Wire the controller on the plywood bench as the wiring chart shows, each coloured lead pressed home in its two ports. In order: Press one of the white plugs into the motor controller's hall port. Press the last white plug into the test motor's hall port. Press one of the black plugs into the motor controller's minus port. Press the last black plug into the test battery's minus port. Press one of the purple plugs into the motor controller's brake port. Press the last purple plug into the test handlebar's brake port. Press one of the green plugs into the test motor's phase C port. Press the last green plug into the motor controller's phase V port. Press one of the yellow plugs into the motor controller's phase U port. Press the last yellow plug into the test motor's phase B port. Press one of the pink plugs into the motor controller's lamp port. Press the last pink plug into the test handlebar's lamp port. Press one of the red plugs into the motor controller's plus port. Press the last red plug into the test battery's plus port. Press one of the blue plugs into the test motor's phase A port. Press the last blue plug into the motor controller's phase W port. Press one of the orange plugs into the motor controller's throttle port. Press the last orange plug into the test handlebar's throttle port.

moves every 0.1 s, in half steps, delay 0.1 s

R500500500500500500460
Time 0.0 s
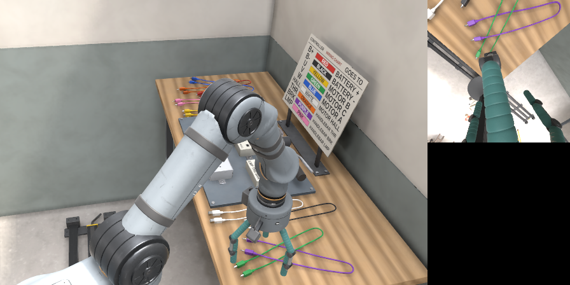C535 R540709432501600501596499527128e512590407

R468484503496506496460
R418462507487516489460
R383452513482522486460
R371458514480522486460
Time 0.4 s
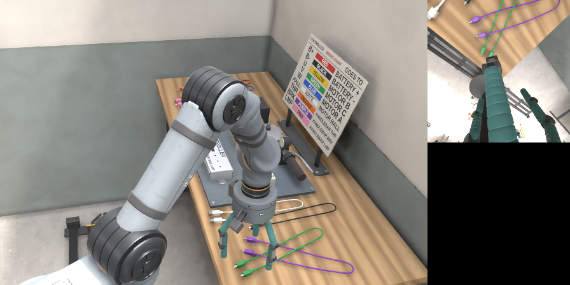C535 R529704433505600495598496520109e504585409

R371472512481520488460
R373486512483518490460
R367494512483518490460
R365498513485518490460
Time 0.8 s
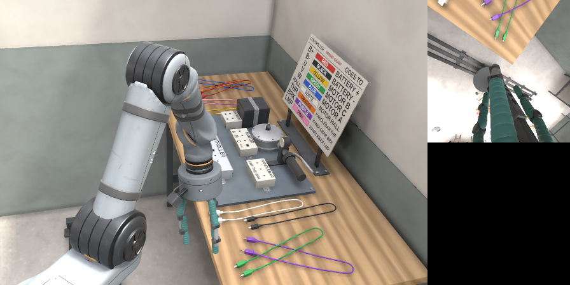C535 R501699436512598482599489505073e480579417

R365500513485516492461
R369498512485516494500
R371498514485516496500
R369500514483516496500
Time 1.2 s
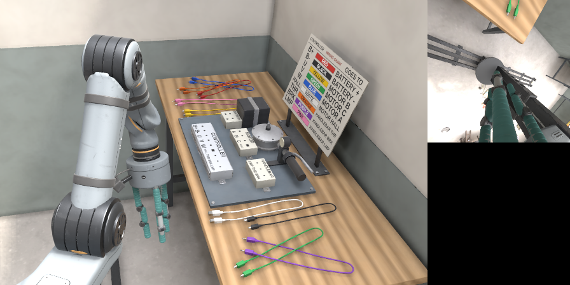C535 R471698439515594469598482494037e459580427

R367500514483518496500
R367500514485518496500
R369502514485516496500
R369502512484516498500
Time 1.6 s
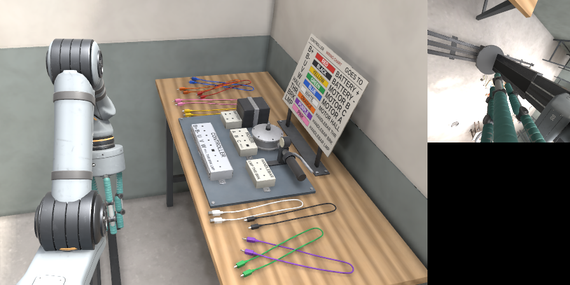C535 R442698442515589456596476484030e439586436

R371500514484516498500
R371500516486518498500
R405502510490512499500
R456502505496506500500
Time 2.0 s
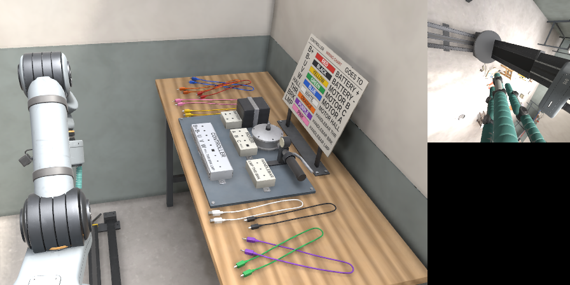C535 R414698445512582444593471476030e421597443

hold
hold
hold
hold
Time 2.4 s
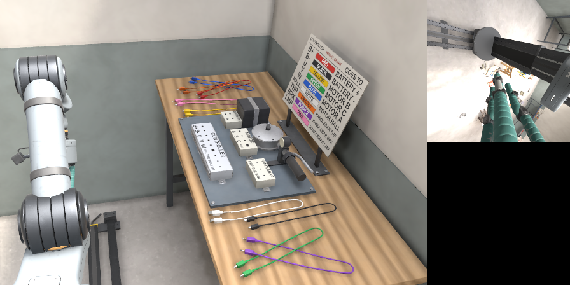C535 R411698445511582444592471475030e418600445

hold
R502500502
hold
hold
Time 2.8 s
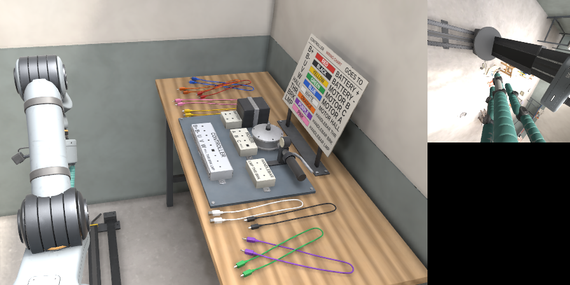C535 R411698445510582444592471475030e418600445

hold
hold
B502500496
B505500490
B509500483
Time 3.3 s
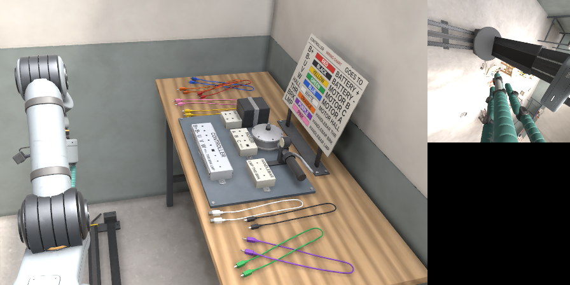C535 R412698446510582444592471474030e419600445

B512500476
B516501469
B520501463
B524501457
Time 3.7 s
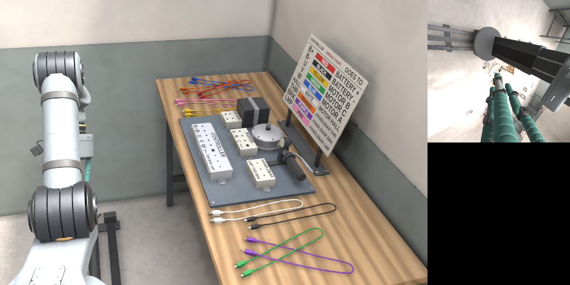C535 R419698454505582443590471467030e425600451

B527503452
B531505446
B534506441
B538508436
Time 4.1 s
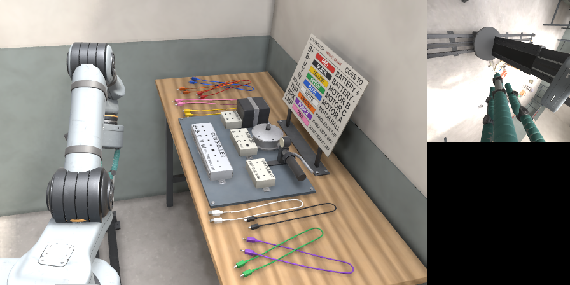C535 R434698468497582443584471453030e438600464

B541511432
B544515429
B546518425
B547521422
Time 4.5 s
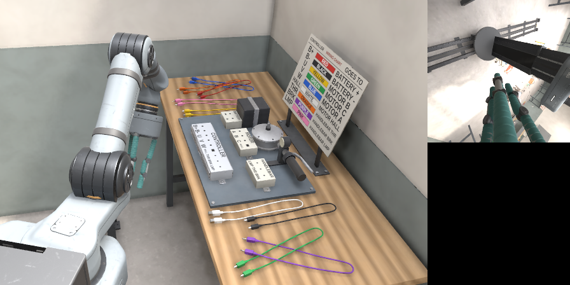C535 R453698486484582445572471437030e457600480

B548526419
B548529418
B547532418
B545537416
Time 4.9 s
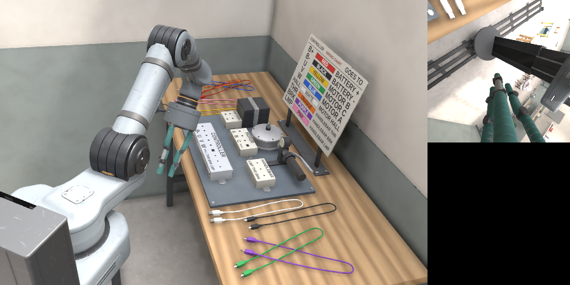C535 R475698501471582450554471421030e477600494

B543539416
B541541416
B536543418
B532543420
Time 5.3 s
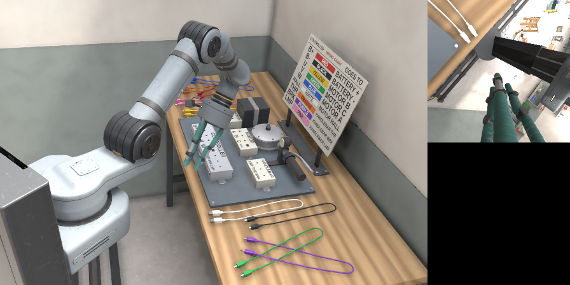C535 R494698511460582459532471410030e495600504

B528543422
B524543424
B521541428
B517539432
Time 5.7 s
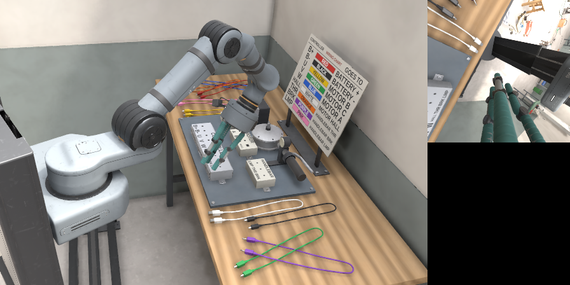C535 R507698513451582470510471405030e508600506

B513538435
B510534440
B508530445
B505527450
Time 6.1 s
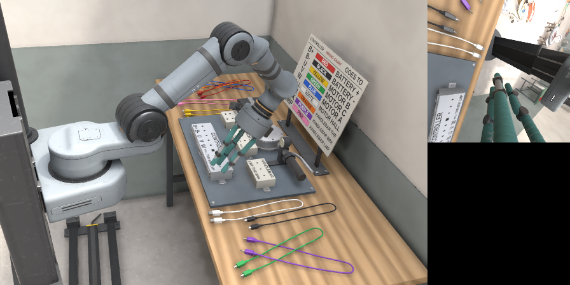C535 R515698510446582480492471405030e515600503

B503523456
B503520462
B502517468
B501513475
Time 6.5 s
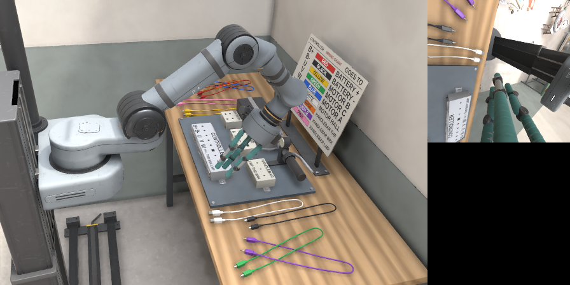C535 R518698506444582487480471406030e518600499

B500509482
B500505489
B500502495
hold
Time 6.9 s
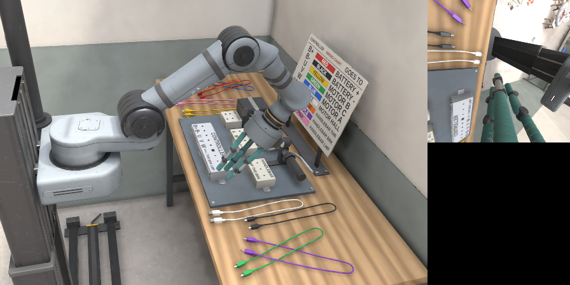C535 R519698504444582490475471408030e518600497

hold
hold
R506550503499500506500
R511600507499500512500
R515618508498500514500
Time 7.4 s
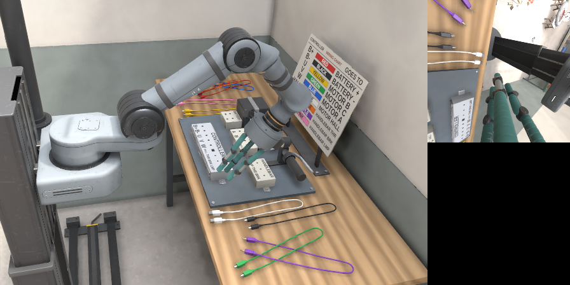C535 R519702504442581489476470408030e521604497

R515610508497500512500
R513596507499500510500
R513580505499500508500
R510552503500500504500
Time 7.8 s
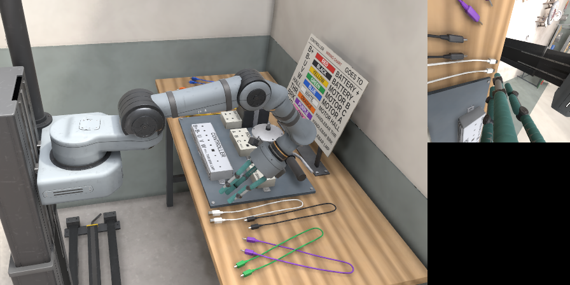C535 R522725505433574487479466408030e530632501

R506528501500500502500
hold
hold
hold
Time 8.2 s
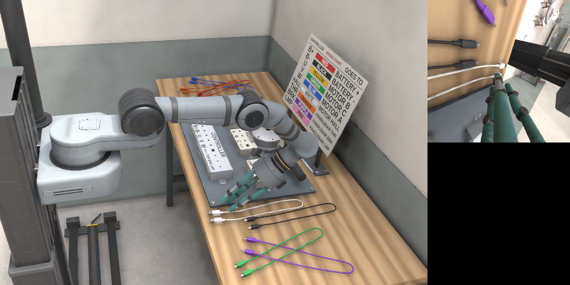C535 R524733506431571487481465408030e530645501

hold
hold
R488508497500498498497
R475514495500498498495
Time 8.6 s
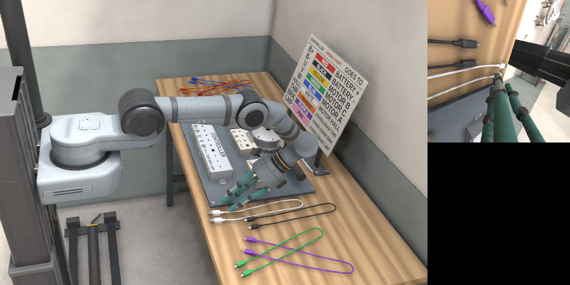C535 R524733506431572487480465408030e530644501

R469514495502498500500
R471514495502498500500
R481514496
R490512497
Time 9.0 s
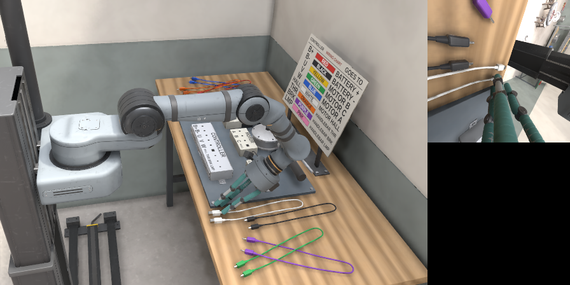C535 R518736504432572487482466408025e530640501

R496508496
R499504494
R502506498
R500508502
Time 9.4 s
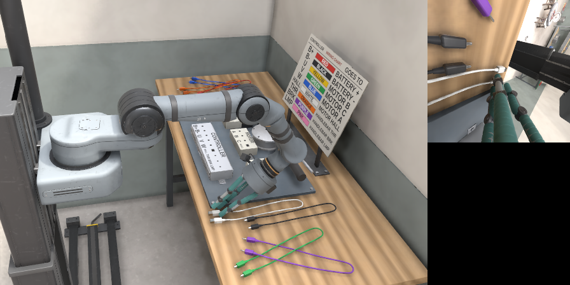C535 R517738504432572486482466408025e530641501

R498506504
hold
hold
R502500500500498500475
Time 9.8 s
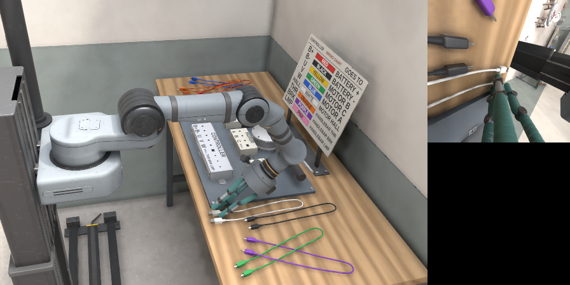C535 R516739504432572486482466408025e530642501

hold
hold
hold
hold
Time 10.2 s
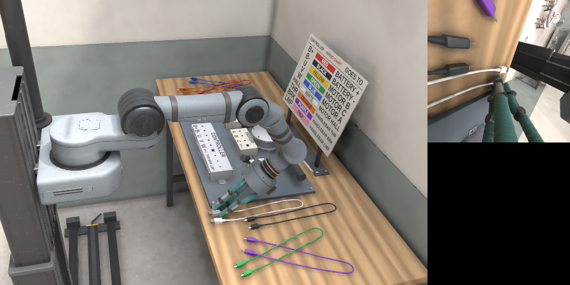C535 R517739504432572486483466408020e530642502

hold
hold
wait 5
R498500500
hold
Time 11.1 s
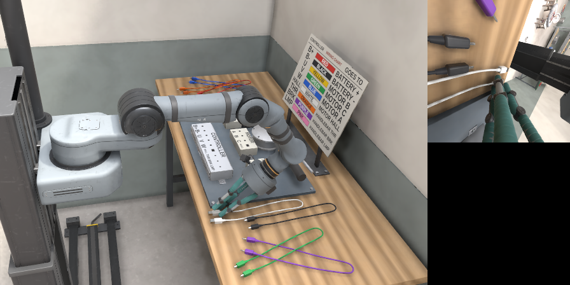C535 R517739504432572486483466408019e530642502

hold
hold
R498466504501500490500
R497430512502500480500
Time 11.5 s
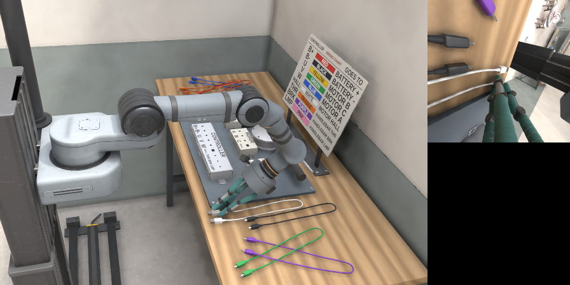C535 R516739504433573486483466408019e530642502

R493406531505500471500
R489398549506498467500
R489394566508498463500
R488396576508498459500
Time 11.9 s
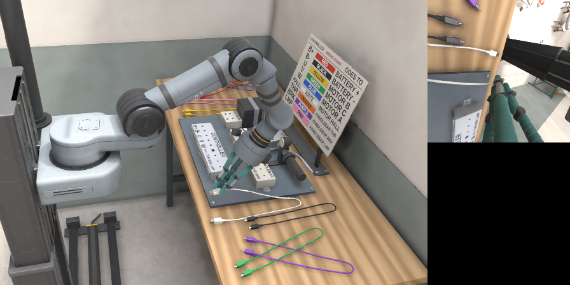C535 R515718512453587489476475406019e522610505

R487412582509498457500
R485436588509496455500
R488462596511496453500
R489484598511498453500
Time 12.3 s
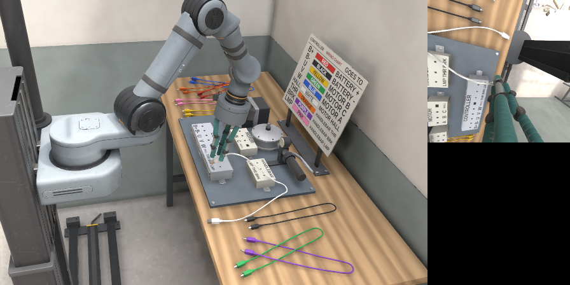C535 R512701531486599496472492404019e497584510

R491496583510498461500
R493500567509498469500
R496500555507500473500
R496502553505500475500
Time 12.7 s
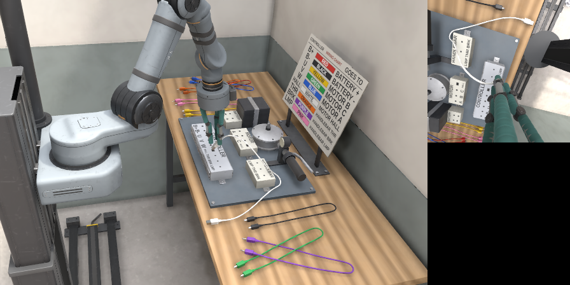C535 R510700548514599503473507404019e481578520

R493504549506500477500
R493508543504500479500
R492508539504500479500
R494508539506500479500
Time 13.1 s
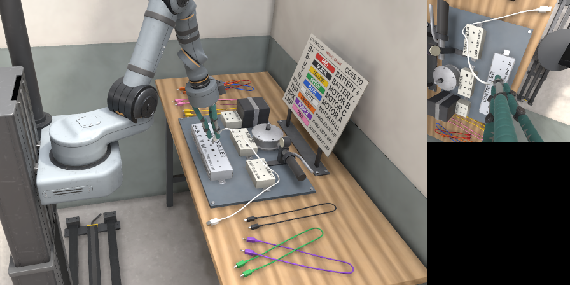C535 R508702558529596506475514404019e474578529

R496508541508500481500
R496516541508500481500
R496528541506500481500
R494532541506498481500
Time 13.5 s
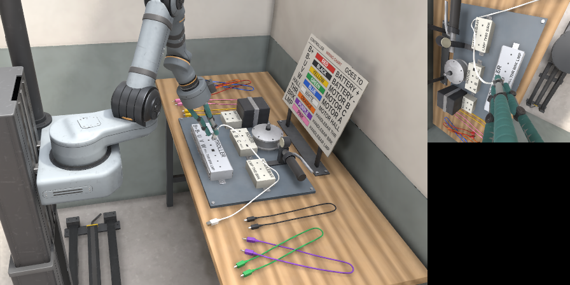C535 R507705567542590511478522405019e470583536

R499538530504498485500
R506550515505500489500
R509548505503500494500
R506530501
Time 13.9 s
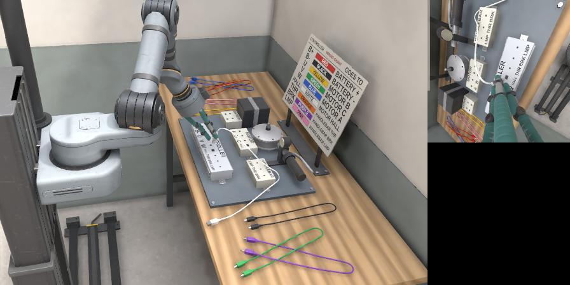C535 R507715572552585513481526405019e467596540

R502512502
hold
hold
R502500500
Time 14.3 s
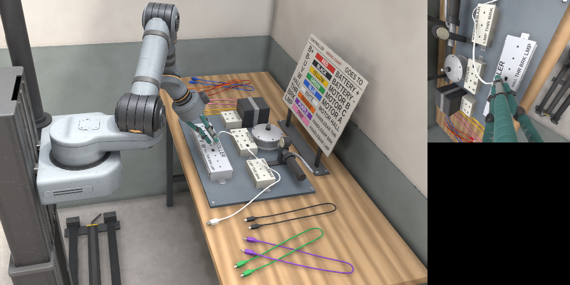C535 R507717573552585514481527405019e467601540

hold
hold
R500500500502500498500
hold
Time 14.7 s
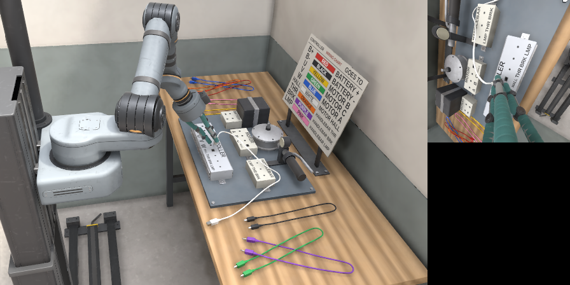C535 R507717573552584514481527405019e467601540

R500500498500500500500
hold
hold
R492508499500500500506
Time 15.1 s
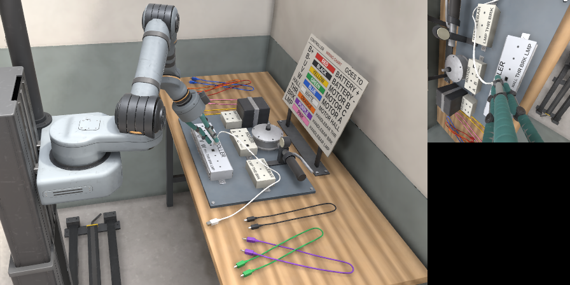C535 R507717573552584514482527406019e467601539

R483516496
R490518497
R502512498498500500500
R508508497e507510491
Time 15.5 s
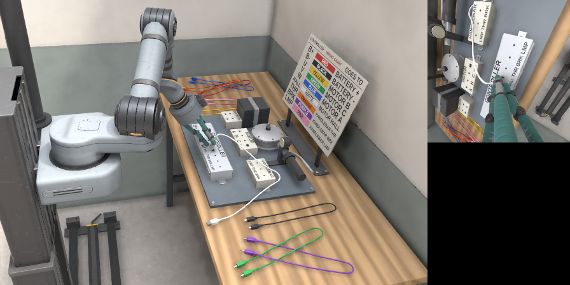C535 R505720572552584514481527405020e466604539

R506506499
R504504498
R502504500
R502504500500500500500e501508494
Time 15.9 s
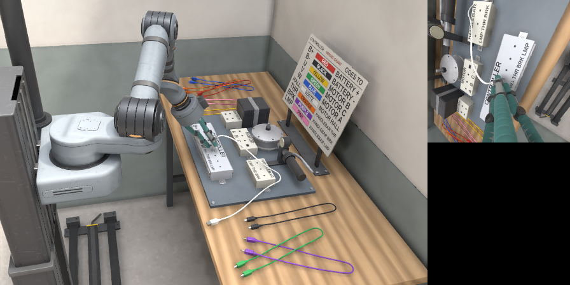C535 R506721572552584514482527405020e466606538

R500504500e499510490
R496506498498500504500e503504492
R490506497497500510500e508496495
R488508497497500512500e510494499
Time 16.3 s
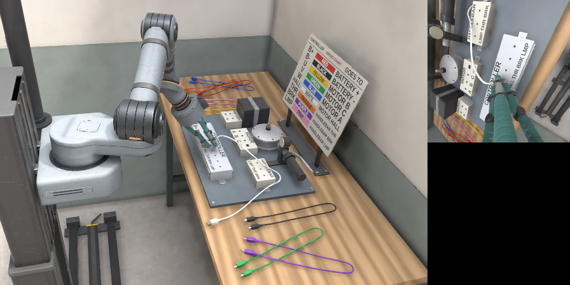C535 R506722572551585513481526405020e466606536

R488508497497500512500e510494501
R492506499497500508500e506500503
hold
R498504500
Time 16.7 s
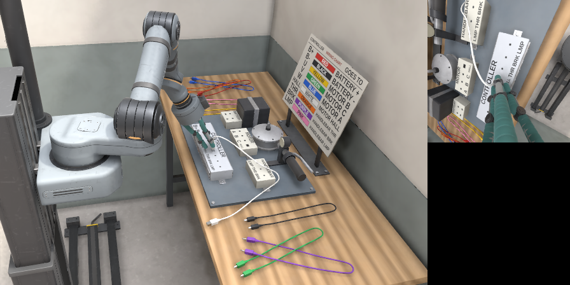C535 R504722572546588512479523405020e468605536

hold
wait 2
R500510500500500500490
R502518500
R502522500
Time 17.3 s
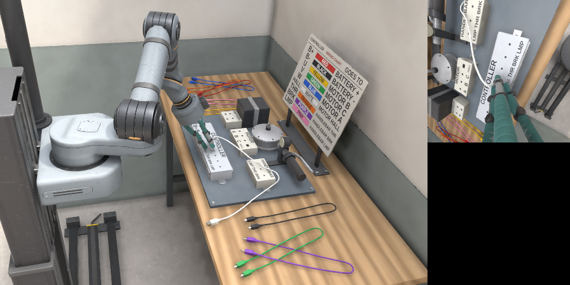C535 R504723572546588512479524405020e468606536

R502526500e506522499
R502526500e506520497
hold
hold
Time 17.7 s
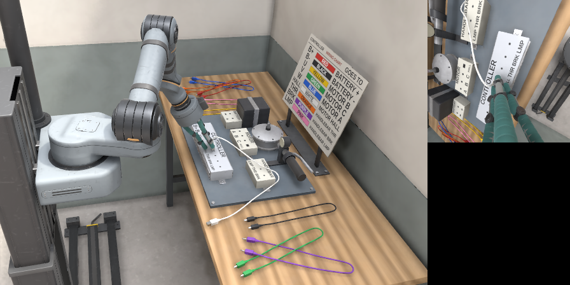C535 R504723572548587512480525405019e467608535

R502522500497498506500
R502508500
R502494498e507490491
R502482498e504486483
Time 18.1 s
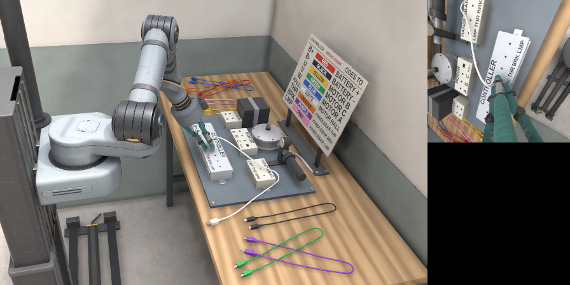C535 R504723572547588512480524405019e468607535

R500472498
R494472501
R492482505
R495492507
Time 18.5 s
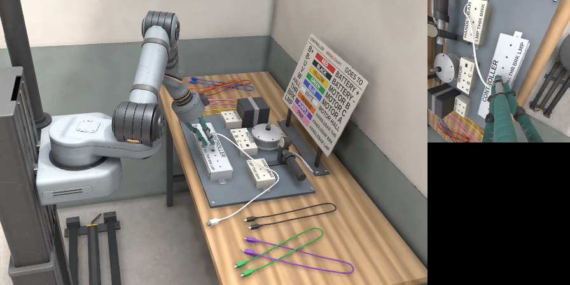C535 R504718571545588512480524405019e468603532

hold
hold
hold
hold
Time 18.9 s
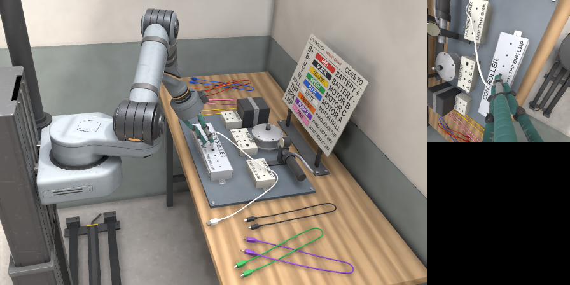C535 R503717572545588512480523405019e467602532

R500500500
hold
hold
hold
hold
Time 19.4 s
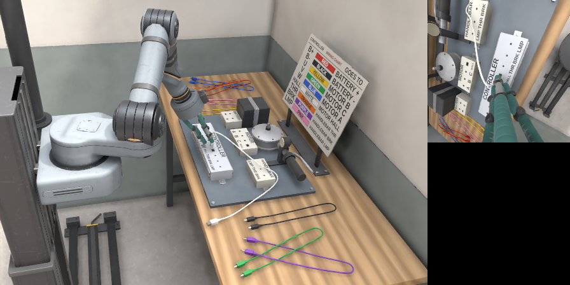C535 R503717572545588512480523405019e467602532

hold
R500508500500500500505
R502516500
R504518500
R506514497
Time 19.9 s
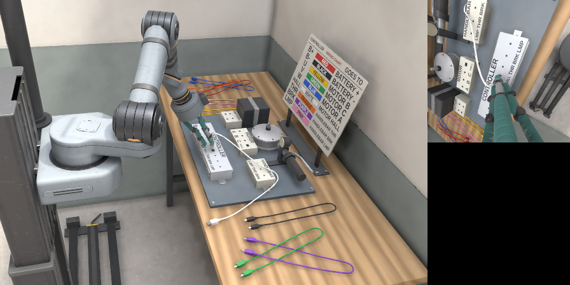C535 R504720572545588512480523405019e467604533

R506508499
R504506500
hold
R498502500
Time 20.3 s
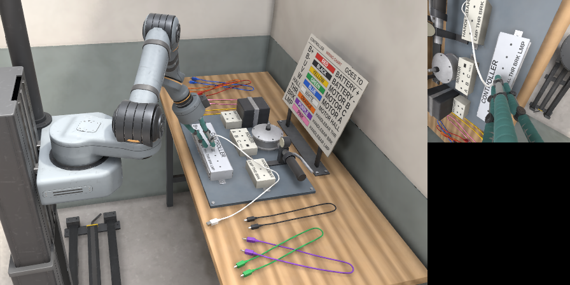C535 R505721572545588512480523405020e468606533

R498502500
R498504500500500502500
R500504498495500513500
R500504498493500525500
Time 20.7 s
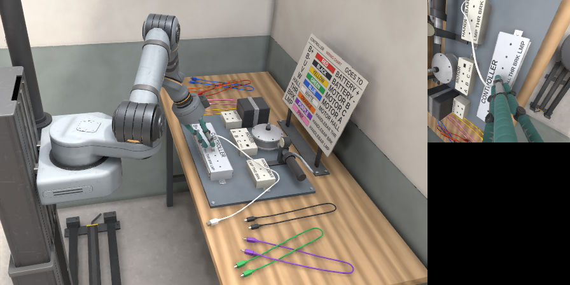C535 R504722572544589512480523405020e468606533

R500504500492502533500
R500504500491500531500
R500504500494500519500
R498502500
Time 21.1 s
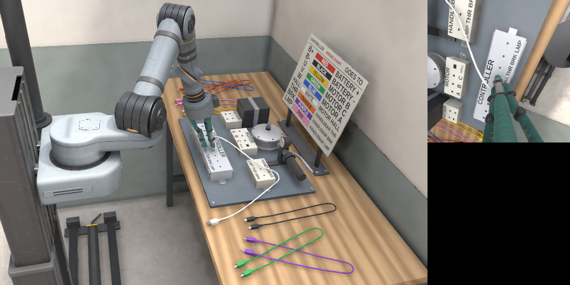C535 R505722572525597507476513404020e477600538

hold
hold
R498510500500500502490
R500516500
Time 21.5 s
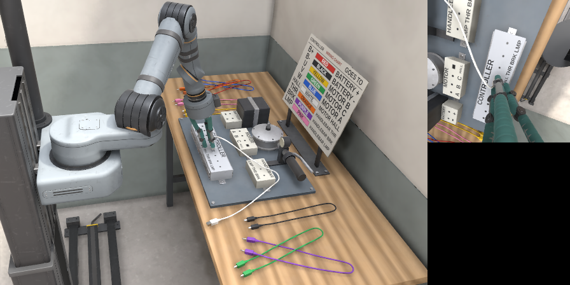C535 R505722572525597506476512404019e478600539

R500522500
R500526500
R500526500
hold
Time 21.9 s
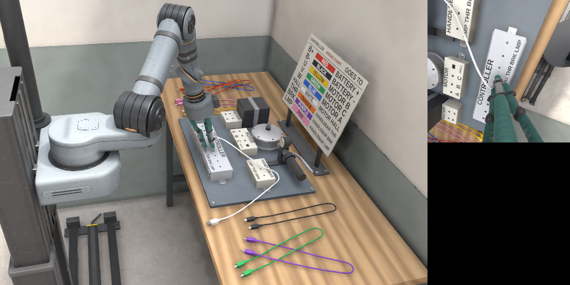C535 R505722572526596507476513404019e478601539

hold
R502510500
R502496500
R500482500
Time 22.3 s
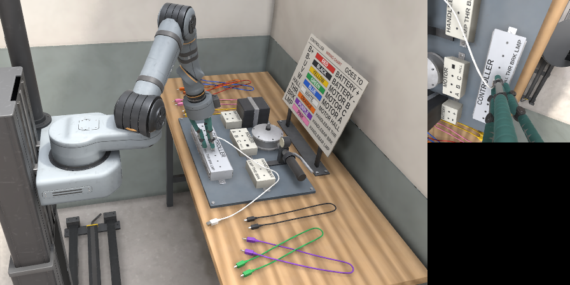C535 R505722572524597507476513404019e478600539

R498472500
R496472500
R496482502
R498492504
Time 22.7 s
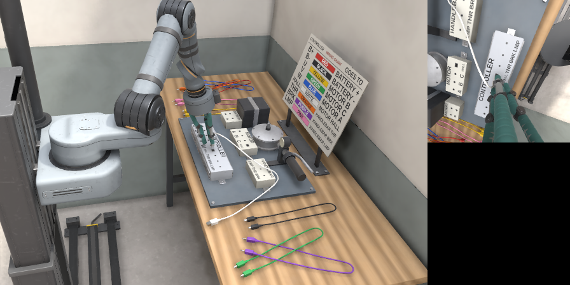C535 R504717572524597506476512404019e478596538

R500498502
hold
hold
hold
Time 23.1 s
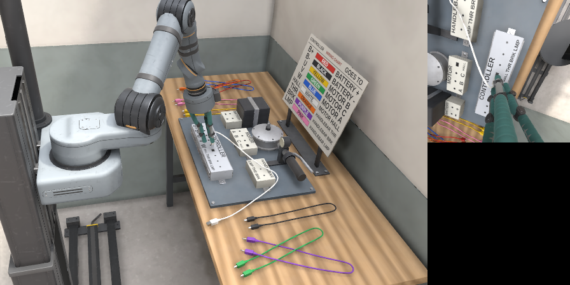C535 R504717572524597506475512404019e478595538

hold
hold
hold
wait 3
R500508500500500500506
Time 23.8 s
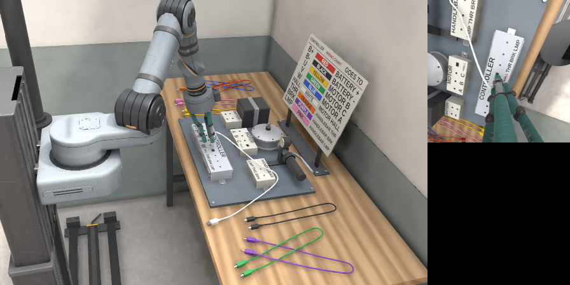C535 R504717572524597506475512404019e477595538

R500516500
R502516498
R504512498
R504508498
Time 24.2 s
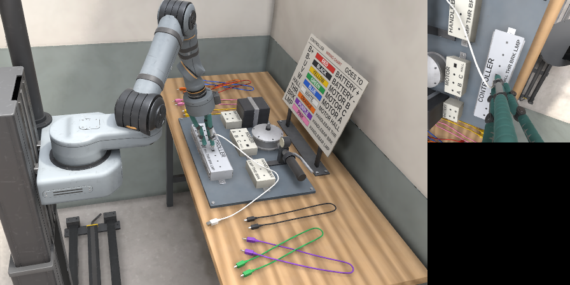C535 R504720572524597506475512404020e478597539

R504506498
R500504500
hold
R498502500
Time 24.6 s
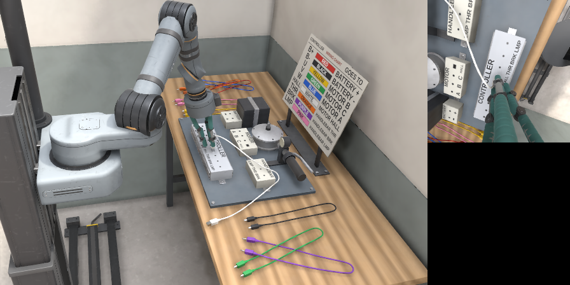C535 R505721572524597506475512404020e479599539

R498504500
R500504500
R500504500498500502500
R500506500498500504500
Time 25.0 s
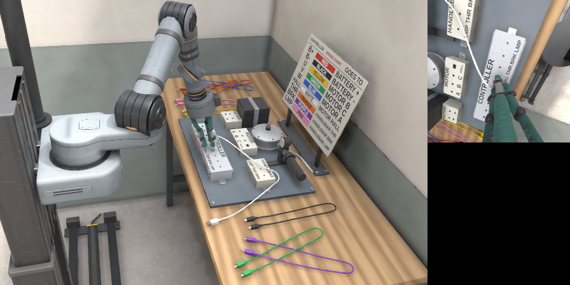C535 R505721572524597506476512404020e478599539

R500508500498500504500
hold
hold
hold
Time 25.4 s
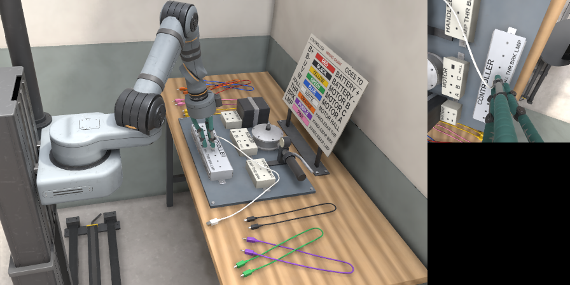C535 R505722572522597505475511404020e479599540

hold
R500510500500500500490
R500518500
R500520500
R500524500
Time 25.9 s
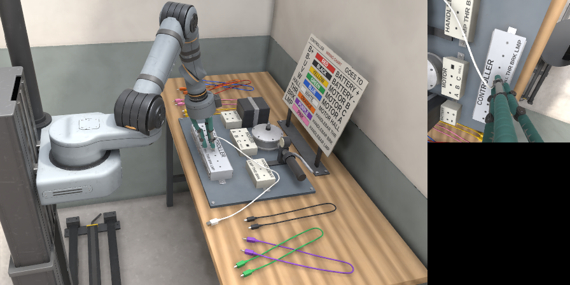C535 R505722572523597506475511404019e479600540

R500524500498500504500
hold
hold
R500506500
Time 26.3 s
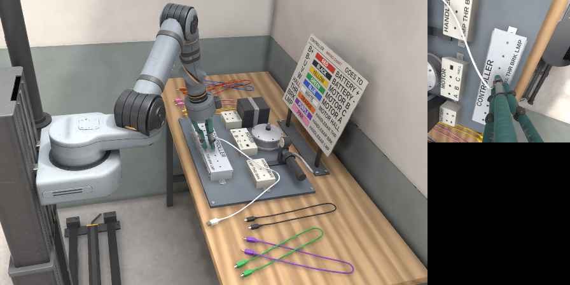C535 R505724572523597506475512404019e480601540

R498498500
R498496500
hold
hold
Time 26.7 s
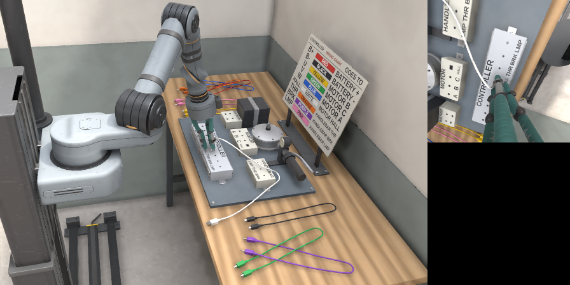C535 R505723572522597505475511404019e480600540

R498498498
hold
hold
hold
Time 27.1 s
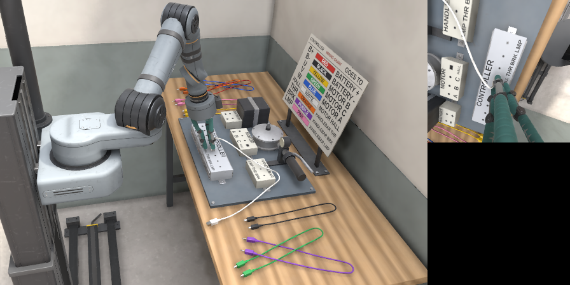C535 R505723572522597505475511404019e480600540

R498498498500500500510
R498498498500500500507
R500498500
hold
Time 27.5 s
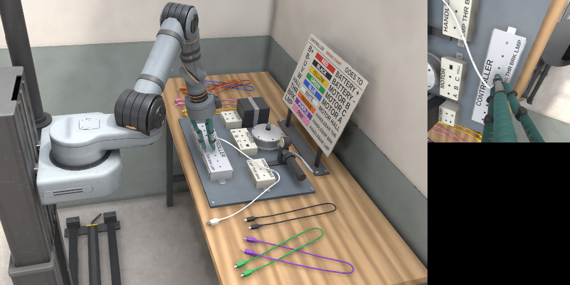C535 R505723572522597505476511404026e480600540

R498492500
R491468495500500502500
R490444485499500506500
R499426468494502517500
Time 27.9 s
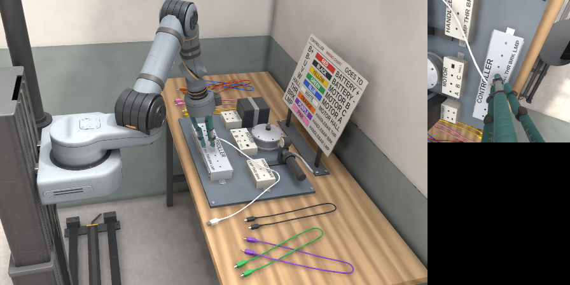C535 R504718571521598506475511404026e479597539

R510422447491504527503
R518432428490504535500
R526444409490504541500
R533464394491504543500
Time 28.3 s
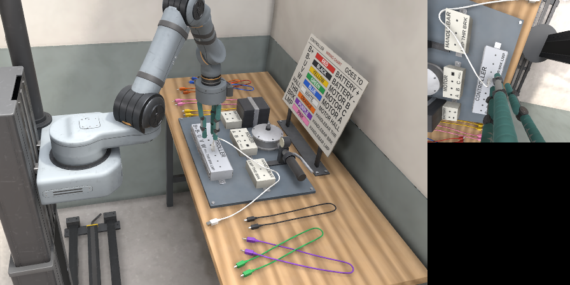C535 R507703558501600499472500404029e483586527

R536482383491504543500
R537496379491502543500
R537506377490504541500
R533522382492504539500
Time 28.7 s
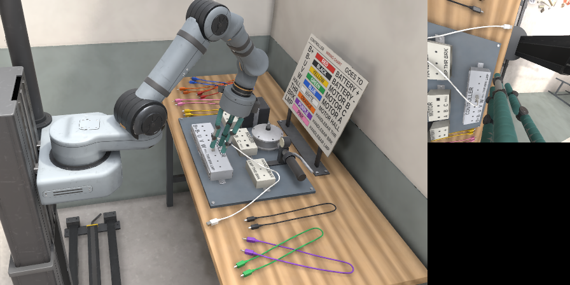C535 R515699533470595493473485405029e500588512

R530540388492504535500
R527562398491502531500
R523580411493502529500
R520592423495502525500
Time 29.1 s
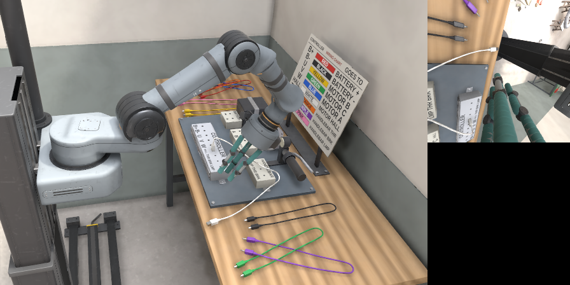C535 R521709510447584489476473407029e519604502

R519596438496502521500
R518588458496502517500
R516574476497500512500
R509548491499498506500
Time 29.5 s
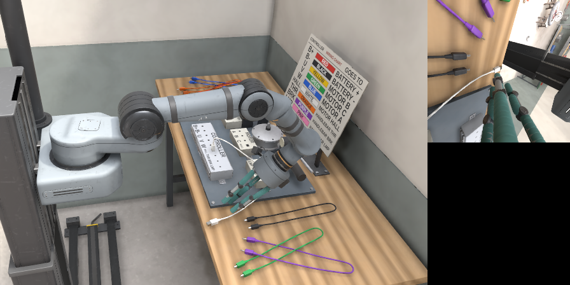C535 R525729498433573488479466408029e531633495

R504524498498500500500
hold
R504502500
hold
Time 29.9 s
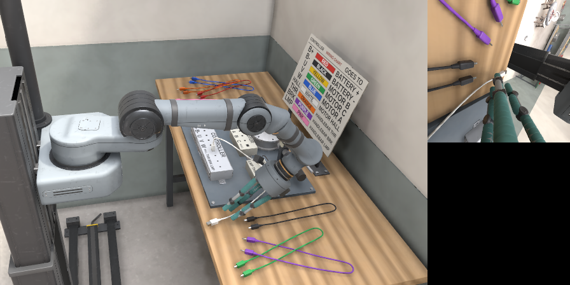C535 R526733497432572487480465408029e531644494

hold
hold
R484502498500484500500
R469504495500468502500
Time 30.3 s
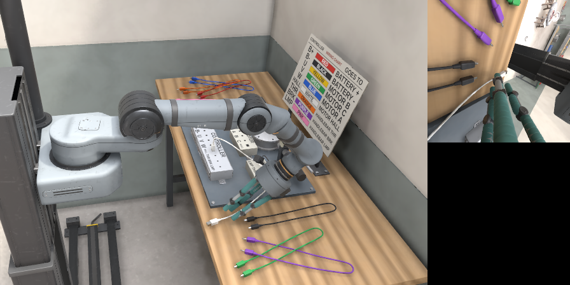C535 R526733497432572486481465408029e531644494

R465506496500464500500
R465508496500464500500
R469508495500470500500
R477512494500478500500
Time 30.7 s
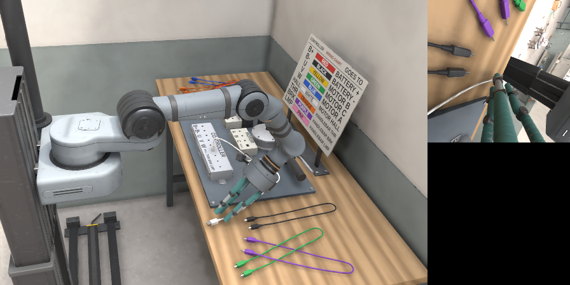C535 R518735496438572469506465406029e529638503

R483516494
R489516495500496500471
R496512496
R500506500
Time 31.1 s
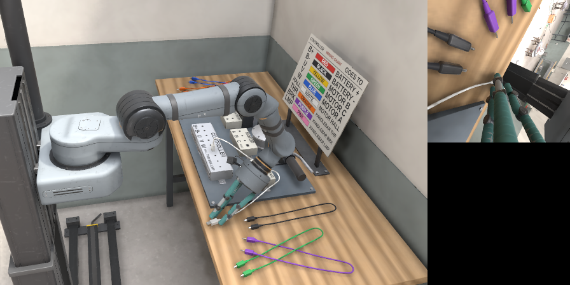C535 R515738495441572464514465407026e527637506

hold
hold
hold
R501470506503502494500
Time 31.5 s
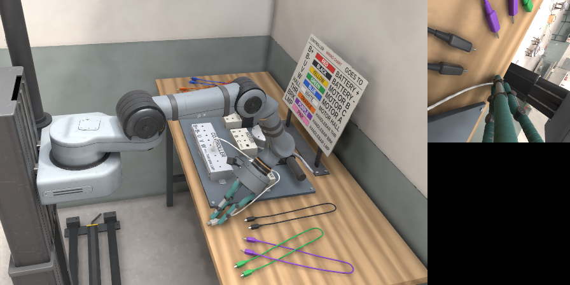C535 R515739495441572464514465407019e527638506

R504436514508502485500
R507416531514504476500
R510408551515506474500e455378491
R516406571515508472500
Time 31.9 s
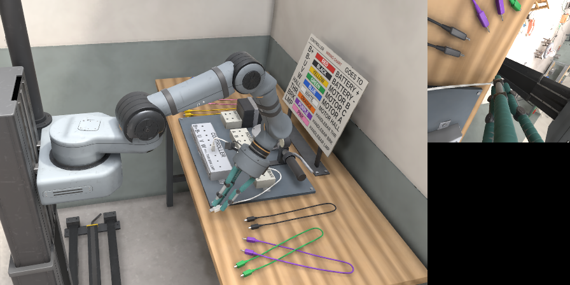C535 R516725500451582472507471404019e524620505

R521408582517510470500
R522416592519510468500
R523428598518510466500
R525450604516510464500
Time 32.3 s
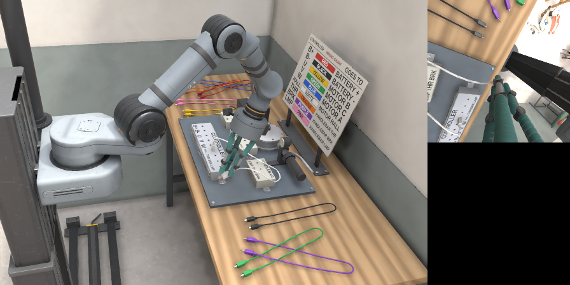C535 R520706518472595486495484401019e509596505

R530470611518510462500
R533488621518510458500
R534500625517510456500
R534504629517508454500
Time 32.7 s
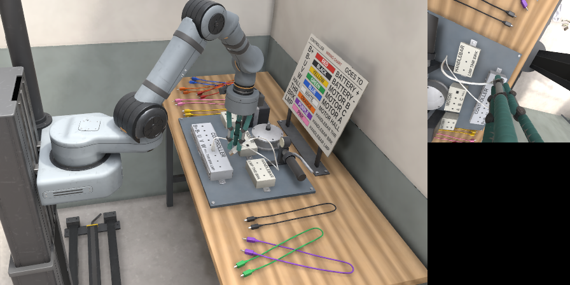C535 R527700543500600499485499401019e497587511

R534506629517508454500
R529514622515508456500e467530570
R523526616514508458500e469550566
R519540599512506464500e476568561
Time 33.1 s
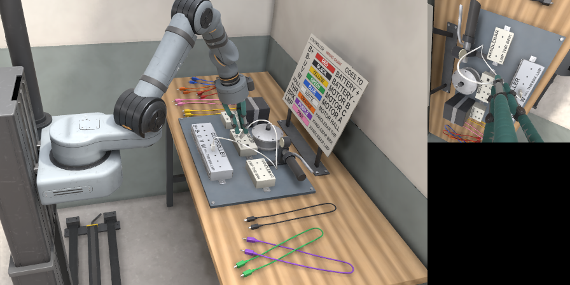C535 R533702570532594509480516403019e489590525

R515552579511504471500
R518560550508502479500
R519560522505500487500
R517544504503500494500
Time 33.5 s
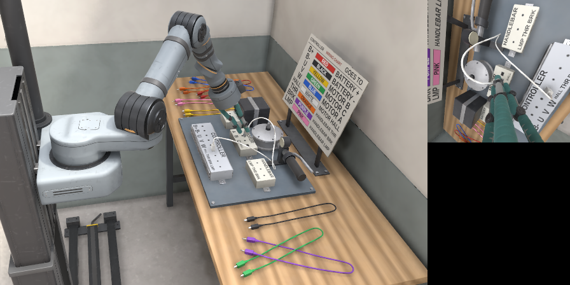C535 R536714585548587513480525405019e485605537

R510524499502500496500
hold
R502504498
hold
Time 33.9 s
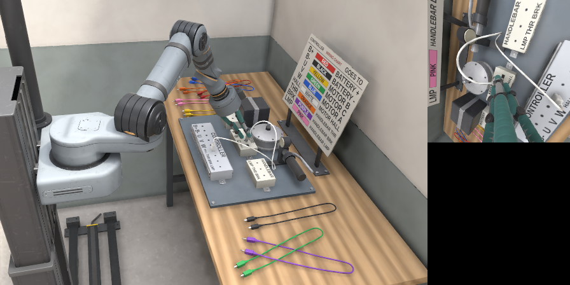C535 R537718585550585514481526405019e486612538

hold
hold
hold
R500510500500500500506
R502518500
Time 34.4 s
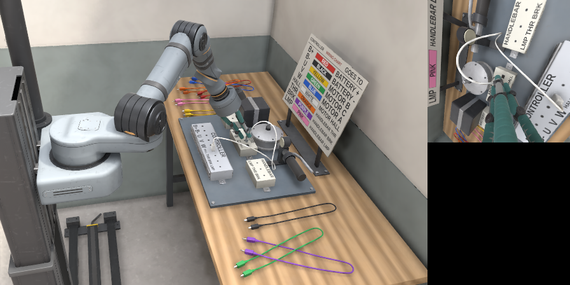C535 R538718585550585513481526405019e486612538

R504518500
R506512499
R506508497
R506506497
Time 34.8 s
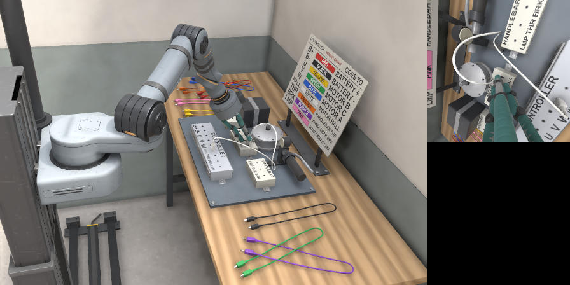C535 R538722585550585513481526405020e487615539

R504504500
R502502502
R500502502
R498504500
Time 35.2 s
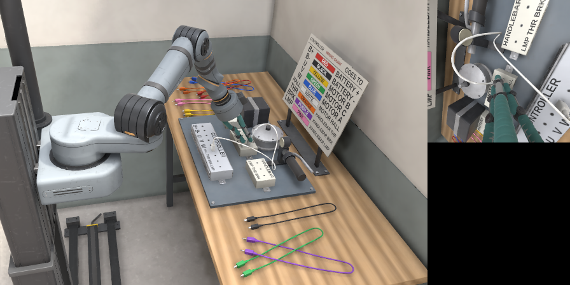C535 R539723585550585513481526405020e488616539

R494504499498500504500
R490504497497500508500
R490506497497500510500
R490508497497500510500
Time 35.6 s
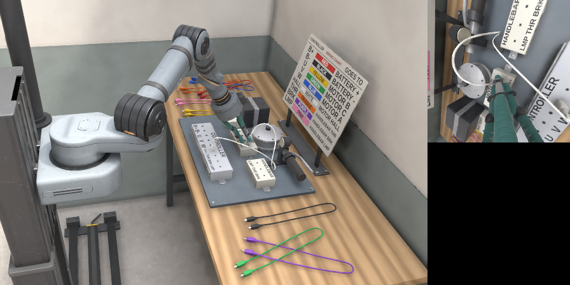C535 R538723585548587513480525405020e488615539

hold
hold
hold
R498504498
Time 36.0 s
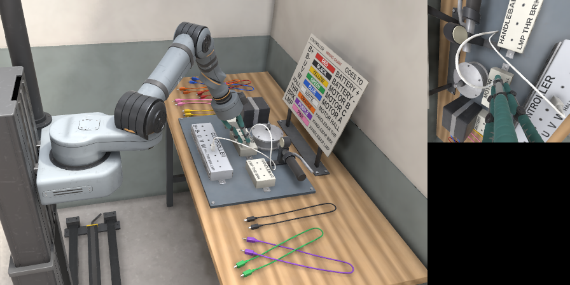C535 R537723585545589512480523405020e489614540

R498508498500500502490
R500514500
R500522500
R500522500
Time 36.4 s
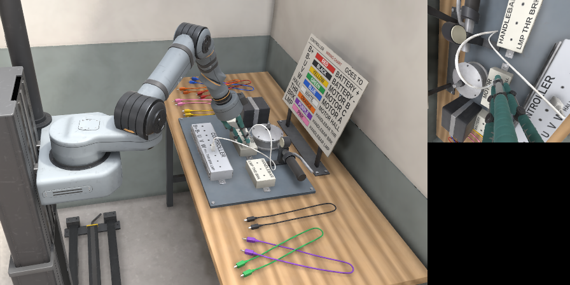C535 R537724585545589512480523405019e489614540

R502524500
R502524500
hold
hold
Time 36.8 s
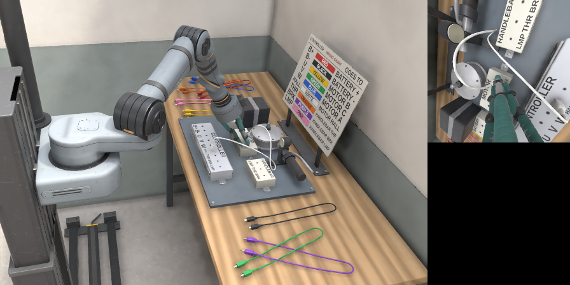C535 R537726585545588512480524405019e489616540

R500506500
R500498500
R500496500
hold
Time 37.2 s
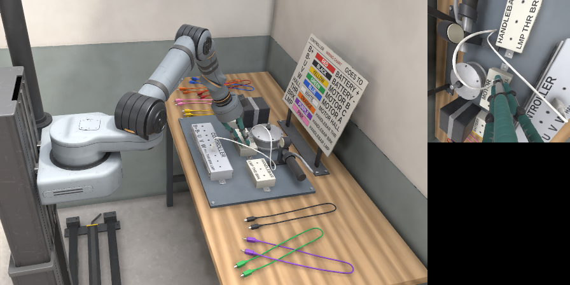C535 R537726585544589512479523405019e489615540

hold
R498498500
hold
hold
hold
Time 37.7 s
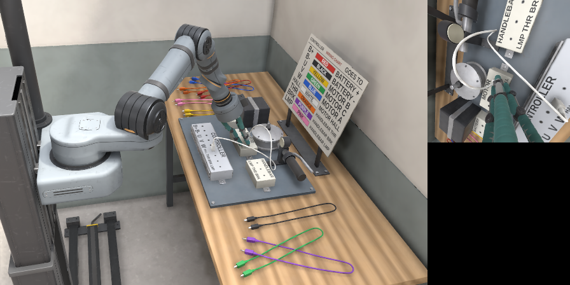C535 R537726585544589512479523405019e489615540

R500498498500500500510
R500498498500500500507
hold
hold
R496494498
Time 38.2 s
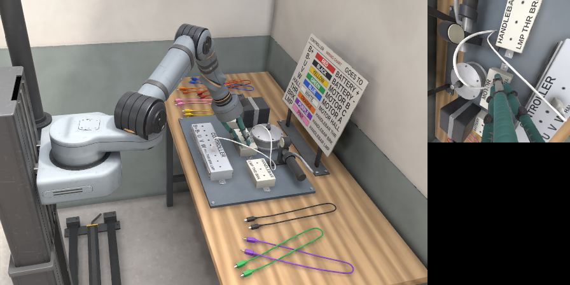C535 R537725585544589512479523405026e489615540

R486474498
R477446494498500502500
R481422492497498508500
R494408483496500515500
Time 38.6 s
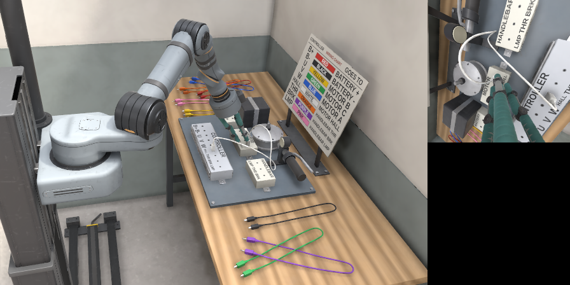C535 R534719584544589512479523405026e487609539

R504408465492500521500
R508418445491498527500
R511436420491498531500
R517452400490498533500
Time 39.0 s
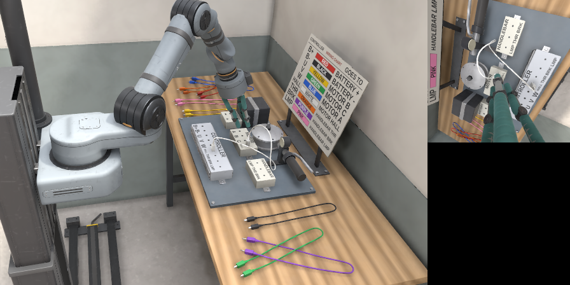C535 R534700577531595508478516404026e488593531

R520470385490498535500
R521484379490498537500
R523494375490498535500
R523502375490498535500
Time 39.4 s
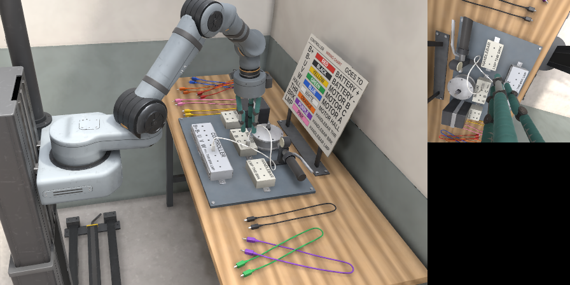C535 R538692553507600502477503403026e498589516

R521514379490498533500
R518530389491498529500
R515550398491498527500
R512570406491498525500
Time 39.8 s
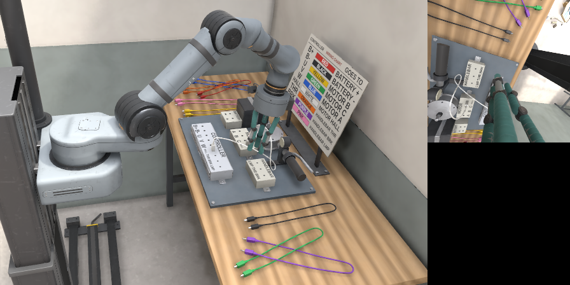C535 R543695527483598495480492402026e511595505

R509588417492498521500
R508596429494498517500
R509598439494498515500
R511594453494498515500
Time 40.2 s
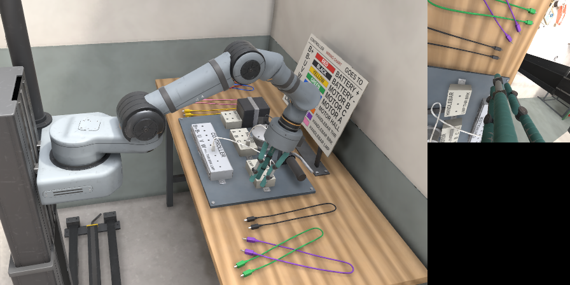C535 R545713509466594489484483403026e524612499

R513586470493500513500
R512570485495500509500
R507542493
R504518498500498500500
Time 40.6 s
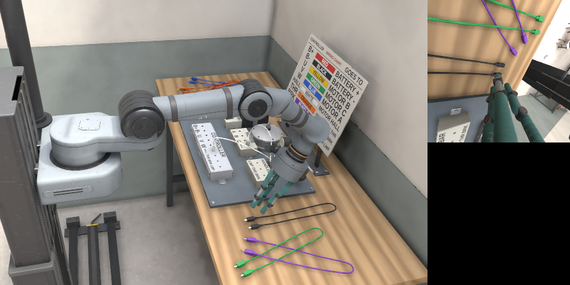C535 R548731501456589485486477404026e531637497

R504504500
hold
hold
hold
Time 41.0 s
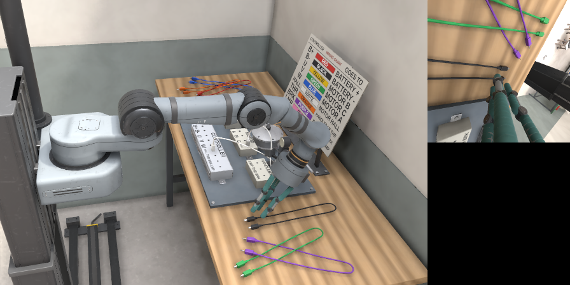C535 R548734500456588485487477404026e531641497

hold
R486510498498500500500
R471522495
R473524495
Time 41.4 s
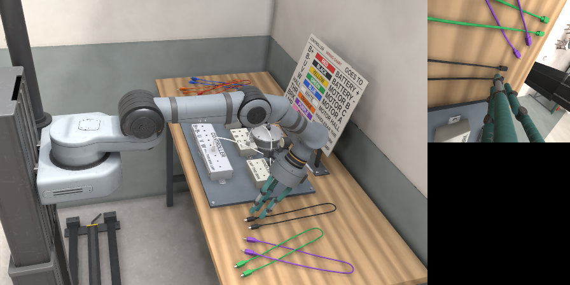C535 R546736500456588484487476404026e531640497

R485520496500500500474
R494514497
hold
hold
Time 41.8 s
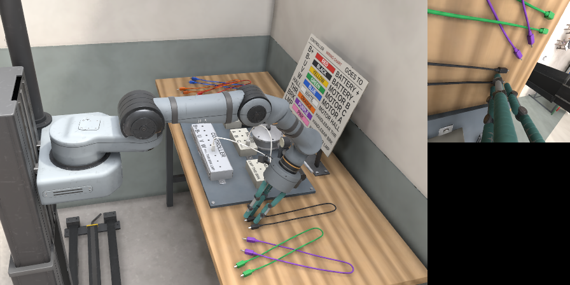C535 R543739499456588484487476404026e531639497

R502500500
hold
hold
hold
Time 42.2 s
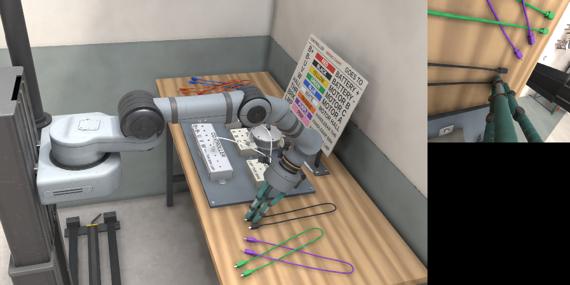C535 R543739499456588484487476404016e531639497

hold
hold
R496470504503500494500
R493436511506500485500
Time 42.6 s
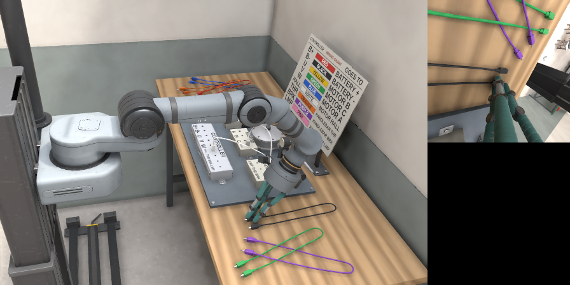C535 R543739499456588484487476404016e531639497

R487414526506502481500
R477410545506502483500
R472408561506502483500e443392514
R470404572506502481500
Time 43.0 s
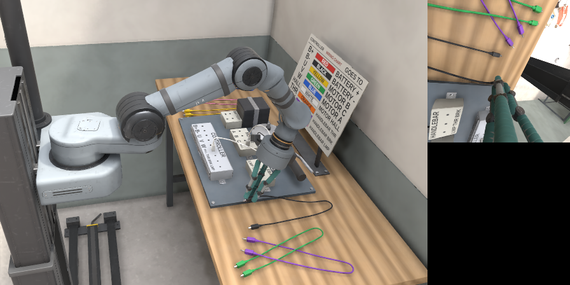C535 R540721507470595489483484403016e524613498

R466402572506502481500
R466402574508502481500
R464412580508502481500
R463428585506502479500
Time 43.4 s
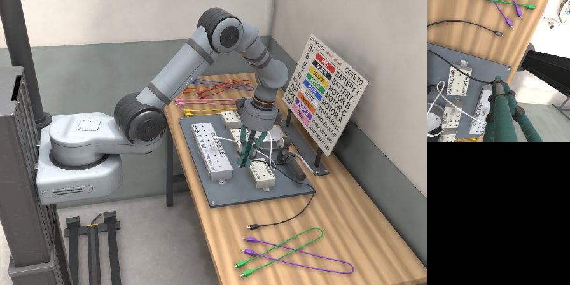C535 R533699523486599496480493402016e507591501

R462450595506502477500
R459468603507502475500
R456484611509500473500
R452496618509500473500
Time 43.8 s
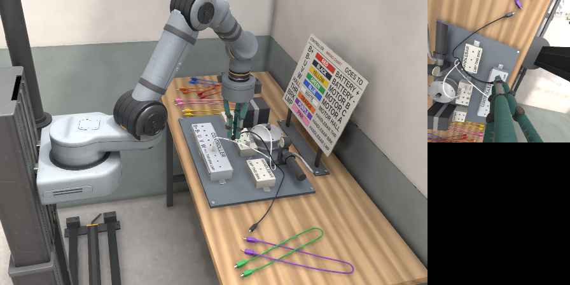C535 R524689544505600501478502403016e490580508

R451502620509502471500
R453502620509502471500
R451502620509502469500
R453504620511502469500
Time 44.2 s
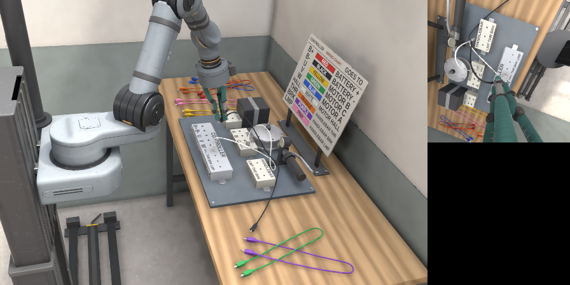C535 R513689570525597507478512403016e477579523

R452514614511502471500e444534577
R455526603509502473500
R459546589508502477500
R462566579508500479500
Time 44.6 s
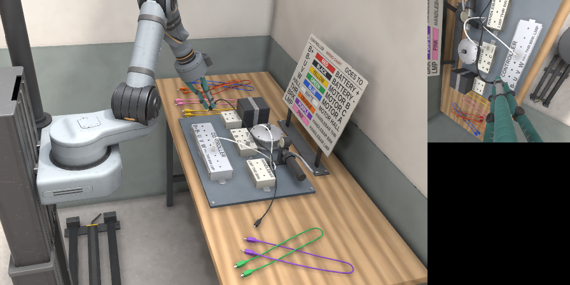C535 R502694594544589512480523405016e465586540

R472582557506500483500
R484588538505500487500
R502578518
R514564502502500498500
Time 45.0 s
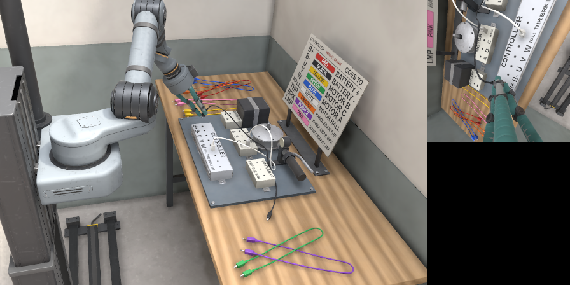C535 R496711606553583514483527405016e457602557

R516540496
R510520497
R504508500
hold
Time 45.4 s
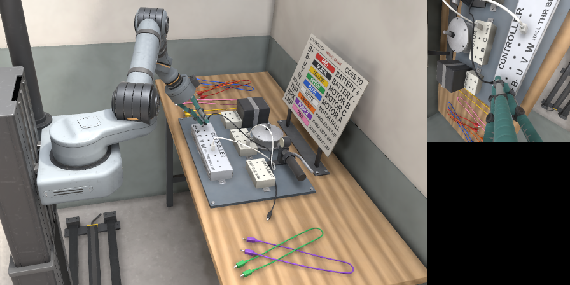C535 R498719606554583515483528406016e458611559

R502500498
hold
hold
hold
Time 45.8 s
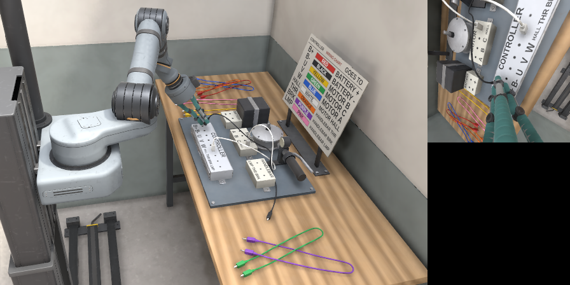C535 R498719606554583515483528406016e458611559

R502510498500500498506
R501518494
R503518494
R506512495
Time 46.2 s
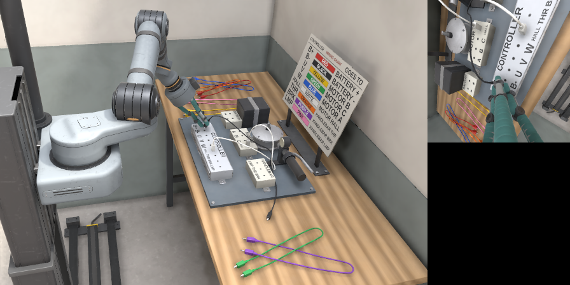C535 R498722605555583514483528405016e458612560

R508508497
R506506497
R502508500
R500508500
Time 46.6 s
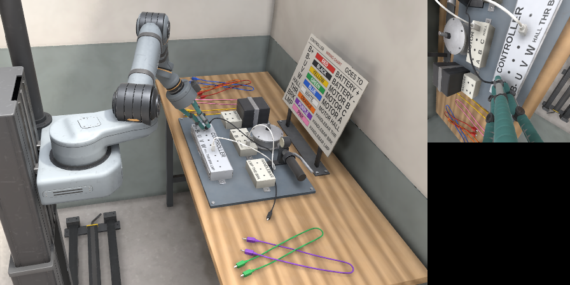C535 R500723604554583515483528406016e459614560

R498506500500500502500
R496506498498500504500
R492506497497500508500
R488506497497500510500
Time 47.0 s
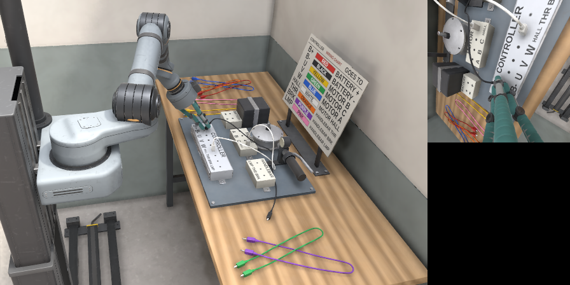C535 R500723604554583515482528406016e459614560

R483506496495500513500
R481506494494500515500
R481506494494500517500
R483508496496500515500
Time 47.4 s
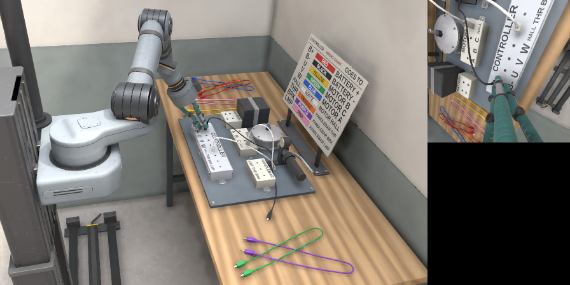C535 R497723604547588512480524405017e461612560

R489508495497500510500
hold
hold
R498508498498500502490
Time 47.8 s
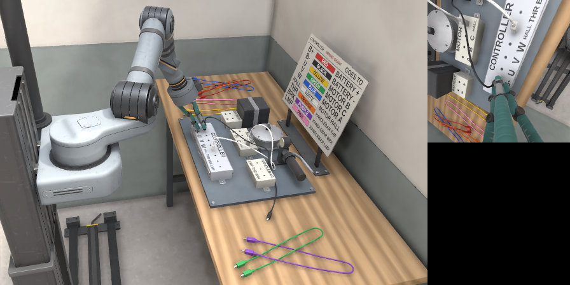C535 R496724604542590512479522405016e462610560

R500512498
R500514498
R500514498
hold
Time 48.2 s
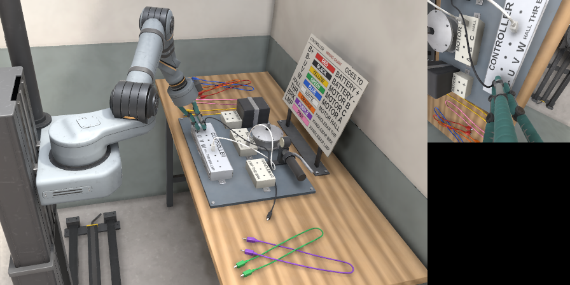C535 R496724604542590512479522405016e462610560

hold
R500516498
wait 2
R500510498
hold
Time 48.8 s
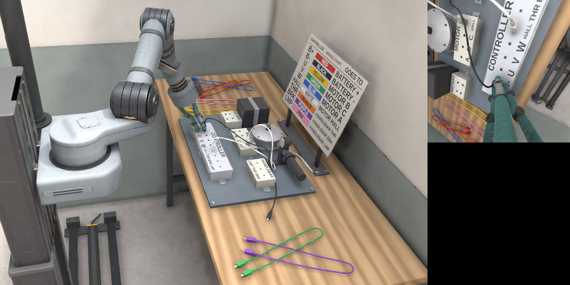C535 R496725604542590511479522405016e462611561

hold
R500504498
R500498498
hold
hold
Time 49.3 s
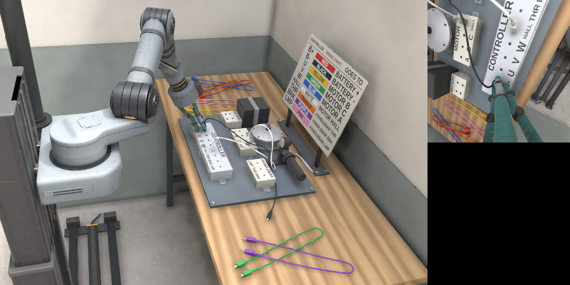C535 R496725604541590511479521405016e462611560

R500498498500500498510
R500498498500500500507
R500498498500500500500
hold
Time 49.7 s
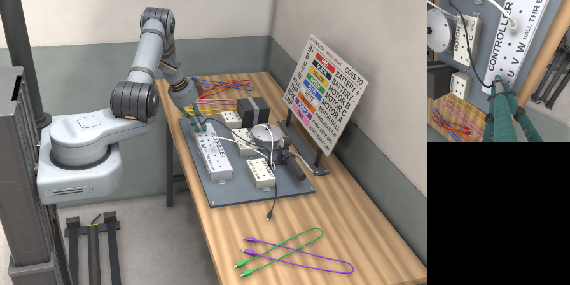C535 R496725603541590511479521405022e462611560

R496496500
R488478497
R479456494
R483430492498496504500
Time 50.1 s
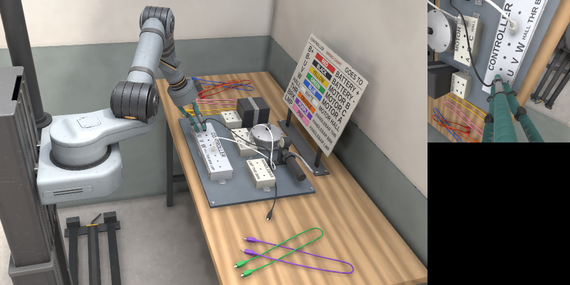C535 R495723603541590511479521405023e461609560

R493414489497490508503
R511410475495486513500
R527416457494484515500
R545432437492480517500
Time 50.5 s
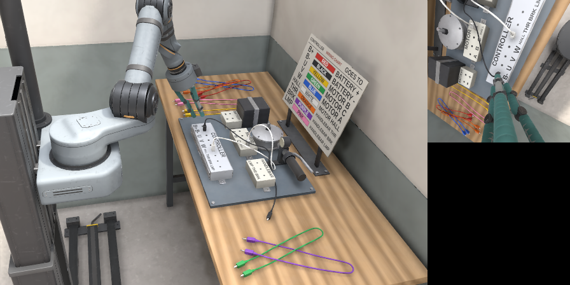C535 R493705600536592513485519403026e462594551

R558450419492478517500
R566470404490478519500
R571484396488478519500
R575492393488476519500
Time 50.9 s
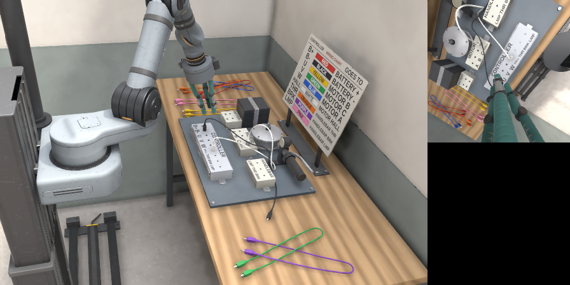C535 R505694583523597512499513401026e473583533

R573496393488476517500
R573498393488478517500
R573500395488478517500
R573502397488478515500
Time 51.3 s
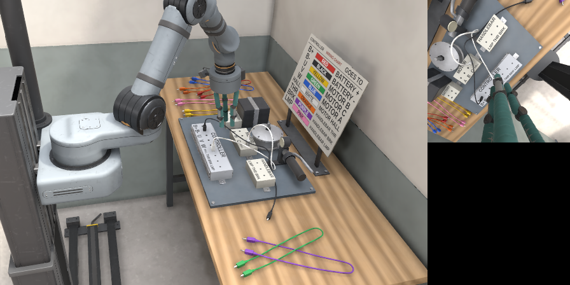C535 R521692560508599506515505401026e487582519

R573506395487476513500
R568518400487476511500
R562532405487478509500
R559550411487478509500
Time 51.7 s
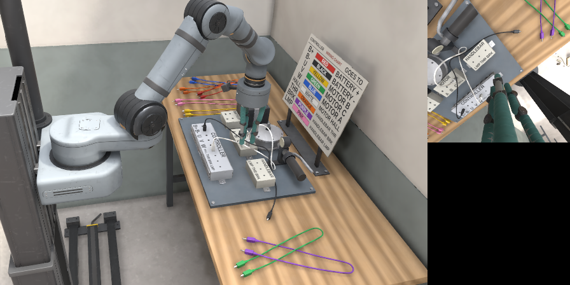C535 R536694537497600498532499405026e500587509

R555566418489480507500
R552578420489482505500
R548584422490482503500
R543586433490482503500
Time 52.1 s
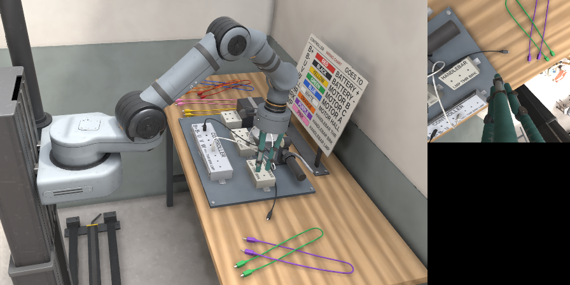C535 R549708519491599488546493412026e514599505

R539584448488484503500
R531580468488488503500
R521568488490494503500
R514546496494496501500
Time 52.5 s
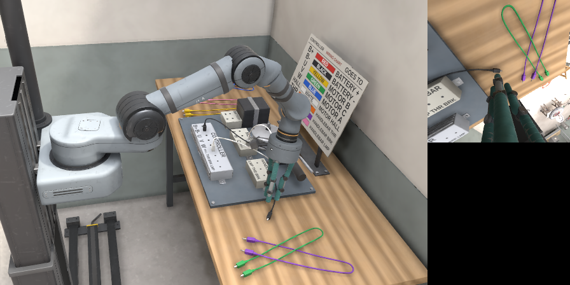C535 R557726506488597479556489418026e524617504

R506522501
R502506500
hold
R502500502500500498500
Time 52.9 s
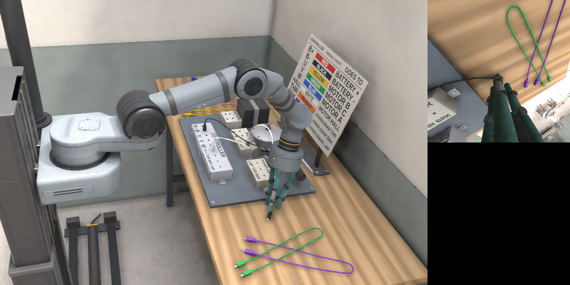C535 R558732506488596476558487419026e526624505

hold
hold
hold
R495514494498498500500
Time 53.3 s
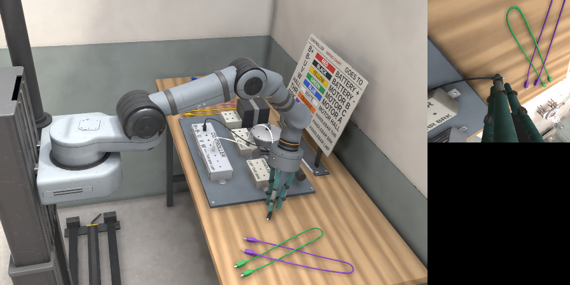C535 R559732506489596476558487419026e526624505

R493528491498496500500
R493532491498496500500
R497522492
R498512496
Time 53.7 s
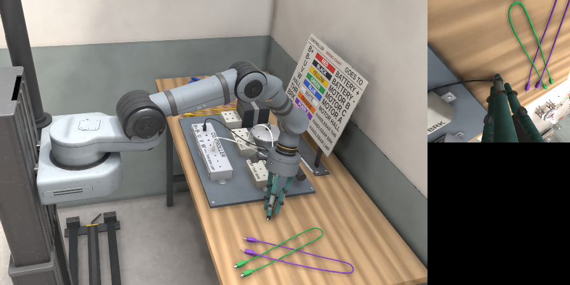C535 R558737504489596474559486421026e526626506

R500504498
R500500500
R500500500500500500474
R500500500
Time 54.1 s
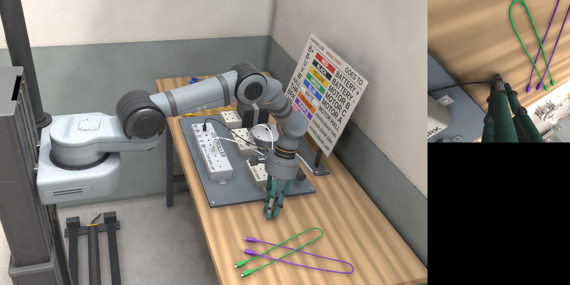C535 R557739504489596474560486421026e527627505

hold
hold
hold
hold
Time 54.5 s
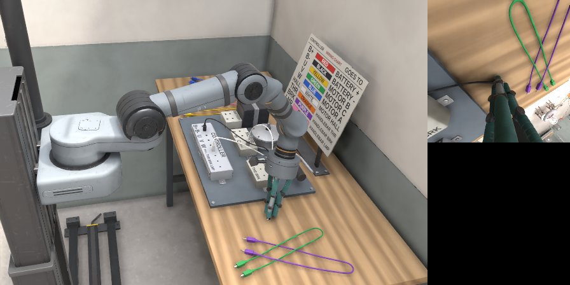C535 R557739504489596474560486421016e527627505

hold
hold
hold
hold
R496484498500494502500
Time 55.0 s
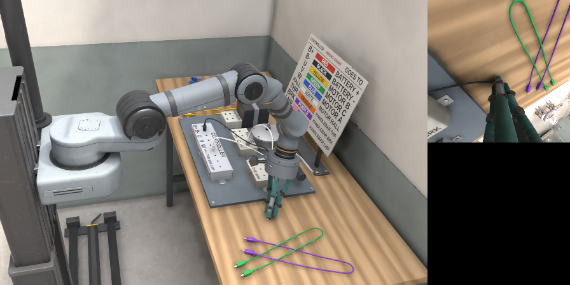C535 R557739504489596474560486421016e527627505

R492470499500486502500
R484476498500474502500
R477490496498462502500
R477502494498462500500
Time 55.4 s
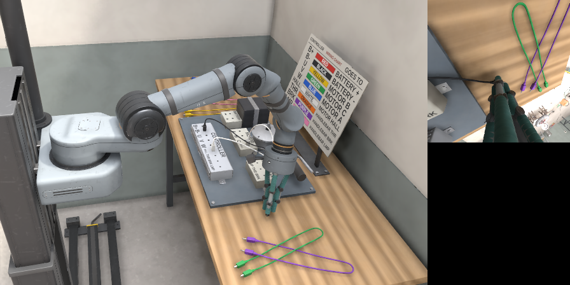C535 R555734503492596473571486431016e525621505

R481510496498470500500
R488518497498482502500
R494524501500492502510
R500516500
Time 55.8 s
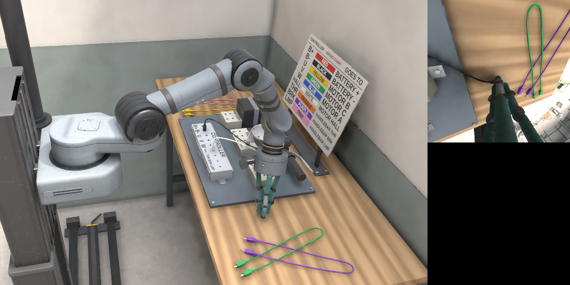C535 R551737503497596471583486446016e523619508

hold
R500500500
R500498500498500498500
R501486506486500500500
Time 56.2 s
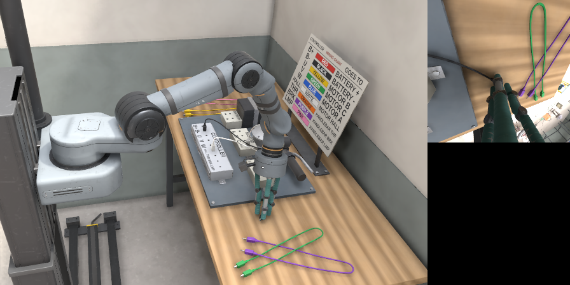C535 R552738503497596471583486446026e523620508

R501472512474500503500
R503476524462500504500
R504488534456500503500
R504496536458498501500
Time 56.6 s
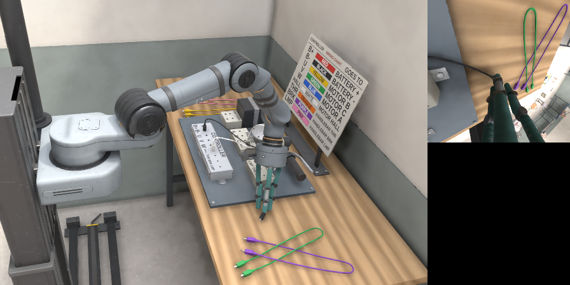C535 R552734506495588452583477450026e521625517

R503500532464498500500
R501500524472500501500
R498500514482500500500
R499502506490500499500
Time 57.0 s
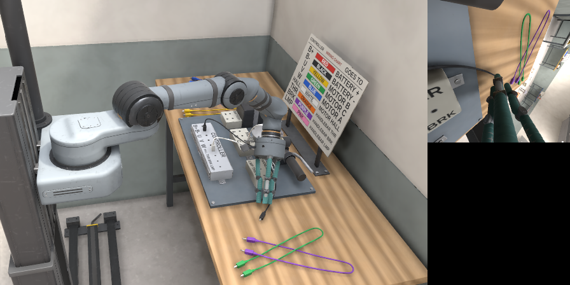C535 R552734513494574433584467457026e516647531

hold
hold
hold
R500500500
hold
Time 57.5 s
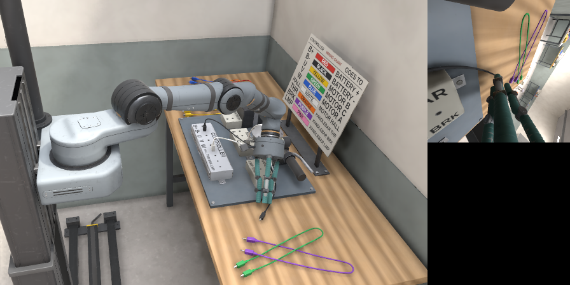C535 R552734513495572431584465458026e514653533

hold
R503496494510516499500
R505494489520530496500
R508498483523538493500
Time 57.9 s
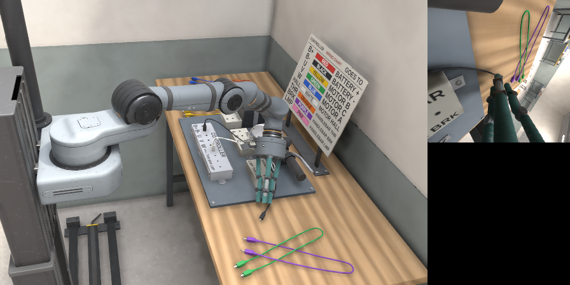C535 R553733512490575435580467450026e515652532

R506502485523540493500
R507504487523538493500
R505504489519532492500
R503502494513522495500
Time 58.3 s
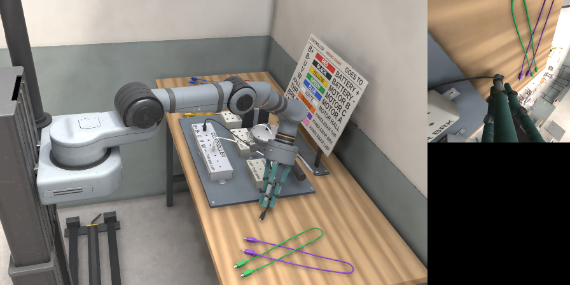C535 R554734509479586453560474425026e522645521

R502500498508512497500
hold
hold
hold
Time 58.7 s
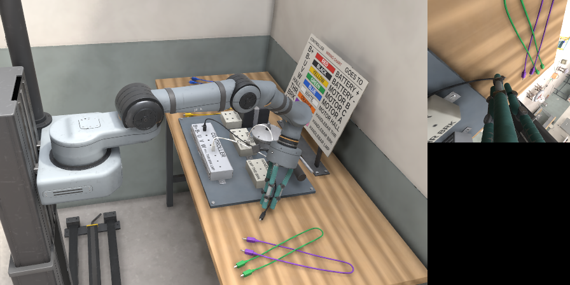C535 R554734508477588459554476419026e525641516

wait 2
R492510485500496500500
R487520471500494500500
R487524475500496500500
R492522485500498500474
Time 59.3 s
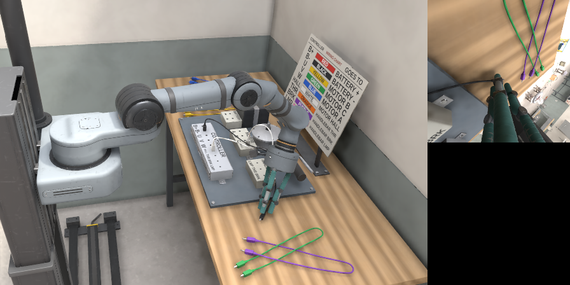C535 R553737505478588458556476420026e525638515

R495516494500498500500
hold
R500500500
hold
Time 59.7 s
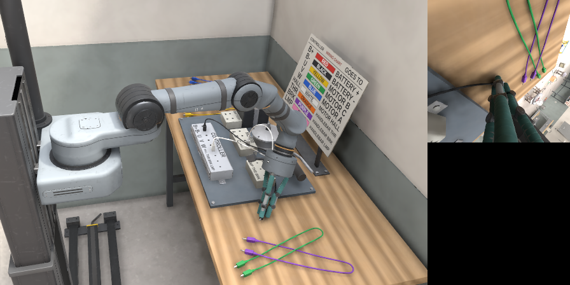C535 R552739503479588458557476421016e525639515

hold
R499472508508502495500
R496446521513504493500
R489438545517510492500
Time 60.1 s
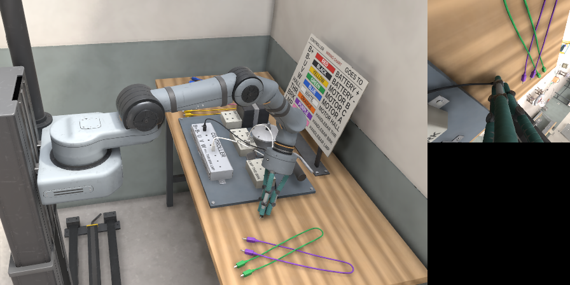C535 R552736505481590461555478420016e525634514

R482446572517516492500
R481452599517520490500
R478458613519524488500
R477458619519526486500e458450543
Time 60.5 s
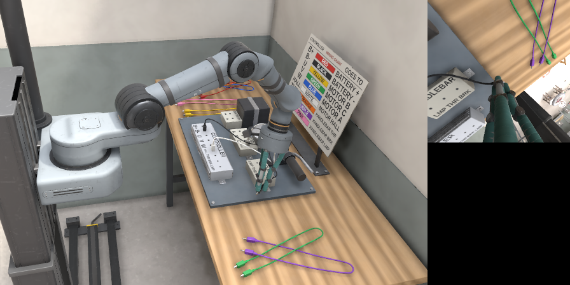C535 R548724522484596476543485411016e521618517

R475456621519524486500
R475458621518524484500
R477458621518524484500
R477458621516524484500
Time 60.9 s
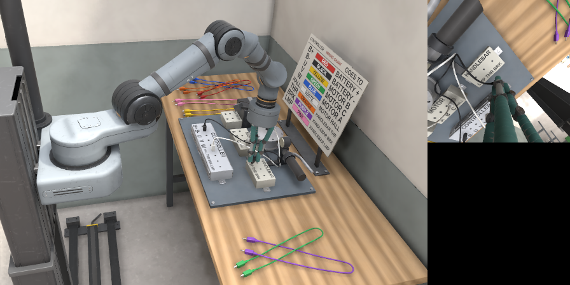C535 R543715549493599492524494403016e511607526

R477458621516524482500
R477460621516524480500
R477458621514524478500
R477456623512524479500
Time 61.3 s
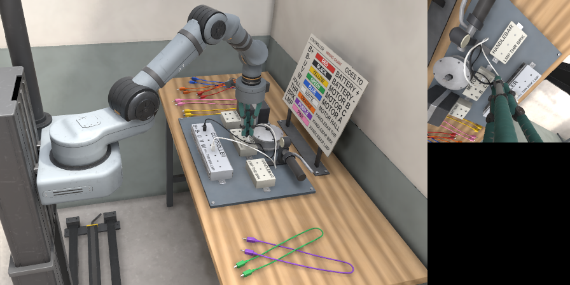C535 R538705575506600504506503400016e499600536

R477458621512524479500
R477460625512524477500
R477460625510524477500
R477460623510524477500
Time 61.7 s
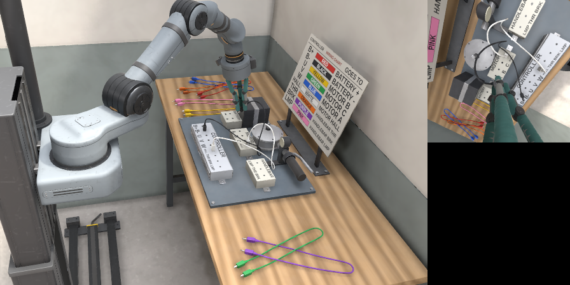C535 R532696602523597509488512401016e486600549

R480462613508522477500
R489476570504514483500
R498492522
hold
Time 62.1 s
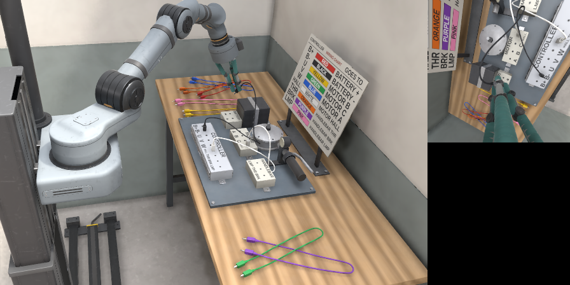C535 R528690622537593509477518404016e475609563

hold
hold
hold
R498500504
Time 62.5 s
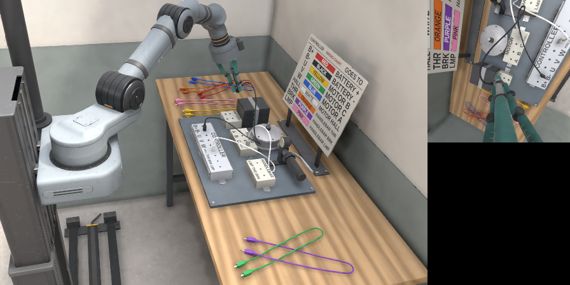C535 R529689621537593509478519404016e475609563

hold
hold
R500502500
hold
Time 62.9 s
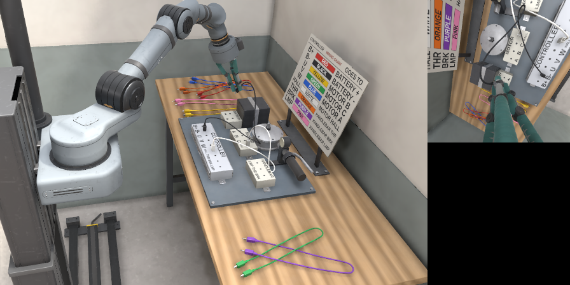C535 R528689622537593509478519404016e475609564

hold
B500505500
B500517500
B500532500
B500542500
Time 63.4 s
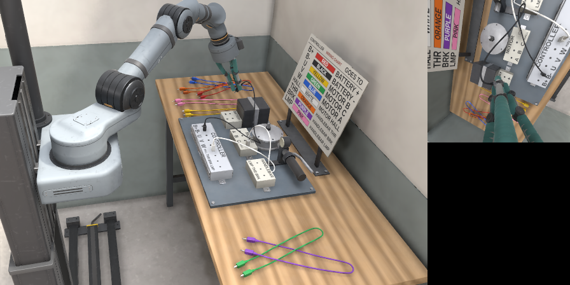C535 R528689623536593510478519404016e474609566

B500542500
B500531500
B500515500
hold
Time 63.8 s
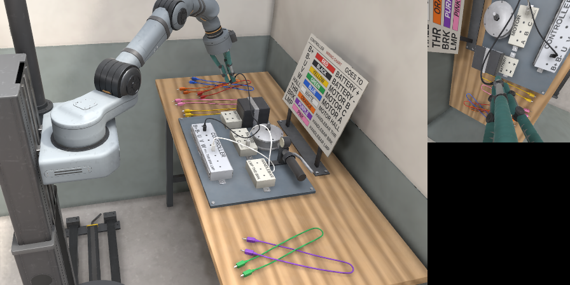C535 R522690642537593509478518404016e469610583

hold
hold
hold
hold
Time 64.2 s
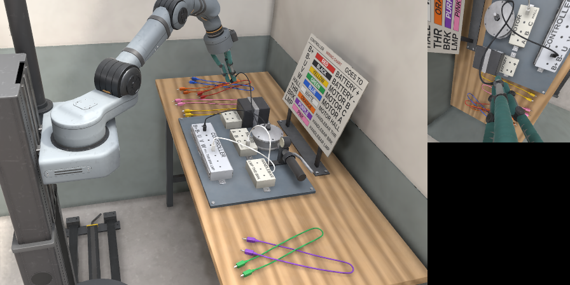C535 R523689640536593510477519404016e469609583

hold
hold
hold
hold
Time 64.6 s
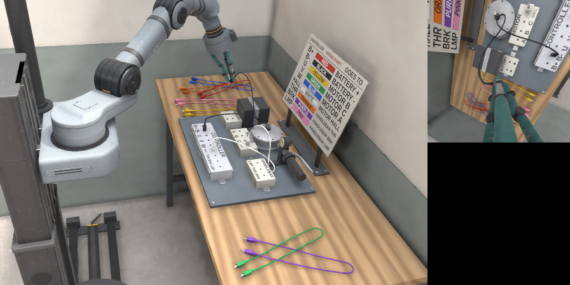C535 R523689641537593509478519404016e469609583

R497550506501500494500
R493598509504500485500
R495612513506498483500
R499598508505498489500
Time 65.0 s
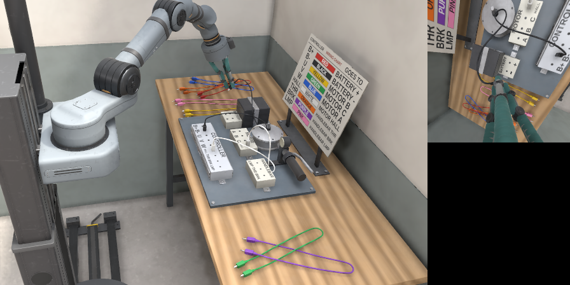C535 R523700642541591510478521405016e468612585

R506582499503498494500
R513566495
R514540496502500498500
R508518497
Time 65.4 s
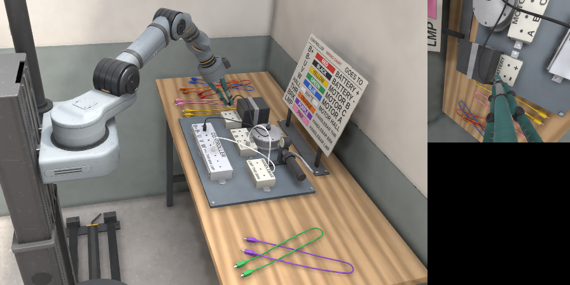C535 R524719642546588513481524405016e468622589

hold
hold
R500500500
hold
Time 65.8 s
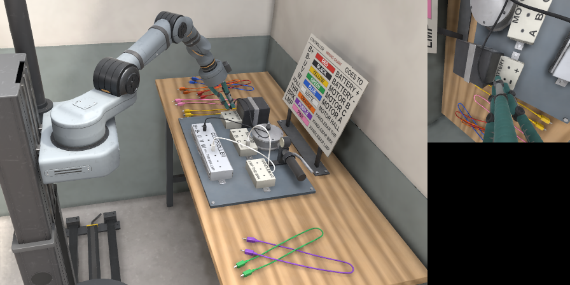C535 R525721642547587513481524405016e469623589

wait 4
R502500498
hold
hold
hold
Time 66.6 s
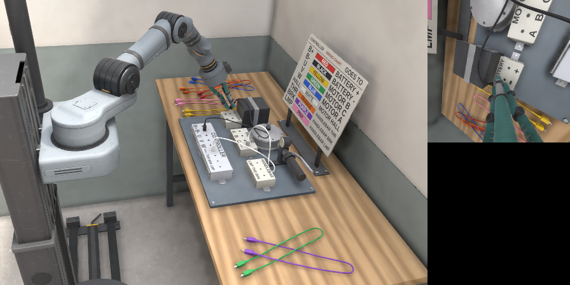C535 R525721642547588513480524405016e469623589

R500510502500500500506
R502518504
R504518502
R506512499
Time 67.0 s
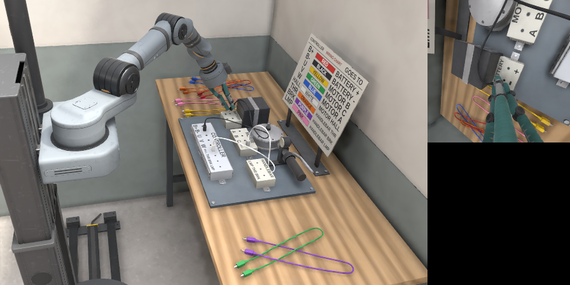C535 R525723642547588513480524405016e469625589

R508508497
R506506497
R502506500
R500510500
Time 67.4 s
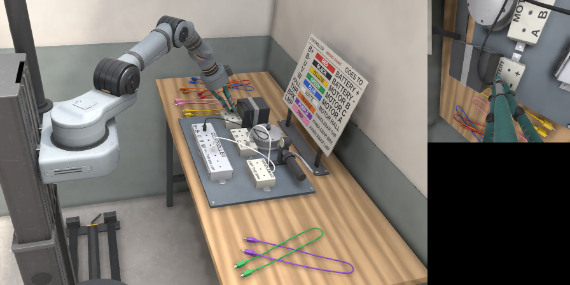C535 R526725642547588513481525405016e470627589

R498508500498500500500
hold
R494508497497500506500
R489508495497500510500
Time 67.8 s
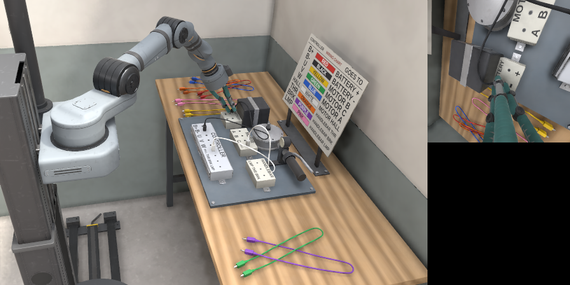C535 R526725642547587513481524405016e470628589

R483506494495500513500
R479506494495500513500
R477508494496500515500
R479510494496500515500
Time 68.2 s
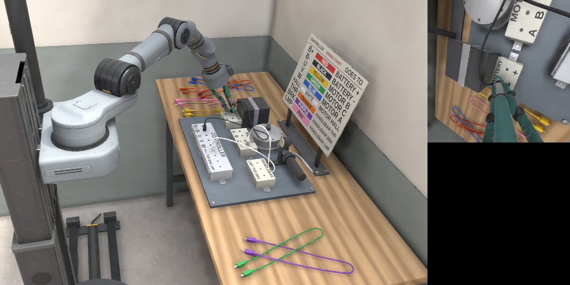C535 R525725642541590511479521405017e471628588

R483510496
hold
R492510497498500504500
hold
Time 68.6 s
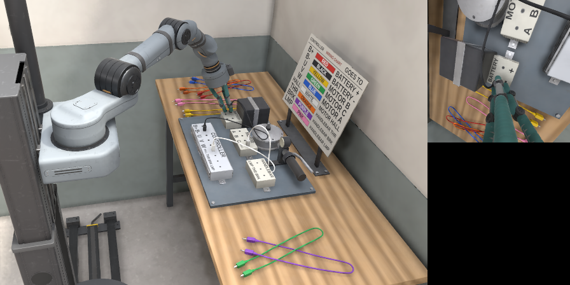C535 R523725641537593510478519404016e472628588

hold
R496516498498500502490
R496522498
R496524498
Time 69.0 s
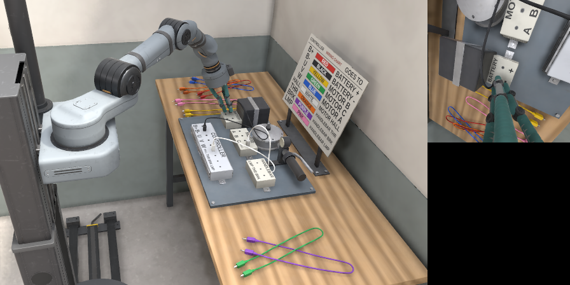C535 R523725641536593510478519404016e472629588

R496526498
R496526498
hold
hold
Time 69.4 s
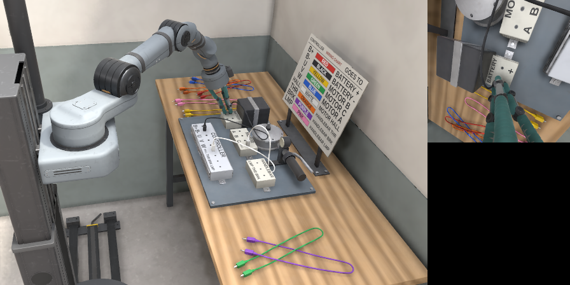C535 R523726641537592510478519404016e472630588

R498508498
R498496498
R498494498
hold
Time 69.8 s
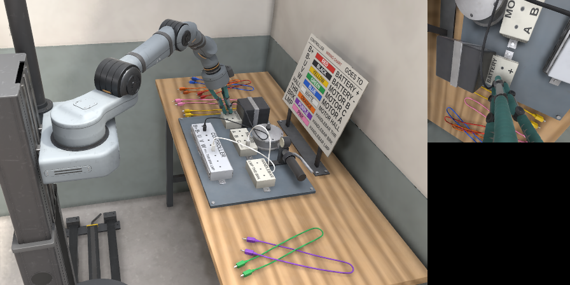C535 R523726641536593510478518404016e472629588

hold
R498498498
R498498498500500500500
hold
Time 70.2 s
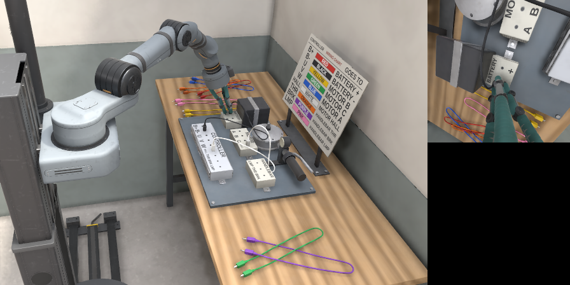C535 R523726641535593510478518404016e473629588

hold
R500500500500500500500
hold
hold
hold
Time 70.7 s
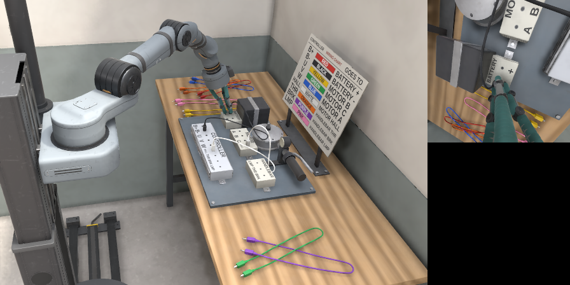C535 R523726641535593510478519404015e473629588

R500500500500500500510
R500500500500500500507
hold
hold
R498494498
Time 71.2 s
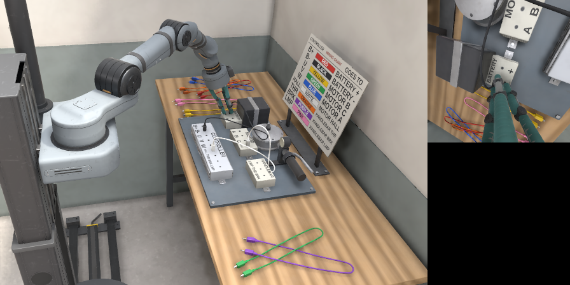C535 R523726641535593510478519404023e473629588

R485470496498502502500
R477442492
R481414492497504506500
R490400483495508513503
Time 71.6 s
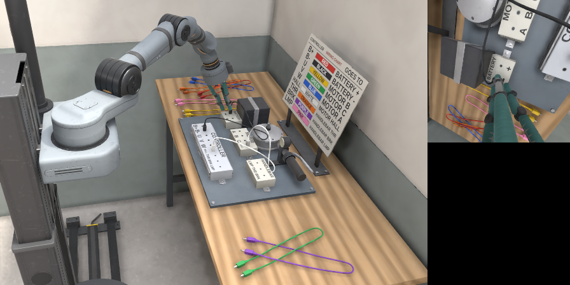C535 R520720640535593509478518404023e471623587

R498400466496510519500
R504412441494512523500
R506432411495516525500
R506452387495516529500
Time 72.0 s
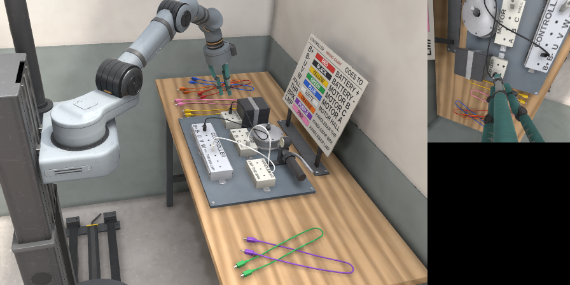C535 R519699633524597505470512406026e473610581

R506472371495516531500
R507486364495518531500
R507494362495518531500
R507496362497518530500
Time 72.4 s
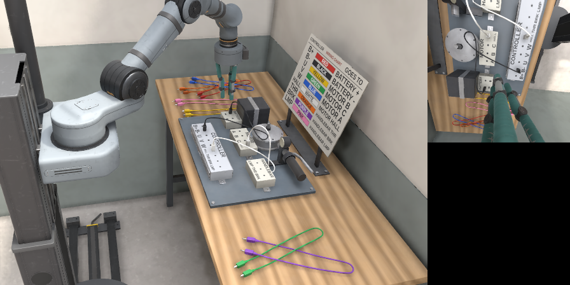C535 R521692607505600501457503410026e482597565

R507498362497516530500
R507498362499516530500
R507500360501518530500
R507500362501518530500
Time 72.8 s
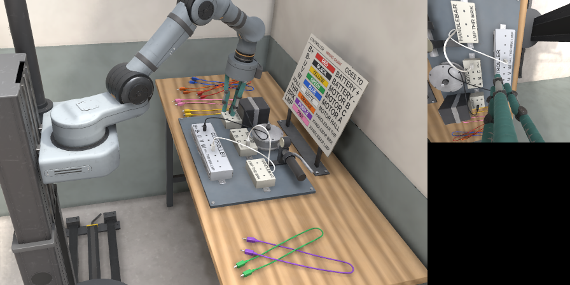C535 R522691577484599501447492416026e492591546

R507498362501516530500
R509498362503516530500
R509500362505516530500
R507500362505516530500
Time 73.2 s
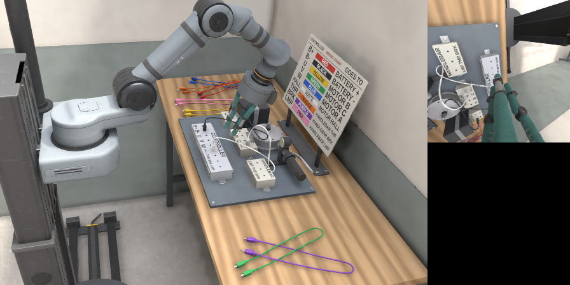C535 R524691548463593506439482423026e504592526

R507500362505516528500
R507500379505514524500
R504500429504508516500
R502500478
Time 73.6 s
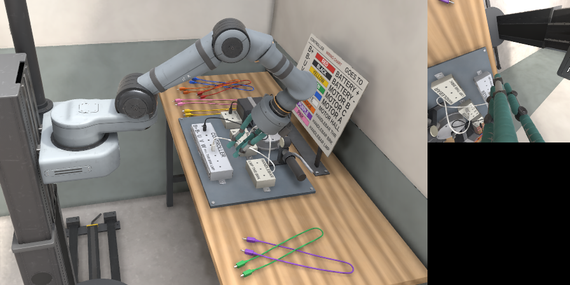C535 R526691518447583516435472429026e515599503

R498500504498500500500
hold
hold
hold
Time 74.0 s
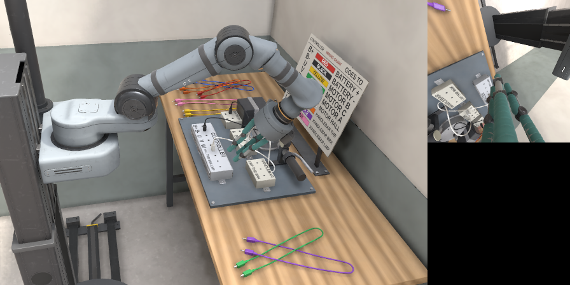C535 R526691516445582517435471430026e516601500

hold
B500496500
B500486500
B500472500
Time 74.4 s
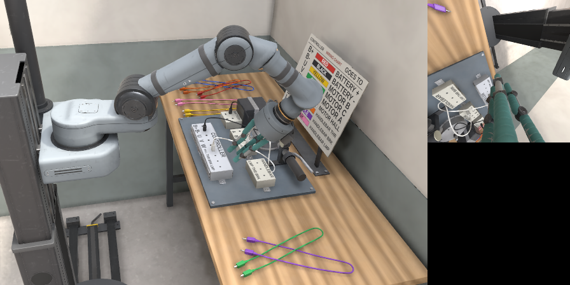C535 R526691515445582517435471430026e516601500

B500459500
B500449500
B500443501
B500439501
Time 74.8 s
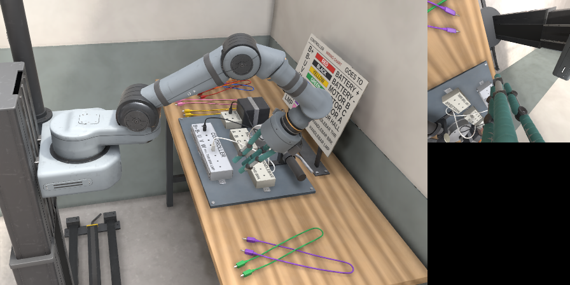C535 R531691499445582517435471430026e521601485

B500440500
B500444500
B500450500
B500459500
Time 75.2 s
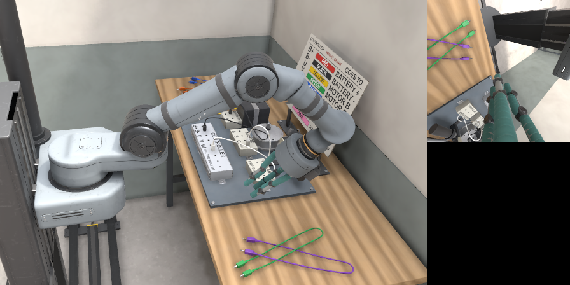C535 R538691474445582517435471430026e528601459

B500471500
B500485500
hold
hold
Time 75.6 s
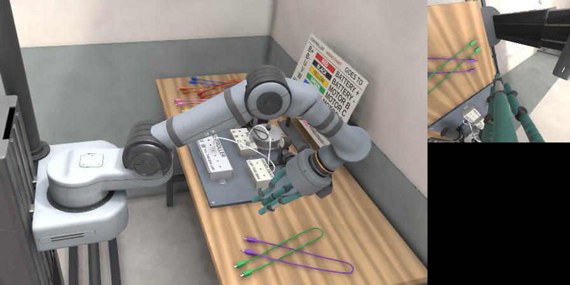C535 R542691460445582517435471430026e532601446

hold
hold
hold
hold
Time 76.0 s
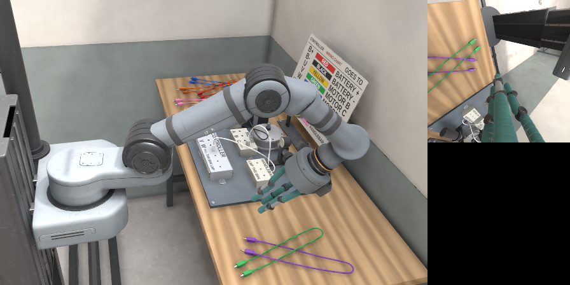C535 R541691462445582517435471430026e531601447

hold
R504546504
R510592503502500502500
R515610504502500504500
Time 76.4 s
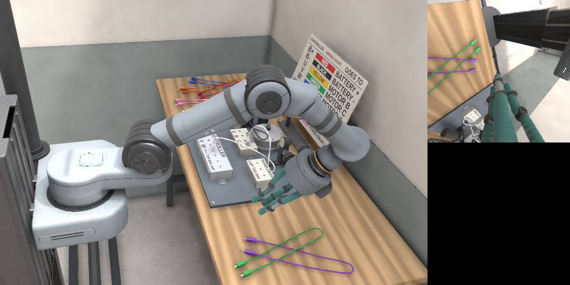C535 R542694462445582517435471430026e533603447

R516608502500500504500
R514604502500500502500
R512598503502502502500
R514586500502502504500
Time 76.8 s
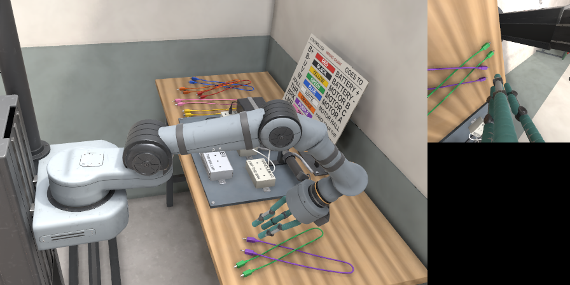C535 R545718462441579517437469429026e541624447

R516572498502500504500
R512548499502500502500
R506524499
hold
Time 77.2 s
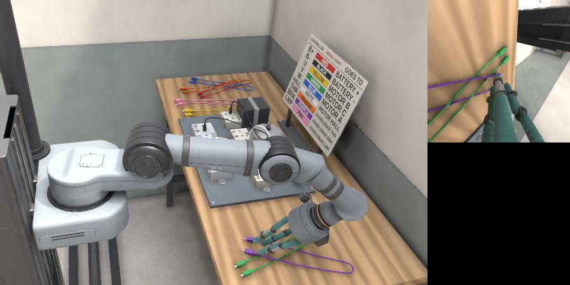C535 R547733462438576519438467429026e543645445

hold
hold
hold
hold
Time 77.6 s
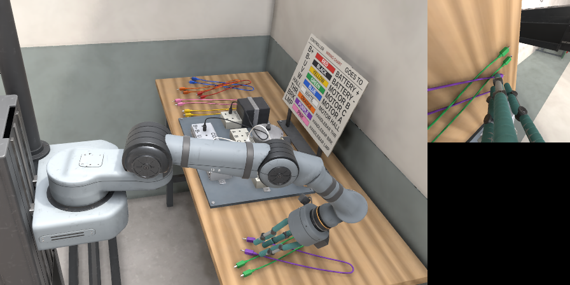C535 R548734462439577519437468429026e543646445

R484506504
R470512505500498502500
R470514505
R480514504
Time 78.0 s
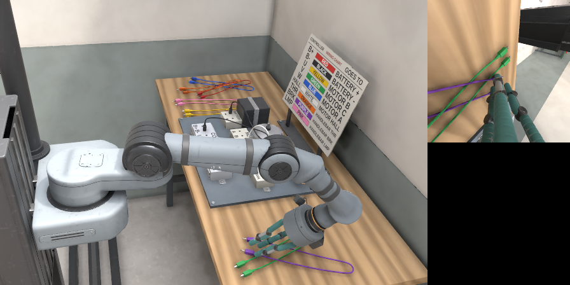C535 R543735463438576519438467428026e543643446

R486516504
R490516503500500500474
R496512502
R500506500
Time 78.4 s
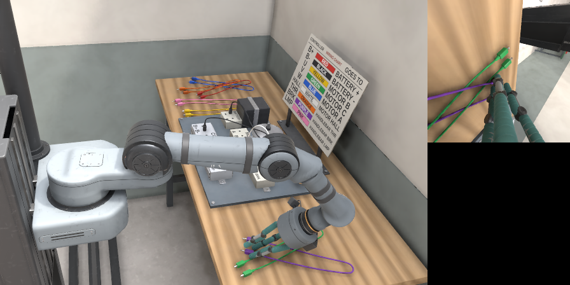C535 R541739464438576519438467428021e543643447

hold
hold
hold
hold
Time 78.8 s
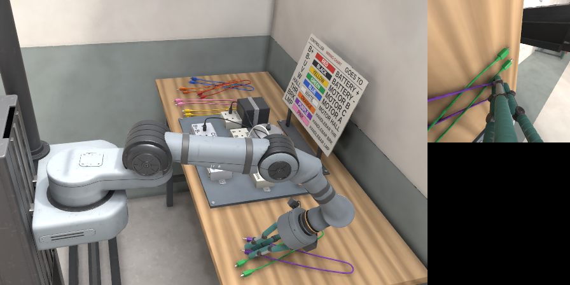C535 R541739464438576519438467429016e543644447

Re501498494
hold
Re498500482
R500502500
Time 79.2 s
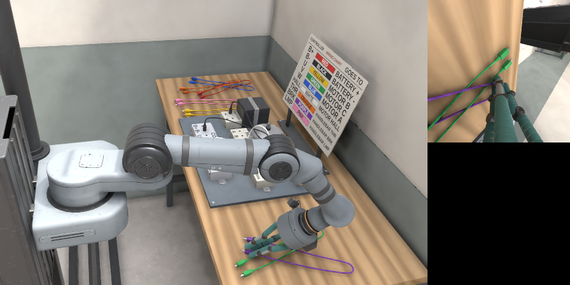C535 R541739464438576518438467428016e543643446

Re494506483
Re492510481
Re490514483
R500498500500500498500
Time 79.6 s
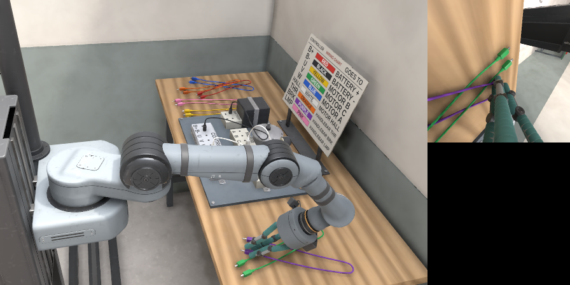C535 R541739464438576518438467428016e542645443

R498472504499500492500
R495444513496498486500
R489424529494494479500e466380520
R481416548493488475500e448378536
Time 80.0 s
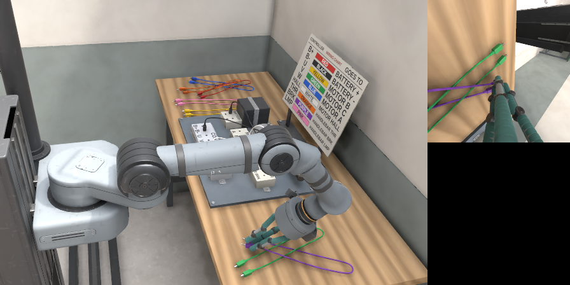C535 R540731466445582516437471428016e540635442

R475414565493484471500e431378550
R472414577493484469500e419386555
R471418586492482467500e412404556
R471426588492482467500
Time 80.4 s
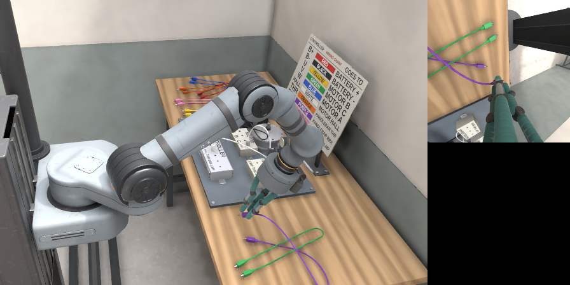C535 R535712481465593507439483423016e525607452

R470442592494482466500
R467460600496482464500
R464478611498480460500
R464492615500480460500
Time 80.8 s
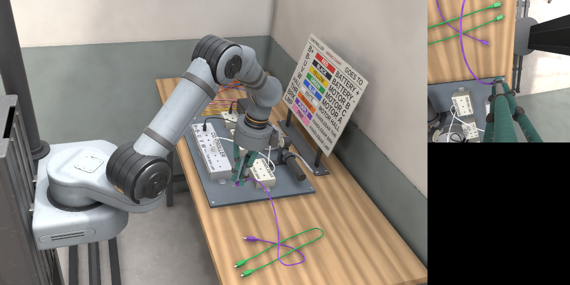C535 R528701502492600500447495415016e506593464

R462500617502482460500
R463502619504482459500
R463504619505482457500
R462508617505482457500
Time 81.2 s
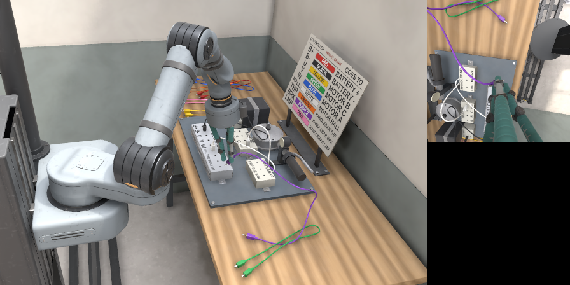C535 R519701528521598502461510409016e490592480

R462518611508484461500
R463528601508486465500
R468542580507488471500
R478552559508490477500e458574537
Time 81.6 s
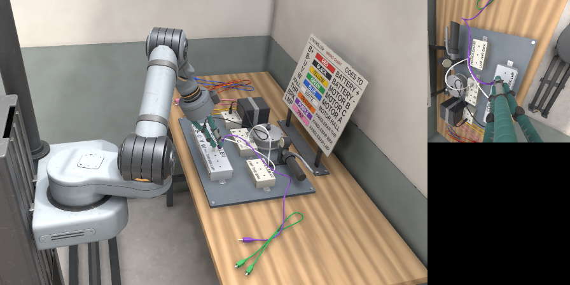C535 R510705551546588510476523406016e476601496

R496556533506492485500e478572517
R511552511503496492500
R514536498
R512522497
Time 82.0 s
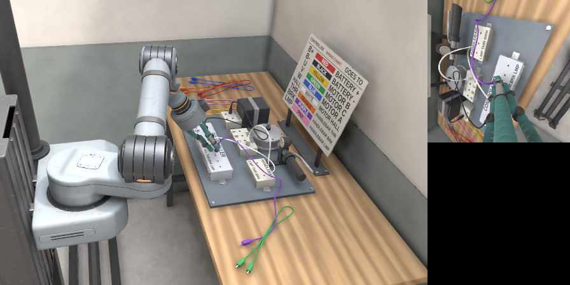C535 R509716557554583514483528405016e470615502

hold
hold
R502500498500500498500
hold
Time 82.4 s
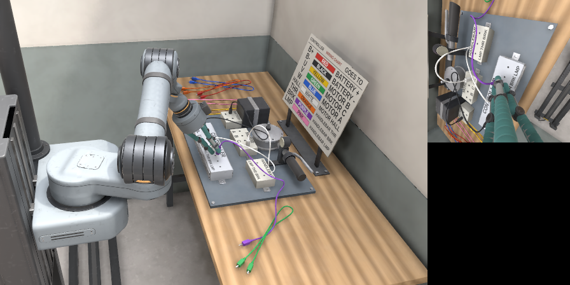C535 R510718557554583515483528406016e471617503

hold
R500508498500500500506
R502516496
R506516495
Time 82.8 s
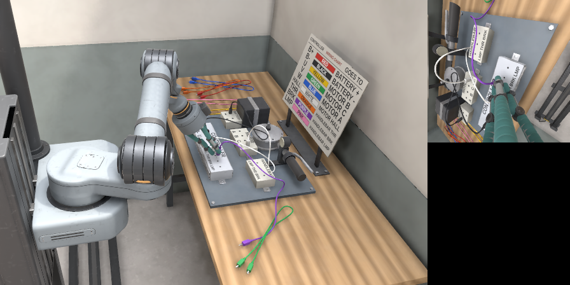C535 R510719557555583515483528405016e470618503

R508512497
R508508497
R506506497
R502504500
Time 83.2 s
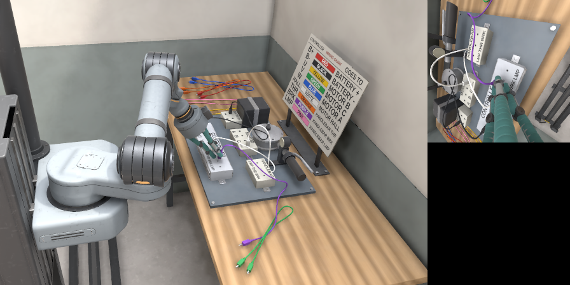C535 R511721556554583515483528406016e471620502

R500506500500500502500
R496506498497500506500
R494504497495500513500
R492506497496500517500
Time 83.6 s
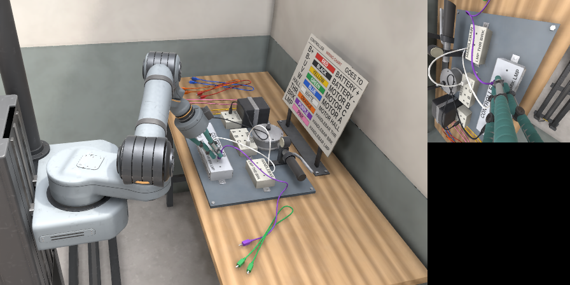C535 R511722556552584514483527405016e472620503

R490506497496500517500
R489506495494500517500
R492506497494500517500
hold
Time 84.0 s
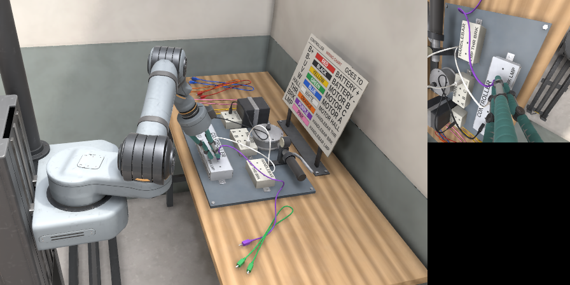C535 R509722556542590512480522405016e475616504

R500506498
R500508498
R500510498
R502510500
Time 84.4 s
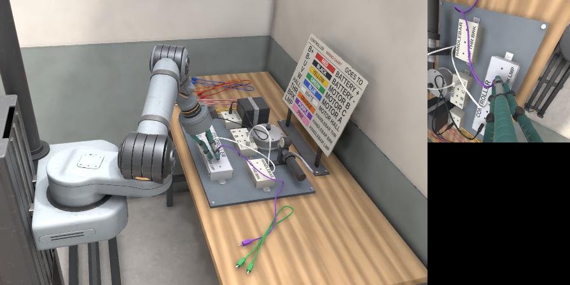C535 R509723556540591511479521404016e477616504

hold
hold
R500510498500500502490
R500516498
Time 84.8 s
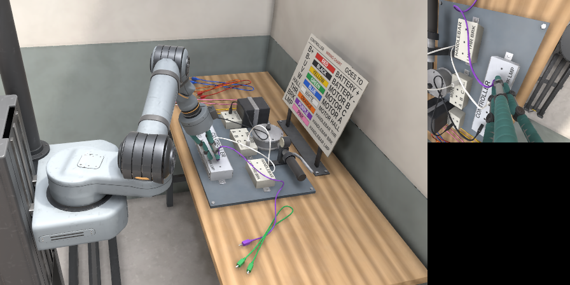C535 R509723556540591511479521404016e477616504

R500520498
R500520500
R502520500
hold
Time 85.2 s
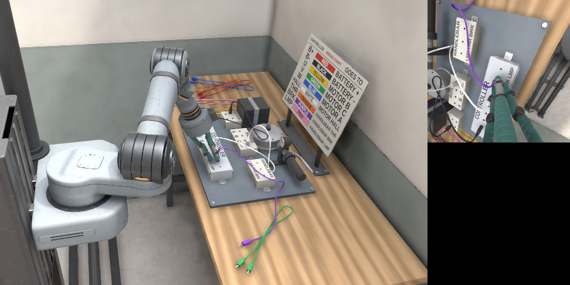C535 R509724556540591511479521404016e477617504

hold
R500506498
R500498498
hold
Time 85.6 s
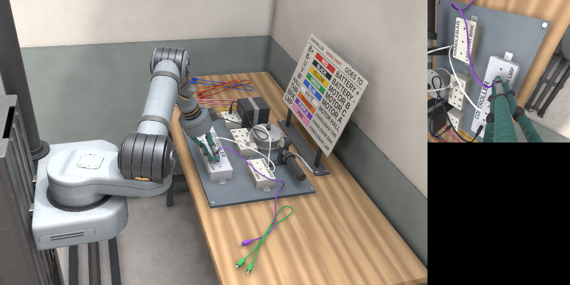C535 R509724556539591511479521404016e477617504

hold
R500498498
hold
R500498498498500500510
R500498498498500500507
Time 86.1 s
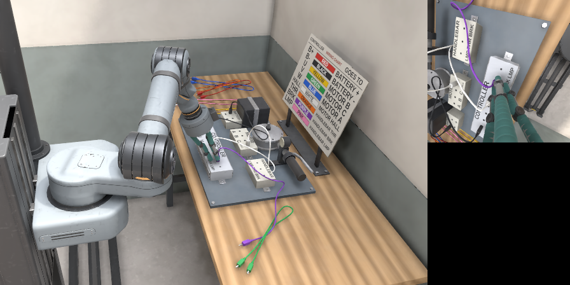C535 R509724556539591511479521404016e477617504

hold
hold
R498496500
R490474499500502500500
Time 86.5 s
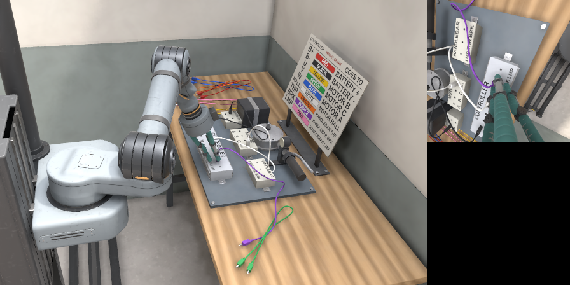C535 R509724556539592511479520404023e477616505

R483448494500502502500
R490434481497504508500
R503428468496506517503
R522432447495510525500
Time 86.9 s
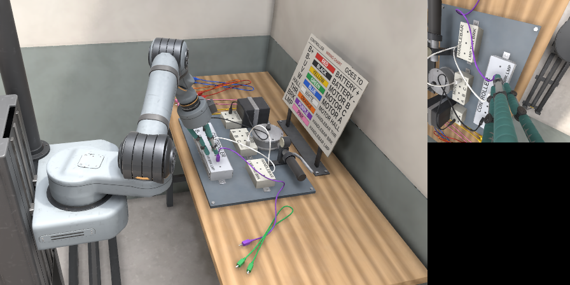C535 R507714554537593510477519405023e477608501

R538440425491512531500
R550458406492514535500
R559472393492516539500
R562486387492516541500
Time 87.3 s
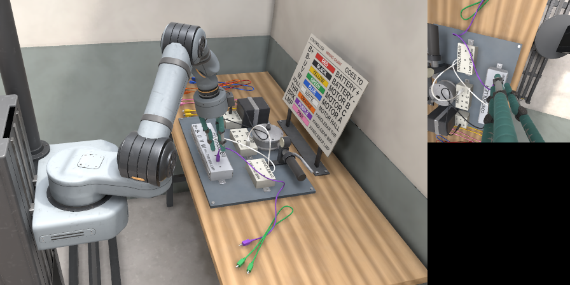C535 R514702539517598503466509406026e488595490

R564494382495516543500
R564500384497518543500
R562506387498516540500
R559522391498516538500
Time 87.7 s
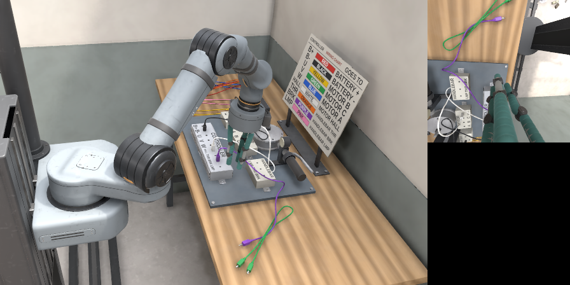C535 R528700514487599499455493411026e506595475

R553540398500514534500
R546560406501514530500
R543576413501514528500
R538586425501510524500
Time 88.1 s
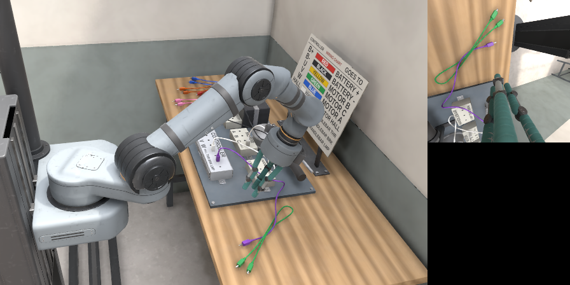C535 R540708491461592503449481416026e526607464

R535590438502508522500
R529588455502506518500
R523576471501504512500
R515550486499502506500
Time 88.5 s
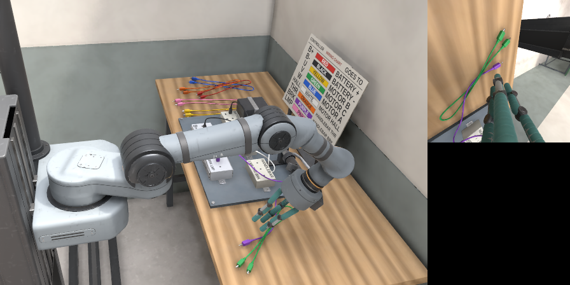C535 R547726477445583507448472419026e540634456

R508526495498500502500
R504510500
hold
R502500500500500498500
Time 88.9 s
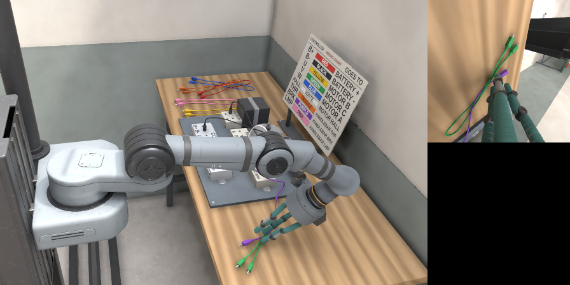C535 R549734475441581508448470420026e541648456

R502500500
hold
hold
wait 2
R494496503500482500500
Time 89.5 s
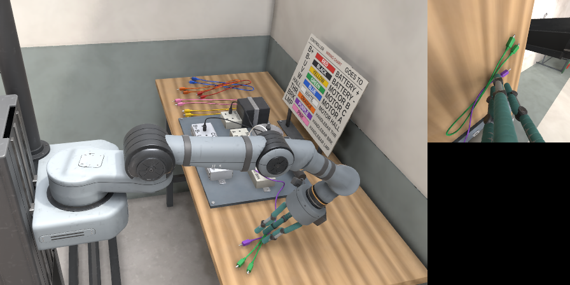C535 R549734475442581508448470420026e541647456

R490494505500462500500
R487498507500454500500
R487500505500452500500
R487502505500452502500
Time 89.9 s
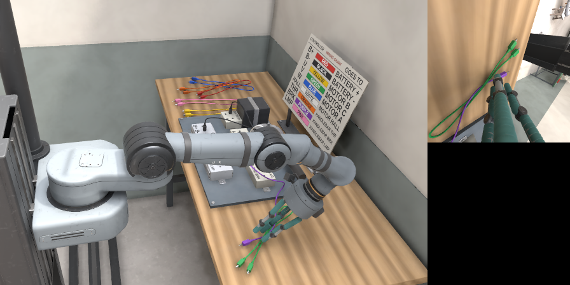C535 R548733476442581495467471410026e540648463

R487502505500454502500
R487502505498456500500
R488502503498460500500
R492502503500474500500
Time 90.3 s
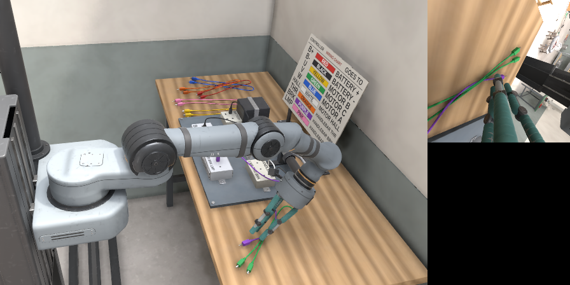C535 R545733477447581475500471404026e536647473

R496500500500488500500
R500500498500496500500
R500500500
hold
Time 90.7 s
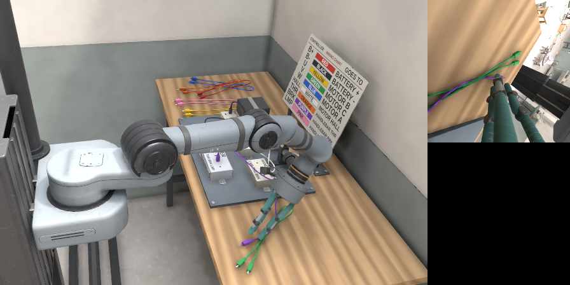C535 R544734477451581468512470405026e535645477

hold
hold
R483510490e499494488
R468520481500498500500e492484479
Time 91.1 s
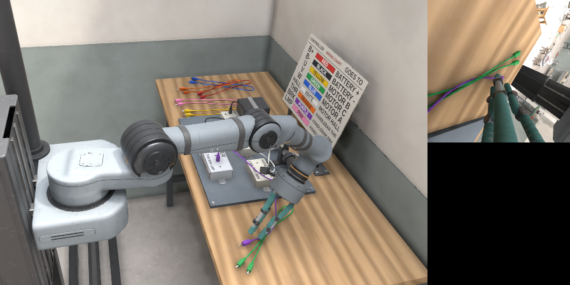C535 R544734477451581468513470405026e535645477

R470524483
R483522492500500500474
R494514499500500500500
R498506500
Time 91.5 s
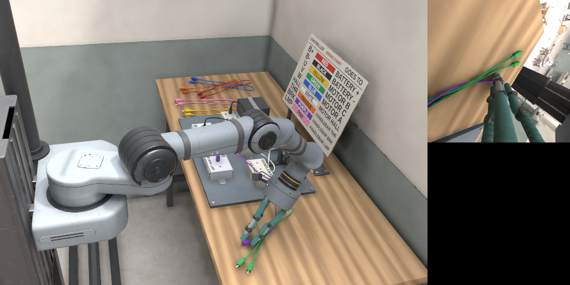C535 R538738474451581467513470406025e534644474

R500502498
hold
hold
hold
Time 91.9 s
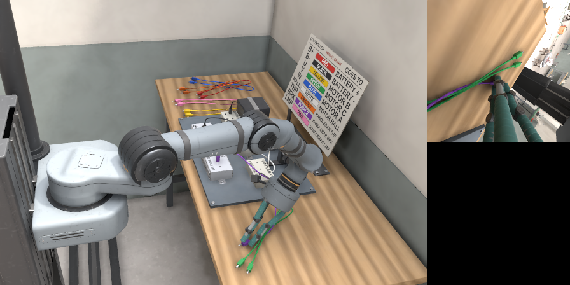C535 R538739474451581467514470405016e534644474

hold
hold
R500500502
hold
hold
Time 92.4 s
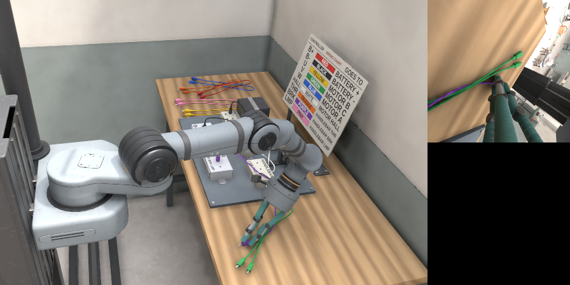C535 R538739474451581467514470405016e534644474

hold
R500468504505502493500
R503432512510502485500
R505408528516504478500
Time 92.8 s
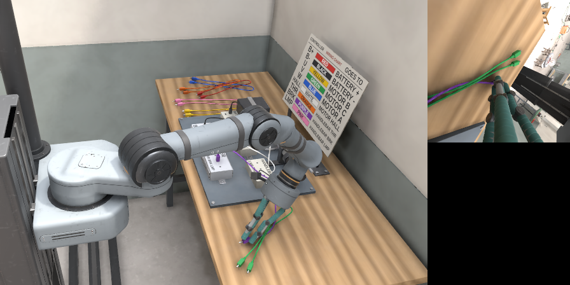C535 R538735475454584470512472405016e533640473

R505402544517508474500
R511398561519512470500
R514398571519514468500
R515414579520512466500e438428483
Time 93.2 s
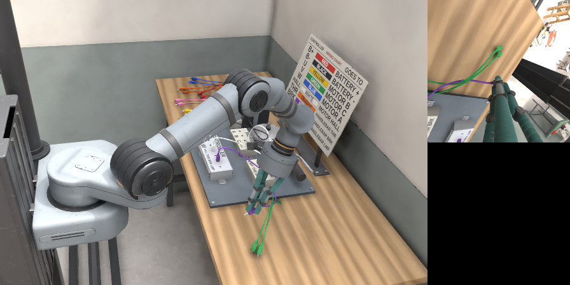C535 R540713486473595484501484401016e523614467

R518434589520512462500
R521462596520512458500
R523482604519512456500
R524496610521512453500
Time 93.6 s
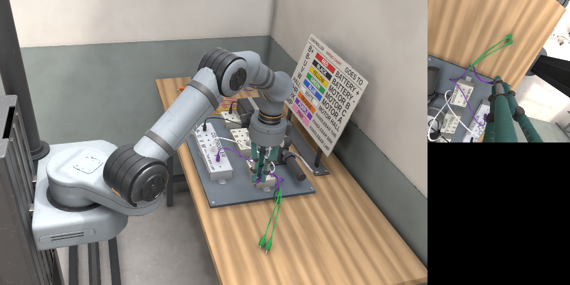C535 R544701506502600500489500401016e509601466

R524504610521512451500
R518516611519512452500
R511528605515510456500
R510546589512508462500
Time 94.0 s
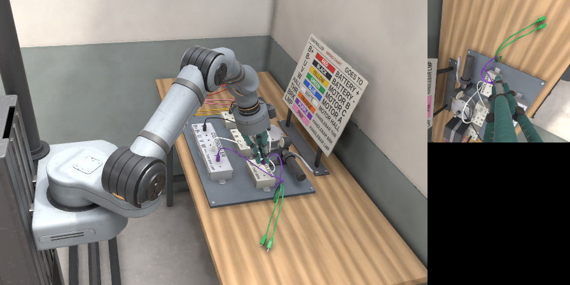C535 R548702529535593511483518403016e499603474

R509560567511506469500
R514564537508504479500
R515562512505502487500
R514544502
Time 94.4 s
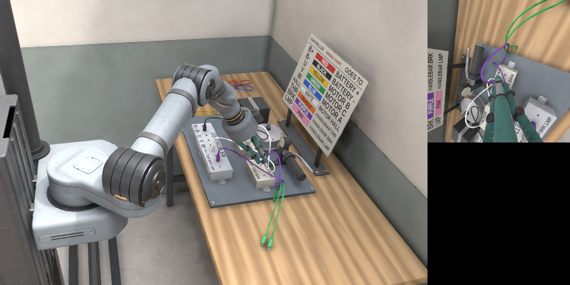C535 R550715542552584514482527406016e493620484

R508524499
R504508498
R502504498500500498500
hold
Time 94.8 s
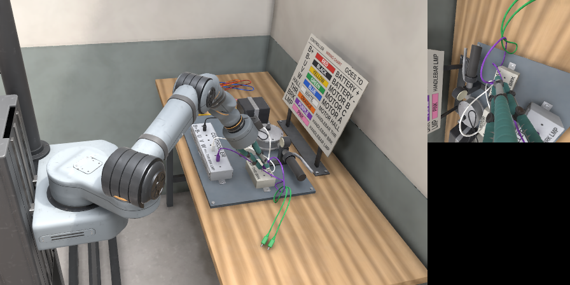C535 R551719542554583515483528406016e493625485

hold
hold
hold
hold
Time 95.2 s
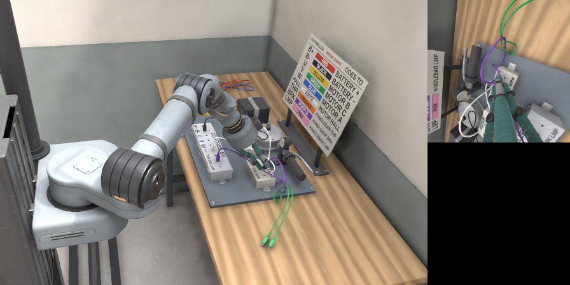C535 R551719542554583515483528406016e493626485

R492498497498500500505
R487500493
R497508490
R511516493
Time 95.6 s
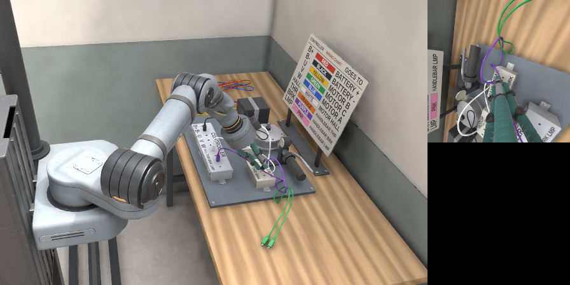C535 R550719541554583514483528405016e492625485

R516514502
R511506511
R507502511
R506504503
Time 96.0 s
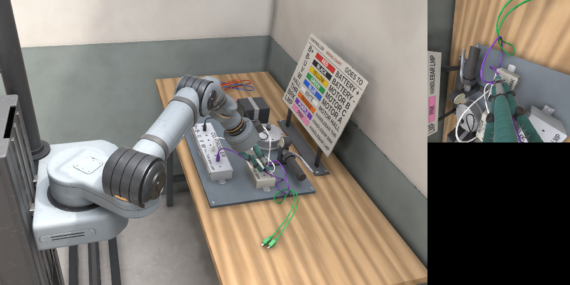C535 R552722542554583514483527405016e494627485

R506506499
R506506497
R504506500
R500506500
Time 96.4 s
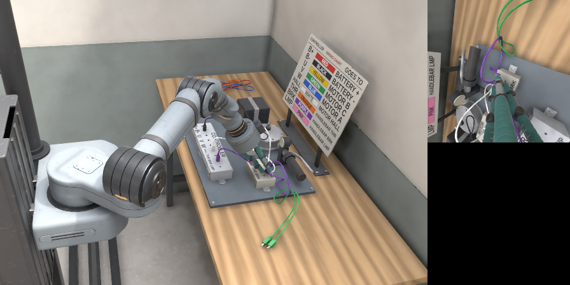C535 R554723542554583514483528405016e495629486

R496504500
R496502500500500502500
R494500499499500506500
R490500497497500510500
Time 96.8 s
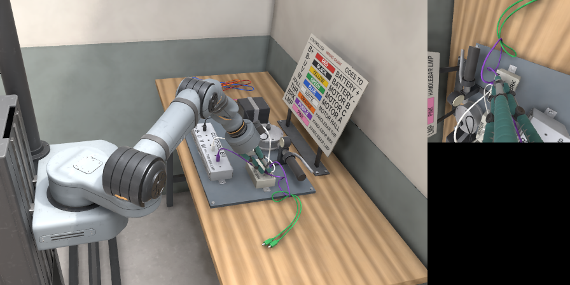C535 R553724542553583514482528405016e495629486

R488502497497500512500
R487504495495500513500
R487506495495500513500
R487508495495500513500
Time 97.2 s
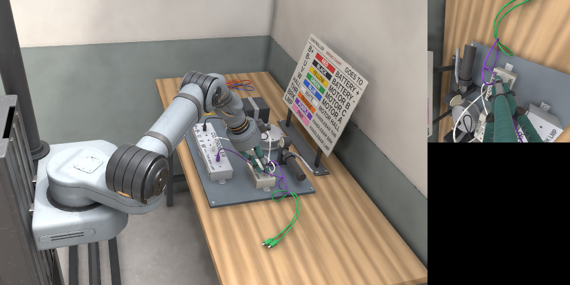C535 R551723541547588513481524405016e497626487

hold
R498510498
hold
R502508500500500502500
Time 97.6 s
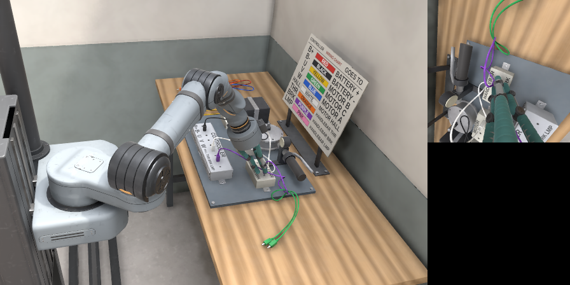C535 R550724541543590511480522405016e498624488

hold
hold
R500514500500500500490
R500522500
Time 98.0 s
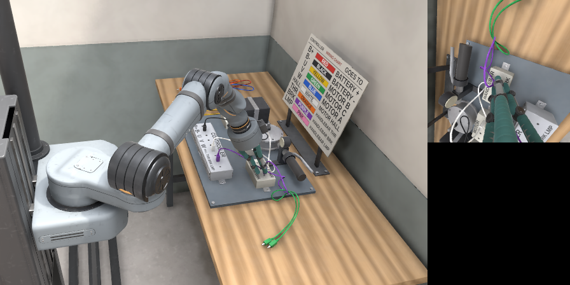C535 R550724541543590512479522405016e499624488

R500524500
R502526500
R502526500
R500518500498500504500
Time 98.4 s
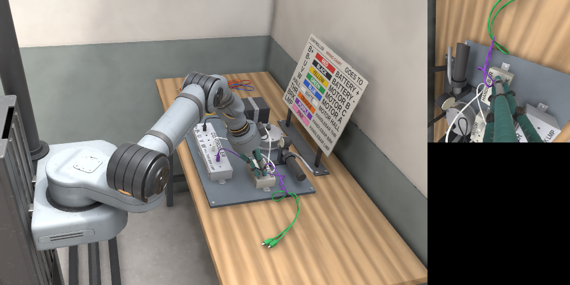C535 R550726541544589512480523405016e499627489

hold
hold
R500506500
R500498498
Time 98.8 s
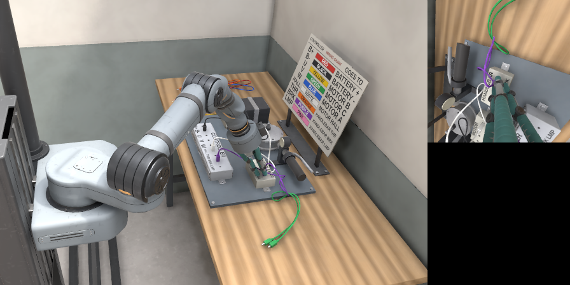C535 R550726541543589512480523405016e499627489

R500496500
hold
hold
R500498500
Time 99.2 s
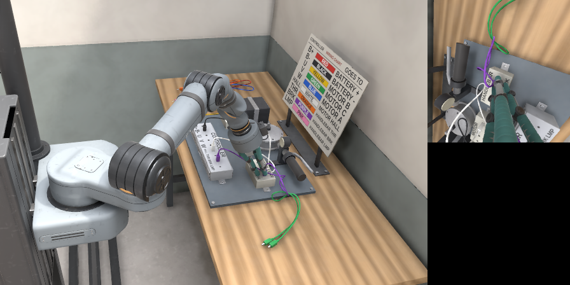C535 R550726541542590511479522405016e499626489

hold
hold
hold
R500500500
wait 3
R500500500500500500510
R500500500500500500507
hold
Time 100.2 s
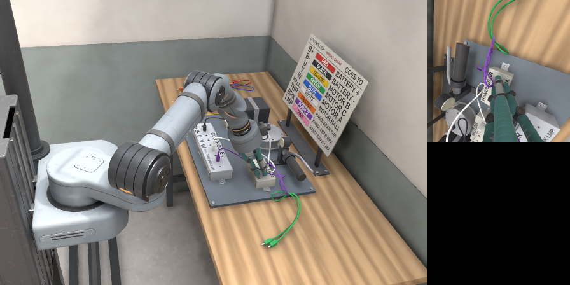C535 R550726541542590512479522405020e499626489

hold
R498494498
R485472496
R477446492498498502500
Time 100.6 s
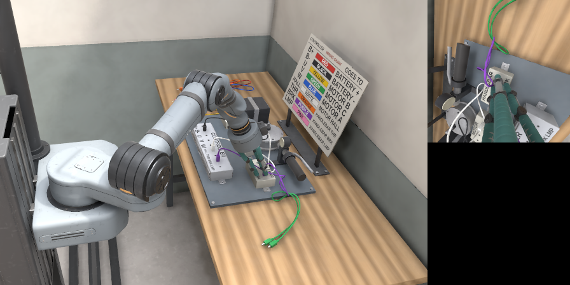C535 R550725541542590511479522405023e499625489

R481418490497496508500
R492400483496492515503
R504398463492490521500
R509410439489488525500
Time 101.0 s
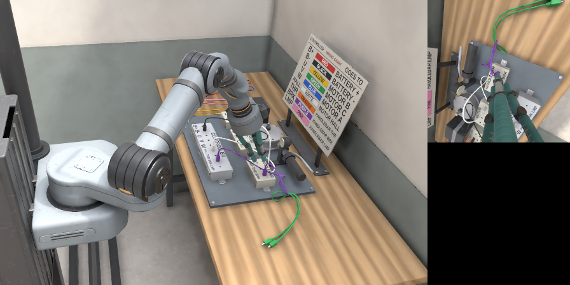C535 R547706538536593512483519403025e498611484

R512432410487484530500
R516456388488482534500
R520478373486482536500
R520496371484480534500
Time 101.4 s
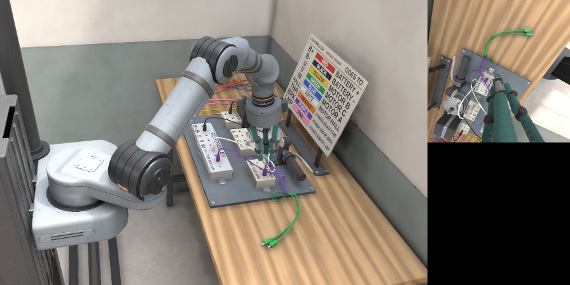C535 R550693517514599506492507401026e505597472

R517520379483482530500
R512546392485484526500e553536472
R510574406486486522500
R509594417488488517500
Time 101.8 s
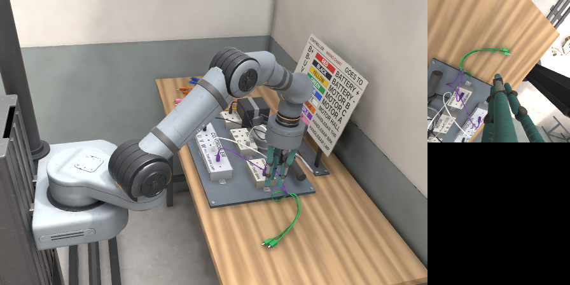C535 R553700492493600496505496400026e516599463

R507606435490488515500
R507606451489490513500
R506598467489494511500
R508580483493496509500
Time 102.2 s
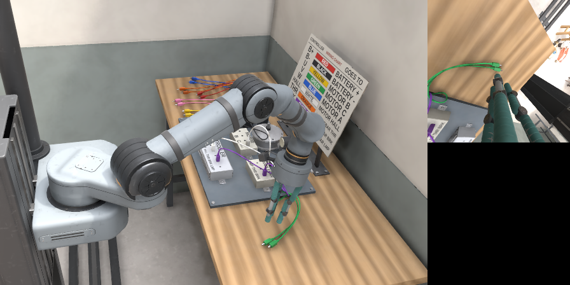C535 R555722479482597486514489402026e527614462

R507550493496498504500
R506524497498500500500
R502506500
hold
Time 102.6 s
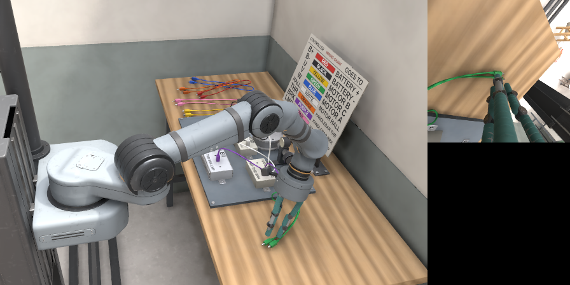C535 R556732477478596483515486402026e532626465

hold
hold
hold
R503500490495482489500
R506500477492464479500
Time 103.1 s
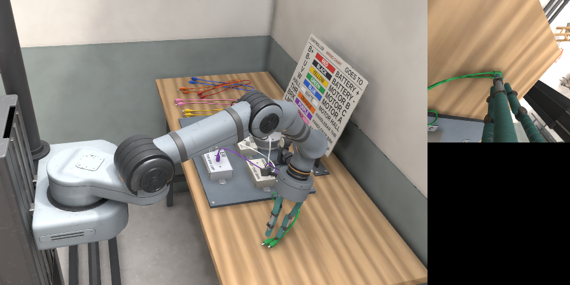C535 R556732477479596483515486402026e532626465

R505496475491458475500e455472497
R505496475491460475500e455472497
R506500479491462477500e460478500
R506504483492466479500e461490496
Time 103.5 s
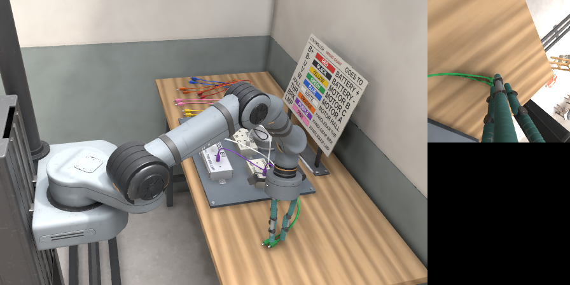C535 R557732472502597474539475411026e523619465

R503510488492476485500
R499516490495486492500
R502518498498492496500
R502516502
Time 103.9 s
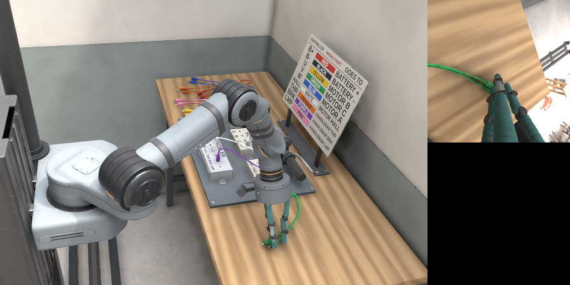C535 R558734469519594471551466421026e517619465

R496510504
R491504509
R489504513
R488504515
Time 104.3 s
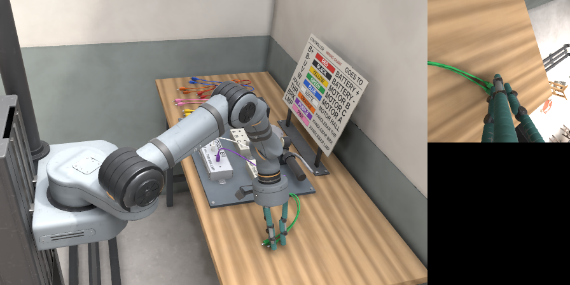C535 R558736471520594472552465422025e517621466

R488500517
R490494515
R497476506
R502462500
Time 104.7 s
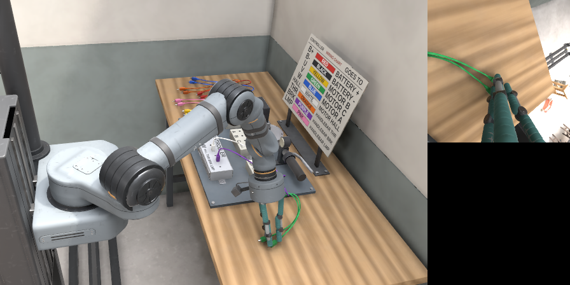C535 R555736474520594471552465422026e515620468

R504472496
hold
R500500500
hold
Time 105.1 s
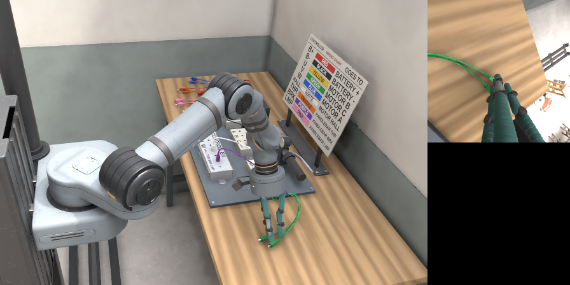C535 R555730473520594472552465422026e514616467

hold
hold
R500506504511518527500e545514487
R499510512520536552500
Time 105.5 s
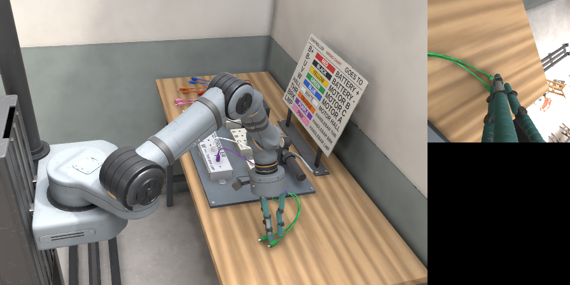C535 R555730474520594471552465422026e514616467

R501510524521542548500
R495508531511546525500
R489502527499548508500
R489500525494546503500
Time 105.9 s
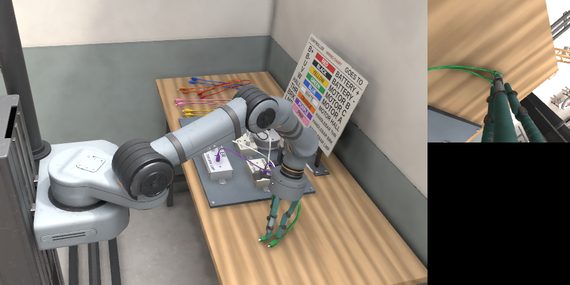C535 R555732478484597482533488406026e529623465

R496502519496534502500
R501504508498518502500
R500502502
R498500500500502500500
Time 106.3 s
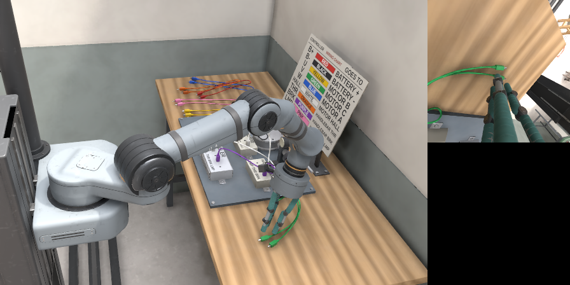C535 R554733482477596484509486401026e531626467

hold
hold
R500500500
hold
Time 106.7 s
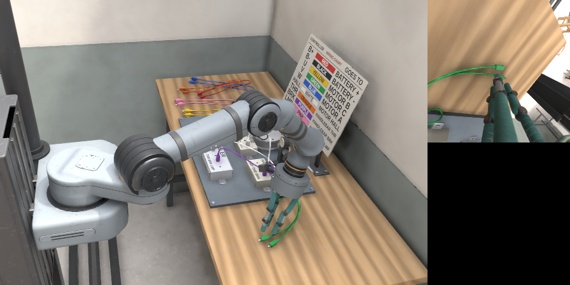C535 R553733482477596485508486401026e531627467

hold
hold
R498502498500502500496
R487514487500512500500
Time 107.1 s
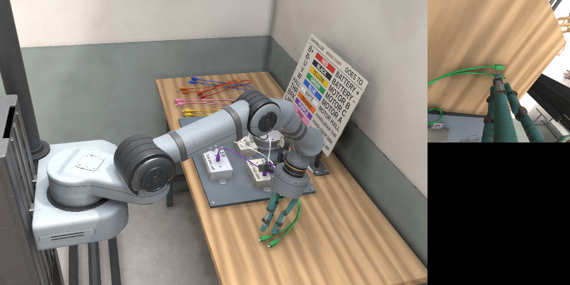C535 R553733482477596485508486401026e531626467

R476526479500522498500
R480524482500516498500
R489516495
R493508507
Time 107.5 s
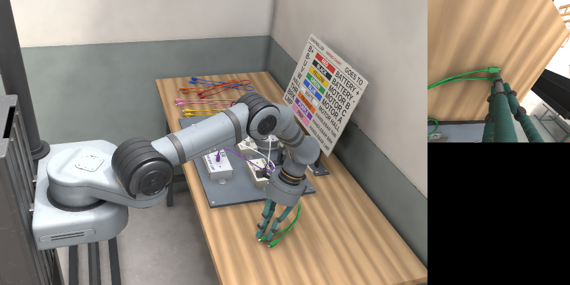C535 R550737478476596487497486401022e530627464

R493504511
R496508504
R502512498
hold
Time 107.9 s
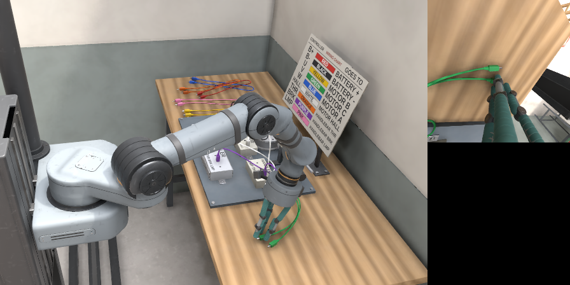C535 R548738480476596487497486401022e530628465

hold
hold
R500500500500500500478
hold
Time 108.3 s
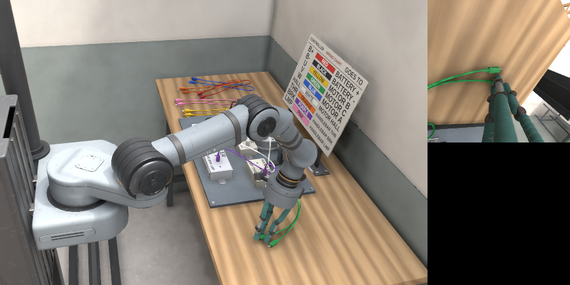C535 R549739479476596487497486401022e530628465

hold
hold
hold
hold
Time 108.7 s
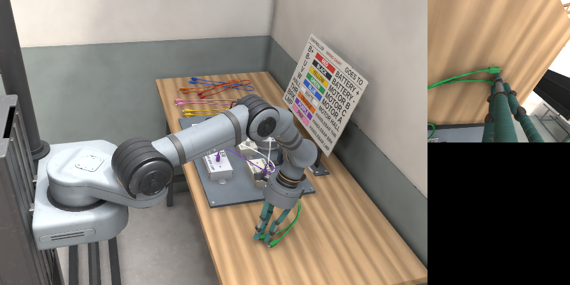C535 R549739479476596487497486401022e530628465

hold
hold
hold
hold
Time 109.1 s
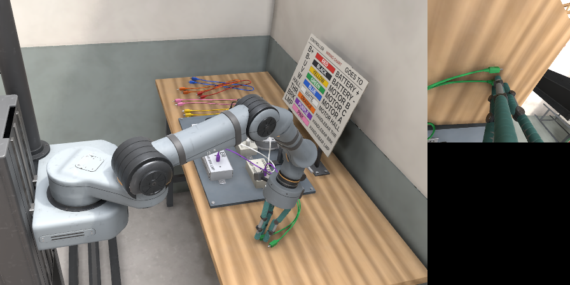C535 R549739479476596487497486401016e530628465

hold
hold
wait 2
R498484498502494502500
R494472497500488504500
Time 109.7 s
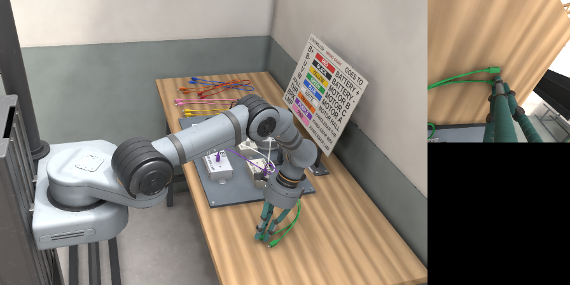C535 R549739479476596487498486401016e530628465

R487476493498474504500
R483492492497462506500
R485504494495462507500
R487512493494470505500
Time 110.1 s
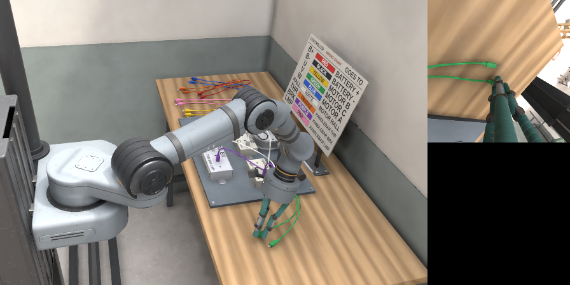C535 R546735478476595481519485403016e528625466

R493520495496482502500e493518509
R496524498500492500510
R498516498500498500500
hold
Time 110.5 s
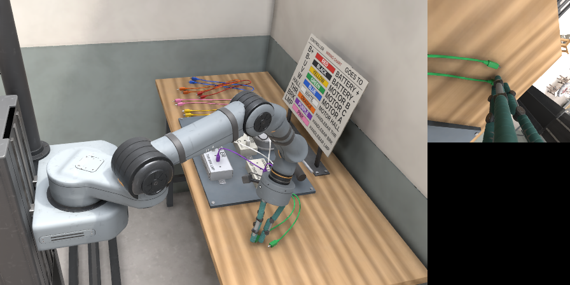C535 R544740477477594476531484406020e528628469

hold
R502498502500500502500
R507486505493500507500
R511474511485500514500
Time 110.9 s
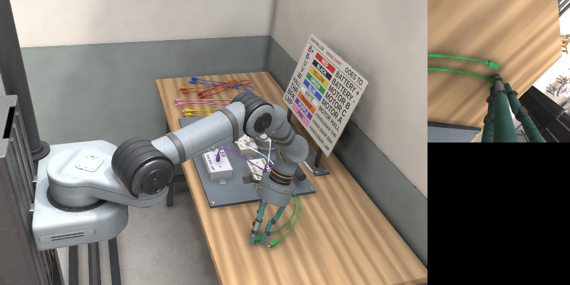C535 R545739477476594475531483406026e528629470

R521476524482500516500
R528484531482500516500
R523490530485500514500
R512496519491500507500
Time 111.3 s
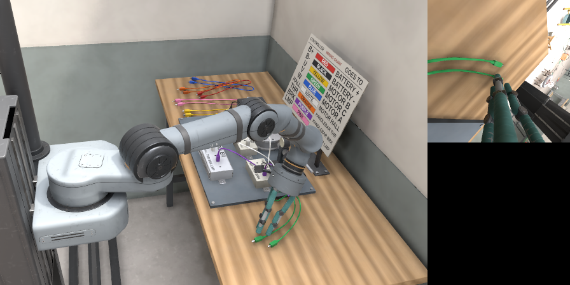C535 R550734482465587465533476409026e532638479

R505498506494498503500
hold
hold
hold
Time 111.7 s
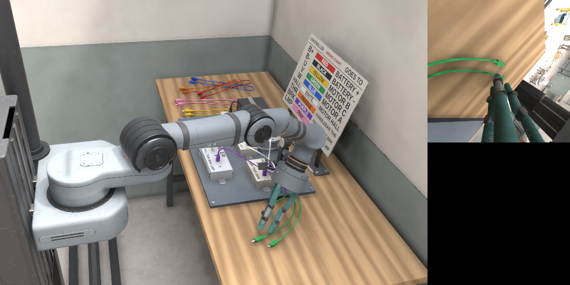C535 R551734483463585462535474410026e532646484

hold
R500500500
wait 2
R497504494502516498500
R493506487503532494500
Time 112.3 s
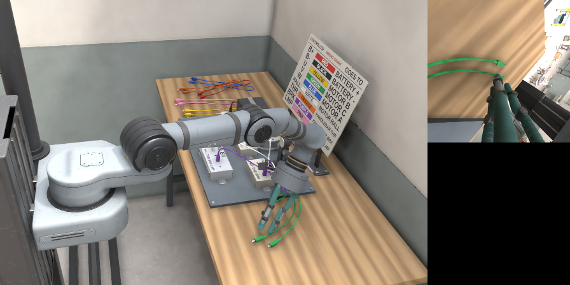C535 R551734484464585461535474410026e532646484

R492506481503538494500
R492506483505534493500
R493510487503528494500
R491512491504520496500
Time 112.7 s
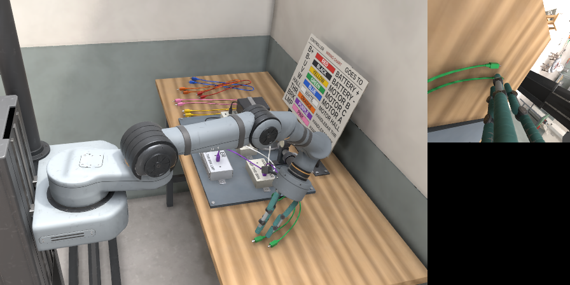C535 R549735480459587473510475404026e535641476

R491516493502512498500
R493516495502504500474
R496512498
R500506498500500500500
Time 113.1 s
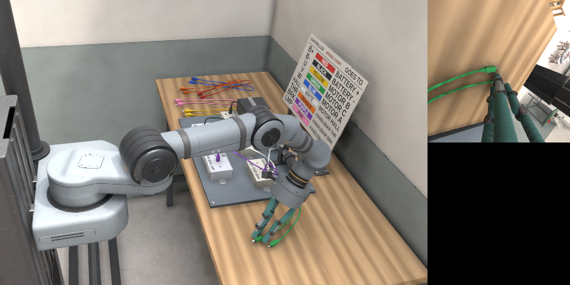C535 R547739479459588478500476403026e535640471

hold
hold
hold
R498470504503500494500
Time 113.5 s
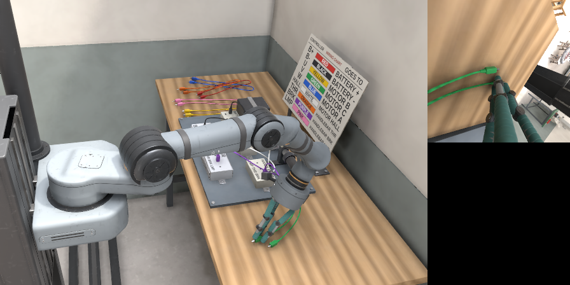C535 R547739478459588478500476403016e535640471

R497436512507500487500
R495414531510498483500e466404486
R493410549510498483500e460410498
R493408567510498485500e457416511
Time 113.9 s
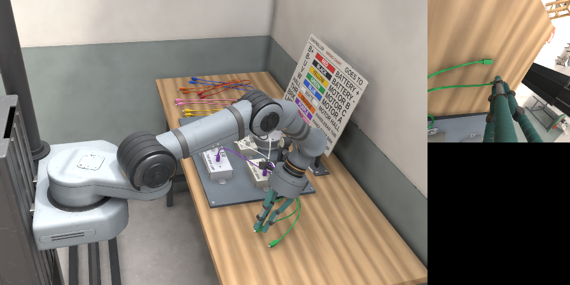C535 R547728482467593482499481402016e531625469

R495404579510496483500e451424515
R493400583510496481500
R493404581510496481500
R493414585510496481500
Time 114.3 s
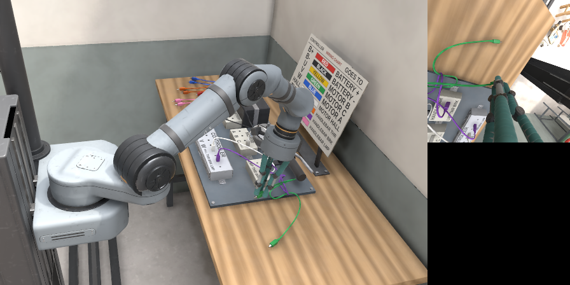C535 R545707498481598490499489401016e520607471

R494430593512496481500
R493450603512496479500
R492468612514496476500
R491486620515496474500
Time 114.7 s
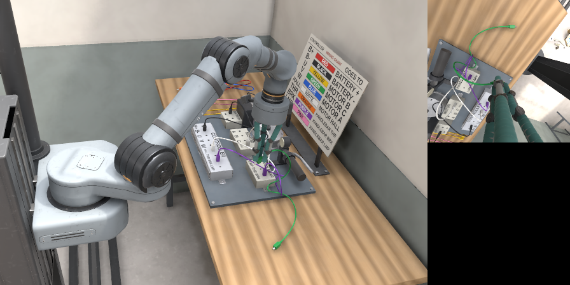C535 R544691518497600498501498400016e510598477

R492498628517496474500
R492502630517496474500e466526554
R492502630517496474500
R492504630517494474500
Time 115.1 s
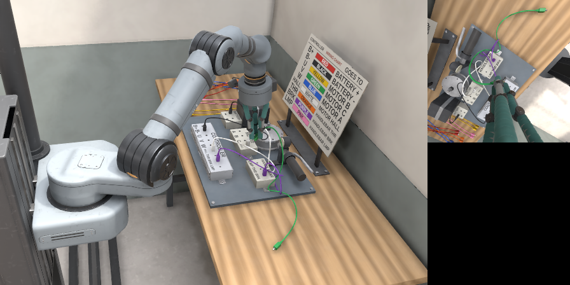C535 R541689545515598509504508400016e502601489

R492506630519494472500
R491516622519496474500
R488530610518496476500
R486552596514496478500
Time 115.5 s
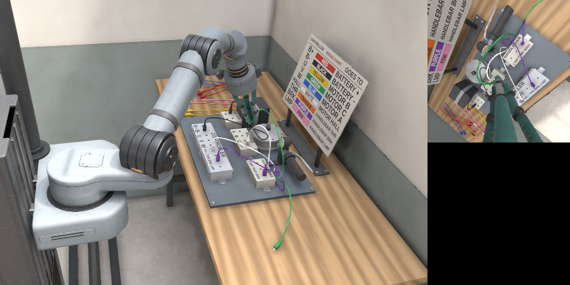C535 R539691573532592521510519402016e495608503

R486572578512496483500
R490590557511498487500
R496594539509498489500
R508584521
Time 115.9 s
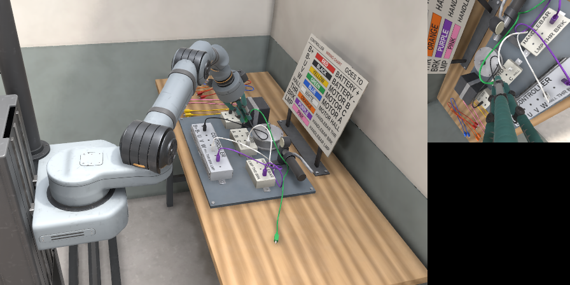C535 R536705590543585529514526404016e489623514

R517570510504498498500
R516544502
R510524499
R504508498500500498500
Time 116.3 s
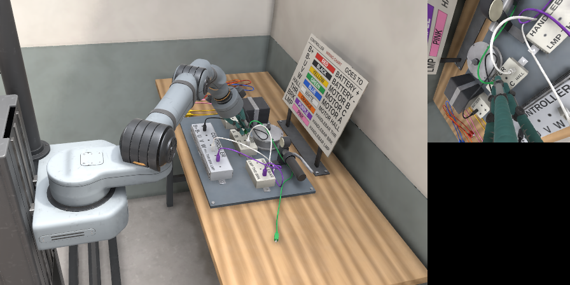C535 R537720594545583532516528405016e490636517

hold
hold
hold
hold
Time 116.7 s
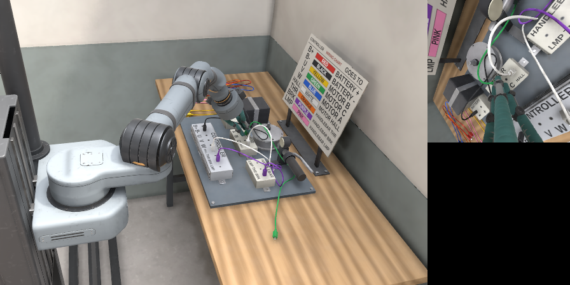C535 R538721594546583532516528405016e490637517

hold
hold
hold
R500510500500500500506
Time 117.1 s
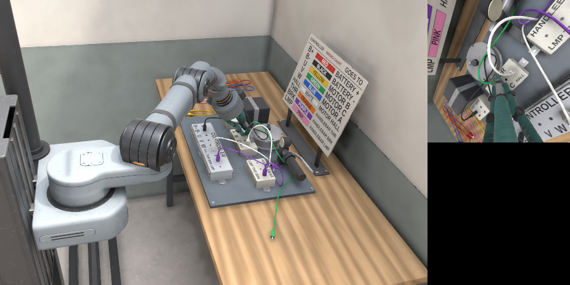C535 R538721594546583532516528405016e490637517

R502518500
R504518502
R508514501
R508508499
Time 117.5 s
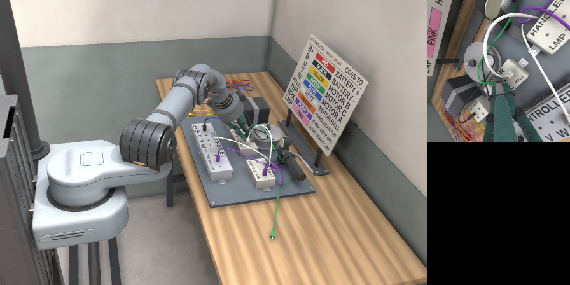C535 R538723594546583532516528405016e490639518

R504506500
R500508500
R500508500
R498508500
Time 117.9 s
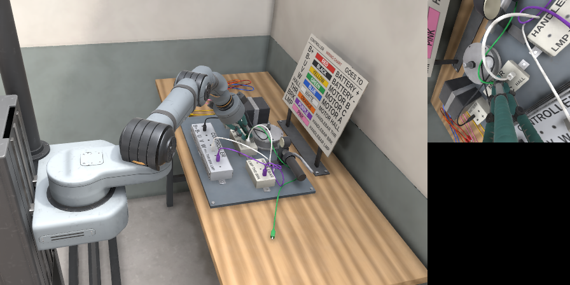C535 R539725594546583532516528405016e491640518

R498508498498500502500
R496508496497500506500
R491506495495500509500
R489506491493500509500
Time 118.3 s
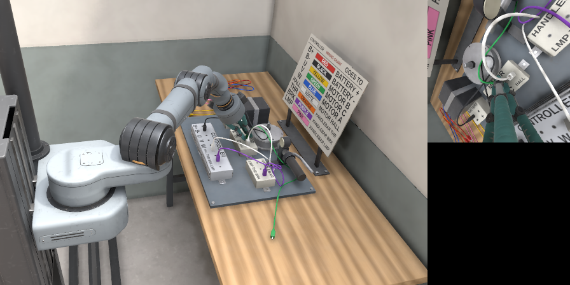C535 R539725594545584532516528405016e491640518

R485506490493500509500
R485508490493500511500
R485508490491500511500
R487508489491500511500
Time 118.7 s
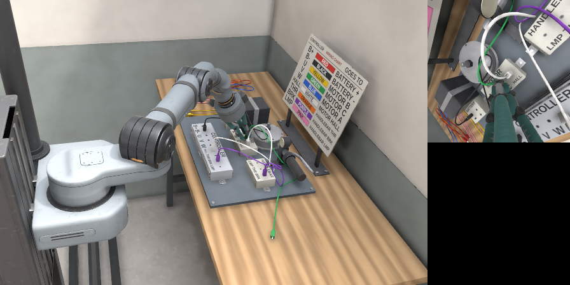C535 R538724593540587529515525404016e492637520

R487510489493502511500
R489510493495502507500
hold
R496508496
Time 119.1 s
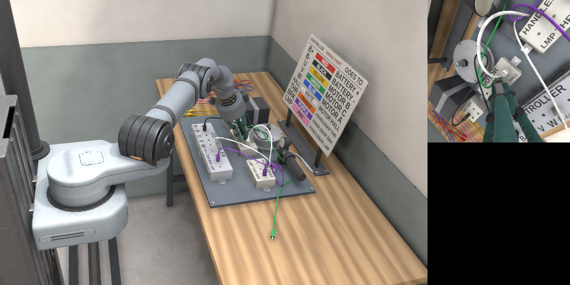C535 R536724592536590526513522403016e492635521

hold
R496510496498500504490
R498516498
R498522498
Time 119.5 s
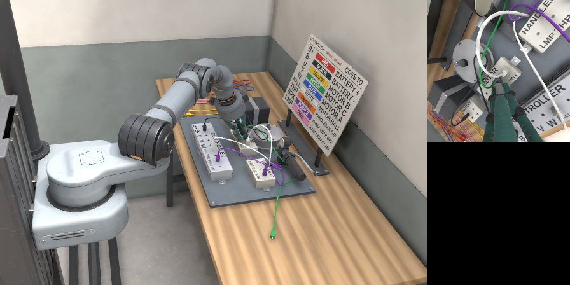C535 R536725591535590526513522403016e492635521

R498526498
R498530498
hold
hold
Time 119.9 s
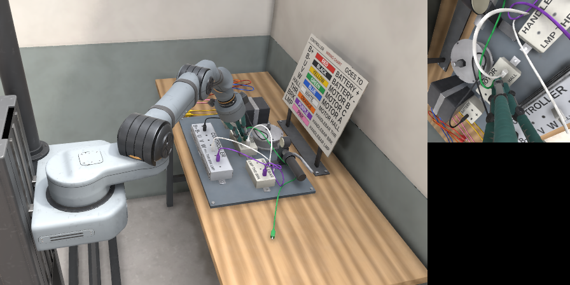C535 R536726592535590526513522403016e493637522

R498508498
R498498498496500502500
R498496498
R498496498
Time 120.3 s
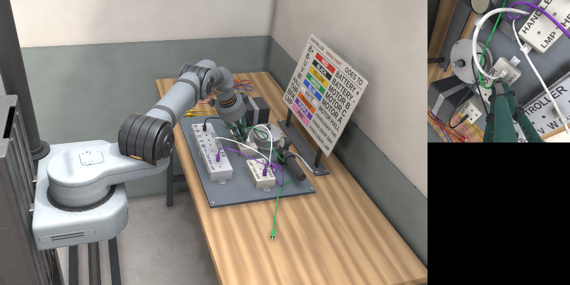C535 R536726592535590525513522403016e493636522

hold
hold
R500498498500500500500
hold
hold
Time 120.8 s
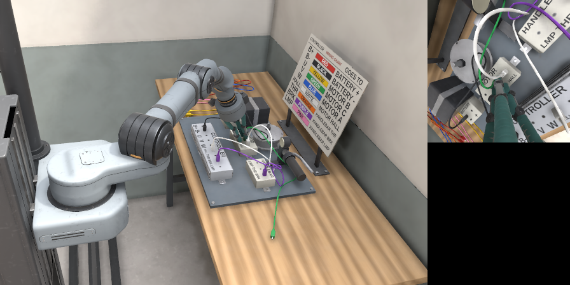C535 R536726592535590525513521403016e493636522

hold
R500500500
hold
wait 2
R500500500500500500510
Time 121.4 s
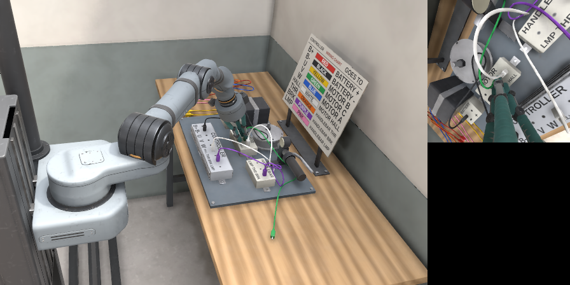C535 R536726592535590525513521403016e493636522

R500500500500500500507
hold
hold
R498494498
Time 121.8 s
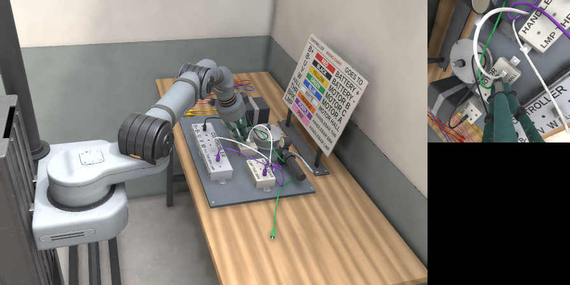C535 R536726592535590525513521403023e493636522

R489474491
R480448486498498502500
R484420484496496504500
R492404481493494509503
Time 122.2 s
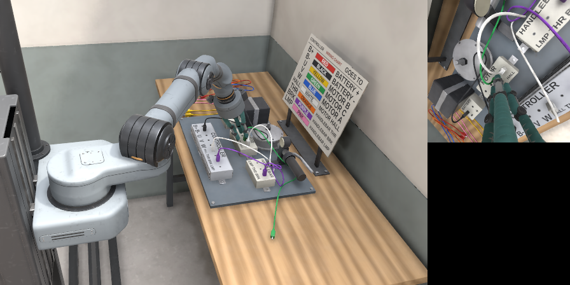C535 R534720590534591525514521403023e492631520

R502404466489492513500
R510414447486488518500
R521432417484486520500
R525452397484486520500
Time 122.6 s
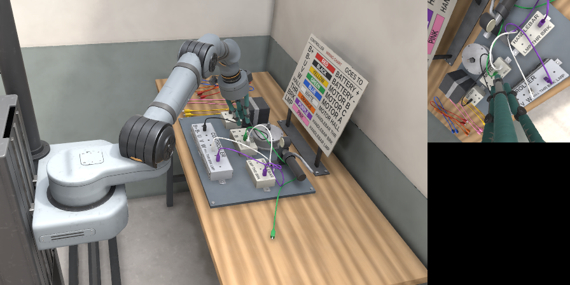C535 R534700582525594521519516403023e495615514

R529468380482486520500
R529480374480484520500
R530492372480484518500
R530498370480484518500
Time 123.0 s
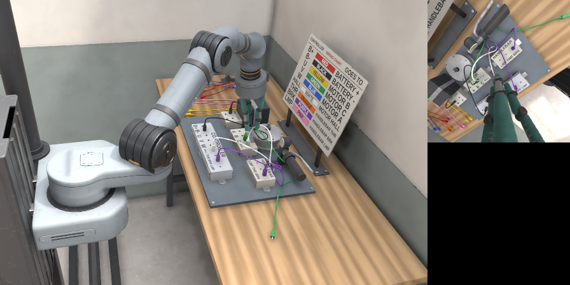C535 R540692558511599511528508404026e503604501

R530498368480484518500
R530498368480484518500
R530500368478486517500
R530498368477486515500e538506458
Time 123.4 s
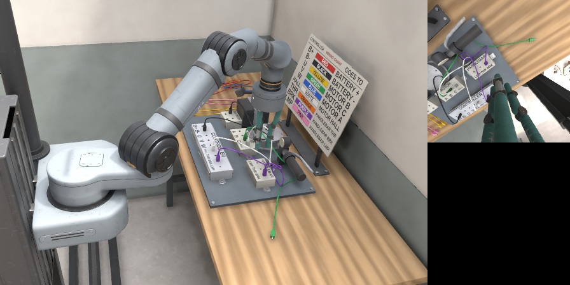C535 R547692530498600498539499408026e511601489

R530498372477484515500
R532500368477484515500
R530500370477484515500
R528500372475484513500
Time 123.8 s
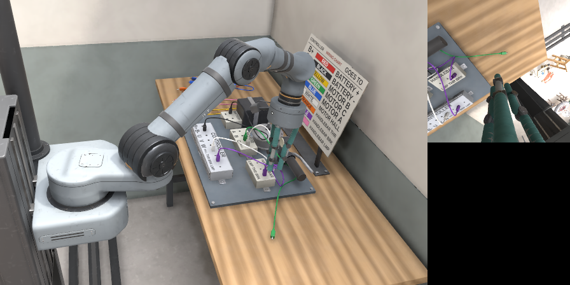C535 R554691502489598482550490414026e519601479

R530500370475484513500
R530500370475484511500
R530500370475484511500
R528500372475484511500
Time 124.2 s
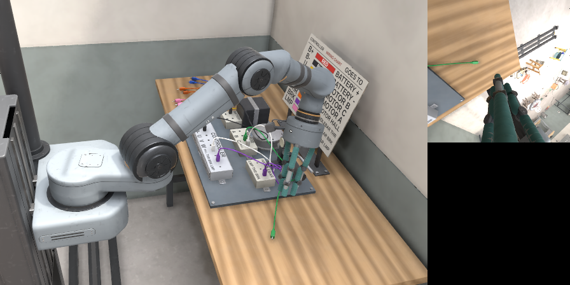C535 R561691474484592464561481423026e525603472

R530500372475484509500
R528500384477486507500
R517500430484492504500
hold
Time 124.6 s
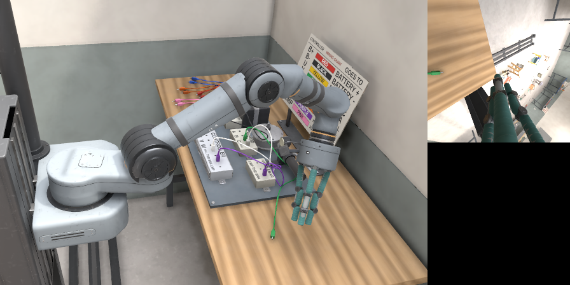C535 R567691447483583447570473434026e530606464

R500498500498498500500
hold
hold
hold
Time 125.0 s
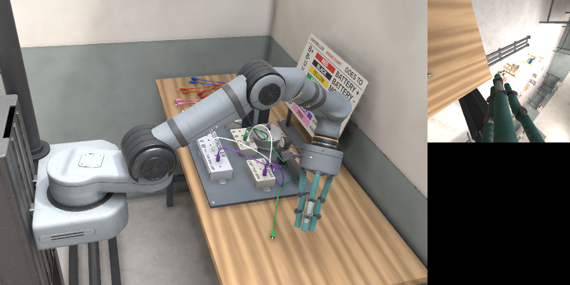C535 R567691444484582445572472436026e530606464

hold
B500504500
B500515500
B500529500
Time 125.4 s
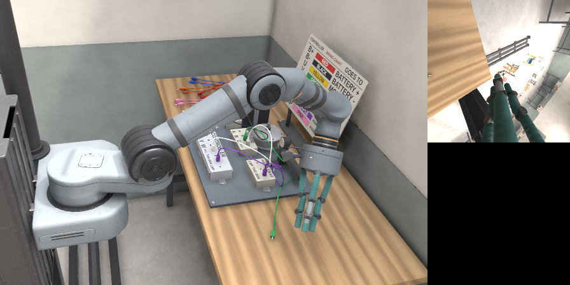C535 R567691444483582445572472436026e530606464

B500542500
B500552500
B500559500
B500560499
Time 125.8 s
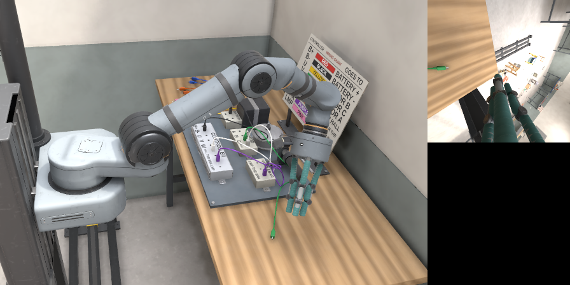C535 R563691460483582445572472436026e526606480

B500557499
B500551500
B500541500
B500529500
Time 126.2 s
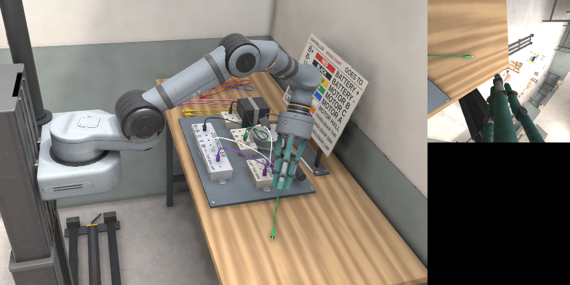C535 R556691485484582445572471436026e519606504

B500515500
hold
R501502494
hold
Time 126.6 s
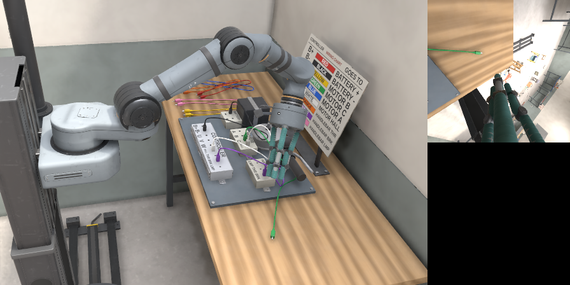C535 R554691493484582444572471436026e517606512

hold
hold
hold
hold
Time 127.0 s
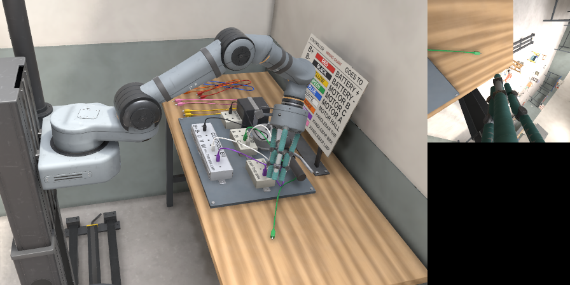C535 R554691492483582445572472436026e517606512

hold
hold
R500508500
R508546499498500500500
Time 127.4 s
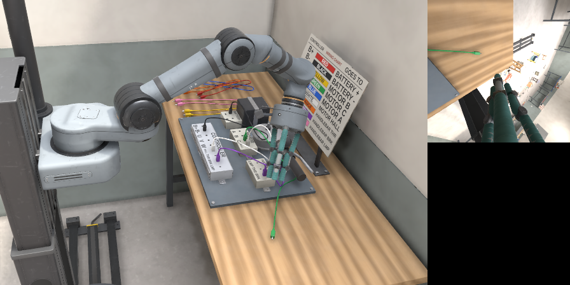C535 R554691492483582445572472436026e517606512

R514586496
R518606498496500500500
R518608498
R514604500498498500500
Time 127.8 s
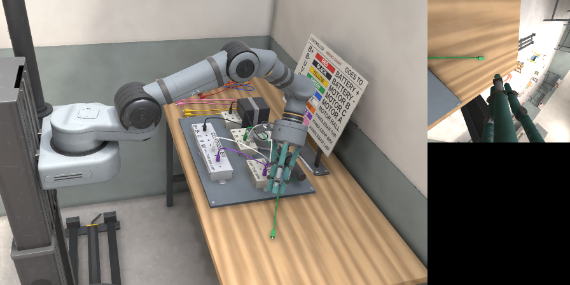C535 R556706492482580443572471437026e522618514

R512596503496498500500
R513586507494498501500
R511570511494500499500
R507544509496500498500
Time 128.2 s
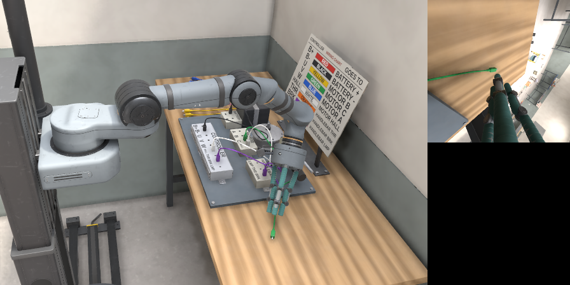C535 R559727492481578440572470438026e525641517

R504522504
R502508500
R502502500500498500500
hold
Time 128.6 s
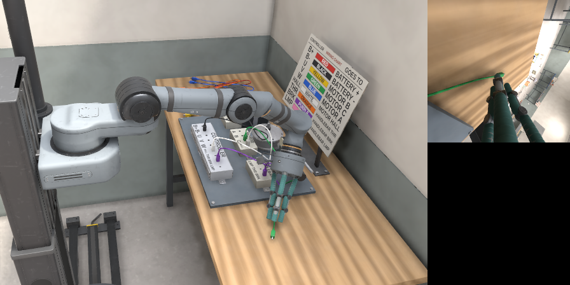C535 R559733493481577439572468438026e524651519

hold
hold
hold
hold
hold
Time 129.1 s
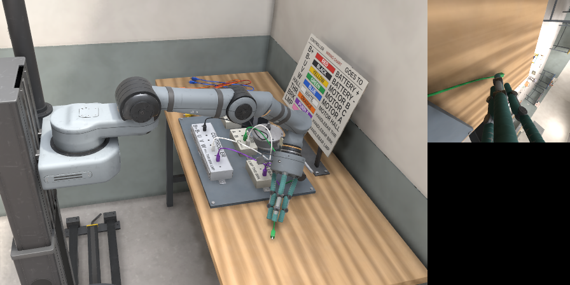C535 R560733493482577439572468439026e524651520

R498506482500494500500
R496512466500488498500
R496514464500488498500
R497514476500492500500
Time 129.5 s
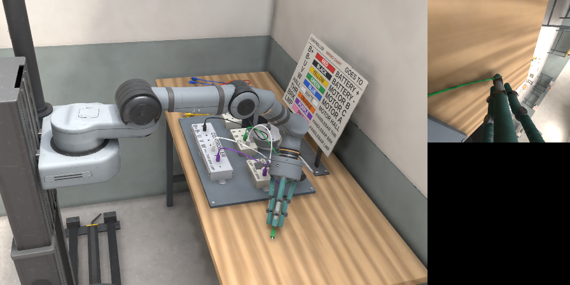C535 R559735488486576437575467443026e524646517

R498516486
R497518492500498500474
R499512494
R500504498
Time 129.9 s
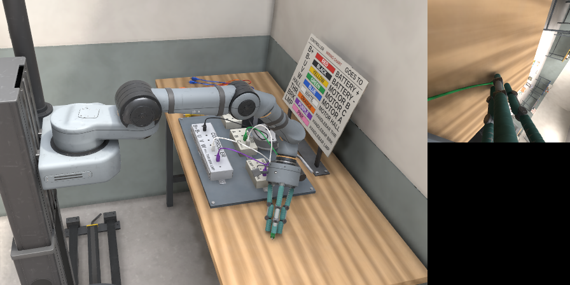C535 R559739485488576436577467446025e525646515

hold
hold
R500500500
hold
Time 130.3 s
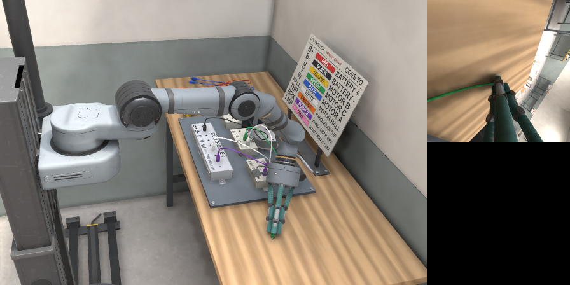C535 R559739485488576437577467446016e525646515

hold
hold
R498468504508502499500
R493436511516506498500
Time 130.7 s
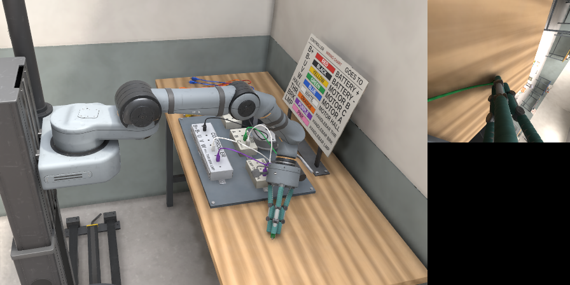C535 R558739485488577437577468445016e525646515

R482418524522512498500
R472410541524518495500e481394474
R466404560525524493500e472394479
R459402569525530493500
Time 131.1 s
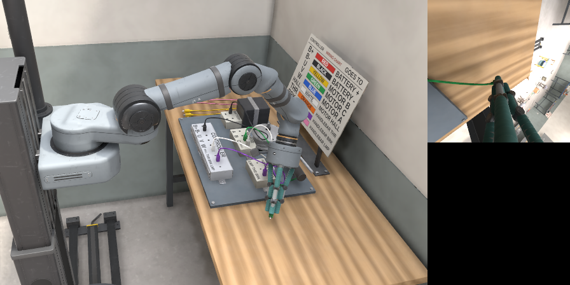C535 R555720492487587452570474434016e523623510

R457402571525530493500
R456402575527530491500
R454412579527532489500
R453428584527530487500
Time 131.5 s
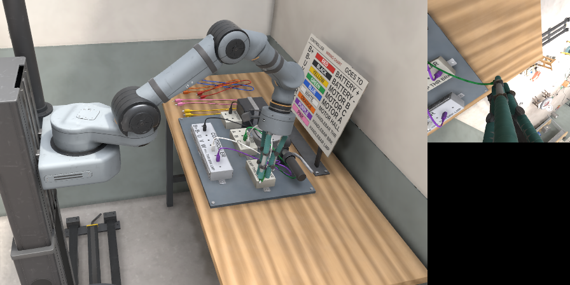C535 R546699508486595473552484416016e512600507

R448448592527530485500
R443468601526530481500
R439484609526532479500
R436496614528532477500
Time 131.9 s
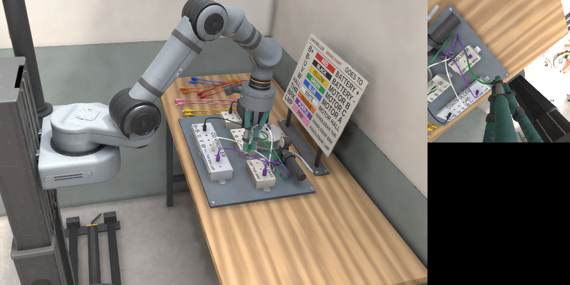C535 R534689529497600494530496405016e497585505

R436502616525530473500
R438502615523530473500
R445502603519526476500e443488534
R451502590516522478500e452496537
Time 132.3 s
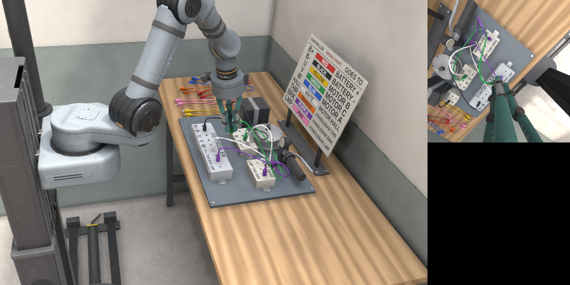C535 R521689553517598511508509401016e482578510

R457504581514520478500e458506539
R457510581514520478500e460524543
R455518581512522479500
R452530580512522479500
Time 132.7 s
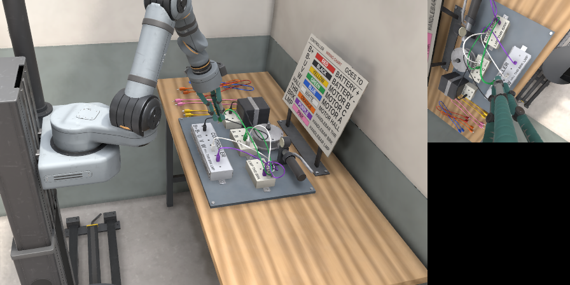C535 R510691571534593516496518402016e473579519

R450552580512520477500
R457572569510518479500
R469584550506514483500
R487584530505508489500
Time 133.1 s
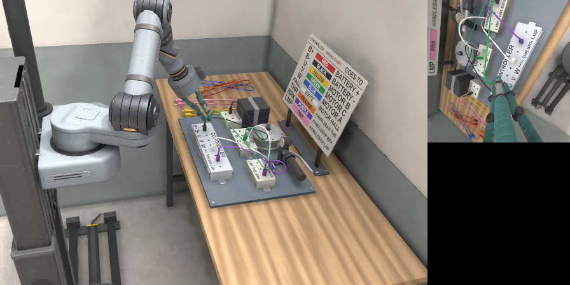C535 R500704587550585515485526405016e462593535

R503574512503504494500
R512554501504502498500
R510530497
R506512497
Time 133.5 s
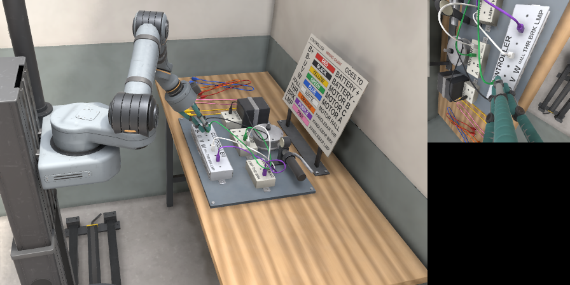C535 R500718589554583515483528406016e459608544

hold
hold
hold
hold
hold
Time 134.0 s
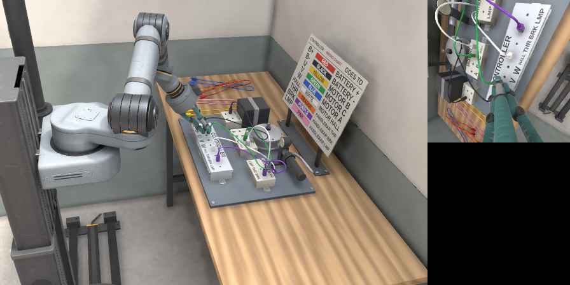C535 R501718589554583516483529406016e460609544

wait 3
R500514496498500498506
R501526494
R506522495
R508512497
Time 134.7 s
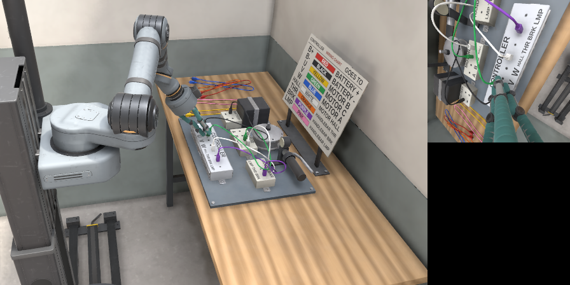C535 R501721589554583514483528405016e460612545

R508508497
R506506497
R502506500
R500508500498502502500
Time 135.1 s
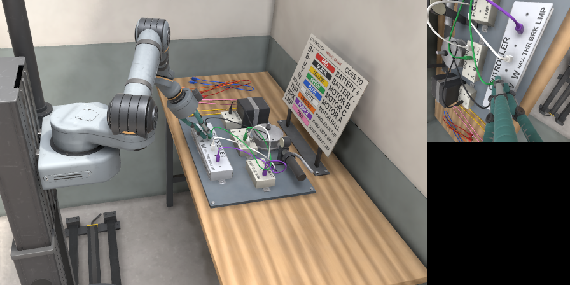C535 R502723588554583515484528405016e461613545

R498506498497502508500
R494506497496500517500
R492506497494500521500
R490506497494500521500
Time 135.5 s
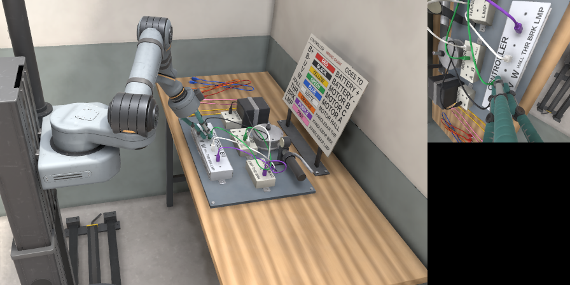C535 R502723588550586513481526405016e463611545

R490508497492500521500
R492508497494498519500
R494508499495500513500
R496506498
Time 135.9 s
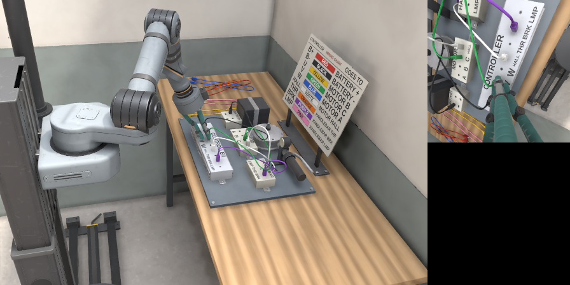C535 R500724588538592510479519404016e468607548

hold
R498506498
hold
hold
R500510498498498502490
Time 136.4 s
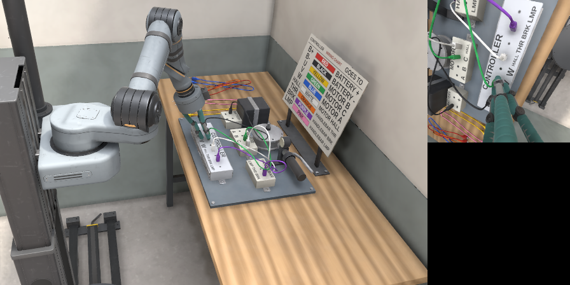C535 R500724588536593509478518404016e469606548

R500514500
R500518500
R500520500
hold
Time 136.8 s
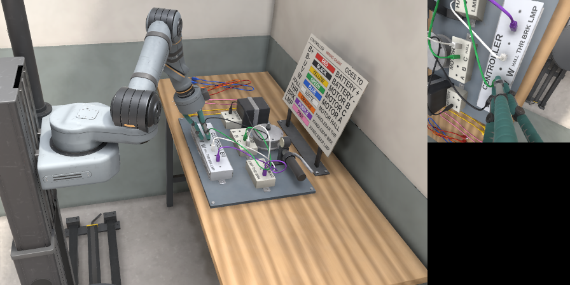C535 R500725588536593509478518404016e469607549

hold
R500504498500500502500
R500500498
R500498500
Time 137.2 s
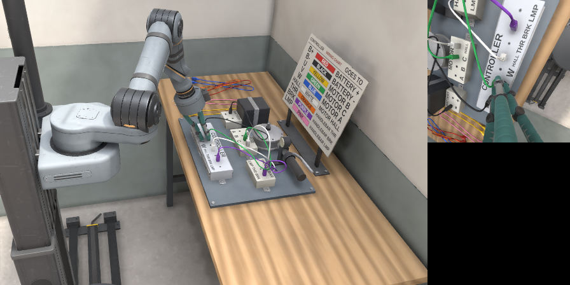C535 R500725588535593510478518404016e469607548

hold
hold
R498498498500500500510
R500498498500500500507
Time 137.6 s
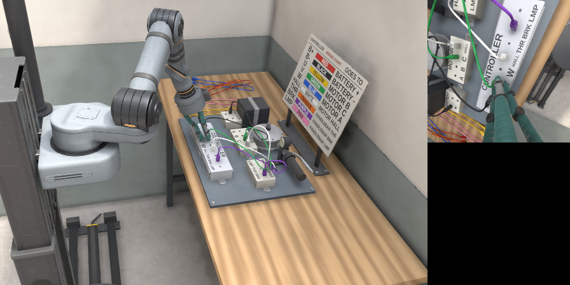C535 R500725588535593509478518404016e469607548

hold
R500500500
R494490501
R486470498
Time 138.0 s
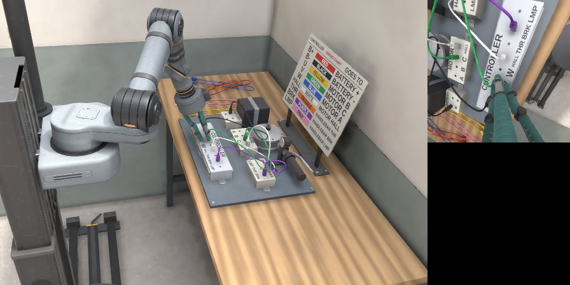C535 R500725587535593509478518404023e469607548

R481444494498500504500
R487420493497500508500
R500410484494502515503
R510412467492502521500
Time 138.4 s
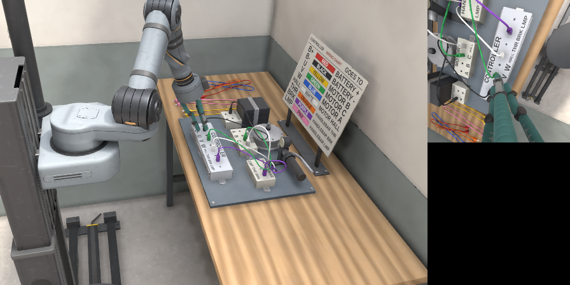C535 R497710586531595509478516404023e468597545

R518424448493502527500
R526438425491502531500
R534456406490502535500
R541472393490502537500
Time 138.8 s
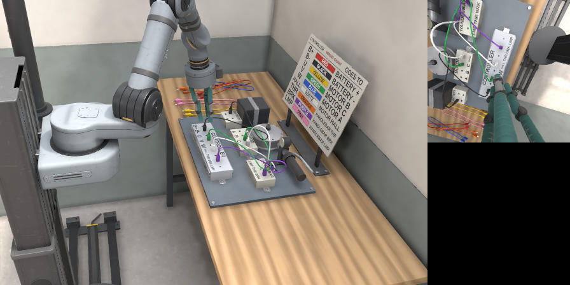C535 R502695573512599503474506404026e474583533

R542484387490502537500
R544492385490504537500
R544496385490504537500
R544498385490502537500
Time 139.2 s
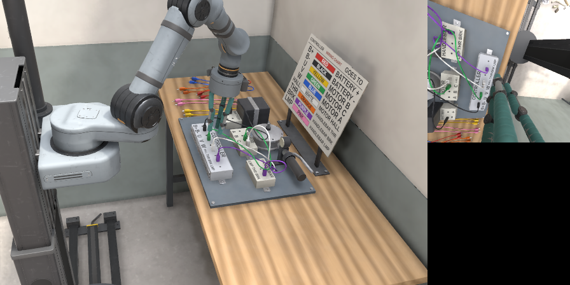C535 R511692548485599496473492404026e488583519

R544500385492502537500
R546500384490502537500
R546500382490502535500
R546502382490502535500
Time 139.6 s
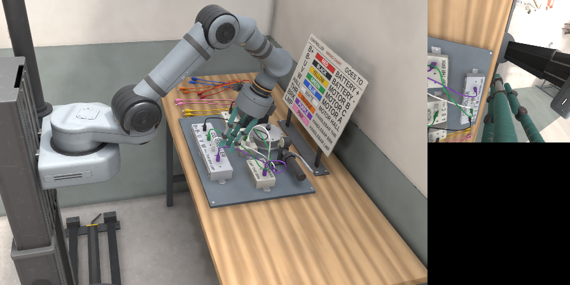C535 R521691523458590490476479405026e505592509

R534502410491502527500
R515502456
R501502490496498502500
R498500500498498500500
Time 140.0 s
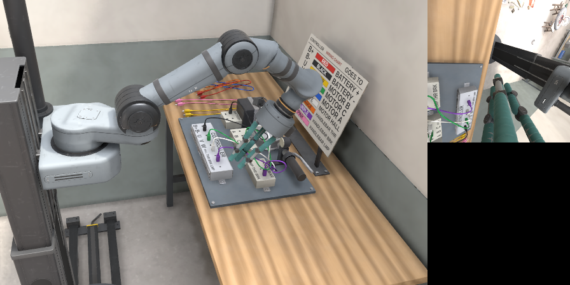C535 R527691508444582488479472407026e518604502

hold
hold
B500501500
B500506500
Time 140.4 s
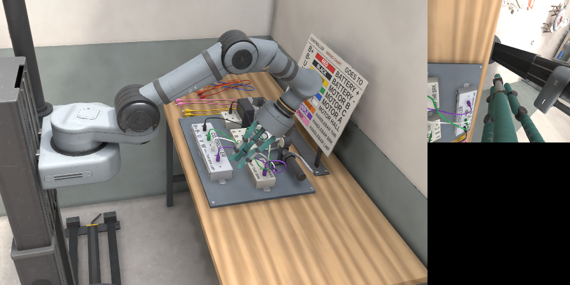C535 R527692508444582487479471407026e518604502

B500514500
B500522500
B500529500
B500535500
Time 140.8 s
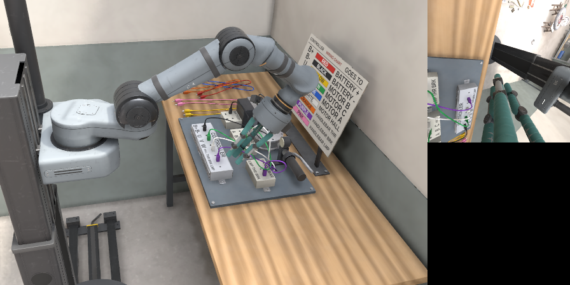C535 R525692515444582487479471407026e517604507

B500541500
B500547500
B501553500
B501558500
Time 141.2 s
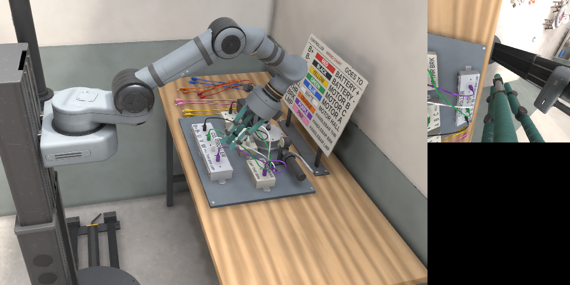C535 R520691533444582487479471406026e512604524

B499561500
B499565500
B501568500
B501570500
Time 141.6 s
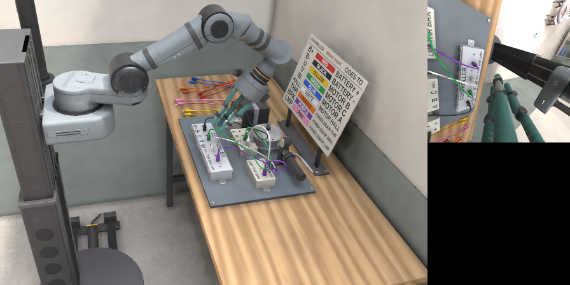C535 R512691559444582487479471407026e504604550

B500571500
B500572500
B500571500
B500571500
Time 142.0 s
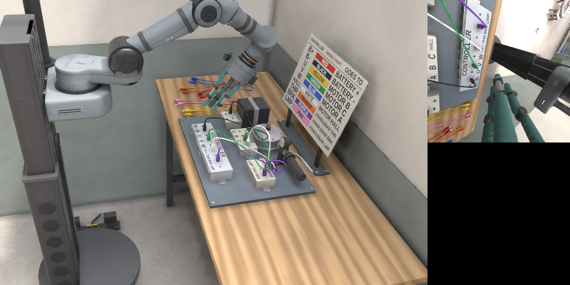C535 R504691590444582487479471407026e496604580

B500569500
B500566500
B500563500
B500559500
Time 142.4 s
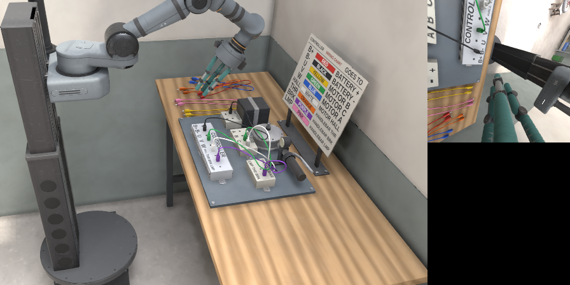C535 R496691619444582487479471407026e488604609

B500554500
B500548500
B500542500
B500536500
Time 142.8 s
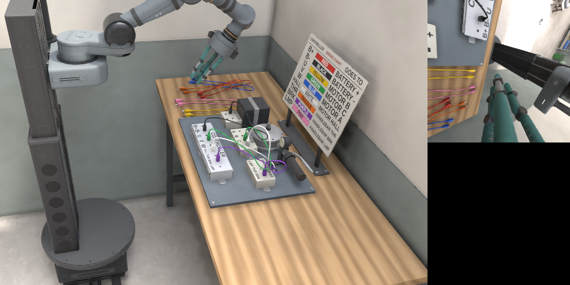C535 R490691641444582487479471407026e482604633

B500530500
B500524500
B500517500
B500509500
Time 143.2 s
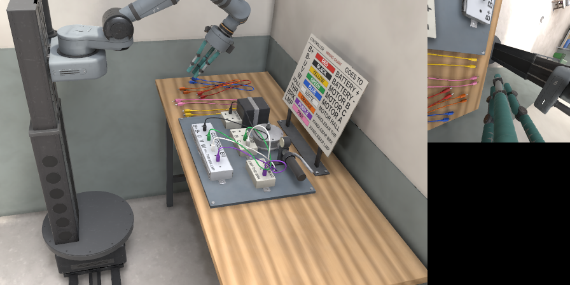C535 R486691653444582487479471407026e478604646

hold
hold
hold
hold
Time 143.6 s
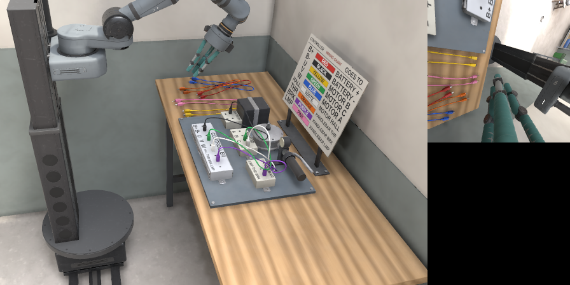C535 R486691653444582487479471407026e477604648

hold
R504546500
R510590497502500498500
R514608496
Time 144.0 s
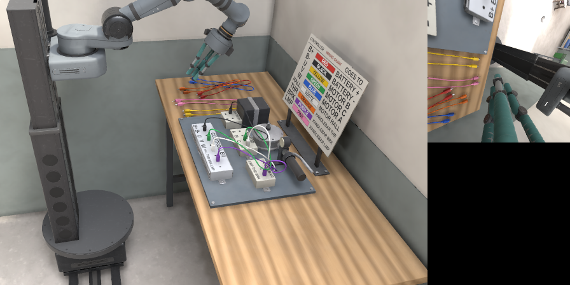C535 R487698654444582487479471407026e479606648

R514606498502502496500
R512602501
R514596500500500498500
R514584502500500502500
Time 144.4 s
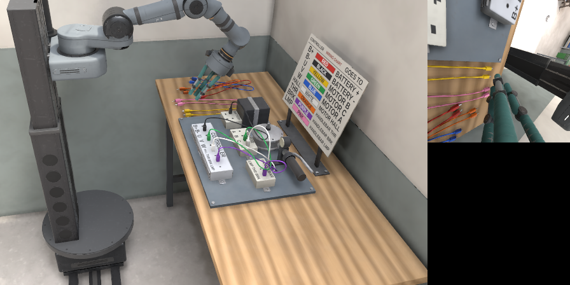C535 R489721653445582488479472407026e485622649

R514570502500500504500
R512546501
R506522499
R502508500500500498500
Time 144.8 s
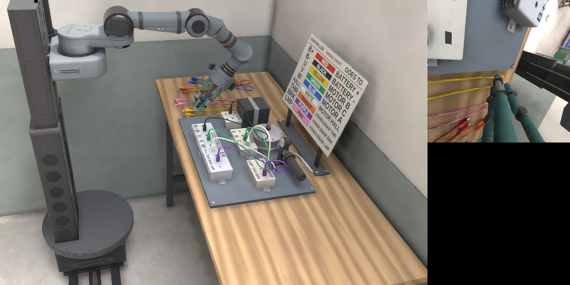C535 R492733654442581487480471407026e487640650

hold
hold
hold
hold
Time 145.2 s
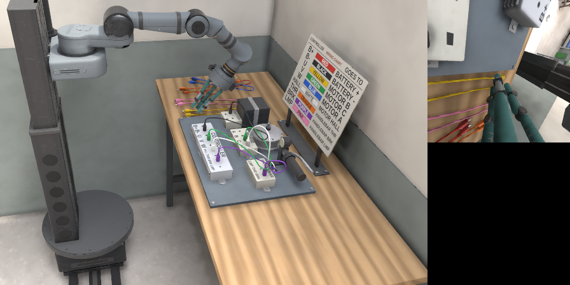C535 R492734654443581487479471407026e487641651

hold
hold
R502500500
R502498498
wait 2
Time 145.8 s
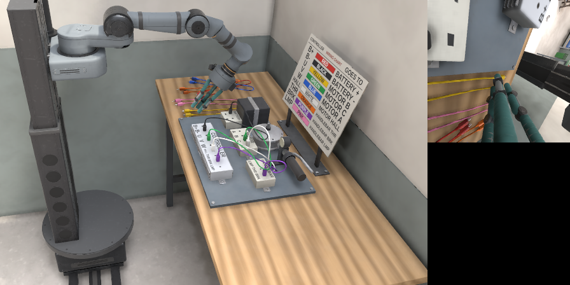C535 R492734653443581487479471407026e487641650

hold
R486506498498500500497
R471512493498500500496
R465512492
R467512494
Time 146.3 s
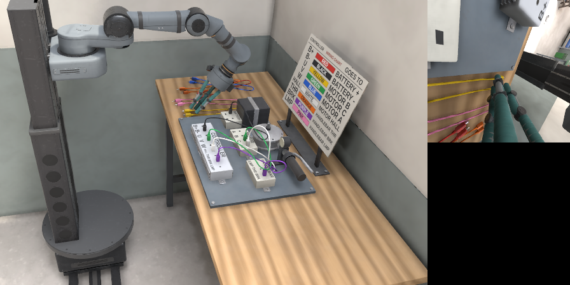C535 R489735653443581487479470407022e487639650

R477512494
R490512497
R496508502
R498504504
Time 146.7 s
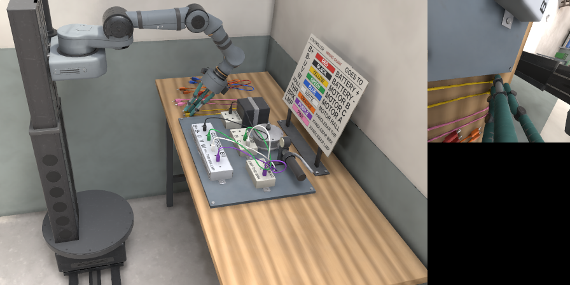C535 R484738651443581487479470407022e487636650

R500504502
R500506500500500500478
hold
R500502500
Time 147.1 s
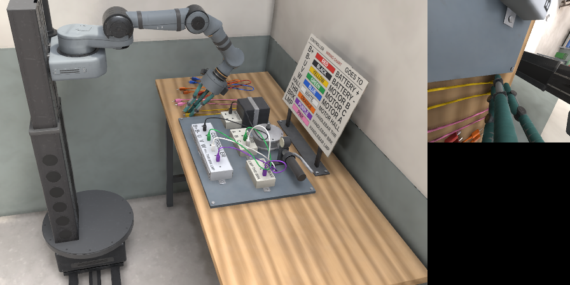C535 R484739652443581487479470407022e487637650

hold
hold
hold
hold
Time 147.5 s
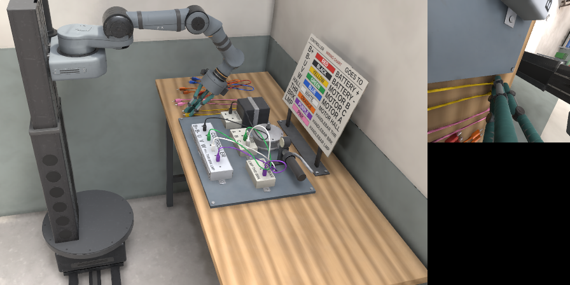C535 R484739652443581487479470407016e487637650

hold
hold
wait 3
Re503494512
hold
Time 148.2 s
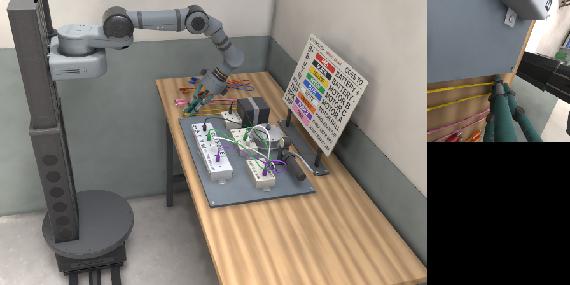C535 R484739652443581487479470407016e487637650

R500500502500500500500e500494516
Re498498518
hold
Re493502513
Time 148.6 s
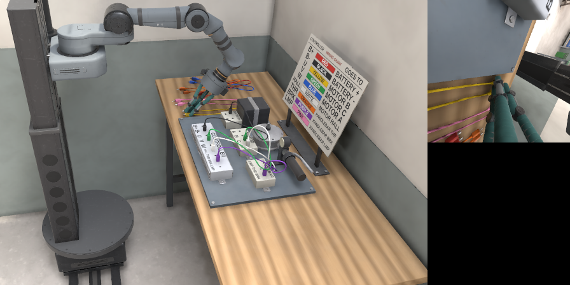C535 R484739652443581487479470407016e487636653

Re488506517
hold
R500488500500498496500e487488513
R501458494503498490500e479440508
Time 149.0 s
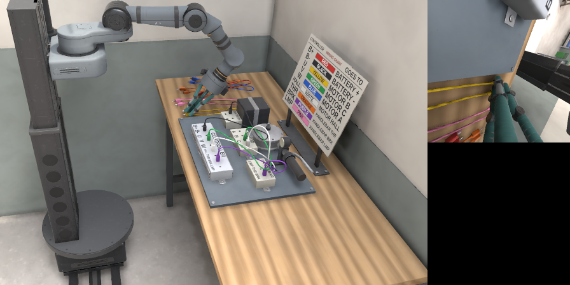C535 R484739652443581487479470407016e486637656

R501424488504500483500
R502400478506500477500
R506388465505500473500
R509382457507498473500
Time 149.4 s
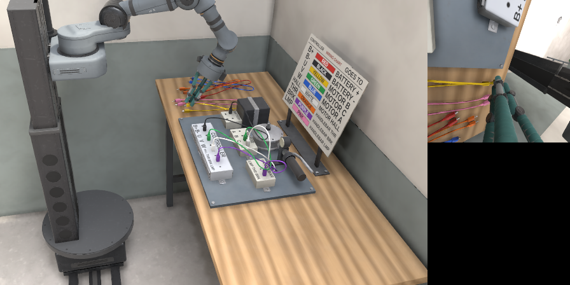C535 R485722648457590490475478406016e478616655

R511380453507498471500
R512390446507498469500
R516408440508498467500
R521432431510500461500
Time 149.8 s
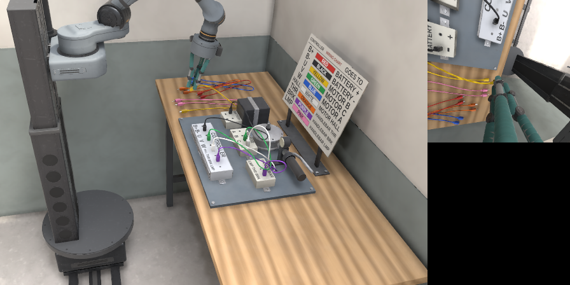C535 R487697637481598495473490404016e460589648

R522458423511500457500
R525482417513498454500
R527498415513498452500
R525508415511498455500e469504441
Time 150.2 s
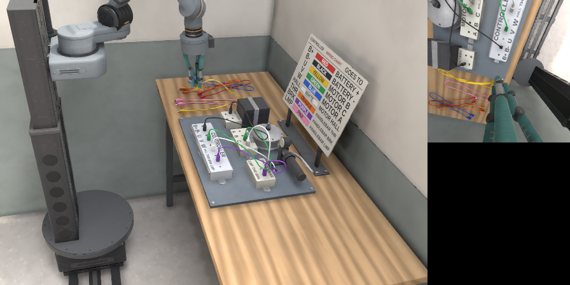C535 R492689620513599504474508404016e444578638

R519516419509500457500e477524440
R513538434510500461500e487542433
R508560443508500463500
R507582457505500471500
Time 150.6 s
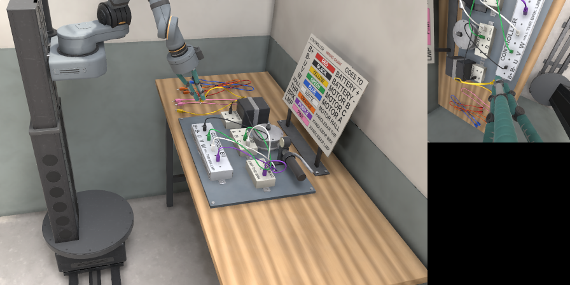C535 R495695604542590512479523405016e439582624

R507592471502500480500
R510588485501500488500
R517574490501500494500
R515546494
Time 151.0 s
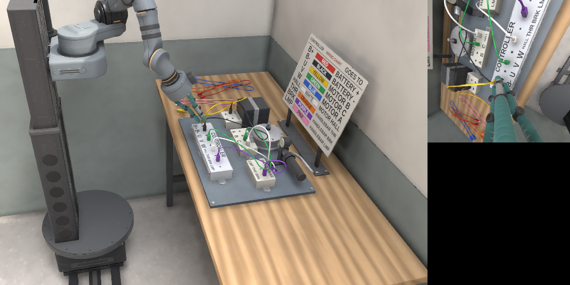C535 R497714597553583515483528405016e440600611

R508522499
R502508504
hold
hold
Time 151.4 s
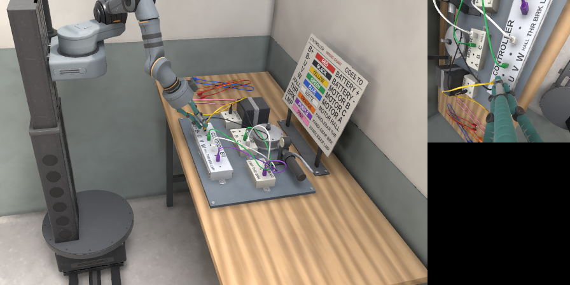C535 R499719597554583515483528405016e441606609

R502500500
hold
hold
R508512495500500498506
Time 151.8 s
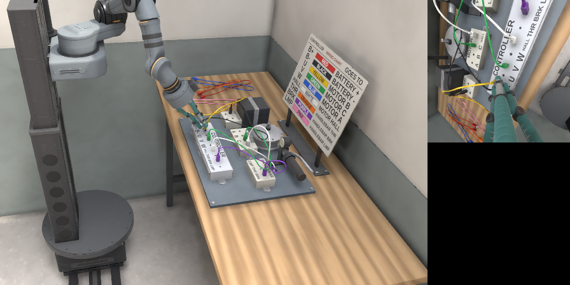C535 R499719597554583515483528405016e442606609

R515522490
R515522492
R513514495
R508508497
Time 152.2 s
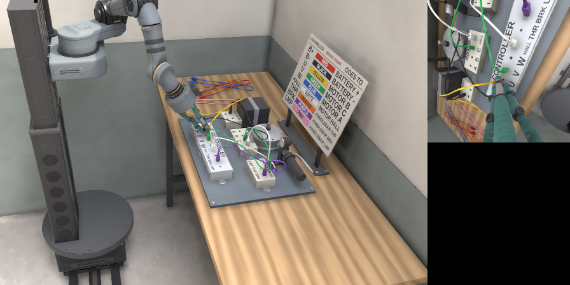C535 R501723595554583515483528406016e443610607

R504504498
R502506498
R500508500
R498508500498500502500
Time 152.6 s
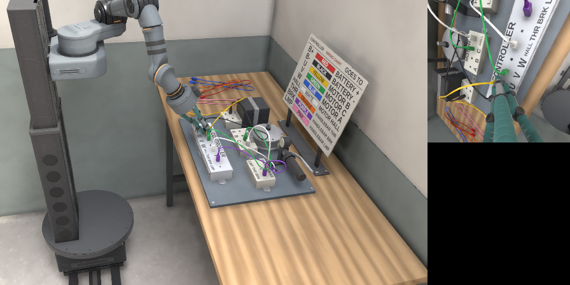C535 R502723595555582515483528406016e444611607

R496508500498500504500
R494508499497500510500
R490506497496500517500
R488508497494500521500
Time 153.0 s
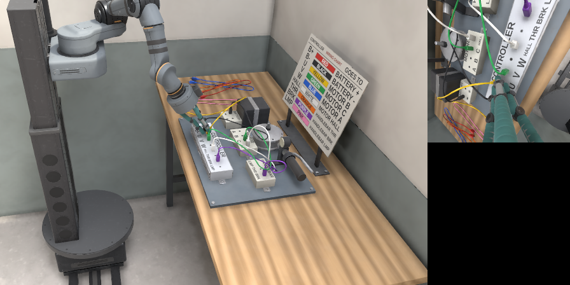C535 R502723595552585514482526405016e445611607

R488508497494500521500
R488508497494500521500
R488508497494500521500
R492506497498500514500
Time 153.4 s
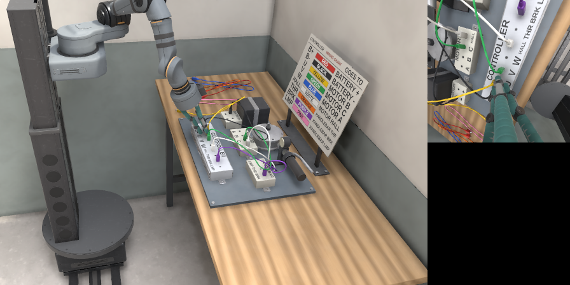C535 R500723595540591510479520404016e450606608

R496506498
hold
R498504500498500502500
hold
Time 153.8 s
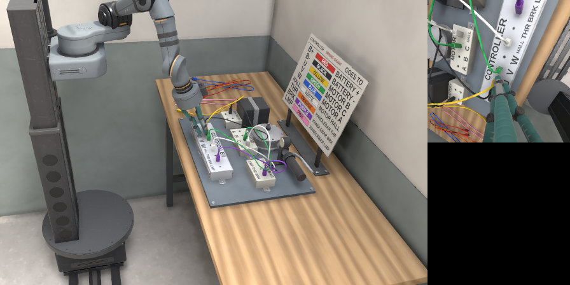C535 R499724594536593510478519404016e453604608

hold
R500510500500500502490
R502516500
R502520500
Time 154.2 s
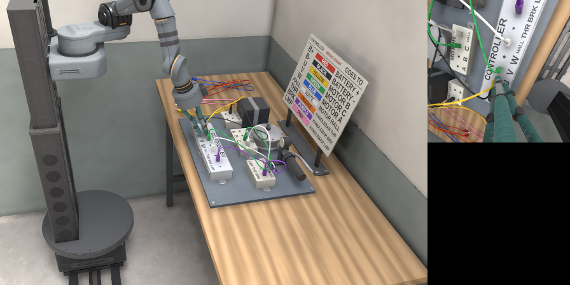C535 R499724594536593510478518404016e453604608

R502522500
hold
hold
R500506500
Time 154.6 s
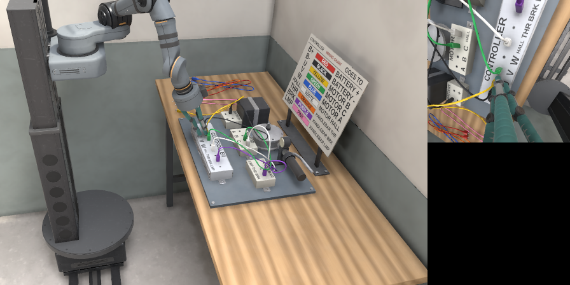C535 R500725594536593510478518404016e453605607

R500498500
R500496500
hold
R500498500500500498500
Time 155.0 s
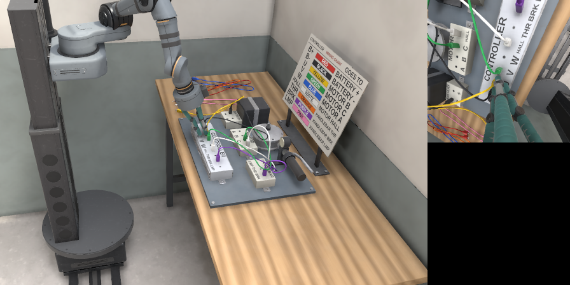C535 R500725594535593509478518404016e454605608

hold
hold
R500496500500500500510
R500496500500500500507
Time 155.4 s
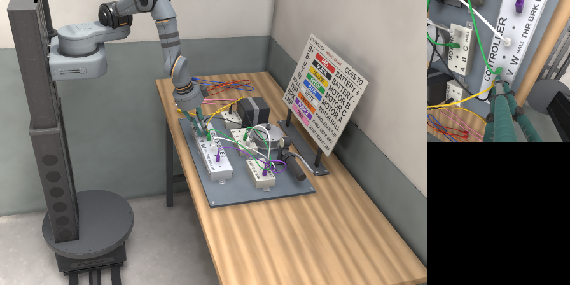C535 R500725594535593509478518404016e454605608

hold
hold
R498498498
R490480497
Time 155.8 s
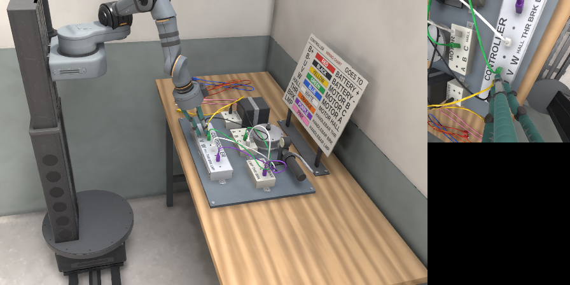C535 R500724594535593509478518404023e454604608

R481456496
R482428500499500508500
R489412507498500516503
R494412523494500523500
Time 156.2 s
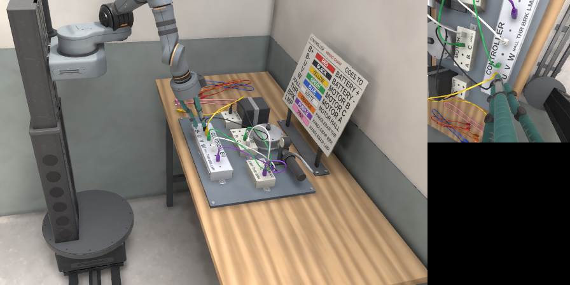C535 R496712594532594508477516404023e451596609

R494422541495500527500
R491432567494500533500
R485448588490502539500
R485464606488502541500
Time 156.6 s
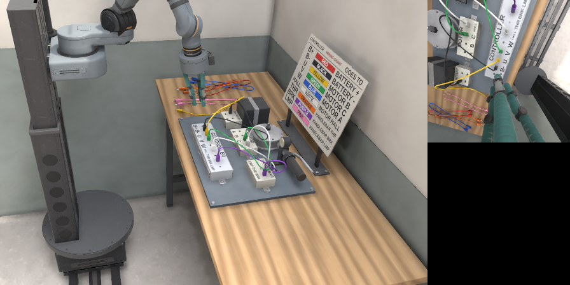C535 R495696605512599504474507404026e451581620

R486480616489502543500
R487496618489502543500
R488512614488502541500
R487536606490502537500
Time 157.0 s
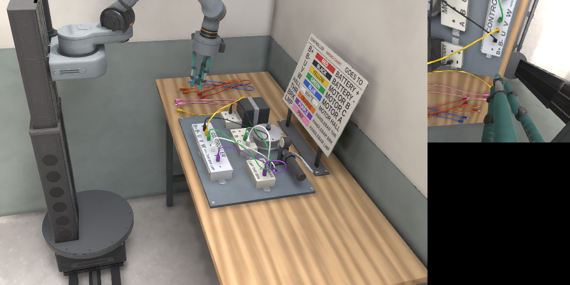C535 R492692630481598495473490404026e458583638

R486556596492502533500
R485578582495500529500
R485596570497500525500
R488604560496502521500
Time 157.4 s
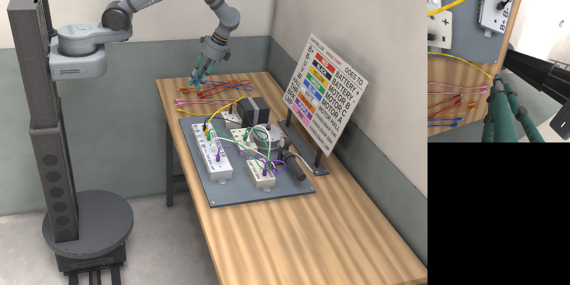C535 R489706650458590490476478405026e473599652

R495602549496502517500
R502594536498500514500
R507582523499500512500
R507558513501500506500
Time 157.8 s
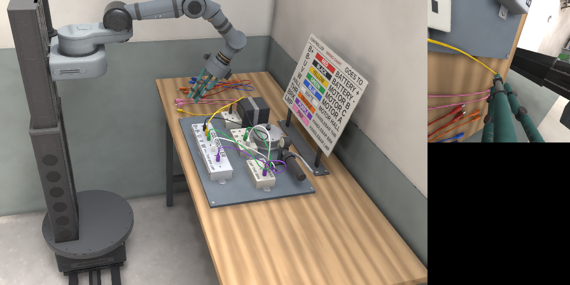C535 R488727660445582486479471407026e484626660

R505532506502500502500
R502512502
hold
hold
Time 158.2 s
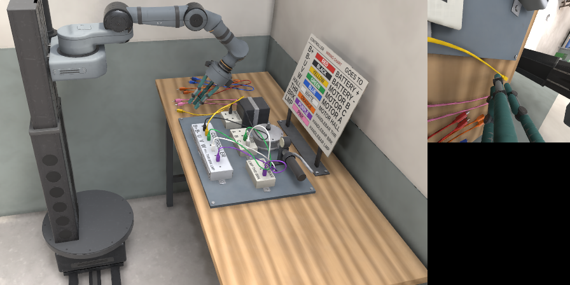C535 R488733661443581487480471406026e485638660

hold
hold
R493496495498518504500
R487494489497536510500
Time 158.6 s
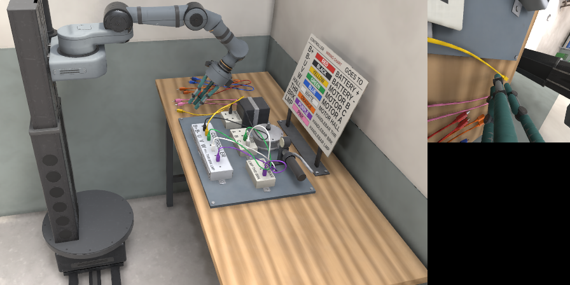C535 R488733661443581488479471407026e485638660

R486498483497544512500
R484502484499544512500
R485504488501542512500
R485502490503538512500
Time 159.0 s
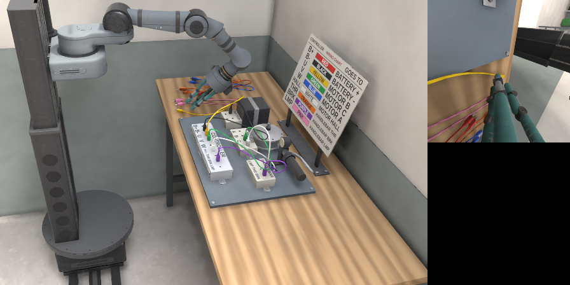C535 R485733658434575507453466418026e487641650

R491502491503524508500
R495502494500512504500
R498500500
hold
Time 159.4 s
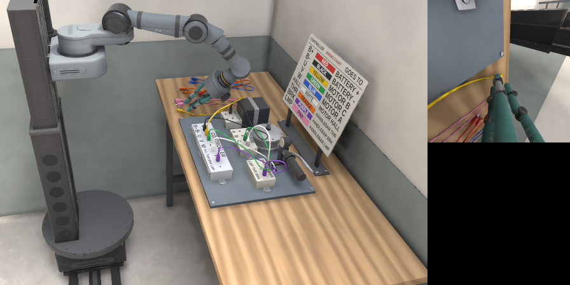C535 R483734656433572518442465426026e488643642

hold
hold
hold
hold
R482506504
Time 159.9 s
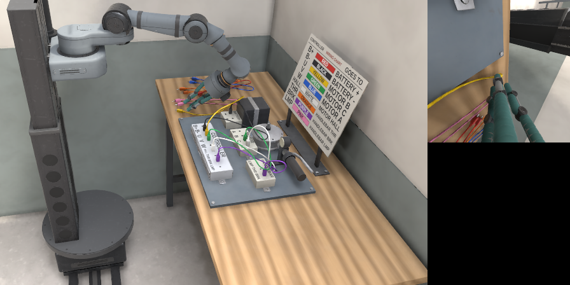C535 R483733656433572518442465426026e488643642

R465510508502498498500
R465514510
R475514507500498500500
R482516504
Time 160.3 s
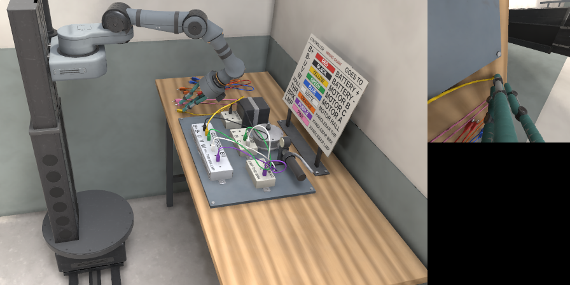C535 R478735658433572518443466426026e487639644

R490518501500500500474
R494512501
R498506500
hold
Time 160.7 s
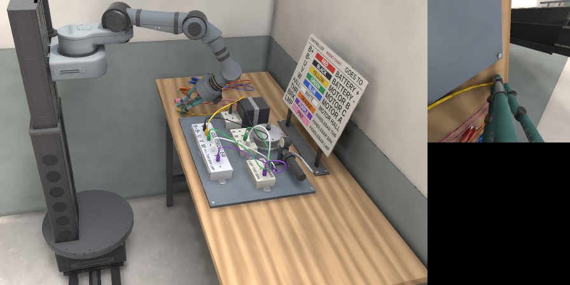C535 R475739658433572518443466426020e487641644

hold
hold
R504468498497498492500
R509432493494496483500e478398519
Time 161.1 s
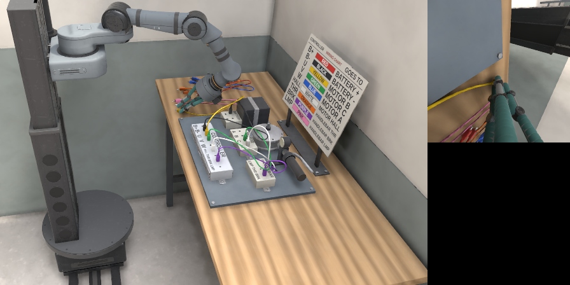C535 R475739658433572518443466426016e487641644

R518408482493492477500e467378516
R527398471493488475500e455376511
R538390460493486471500
R545388453493484469500
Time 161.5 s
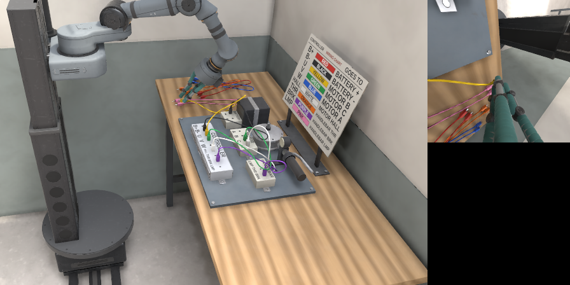C535 R479721654446584512441473424016e480616647

R549390450493484469500
R553396448494484466500
R558420441496484464500
R565442435498482460500
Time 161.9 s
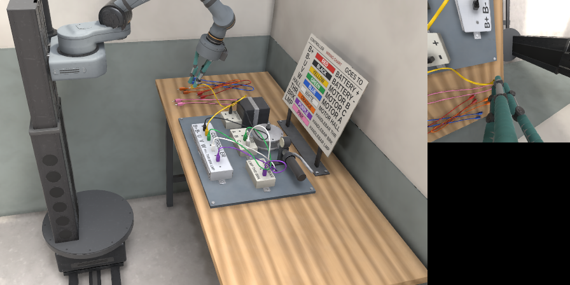C535 R489697644469595503444484418016e465593647

R576466425499482456500
R582488421501482454500
R584500418503482451500
R588504418505482449500
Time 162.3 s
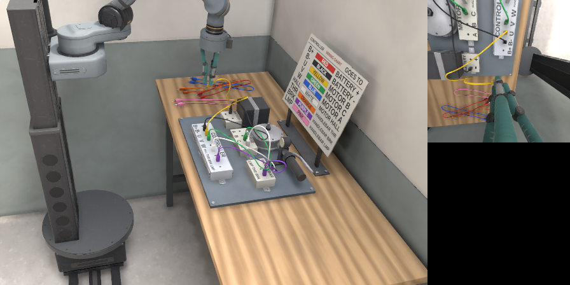C535 R505689628500600500454500411016e457585640

R584510420505482449500
R576520423507482453500
R563542433508486459500e513548434
R548566444506488463500
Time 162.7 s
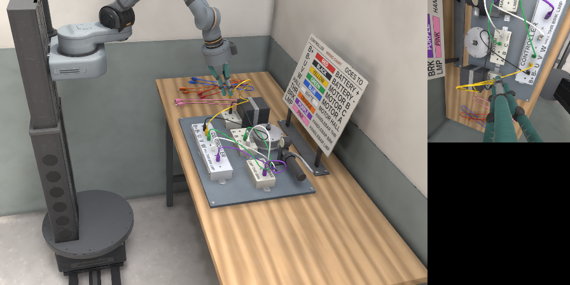C535 R523692611534594507470518406016e457586627

R532588460503492472500
R523596473502494480500
R522590483503498488500
R523574489501500492500
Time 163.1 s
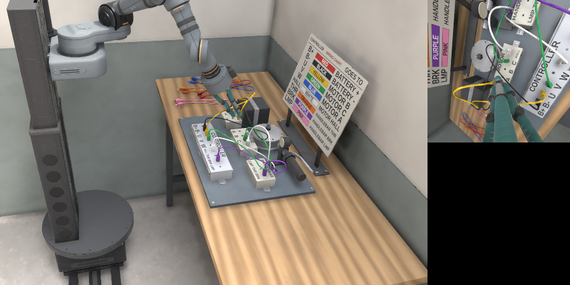C535 R531709602551585514481526405016e460604615

R515548494
R508522499
R502506502
hold
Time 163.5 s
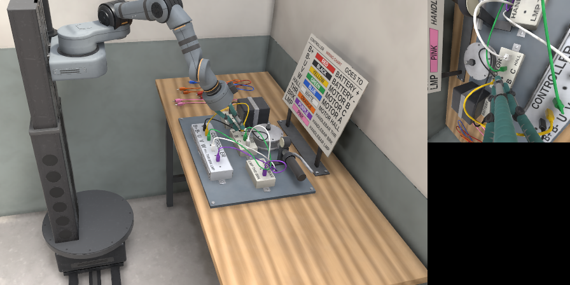C535 R534720600554583514482528405016e463615613

hold
hold
hold
R502510504502500500506
R504518504
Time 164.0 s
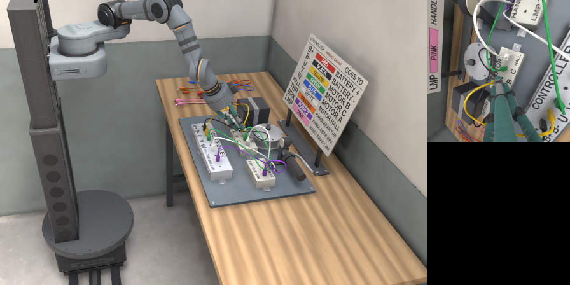C535 R534720600554583514482527405016e463615613

R508518501
R510512499
R508508497
R504506498
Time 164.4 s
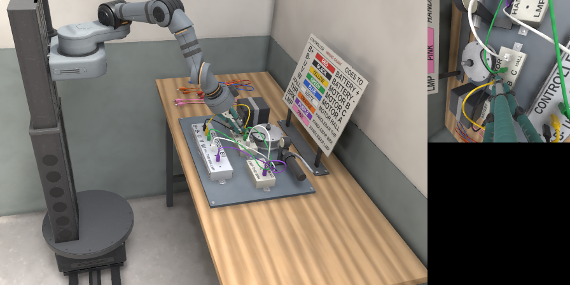C535 R536724600554583515482528406016e465619612

R502506498
R500508500498500502500
R496508498497500510500
R492508497496500519500
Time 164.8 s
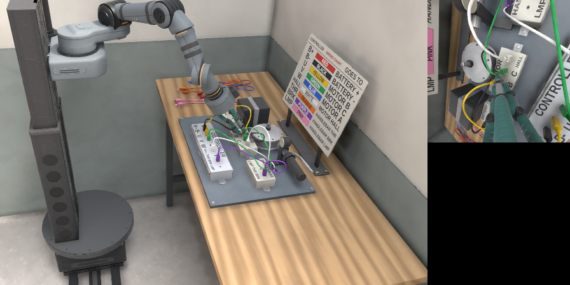C535 R536724600554583515483528406016e465619612

R488510497494500523500
R488510497494500523500
R492510499496500515500
hold
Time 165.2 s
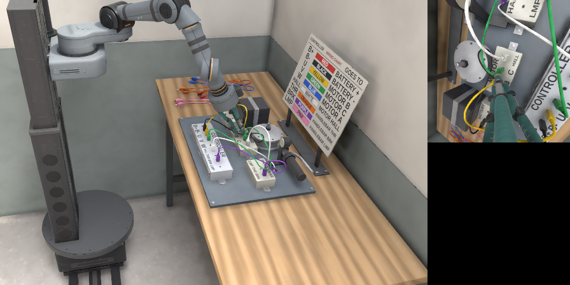C535 R535725600542590511479522405016e471614611

hold
R498514500500500502490
R500518500
R500522500
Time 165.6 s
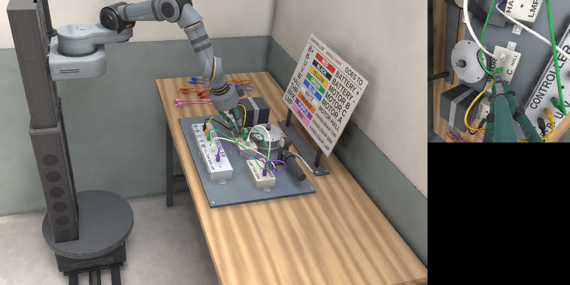C535 R535725599541591511479521405016e472614611

R500524502
R500522502
hold
hold
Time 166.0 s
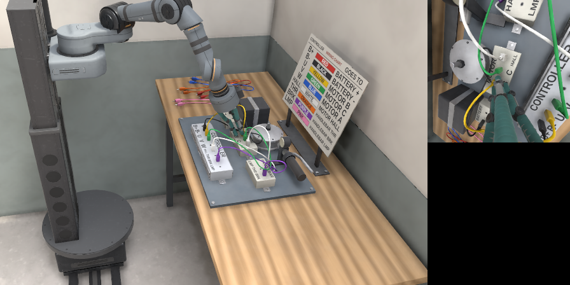C535 R535726599541590511479521405016e472615611

R500508500
R500500500
R500498500
hold
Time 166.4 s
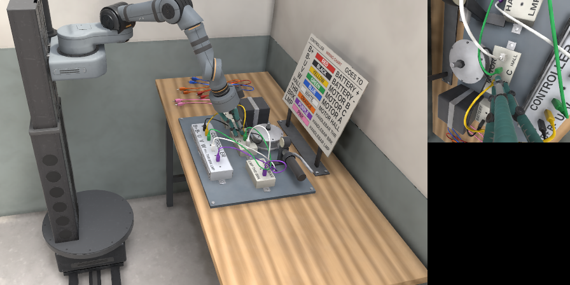C535 R535726600540591511479521405016e472614611

R500498500
hold
R500498500500500502510
R500498500500500500507
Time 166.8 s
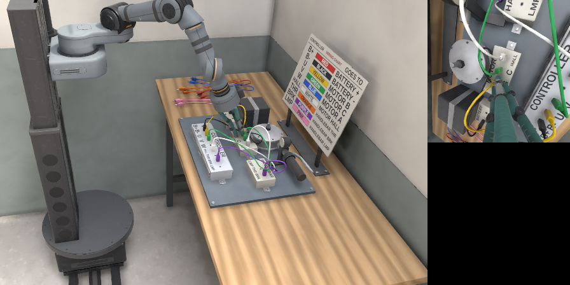C535 R535726600540591511478521405016e472614611

hold
R498500500500500500500
R498496500
R490478497
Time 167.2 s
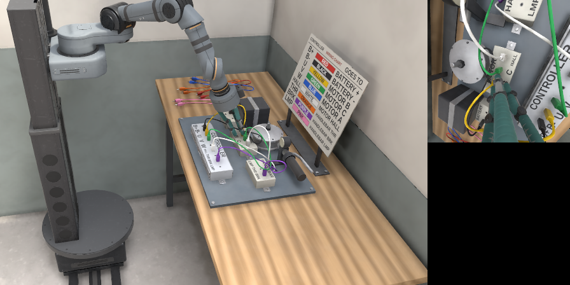C535 R535726600540591511478521405023e472614611

R479454494500500502500
R478424500499498508500
R483402508496496517503
R481402524495496525500
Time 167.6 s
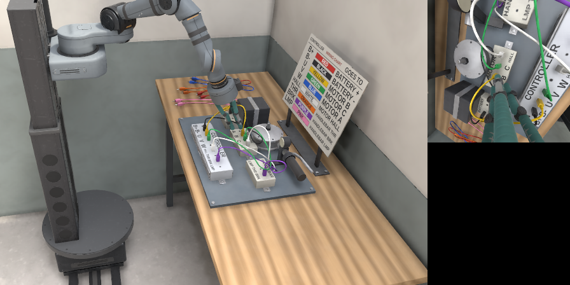C535 R531716599538592510479520404023e469605611

R469410544493496531500
R453430569490496535500
R441450589486494538500
R433472602486494540500
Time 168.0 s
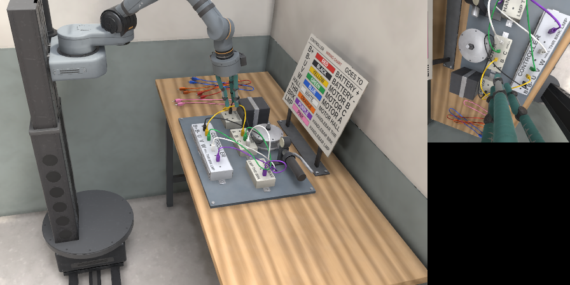C535 R524696609518598506479510403026e466591621

R430484610486494540500
R428492612486494540500
R426498613486494540500
R428506612486494538500
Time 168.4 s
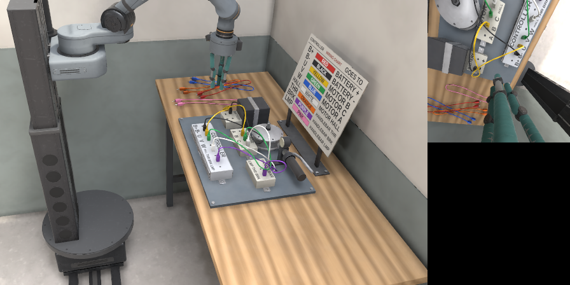C535 R510692631491600497482495402026e466589639

R431518608488494536500
R434540598488496534500
R439560587487496532500
R444580578491496527500
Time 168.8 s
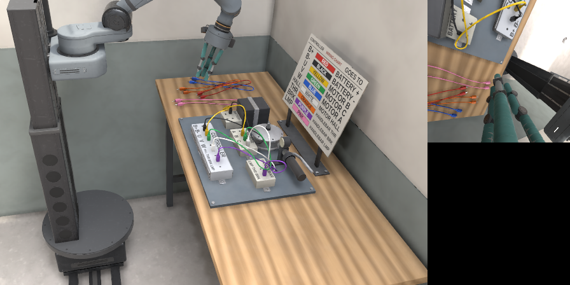C535 R495696654466593486489481402026e471596657

R449596572492496523500
R457602563492496521500
R466600554492496519500
R480592540494498515500
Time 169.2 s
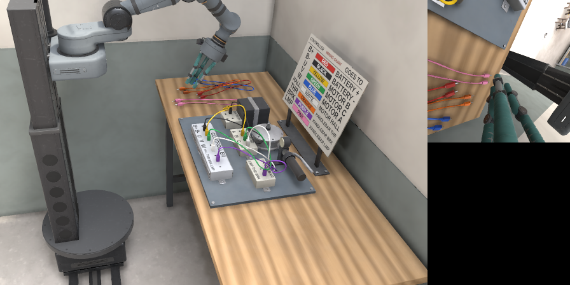C535 R483716670449583478497472404026e478617672

R493580529495500513500
R500554514499500508500
R503528506
hold
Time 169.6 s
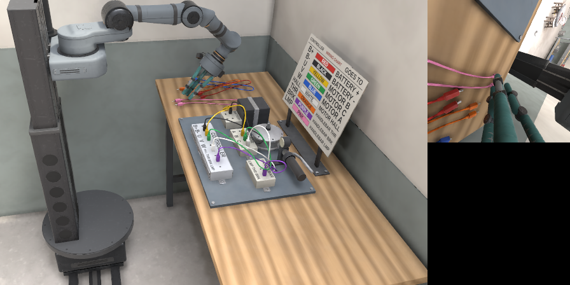C535 R480732677441576473501467406026e479643677

hold
hold
hold
hold
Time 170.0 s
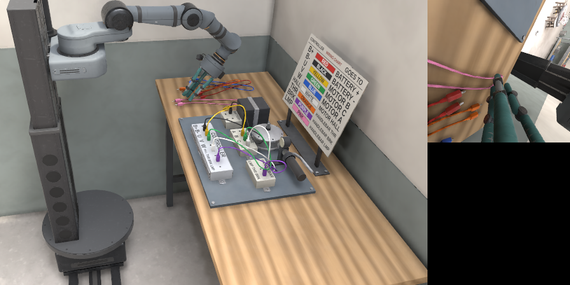C535 R480733677441576474501468405026e479644677

hold
R487506493
R472512487498498500500
R472514487
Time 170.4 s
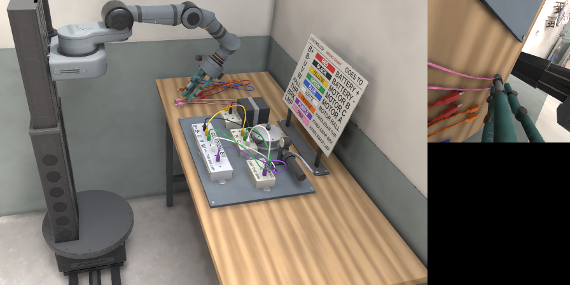C535 R479734676441576473501468405026e479643677

R479516490500500498500
R487516493
R491516495500500500474
R496512498
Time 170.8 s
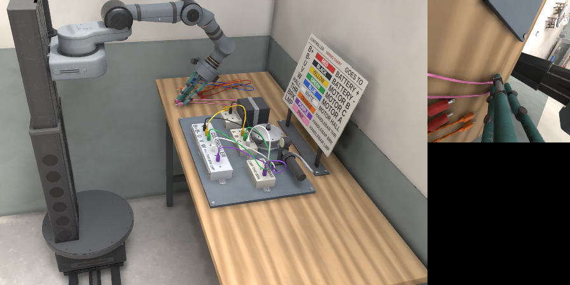C535 R474738674442577473501467405026e479640678

hold
R500502502
hold
hold
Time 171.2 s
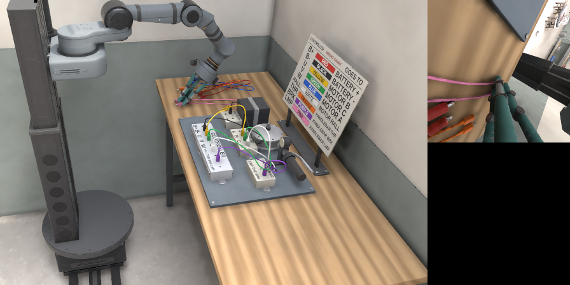C535 R474739674442576473501467406016e479641678

R501468494505500493500
R504434483508500485500
R510414463510502481500
R514406442510502479500
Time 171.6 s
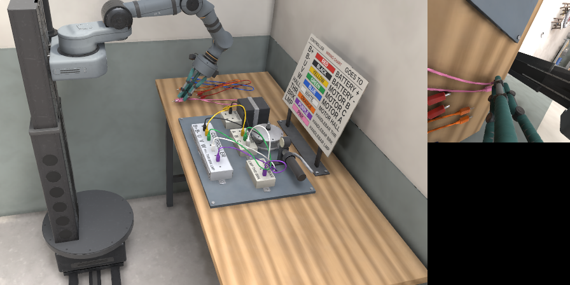C535 R475730672448582476499472404016e479628677

R522402423510504477500
R525402413510504477500e452384425
R526400409510504477500
R526402409508504477500
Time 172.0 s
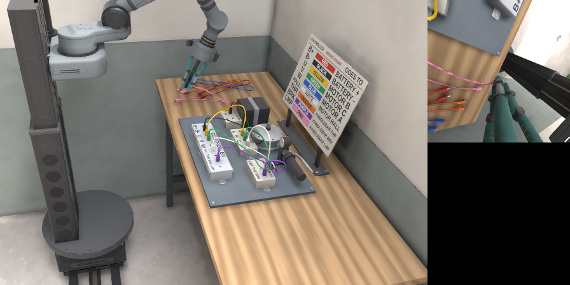C535 R480709655464592486491481402016e470599662

R530414404507504475500
R531428398509504475500
R534448390511504475500
R537468381511504473500
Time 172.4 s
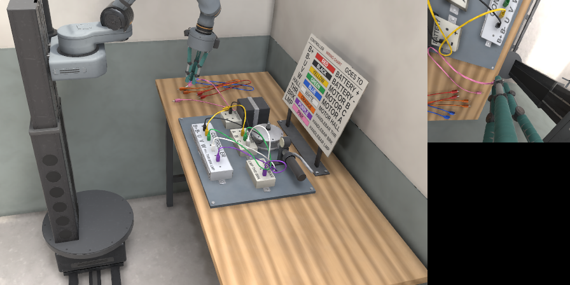C535 R486691634483598494486491401016e456581646

R539488377511504471500
R540498373511504469500
R542502371510506467500
R542502369510506467500
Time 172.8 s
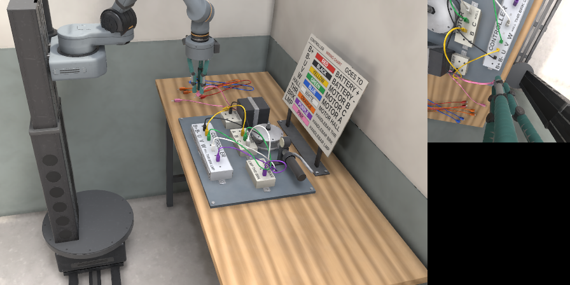C535 R495689607505600502482503402016e450578627

R542502371510504467500
R542504371510504465500
R541508375508504465500
R539516377508506467500
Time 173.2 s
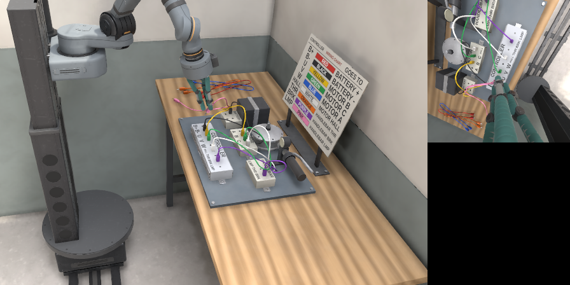C535 R504690579528595509481515403016e449581604

R532536390509506469500
R524556405507504471500
R518576428505504475500
R514588448504504481500
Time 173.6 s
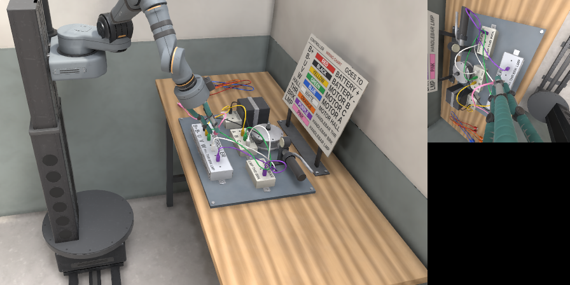C535 R509699556547587514482525405016e449592581

R519584468501502488500
R522572481
R517546492
R510522499500502498500
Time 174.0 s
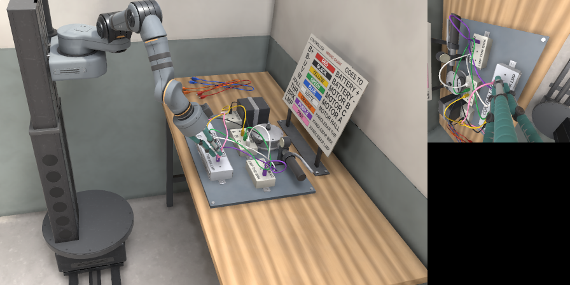C535 R513716549553583515483528405016e451608569

R504506504
hold
R500502502
hold
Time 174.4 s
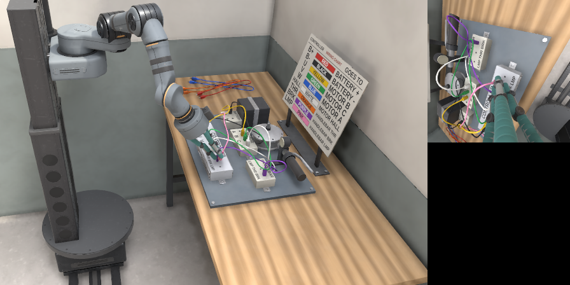C535 R514718549554583514483528405016e452611568

hold
hold
hold
hold
R504508498500500500506
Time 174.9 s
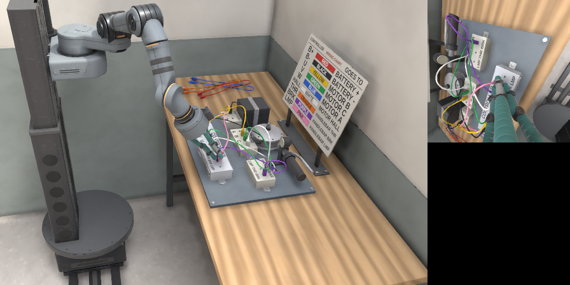C535 R514718549554583515483528406016e452611568

R505514493
R507514493
R508512497
R508508499
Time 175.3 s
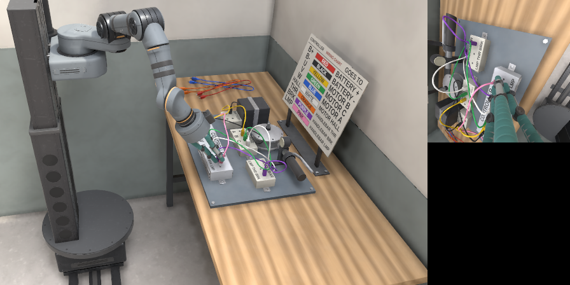C535 R515720548554583515483528406016e453613567

R506506499
R502506500
R498506500
R494506499498500504500
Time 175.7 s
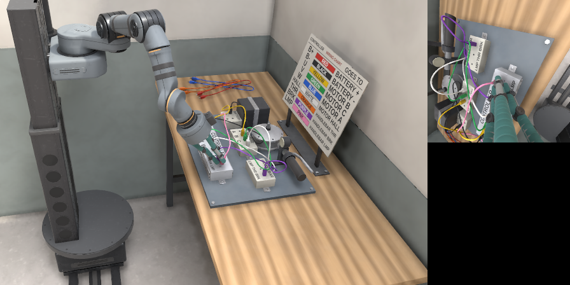C535 R516721547555583515483528406016e454615567

R492506497497500510500
R488506497497500512500
R487506495497500512500
R487508495495500513500
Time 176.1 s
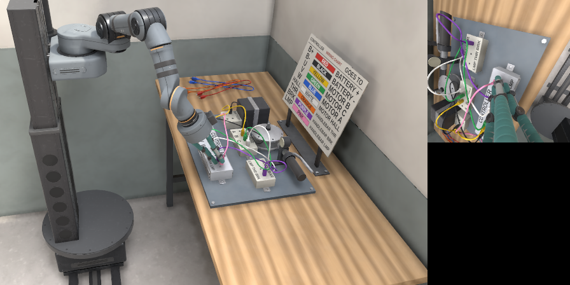C535 R514722547550586513481526405016e455614567

R490508497495498513500
hold
R500506500
R500508500
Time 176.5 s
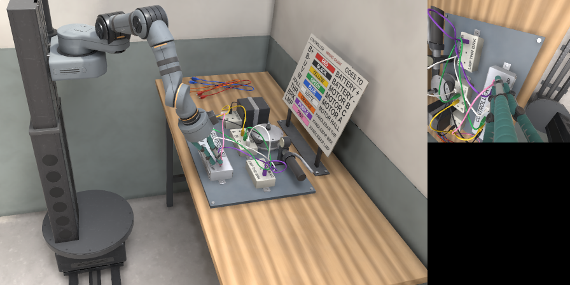C535 R513722547545589512481523405016e456612568

R500510500
hold
R500506500
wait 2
R500512500500500502490
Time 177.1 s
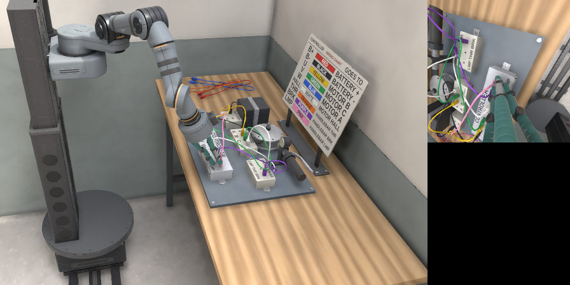C535 R513723547545589512481523405016e456613568

R500516500
R500520500
R500524500
hold
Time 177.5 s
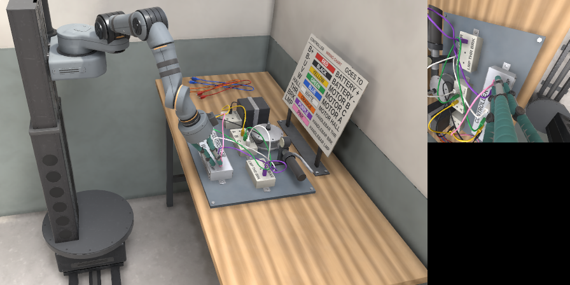C535 R513723547545588512481523405016e456614567

hold
R500506500
R500498500
R500496500
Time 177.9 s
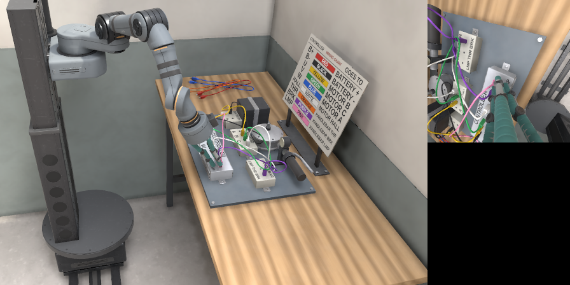C535 R513724547545589512481523405016e456614567

hold
hold
R498496500500500500510
R498496500500500500507
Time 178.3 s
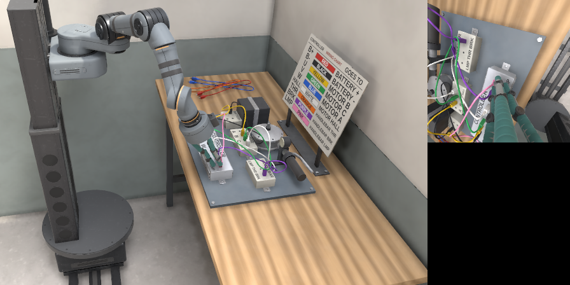C535 R513724547544589512480522405016e457614568

hold
hold
R494490499
R483470494
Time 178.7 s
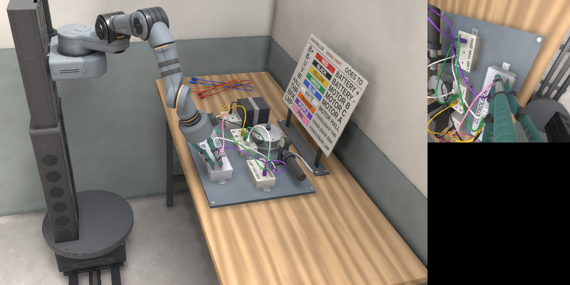C535 R513724547544589512480522405023e456613568

R477442496498504504500
R480418502497510512500
R488410519496516521503
R490412537497520526500
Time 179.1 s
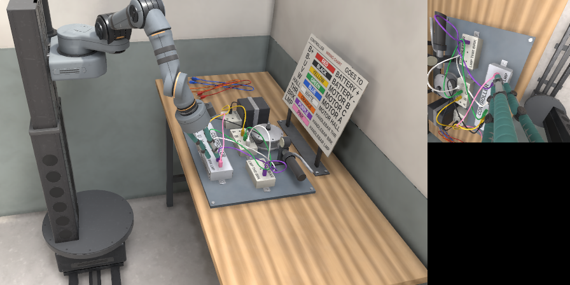C535 R509712546541591509476520405023e453603572

R485426564497524530500
R477444585498530536500
R475460605498532538500
R474476615498532540500
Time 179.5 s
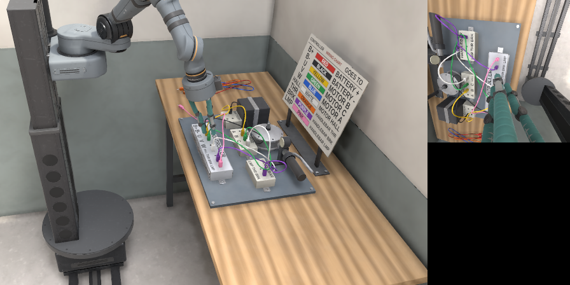C535 R505695559522597502456512411026e454589589

R471488622503532542500
R469494626505532542500
R469498624507532542500
R469498626510532539500
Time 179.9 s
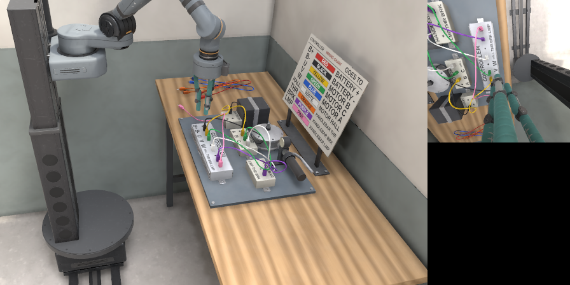C535 R499692585494600501434497425026e460587607

R469500626512532539500
R469502626516532536500
R471512622518532534500
R472526616518530532500
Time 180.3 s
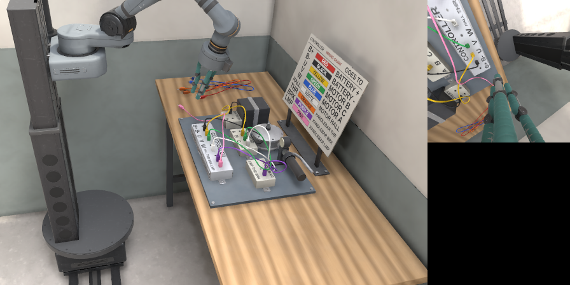C535 R493692612469594514421482441026e468592617

R473546607517528528500
R474562597519528524500
R474576591519528522500
R475586587518526518500
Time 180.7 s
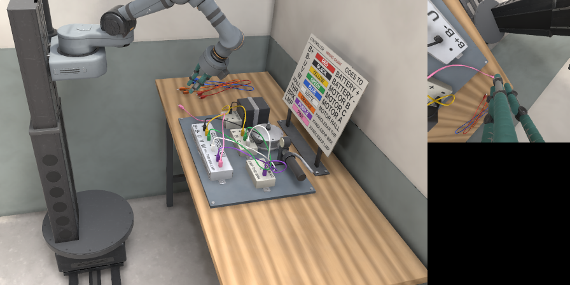C535 R487701635454582534415471456026e477602621

R479588583518524516500
R482588570518522514500
R488586552515520512500
R495580529513514509500
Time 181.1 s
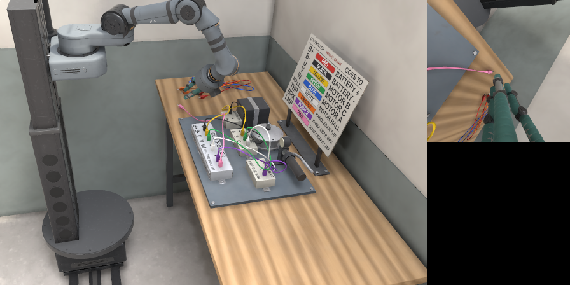C535 R482719653450569552413463467026e484621621

R501562512511508505500
R502538504506504501500
R502516502502502500500
hold
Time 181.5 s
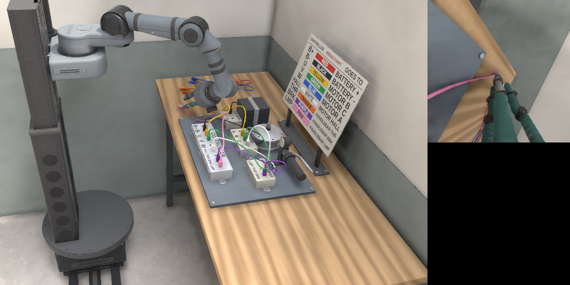C535 R481733657450562561414460469026e487638619

R500502500
hold
hold
hold
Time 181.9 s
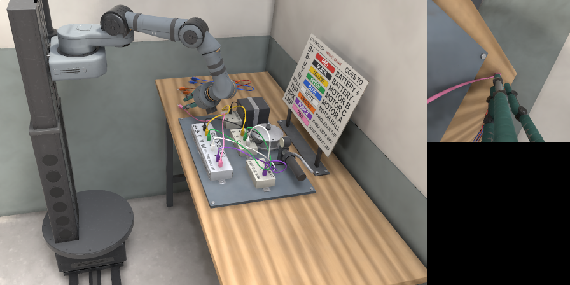C535 R481733657450562561413460470026e487638619

R488506515
R477512529500502498500
R475514531
R480514522
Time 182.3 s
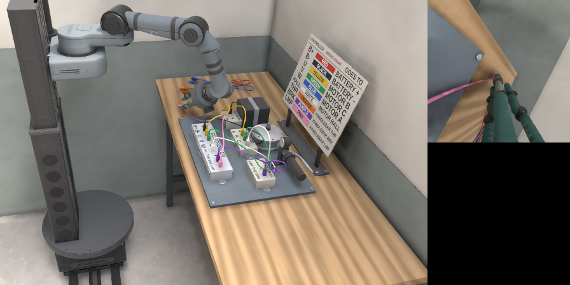C535 R478735661451562562413461471026e487638621

R486518516
R493518509500500500474
R496512504
R498506500
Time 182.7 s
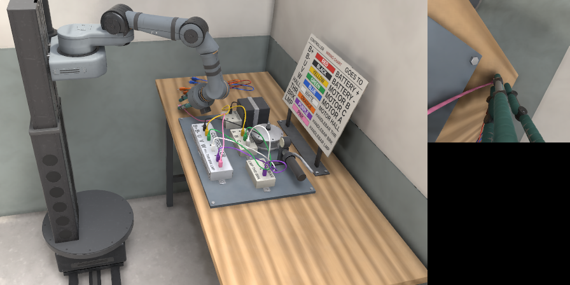C535 R476738664451562562413461471024e487639623

R500504500
hold
hold
R504468496493498495500
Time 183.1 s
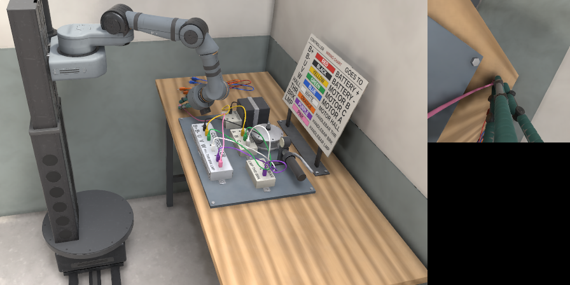C535 R475739664451562562413461471016e487640623

R509434487487494489500
R519414472482486486500
R529410457482480486500
R542404439482474484500
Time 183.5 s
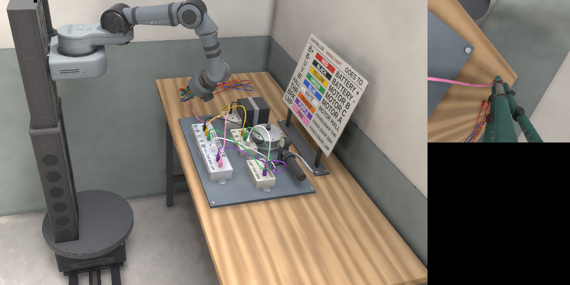C535 R478725660454572552411466469016e485623626

R549404428482470482500
R548402426482470480500
R550402426482468480500
R554414422481468478500
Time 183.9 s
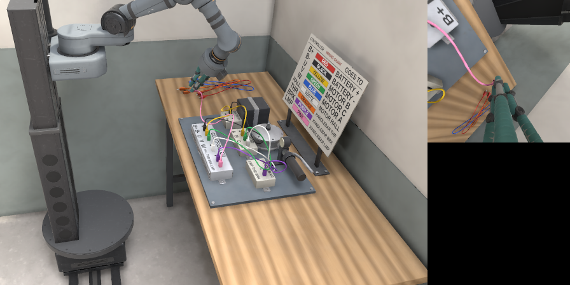C535 R489704645458585532414475455016e478603628

R557428415483470476500
R562448407485470473500
R565468398487468471500
R571486394489468469500
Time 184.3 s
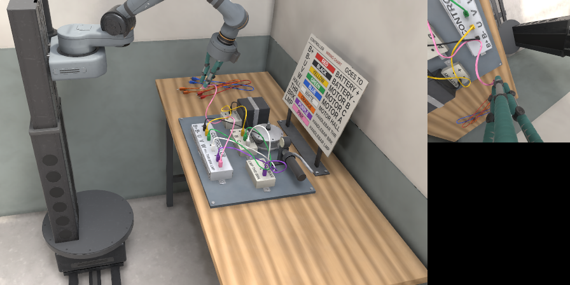C535 R501689626471595512423484438016e472593626

R574496389490470465500
R576502387492470465500
R576502387492470465500
R576502387494470462500
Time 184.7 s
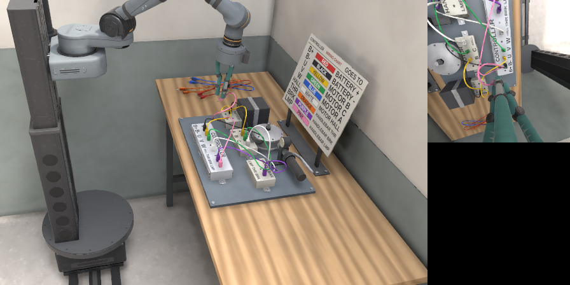C535 R517689602493600502437497422016e470593617

R576504387498470462500
R574510387500470462500
R572518390502472464500
R562536403502474466500
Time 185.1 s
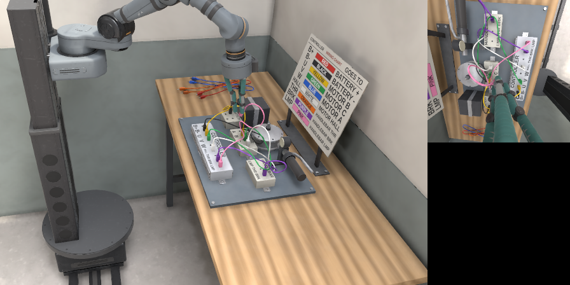C535 R533690578519598502457510410016e469597603

R551558418505476469500
R539580437503482475500
R529594453504488479500
R525590469502492486500
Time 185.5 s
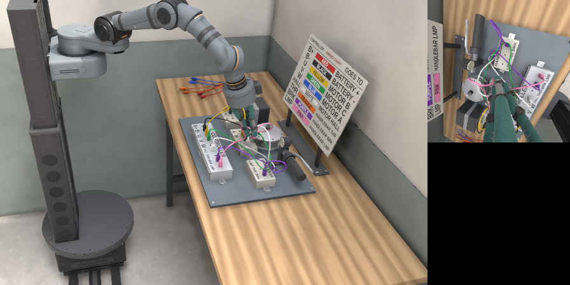C535 R543704562535593509475519405016e471610585

R522574478501496492500
R517546488499498494500
R508524495
R502508500
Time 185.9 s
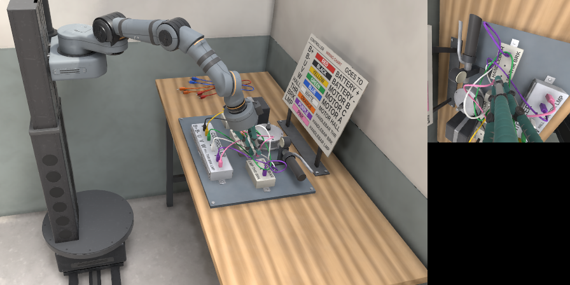C535 R547718558540591511479521404016e473625578

hold
hold
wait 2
R502508502500500500505
R504516504
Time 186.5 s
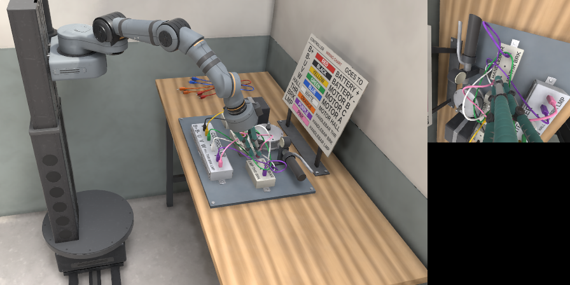C535 R547718558541591511479521404016e473625578

R506518503
R508512499
R506508495
R502506498
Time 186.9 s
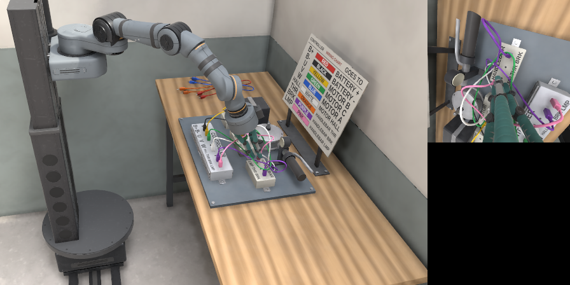C535 R549721558540591511479521404016e474629578

R502504500
R500506500
R496506498
R492508497502500498500
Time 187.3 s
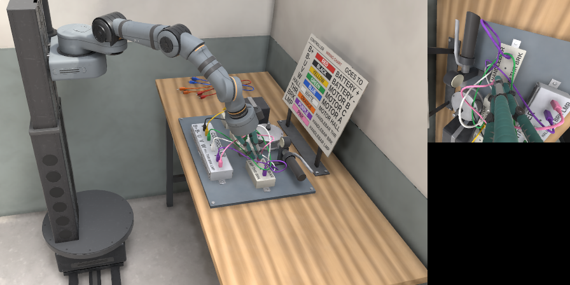C535 R549722558541591511479521404016e474630578

R488510497
R485512496500500500500
R492510499500500500500
R498508500
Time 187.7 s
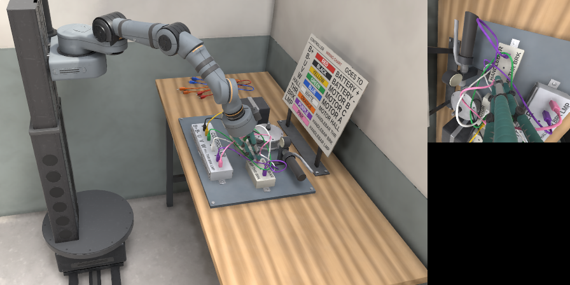C535 R547723557543590511480522405016e473628577

R498510500
R498514500
hold
hold
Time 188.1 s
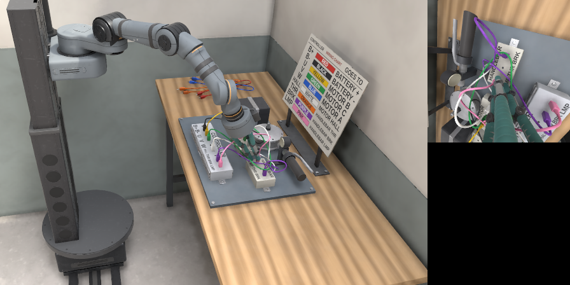C535 R547724557543589512480522405016e473629577

R498514500500500502490
R498522500
R498528500
R500532502
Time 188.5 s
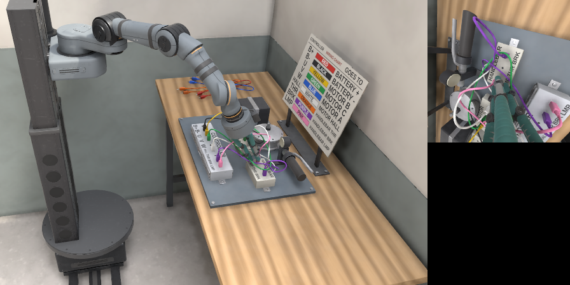C535 R547724557544589512480522405016e473630577

R500528502
hold
hold
R500510502
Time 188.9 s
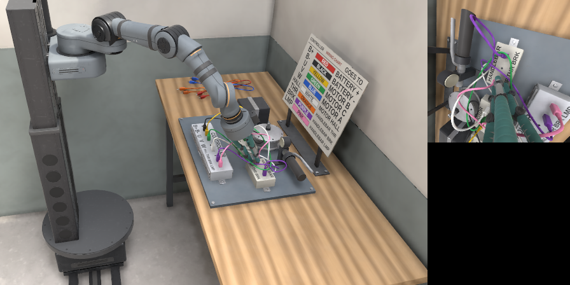C535 R547725557544589512480523405016e473631577

R500498502
R500496502
hold
R500496500
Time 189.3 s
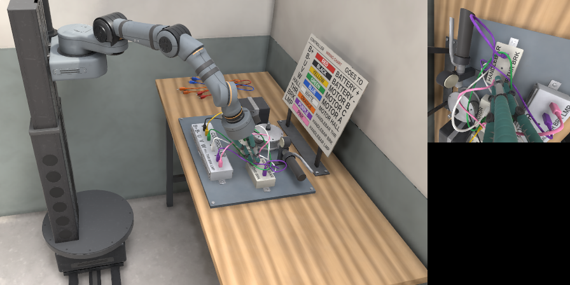C535 R547725557542590511479522405016e473630577

hold
R500500500
hold
hold
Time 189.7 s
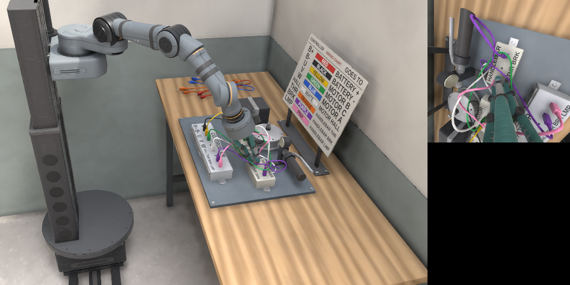C535 R547725557542590512479522405016e473630577

hold
R500500500500500500510
R500500500500500500507
hold
hold
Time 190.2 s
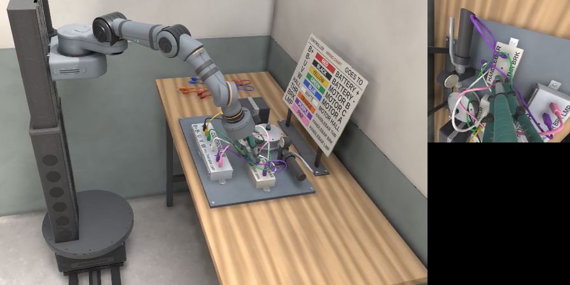C535 R547725557542590512480522405022e473630577

R498500500
R490480497
R479454494
R477426496500498504500
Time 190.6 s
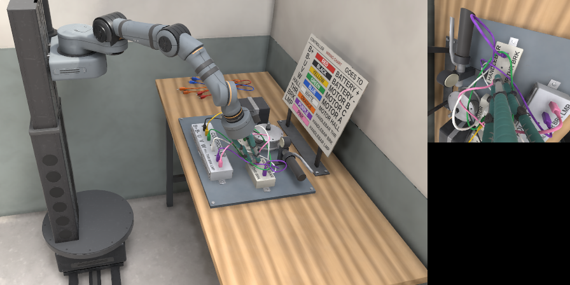C535 R546724557542590512480522405023e473628577

R483408506499496508503
R485404526497494512500
R483408550498492514500
R476430579496492517500
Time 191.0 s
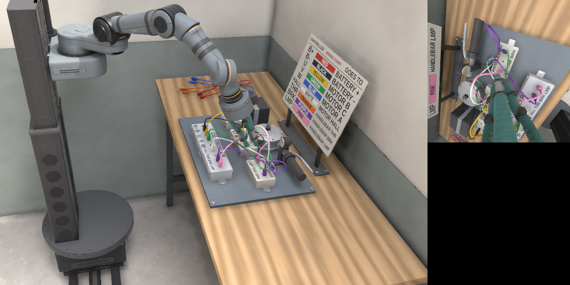C535 R542705559538592511481520404026e469613580

R469450602494490519500
R465470621494490519500
R461484627494490519500
R458494629494490519500
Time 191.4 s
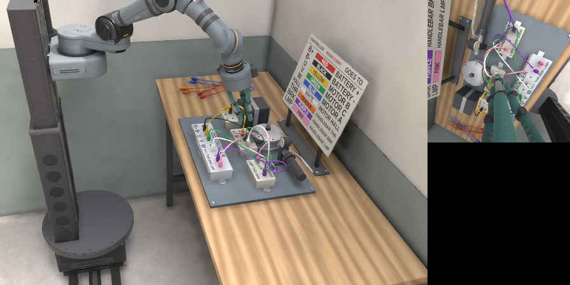C535 R536693579527596509485514402026e468598596

R458498631494490519500
R458500631494490519500
R460498631492490519500
R460498631492490519500
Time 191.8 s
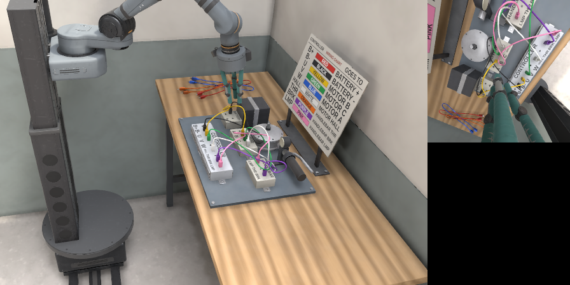C535 R527692607515599506491508401026e467590616

R460500629492490519500
R460502627492490517500
R460504629492490515500
R461514623494492515500
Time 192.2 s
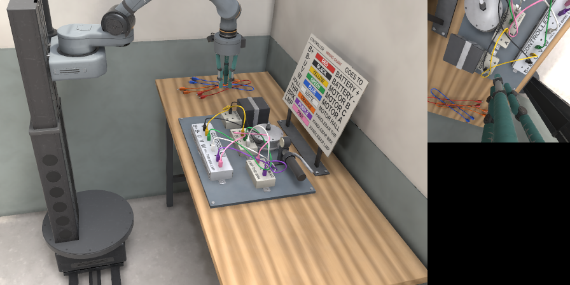C535 R518692635502600501497501400026e467587636

R462530617494492515500
R464548609493492513500
R463564605493492511500
R465576600493490511500
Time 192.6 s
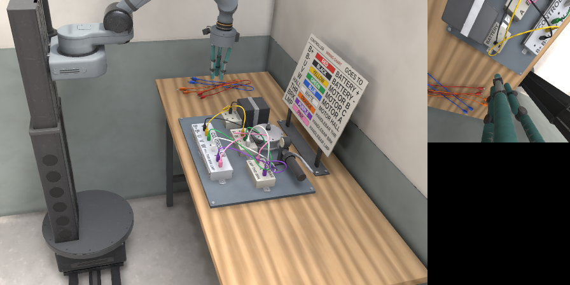C535 R510698661492600495504495400026e468592655

R464580598495490509500
R470582590495492509500
R475584581495494509500
R485582564495496509500
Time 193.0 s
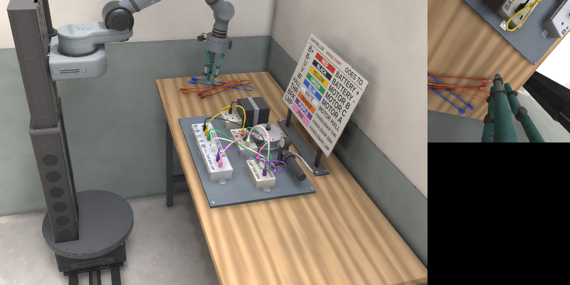C535 R502716683484598488511490401026e472605673

R495574545495498507500
R501552524496498504500
R503526512500498502500
R504508504
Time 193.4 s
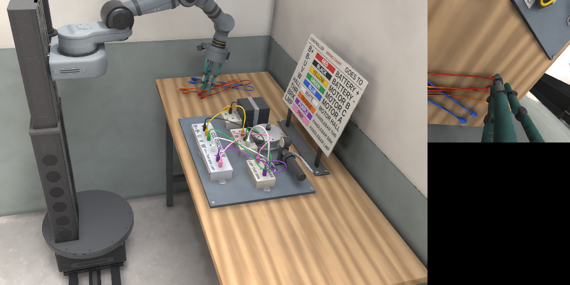C535 R499731693478596483514486402026e475624683

R502502500
hold
hold
hold
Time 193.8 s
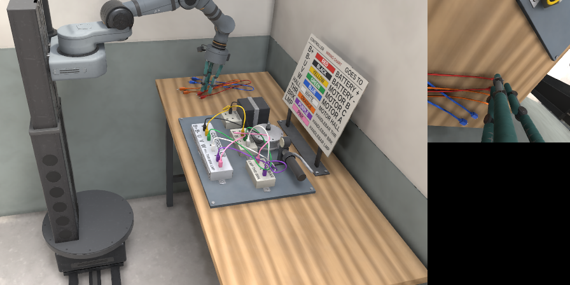C535 R500732694478596484514487402026e475625683

R494514499500498500500
R486528498
R486530498498498500500
R491524495498498500474
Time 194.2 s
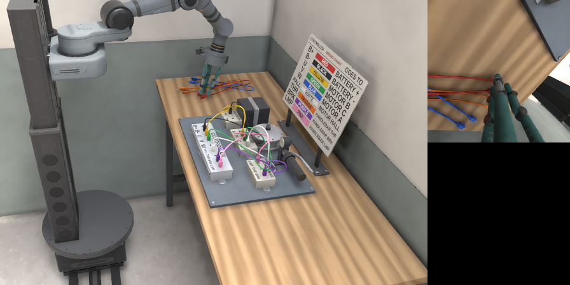C535 R498736693478596483515486402026e475626684

R496514496500500500500
R498504500
R498500500
hold
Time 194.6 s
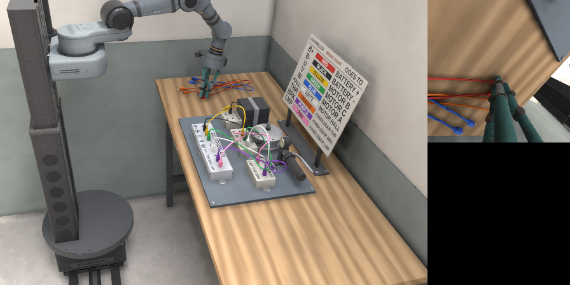C535 R497739693478596483516486402017e475628684

hold
hold
R496484496
R487472489
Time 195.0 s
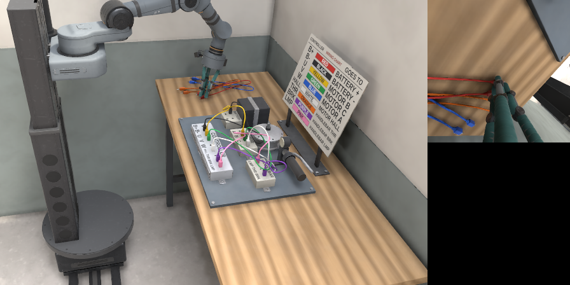C535 R497738693478596483516486402016e475628684

R467476477
R452488467498500502500
R444496462498500504500
R444500462
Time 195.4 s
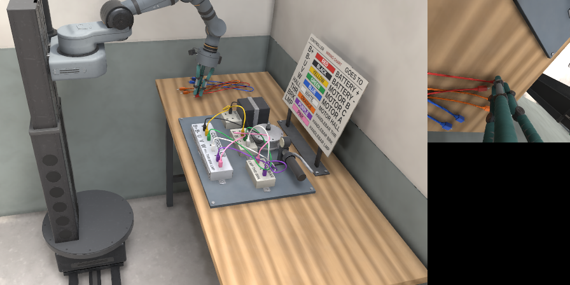C535 R489734687478596483516486402016e474618683

R454504467
R465510476498500502500
R480518486
R491522495498500500510
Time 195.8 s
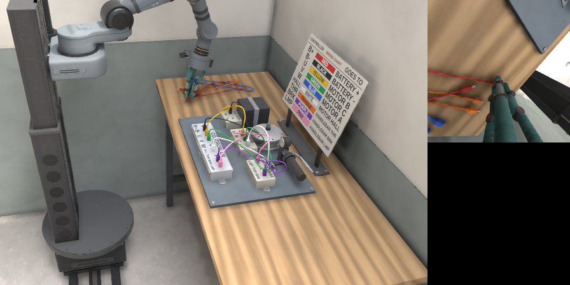C535 R480736681477596482516486402016e473613681

R498514498
R500504500
hold
R502498502500498502500
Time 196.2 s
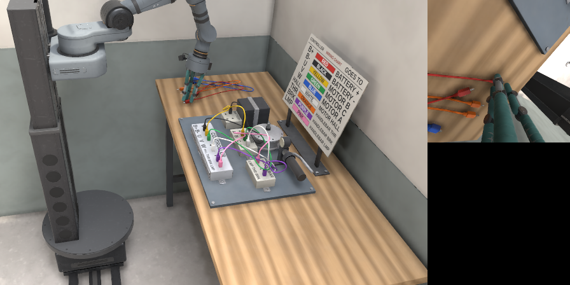C535 R480738681477596482516485402026e473615681

R507484505491498513500
R513472509482500522500
R518478514480500522500
R520492514484500520500
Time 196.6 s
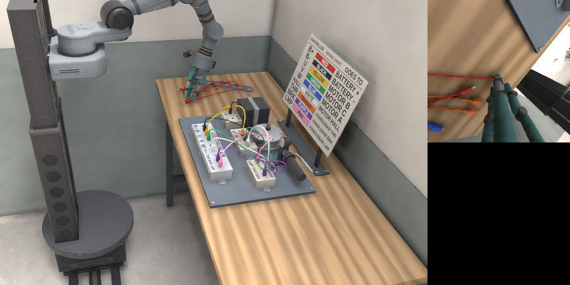C535 R482734682467591474518479404026e474620683

R520500514486500518500
R517502512488500515500
R513500511489500513500
R507500509493500509500
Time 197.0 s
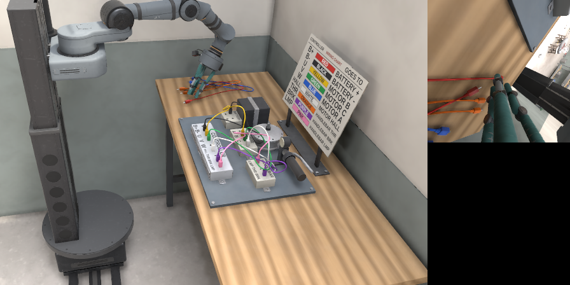C535 R486734685456583465522472406026e476638686

hold
hold
hold
hold
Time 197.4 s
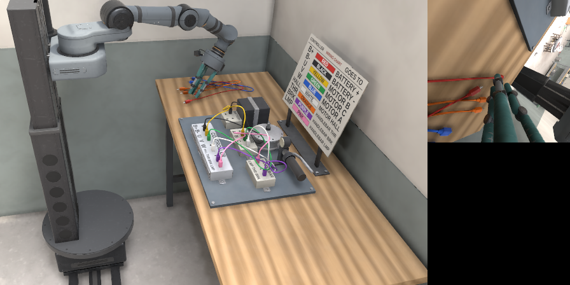C535 R486734686454581463522471407026e475648686

hold
R491506491504500496500
R480512482505502491500
R478512480505504491500e507434487
R482512486505502493500e505460487
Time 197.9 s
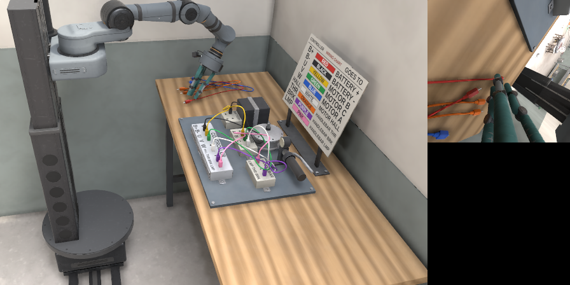C535 R484736684456583465521472406026e476639686

R489514491e501480488
R491516495502500498474e502498496
R496512496
R498506500
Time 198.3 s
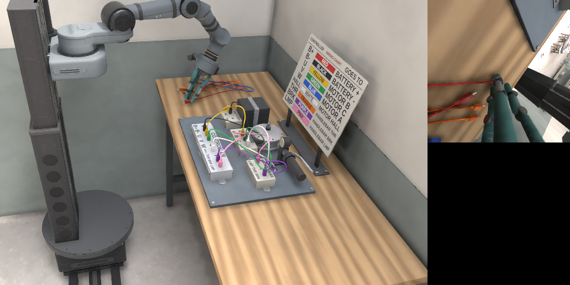C535 R481739681459585467520473406026e476634684

hold
hold
hold
hold
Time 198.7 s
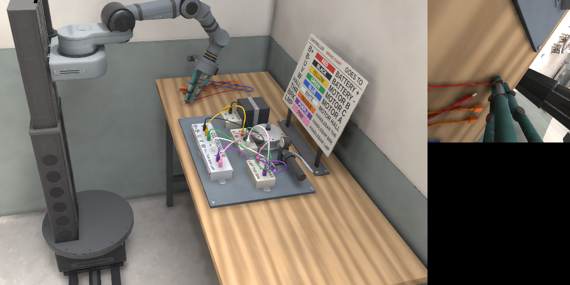C535 R481739681459585467519473406016e476635684

hold
Re499500510
hold
R498500500500500500500e494502515
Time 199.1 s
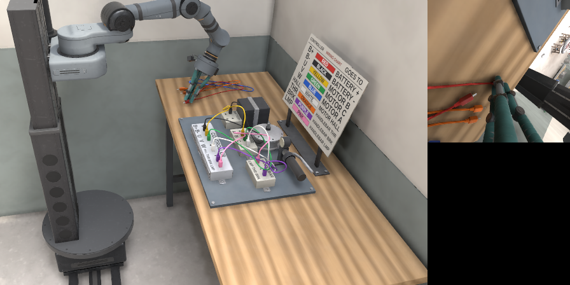C535 R481739681459585468519473406016e476635684

Re490502515
hold
R500488498500500498500e490486505
R503456494507500493500e485438496
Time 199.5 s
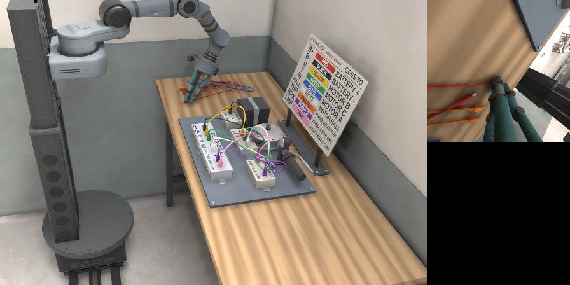C535 R481739681459585468519474405016e475635686

R502424486513502487500
R503402472514506482500
R507392455514510480500
R512384444514512480500
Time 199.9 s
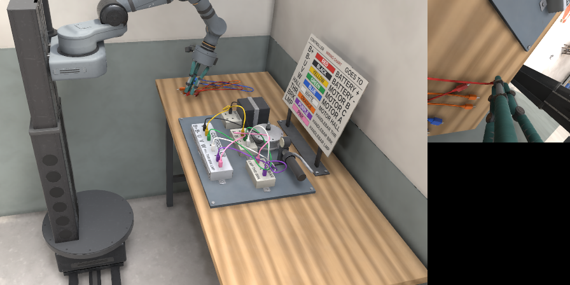C535 R481725678467591476515480403016e470613682

R514382440516512478500
R515390436516514476500
R516406428515514474500
R521430415517514470500
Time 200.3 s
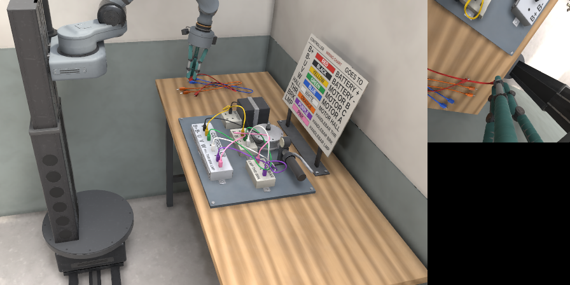C535 R484700665484598490503491400016e455587666

R524458405520516466500
R529480394522516461500
R529496392520516460500
R526506403516514462500e481496432
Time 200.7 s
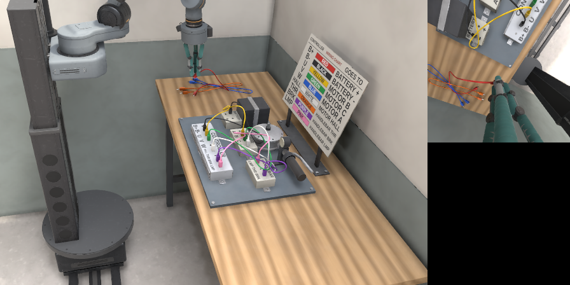C535 R489689645510599506491507401016e441575649

R523510415512514466500e490512445
R516520428511512469500e494526448
R511540434509510469500e496546446
R510558441507510471500
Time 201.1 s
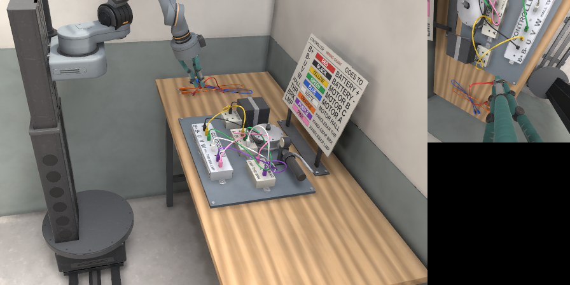C535 R494692626535592514485521403016e439577635

R507578453504508477500
R507590469502506484500
R514586480501504490500
R519570488499502494500
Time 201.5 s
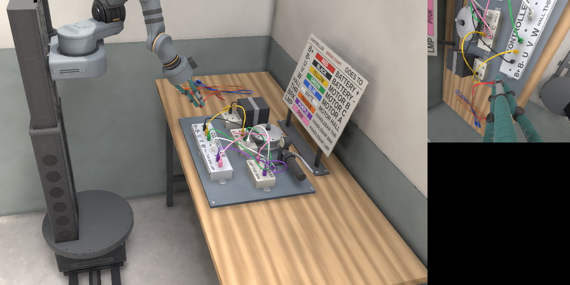C535 R495708614551585516483528405016e439593622

R516544496
R510520501
hold
hold
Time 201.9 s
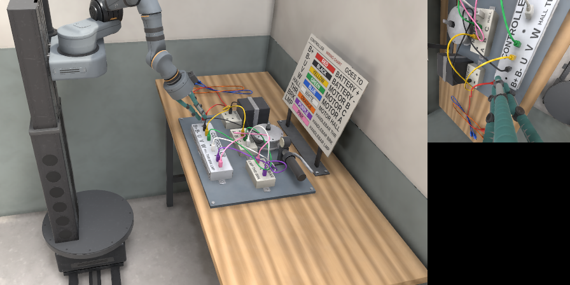C535 R497719612553583515483528406016e441604618

hold
hold
hold
hold
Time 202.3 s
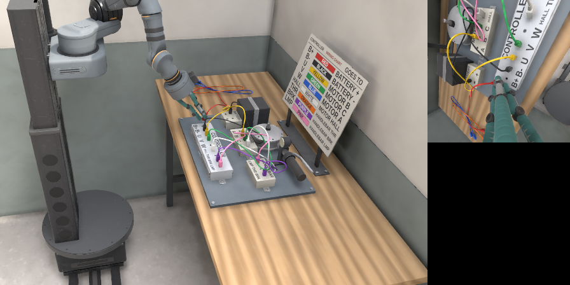C535 R498719612553583515483528406016e441604619

hold
R498512498500500498506
R496520496
R499518494
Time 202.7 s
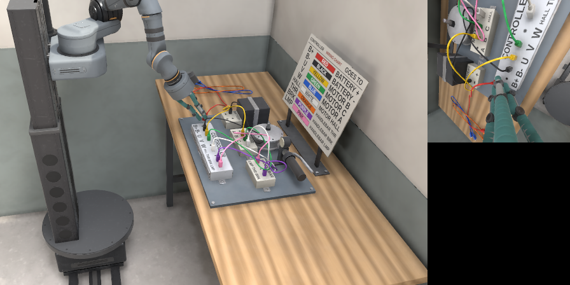C535 R498720612554583515483528405016e441605618

R506512495498502500500
R506510497
R504506500
R500506500
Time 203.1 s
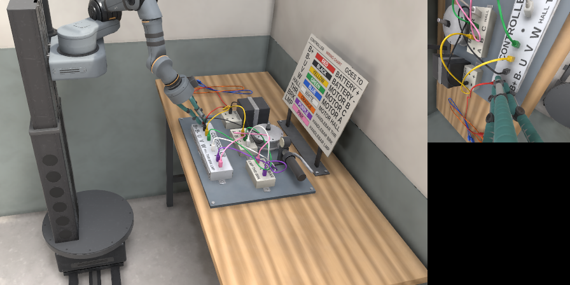C535 R498723611554583514483528405016e442608618

R500508500
R498506500500500502500
R496506500500500504500
R492506499499500508500
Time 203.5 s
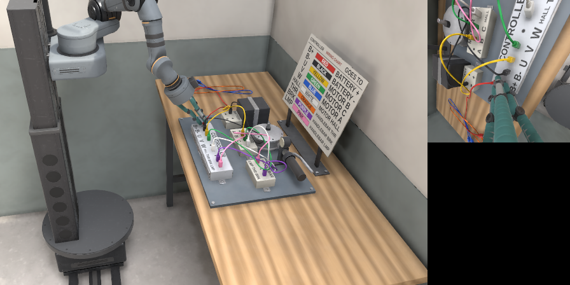C535 R499723611554583514483528405016e442609618

R488506497498498514500
R486506498496500519500
R484506498494500519500
R484506498494500519500
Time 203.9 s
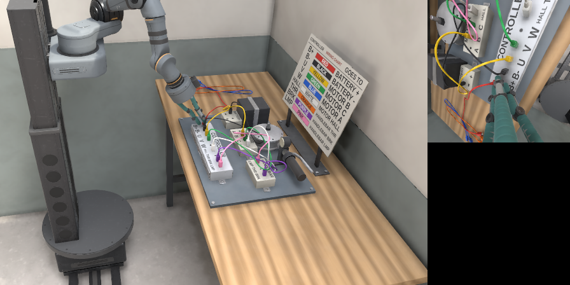C535 R497723611548587513481525405016e445606618

R483506496496500517500
hold
R494506499499500506500
hold
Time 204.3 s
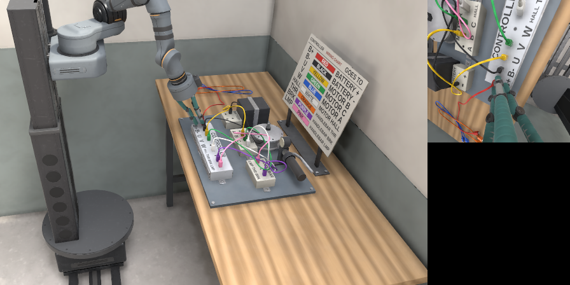C535 R495723610540591510479520404016e448602619

hold
hold
hold
R498510500500500502490
R500514502
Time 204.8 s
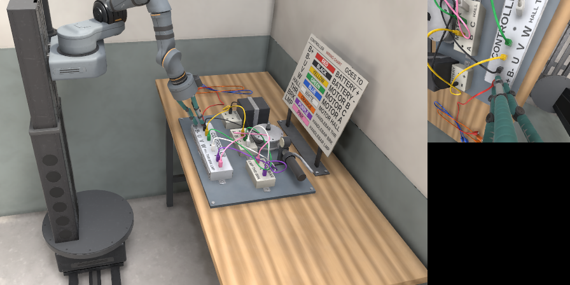C535 R495723610539592510479519404016e449602619

R500516502
R500518502
hold
hold
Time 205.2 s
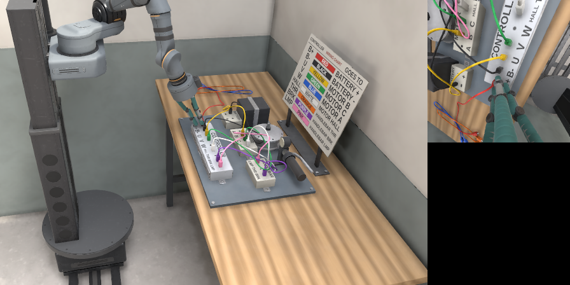C535 R495725610539591510479519404016e449603619

hold
R500504502
R500498502
hold
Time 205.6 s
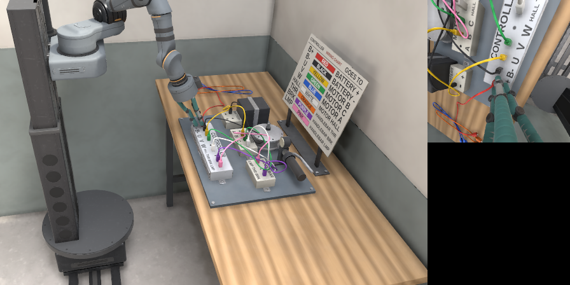C535 R495725610538592510478519404016e449604619

hold
R498498500502500498510
R498498500502500500507
hold
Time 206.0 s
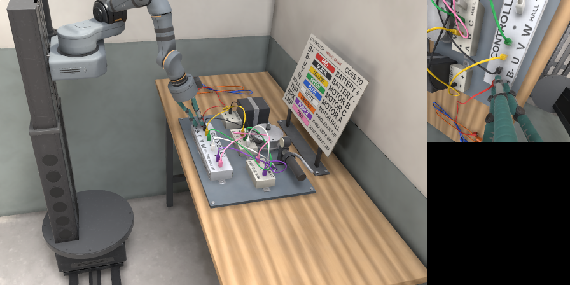C535 R495725611538592510478519404021e449603619

hold
R498496500
R490478499
R481454496500498500500
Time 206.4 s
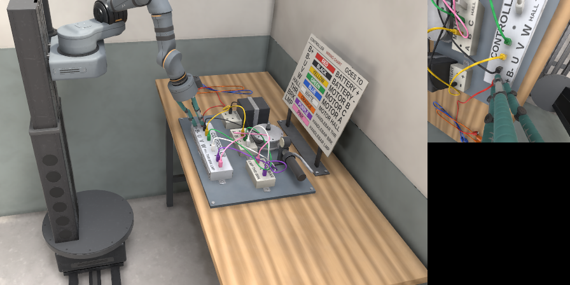C535 R495724611538592510478520404023e449603619

R484426498499494506500
R490410505497490512503
R494414523496488517500
R496426539496486519500
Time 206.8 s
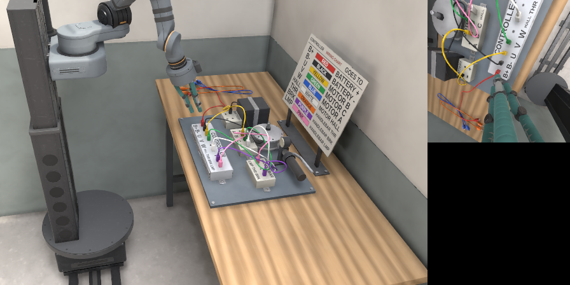C535 R492707611533594510482516403026e447588621

R494438557494484521500e491450545
R494452577492480523500
R494466595489478525500
R494478611487478526500
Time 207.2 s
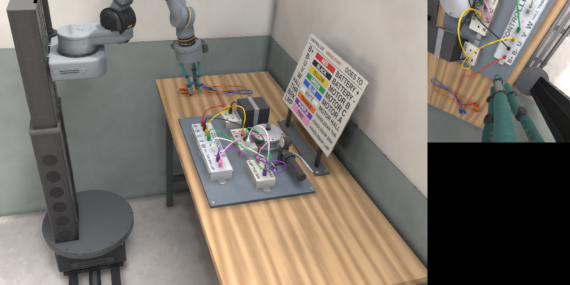C535 R490695626517598508493509401026e445576631

R495488623485476526500
R494494631483476528500
R494498633483476526500
R494508629482476524500
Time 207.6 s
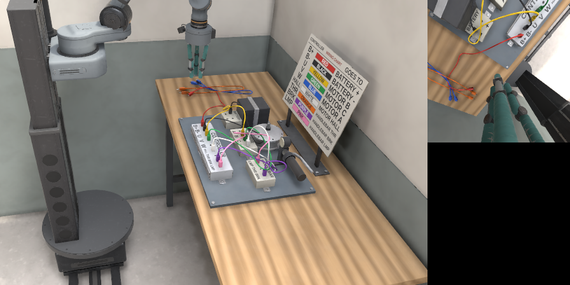C535 R489692653496600497510497401026e448577651

R493522621482478522500
R494542611484478518500
R493564601486480516500
R492584589487480513500
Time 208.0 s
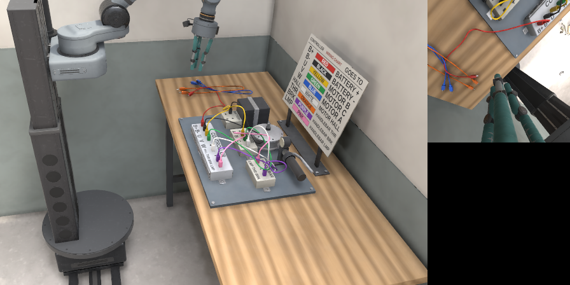C535 R488699679482597481528487405026e457589673

R495596579489482511500
R496602571489484509500
R499602563489486507500
R503592548491490507500
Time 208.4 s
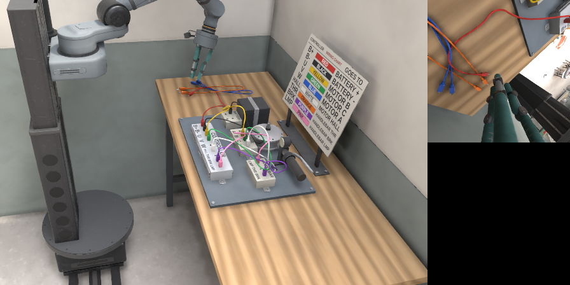C535 R486719696476592468541480411026e465612692

R505576532493494507500
R506550515
R505526508500498500500
hold
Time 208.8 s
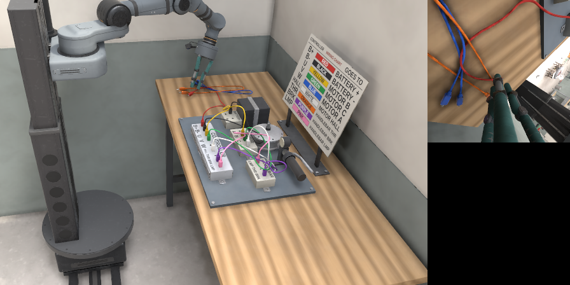C535 R486733702473588462546477414026e466637700

hold
R504500500
hold
hold
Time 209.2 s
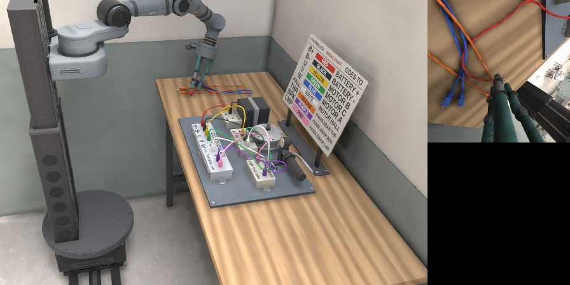C535 R487734703474588462546477414026e466638700

hold
R490506485500502500496
R481512470
R483514474500502500500
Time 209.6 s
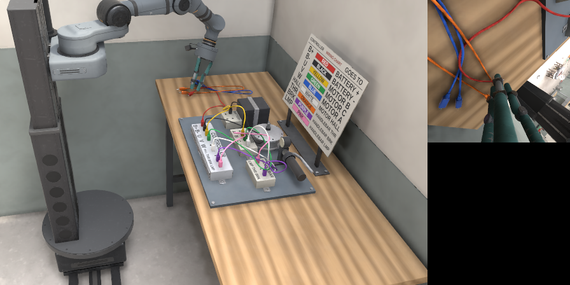C535 R485735700473588462545477414023e466637700

R493512489
R507506491
R515504488
R509510493
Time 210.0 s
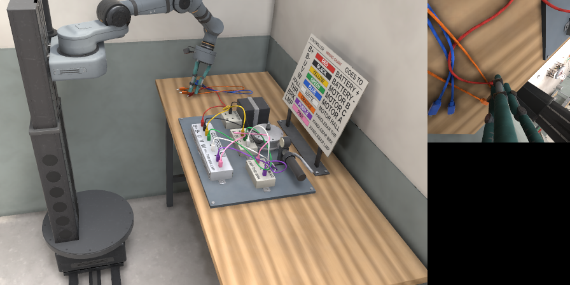C535 R485737697473589462545477414022e467635698

R498516500
R494516503
R498514498498500500478
hold
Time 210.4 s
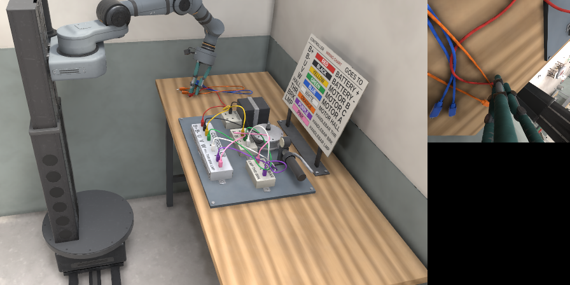C535 R485738698473589463544477413021e468637698

hold
hold
R501510494
hold
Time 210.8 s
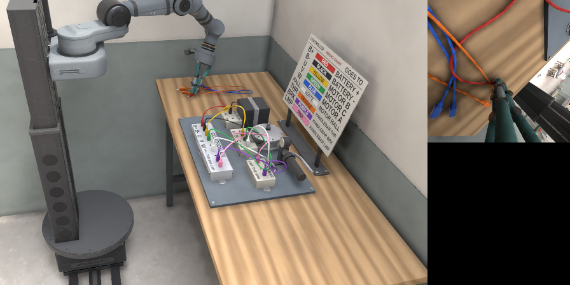C535 R485739697473589463544477413002e468637698

hold
hold
hold
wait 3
R502500500500500500500
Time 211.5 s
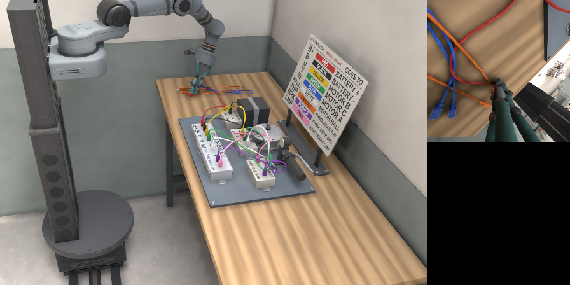C535 R485739697473589462544477413002e468637698

hold
R500502500
hold
R500500500
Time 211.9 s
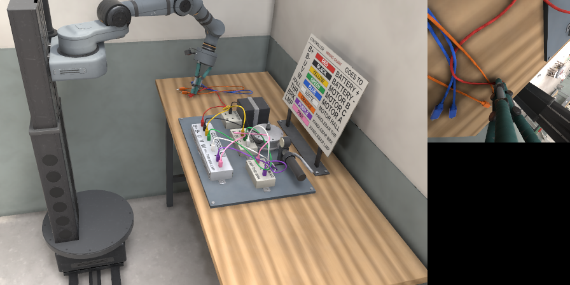C535 R485738697473589462544477413002e468637698

hold
hold
hold
hold
R500500500500500500524
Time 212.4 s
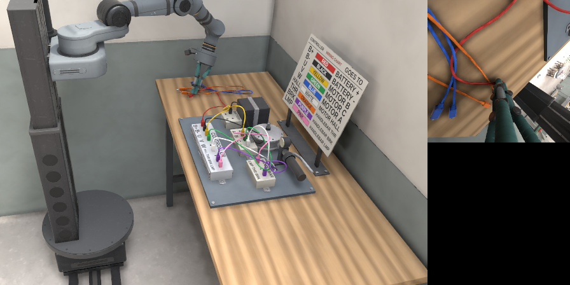C535 R485738697473588462544477413002e468637698

hold
hold
hold
hold
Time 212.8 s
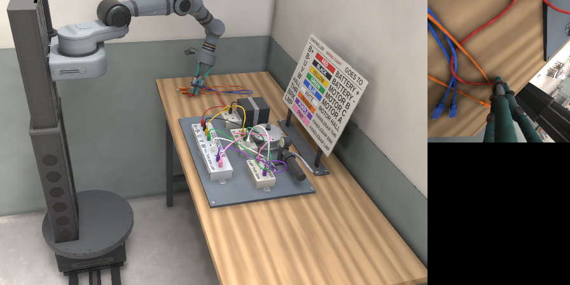C535 R486738697473589462544477413016e468637698

hold
R498498500
R498490498
R498482496500498500500
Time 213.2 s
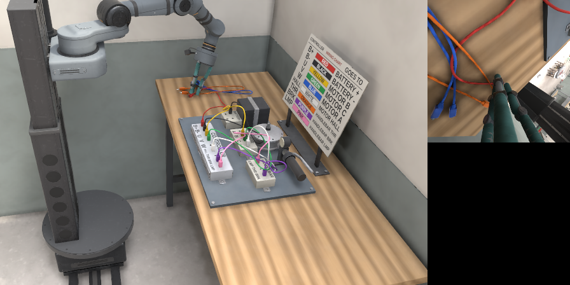C535 R485738697473588462544477413025e468637698

R498474498
R498478500
R500490500
hold
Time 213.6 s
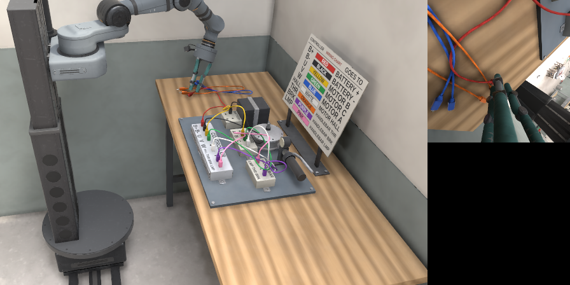C535 R485734697473589462545477414026e467632698

hold
R506502521
R509504541498500500500
R506506538
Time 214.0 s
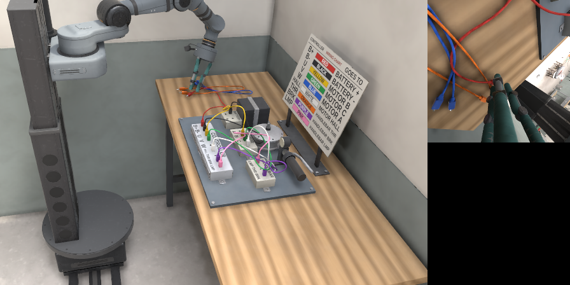C535 R486733699473589462545477414026e467634698

R502504518
R501502506
hold
hold
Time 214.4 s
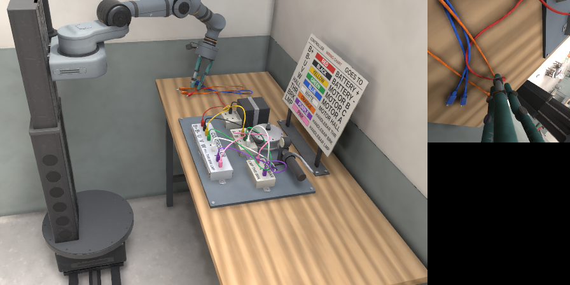C535 R486734704473588461545476414026e466641700

hold
hold
hold
R495502487500506500497
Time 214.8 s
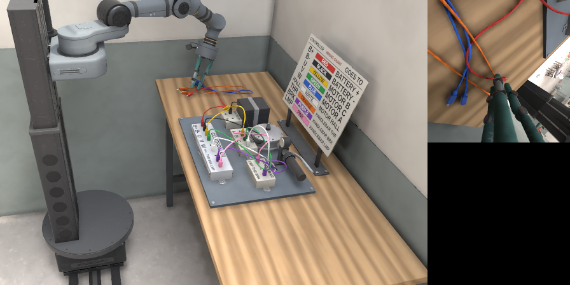C535 R486734704473588461545476414026e466641700

R489504473500512500496
R486504467500516500500
R487504471502514500500
R490508481
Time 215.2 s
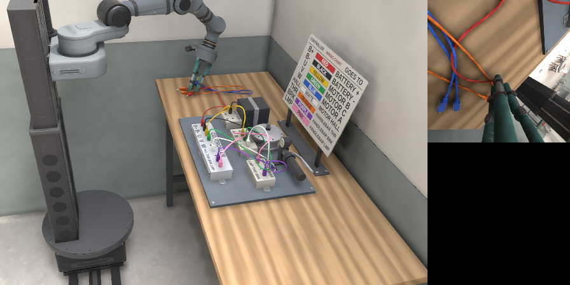C535 R484735698470588464537476410022e468636698

R493510491500502500500
R501506494
R507502491
R511500489
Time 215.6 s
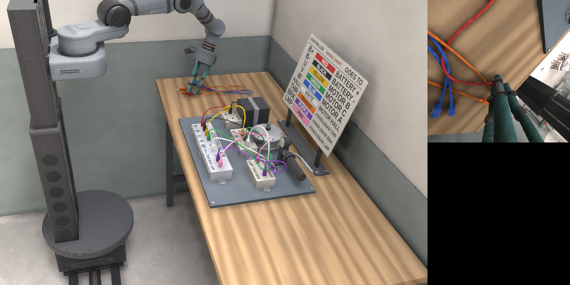C535 R483737696469588465535477409022e469634696

R511502491
R504510498
R496518504
R494516503
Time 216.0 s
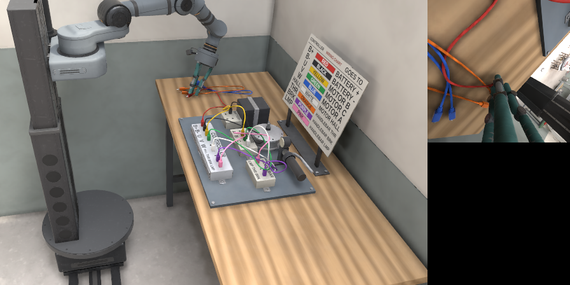C535 R485737695469588465535477409022e470636695

R498514498498500500478
hold
hold
hold
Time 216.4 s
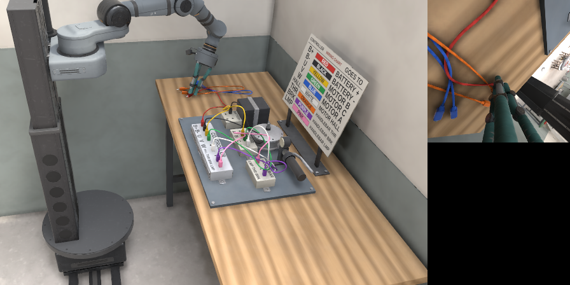C535 R484738696468588465535477409013e469637696

hold
hold
hold
hold
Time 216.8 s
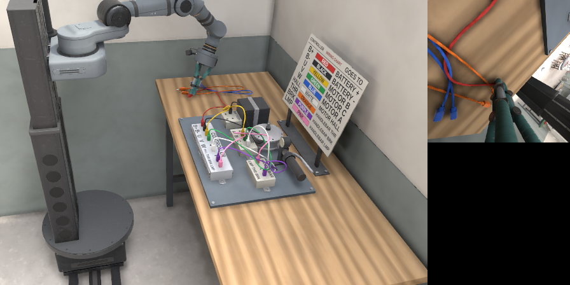C535 R484738696468588465535477409002e469637695

hold
hold
R502500500500500500500
hold
R500502500
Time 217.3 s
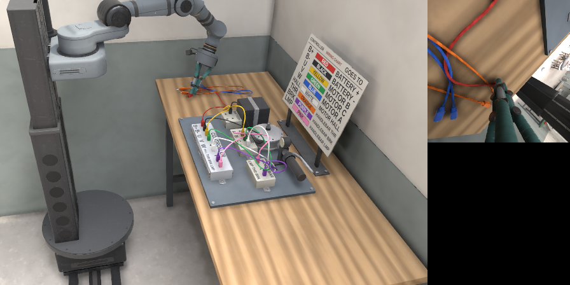C535 R484738696468588466535477409002e469637695

hold
R500500500
hold
hold
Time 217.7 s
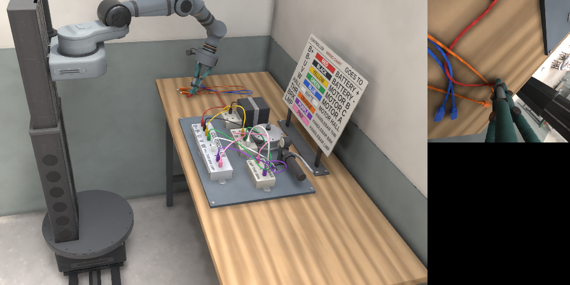C535 R484738696468588465535477409002e469637695

hold
hold
R500500500500500500524
hold
hold
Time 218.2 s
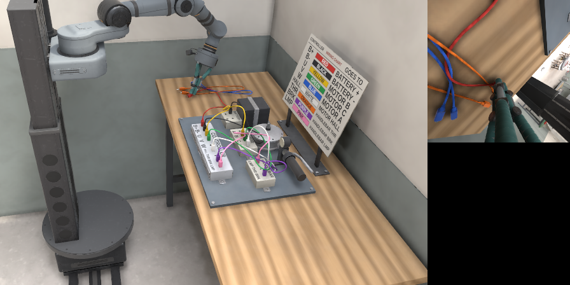C535 R484738696468588465535477409006e469637695

hold
hold
hold
R500498498
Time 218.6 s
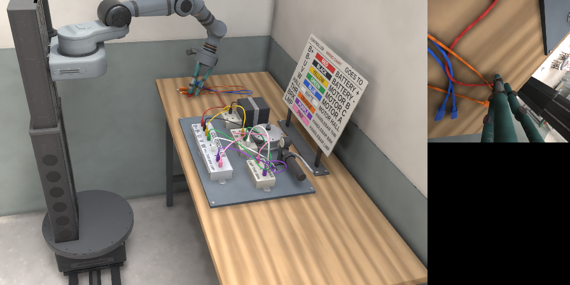C535 R484738696468588465535477409024e469637695

R499490494
R497482494500500498500
R500476498
R500478500
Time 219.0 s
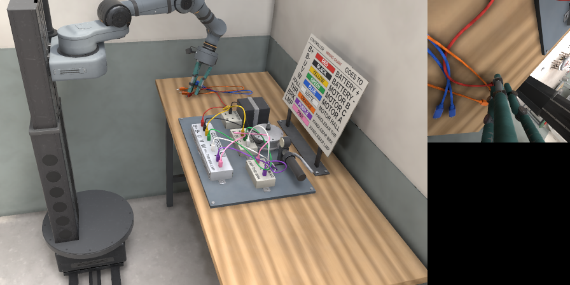C535 R484735695469589465535477409026e469634695

hold
hold
hold
hold
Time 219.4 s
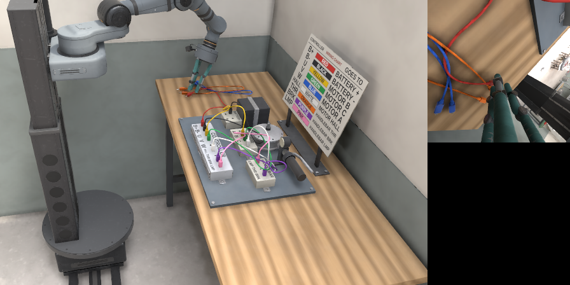C535 R484733695469589465535477409026e469631695

R502460502502500498500
R504424504506500495500
R509428505513500489500
R513452507518500484500
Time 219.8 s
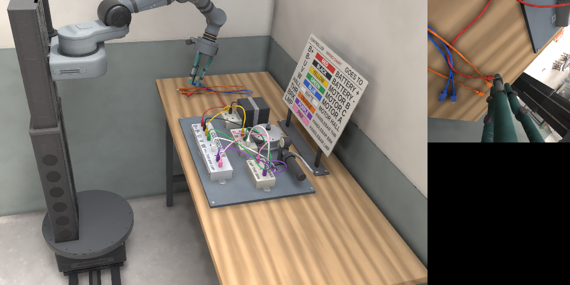C535 R485723696472591468534479409026e468622694

R519478508522500480500
R519496510524500479500
R513502507519500486500
R506500501509500493500
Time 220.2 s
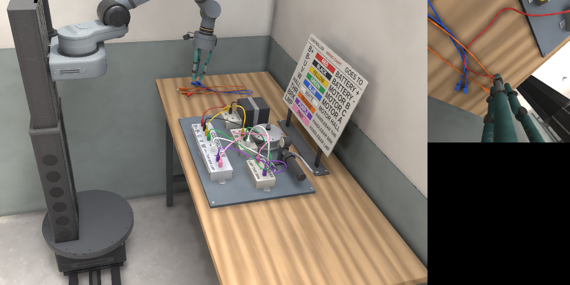C535 R489719697486598484532489406026e464606689

R504500502
hold
hold
hold
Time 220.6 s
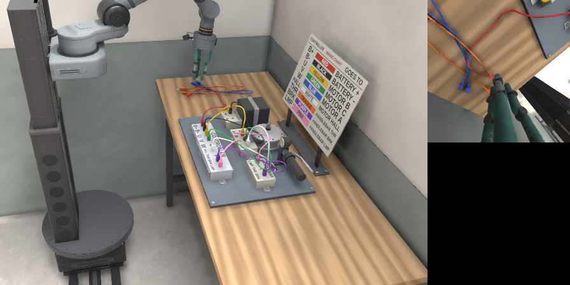C535 R489719698488598486532491406026e463604688

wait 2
Re505496493
hold
Re509498487
hold
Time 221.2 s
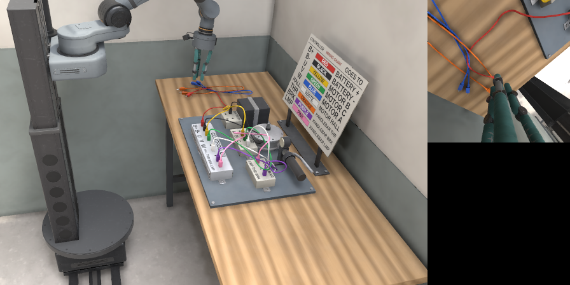C535 R490719698488598486532491406026e464604687

Re506500483
R500500500
Re504504481
Re504506479
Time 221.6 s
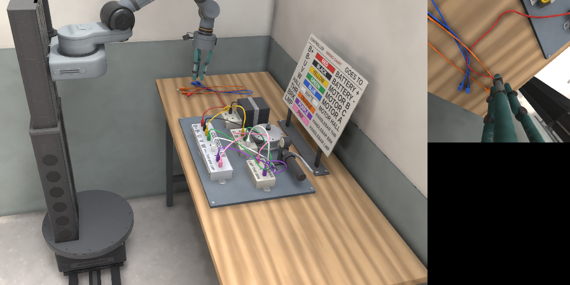C535 R489719697488598486532490406026e465604684

Re502508480
Re502510482
Re500512480
R493500493509500491500
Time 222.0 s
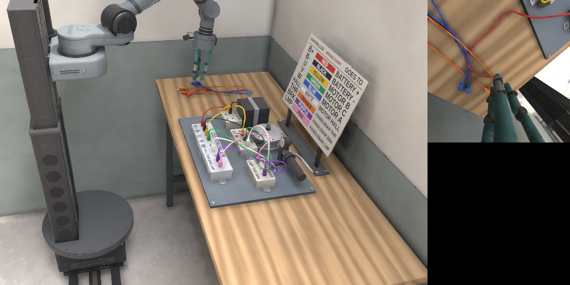C535 R489719697488598486532491406026e466606680

R484500480522500480500
R475500471531500472500
R472500467533502472500e459452422
R472504467533502472500e460472424
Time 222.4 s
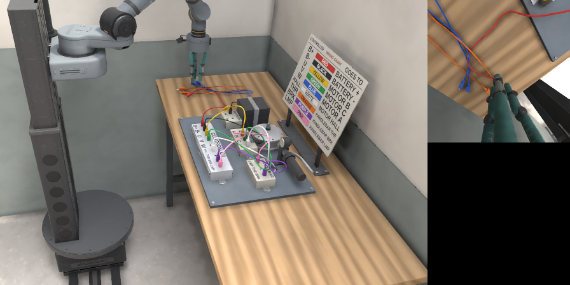C535 R486720694501600500532499405026e460598671

R474506467533502470500
R474506469533502472500
R473506477529502475500
R476504482524502481500
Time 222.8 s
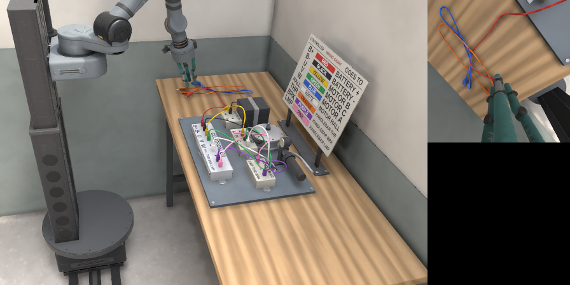C535 R481721687524594523532515406026e453594657

R489502491515500490500
R498502498506500497500
hold
R500500500500500500500
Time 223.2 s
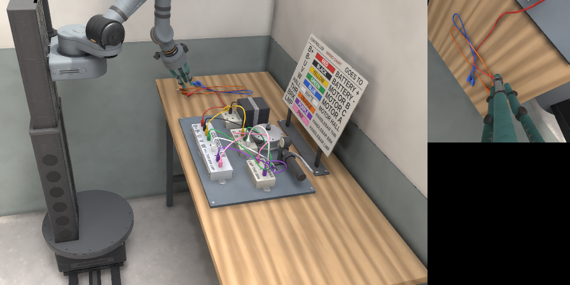C535 R478721684533588534533523409026e450597654

hold
hold
R500502504496500502500e486504483
R504514516484498516500
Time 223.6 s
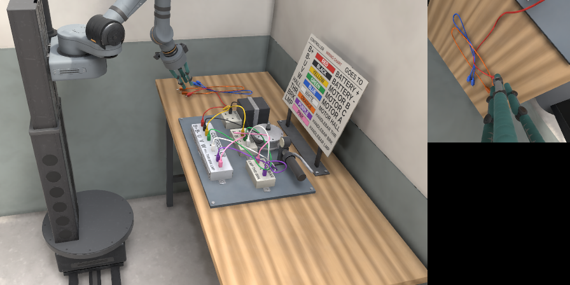C535 R478721684533588534533523409026e450597654

R505524528471498529500
R508530539464496536500
R509532543460496537500e550522591
R506526536463496532500e553536599
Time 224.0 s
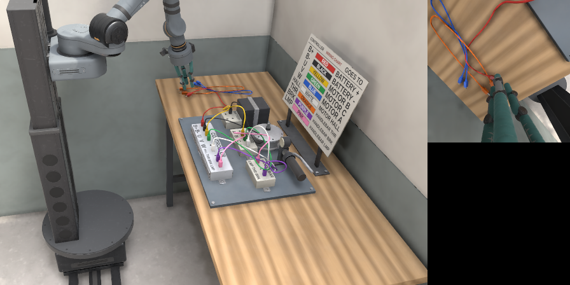C535 R479726690515597517532512406026e453599660

R505524530467498528500e539548582
R504516518476500519500
R501508508487500507500
hold
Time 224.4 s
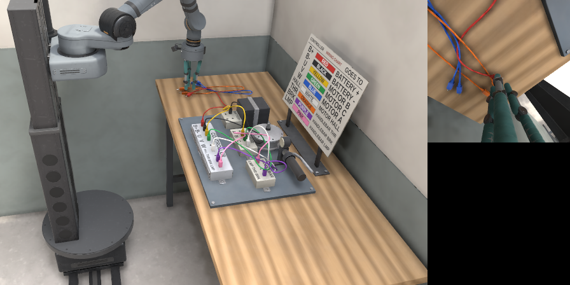C535 R480731696494600494533496406026e463608677

hold
R500500500500500500500
hold
hold
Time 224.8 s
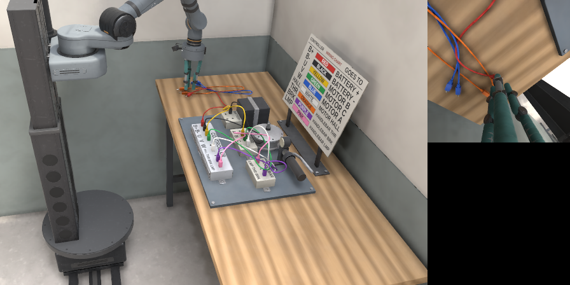C535 R480731697493599492533494406026e463609679

hold
R496518496
R493536495500498500500
R493536495
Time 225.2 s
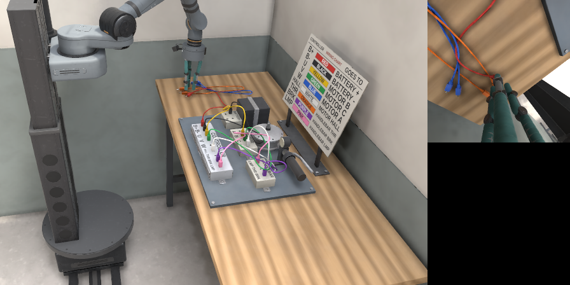C535 R480733696493599492533494406026e463610679

R496526496
R498514496500500500500
R498508496498500500474
hold
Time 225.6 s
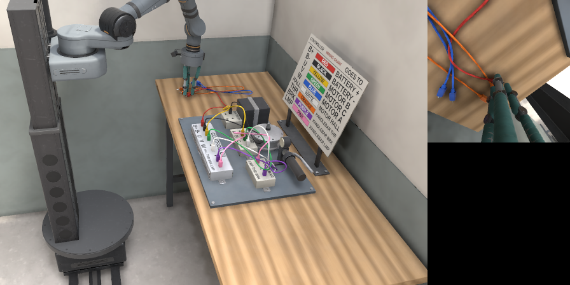C535 R479738696493599492534495406026e464614680

hold
R500508496
hold
hold
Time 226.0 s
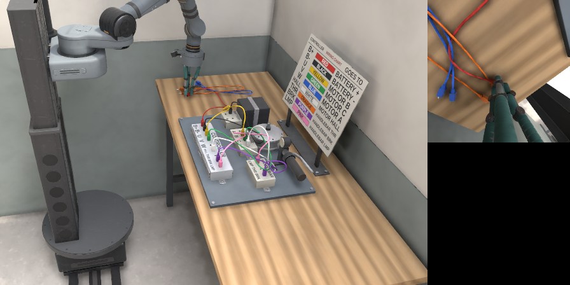C535 R479738696493599492534494406016e464614681

hold
hold
hold
R500504498500500500500
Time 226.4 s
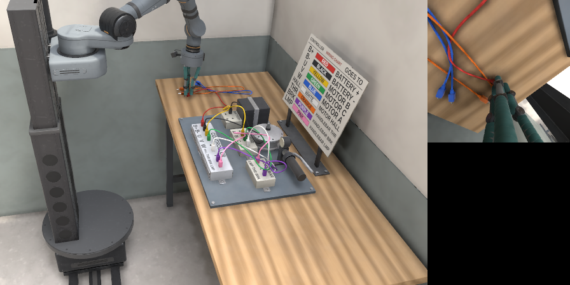C535 R479738696493599491534494406016e464614681

hold
hold
R498486500498506500500
R494472501498516502500
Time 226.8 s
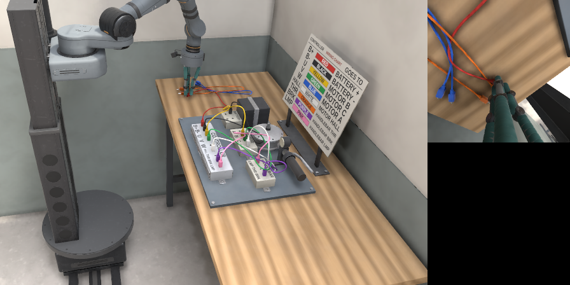C535 R479738696493599491534494406016e464614680

R489478505498530502500
R481492510498544502500
R479498512496552504500
R481500512496552504500
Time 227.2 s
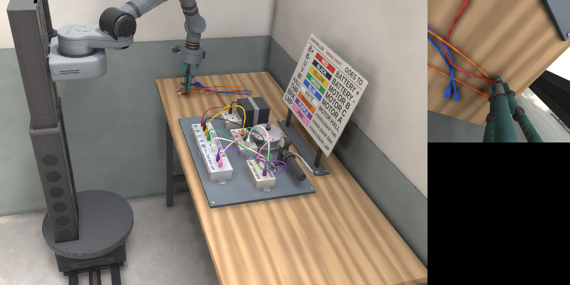C535 R476735697490599492512493401016e463611680

R481500512498552504500
R479500510500552504500
R481500510500554504500
R481500510501554506500
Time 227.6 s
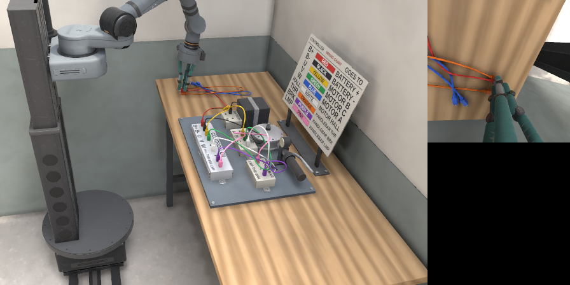C535 R472735699484599496473492404016e463611680

R481500512501552506500
R481500512500552504500
R481500510500554504500
R483500510500552504500
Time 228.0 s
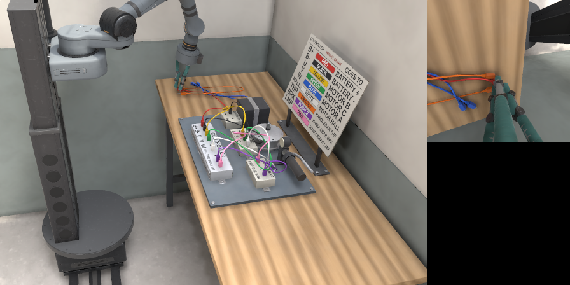C535 R468735702480598503438490422016e464610679

R483502510503552506500
R483502510503554506500
R483500510502554504500
R483500510502550504500
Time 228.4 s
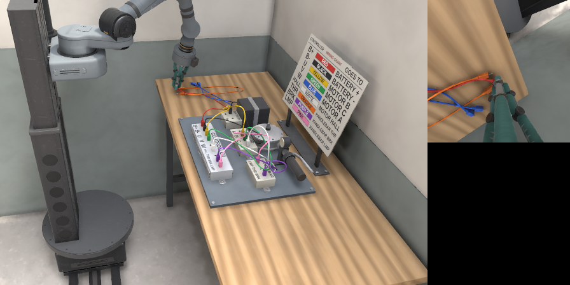C535 R464735704480597513412488453016e463609677

R485506508504542504500
R489512505504534502500
R494518503502522502500
R496522502500510500510
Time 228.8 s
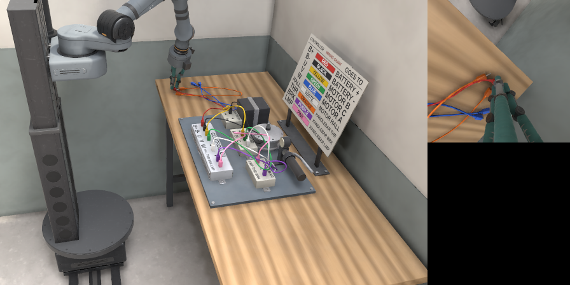C535 R461736706484596521402487484016e460610674

R498518502500504500500
hold
hold
R502500500502500502500e498506486
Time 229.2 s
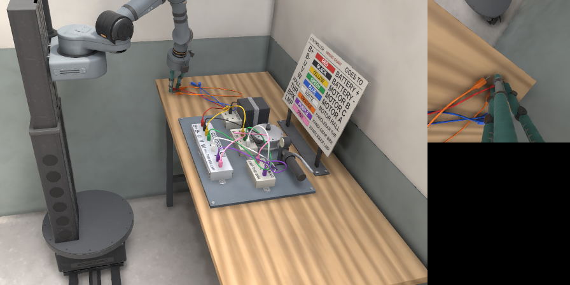C535 R460739706485596522401487489026e459613674

R504486498511500509500e508502459
R505472491522500516500
R514476480530500521500
R519486474535500524500
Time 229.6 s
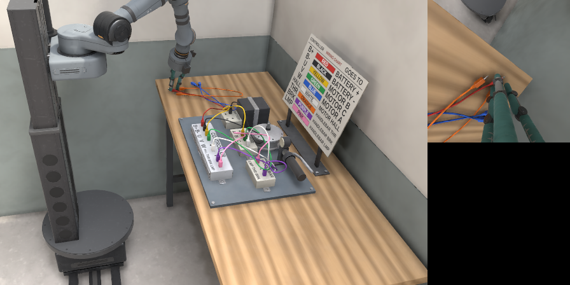C535 R461736705479593529402482488026e461613666

R525492471539500528500
R525496469539500528500
R525496467537500526500
R521496472535500522500
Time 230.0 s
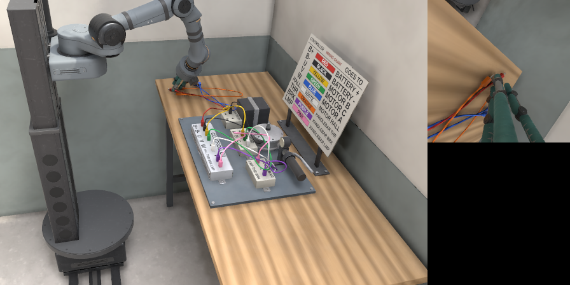C535 R466735699462577552407467481026e472624648

R514498480524500516500
R507500491511502507500
hold
R498500500500500502500
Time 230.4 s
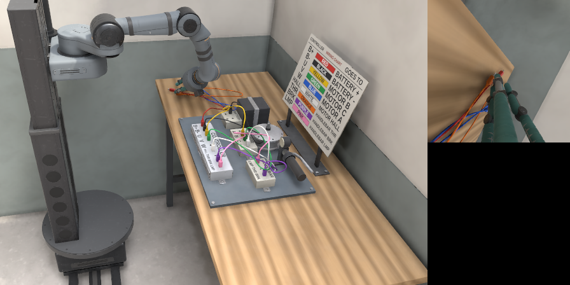C535 R469734694454562564412461475026e479635637

hold
R502502500500500500500
hold
hold
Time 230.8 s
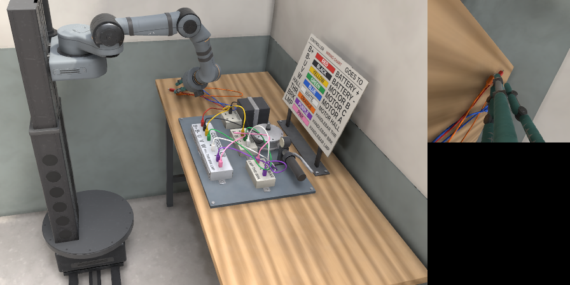C535 R469734694454561564412460475026e479636637

hold
R499496506495484494500
R498492514489468489500
R498494522487460487500
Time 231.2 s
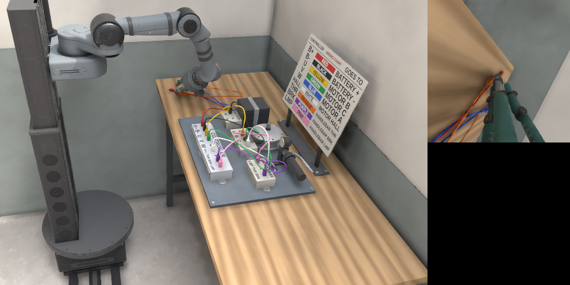C535 R469734694452563561412461471026e479635639

R498498522487458487500
R498502520488458485500
R498504518488458483500
R498504518490460483500
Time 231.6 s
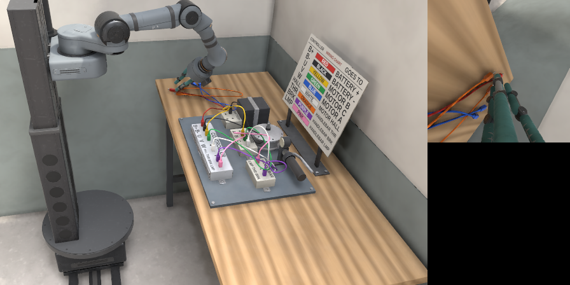C535 R468733699444573539421466449026e478633653

R498502516492464485500
R499502510495476490500
R499500506497488494500
R500500500500496498500
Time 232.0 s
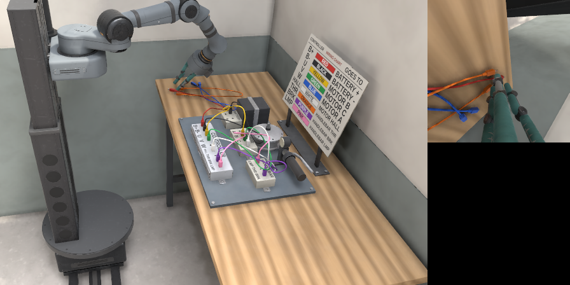C535 R468734702444581520433470432026e476632664

hold
hold
hold
hold
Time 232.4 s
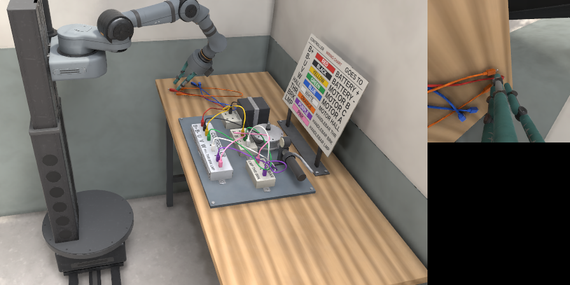C535 R468734703445581519434471431026e476631665

R485506506
R471512513
R469516513
R477516509
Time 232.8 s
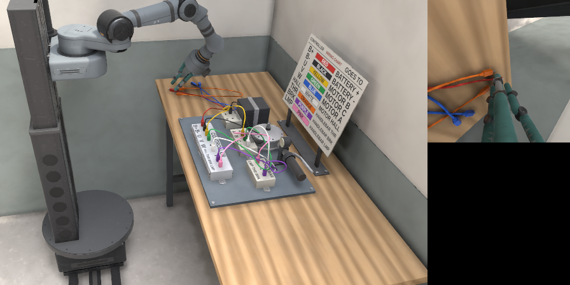C535 R464735704444581519434471431026e474631666

R487516505
R492516503500498500474
R496512502
R498508500
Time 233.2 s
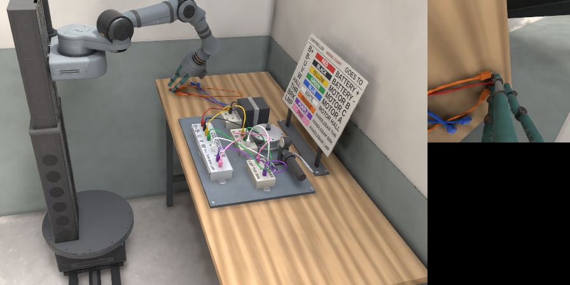C535 R461739705444581518434471430023e473633668

hold
hold
hold
hold
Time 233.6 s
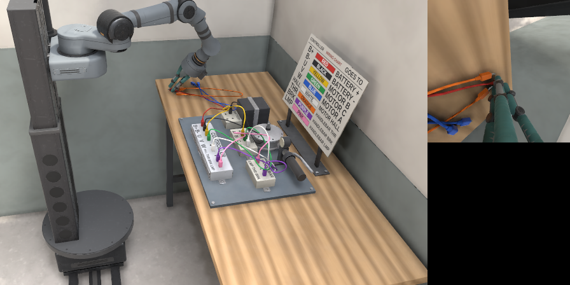C535 R461739705444581518434471430016e473634668

R502470498497500492500e483466492
R507436491494496485500
R516414478494490481500
R527408467494484481500
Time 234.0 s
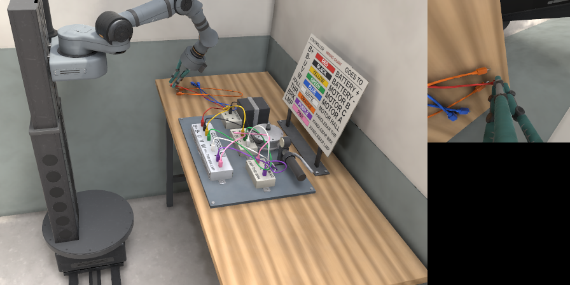C535 R462730704451586516433475430016e470626667

R540402457494478479500
R547398449491474477500
R548396442493474475500
R548400442495474474500
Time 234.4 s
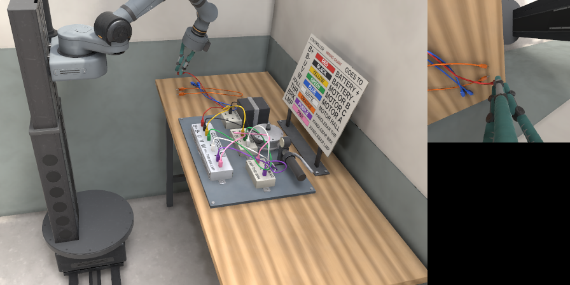C535 R471709694466594506441484421016e463605661

R556412438495472472500
R561430429497472470500
R570454422499472468500
R577472413502470466500
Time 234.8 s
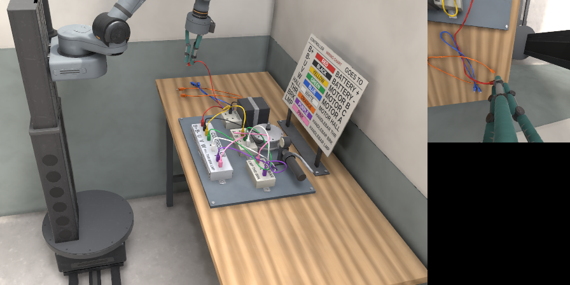C535 R483691680487599500456494411016e454589650

R582488407504470463500
R584498404508470463500
R584502404510470465500
R584504404512470464500e484502409
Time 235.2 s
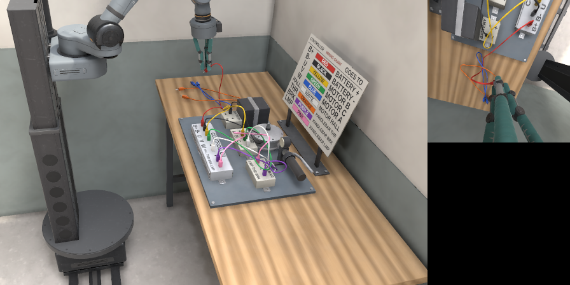C535 R501689660514599505478508403016e449584634

R579514411514472466500e490518411
R571526416517474468500
R560548425517478472500
R547570437516480476500
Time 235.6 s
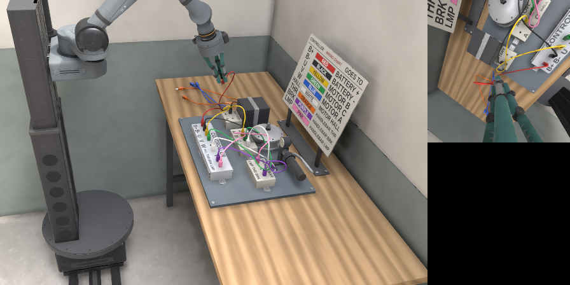C535 R517693641534592519501520402016e448587616

R531586454512486481500
R523592471508490485500
R521584488507494491500
R522570496506496495500
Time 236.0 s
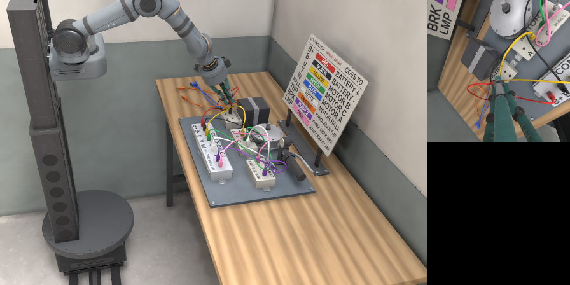C535 R524712631542586529513525404016e449607604

R516546498
R508520501
R502506504
hold
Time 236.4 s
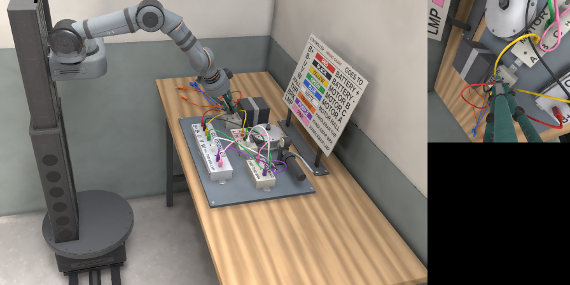C535 R527720630543585531515527405016e451619602

R500502502
hold
hold
hold
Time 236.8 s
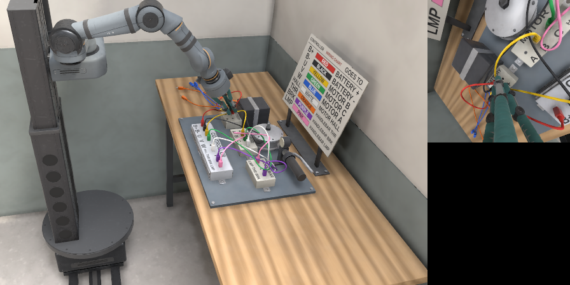C535 R527720631543585531515527405016e451619602

hold
hold
R500500502
hold
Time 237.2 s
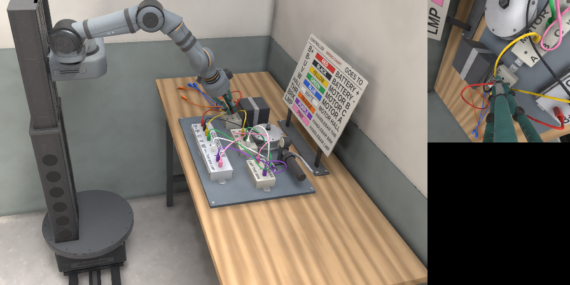C535 R527720631543585531515527405016e451619602

hold
hold
R500508504500500500506
R501516506498500498500
R505518506
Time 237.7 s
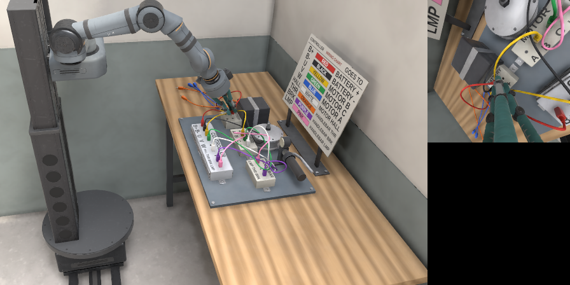C535 R527722632543585531515527405016e451620602

R508512501
R508508499
R506508499
R502506502
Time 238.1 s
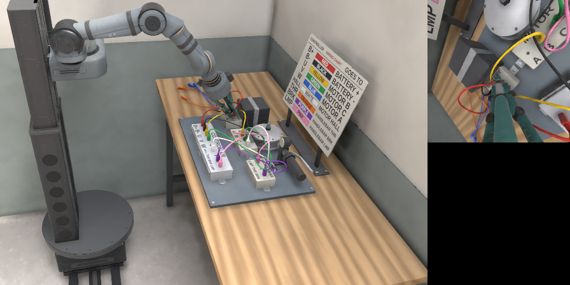C535 R529724632544585530515526405016e453622603

R498506500
R498506500500500502500
R498506500498500504500
R494506499495500509500
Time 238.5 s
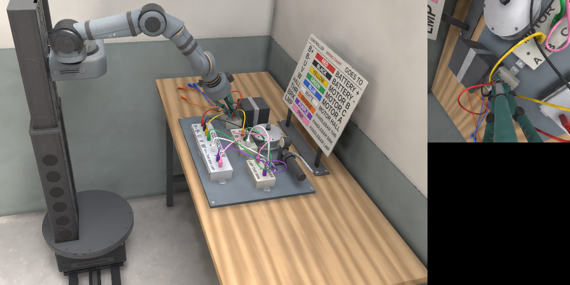C535 R529725632544585530515526405016e453623603

R491506495491500513500
R489506493490500515500
R487506493490500517500
R487506491488500517500
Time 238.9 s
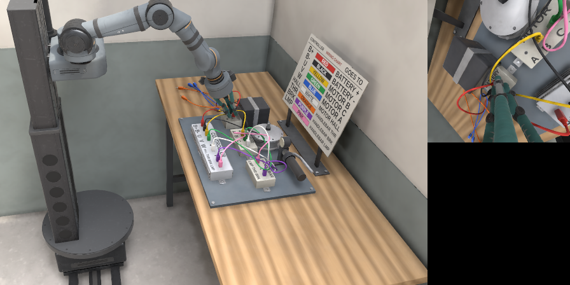C535 R528724631537589525513522403016e459618605

R487508493488500517500
hold
R492508497
hold
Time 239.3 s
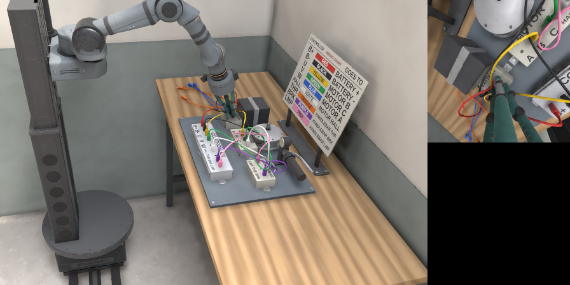C535 R527725630530593520512517402016e465612609

hold
hold
hold
R498510500498500502490
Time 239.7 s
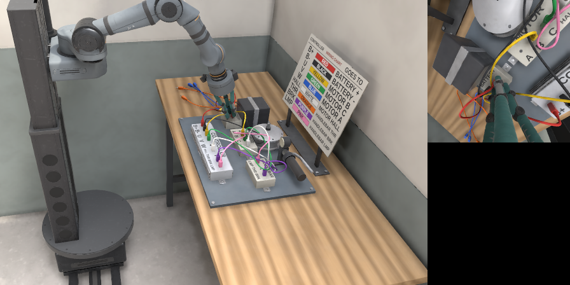C535 R526725630529593520512517402016e465612609

R498516502
R498520502
R498524500
hold
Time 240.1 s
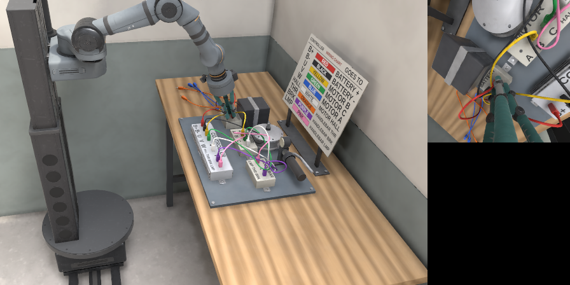C535 R526726630530593520512517402016e466613609

hold
hold
R498506500
R498496500
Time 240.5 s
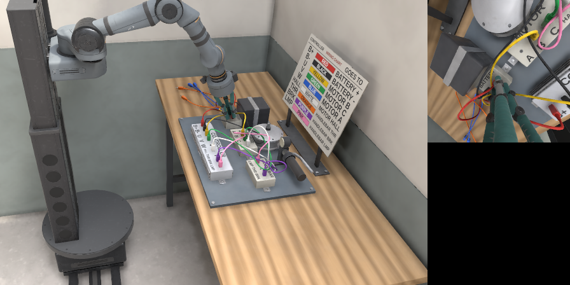C535 R527726630530593520512517402016e466614609

hold
hold
hold
hold
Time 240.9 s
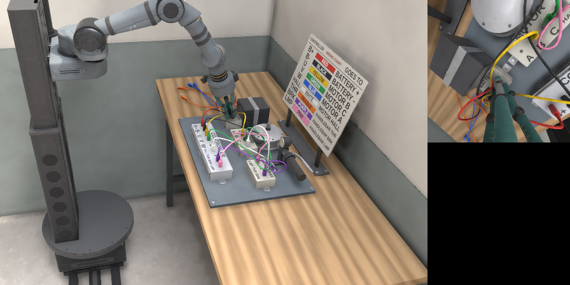C535 R527726630529594519512517402016e466613610

R500500500
hold
hold
hold
R498500500500500500510
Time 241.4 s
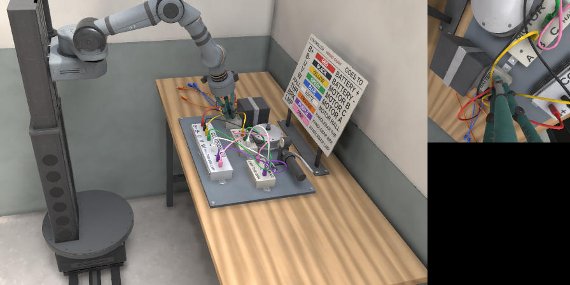C535 R527726630529594519512517402016e467613610

R498500500500500500507
hold
hold
R498490498
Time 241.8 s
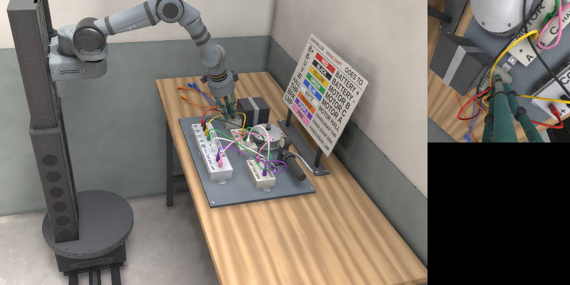C535 R526726630529594519512517402023e466613610

R489466491500502502500
R483436490498506504500
R485410496493516511503
R489402511490528519500
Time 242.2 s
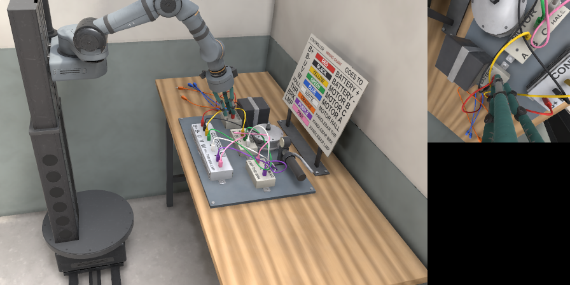C535 R524719629528594519509517402023e464606609

R489408527486536524500
R484424540485540528500
R480438553487542530500
R475458565489544529500
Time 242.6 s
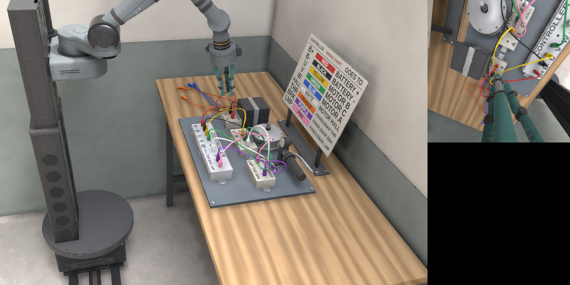C535 R521699634516599507483509402026e463591620

R472474577491544531500
R471486582496544533500
R469492584497544532500
R467496584501544532500
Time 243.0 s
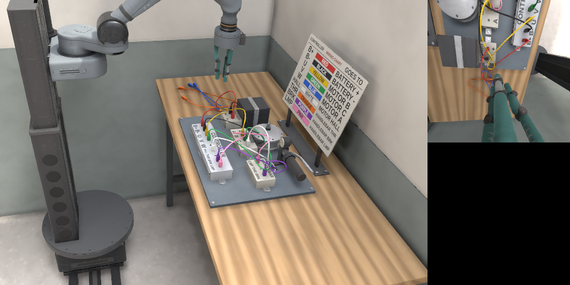C535 R515692650494600500452497412026e469594635

R467498586503544532500
R469498584507544529500
R469500584509544527500
R469504582513544527500
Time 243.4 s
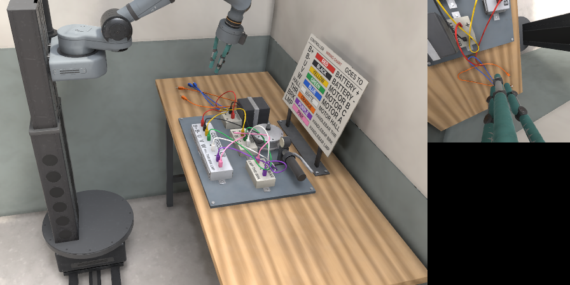C535 R508691668472596509428485432026e476602645

R467510582515544527500
R470524578517544524500e512528497
R470546578519544524500
R470566574520544520500
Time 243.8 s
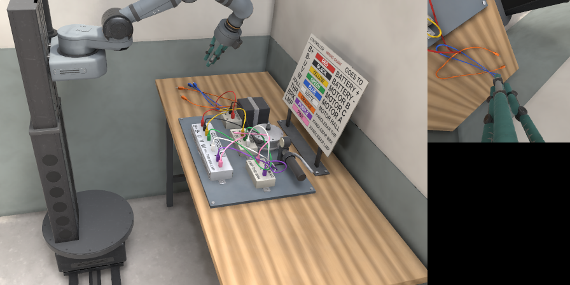C535 R501694686460587529413474457026e479608647

R470586576522546518500
R472598571524546516500
R474602561523542512500
R482598542519536508500
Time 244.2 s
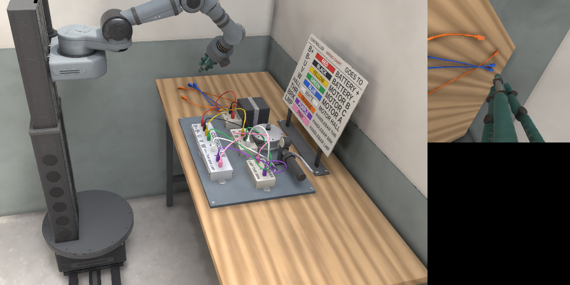C535 R494711703461573556408465482026e482618647

R488592523517526506500
R495574509514516502500
R500546502508508501500
R500522500504504500500
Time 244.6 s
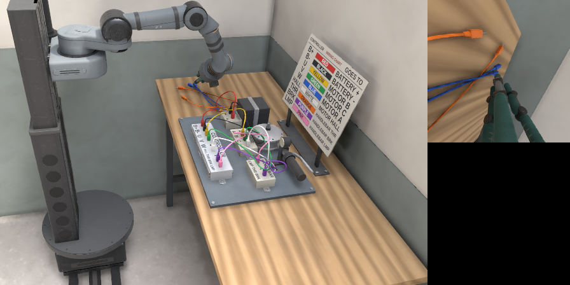C535 R491730709468563571408460494026e485634646

hold
hold
hold
hold
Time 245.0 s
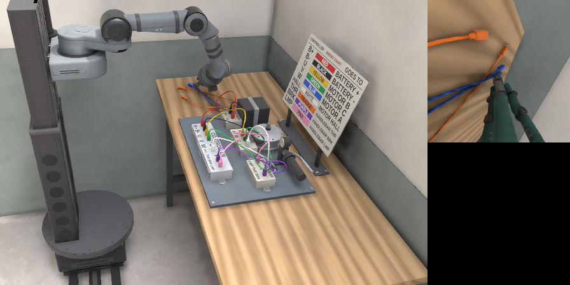C535 R491733709470561573408460495026e485637646

hold
R494504521500500500497
R489508543498500500496
R484510554498500498500
R486510552
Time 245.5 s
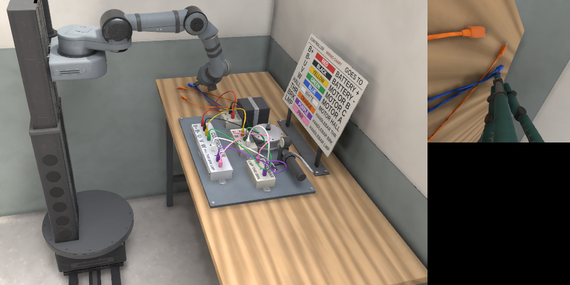C535 R490734714470562573408460495022e485638650

R491510531
R497510512500502500500
R504508504
R509504505
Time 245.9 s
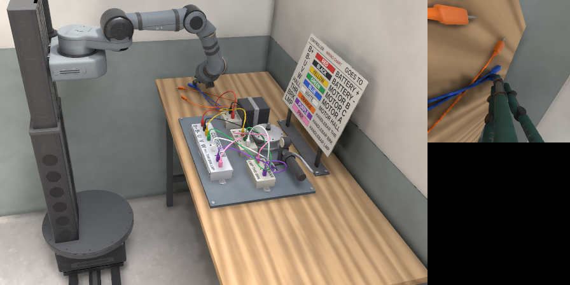C535 R488736721470562573408461496022e483639656

R513500507
R513502505
R504510500
R496516498
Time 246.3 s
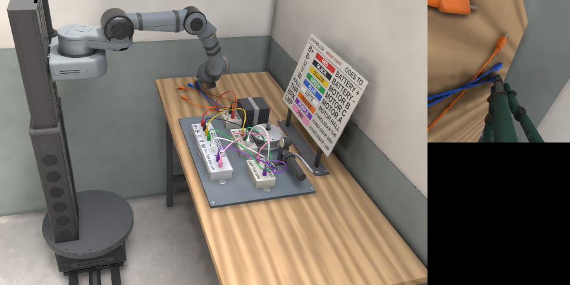C535 R491737722471562573408461496022e484641656

R496514498
hold
hold
R500498500500500500478
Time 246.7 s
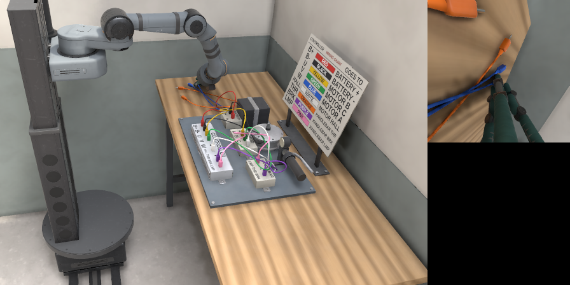C535 R490739722471562573408461496022e484643656

R500500500
hold
R500502500
hold
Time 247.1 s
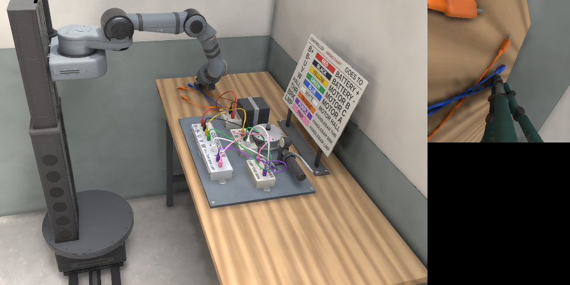C535 R490739722471562573408461496017e484643656

hold
hold
hold
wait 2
R502468496492498497500
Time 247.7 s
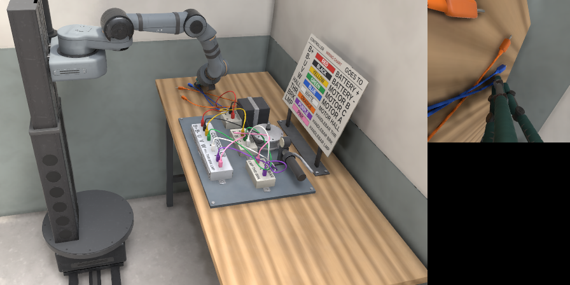C535 R490739722471562573408461496016e484643656

R505436489485494494500e488414503
R511414471479484492500e486400498
R517406452477474490500e489412493
R527404437475466489500
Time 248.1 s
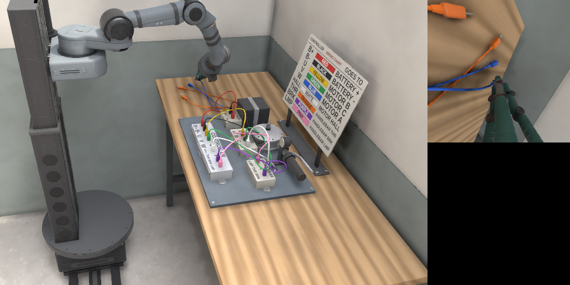C535 R491727719470570565407465495016e482628656

R532402426474462485500
R532398420474460483500
R529402418474460483500
R533414414476460481500
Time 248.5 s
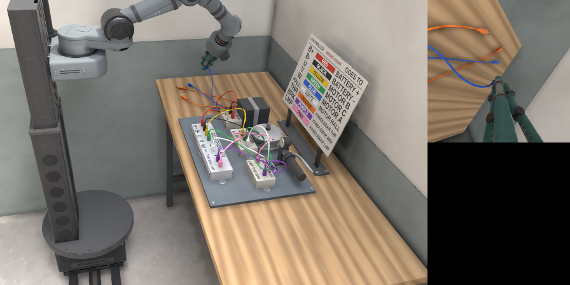C535 R497706704466584543406474477016e478610653

R534428408478460478500
R536448402479460476500
R539468393479462472500
R542486385481462470500
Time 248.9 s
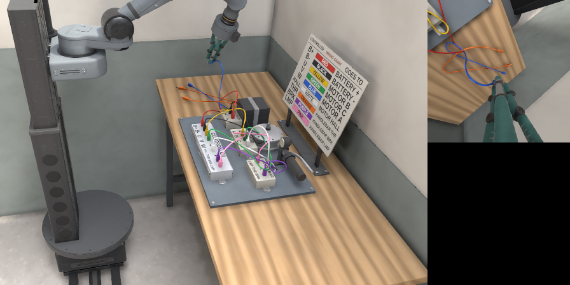C535 R504690684473594519413484454016e473600650

R543496381485460469500
R545500380486460467500
R543502381488462467500
R543502379492462465500
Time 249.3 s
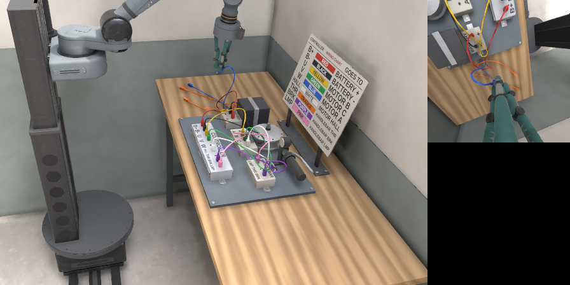C535 R514689659493600503427496431016e468592640

R544502383496462464500e463474418
R542508385498464466500e466484413
R538518389501466468500e474494412
R532540404503468470500
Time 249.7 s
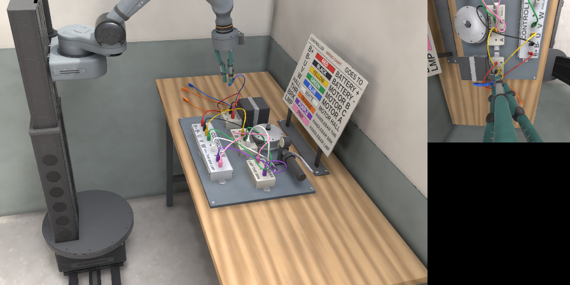C535 R523690633519598500451509414016e460586624

R524564421505472473500
R519584438506478477500
R515594452504484483500
R515586468503490490500
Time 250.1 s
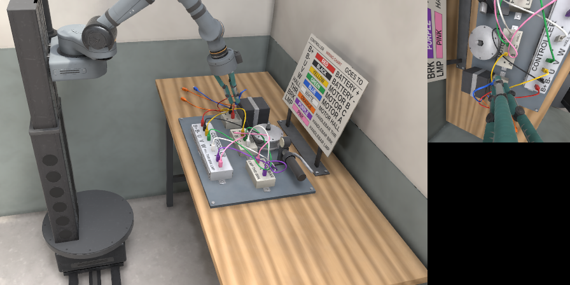C535 R529703615537593508473519406016e460593607

R516572480503494494500
R513548491
R506522499
R502508502
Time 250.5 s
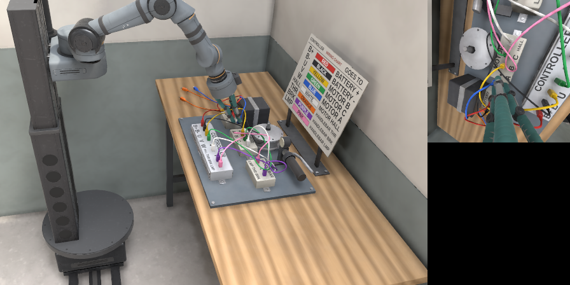C535 R532718609541590511479521405016e462608600

hold
R500502500500500500500
hold
hold
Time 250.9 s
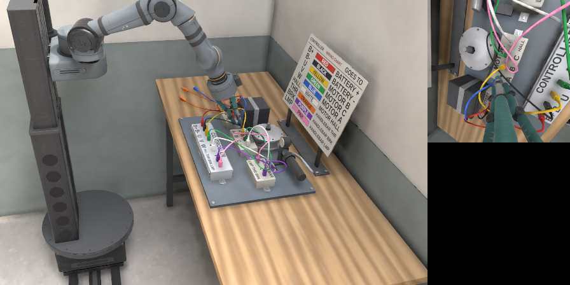C535 R533719609542590511479521405016e462609599

hold
R502510500500500500506
R506520497
R508520497
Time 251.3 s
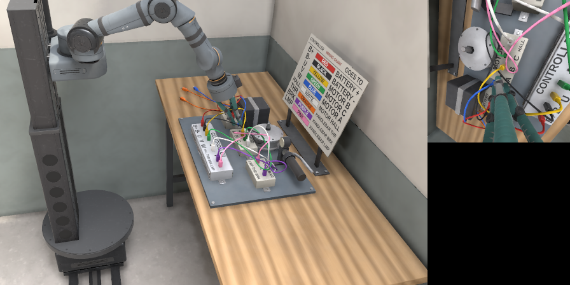C535 R533721609541590511479521404016e462610599

R508512497
R506508497
R504504498
R502504500
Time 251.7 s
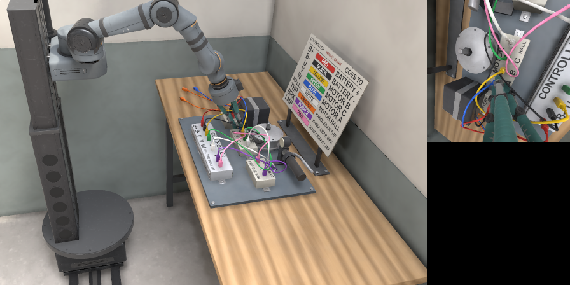C535 R534724609541590511479521405016e464613599

R498504500
R494506499500500504500
R492506499499500508500
R490508497497500510500
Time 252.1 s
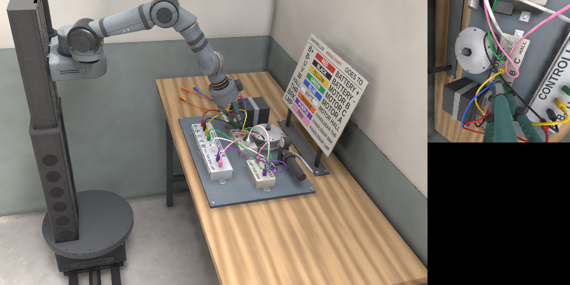C535 R534724608541591511479521405016e464614599

R488508497497500510500
R490506497497500508500
hold
R496506500
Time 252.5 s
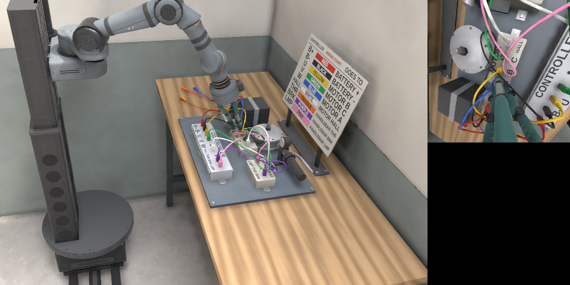C535 R533724608536593509478518404016e467612600

hold
R496508500500500502490
R498514500
R498520500
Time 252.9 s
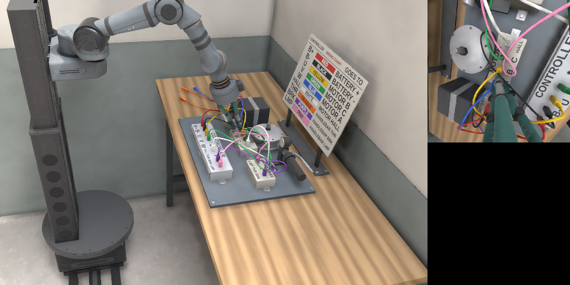C535 R533724608536593509478518404016e467611601

R498524500
R498528500500500504500
hold
R498520500
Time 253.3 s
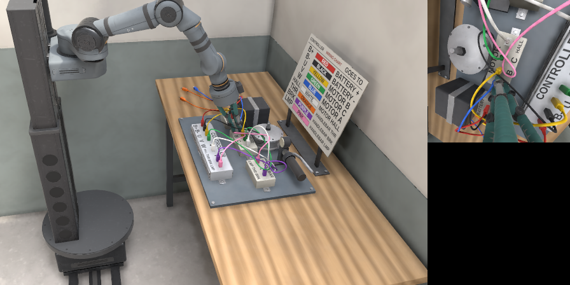C535 R533726608537593510478519404016e468613600

hold
hold
R498508500
R498498500
R498496500
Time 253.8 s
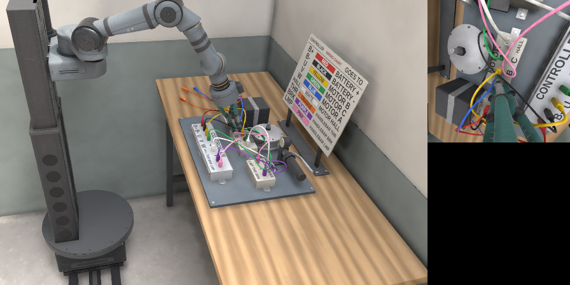C535 R533726608536593510478518404016e468613600

hold
hold
R498498500
hold
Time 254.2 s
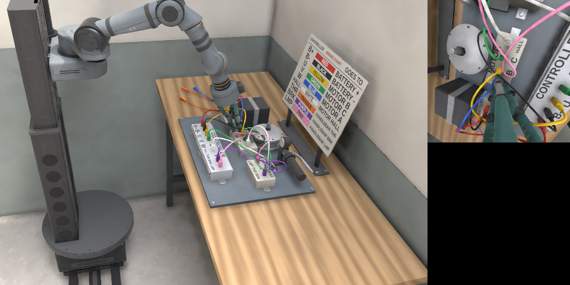C535 R533726608535593509478518404016e468613601

hold
hold
R500500500
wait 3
R500500500500500500510
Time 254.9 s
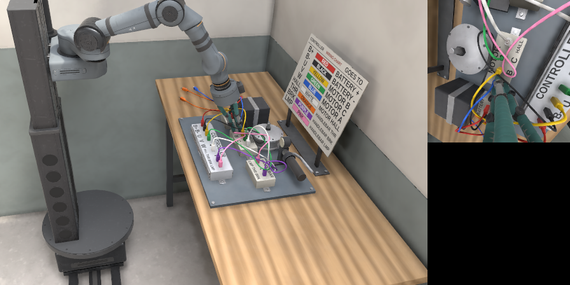C535 R533726608535593509478518404016e468613601

R500500500500500500507
hold
R500500500
R498494498
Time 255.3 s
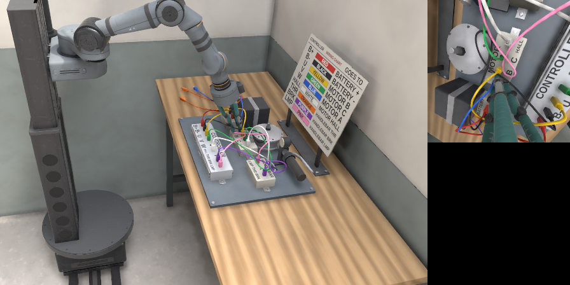C535 R533726608535593509478518404023e468613601

R488472497
R479444496500504504500
R482416502499510510500
R487402511496516519503
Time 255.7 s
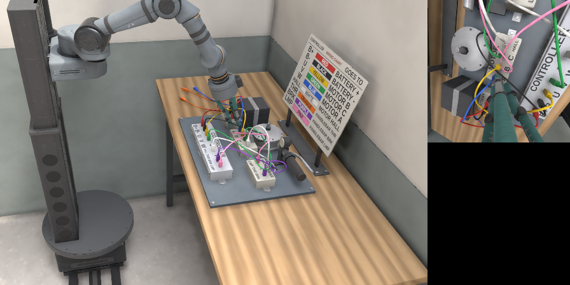C535 R530717607534594509476518405023e466607600

R487404530495524527500
R481414548493530531500
R473432569494534535500
R467454588496536539500
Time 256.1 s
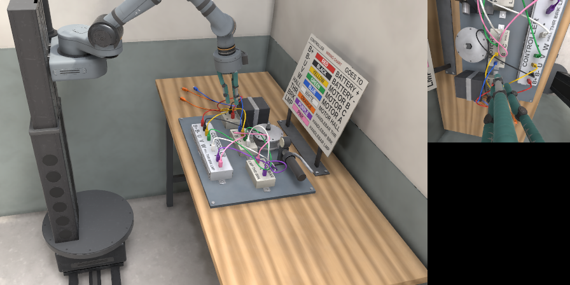C535 R526697615517599502456510411026e465592611

R463472605498538540500
R460484613502538540500
R456492617506538540500
R456498617508536539500
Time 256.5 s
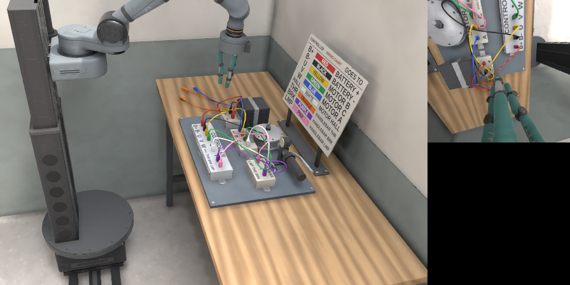C535 R518691638489599503433495426026e471595627

R458500615512536537500
R458502615514538535500
R456512613518538534500
R458524609520536532500
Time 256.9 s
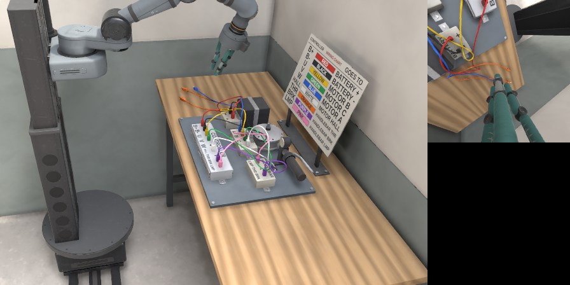C535 R509692663465592518418480446026e479604638

R463544601519534526500
R464564594521532524500
R465582588520532522500e515556506
R468594580520532518500
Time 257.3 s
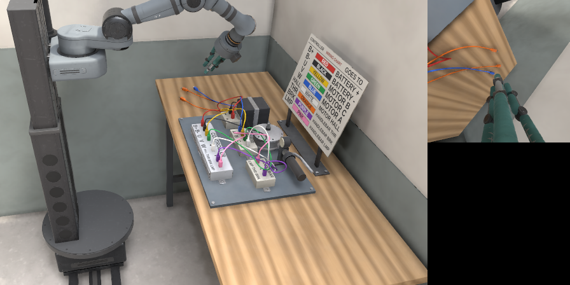C535 R500703685454579541412468463026e483614643

R473600569520530514500
R480598556519526512500
R488590536517518510500
R496578517515512506500
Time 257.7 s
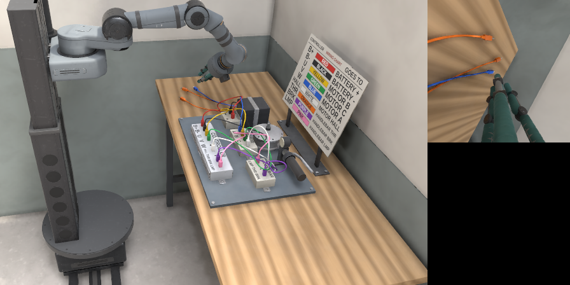C535 R494724699455566559411461476026e487631645

R501552506508508503500
R500526502504504500500
hold
R502504500
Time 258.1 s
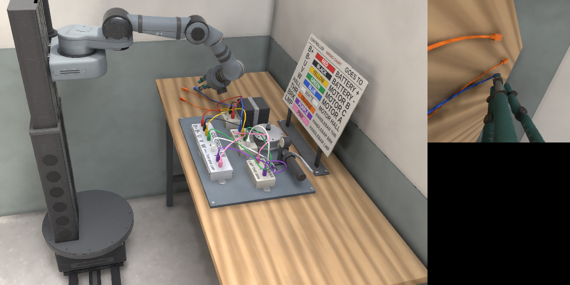C535 R494733701455561565411460477026e487645644

R502502500
hold
hold
R490506517
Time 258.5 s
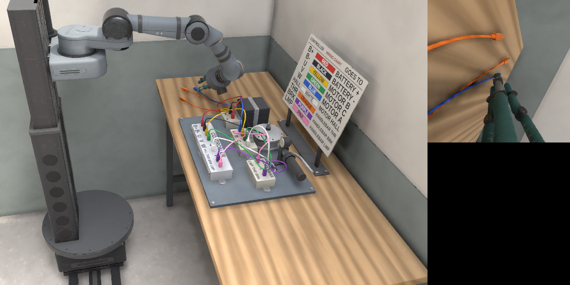C535 R494733701456562565411460477026e487645644

R480512534
R476514539
R483516530
R488518519
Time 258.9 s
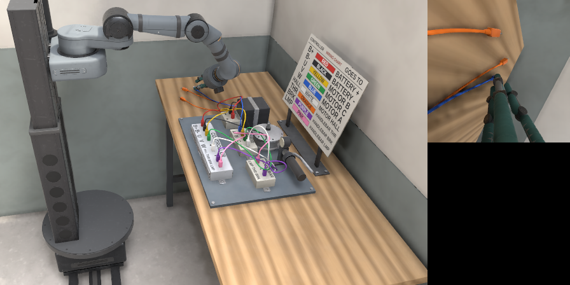C535 R490735707456562565411460477026e487645648

R493520511500500500474
R497514506
hold
R502502500
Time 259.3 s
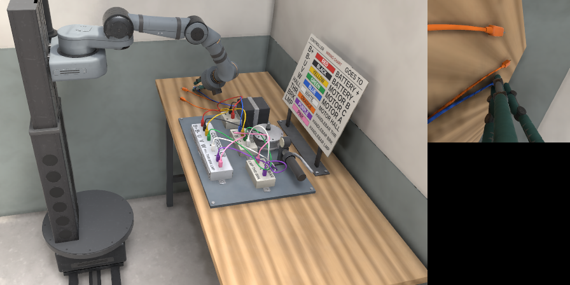C535 R489739710456562565411460477018e486648651

hold
R500500500
R500500500
hold
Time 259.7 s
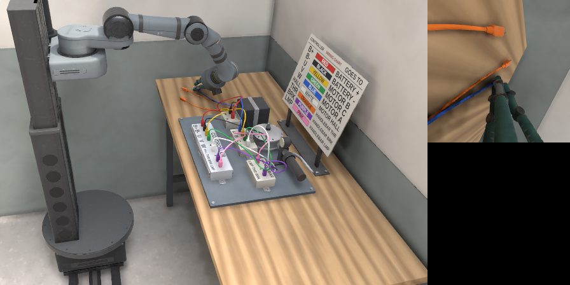C535 R489739710456562565411460477016e486648651

hold
R501468494493498495500
R502434486487494489500
R502412464480486486500
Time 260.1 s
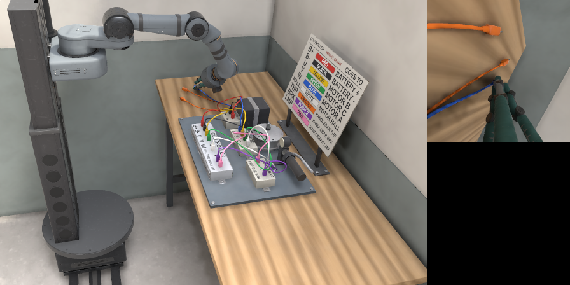C535 R490735709457565563410462478016e486644651

R502408443478478486500
R508404425478470484500
R511400414478466482500
R508400411478466480500
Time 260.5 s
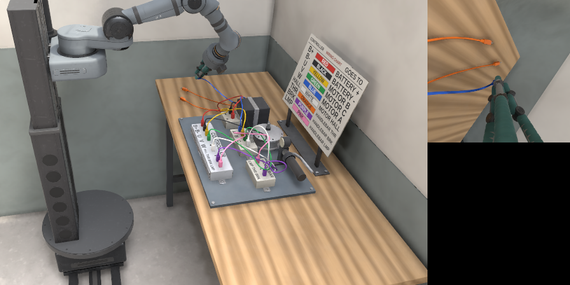C535 R491714696458579545410471468016e483618650

R506404409478466480500
R510412402480466478500
R511426396479466476500e450434463
R512448386481466474500e451442457
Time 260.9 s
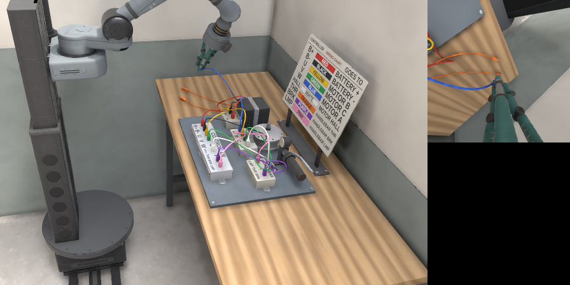C535 R493694676466591523415481451016e473597645

R513466376483466472500
R514484370485466469500
R516498368486466467500
R515502364490468467500
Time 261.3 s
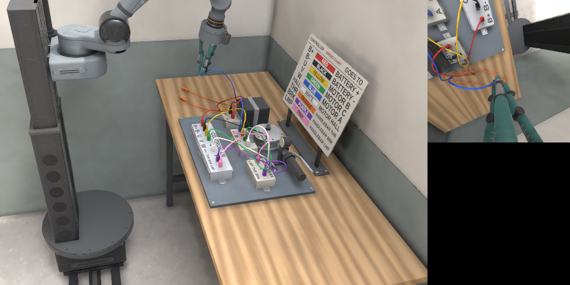C535 R496688649485599506427493432016e461585634

R515502364492468467500
R515502364494468464500
R514502366496468464500
R514506370498468466500
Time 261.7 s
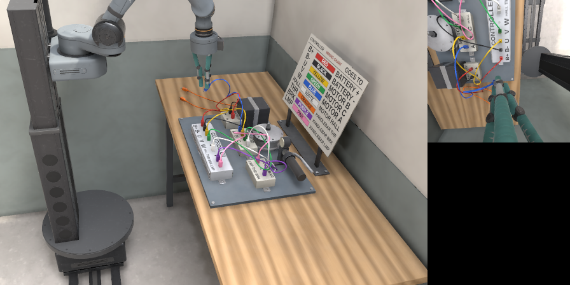C535 R500689619511599500445506417016e449577618

R515514378502470466500
R509530396503476472500
R503542417503480475500
R503554433504482479500
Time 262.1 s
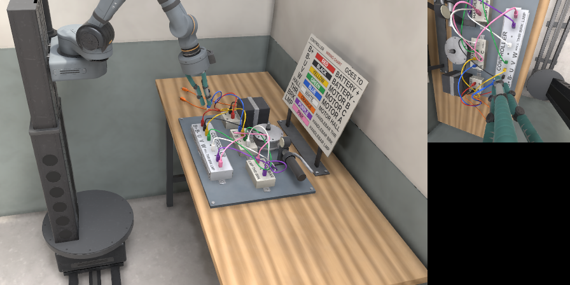C535 R502694594532595505466516407016e441578598

R502574443504484481500
R505586457506488483500e473606441
R511580475505492487500e492594463
R516564484503496494500e502568478
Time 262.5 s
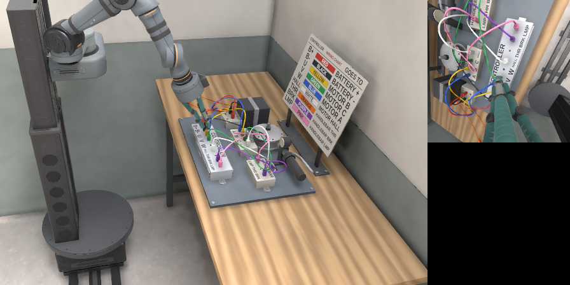C535 R502711582542590510478521405016e436595582

R513538495e505544489
R506518499502500498500e504522496
R502502500
hold
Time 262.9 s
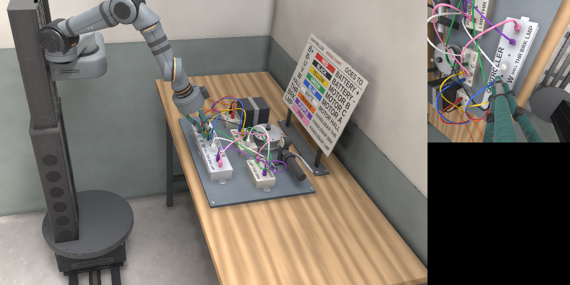C535 R504718581544589512480522405016e437605579

hold
hold
hold
hold
hold
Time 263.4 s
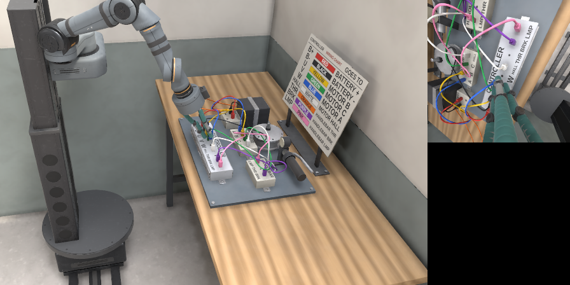C535 R504718581544589512480522405016e437605579

hold
R502510498500500500505
R503520494
R507518493
R508512495
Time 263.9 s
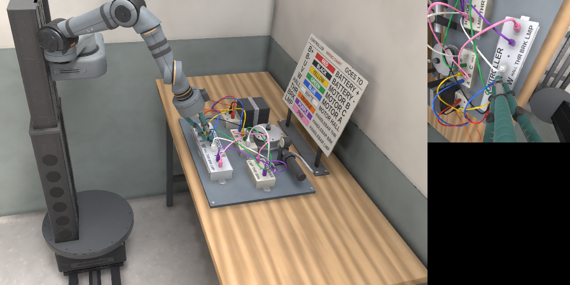C535 R505721580544589512480523405016e438607579

R506508497
R504506500e510504499
R502504500e508504499
R500506500e504504500
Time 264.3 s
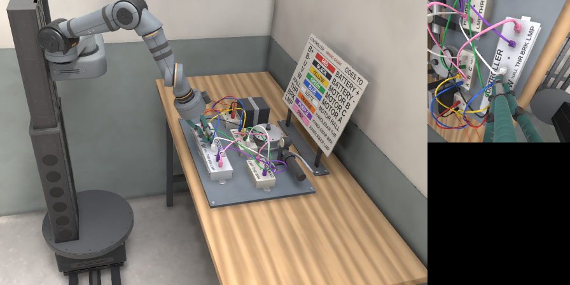C535 R506722579544589512480523405016e439609578

R496506498500500502500
R492506499498500504500
R488508497497500508500
R487510495
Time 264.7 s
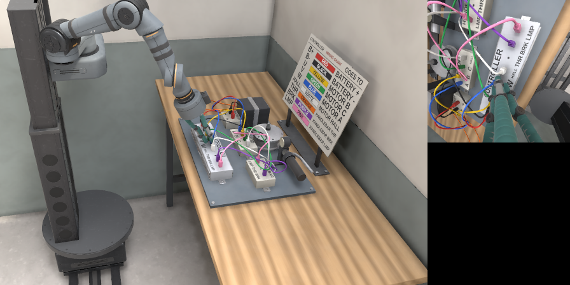C535 R506722579543590511480522404016e440609578

R492508497499500506500
hold
hold
R498512500500500502490
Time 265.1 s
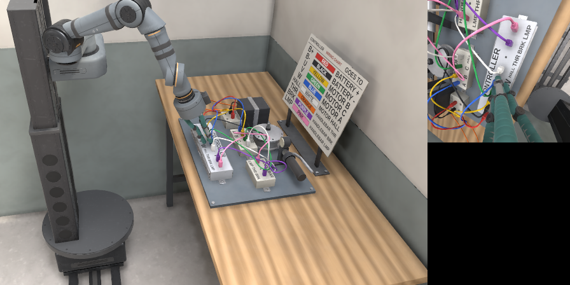C535 R505723579541591511479521404016e442607578

R498518500
R500522500
R500524500
hold
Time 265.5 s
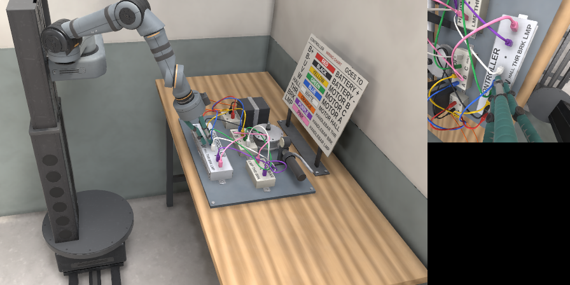C535 R504724579541591511480521404016e442609578

R500516500
hold
hold
R500506500
R500498500
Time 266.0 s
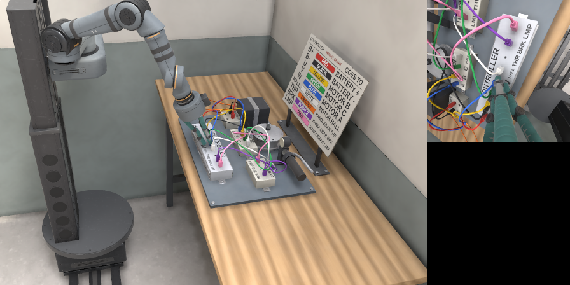C535 R504724579541590511480521404016e442609578

hold
R498498500
hold
hold
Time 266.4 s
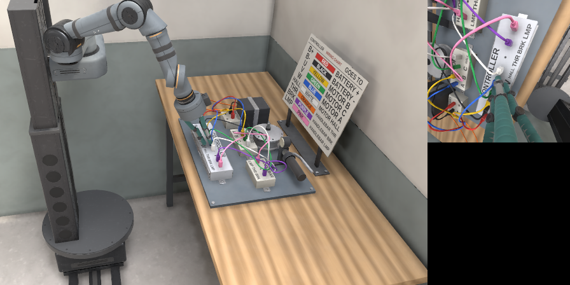C535 R505724579540591511479520404016e443608578

R500500500
hold
hold
hold
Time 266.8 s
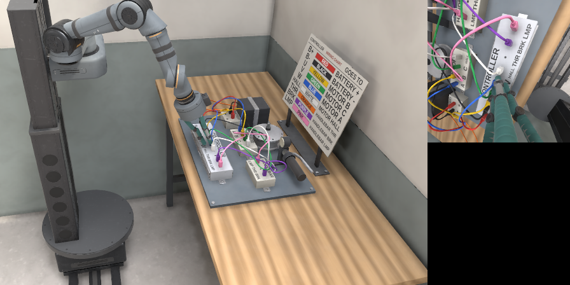C535 R505724579540591511479521404016e443608578

R500500500500500500510
R500500500500500500507
hold
hold
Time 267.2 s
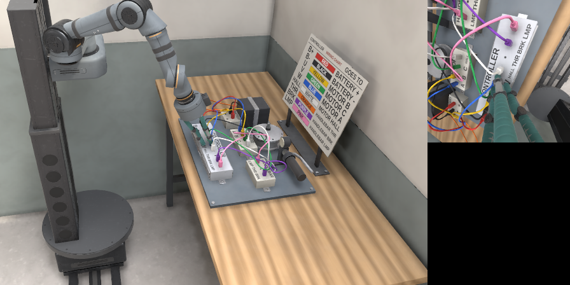C535 R505724579540591511479521404023e443608578

R496492498
R483468496
R477444496498502504500
R482424502499506510500
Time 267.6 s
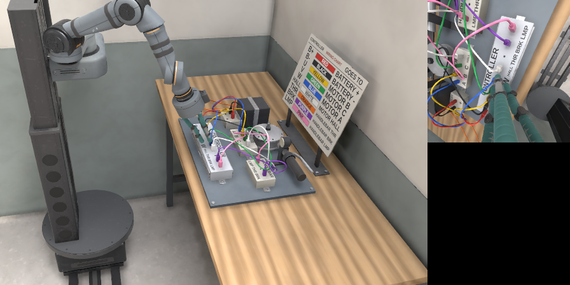C535 R502719578540591511479520404023e441605578

R493418511498510514503e522408532
R497428530496512519500e528416557
R493438545496514521500e528432573
R491444561495516525500
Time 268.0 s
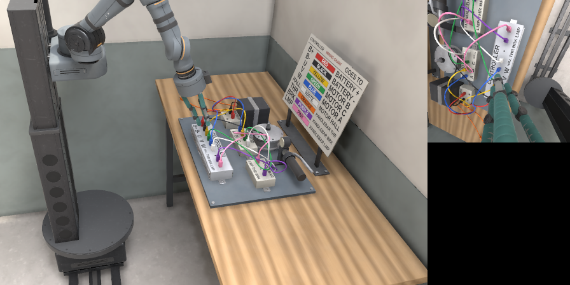C535 R500702582531595507470517406026e443587584

R485454586493518531500
R482466609494522535500
R481478623494524537500
R482488629496524537500
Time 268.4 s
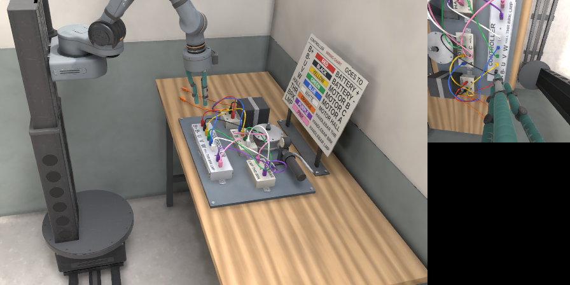C535 R497693602511599502455507411026e447578605

R482494633498524536500
R484498632500524536500
R482500635504524536500
R482500633506524534500
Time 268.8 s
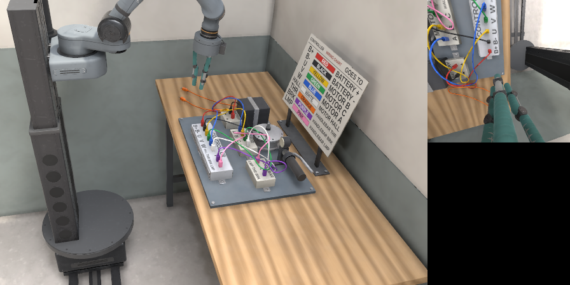C535 R493692631485599501439492421026e458581624

R482500633508524533500
R484506630510522533500
R484522627511522531500
R483538619511522527500
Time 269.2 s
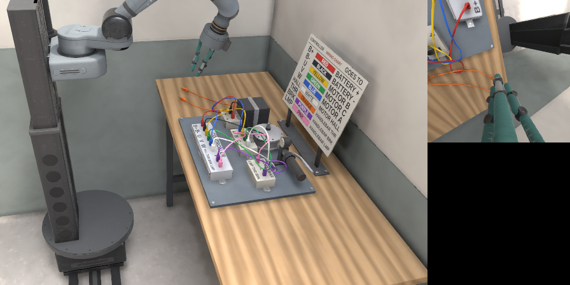C535 R490692660461592511430479431026e469591639

R484556608513522523500
R483572604513522523500
R487584598512520521500
R488590594514520519500
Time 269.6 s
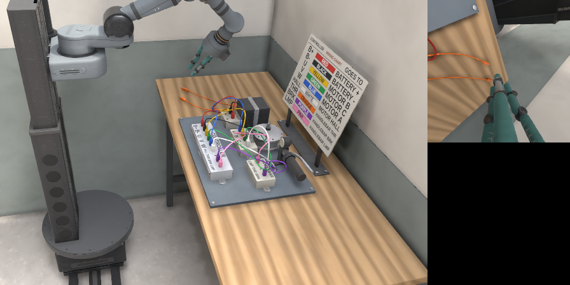C535 R485705684447581524425469441026e479607651

R489590582514518517500
R493590565514516515500
R503584542511512511500
R509572523509508507500
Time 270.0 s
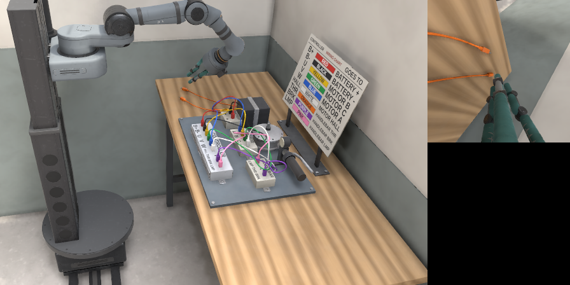C535 R483725700439570537424463447026e485631658

R507546509506506503500
R504524504
hold
hold
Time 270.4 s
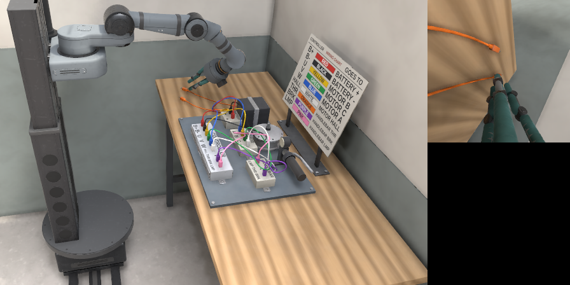C535 R484733702438567541424462448026e485647658

hold
R502502500502500500500
hold
R500500498
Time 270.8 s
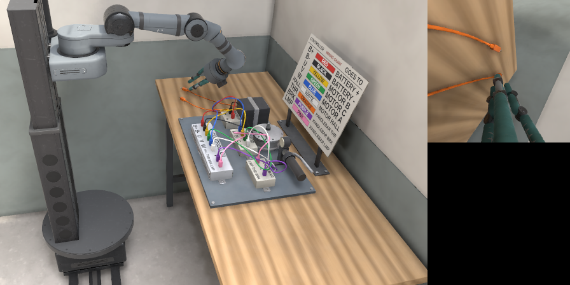C535 R484733702438567542424463447026e486647658

hold
R500500500
R496502504
R479506514
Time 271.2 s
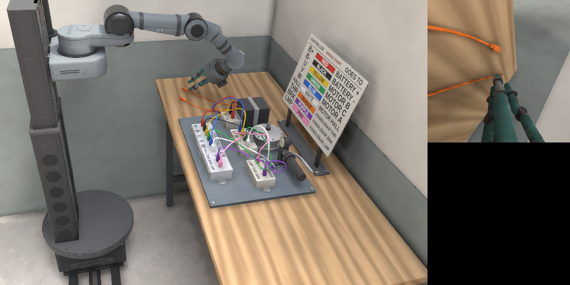C535 R484733702438567542424463447026e486647658

R466512522498500498500
R468514522
R476516517
R485518510
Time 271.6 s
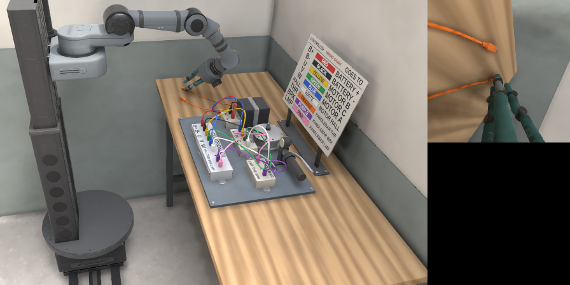C535 R478736706439567541423463448026e485644661

R491518507500500500474
R496512504
hold
hold
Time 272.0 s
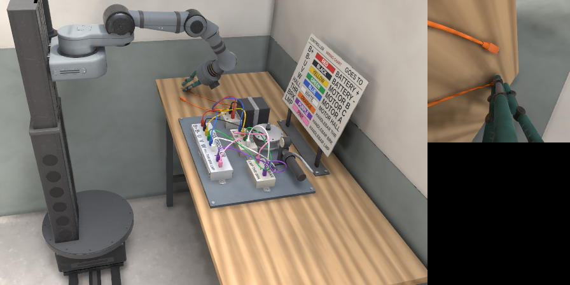C535 R476739708439567541423463448017e484645663

hold
hold
R501468494495498494500
R502436484493496487500
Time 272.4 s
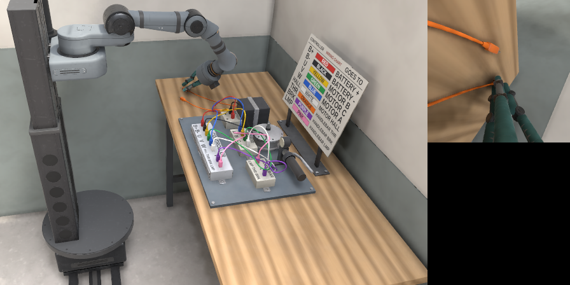C535 R476738708439568541423463448016e484645663

R506418461488490481500
R512410440486484479500
R518408422486480479500
R520408409486478479500
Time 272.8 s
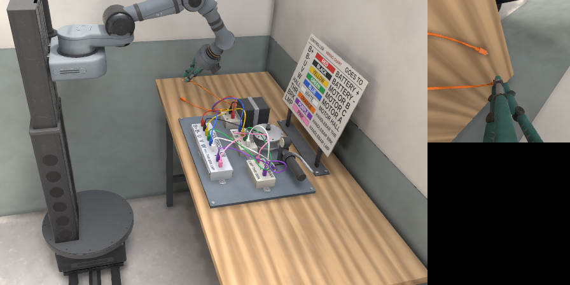C535 R478720698448580531422471445016e482620662

R520408405485478477500e455400453
R520408403487478475500
R521412399487476475500
R523422397489478475500
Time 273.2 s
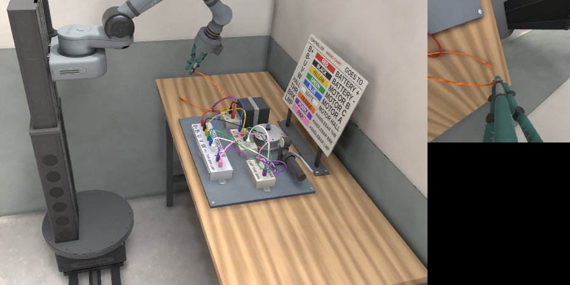C535 R483700677462591516426481436016e471596652

R525442393489478475500
R525460383489478473500
R527478374491478471500
R530492370493480471500
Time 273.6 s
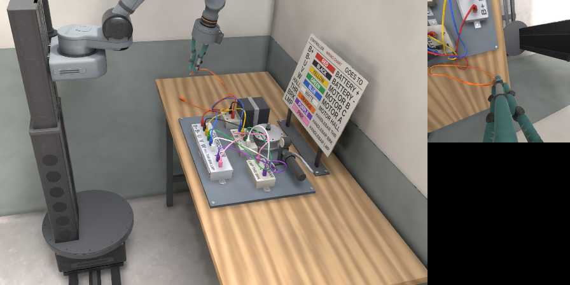C535 R488689654480598505434491425016e459582640

R532500366495480470500
R530502368495480468500
R530502368497480468500
R530502370499480468500
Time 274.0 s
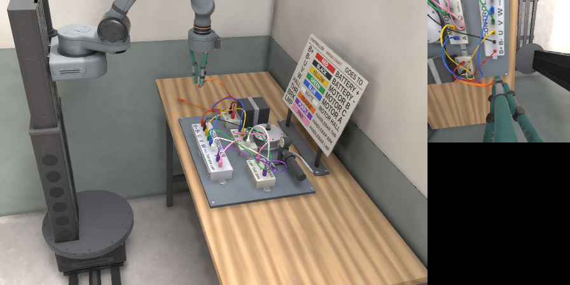C535 R495689625503600501445502416016e450576624

R530502370501482468500
R530502370501482468500
R530506370503480468500
R527514376505482469500
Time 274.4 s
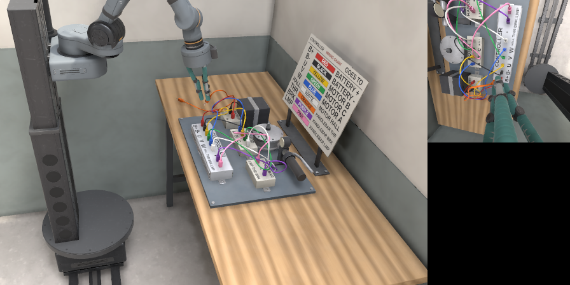C535 R501690596526596503460513409016e443575605

R519530393505484471500
R514546410505486475500
R511560430506488477500e468586409
R510578445506490479500
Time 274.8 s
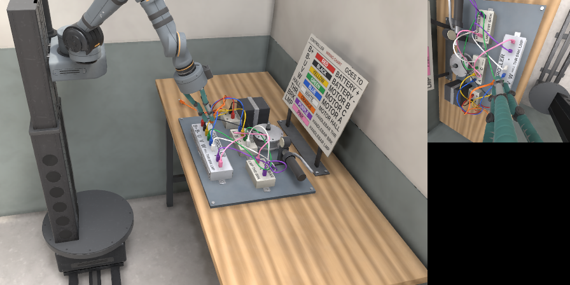C535 R505698573542590509474521406016e438584582

R514582460504492483500
R519574474503494490500e510576465
R521554486e522548480
R515530494502500498500e513524491
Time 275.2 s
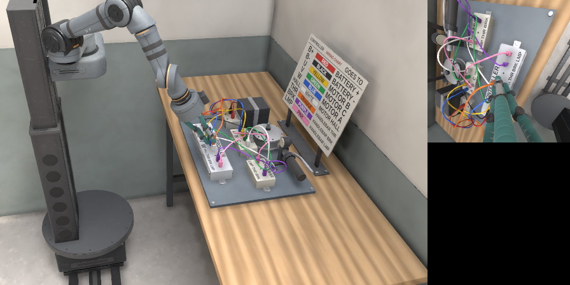C535 R508715565549586513481525405016e437604569

R506510499e506508497
Re502504500
hold
hold
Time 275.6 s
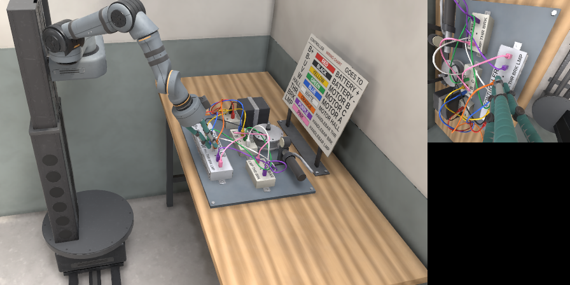C535 R509717564550585514481526405016e439607567

hold
hold
hold
hold
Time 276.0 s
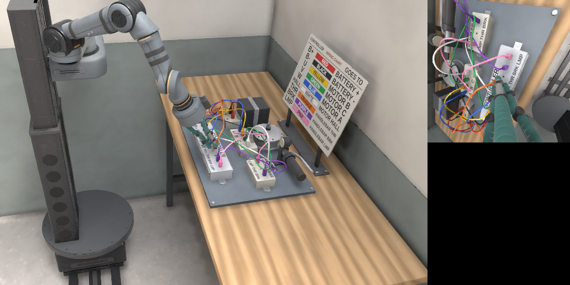C535 R509717564550585514482526405016e439607567

hold
R500512500500500500506
R502520498
R506518495500500498500e508514495
R508512495e515506494
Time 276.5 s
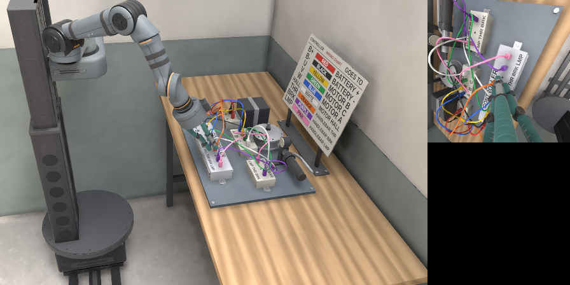C535 R509720564550585514482526405016e439609567

R508508497e510506497
R506506499
R500504500
R498506500498500502500
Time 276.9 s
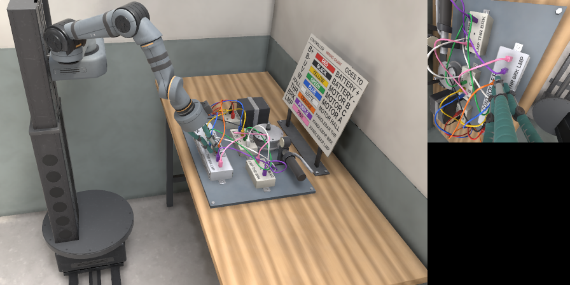C535 R511722563551585514482526405016e442611566

R496504498497500510500
R492504497494500519500
R490506497492500523500
R490506497492502523500
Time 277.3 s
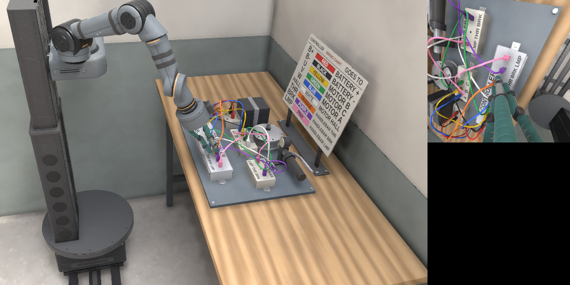C535 R510722563543589512480522405016e446608567

R494506499496502517500
R498506500
R498508500498500502500
R498510500
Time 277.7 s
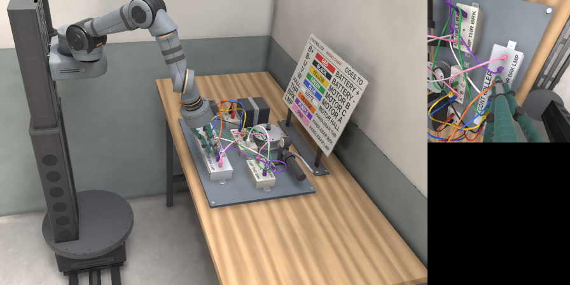C535 R509722563536593509478518404016e453604570

R498508500
hold
hold
R498510500500500502490
R498516500
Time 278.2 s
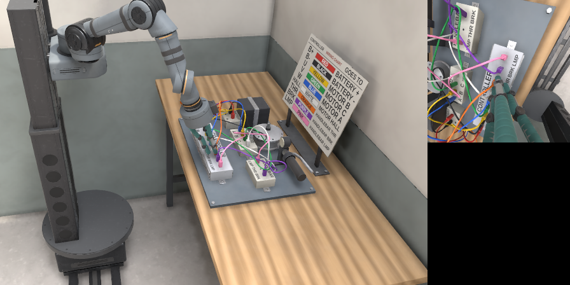C535 R509723563536593509478518404016e453605570

R498520500
R498522500
hold
hold
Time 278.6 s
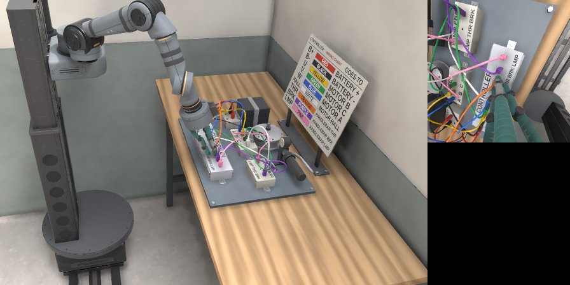C535 R509725563536593509478518404016e454607569

R498506500
R498498500
hold
hold
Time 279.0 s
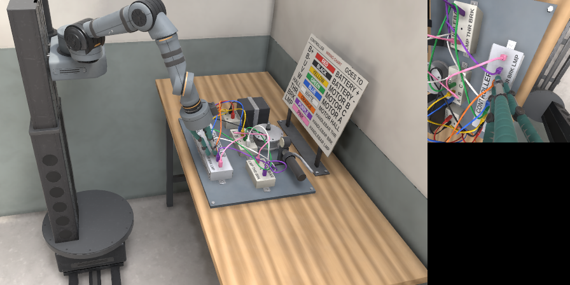C535 R509724563535593509478518404016e454606569

R498498500
hold
R500500500500500500500
hold
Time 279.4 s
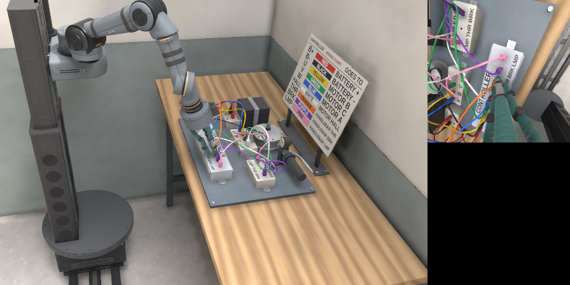C535 R509724563535593509478518404016e454606570

hold
hold
R500500500500500500510
R500500500500500500507
hold
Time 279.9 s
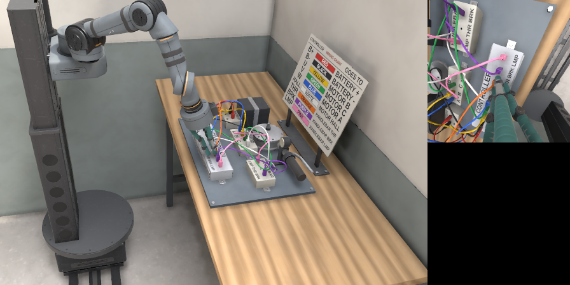C535 R509724563535593509478518404018e454606570

hold
R496490498
R486468498
R480442498500504504500
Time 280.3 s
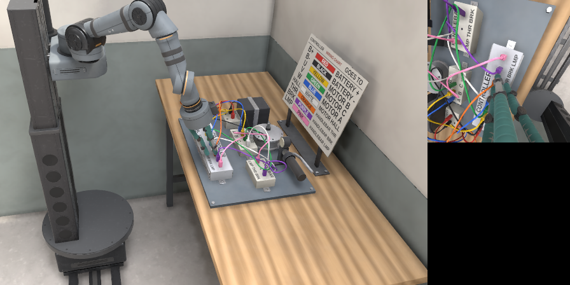C535 R508723563535593509478518404023e454605570

R482416504499510510500
R490406521496516519503
R489410545495522527500
R483422568496526533500
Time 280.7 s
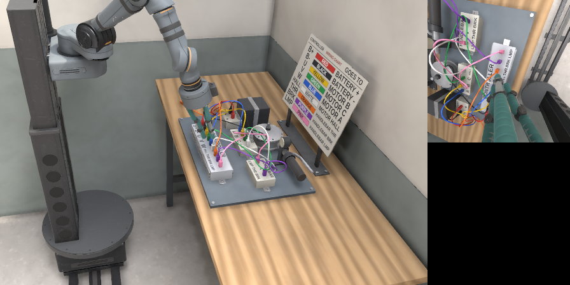C535 R505704565528596505468515406025e451591577

R475442589496530539500
R473462606496534541500
R473478620498534540500
R472488632500534540500
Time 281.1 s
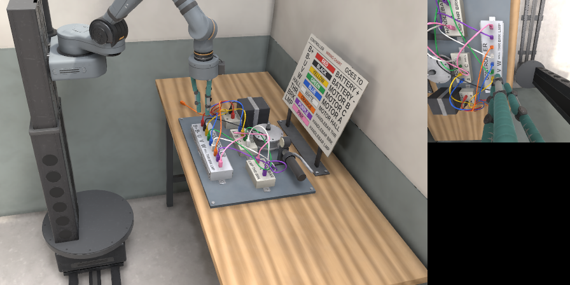C535 R500693586503600501445502416026e454582598

R470494632504534540500
R470498630508534539500
R472500630510534537500
R472506630512534535500
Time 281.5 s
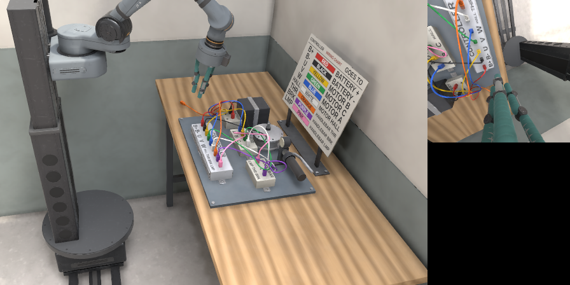C535 R494691614476597508427487433026e463585614

R471518624514532533500
R471532618517532530500
R475552607517530524500
R477572599517528522500
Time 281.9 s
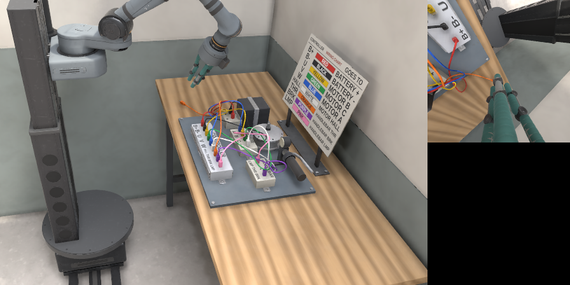C535 R487697641458587525418474450026e472593623

R476586595518528520500
R479594585518528516500
R482596574516524514500
R488590556515520510500
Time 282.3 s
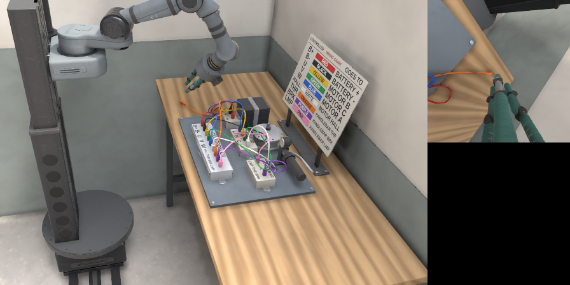C535 R482715661451576544414466463026e483610627

R496584535513514509500
R502572516511510507500
R503544506
R502520502502504500500
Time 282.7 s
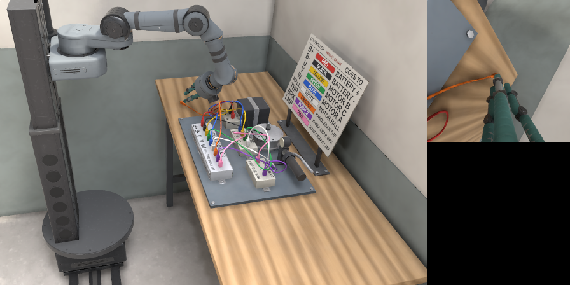C535 R481732667449567554414462467026e488630628

hold
hold
R502502498
hold
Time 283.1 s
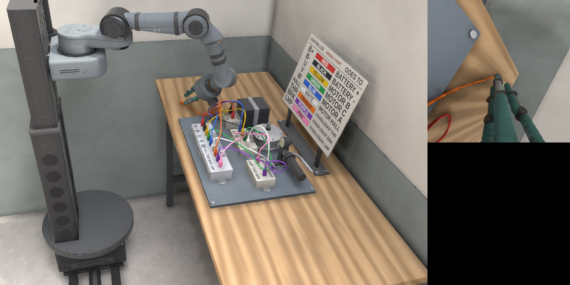C535 R481733668450567555413462468026e489633627

hold
hold
R488506515
R479512528502498498500
R479514530
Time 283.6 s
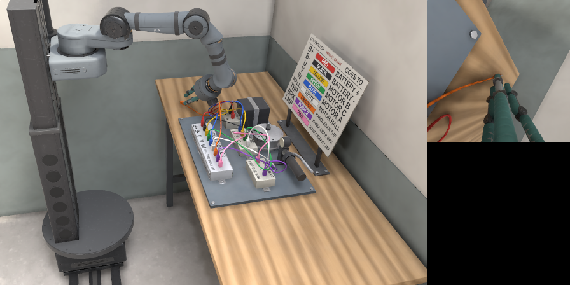C535 R481734669451567555413462468026e489633628

R482516524
R487516513
R493516507500500500474
R498512504
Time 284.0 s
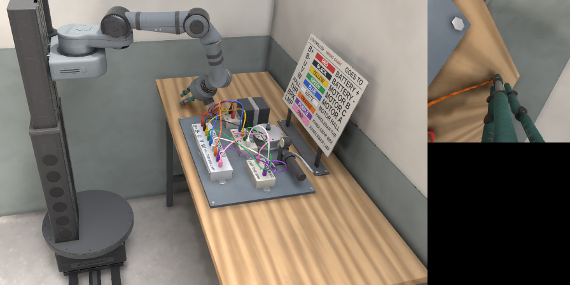C535 R477737674450567555413463467026e489634632

R500508502
hold
hold
hold
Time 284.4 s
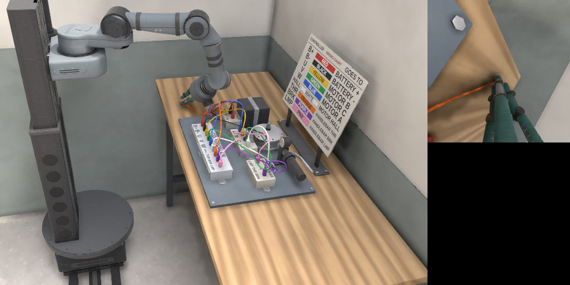C535 R476739674450567555413463467016e489636632

R504470496493498495500
R507438487487496489500
R517418470483492488500
R527412451482486486500
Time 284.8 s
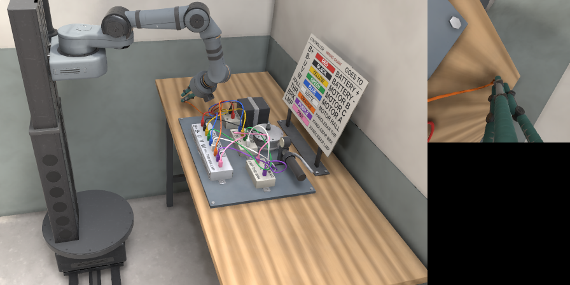C535 R477732673453572552412466468016e488626633

R541410431482484484500
R546410423482482482500
R547408418482480482500
R547408418480480480500
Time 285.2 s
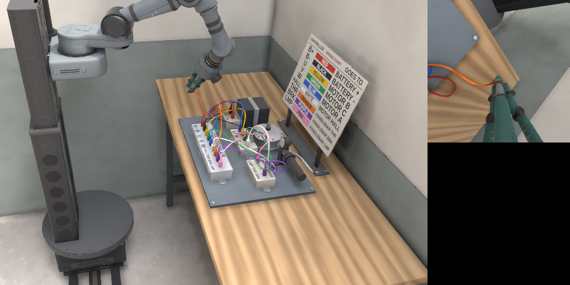C535 R485713660460584537411473463016e480604631

R549416416482480480500
R553426412481480478500
R556442403483482478500
R559460397483482476500
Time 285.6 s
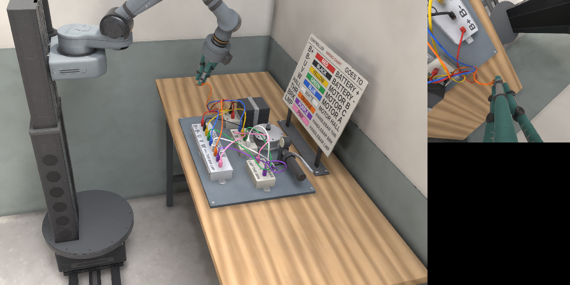C535 R496694642471593520414483453016e470591627

R565478390483482474500
R566492388485482471500
R568500386487482471500
R568502384487482469500e492502447
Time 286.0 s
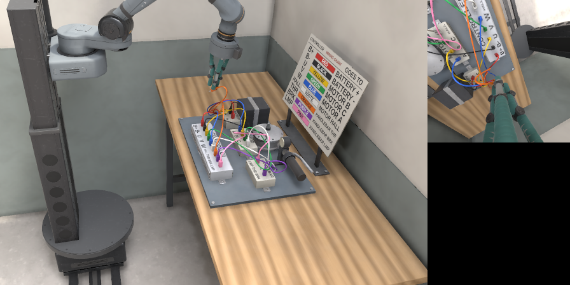C535 R509689619487599506418493443016e467588620

R568504384487484469500
R568502384488484467500
R568502384490482467500
R568502384490482467500
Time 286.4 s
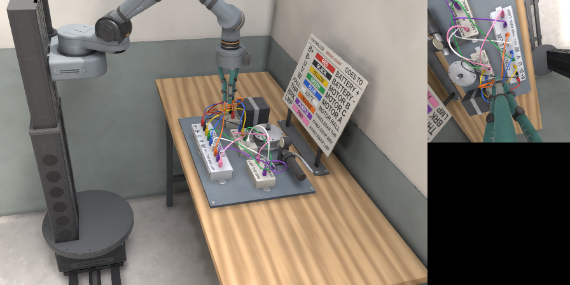C535 R524689594509600497426504433016e466590608

R566510386493484469500
R565518392495484468500
R556538405495484468500
R546560421495486472500
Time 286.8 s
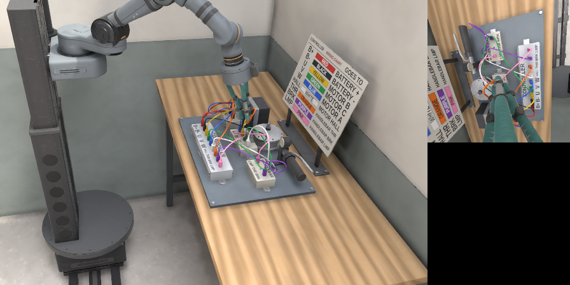C535 R538692569531595494438516423016e466596593

R535580436497490476500
R527592451498492482500
R522586461498496486500
R521570474499498492500
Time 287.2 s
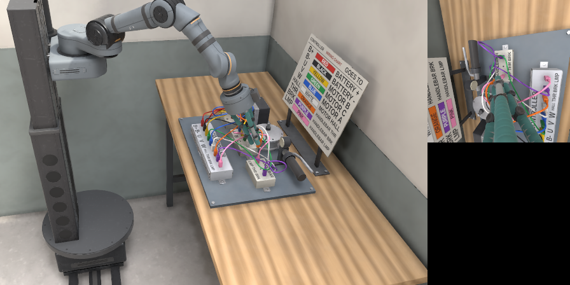C535 R546708555546589495448523418016e468609580

R514544484
R507524493500500496500
hold
R500502498
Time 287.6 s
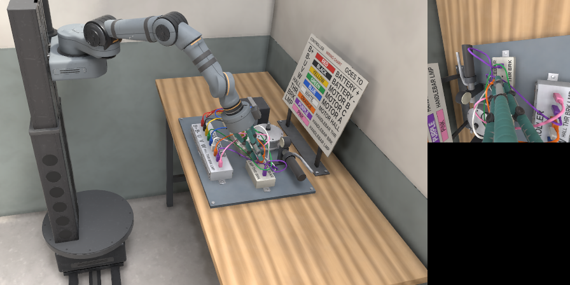C535 R549718551550587495450525417016e470620576

hold
hold
hold
hold
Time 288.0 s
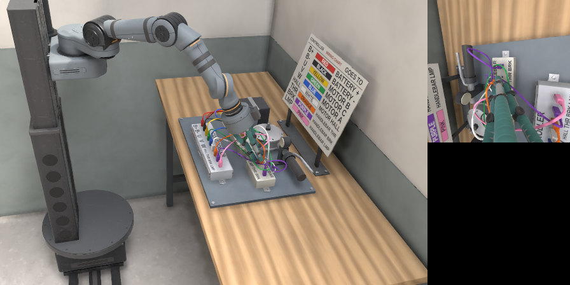C535 R549719551550586495450525417016e470620575

hold
hold
hold
hold
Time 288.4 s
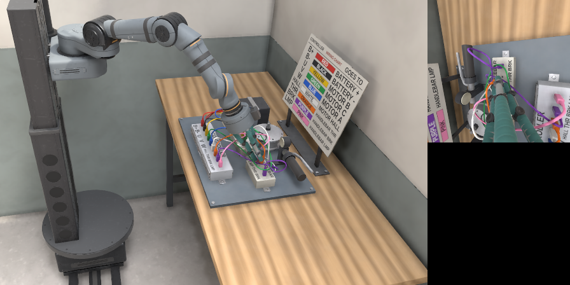C535 R549719551550586495450525417016e470620575

hold
R500508500500500500506
R502514500
R506516497
R508512495
R506510495
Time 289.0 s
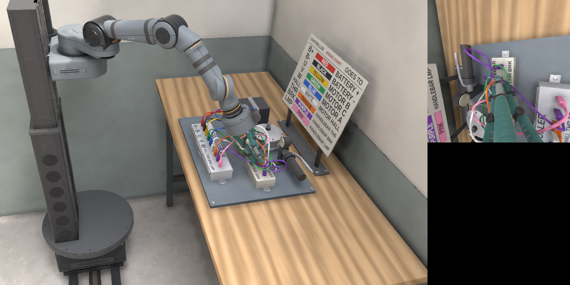C535 R550721551550586495450525417016e471622575

R504506496
R502506498
R498504500
R494504501500500504500
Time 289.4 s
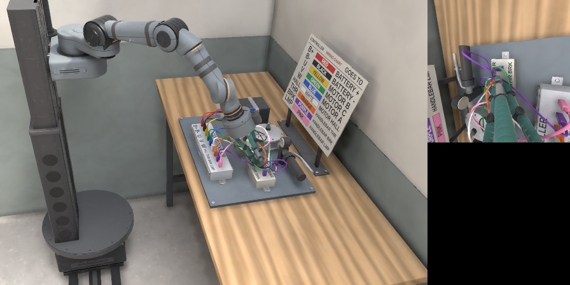C535 R551722550550586496450525417016e471624575

R490506501501500510500
R490508501501500512500
R490508501501500510500
R494508501
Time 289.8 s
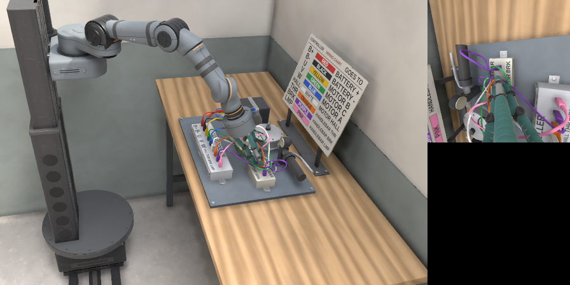C535 R549723550546589496449523417016e472625576

R498508500500502504500
R500510500
R500512500
hold
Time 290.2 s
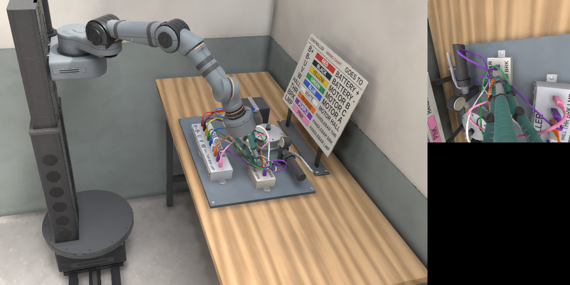C535 R549723550544590496448522418016e472626576

hold
hold
R500514500500500500490
R500522500
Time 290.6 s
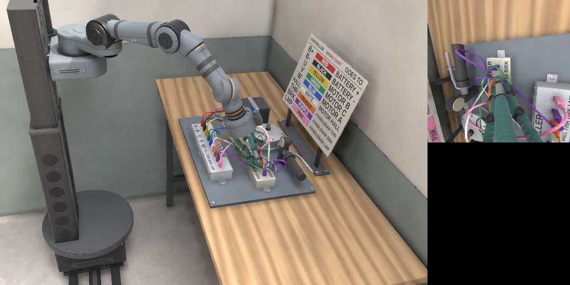C535 R549724550544590496448522418016e473626576

R500528500
R500530500
R500528500
hold
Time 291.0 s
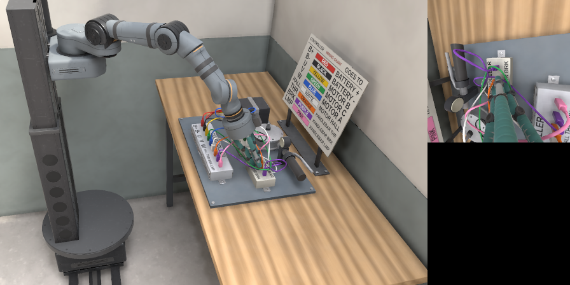C535 R549725550546589496448523417016e472627576

hold
hold
R498510500
R498498500
R498496500500500504500
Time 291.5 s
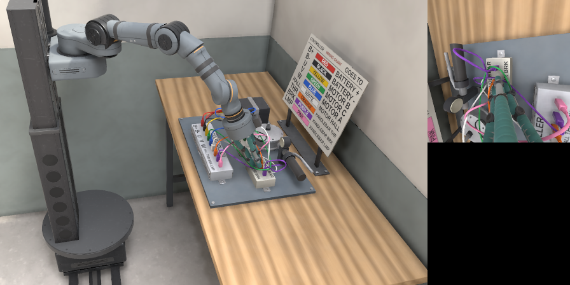C535 R549725550545589496448522417016e472627576

R498498500
hold
hold
R500488500
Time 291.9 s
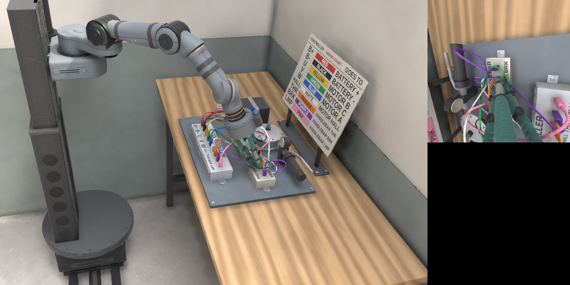C535 R549725550544590496448522417016e473627576

R498478500
R498472500
R498476500
R498484502
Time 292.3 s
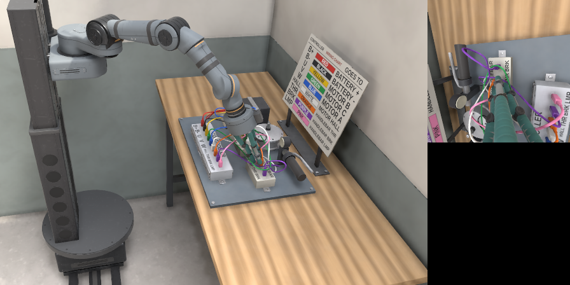C535 R549720550544590496448522417016e472624577

R496490504
R496494504
hold
hold
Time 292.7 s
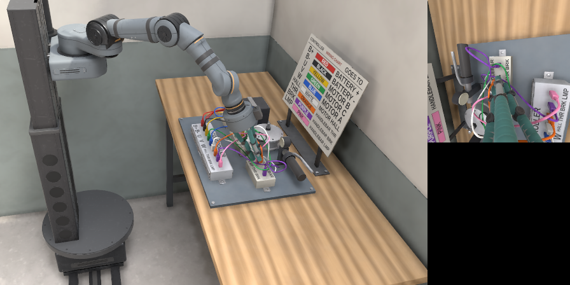C535 R548718551544590496448522417016e472621577

hold
hold
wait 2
R510506495
R519512492
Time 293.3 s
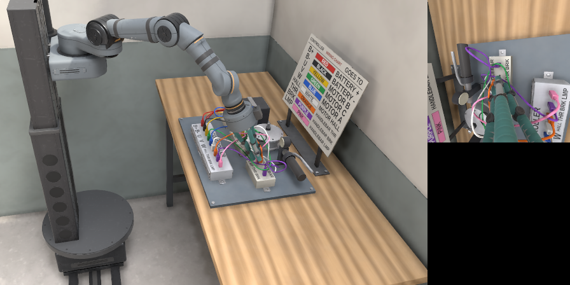C535 R548718551544590496448522417016e472621577

R515516492
R503514494
R489508493
R477502492
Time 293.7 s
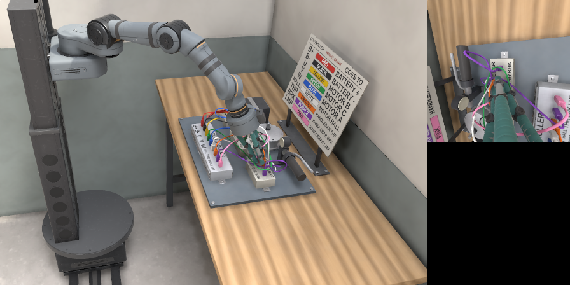C535 R551721550544590496448522417016e473626577

R471500493
R471500493
R471502493
R473500493
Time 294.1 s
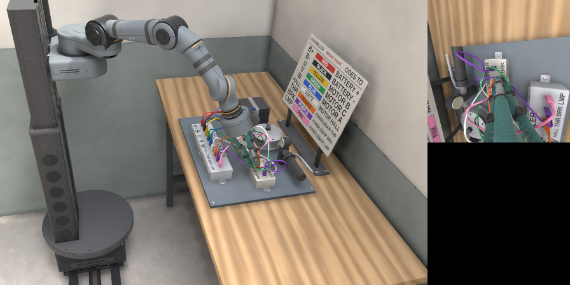C535 R545722548544590496448522417016e470622575

R477498494
R486494498
R504488504
R521484512
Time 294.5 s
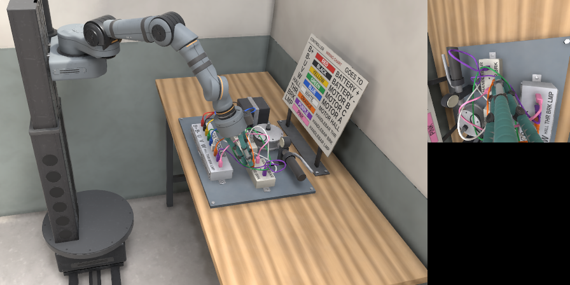C535 R541721547544590496448522417016e468618573

R532486519
R532490521
R524494514
R511498507
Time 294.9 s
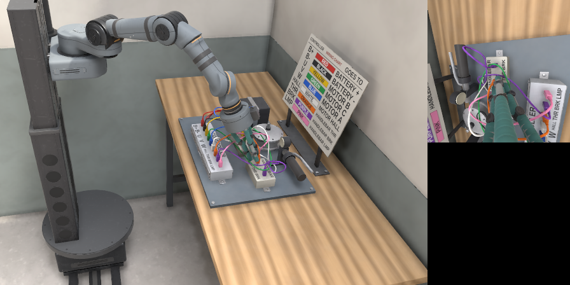C535 R546718550544590496448522417016e471619576

R504500502
hold
hold
hold
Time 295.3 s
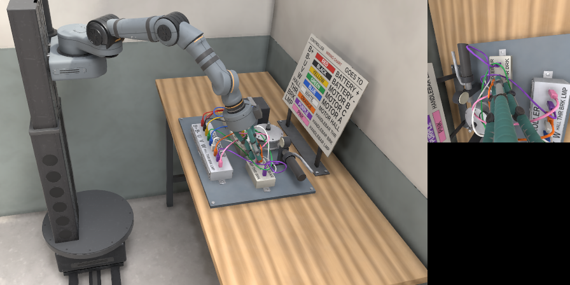C535 R548718551544590496448522417016e472620577

hold
R502510500500500500506
R502520500
R504520498
R506512495
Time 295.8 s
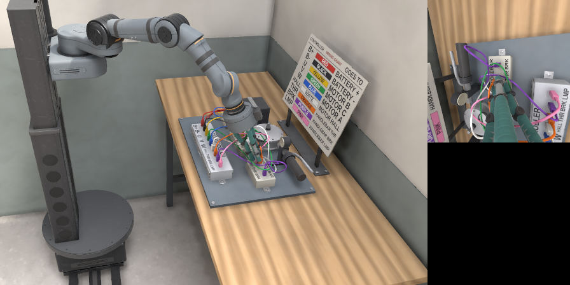C535 R548720551544590496448522417016e472622577

R506508495
R504506496
R500506498
R500504500
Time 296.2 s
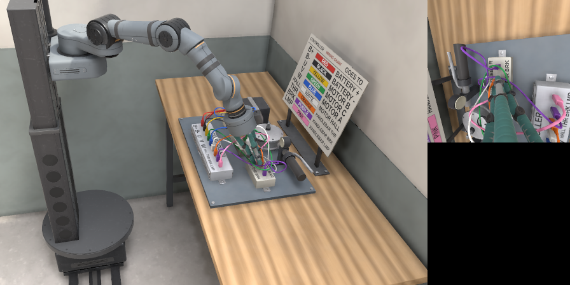C535 R549722550544590496448522417016e473625577

R500506500500500504500
R498508500501500508500
hold
R498508500
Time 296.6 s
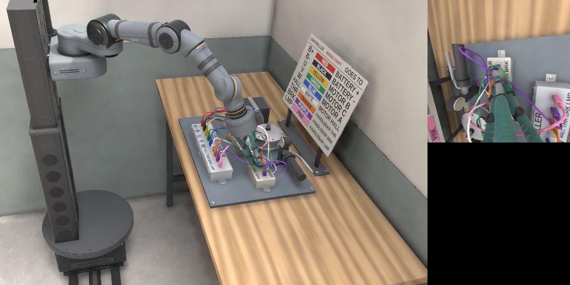C535 R549723550542591496448521417016e473627577

R498508500
R498512500
hold
hold
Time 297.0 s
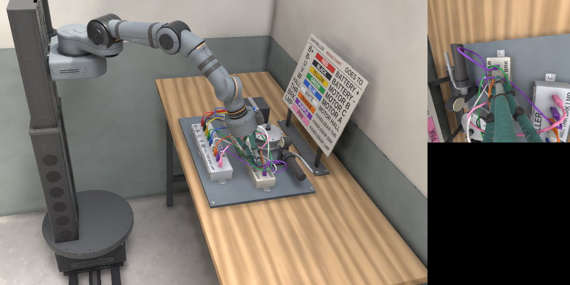C535 R549723550541591496447521418016e473627577

hold
R500512500500500502490
R500518500
R500524500
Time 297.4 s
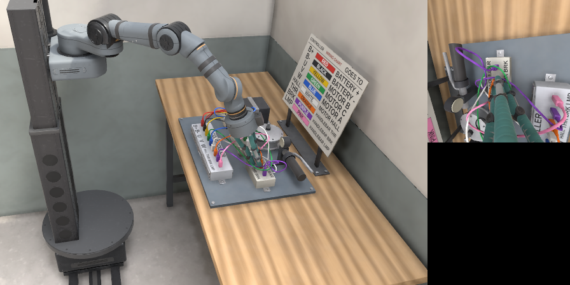C535 R549724550541591496447521418016e473628577

R500528500
hold
hold
hold
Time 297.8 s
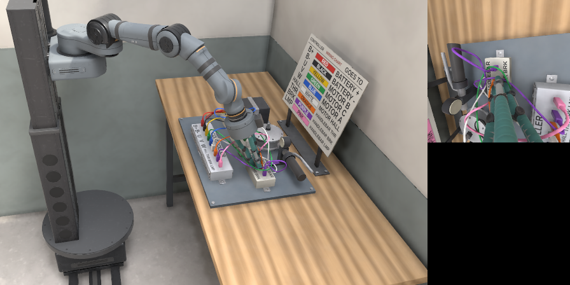C535 R549726550542591496447521418016e474630577

R498506502
R498496502
R498494502500500502500
hold
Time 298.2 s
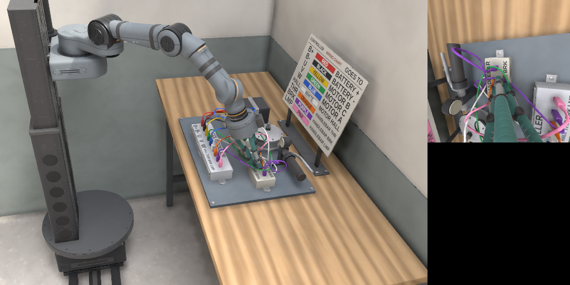C535 R549725550540591496447520418016e474629577

hold
R498498500
hold
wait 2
R500500500
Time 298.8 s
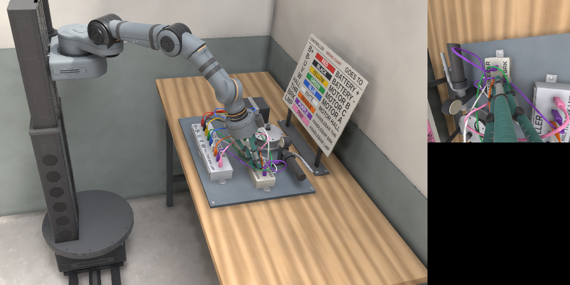C535 R549725550541591496447520418016e474629577

hold
hold
hold
R500500500500500500510
R500500500500500500507
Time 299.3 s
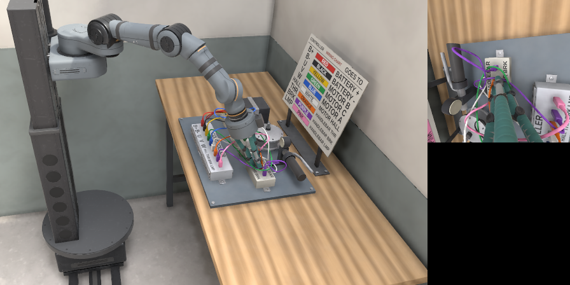C535 R549725550541591496447520418016e474629577

hold
hold
hold
R492486501
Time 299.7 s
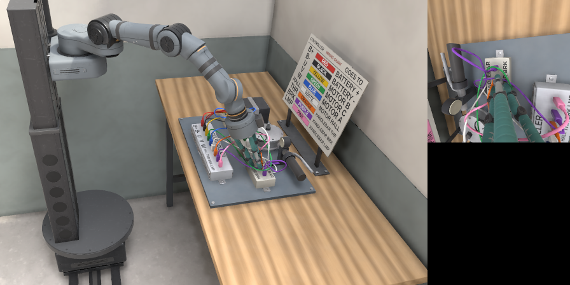C535 R549725550541591496447520418023e474629577

R482464502500500500504
R470440499
R463422494500500500510
R456418483
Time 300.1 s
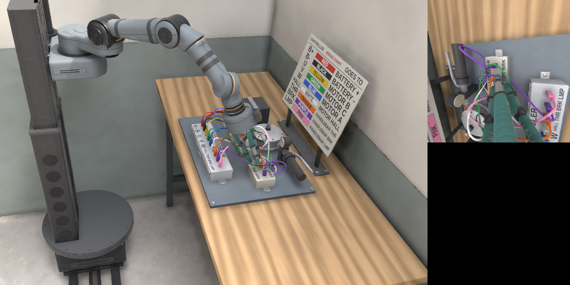C535 R545718550541591496447520418026e471620577

R448424469502500502508
R437432453
R427442438502500502510
R420450428
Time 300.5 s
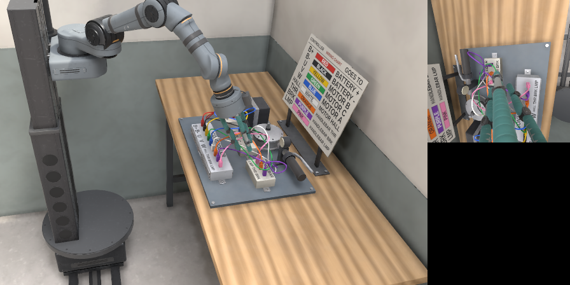C535 R534701544541591496447520418040e462604574

R415456425500500502510
R415458423
R415460423502498502510
R415460421
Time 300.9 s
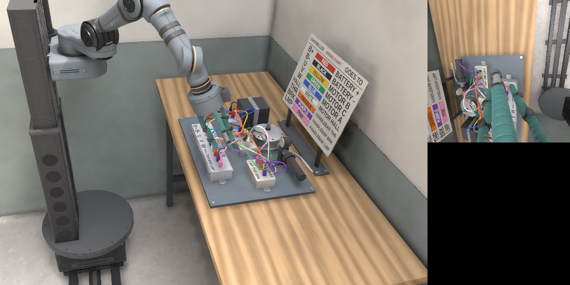C535 R517691528541591496447520418054e448596566

R415460423
R438470444
R473488475
hold
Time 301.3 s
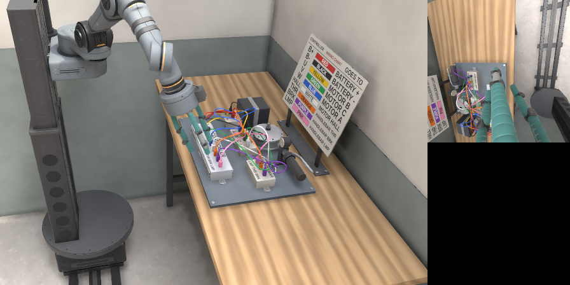C535 R499683512541591497448520417060e436593558

R504502502
hold
hold
hold
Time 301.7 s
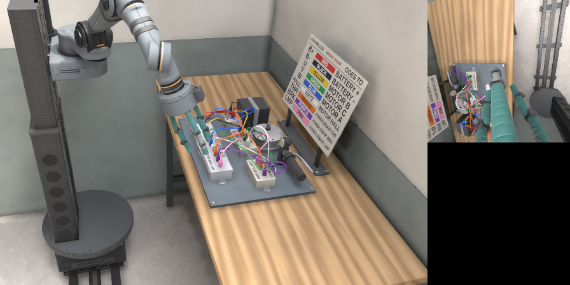C535 R499683512540591497448520417060e435593557

hold
hold
hold
hold
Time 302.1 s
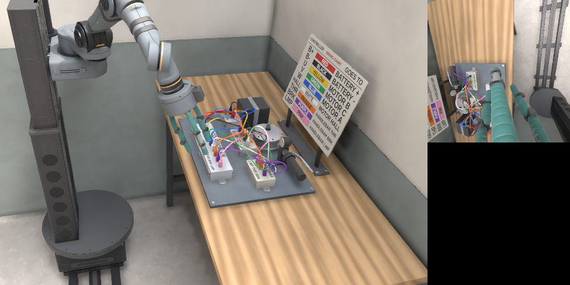C535 R499683512540591497448520417060e436593557

hold
hold
hold
hold
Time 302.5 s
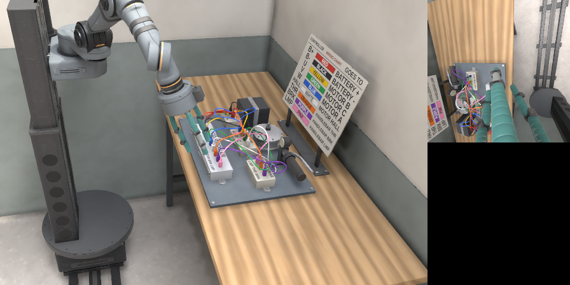C535 R499683512540591497448520417060e436593557

hold
hold
hold
hold
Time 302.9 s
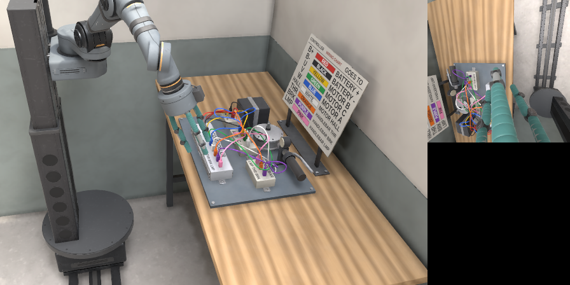C535 R499683512540591497448520417060e436593557

done
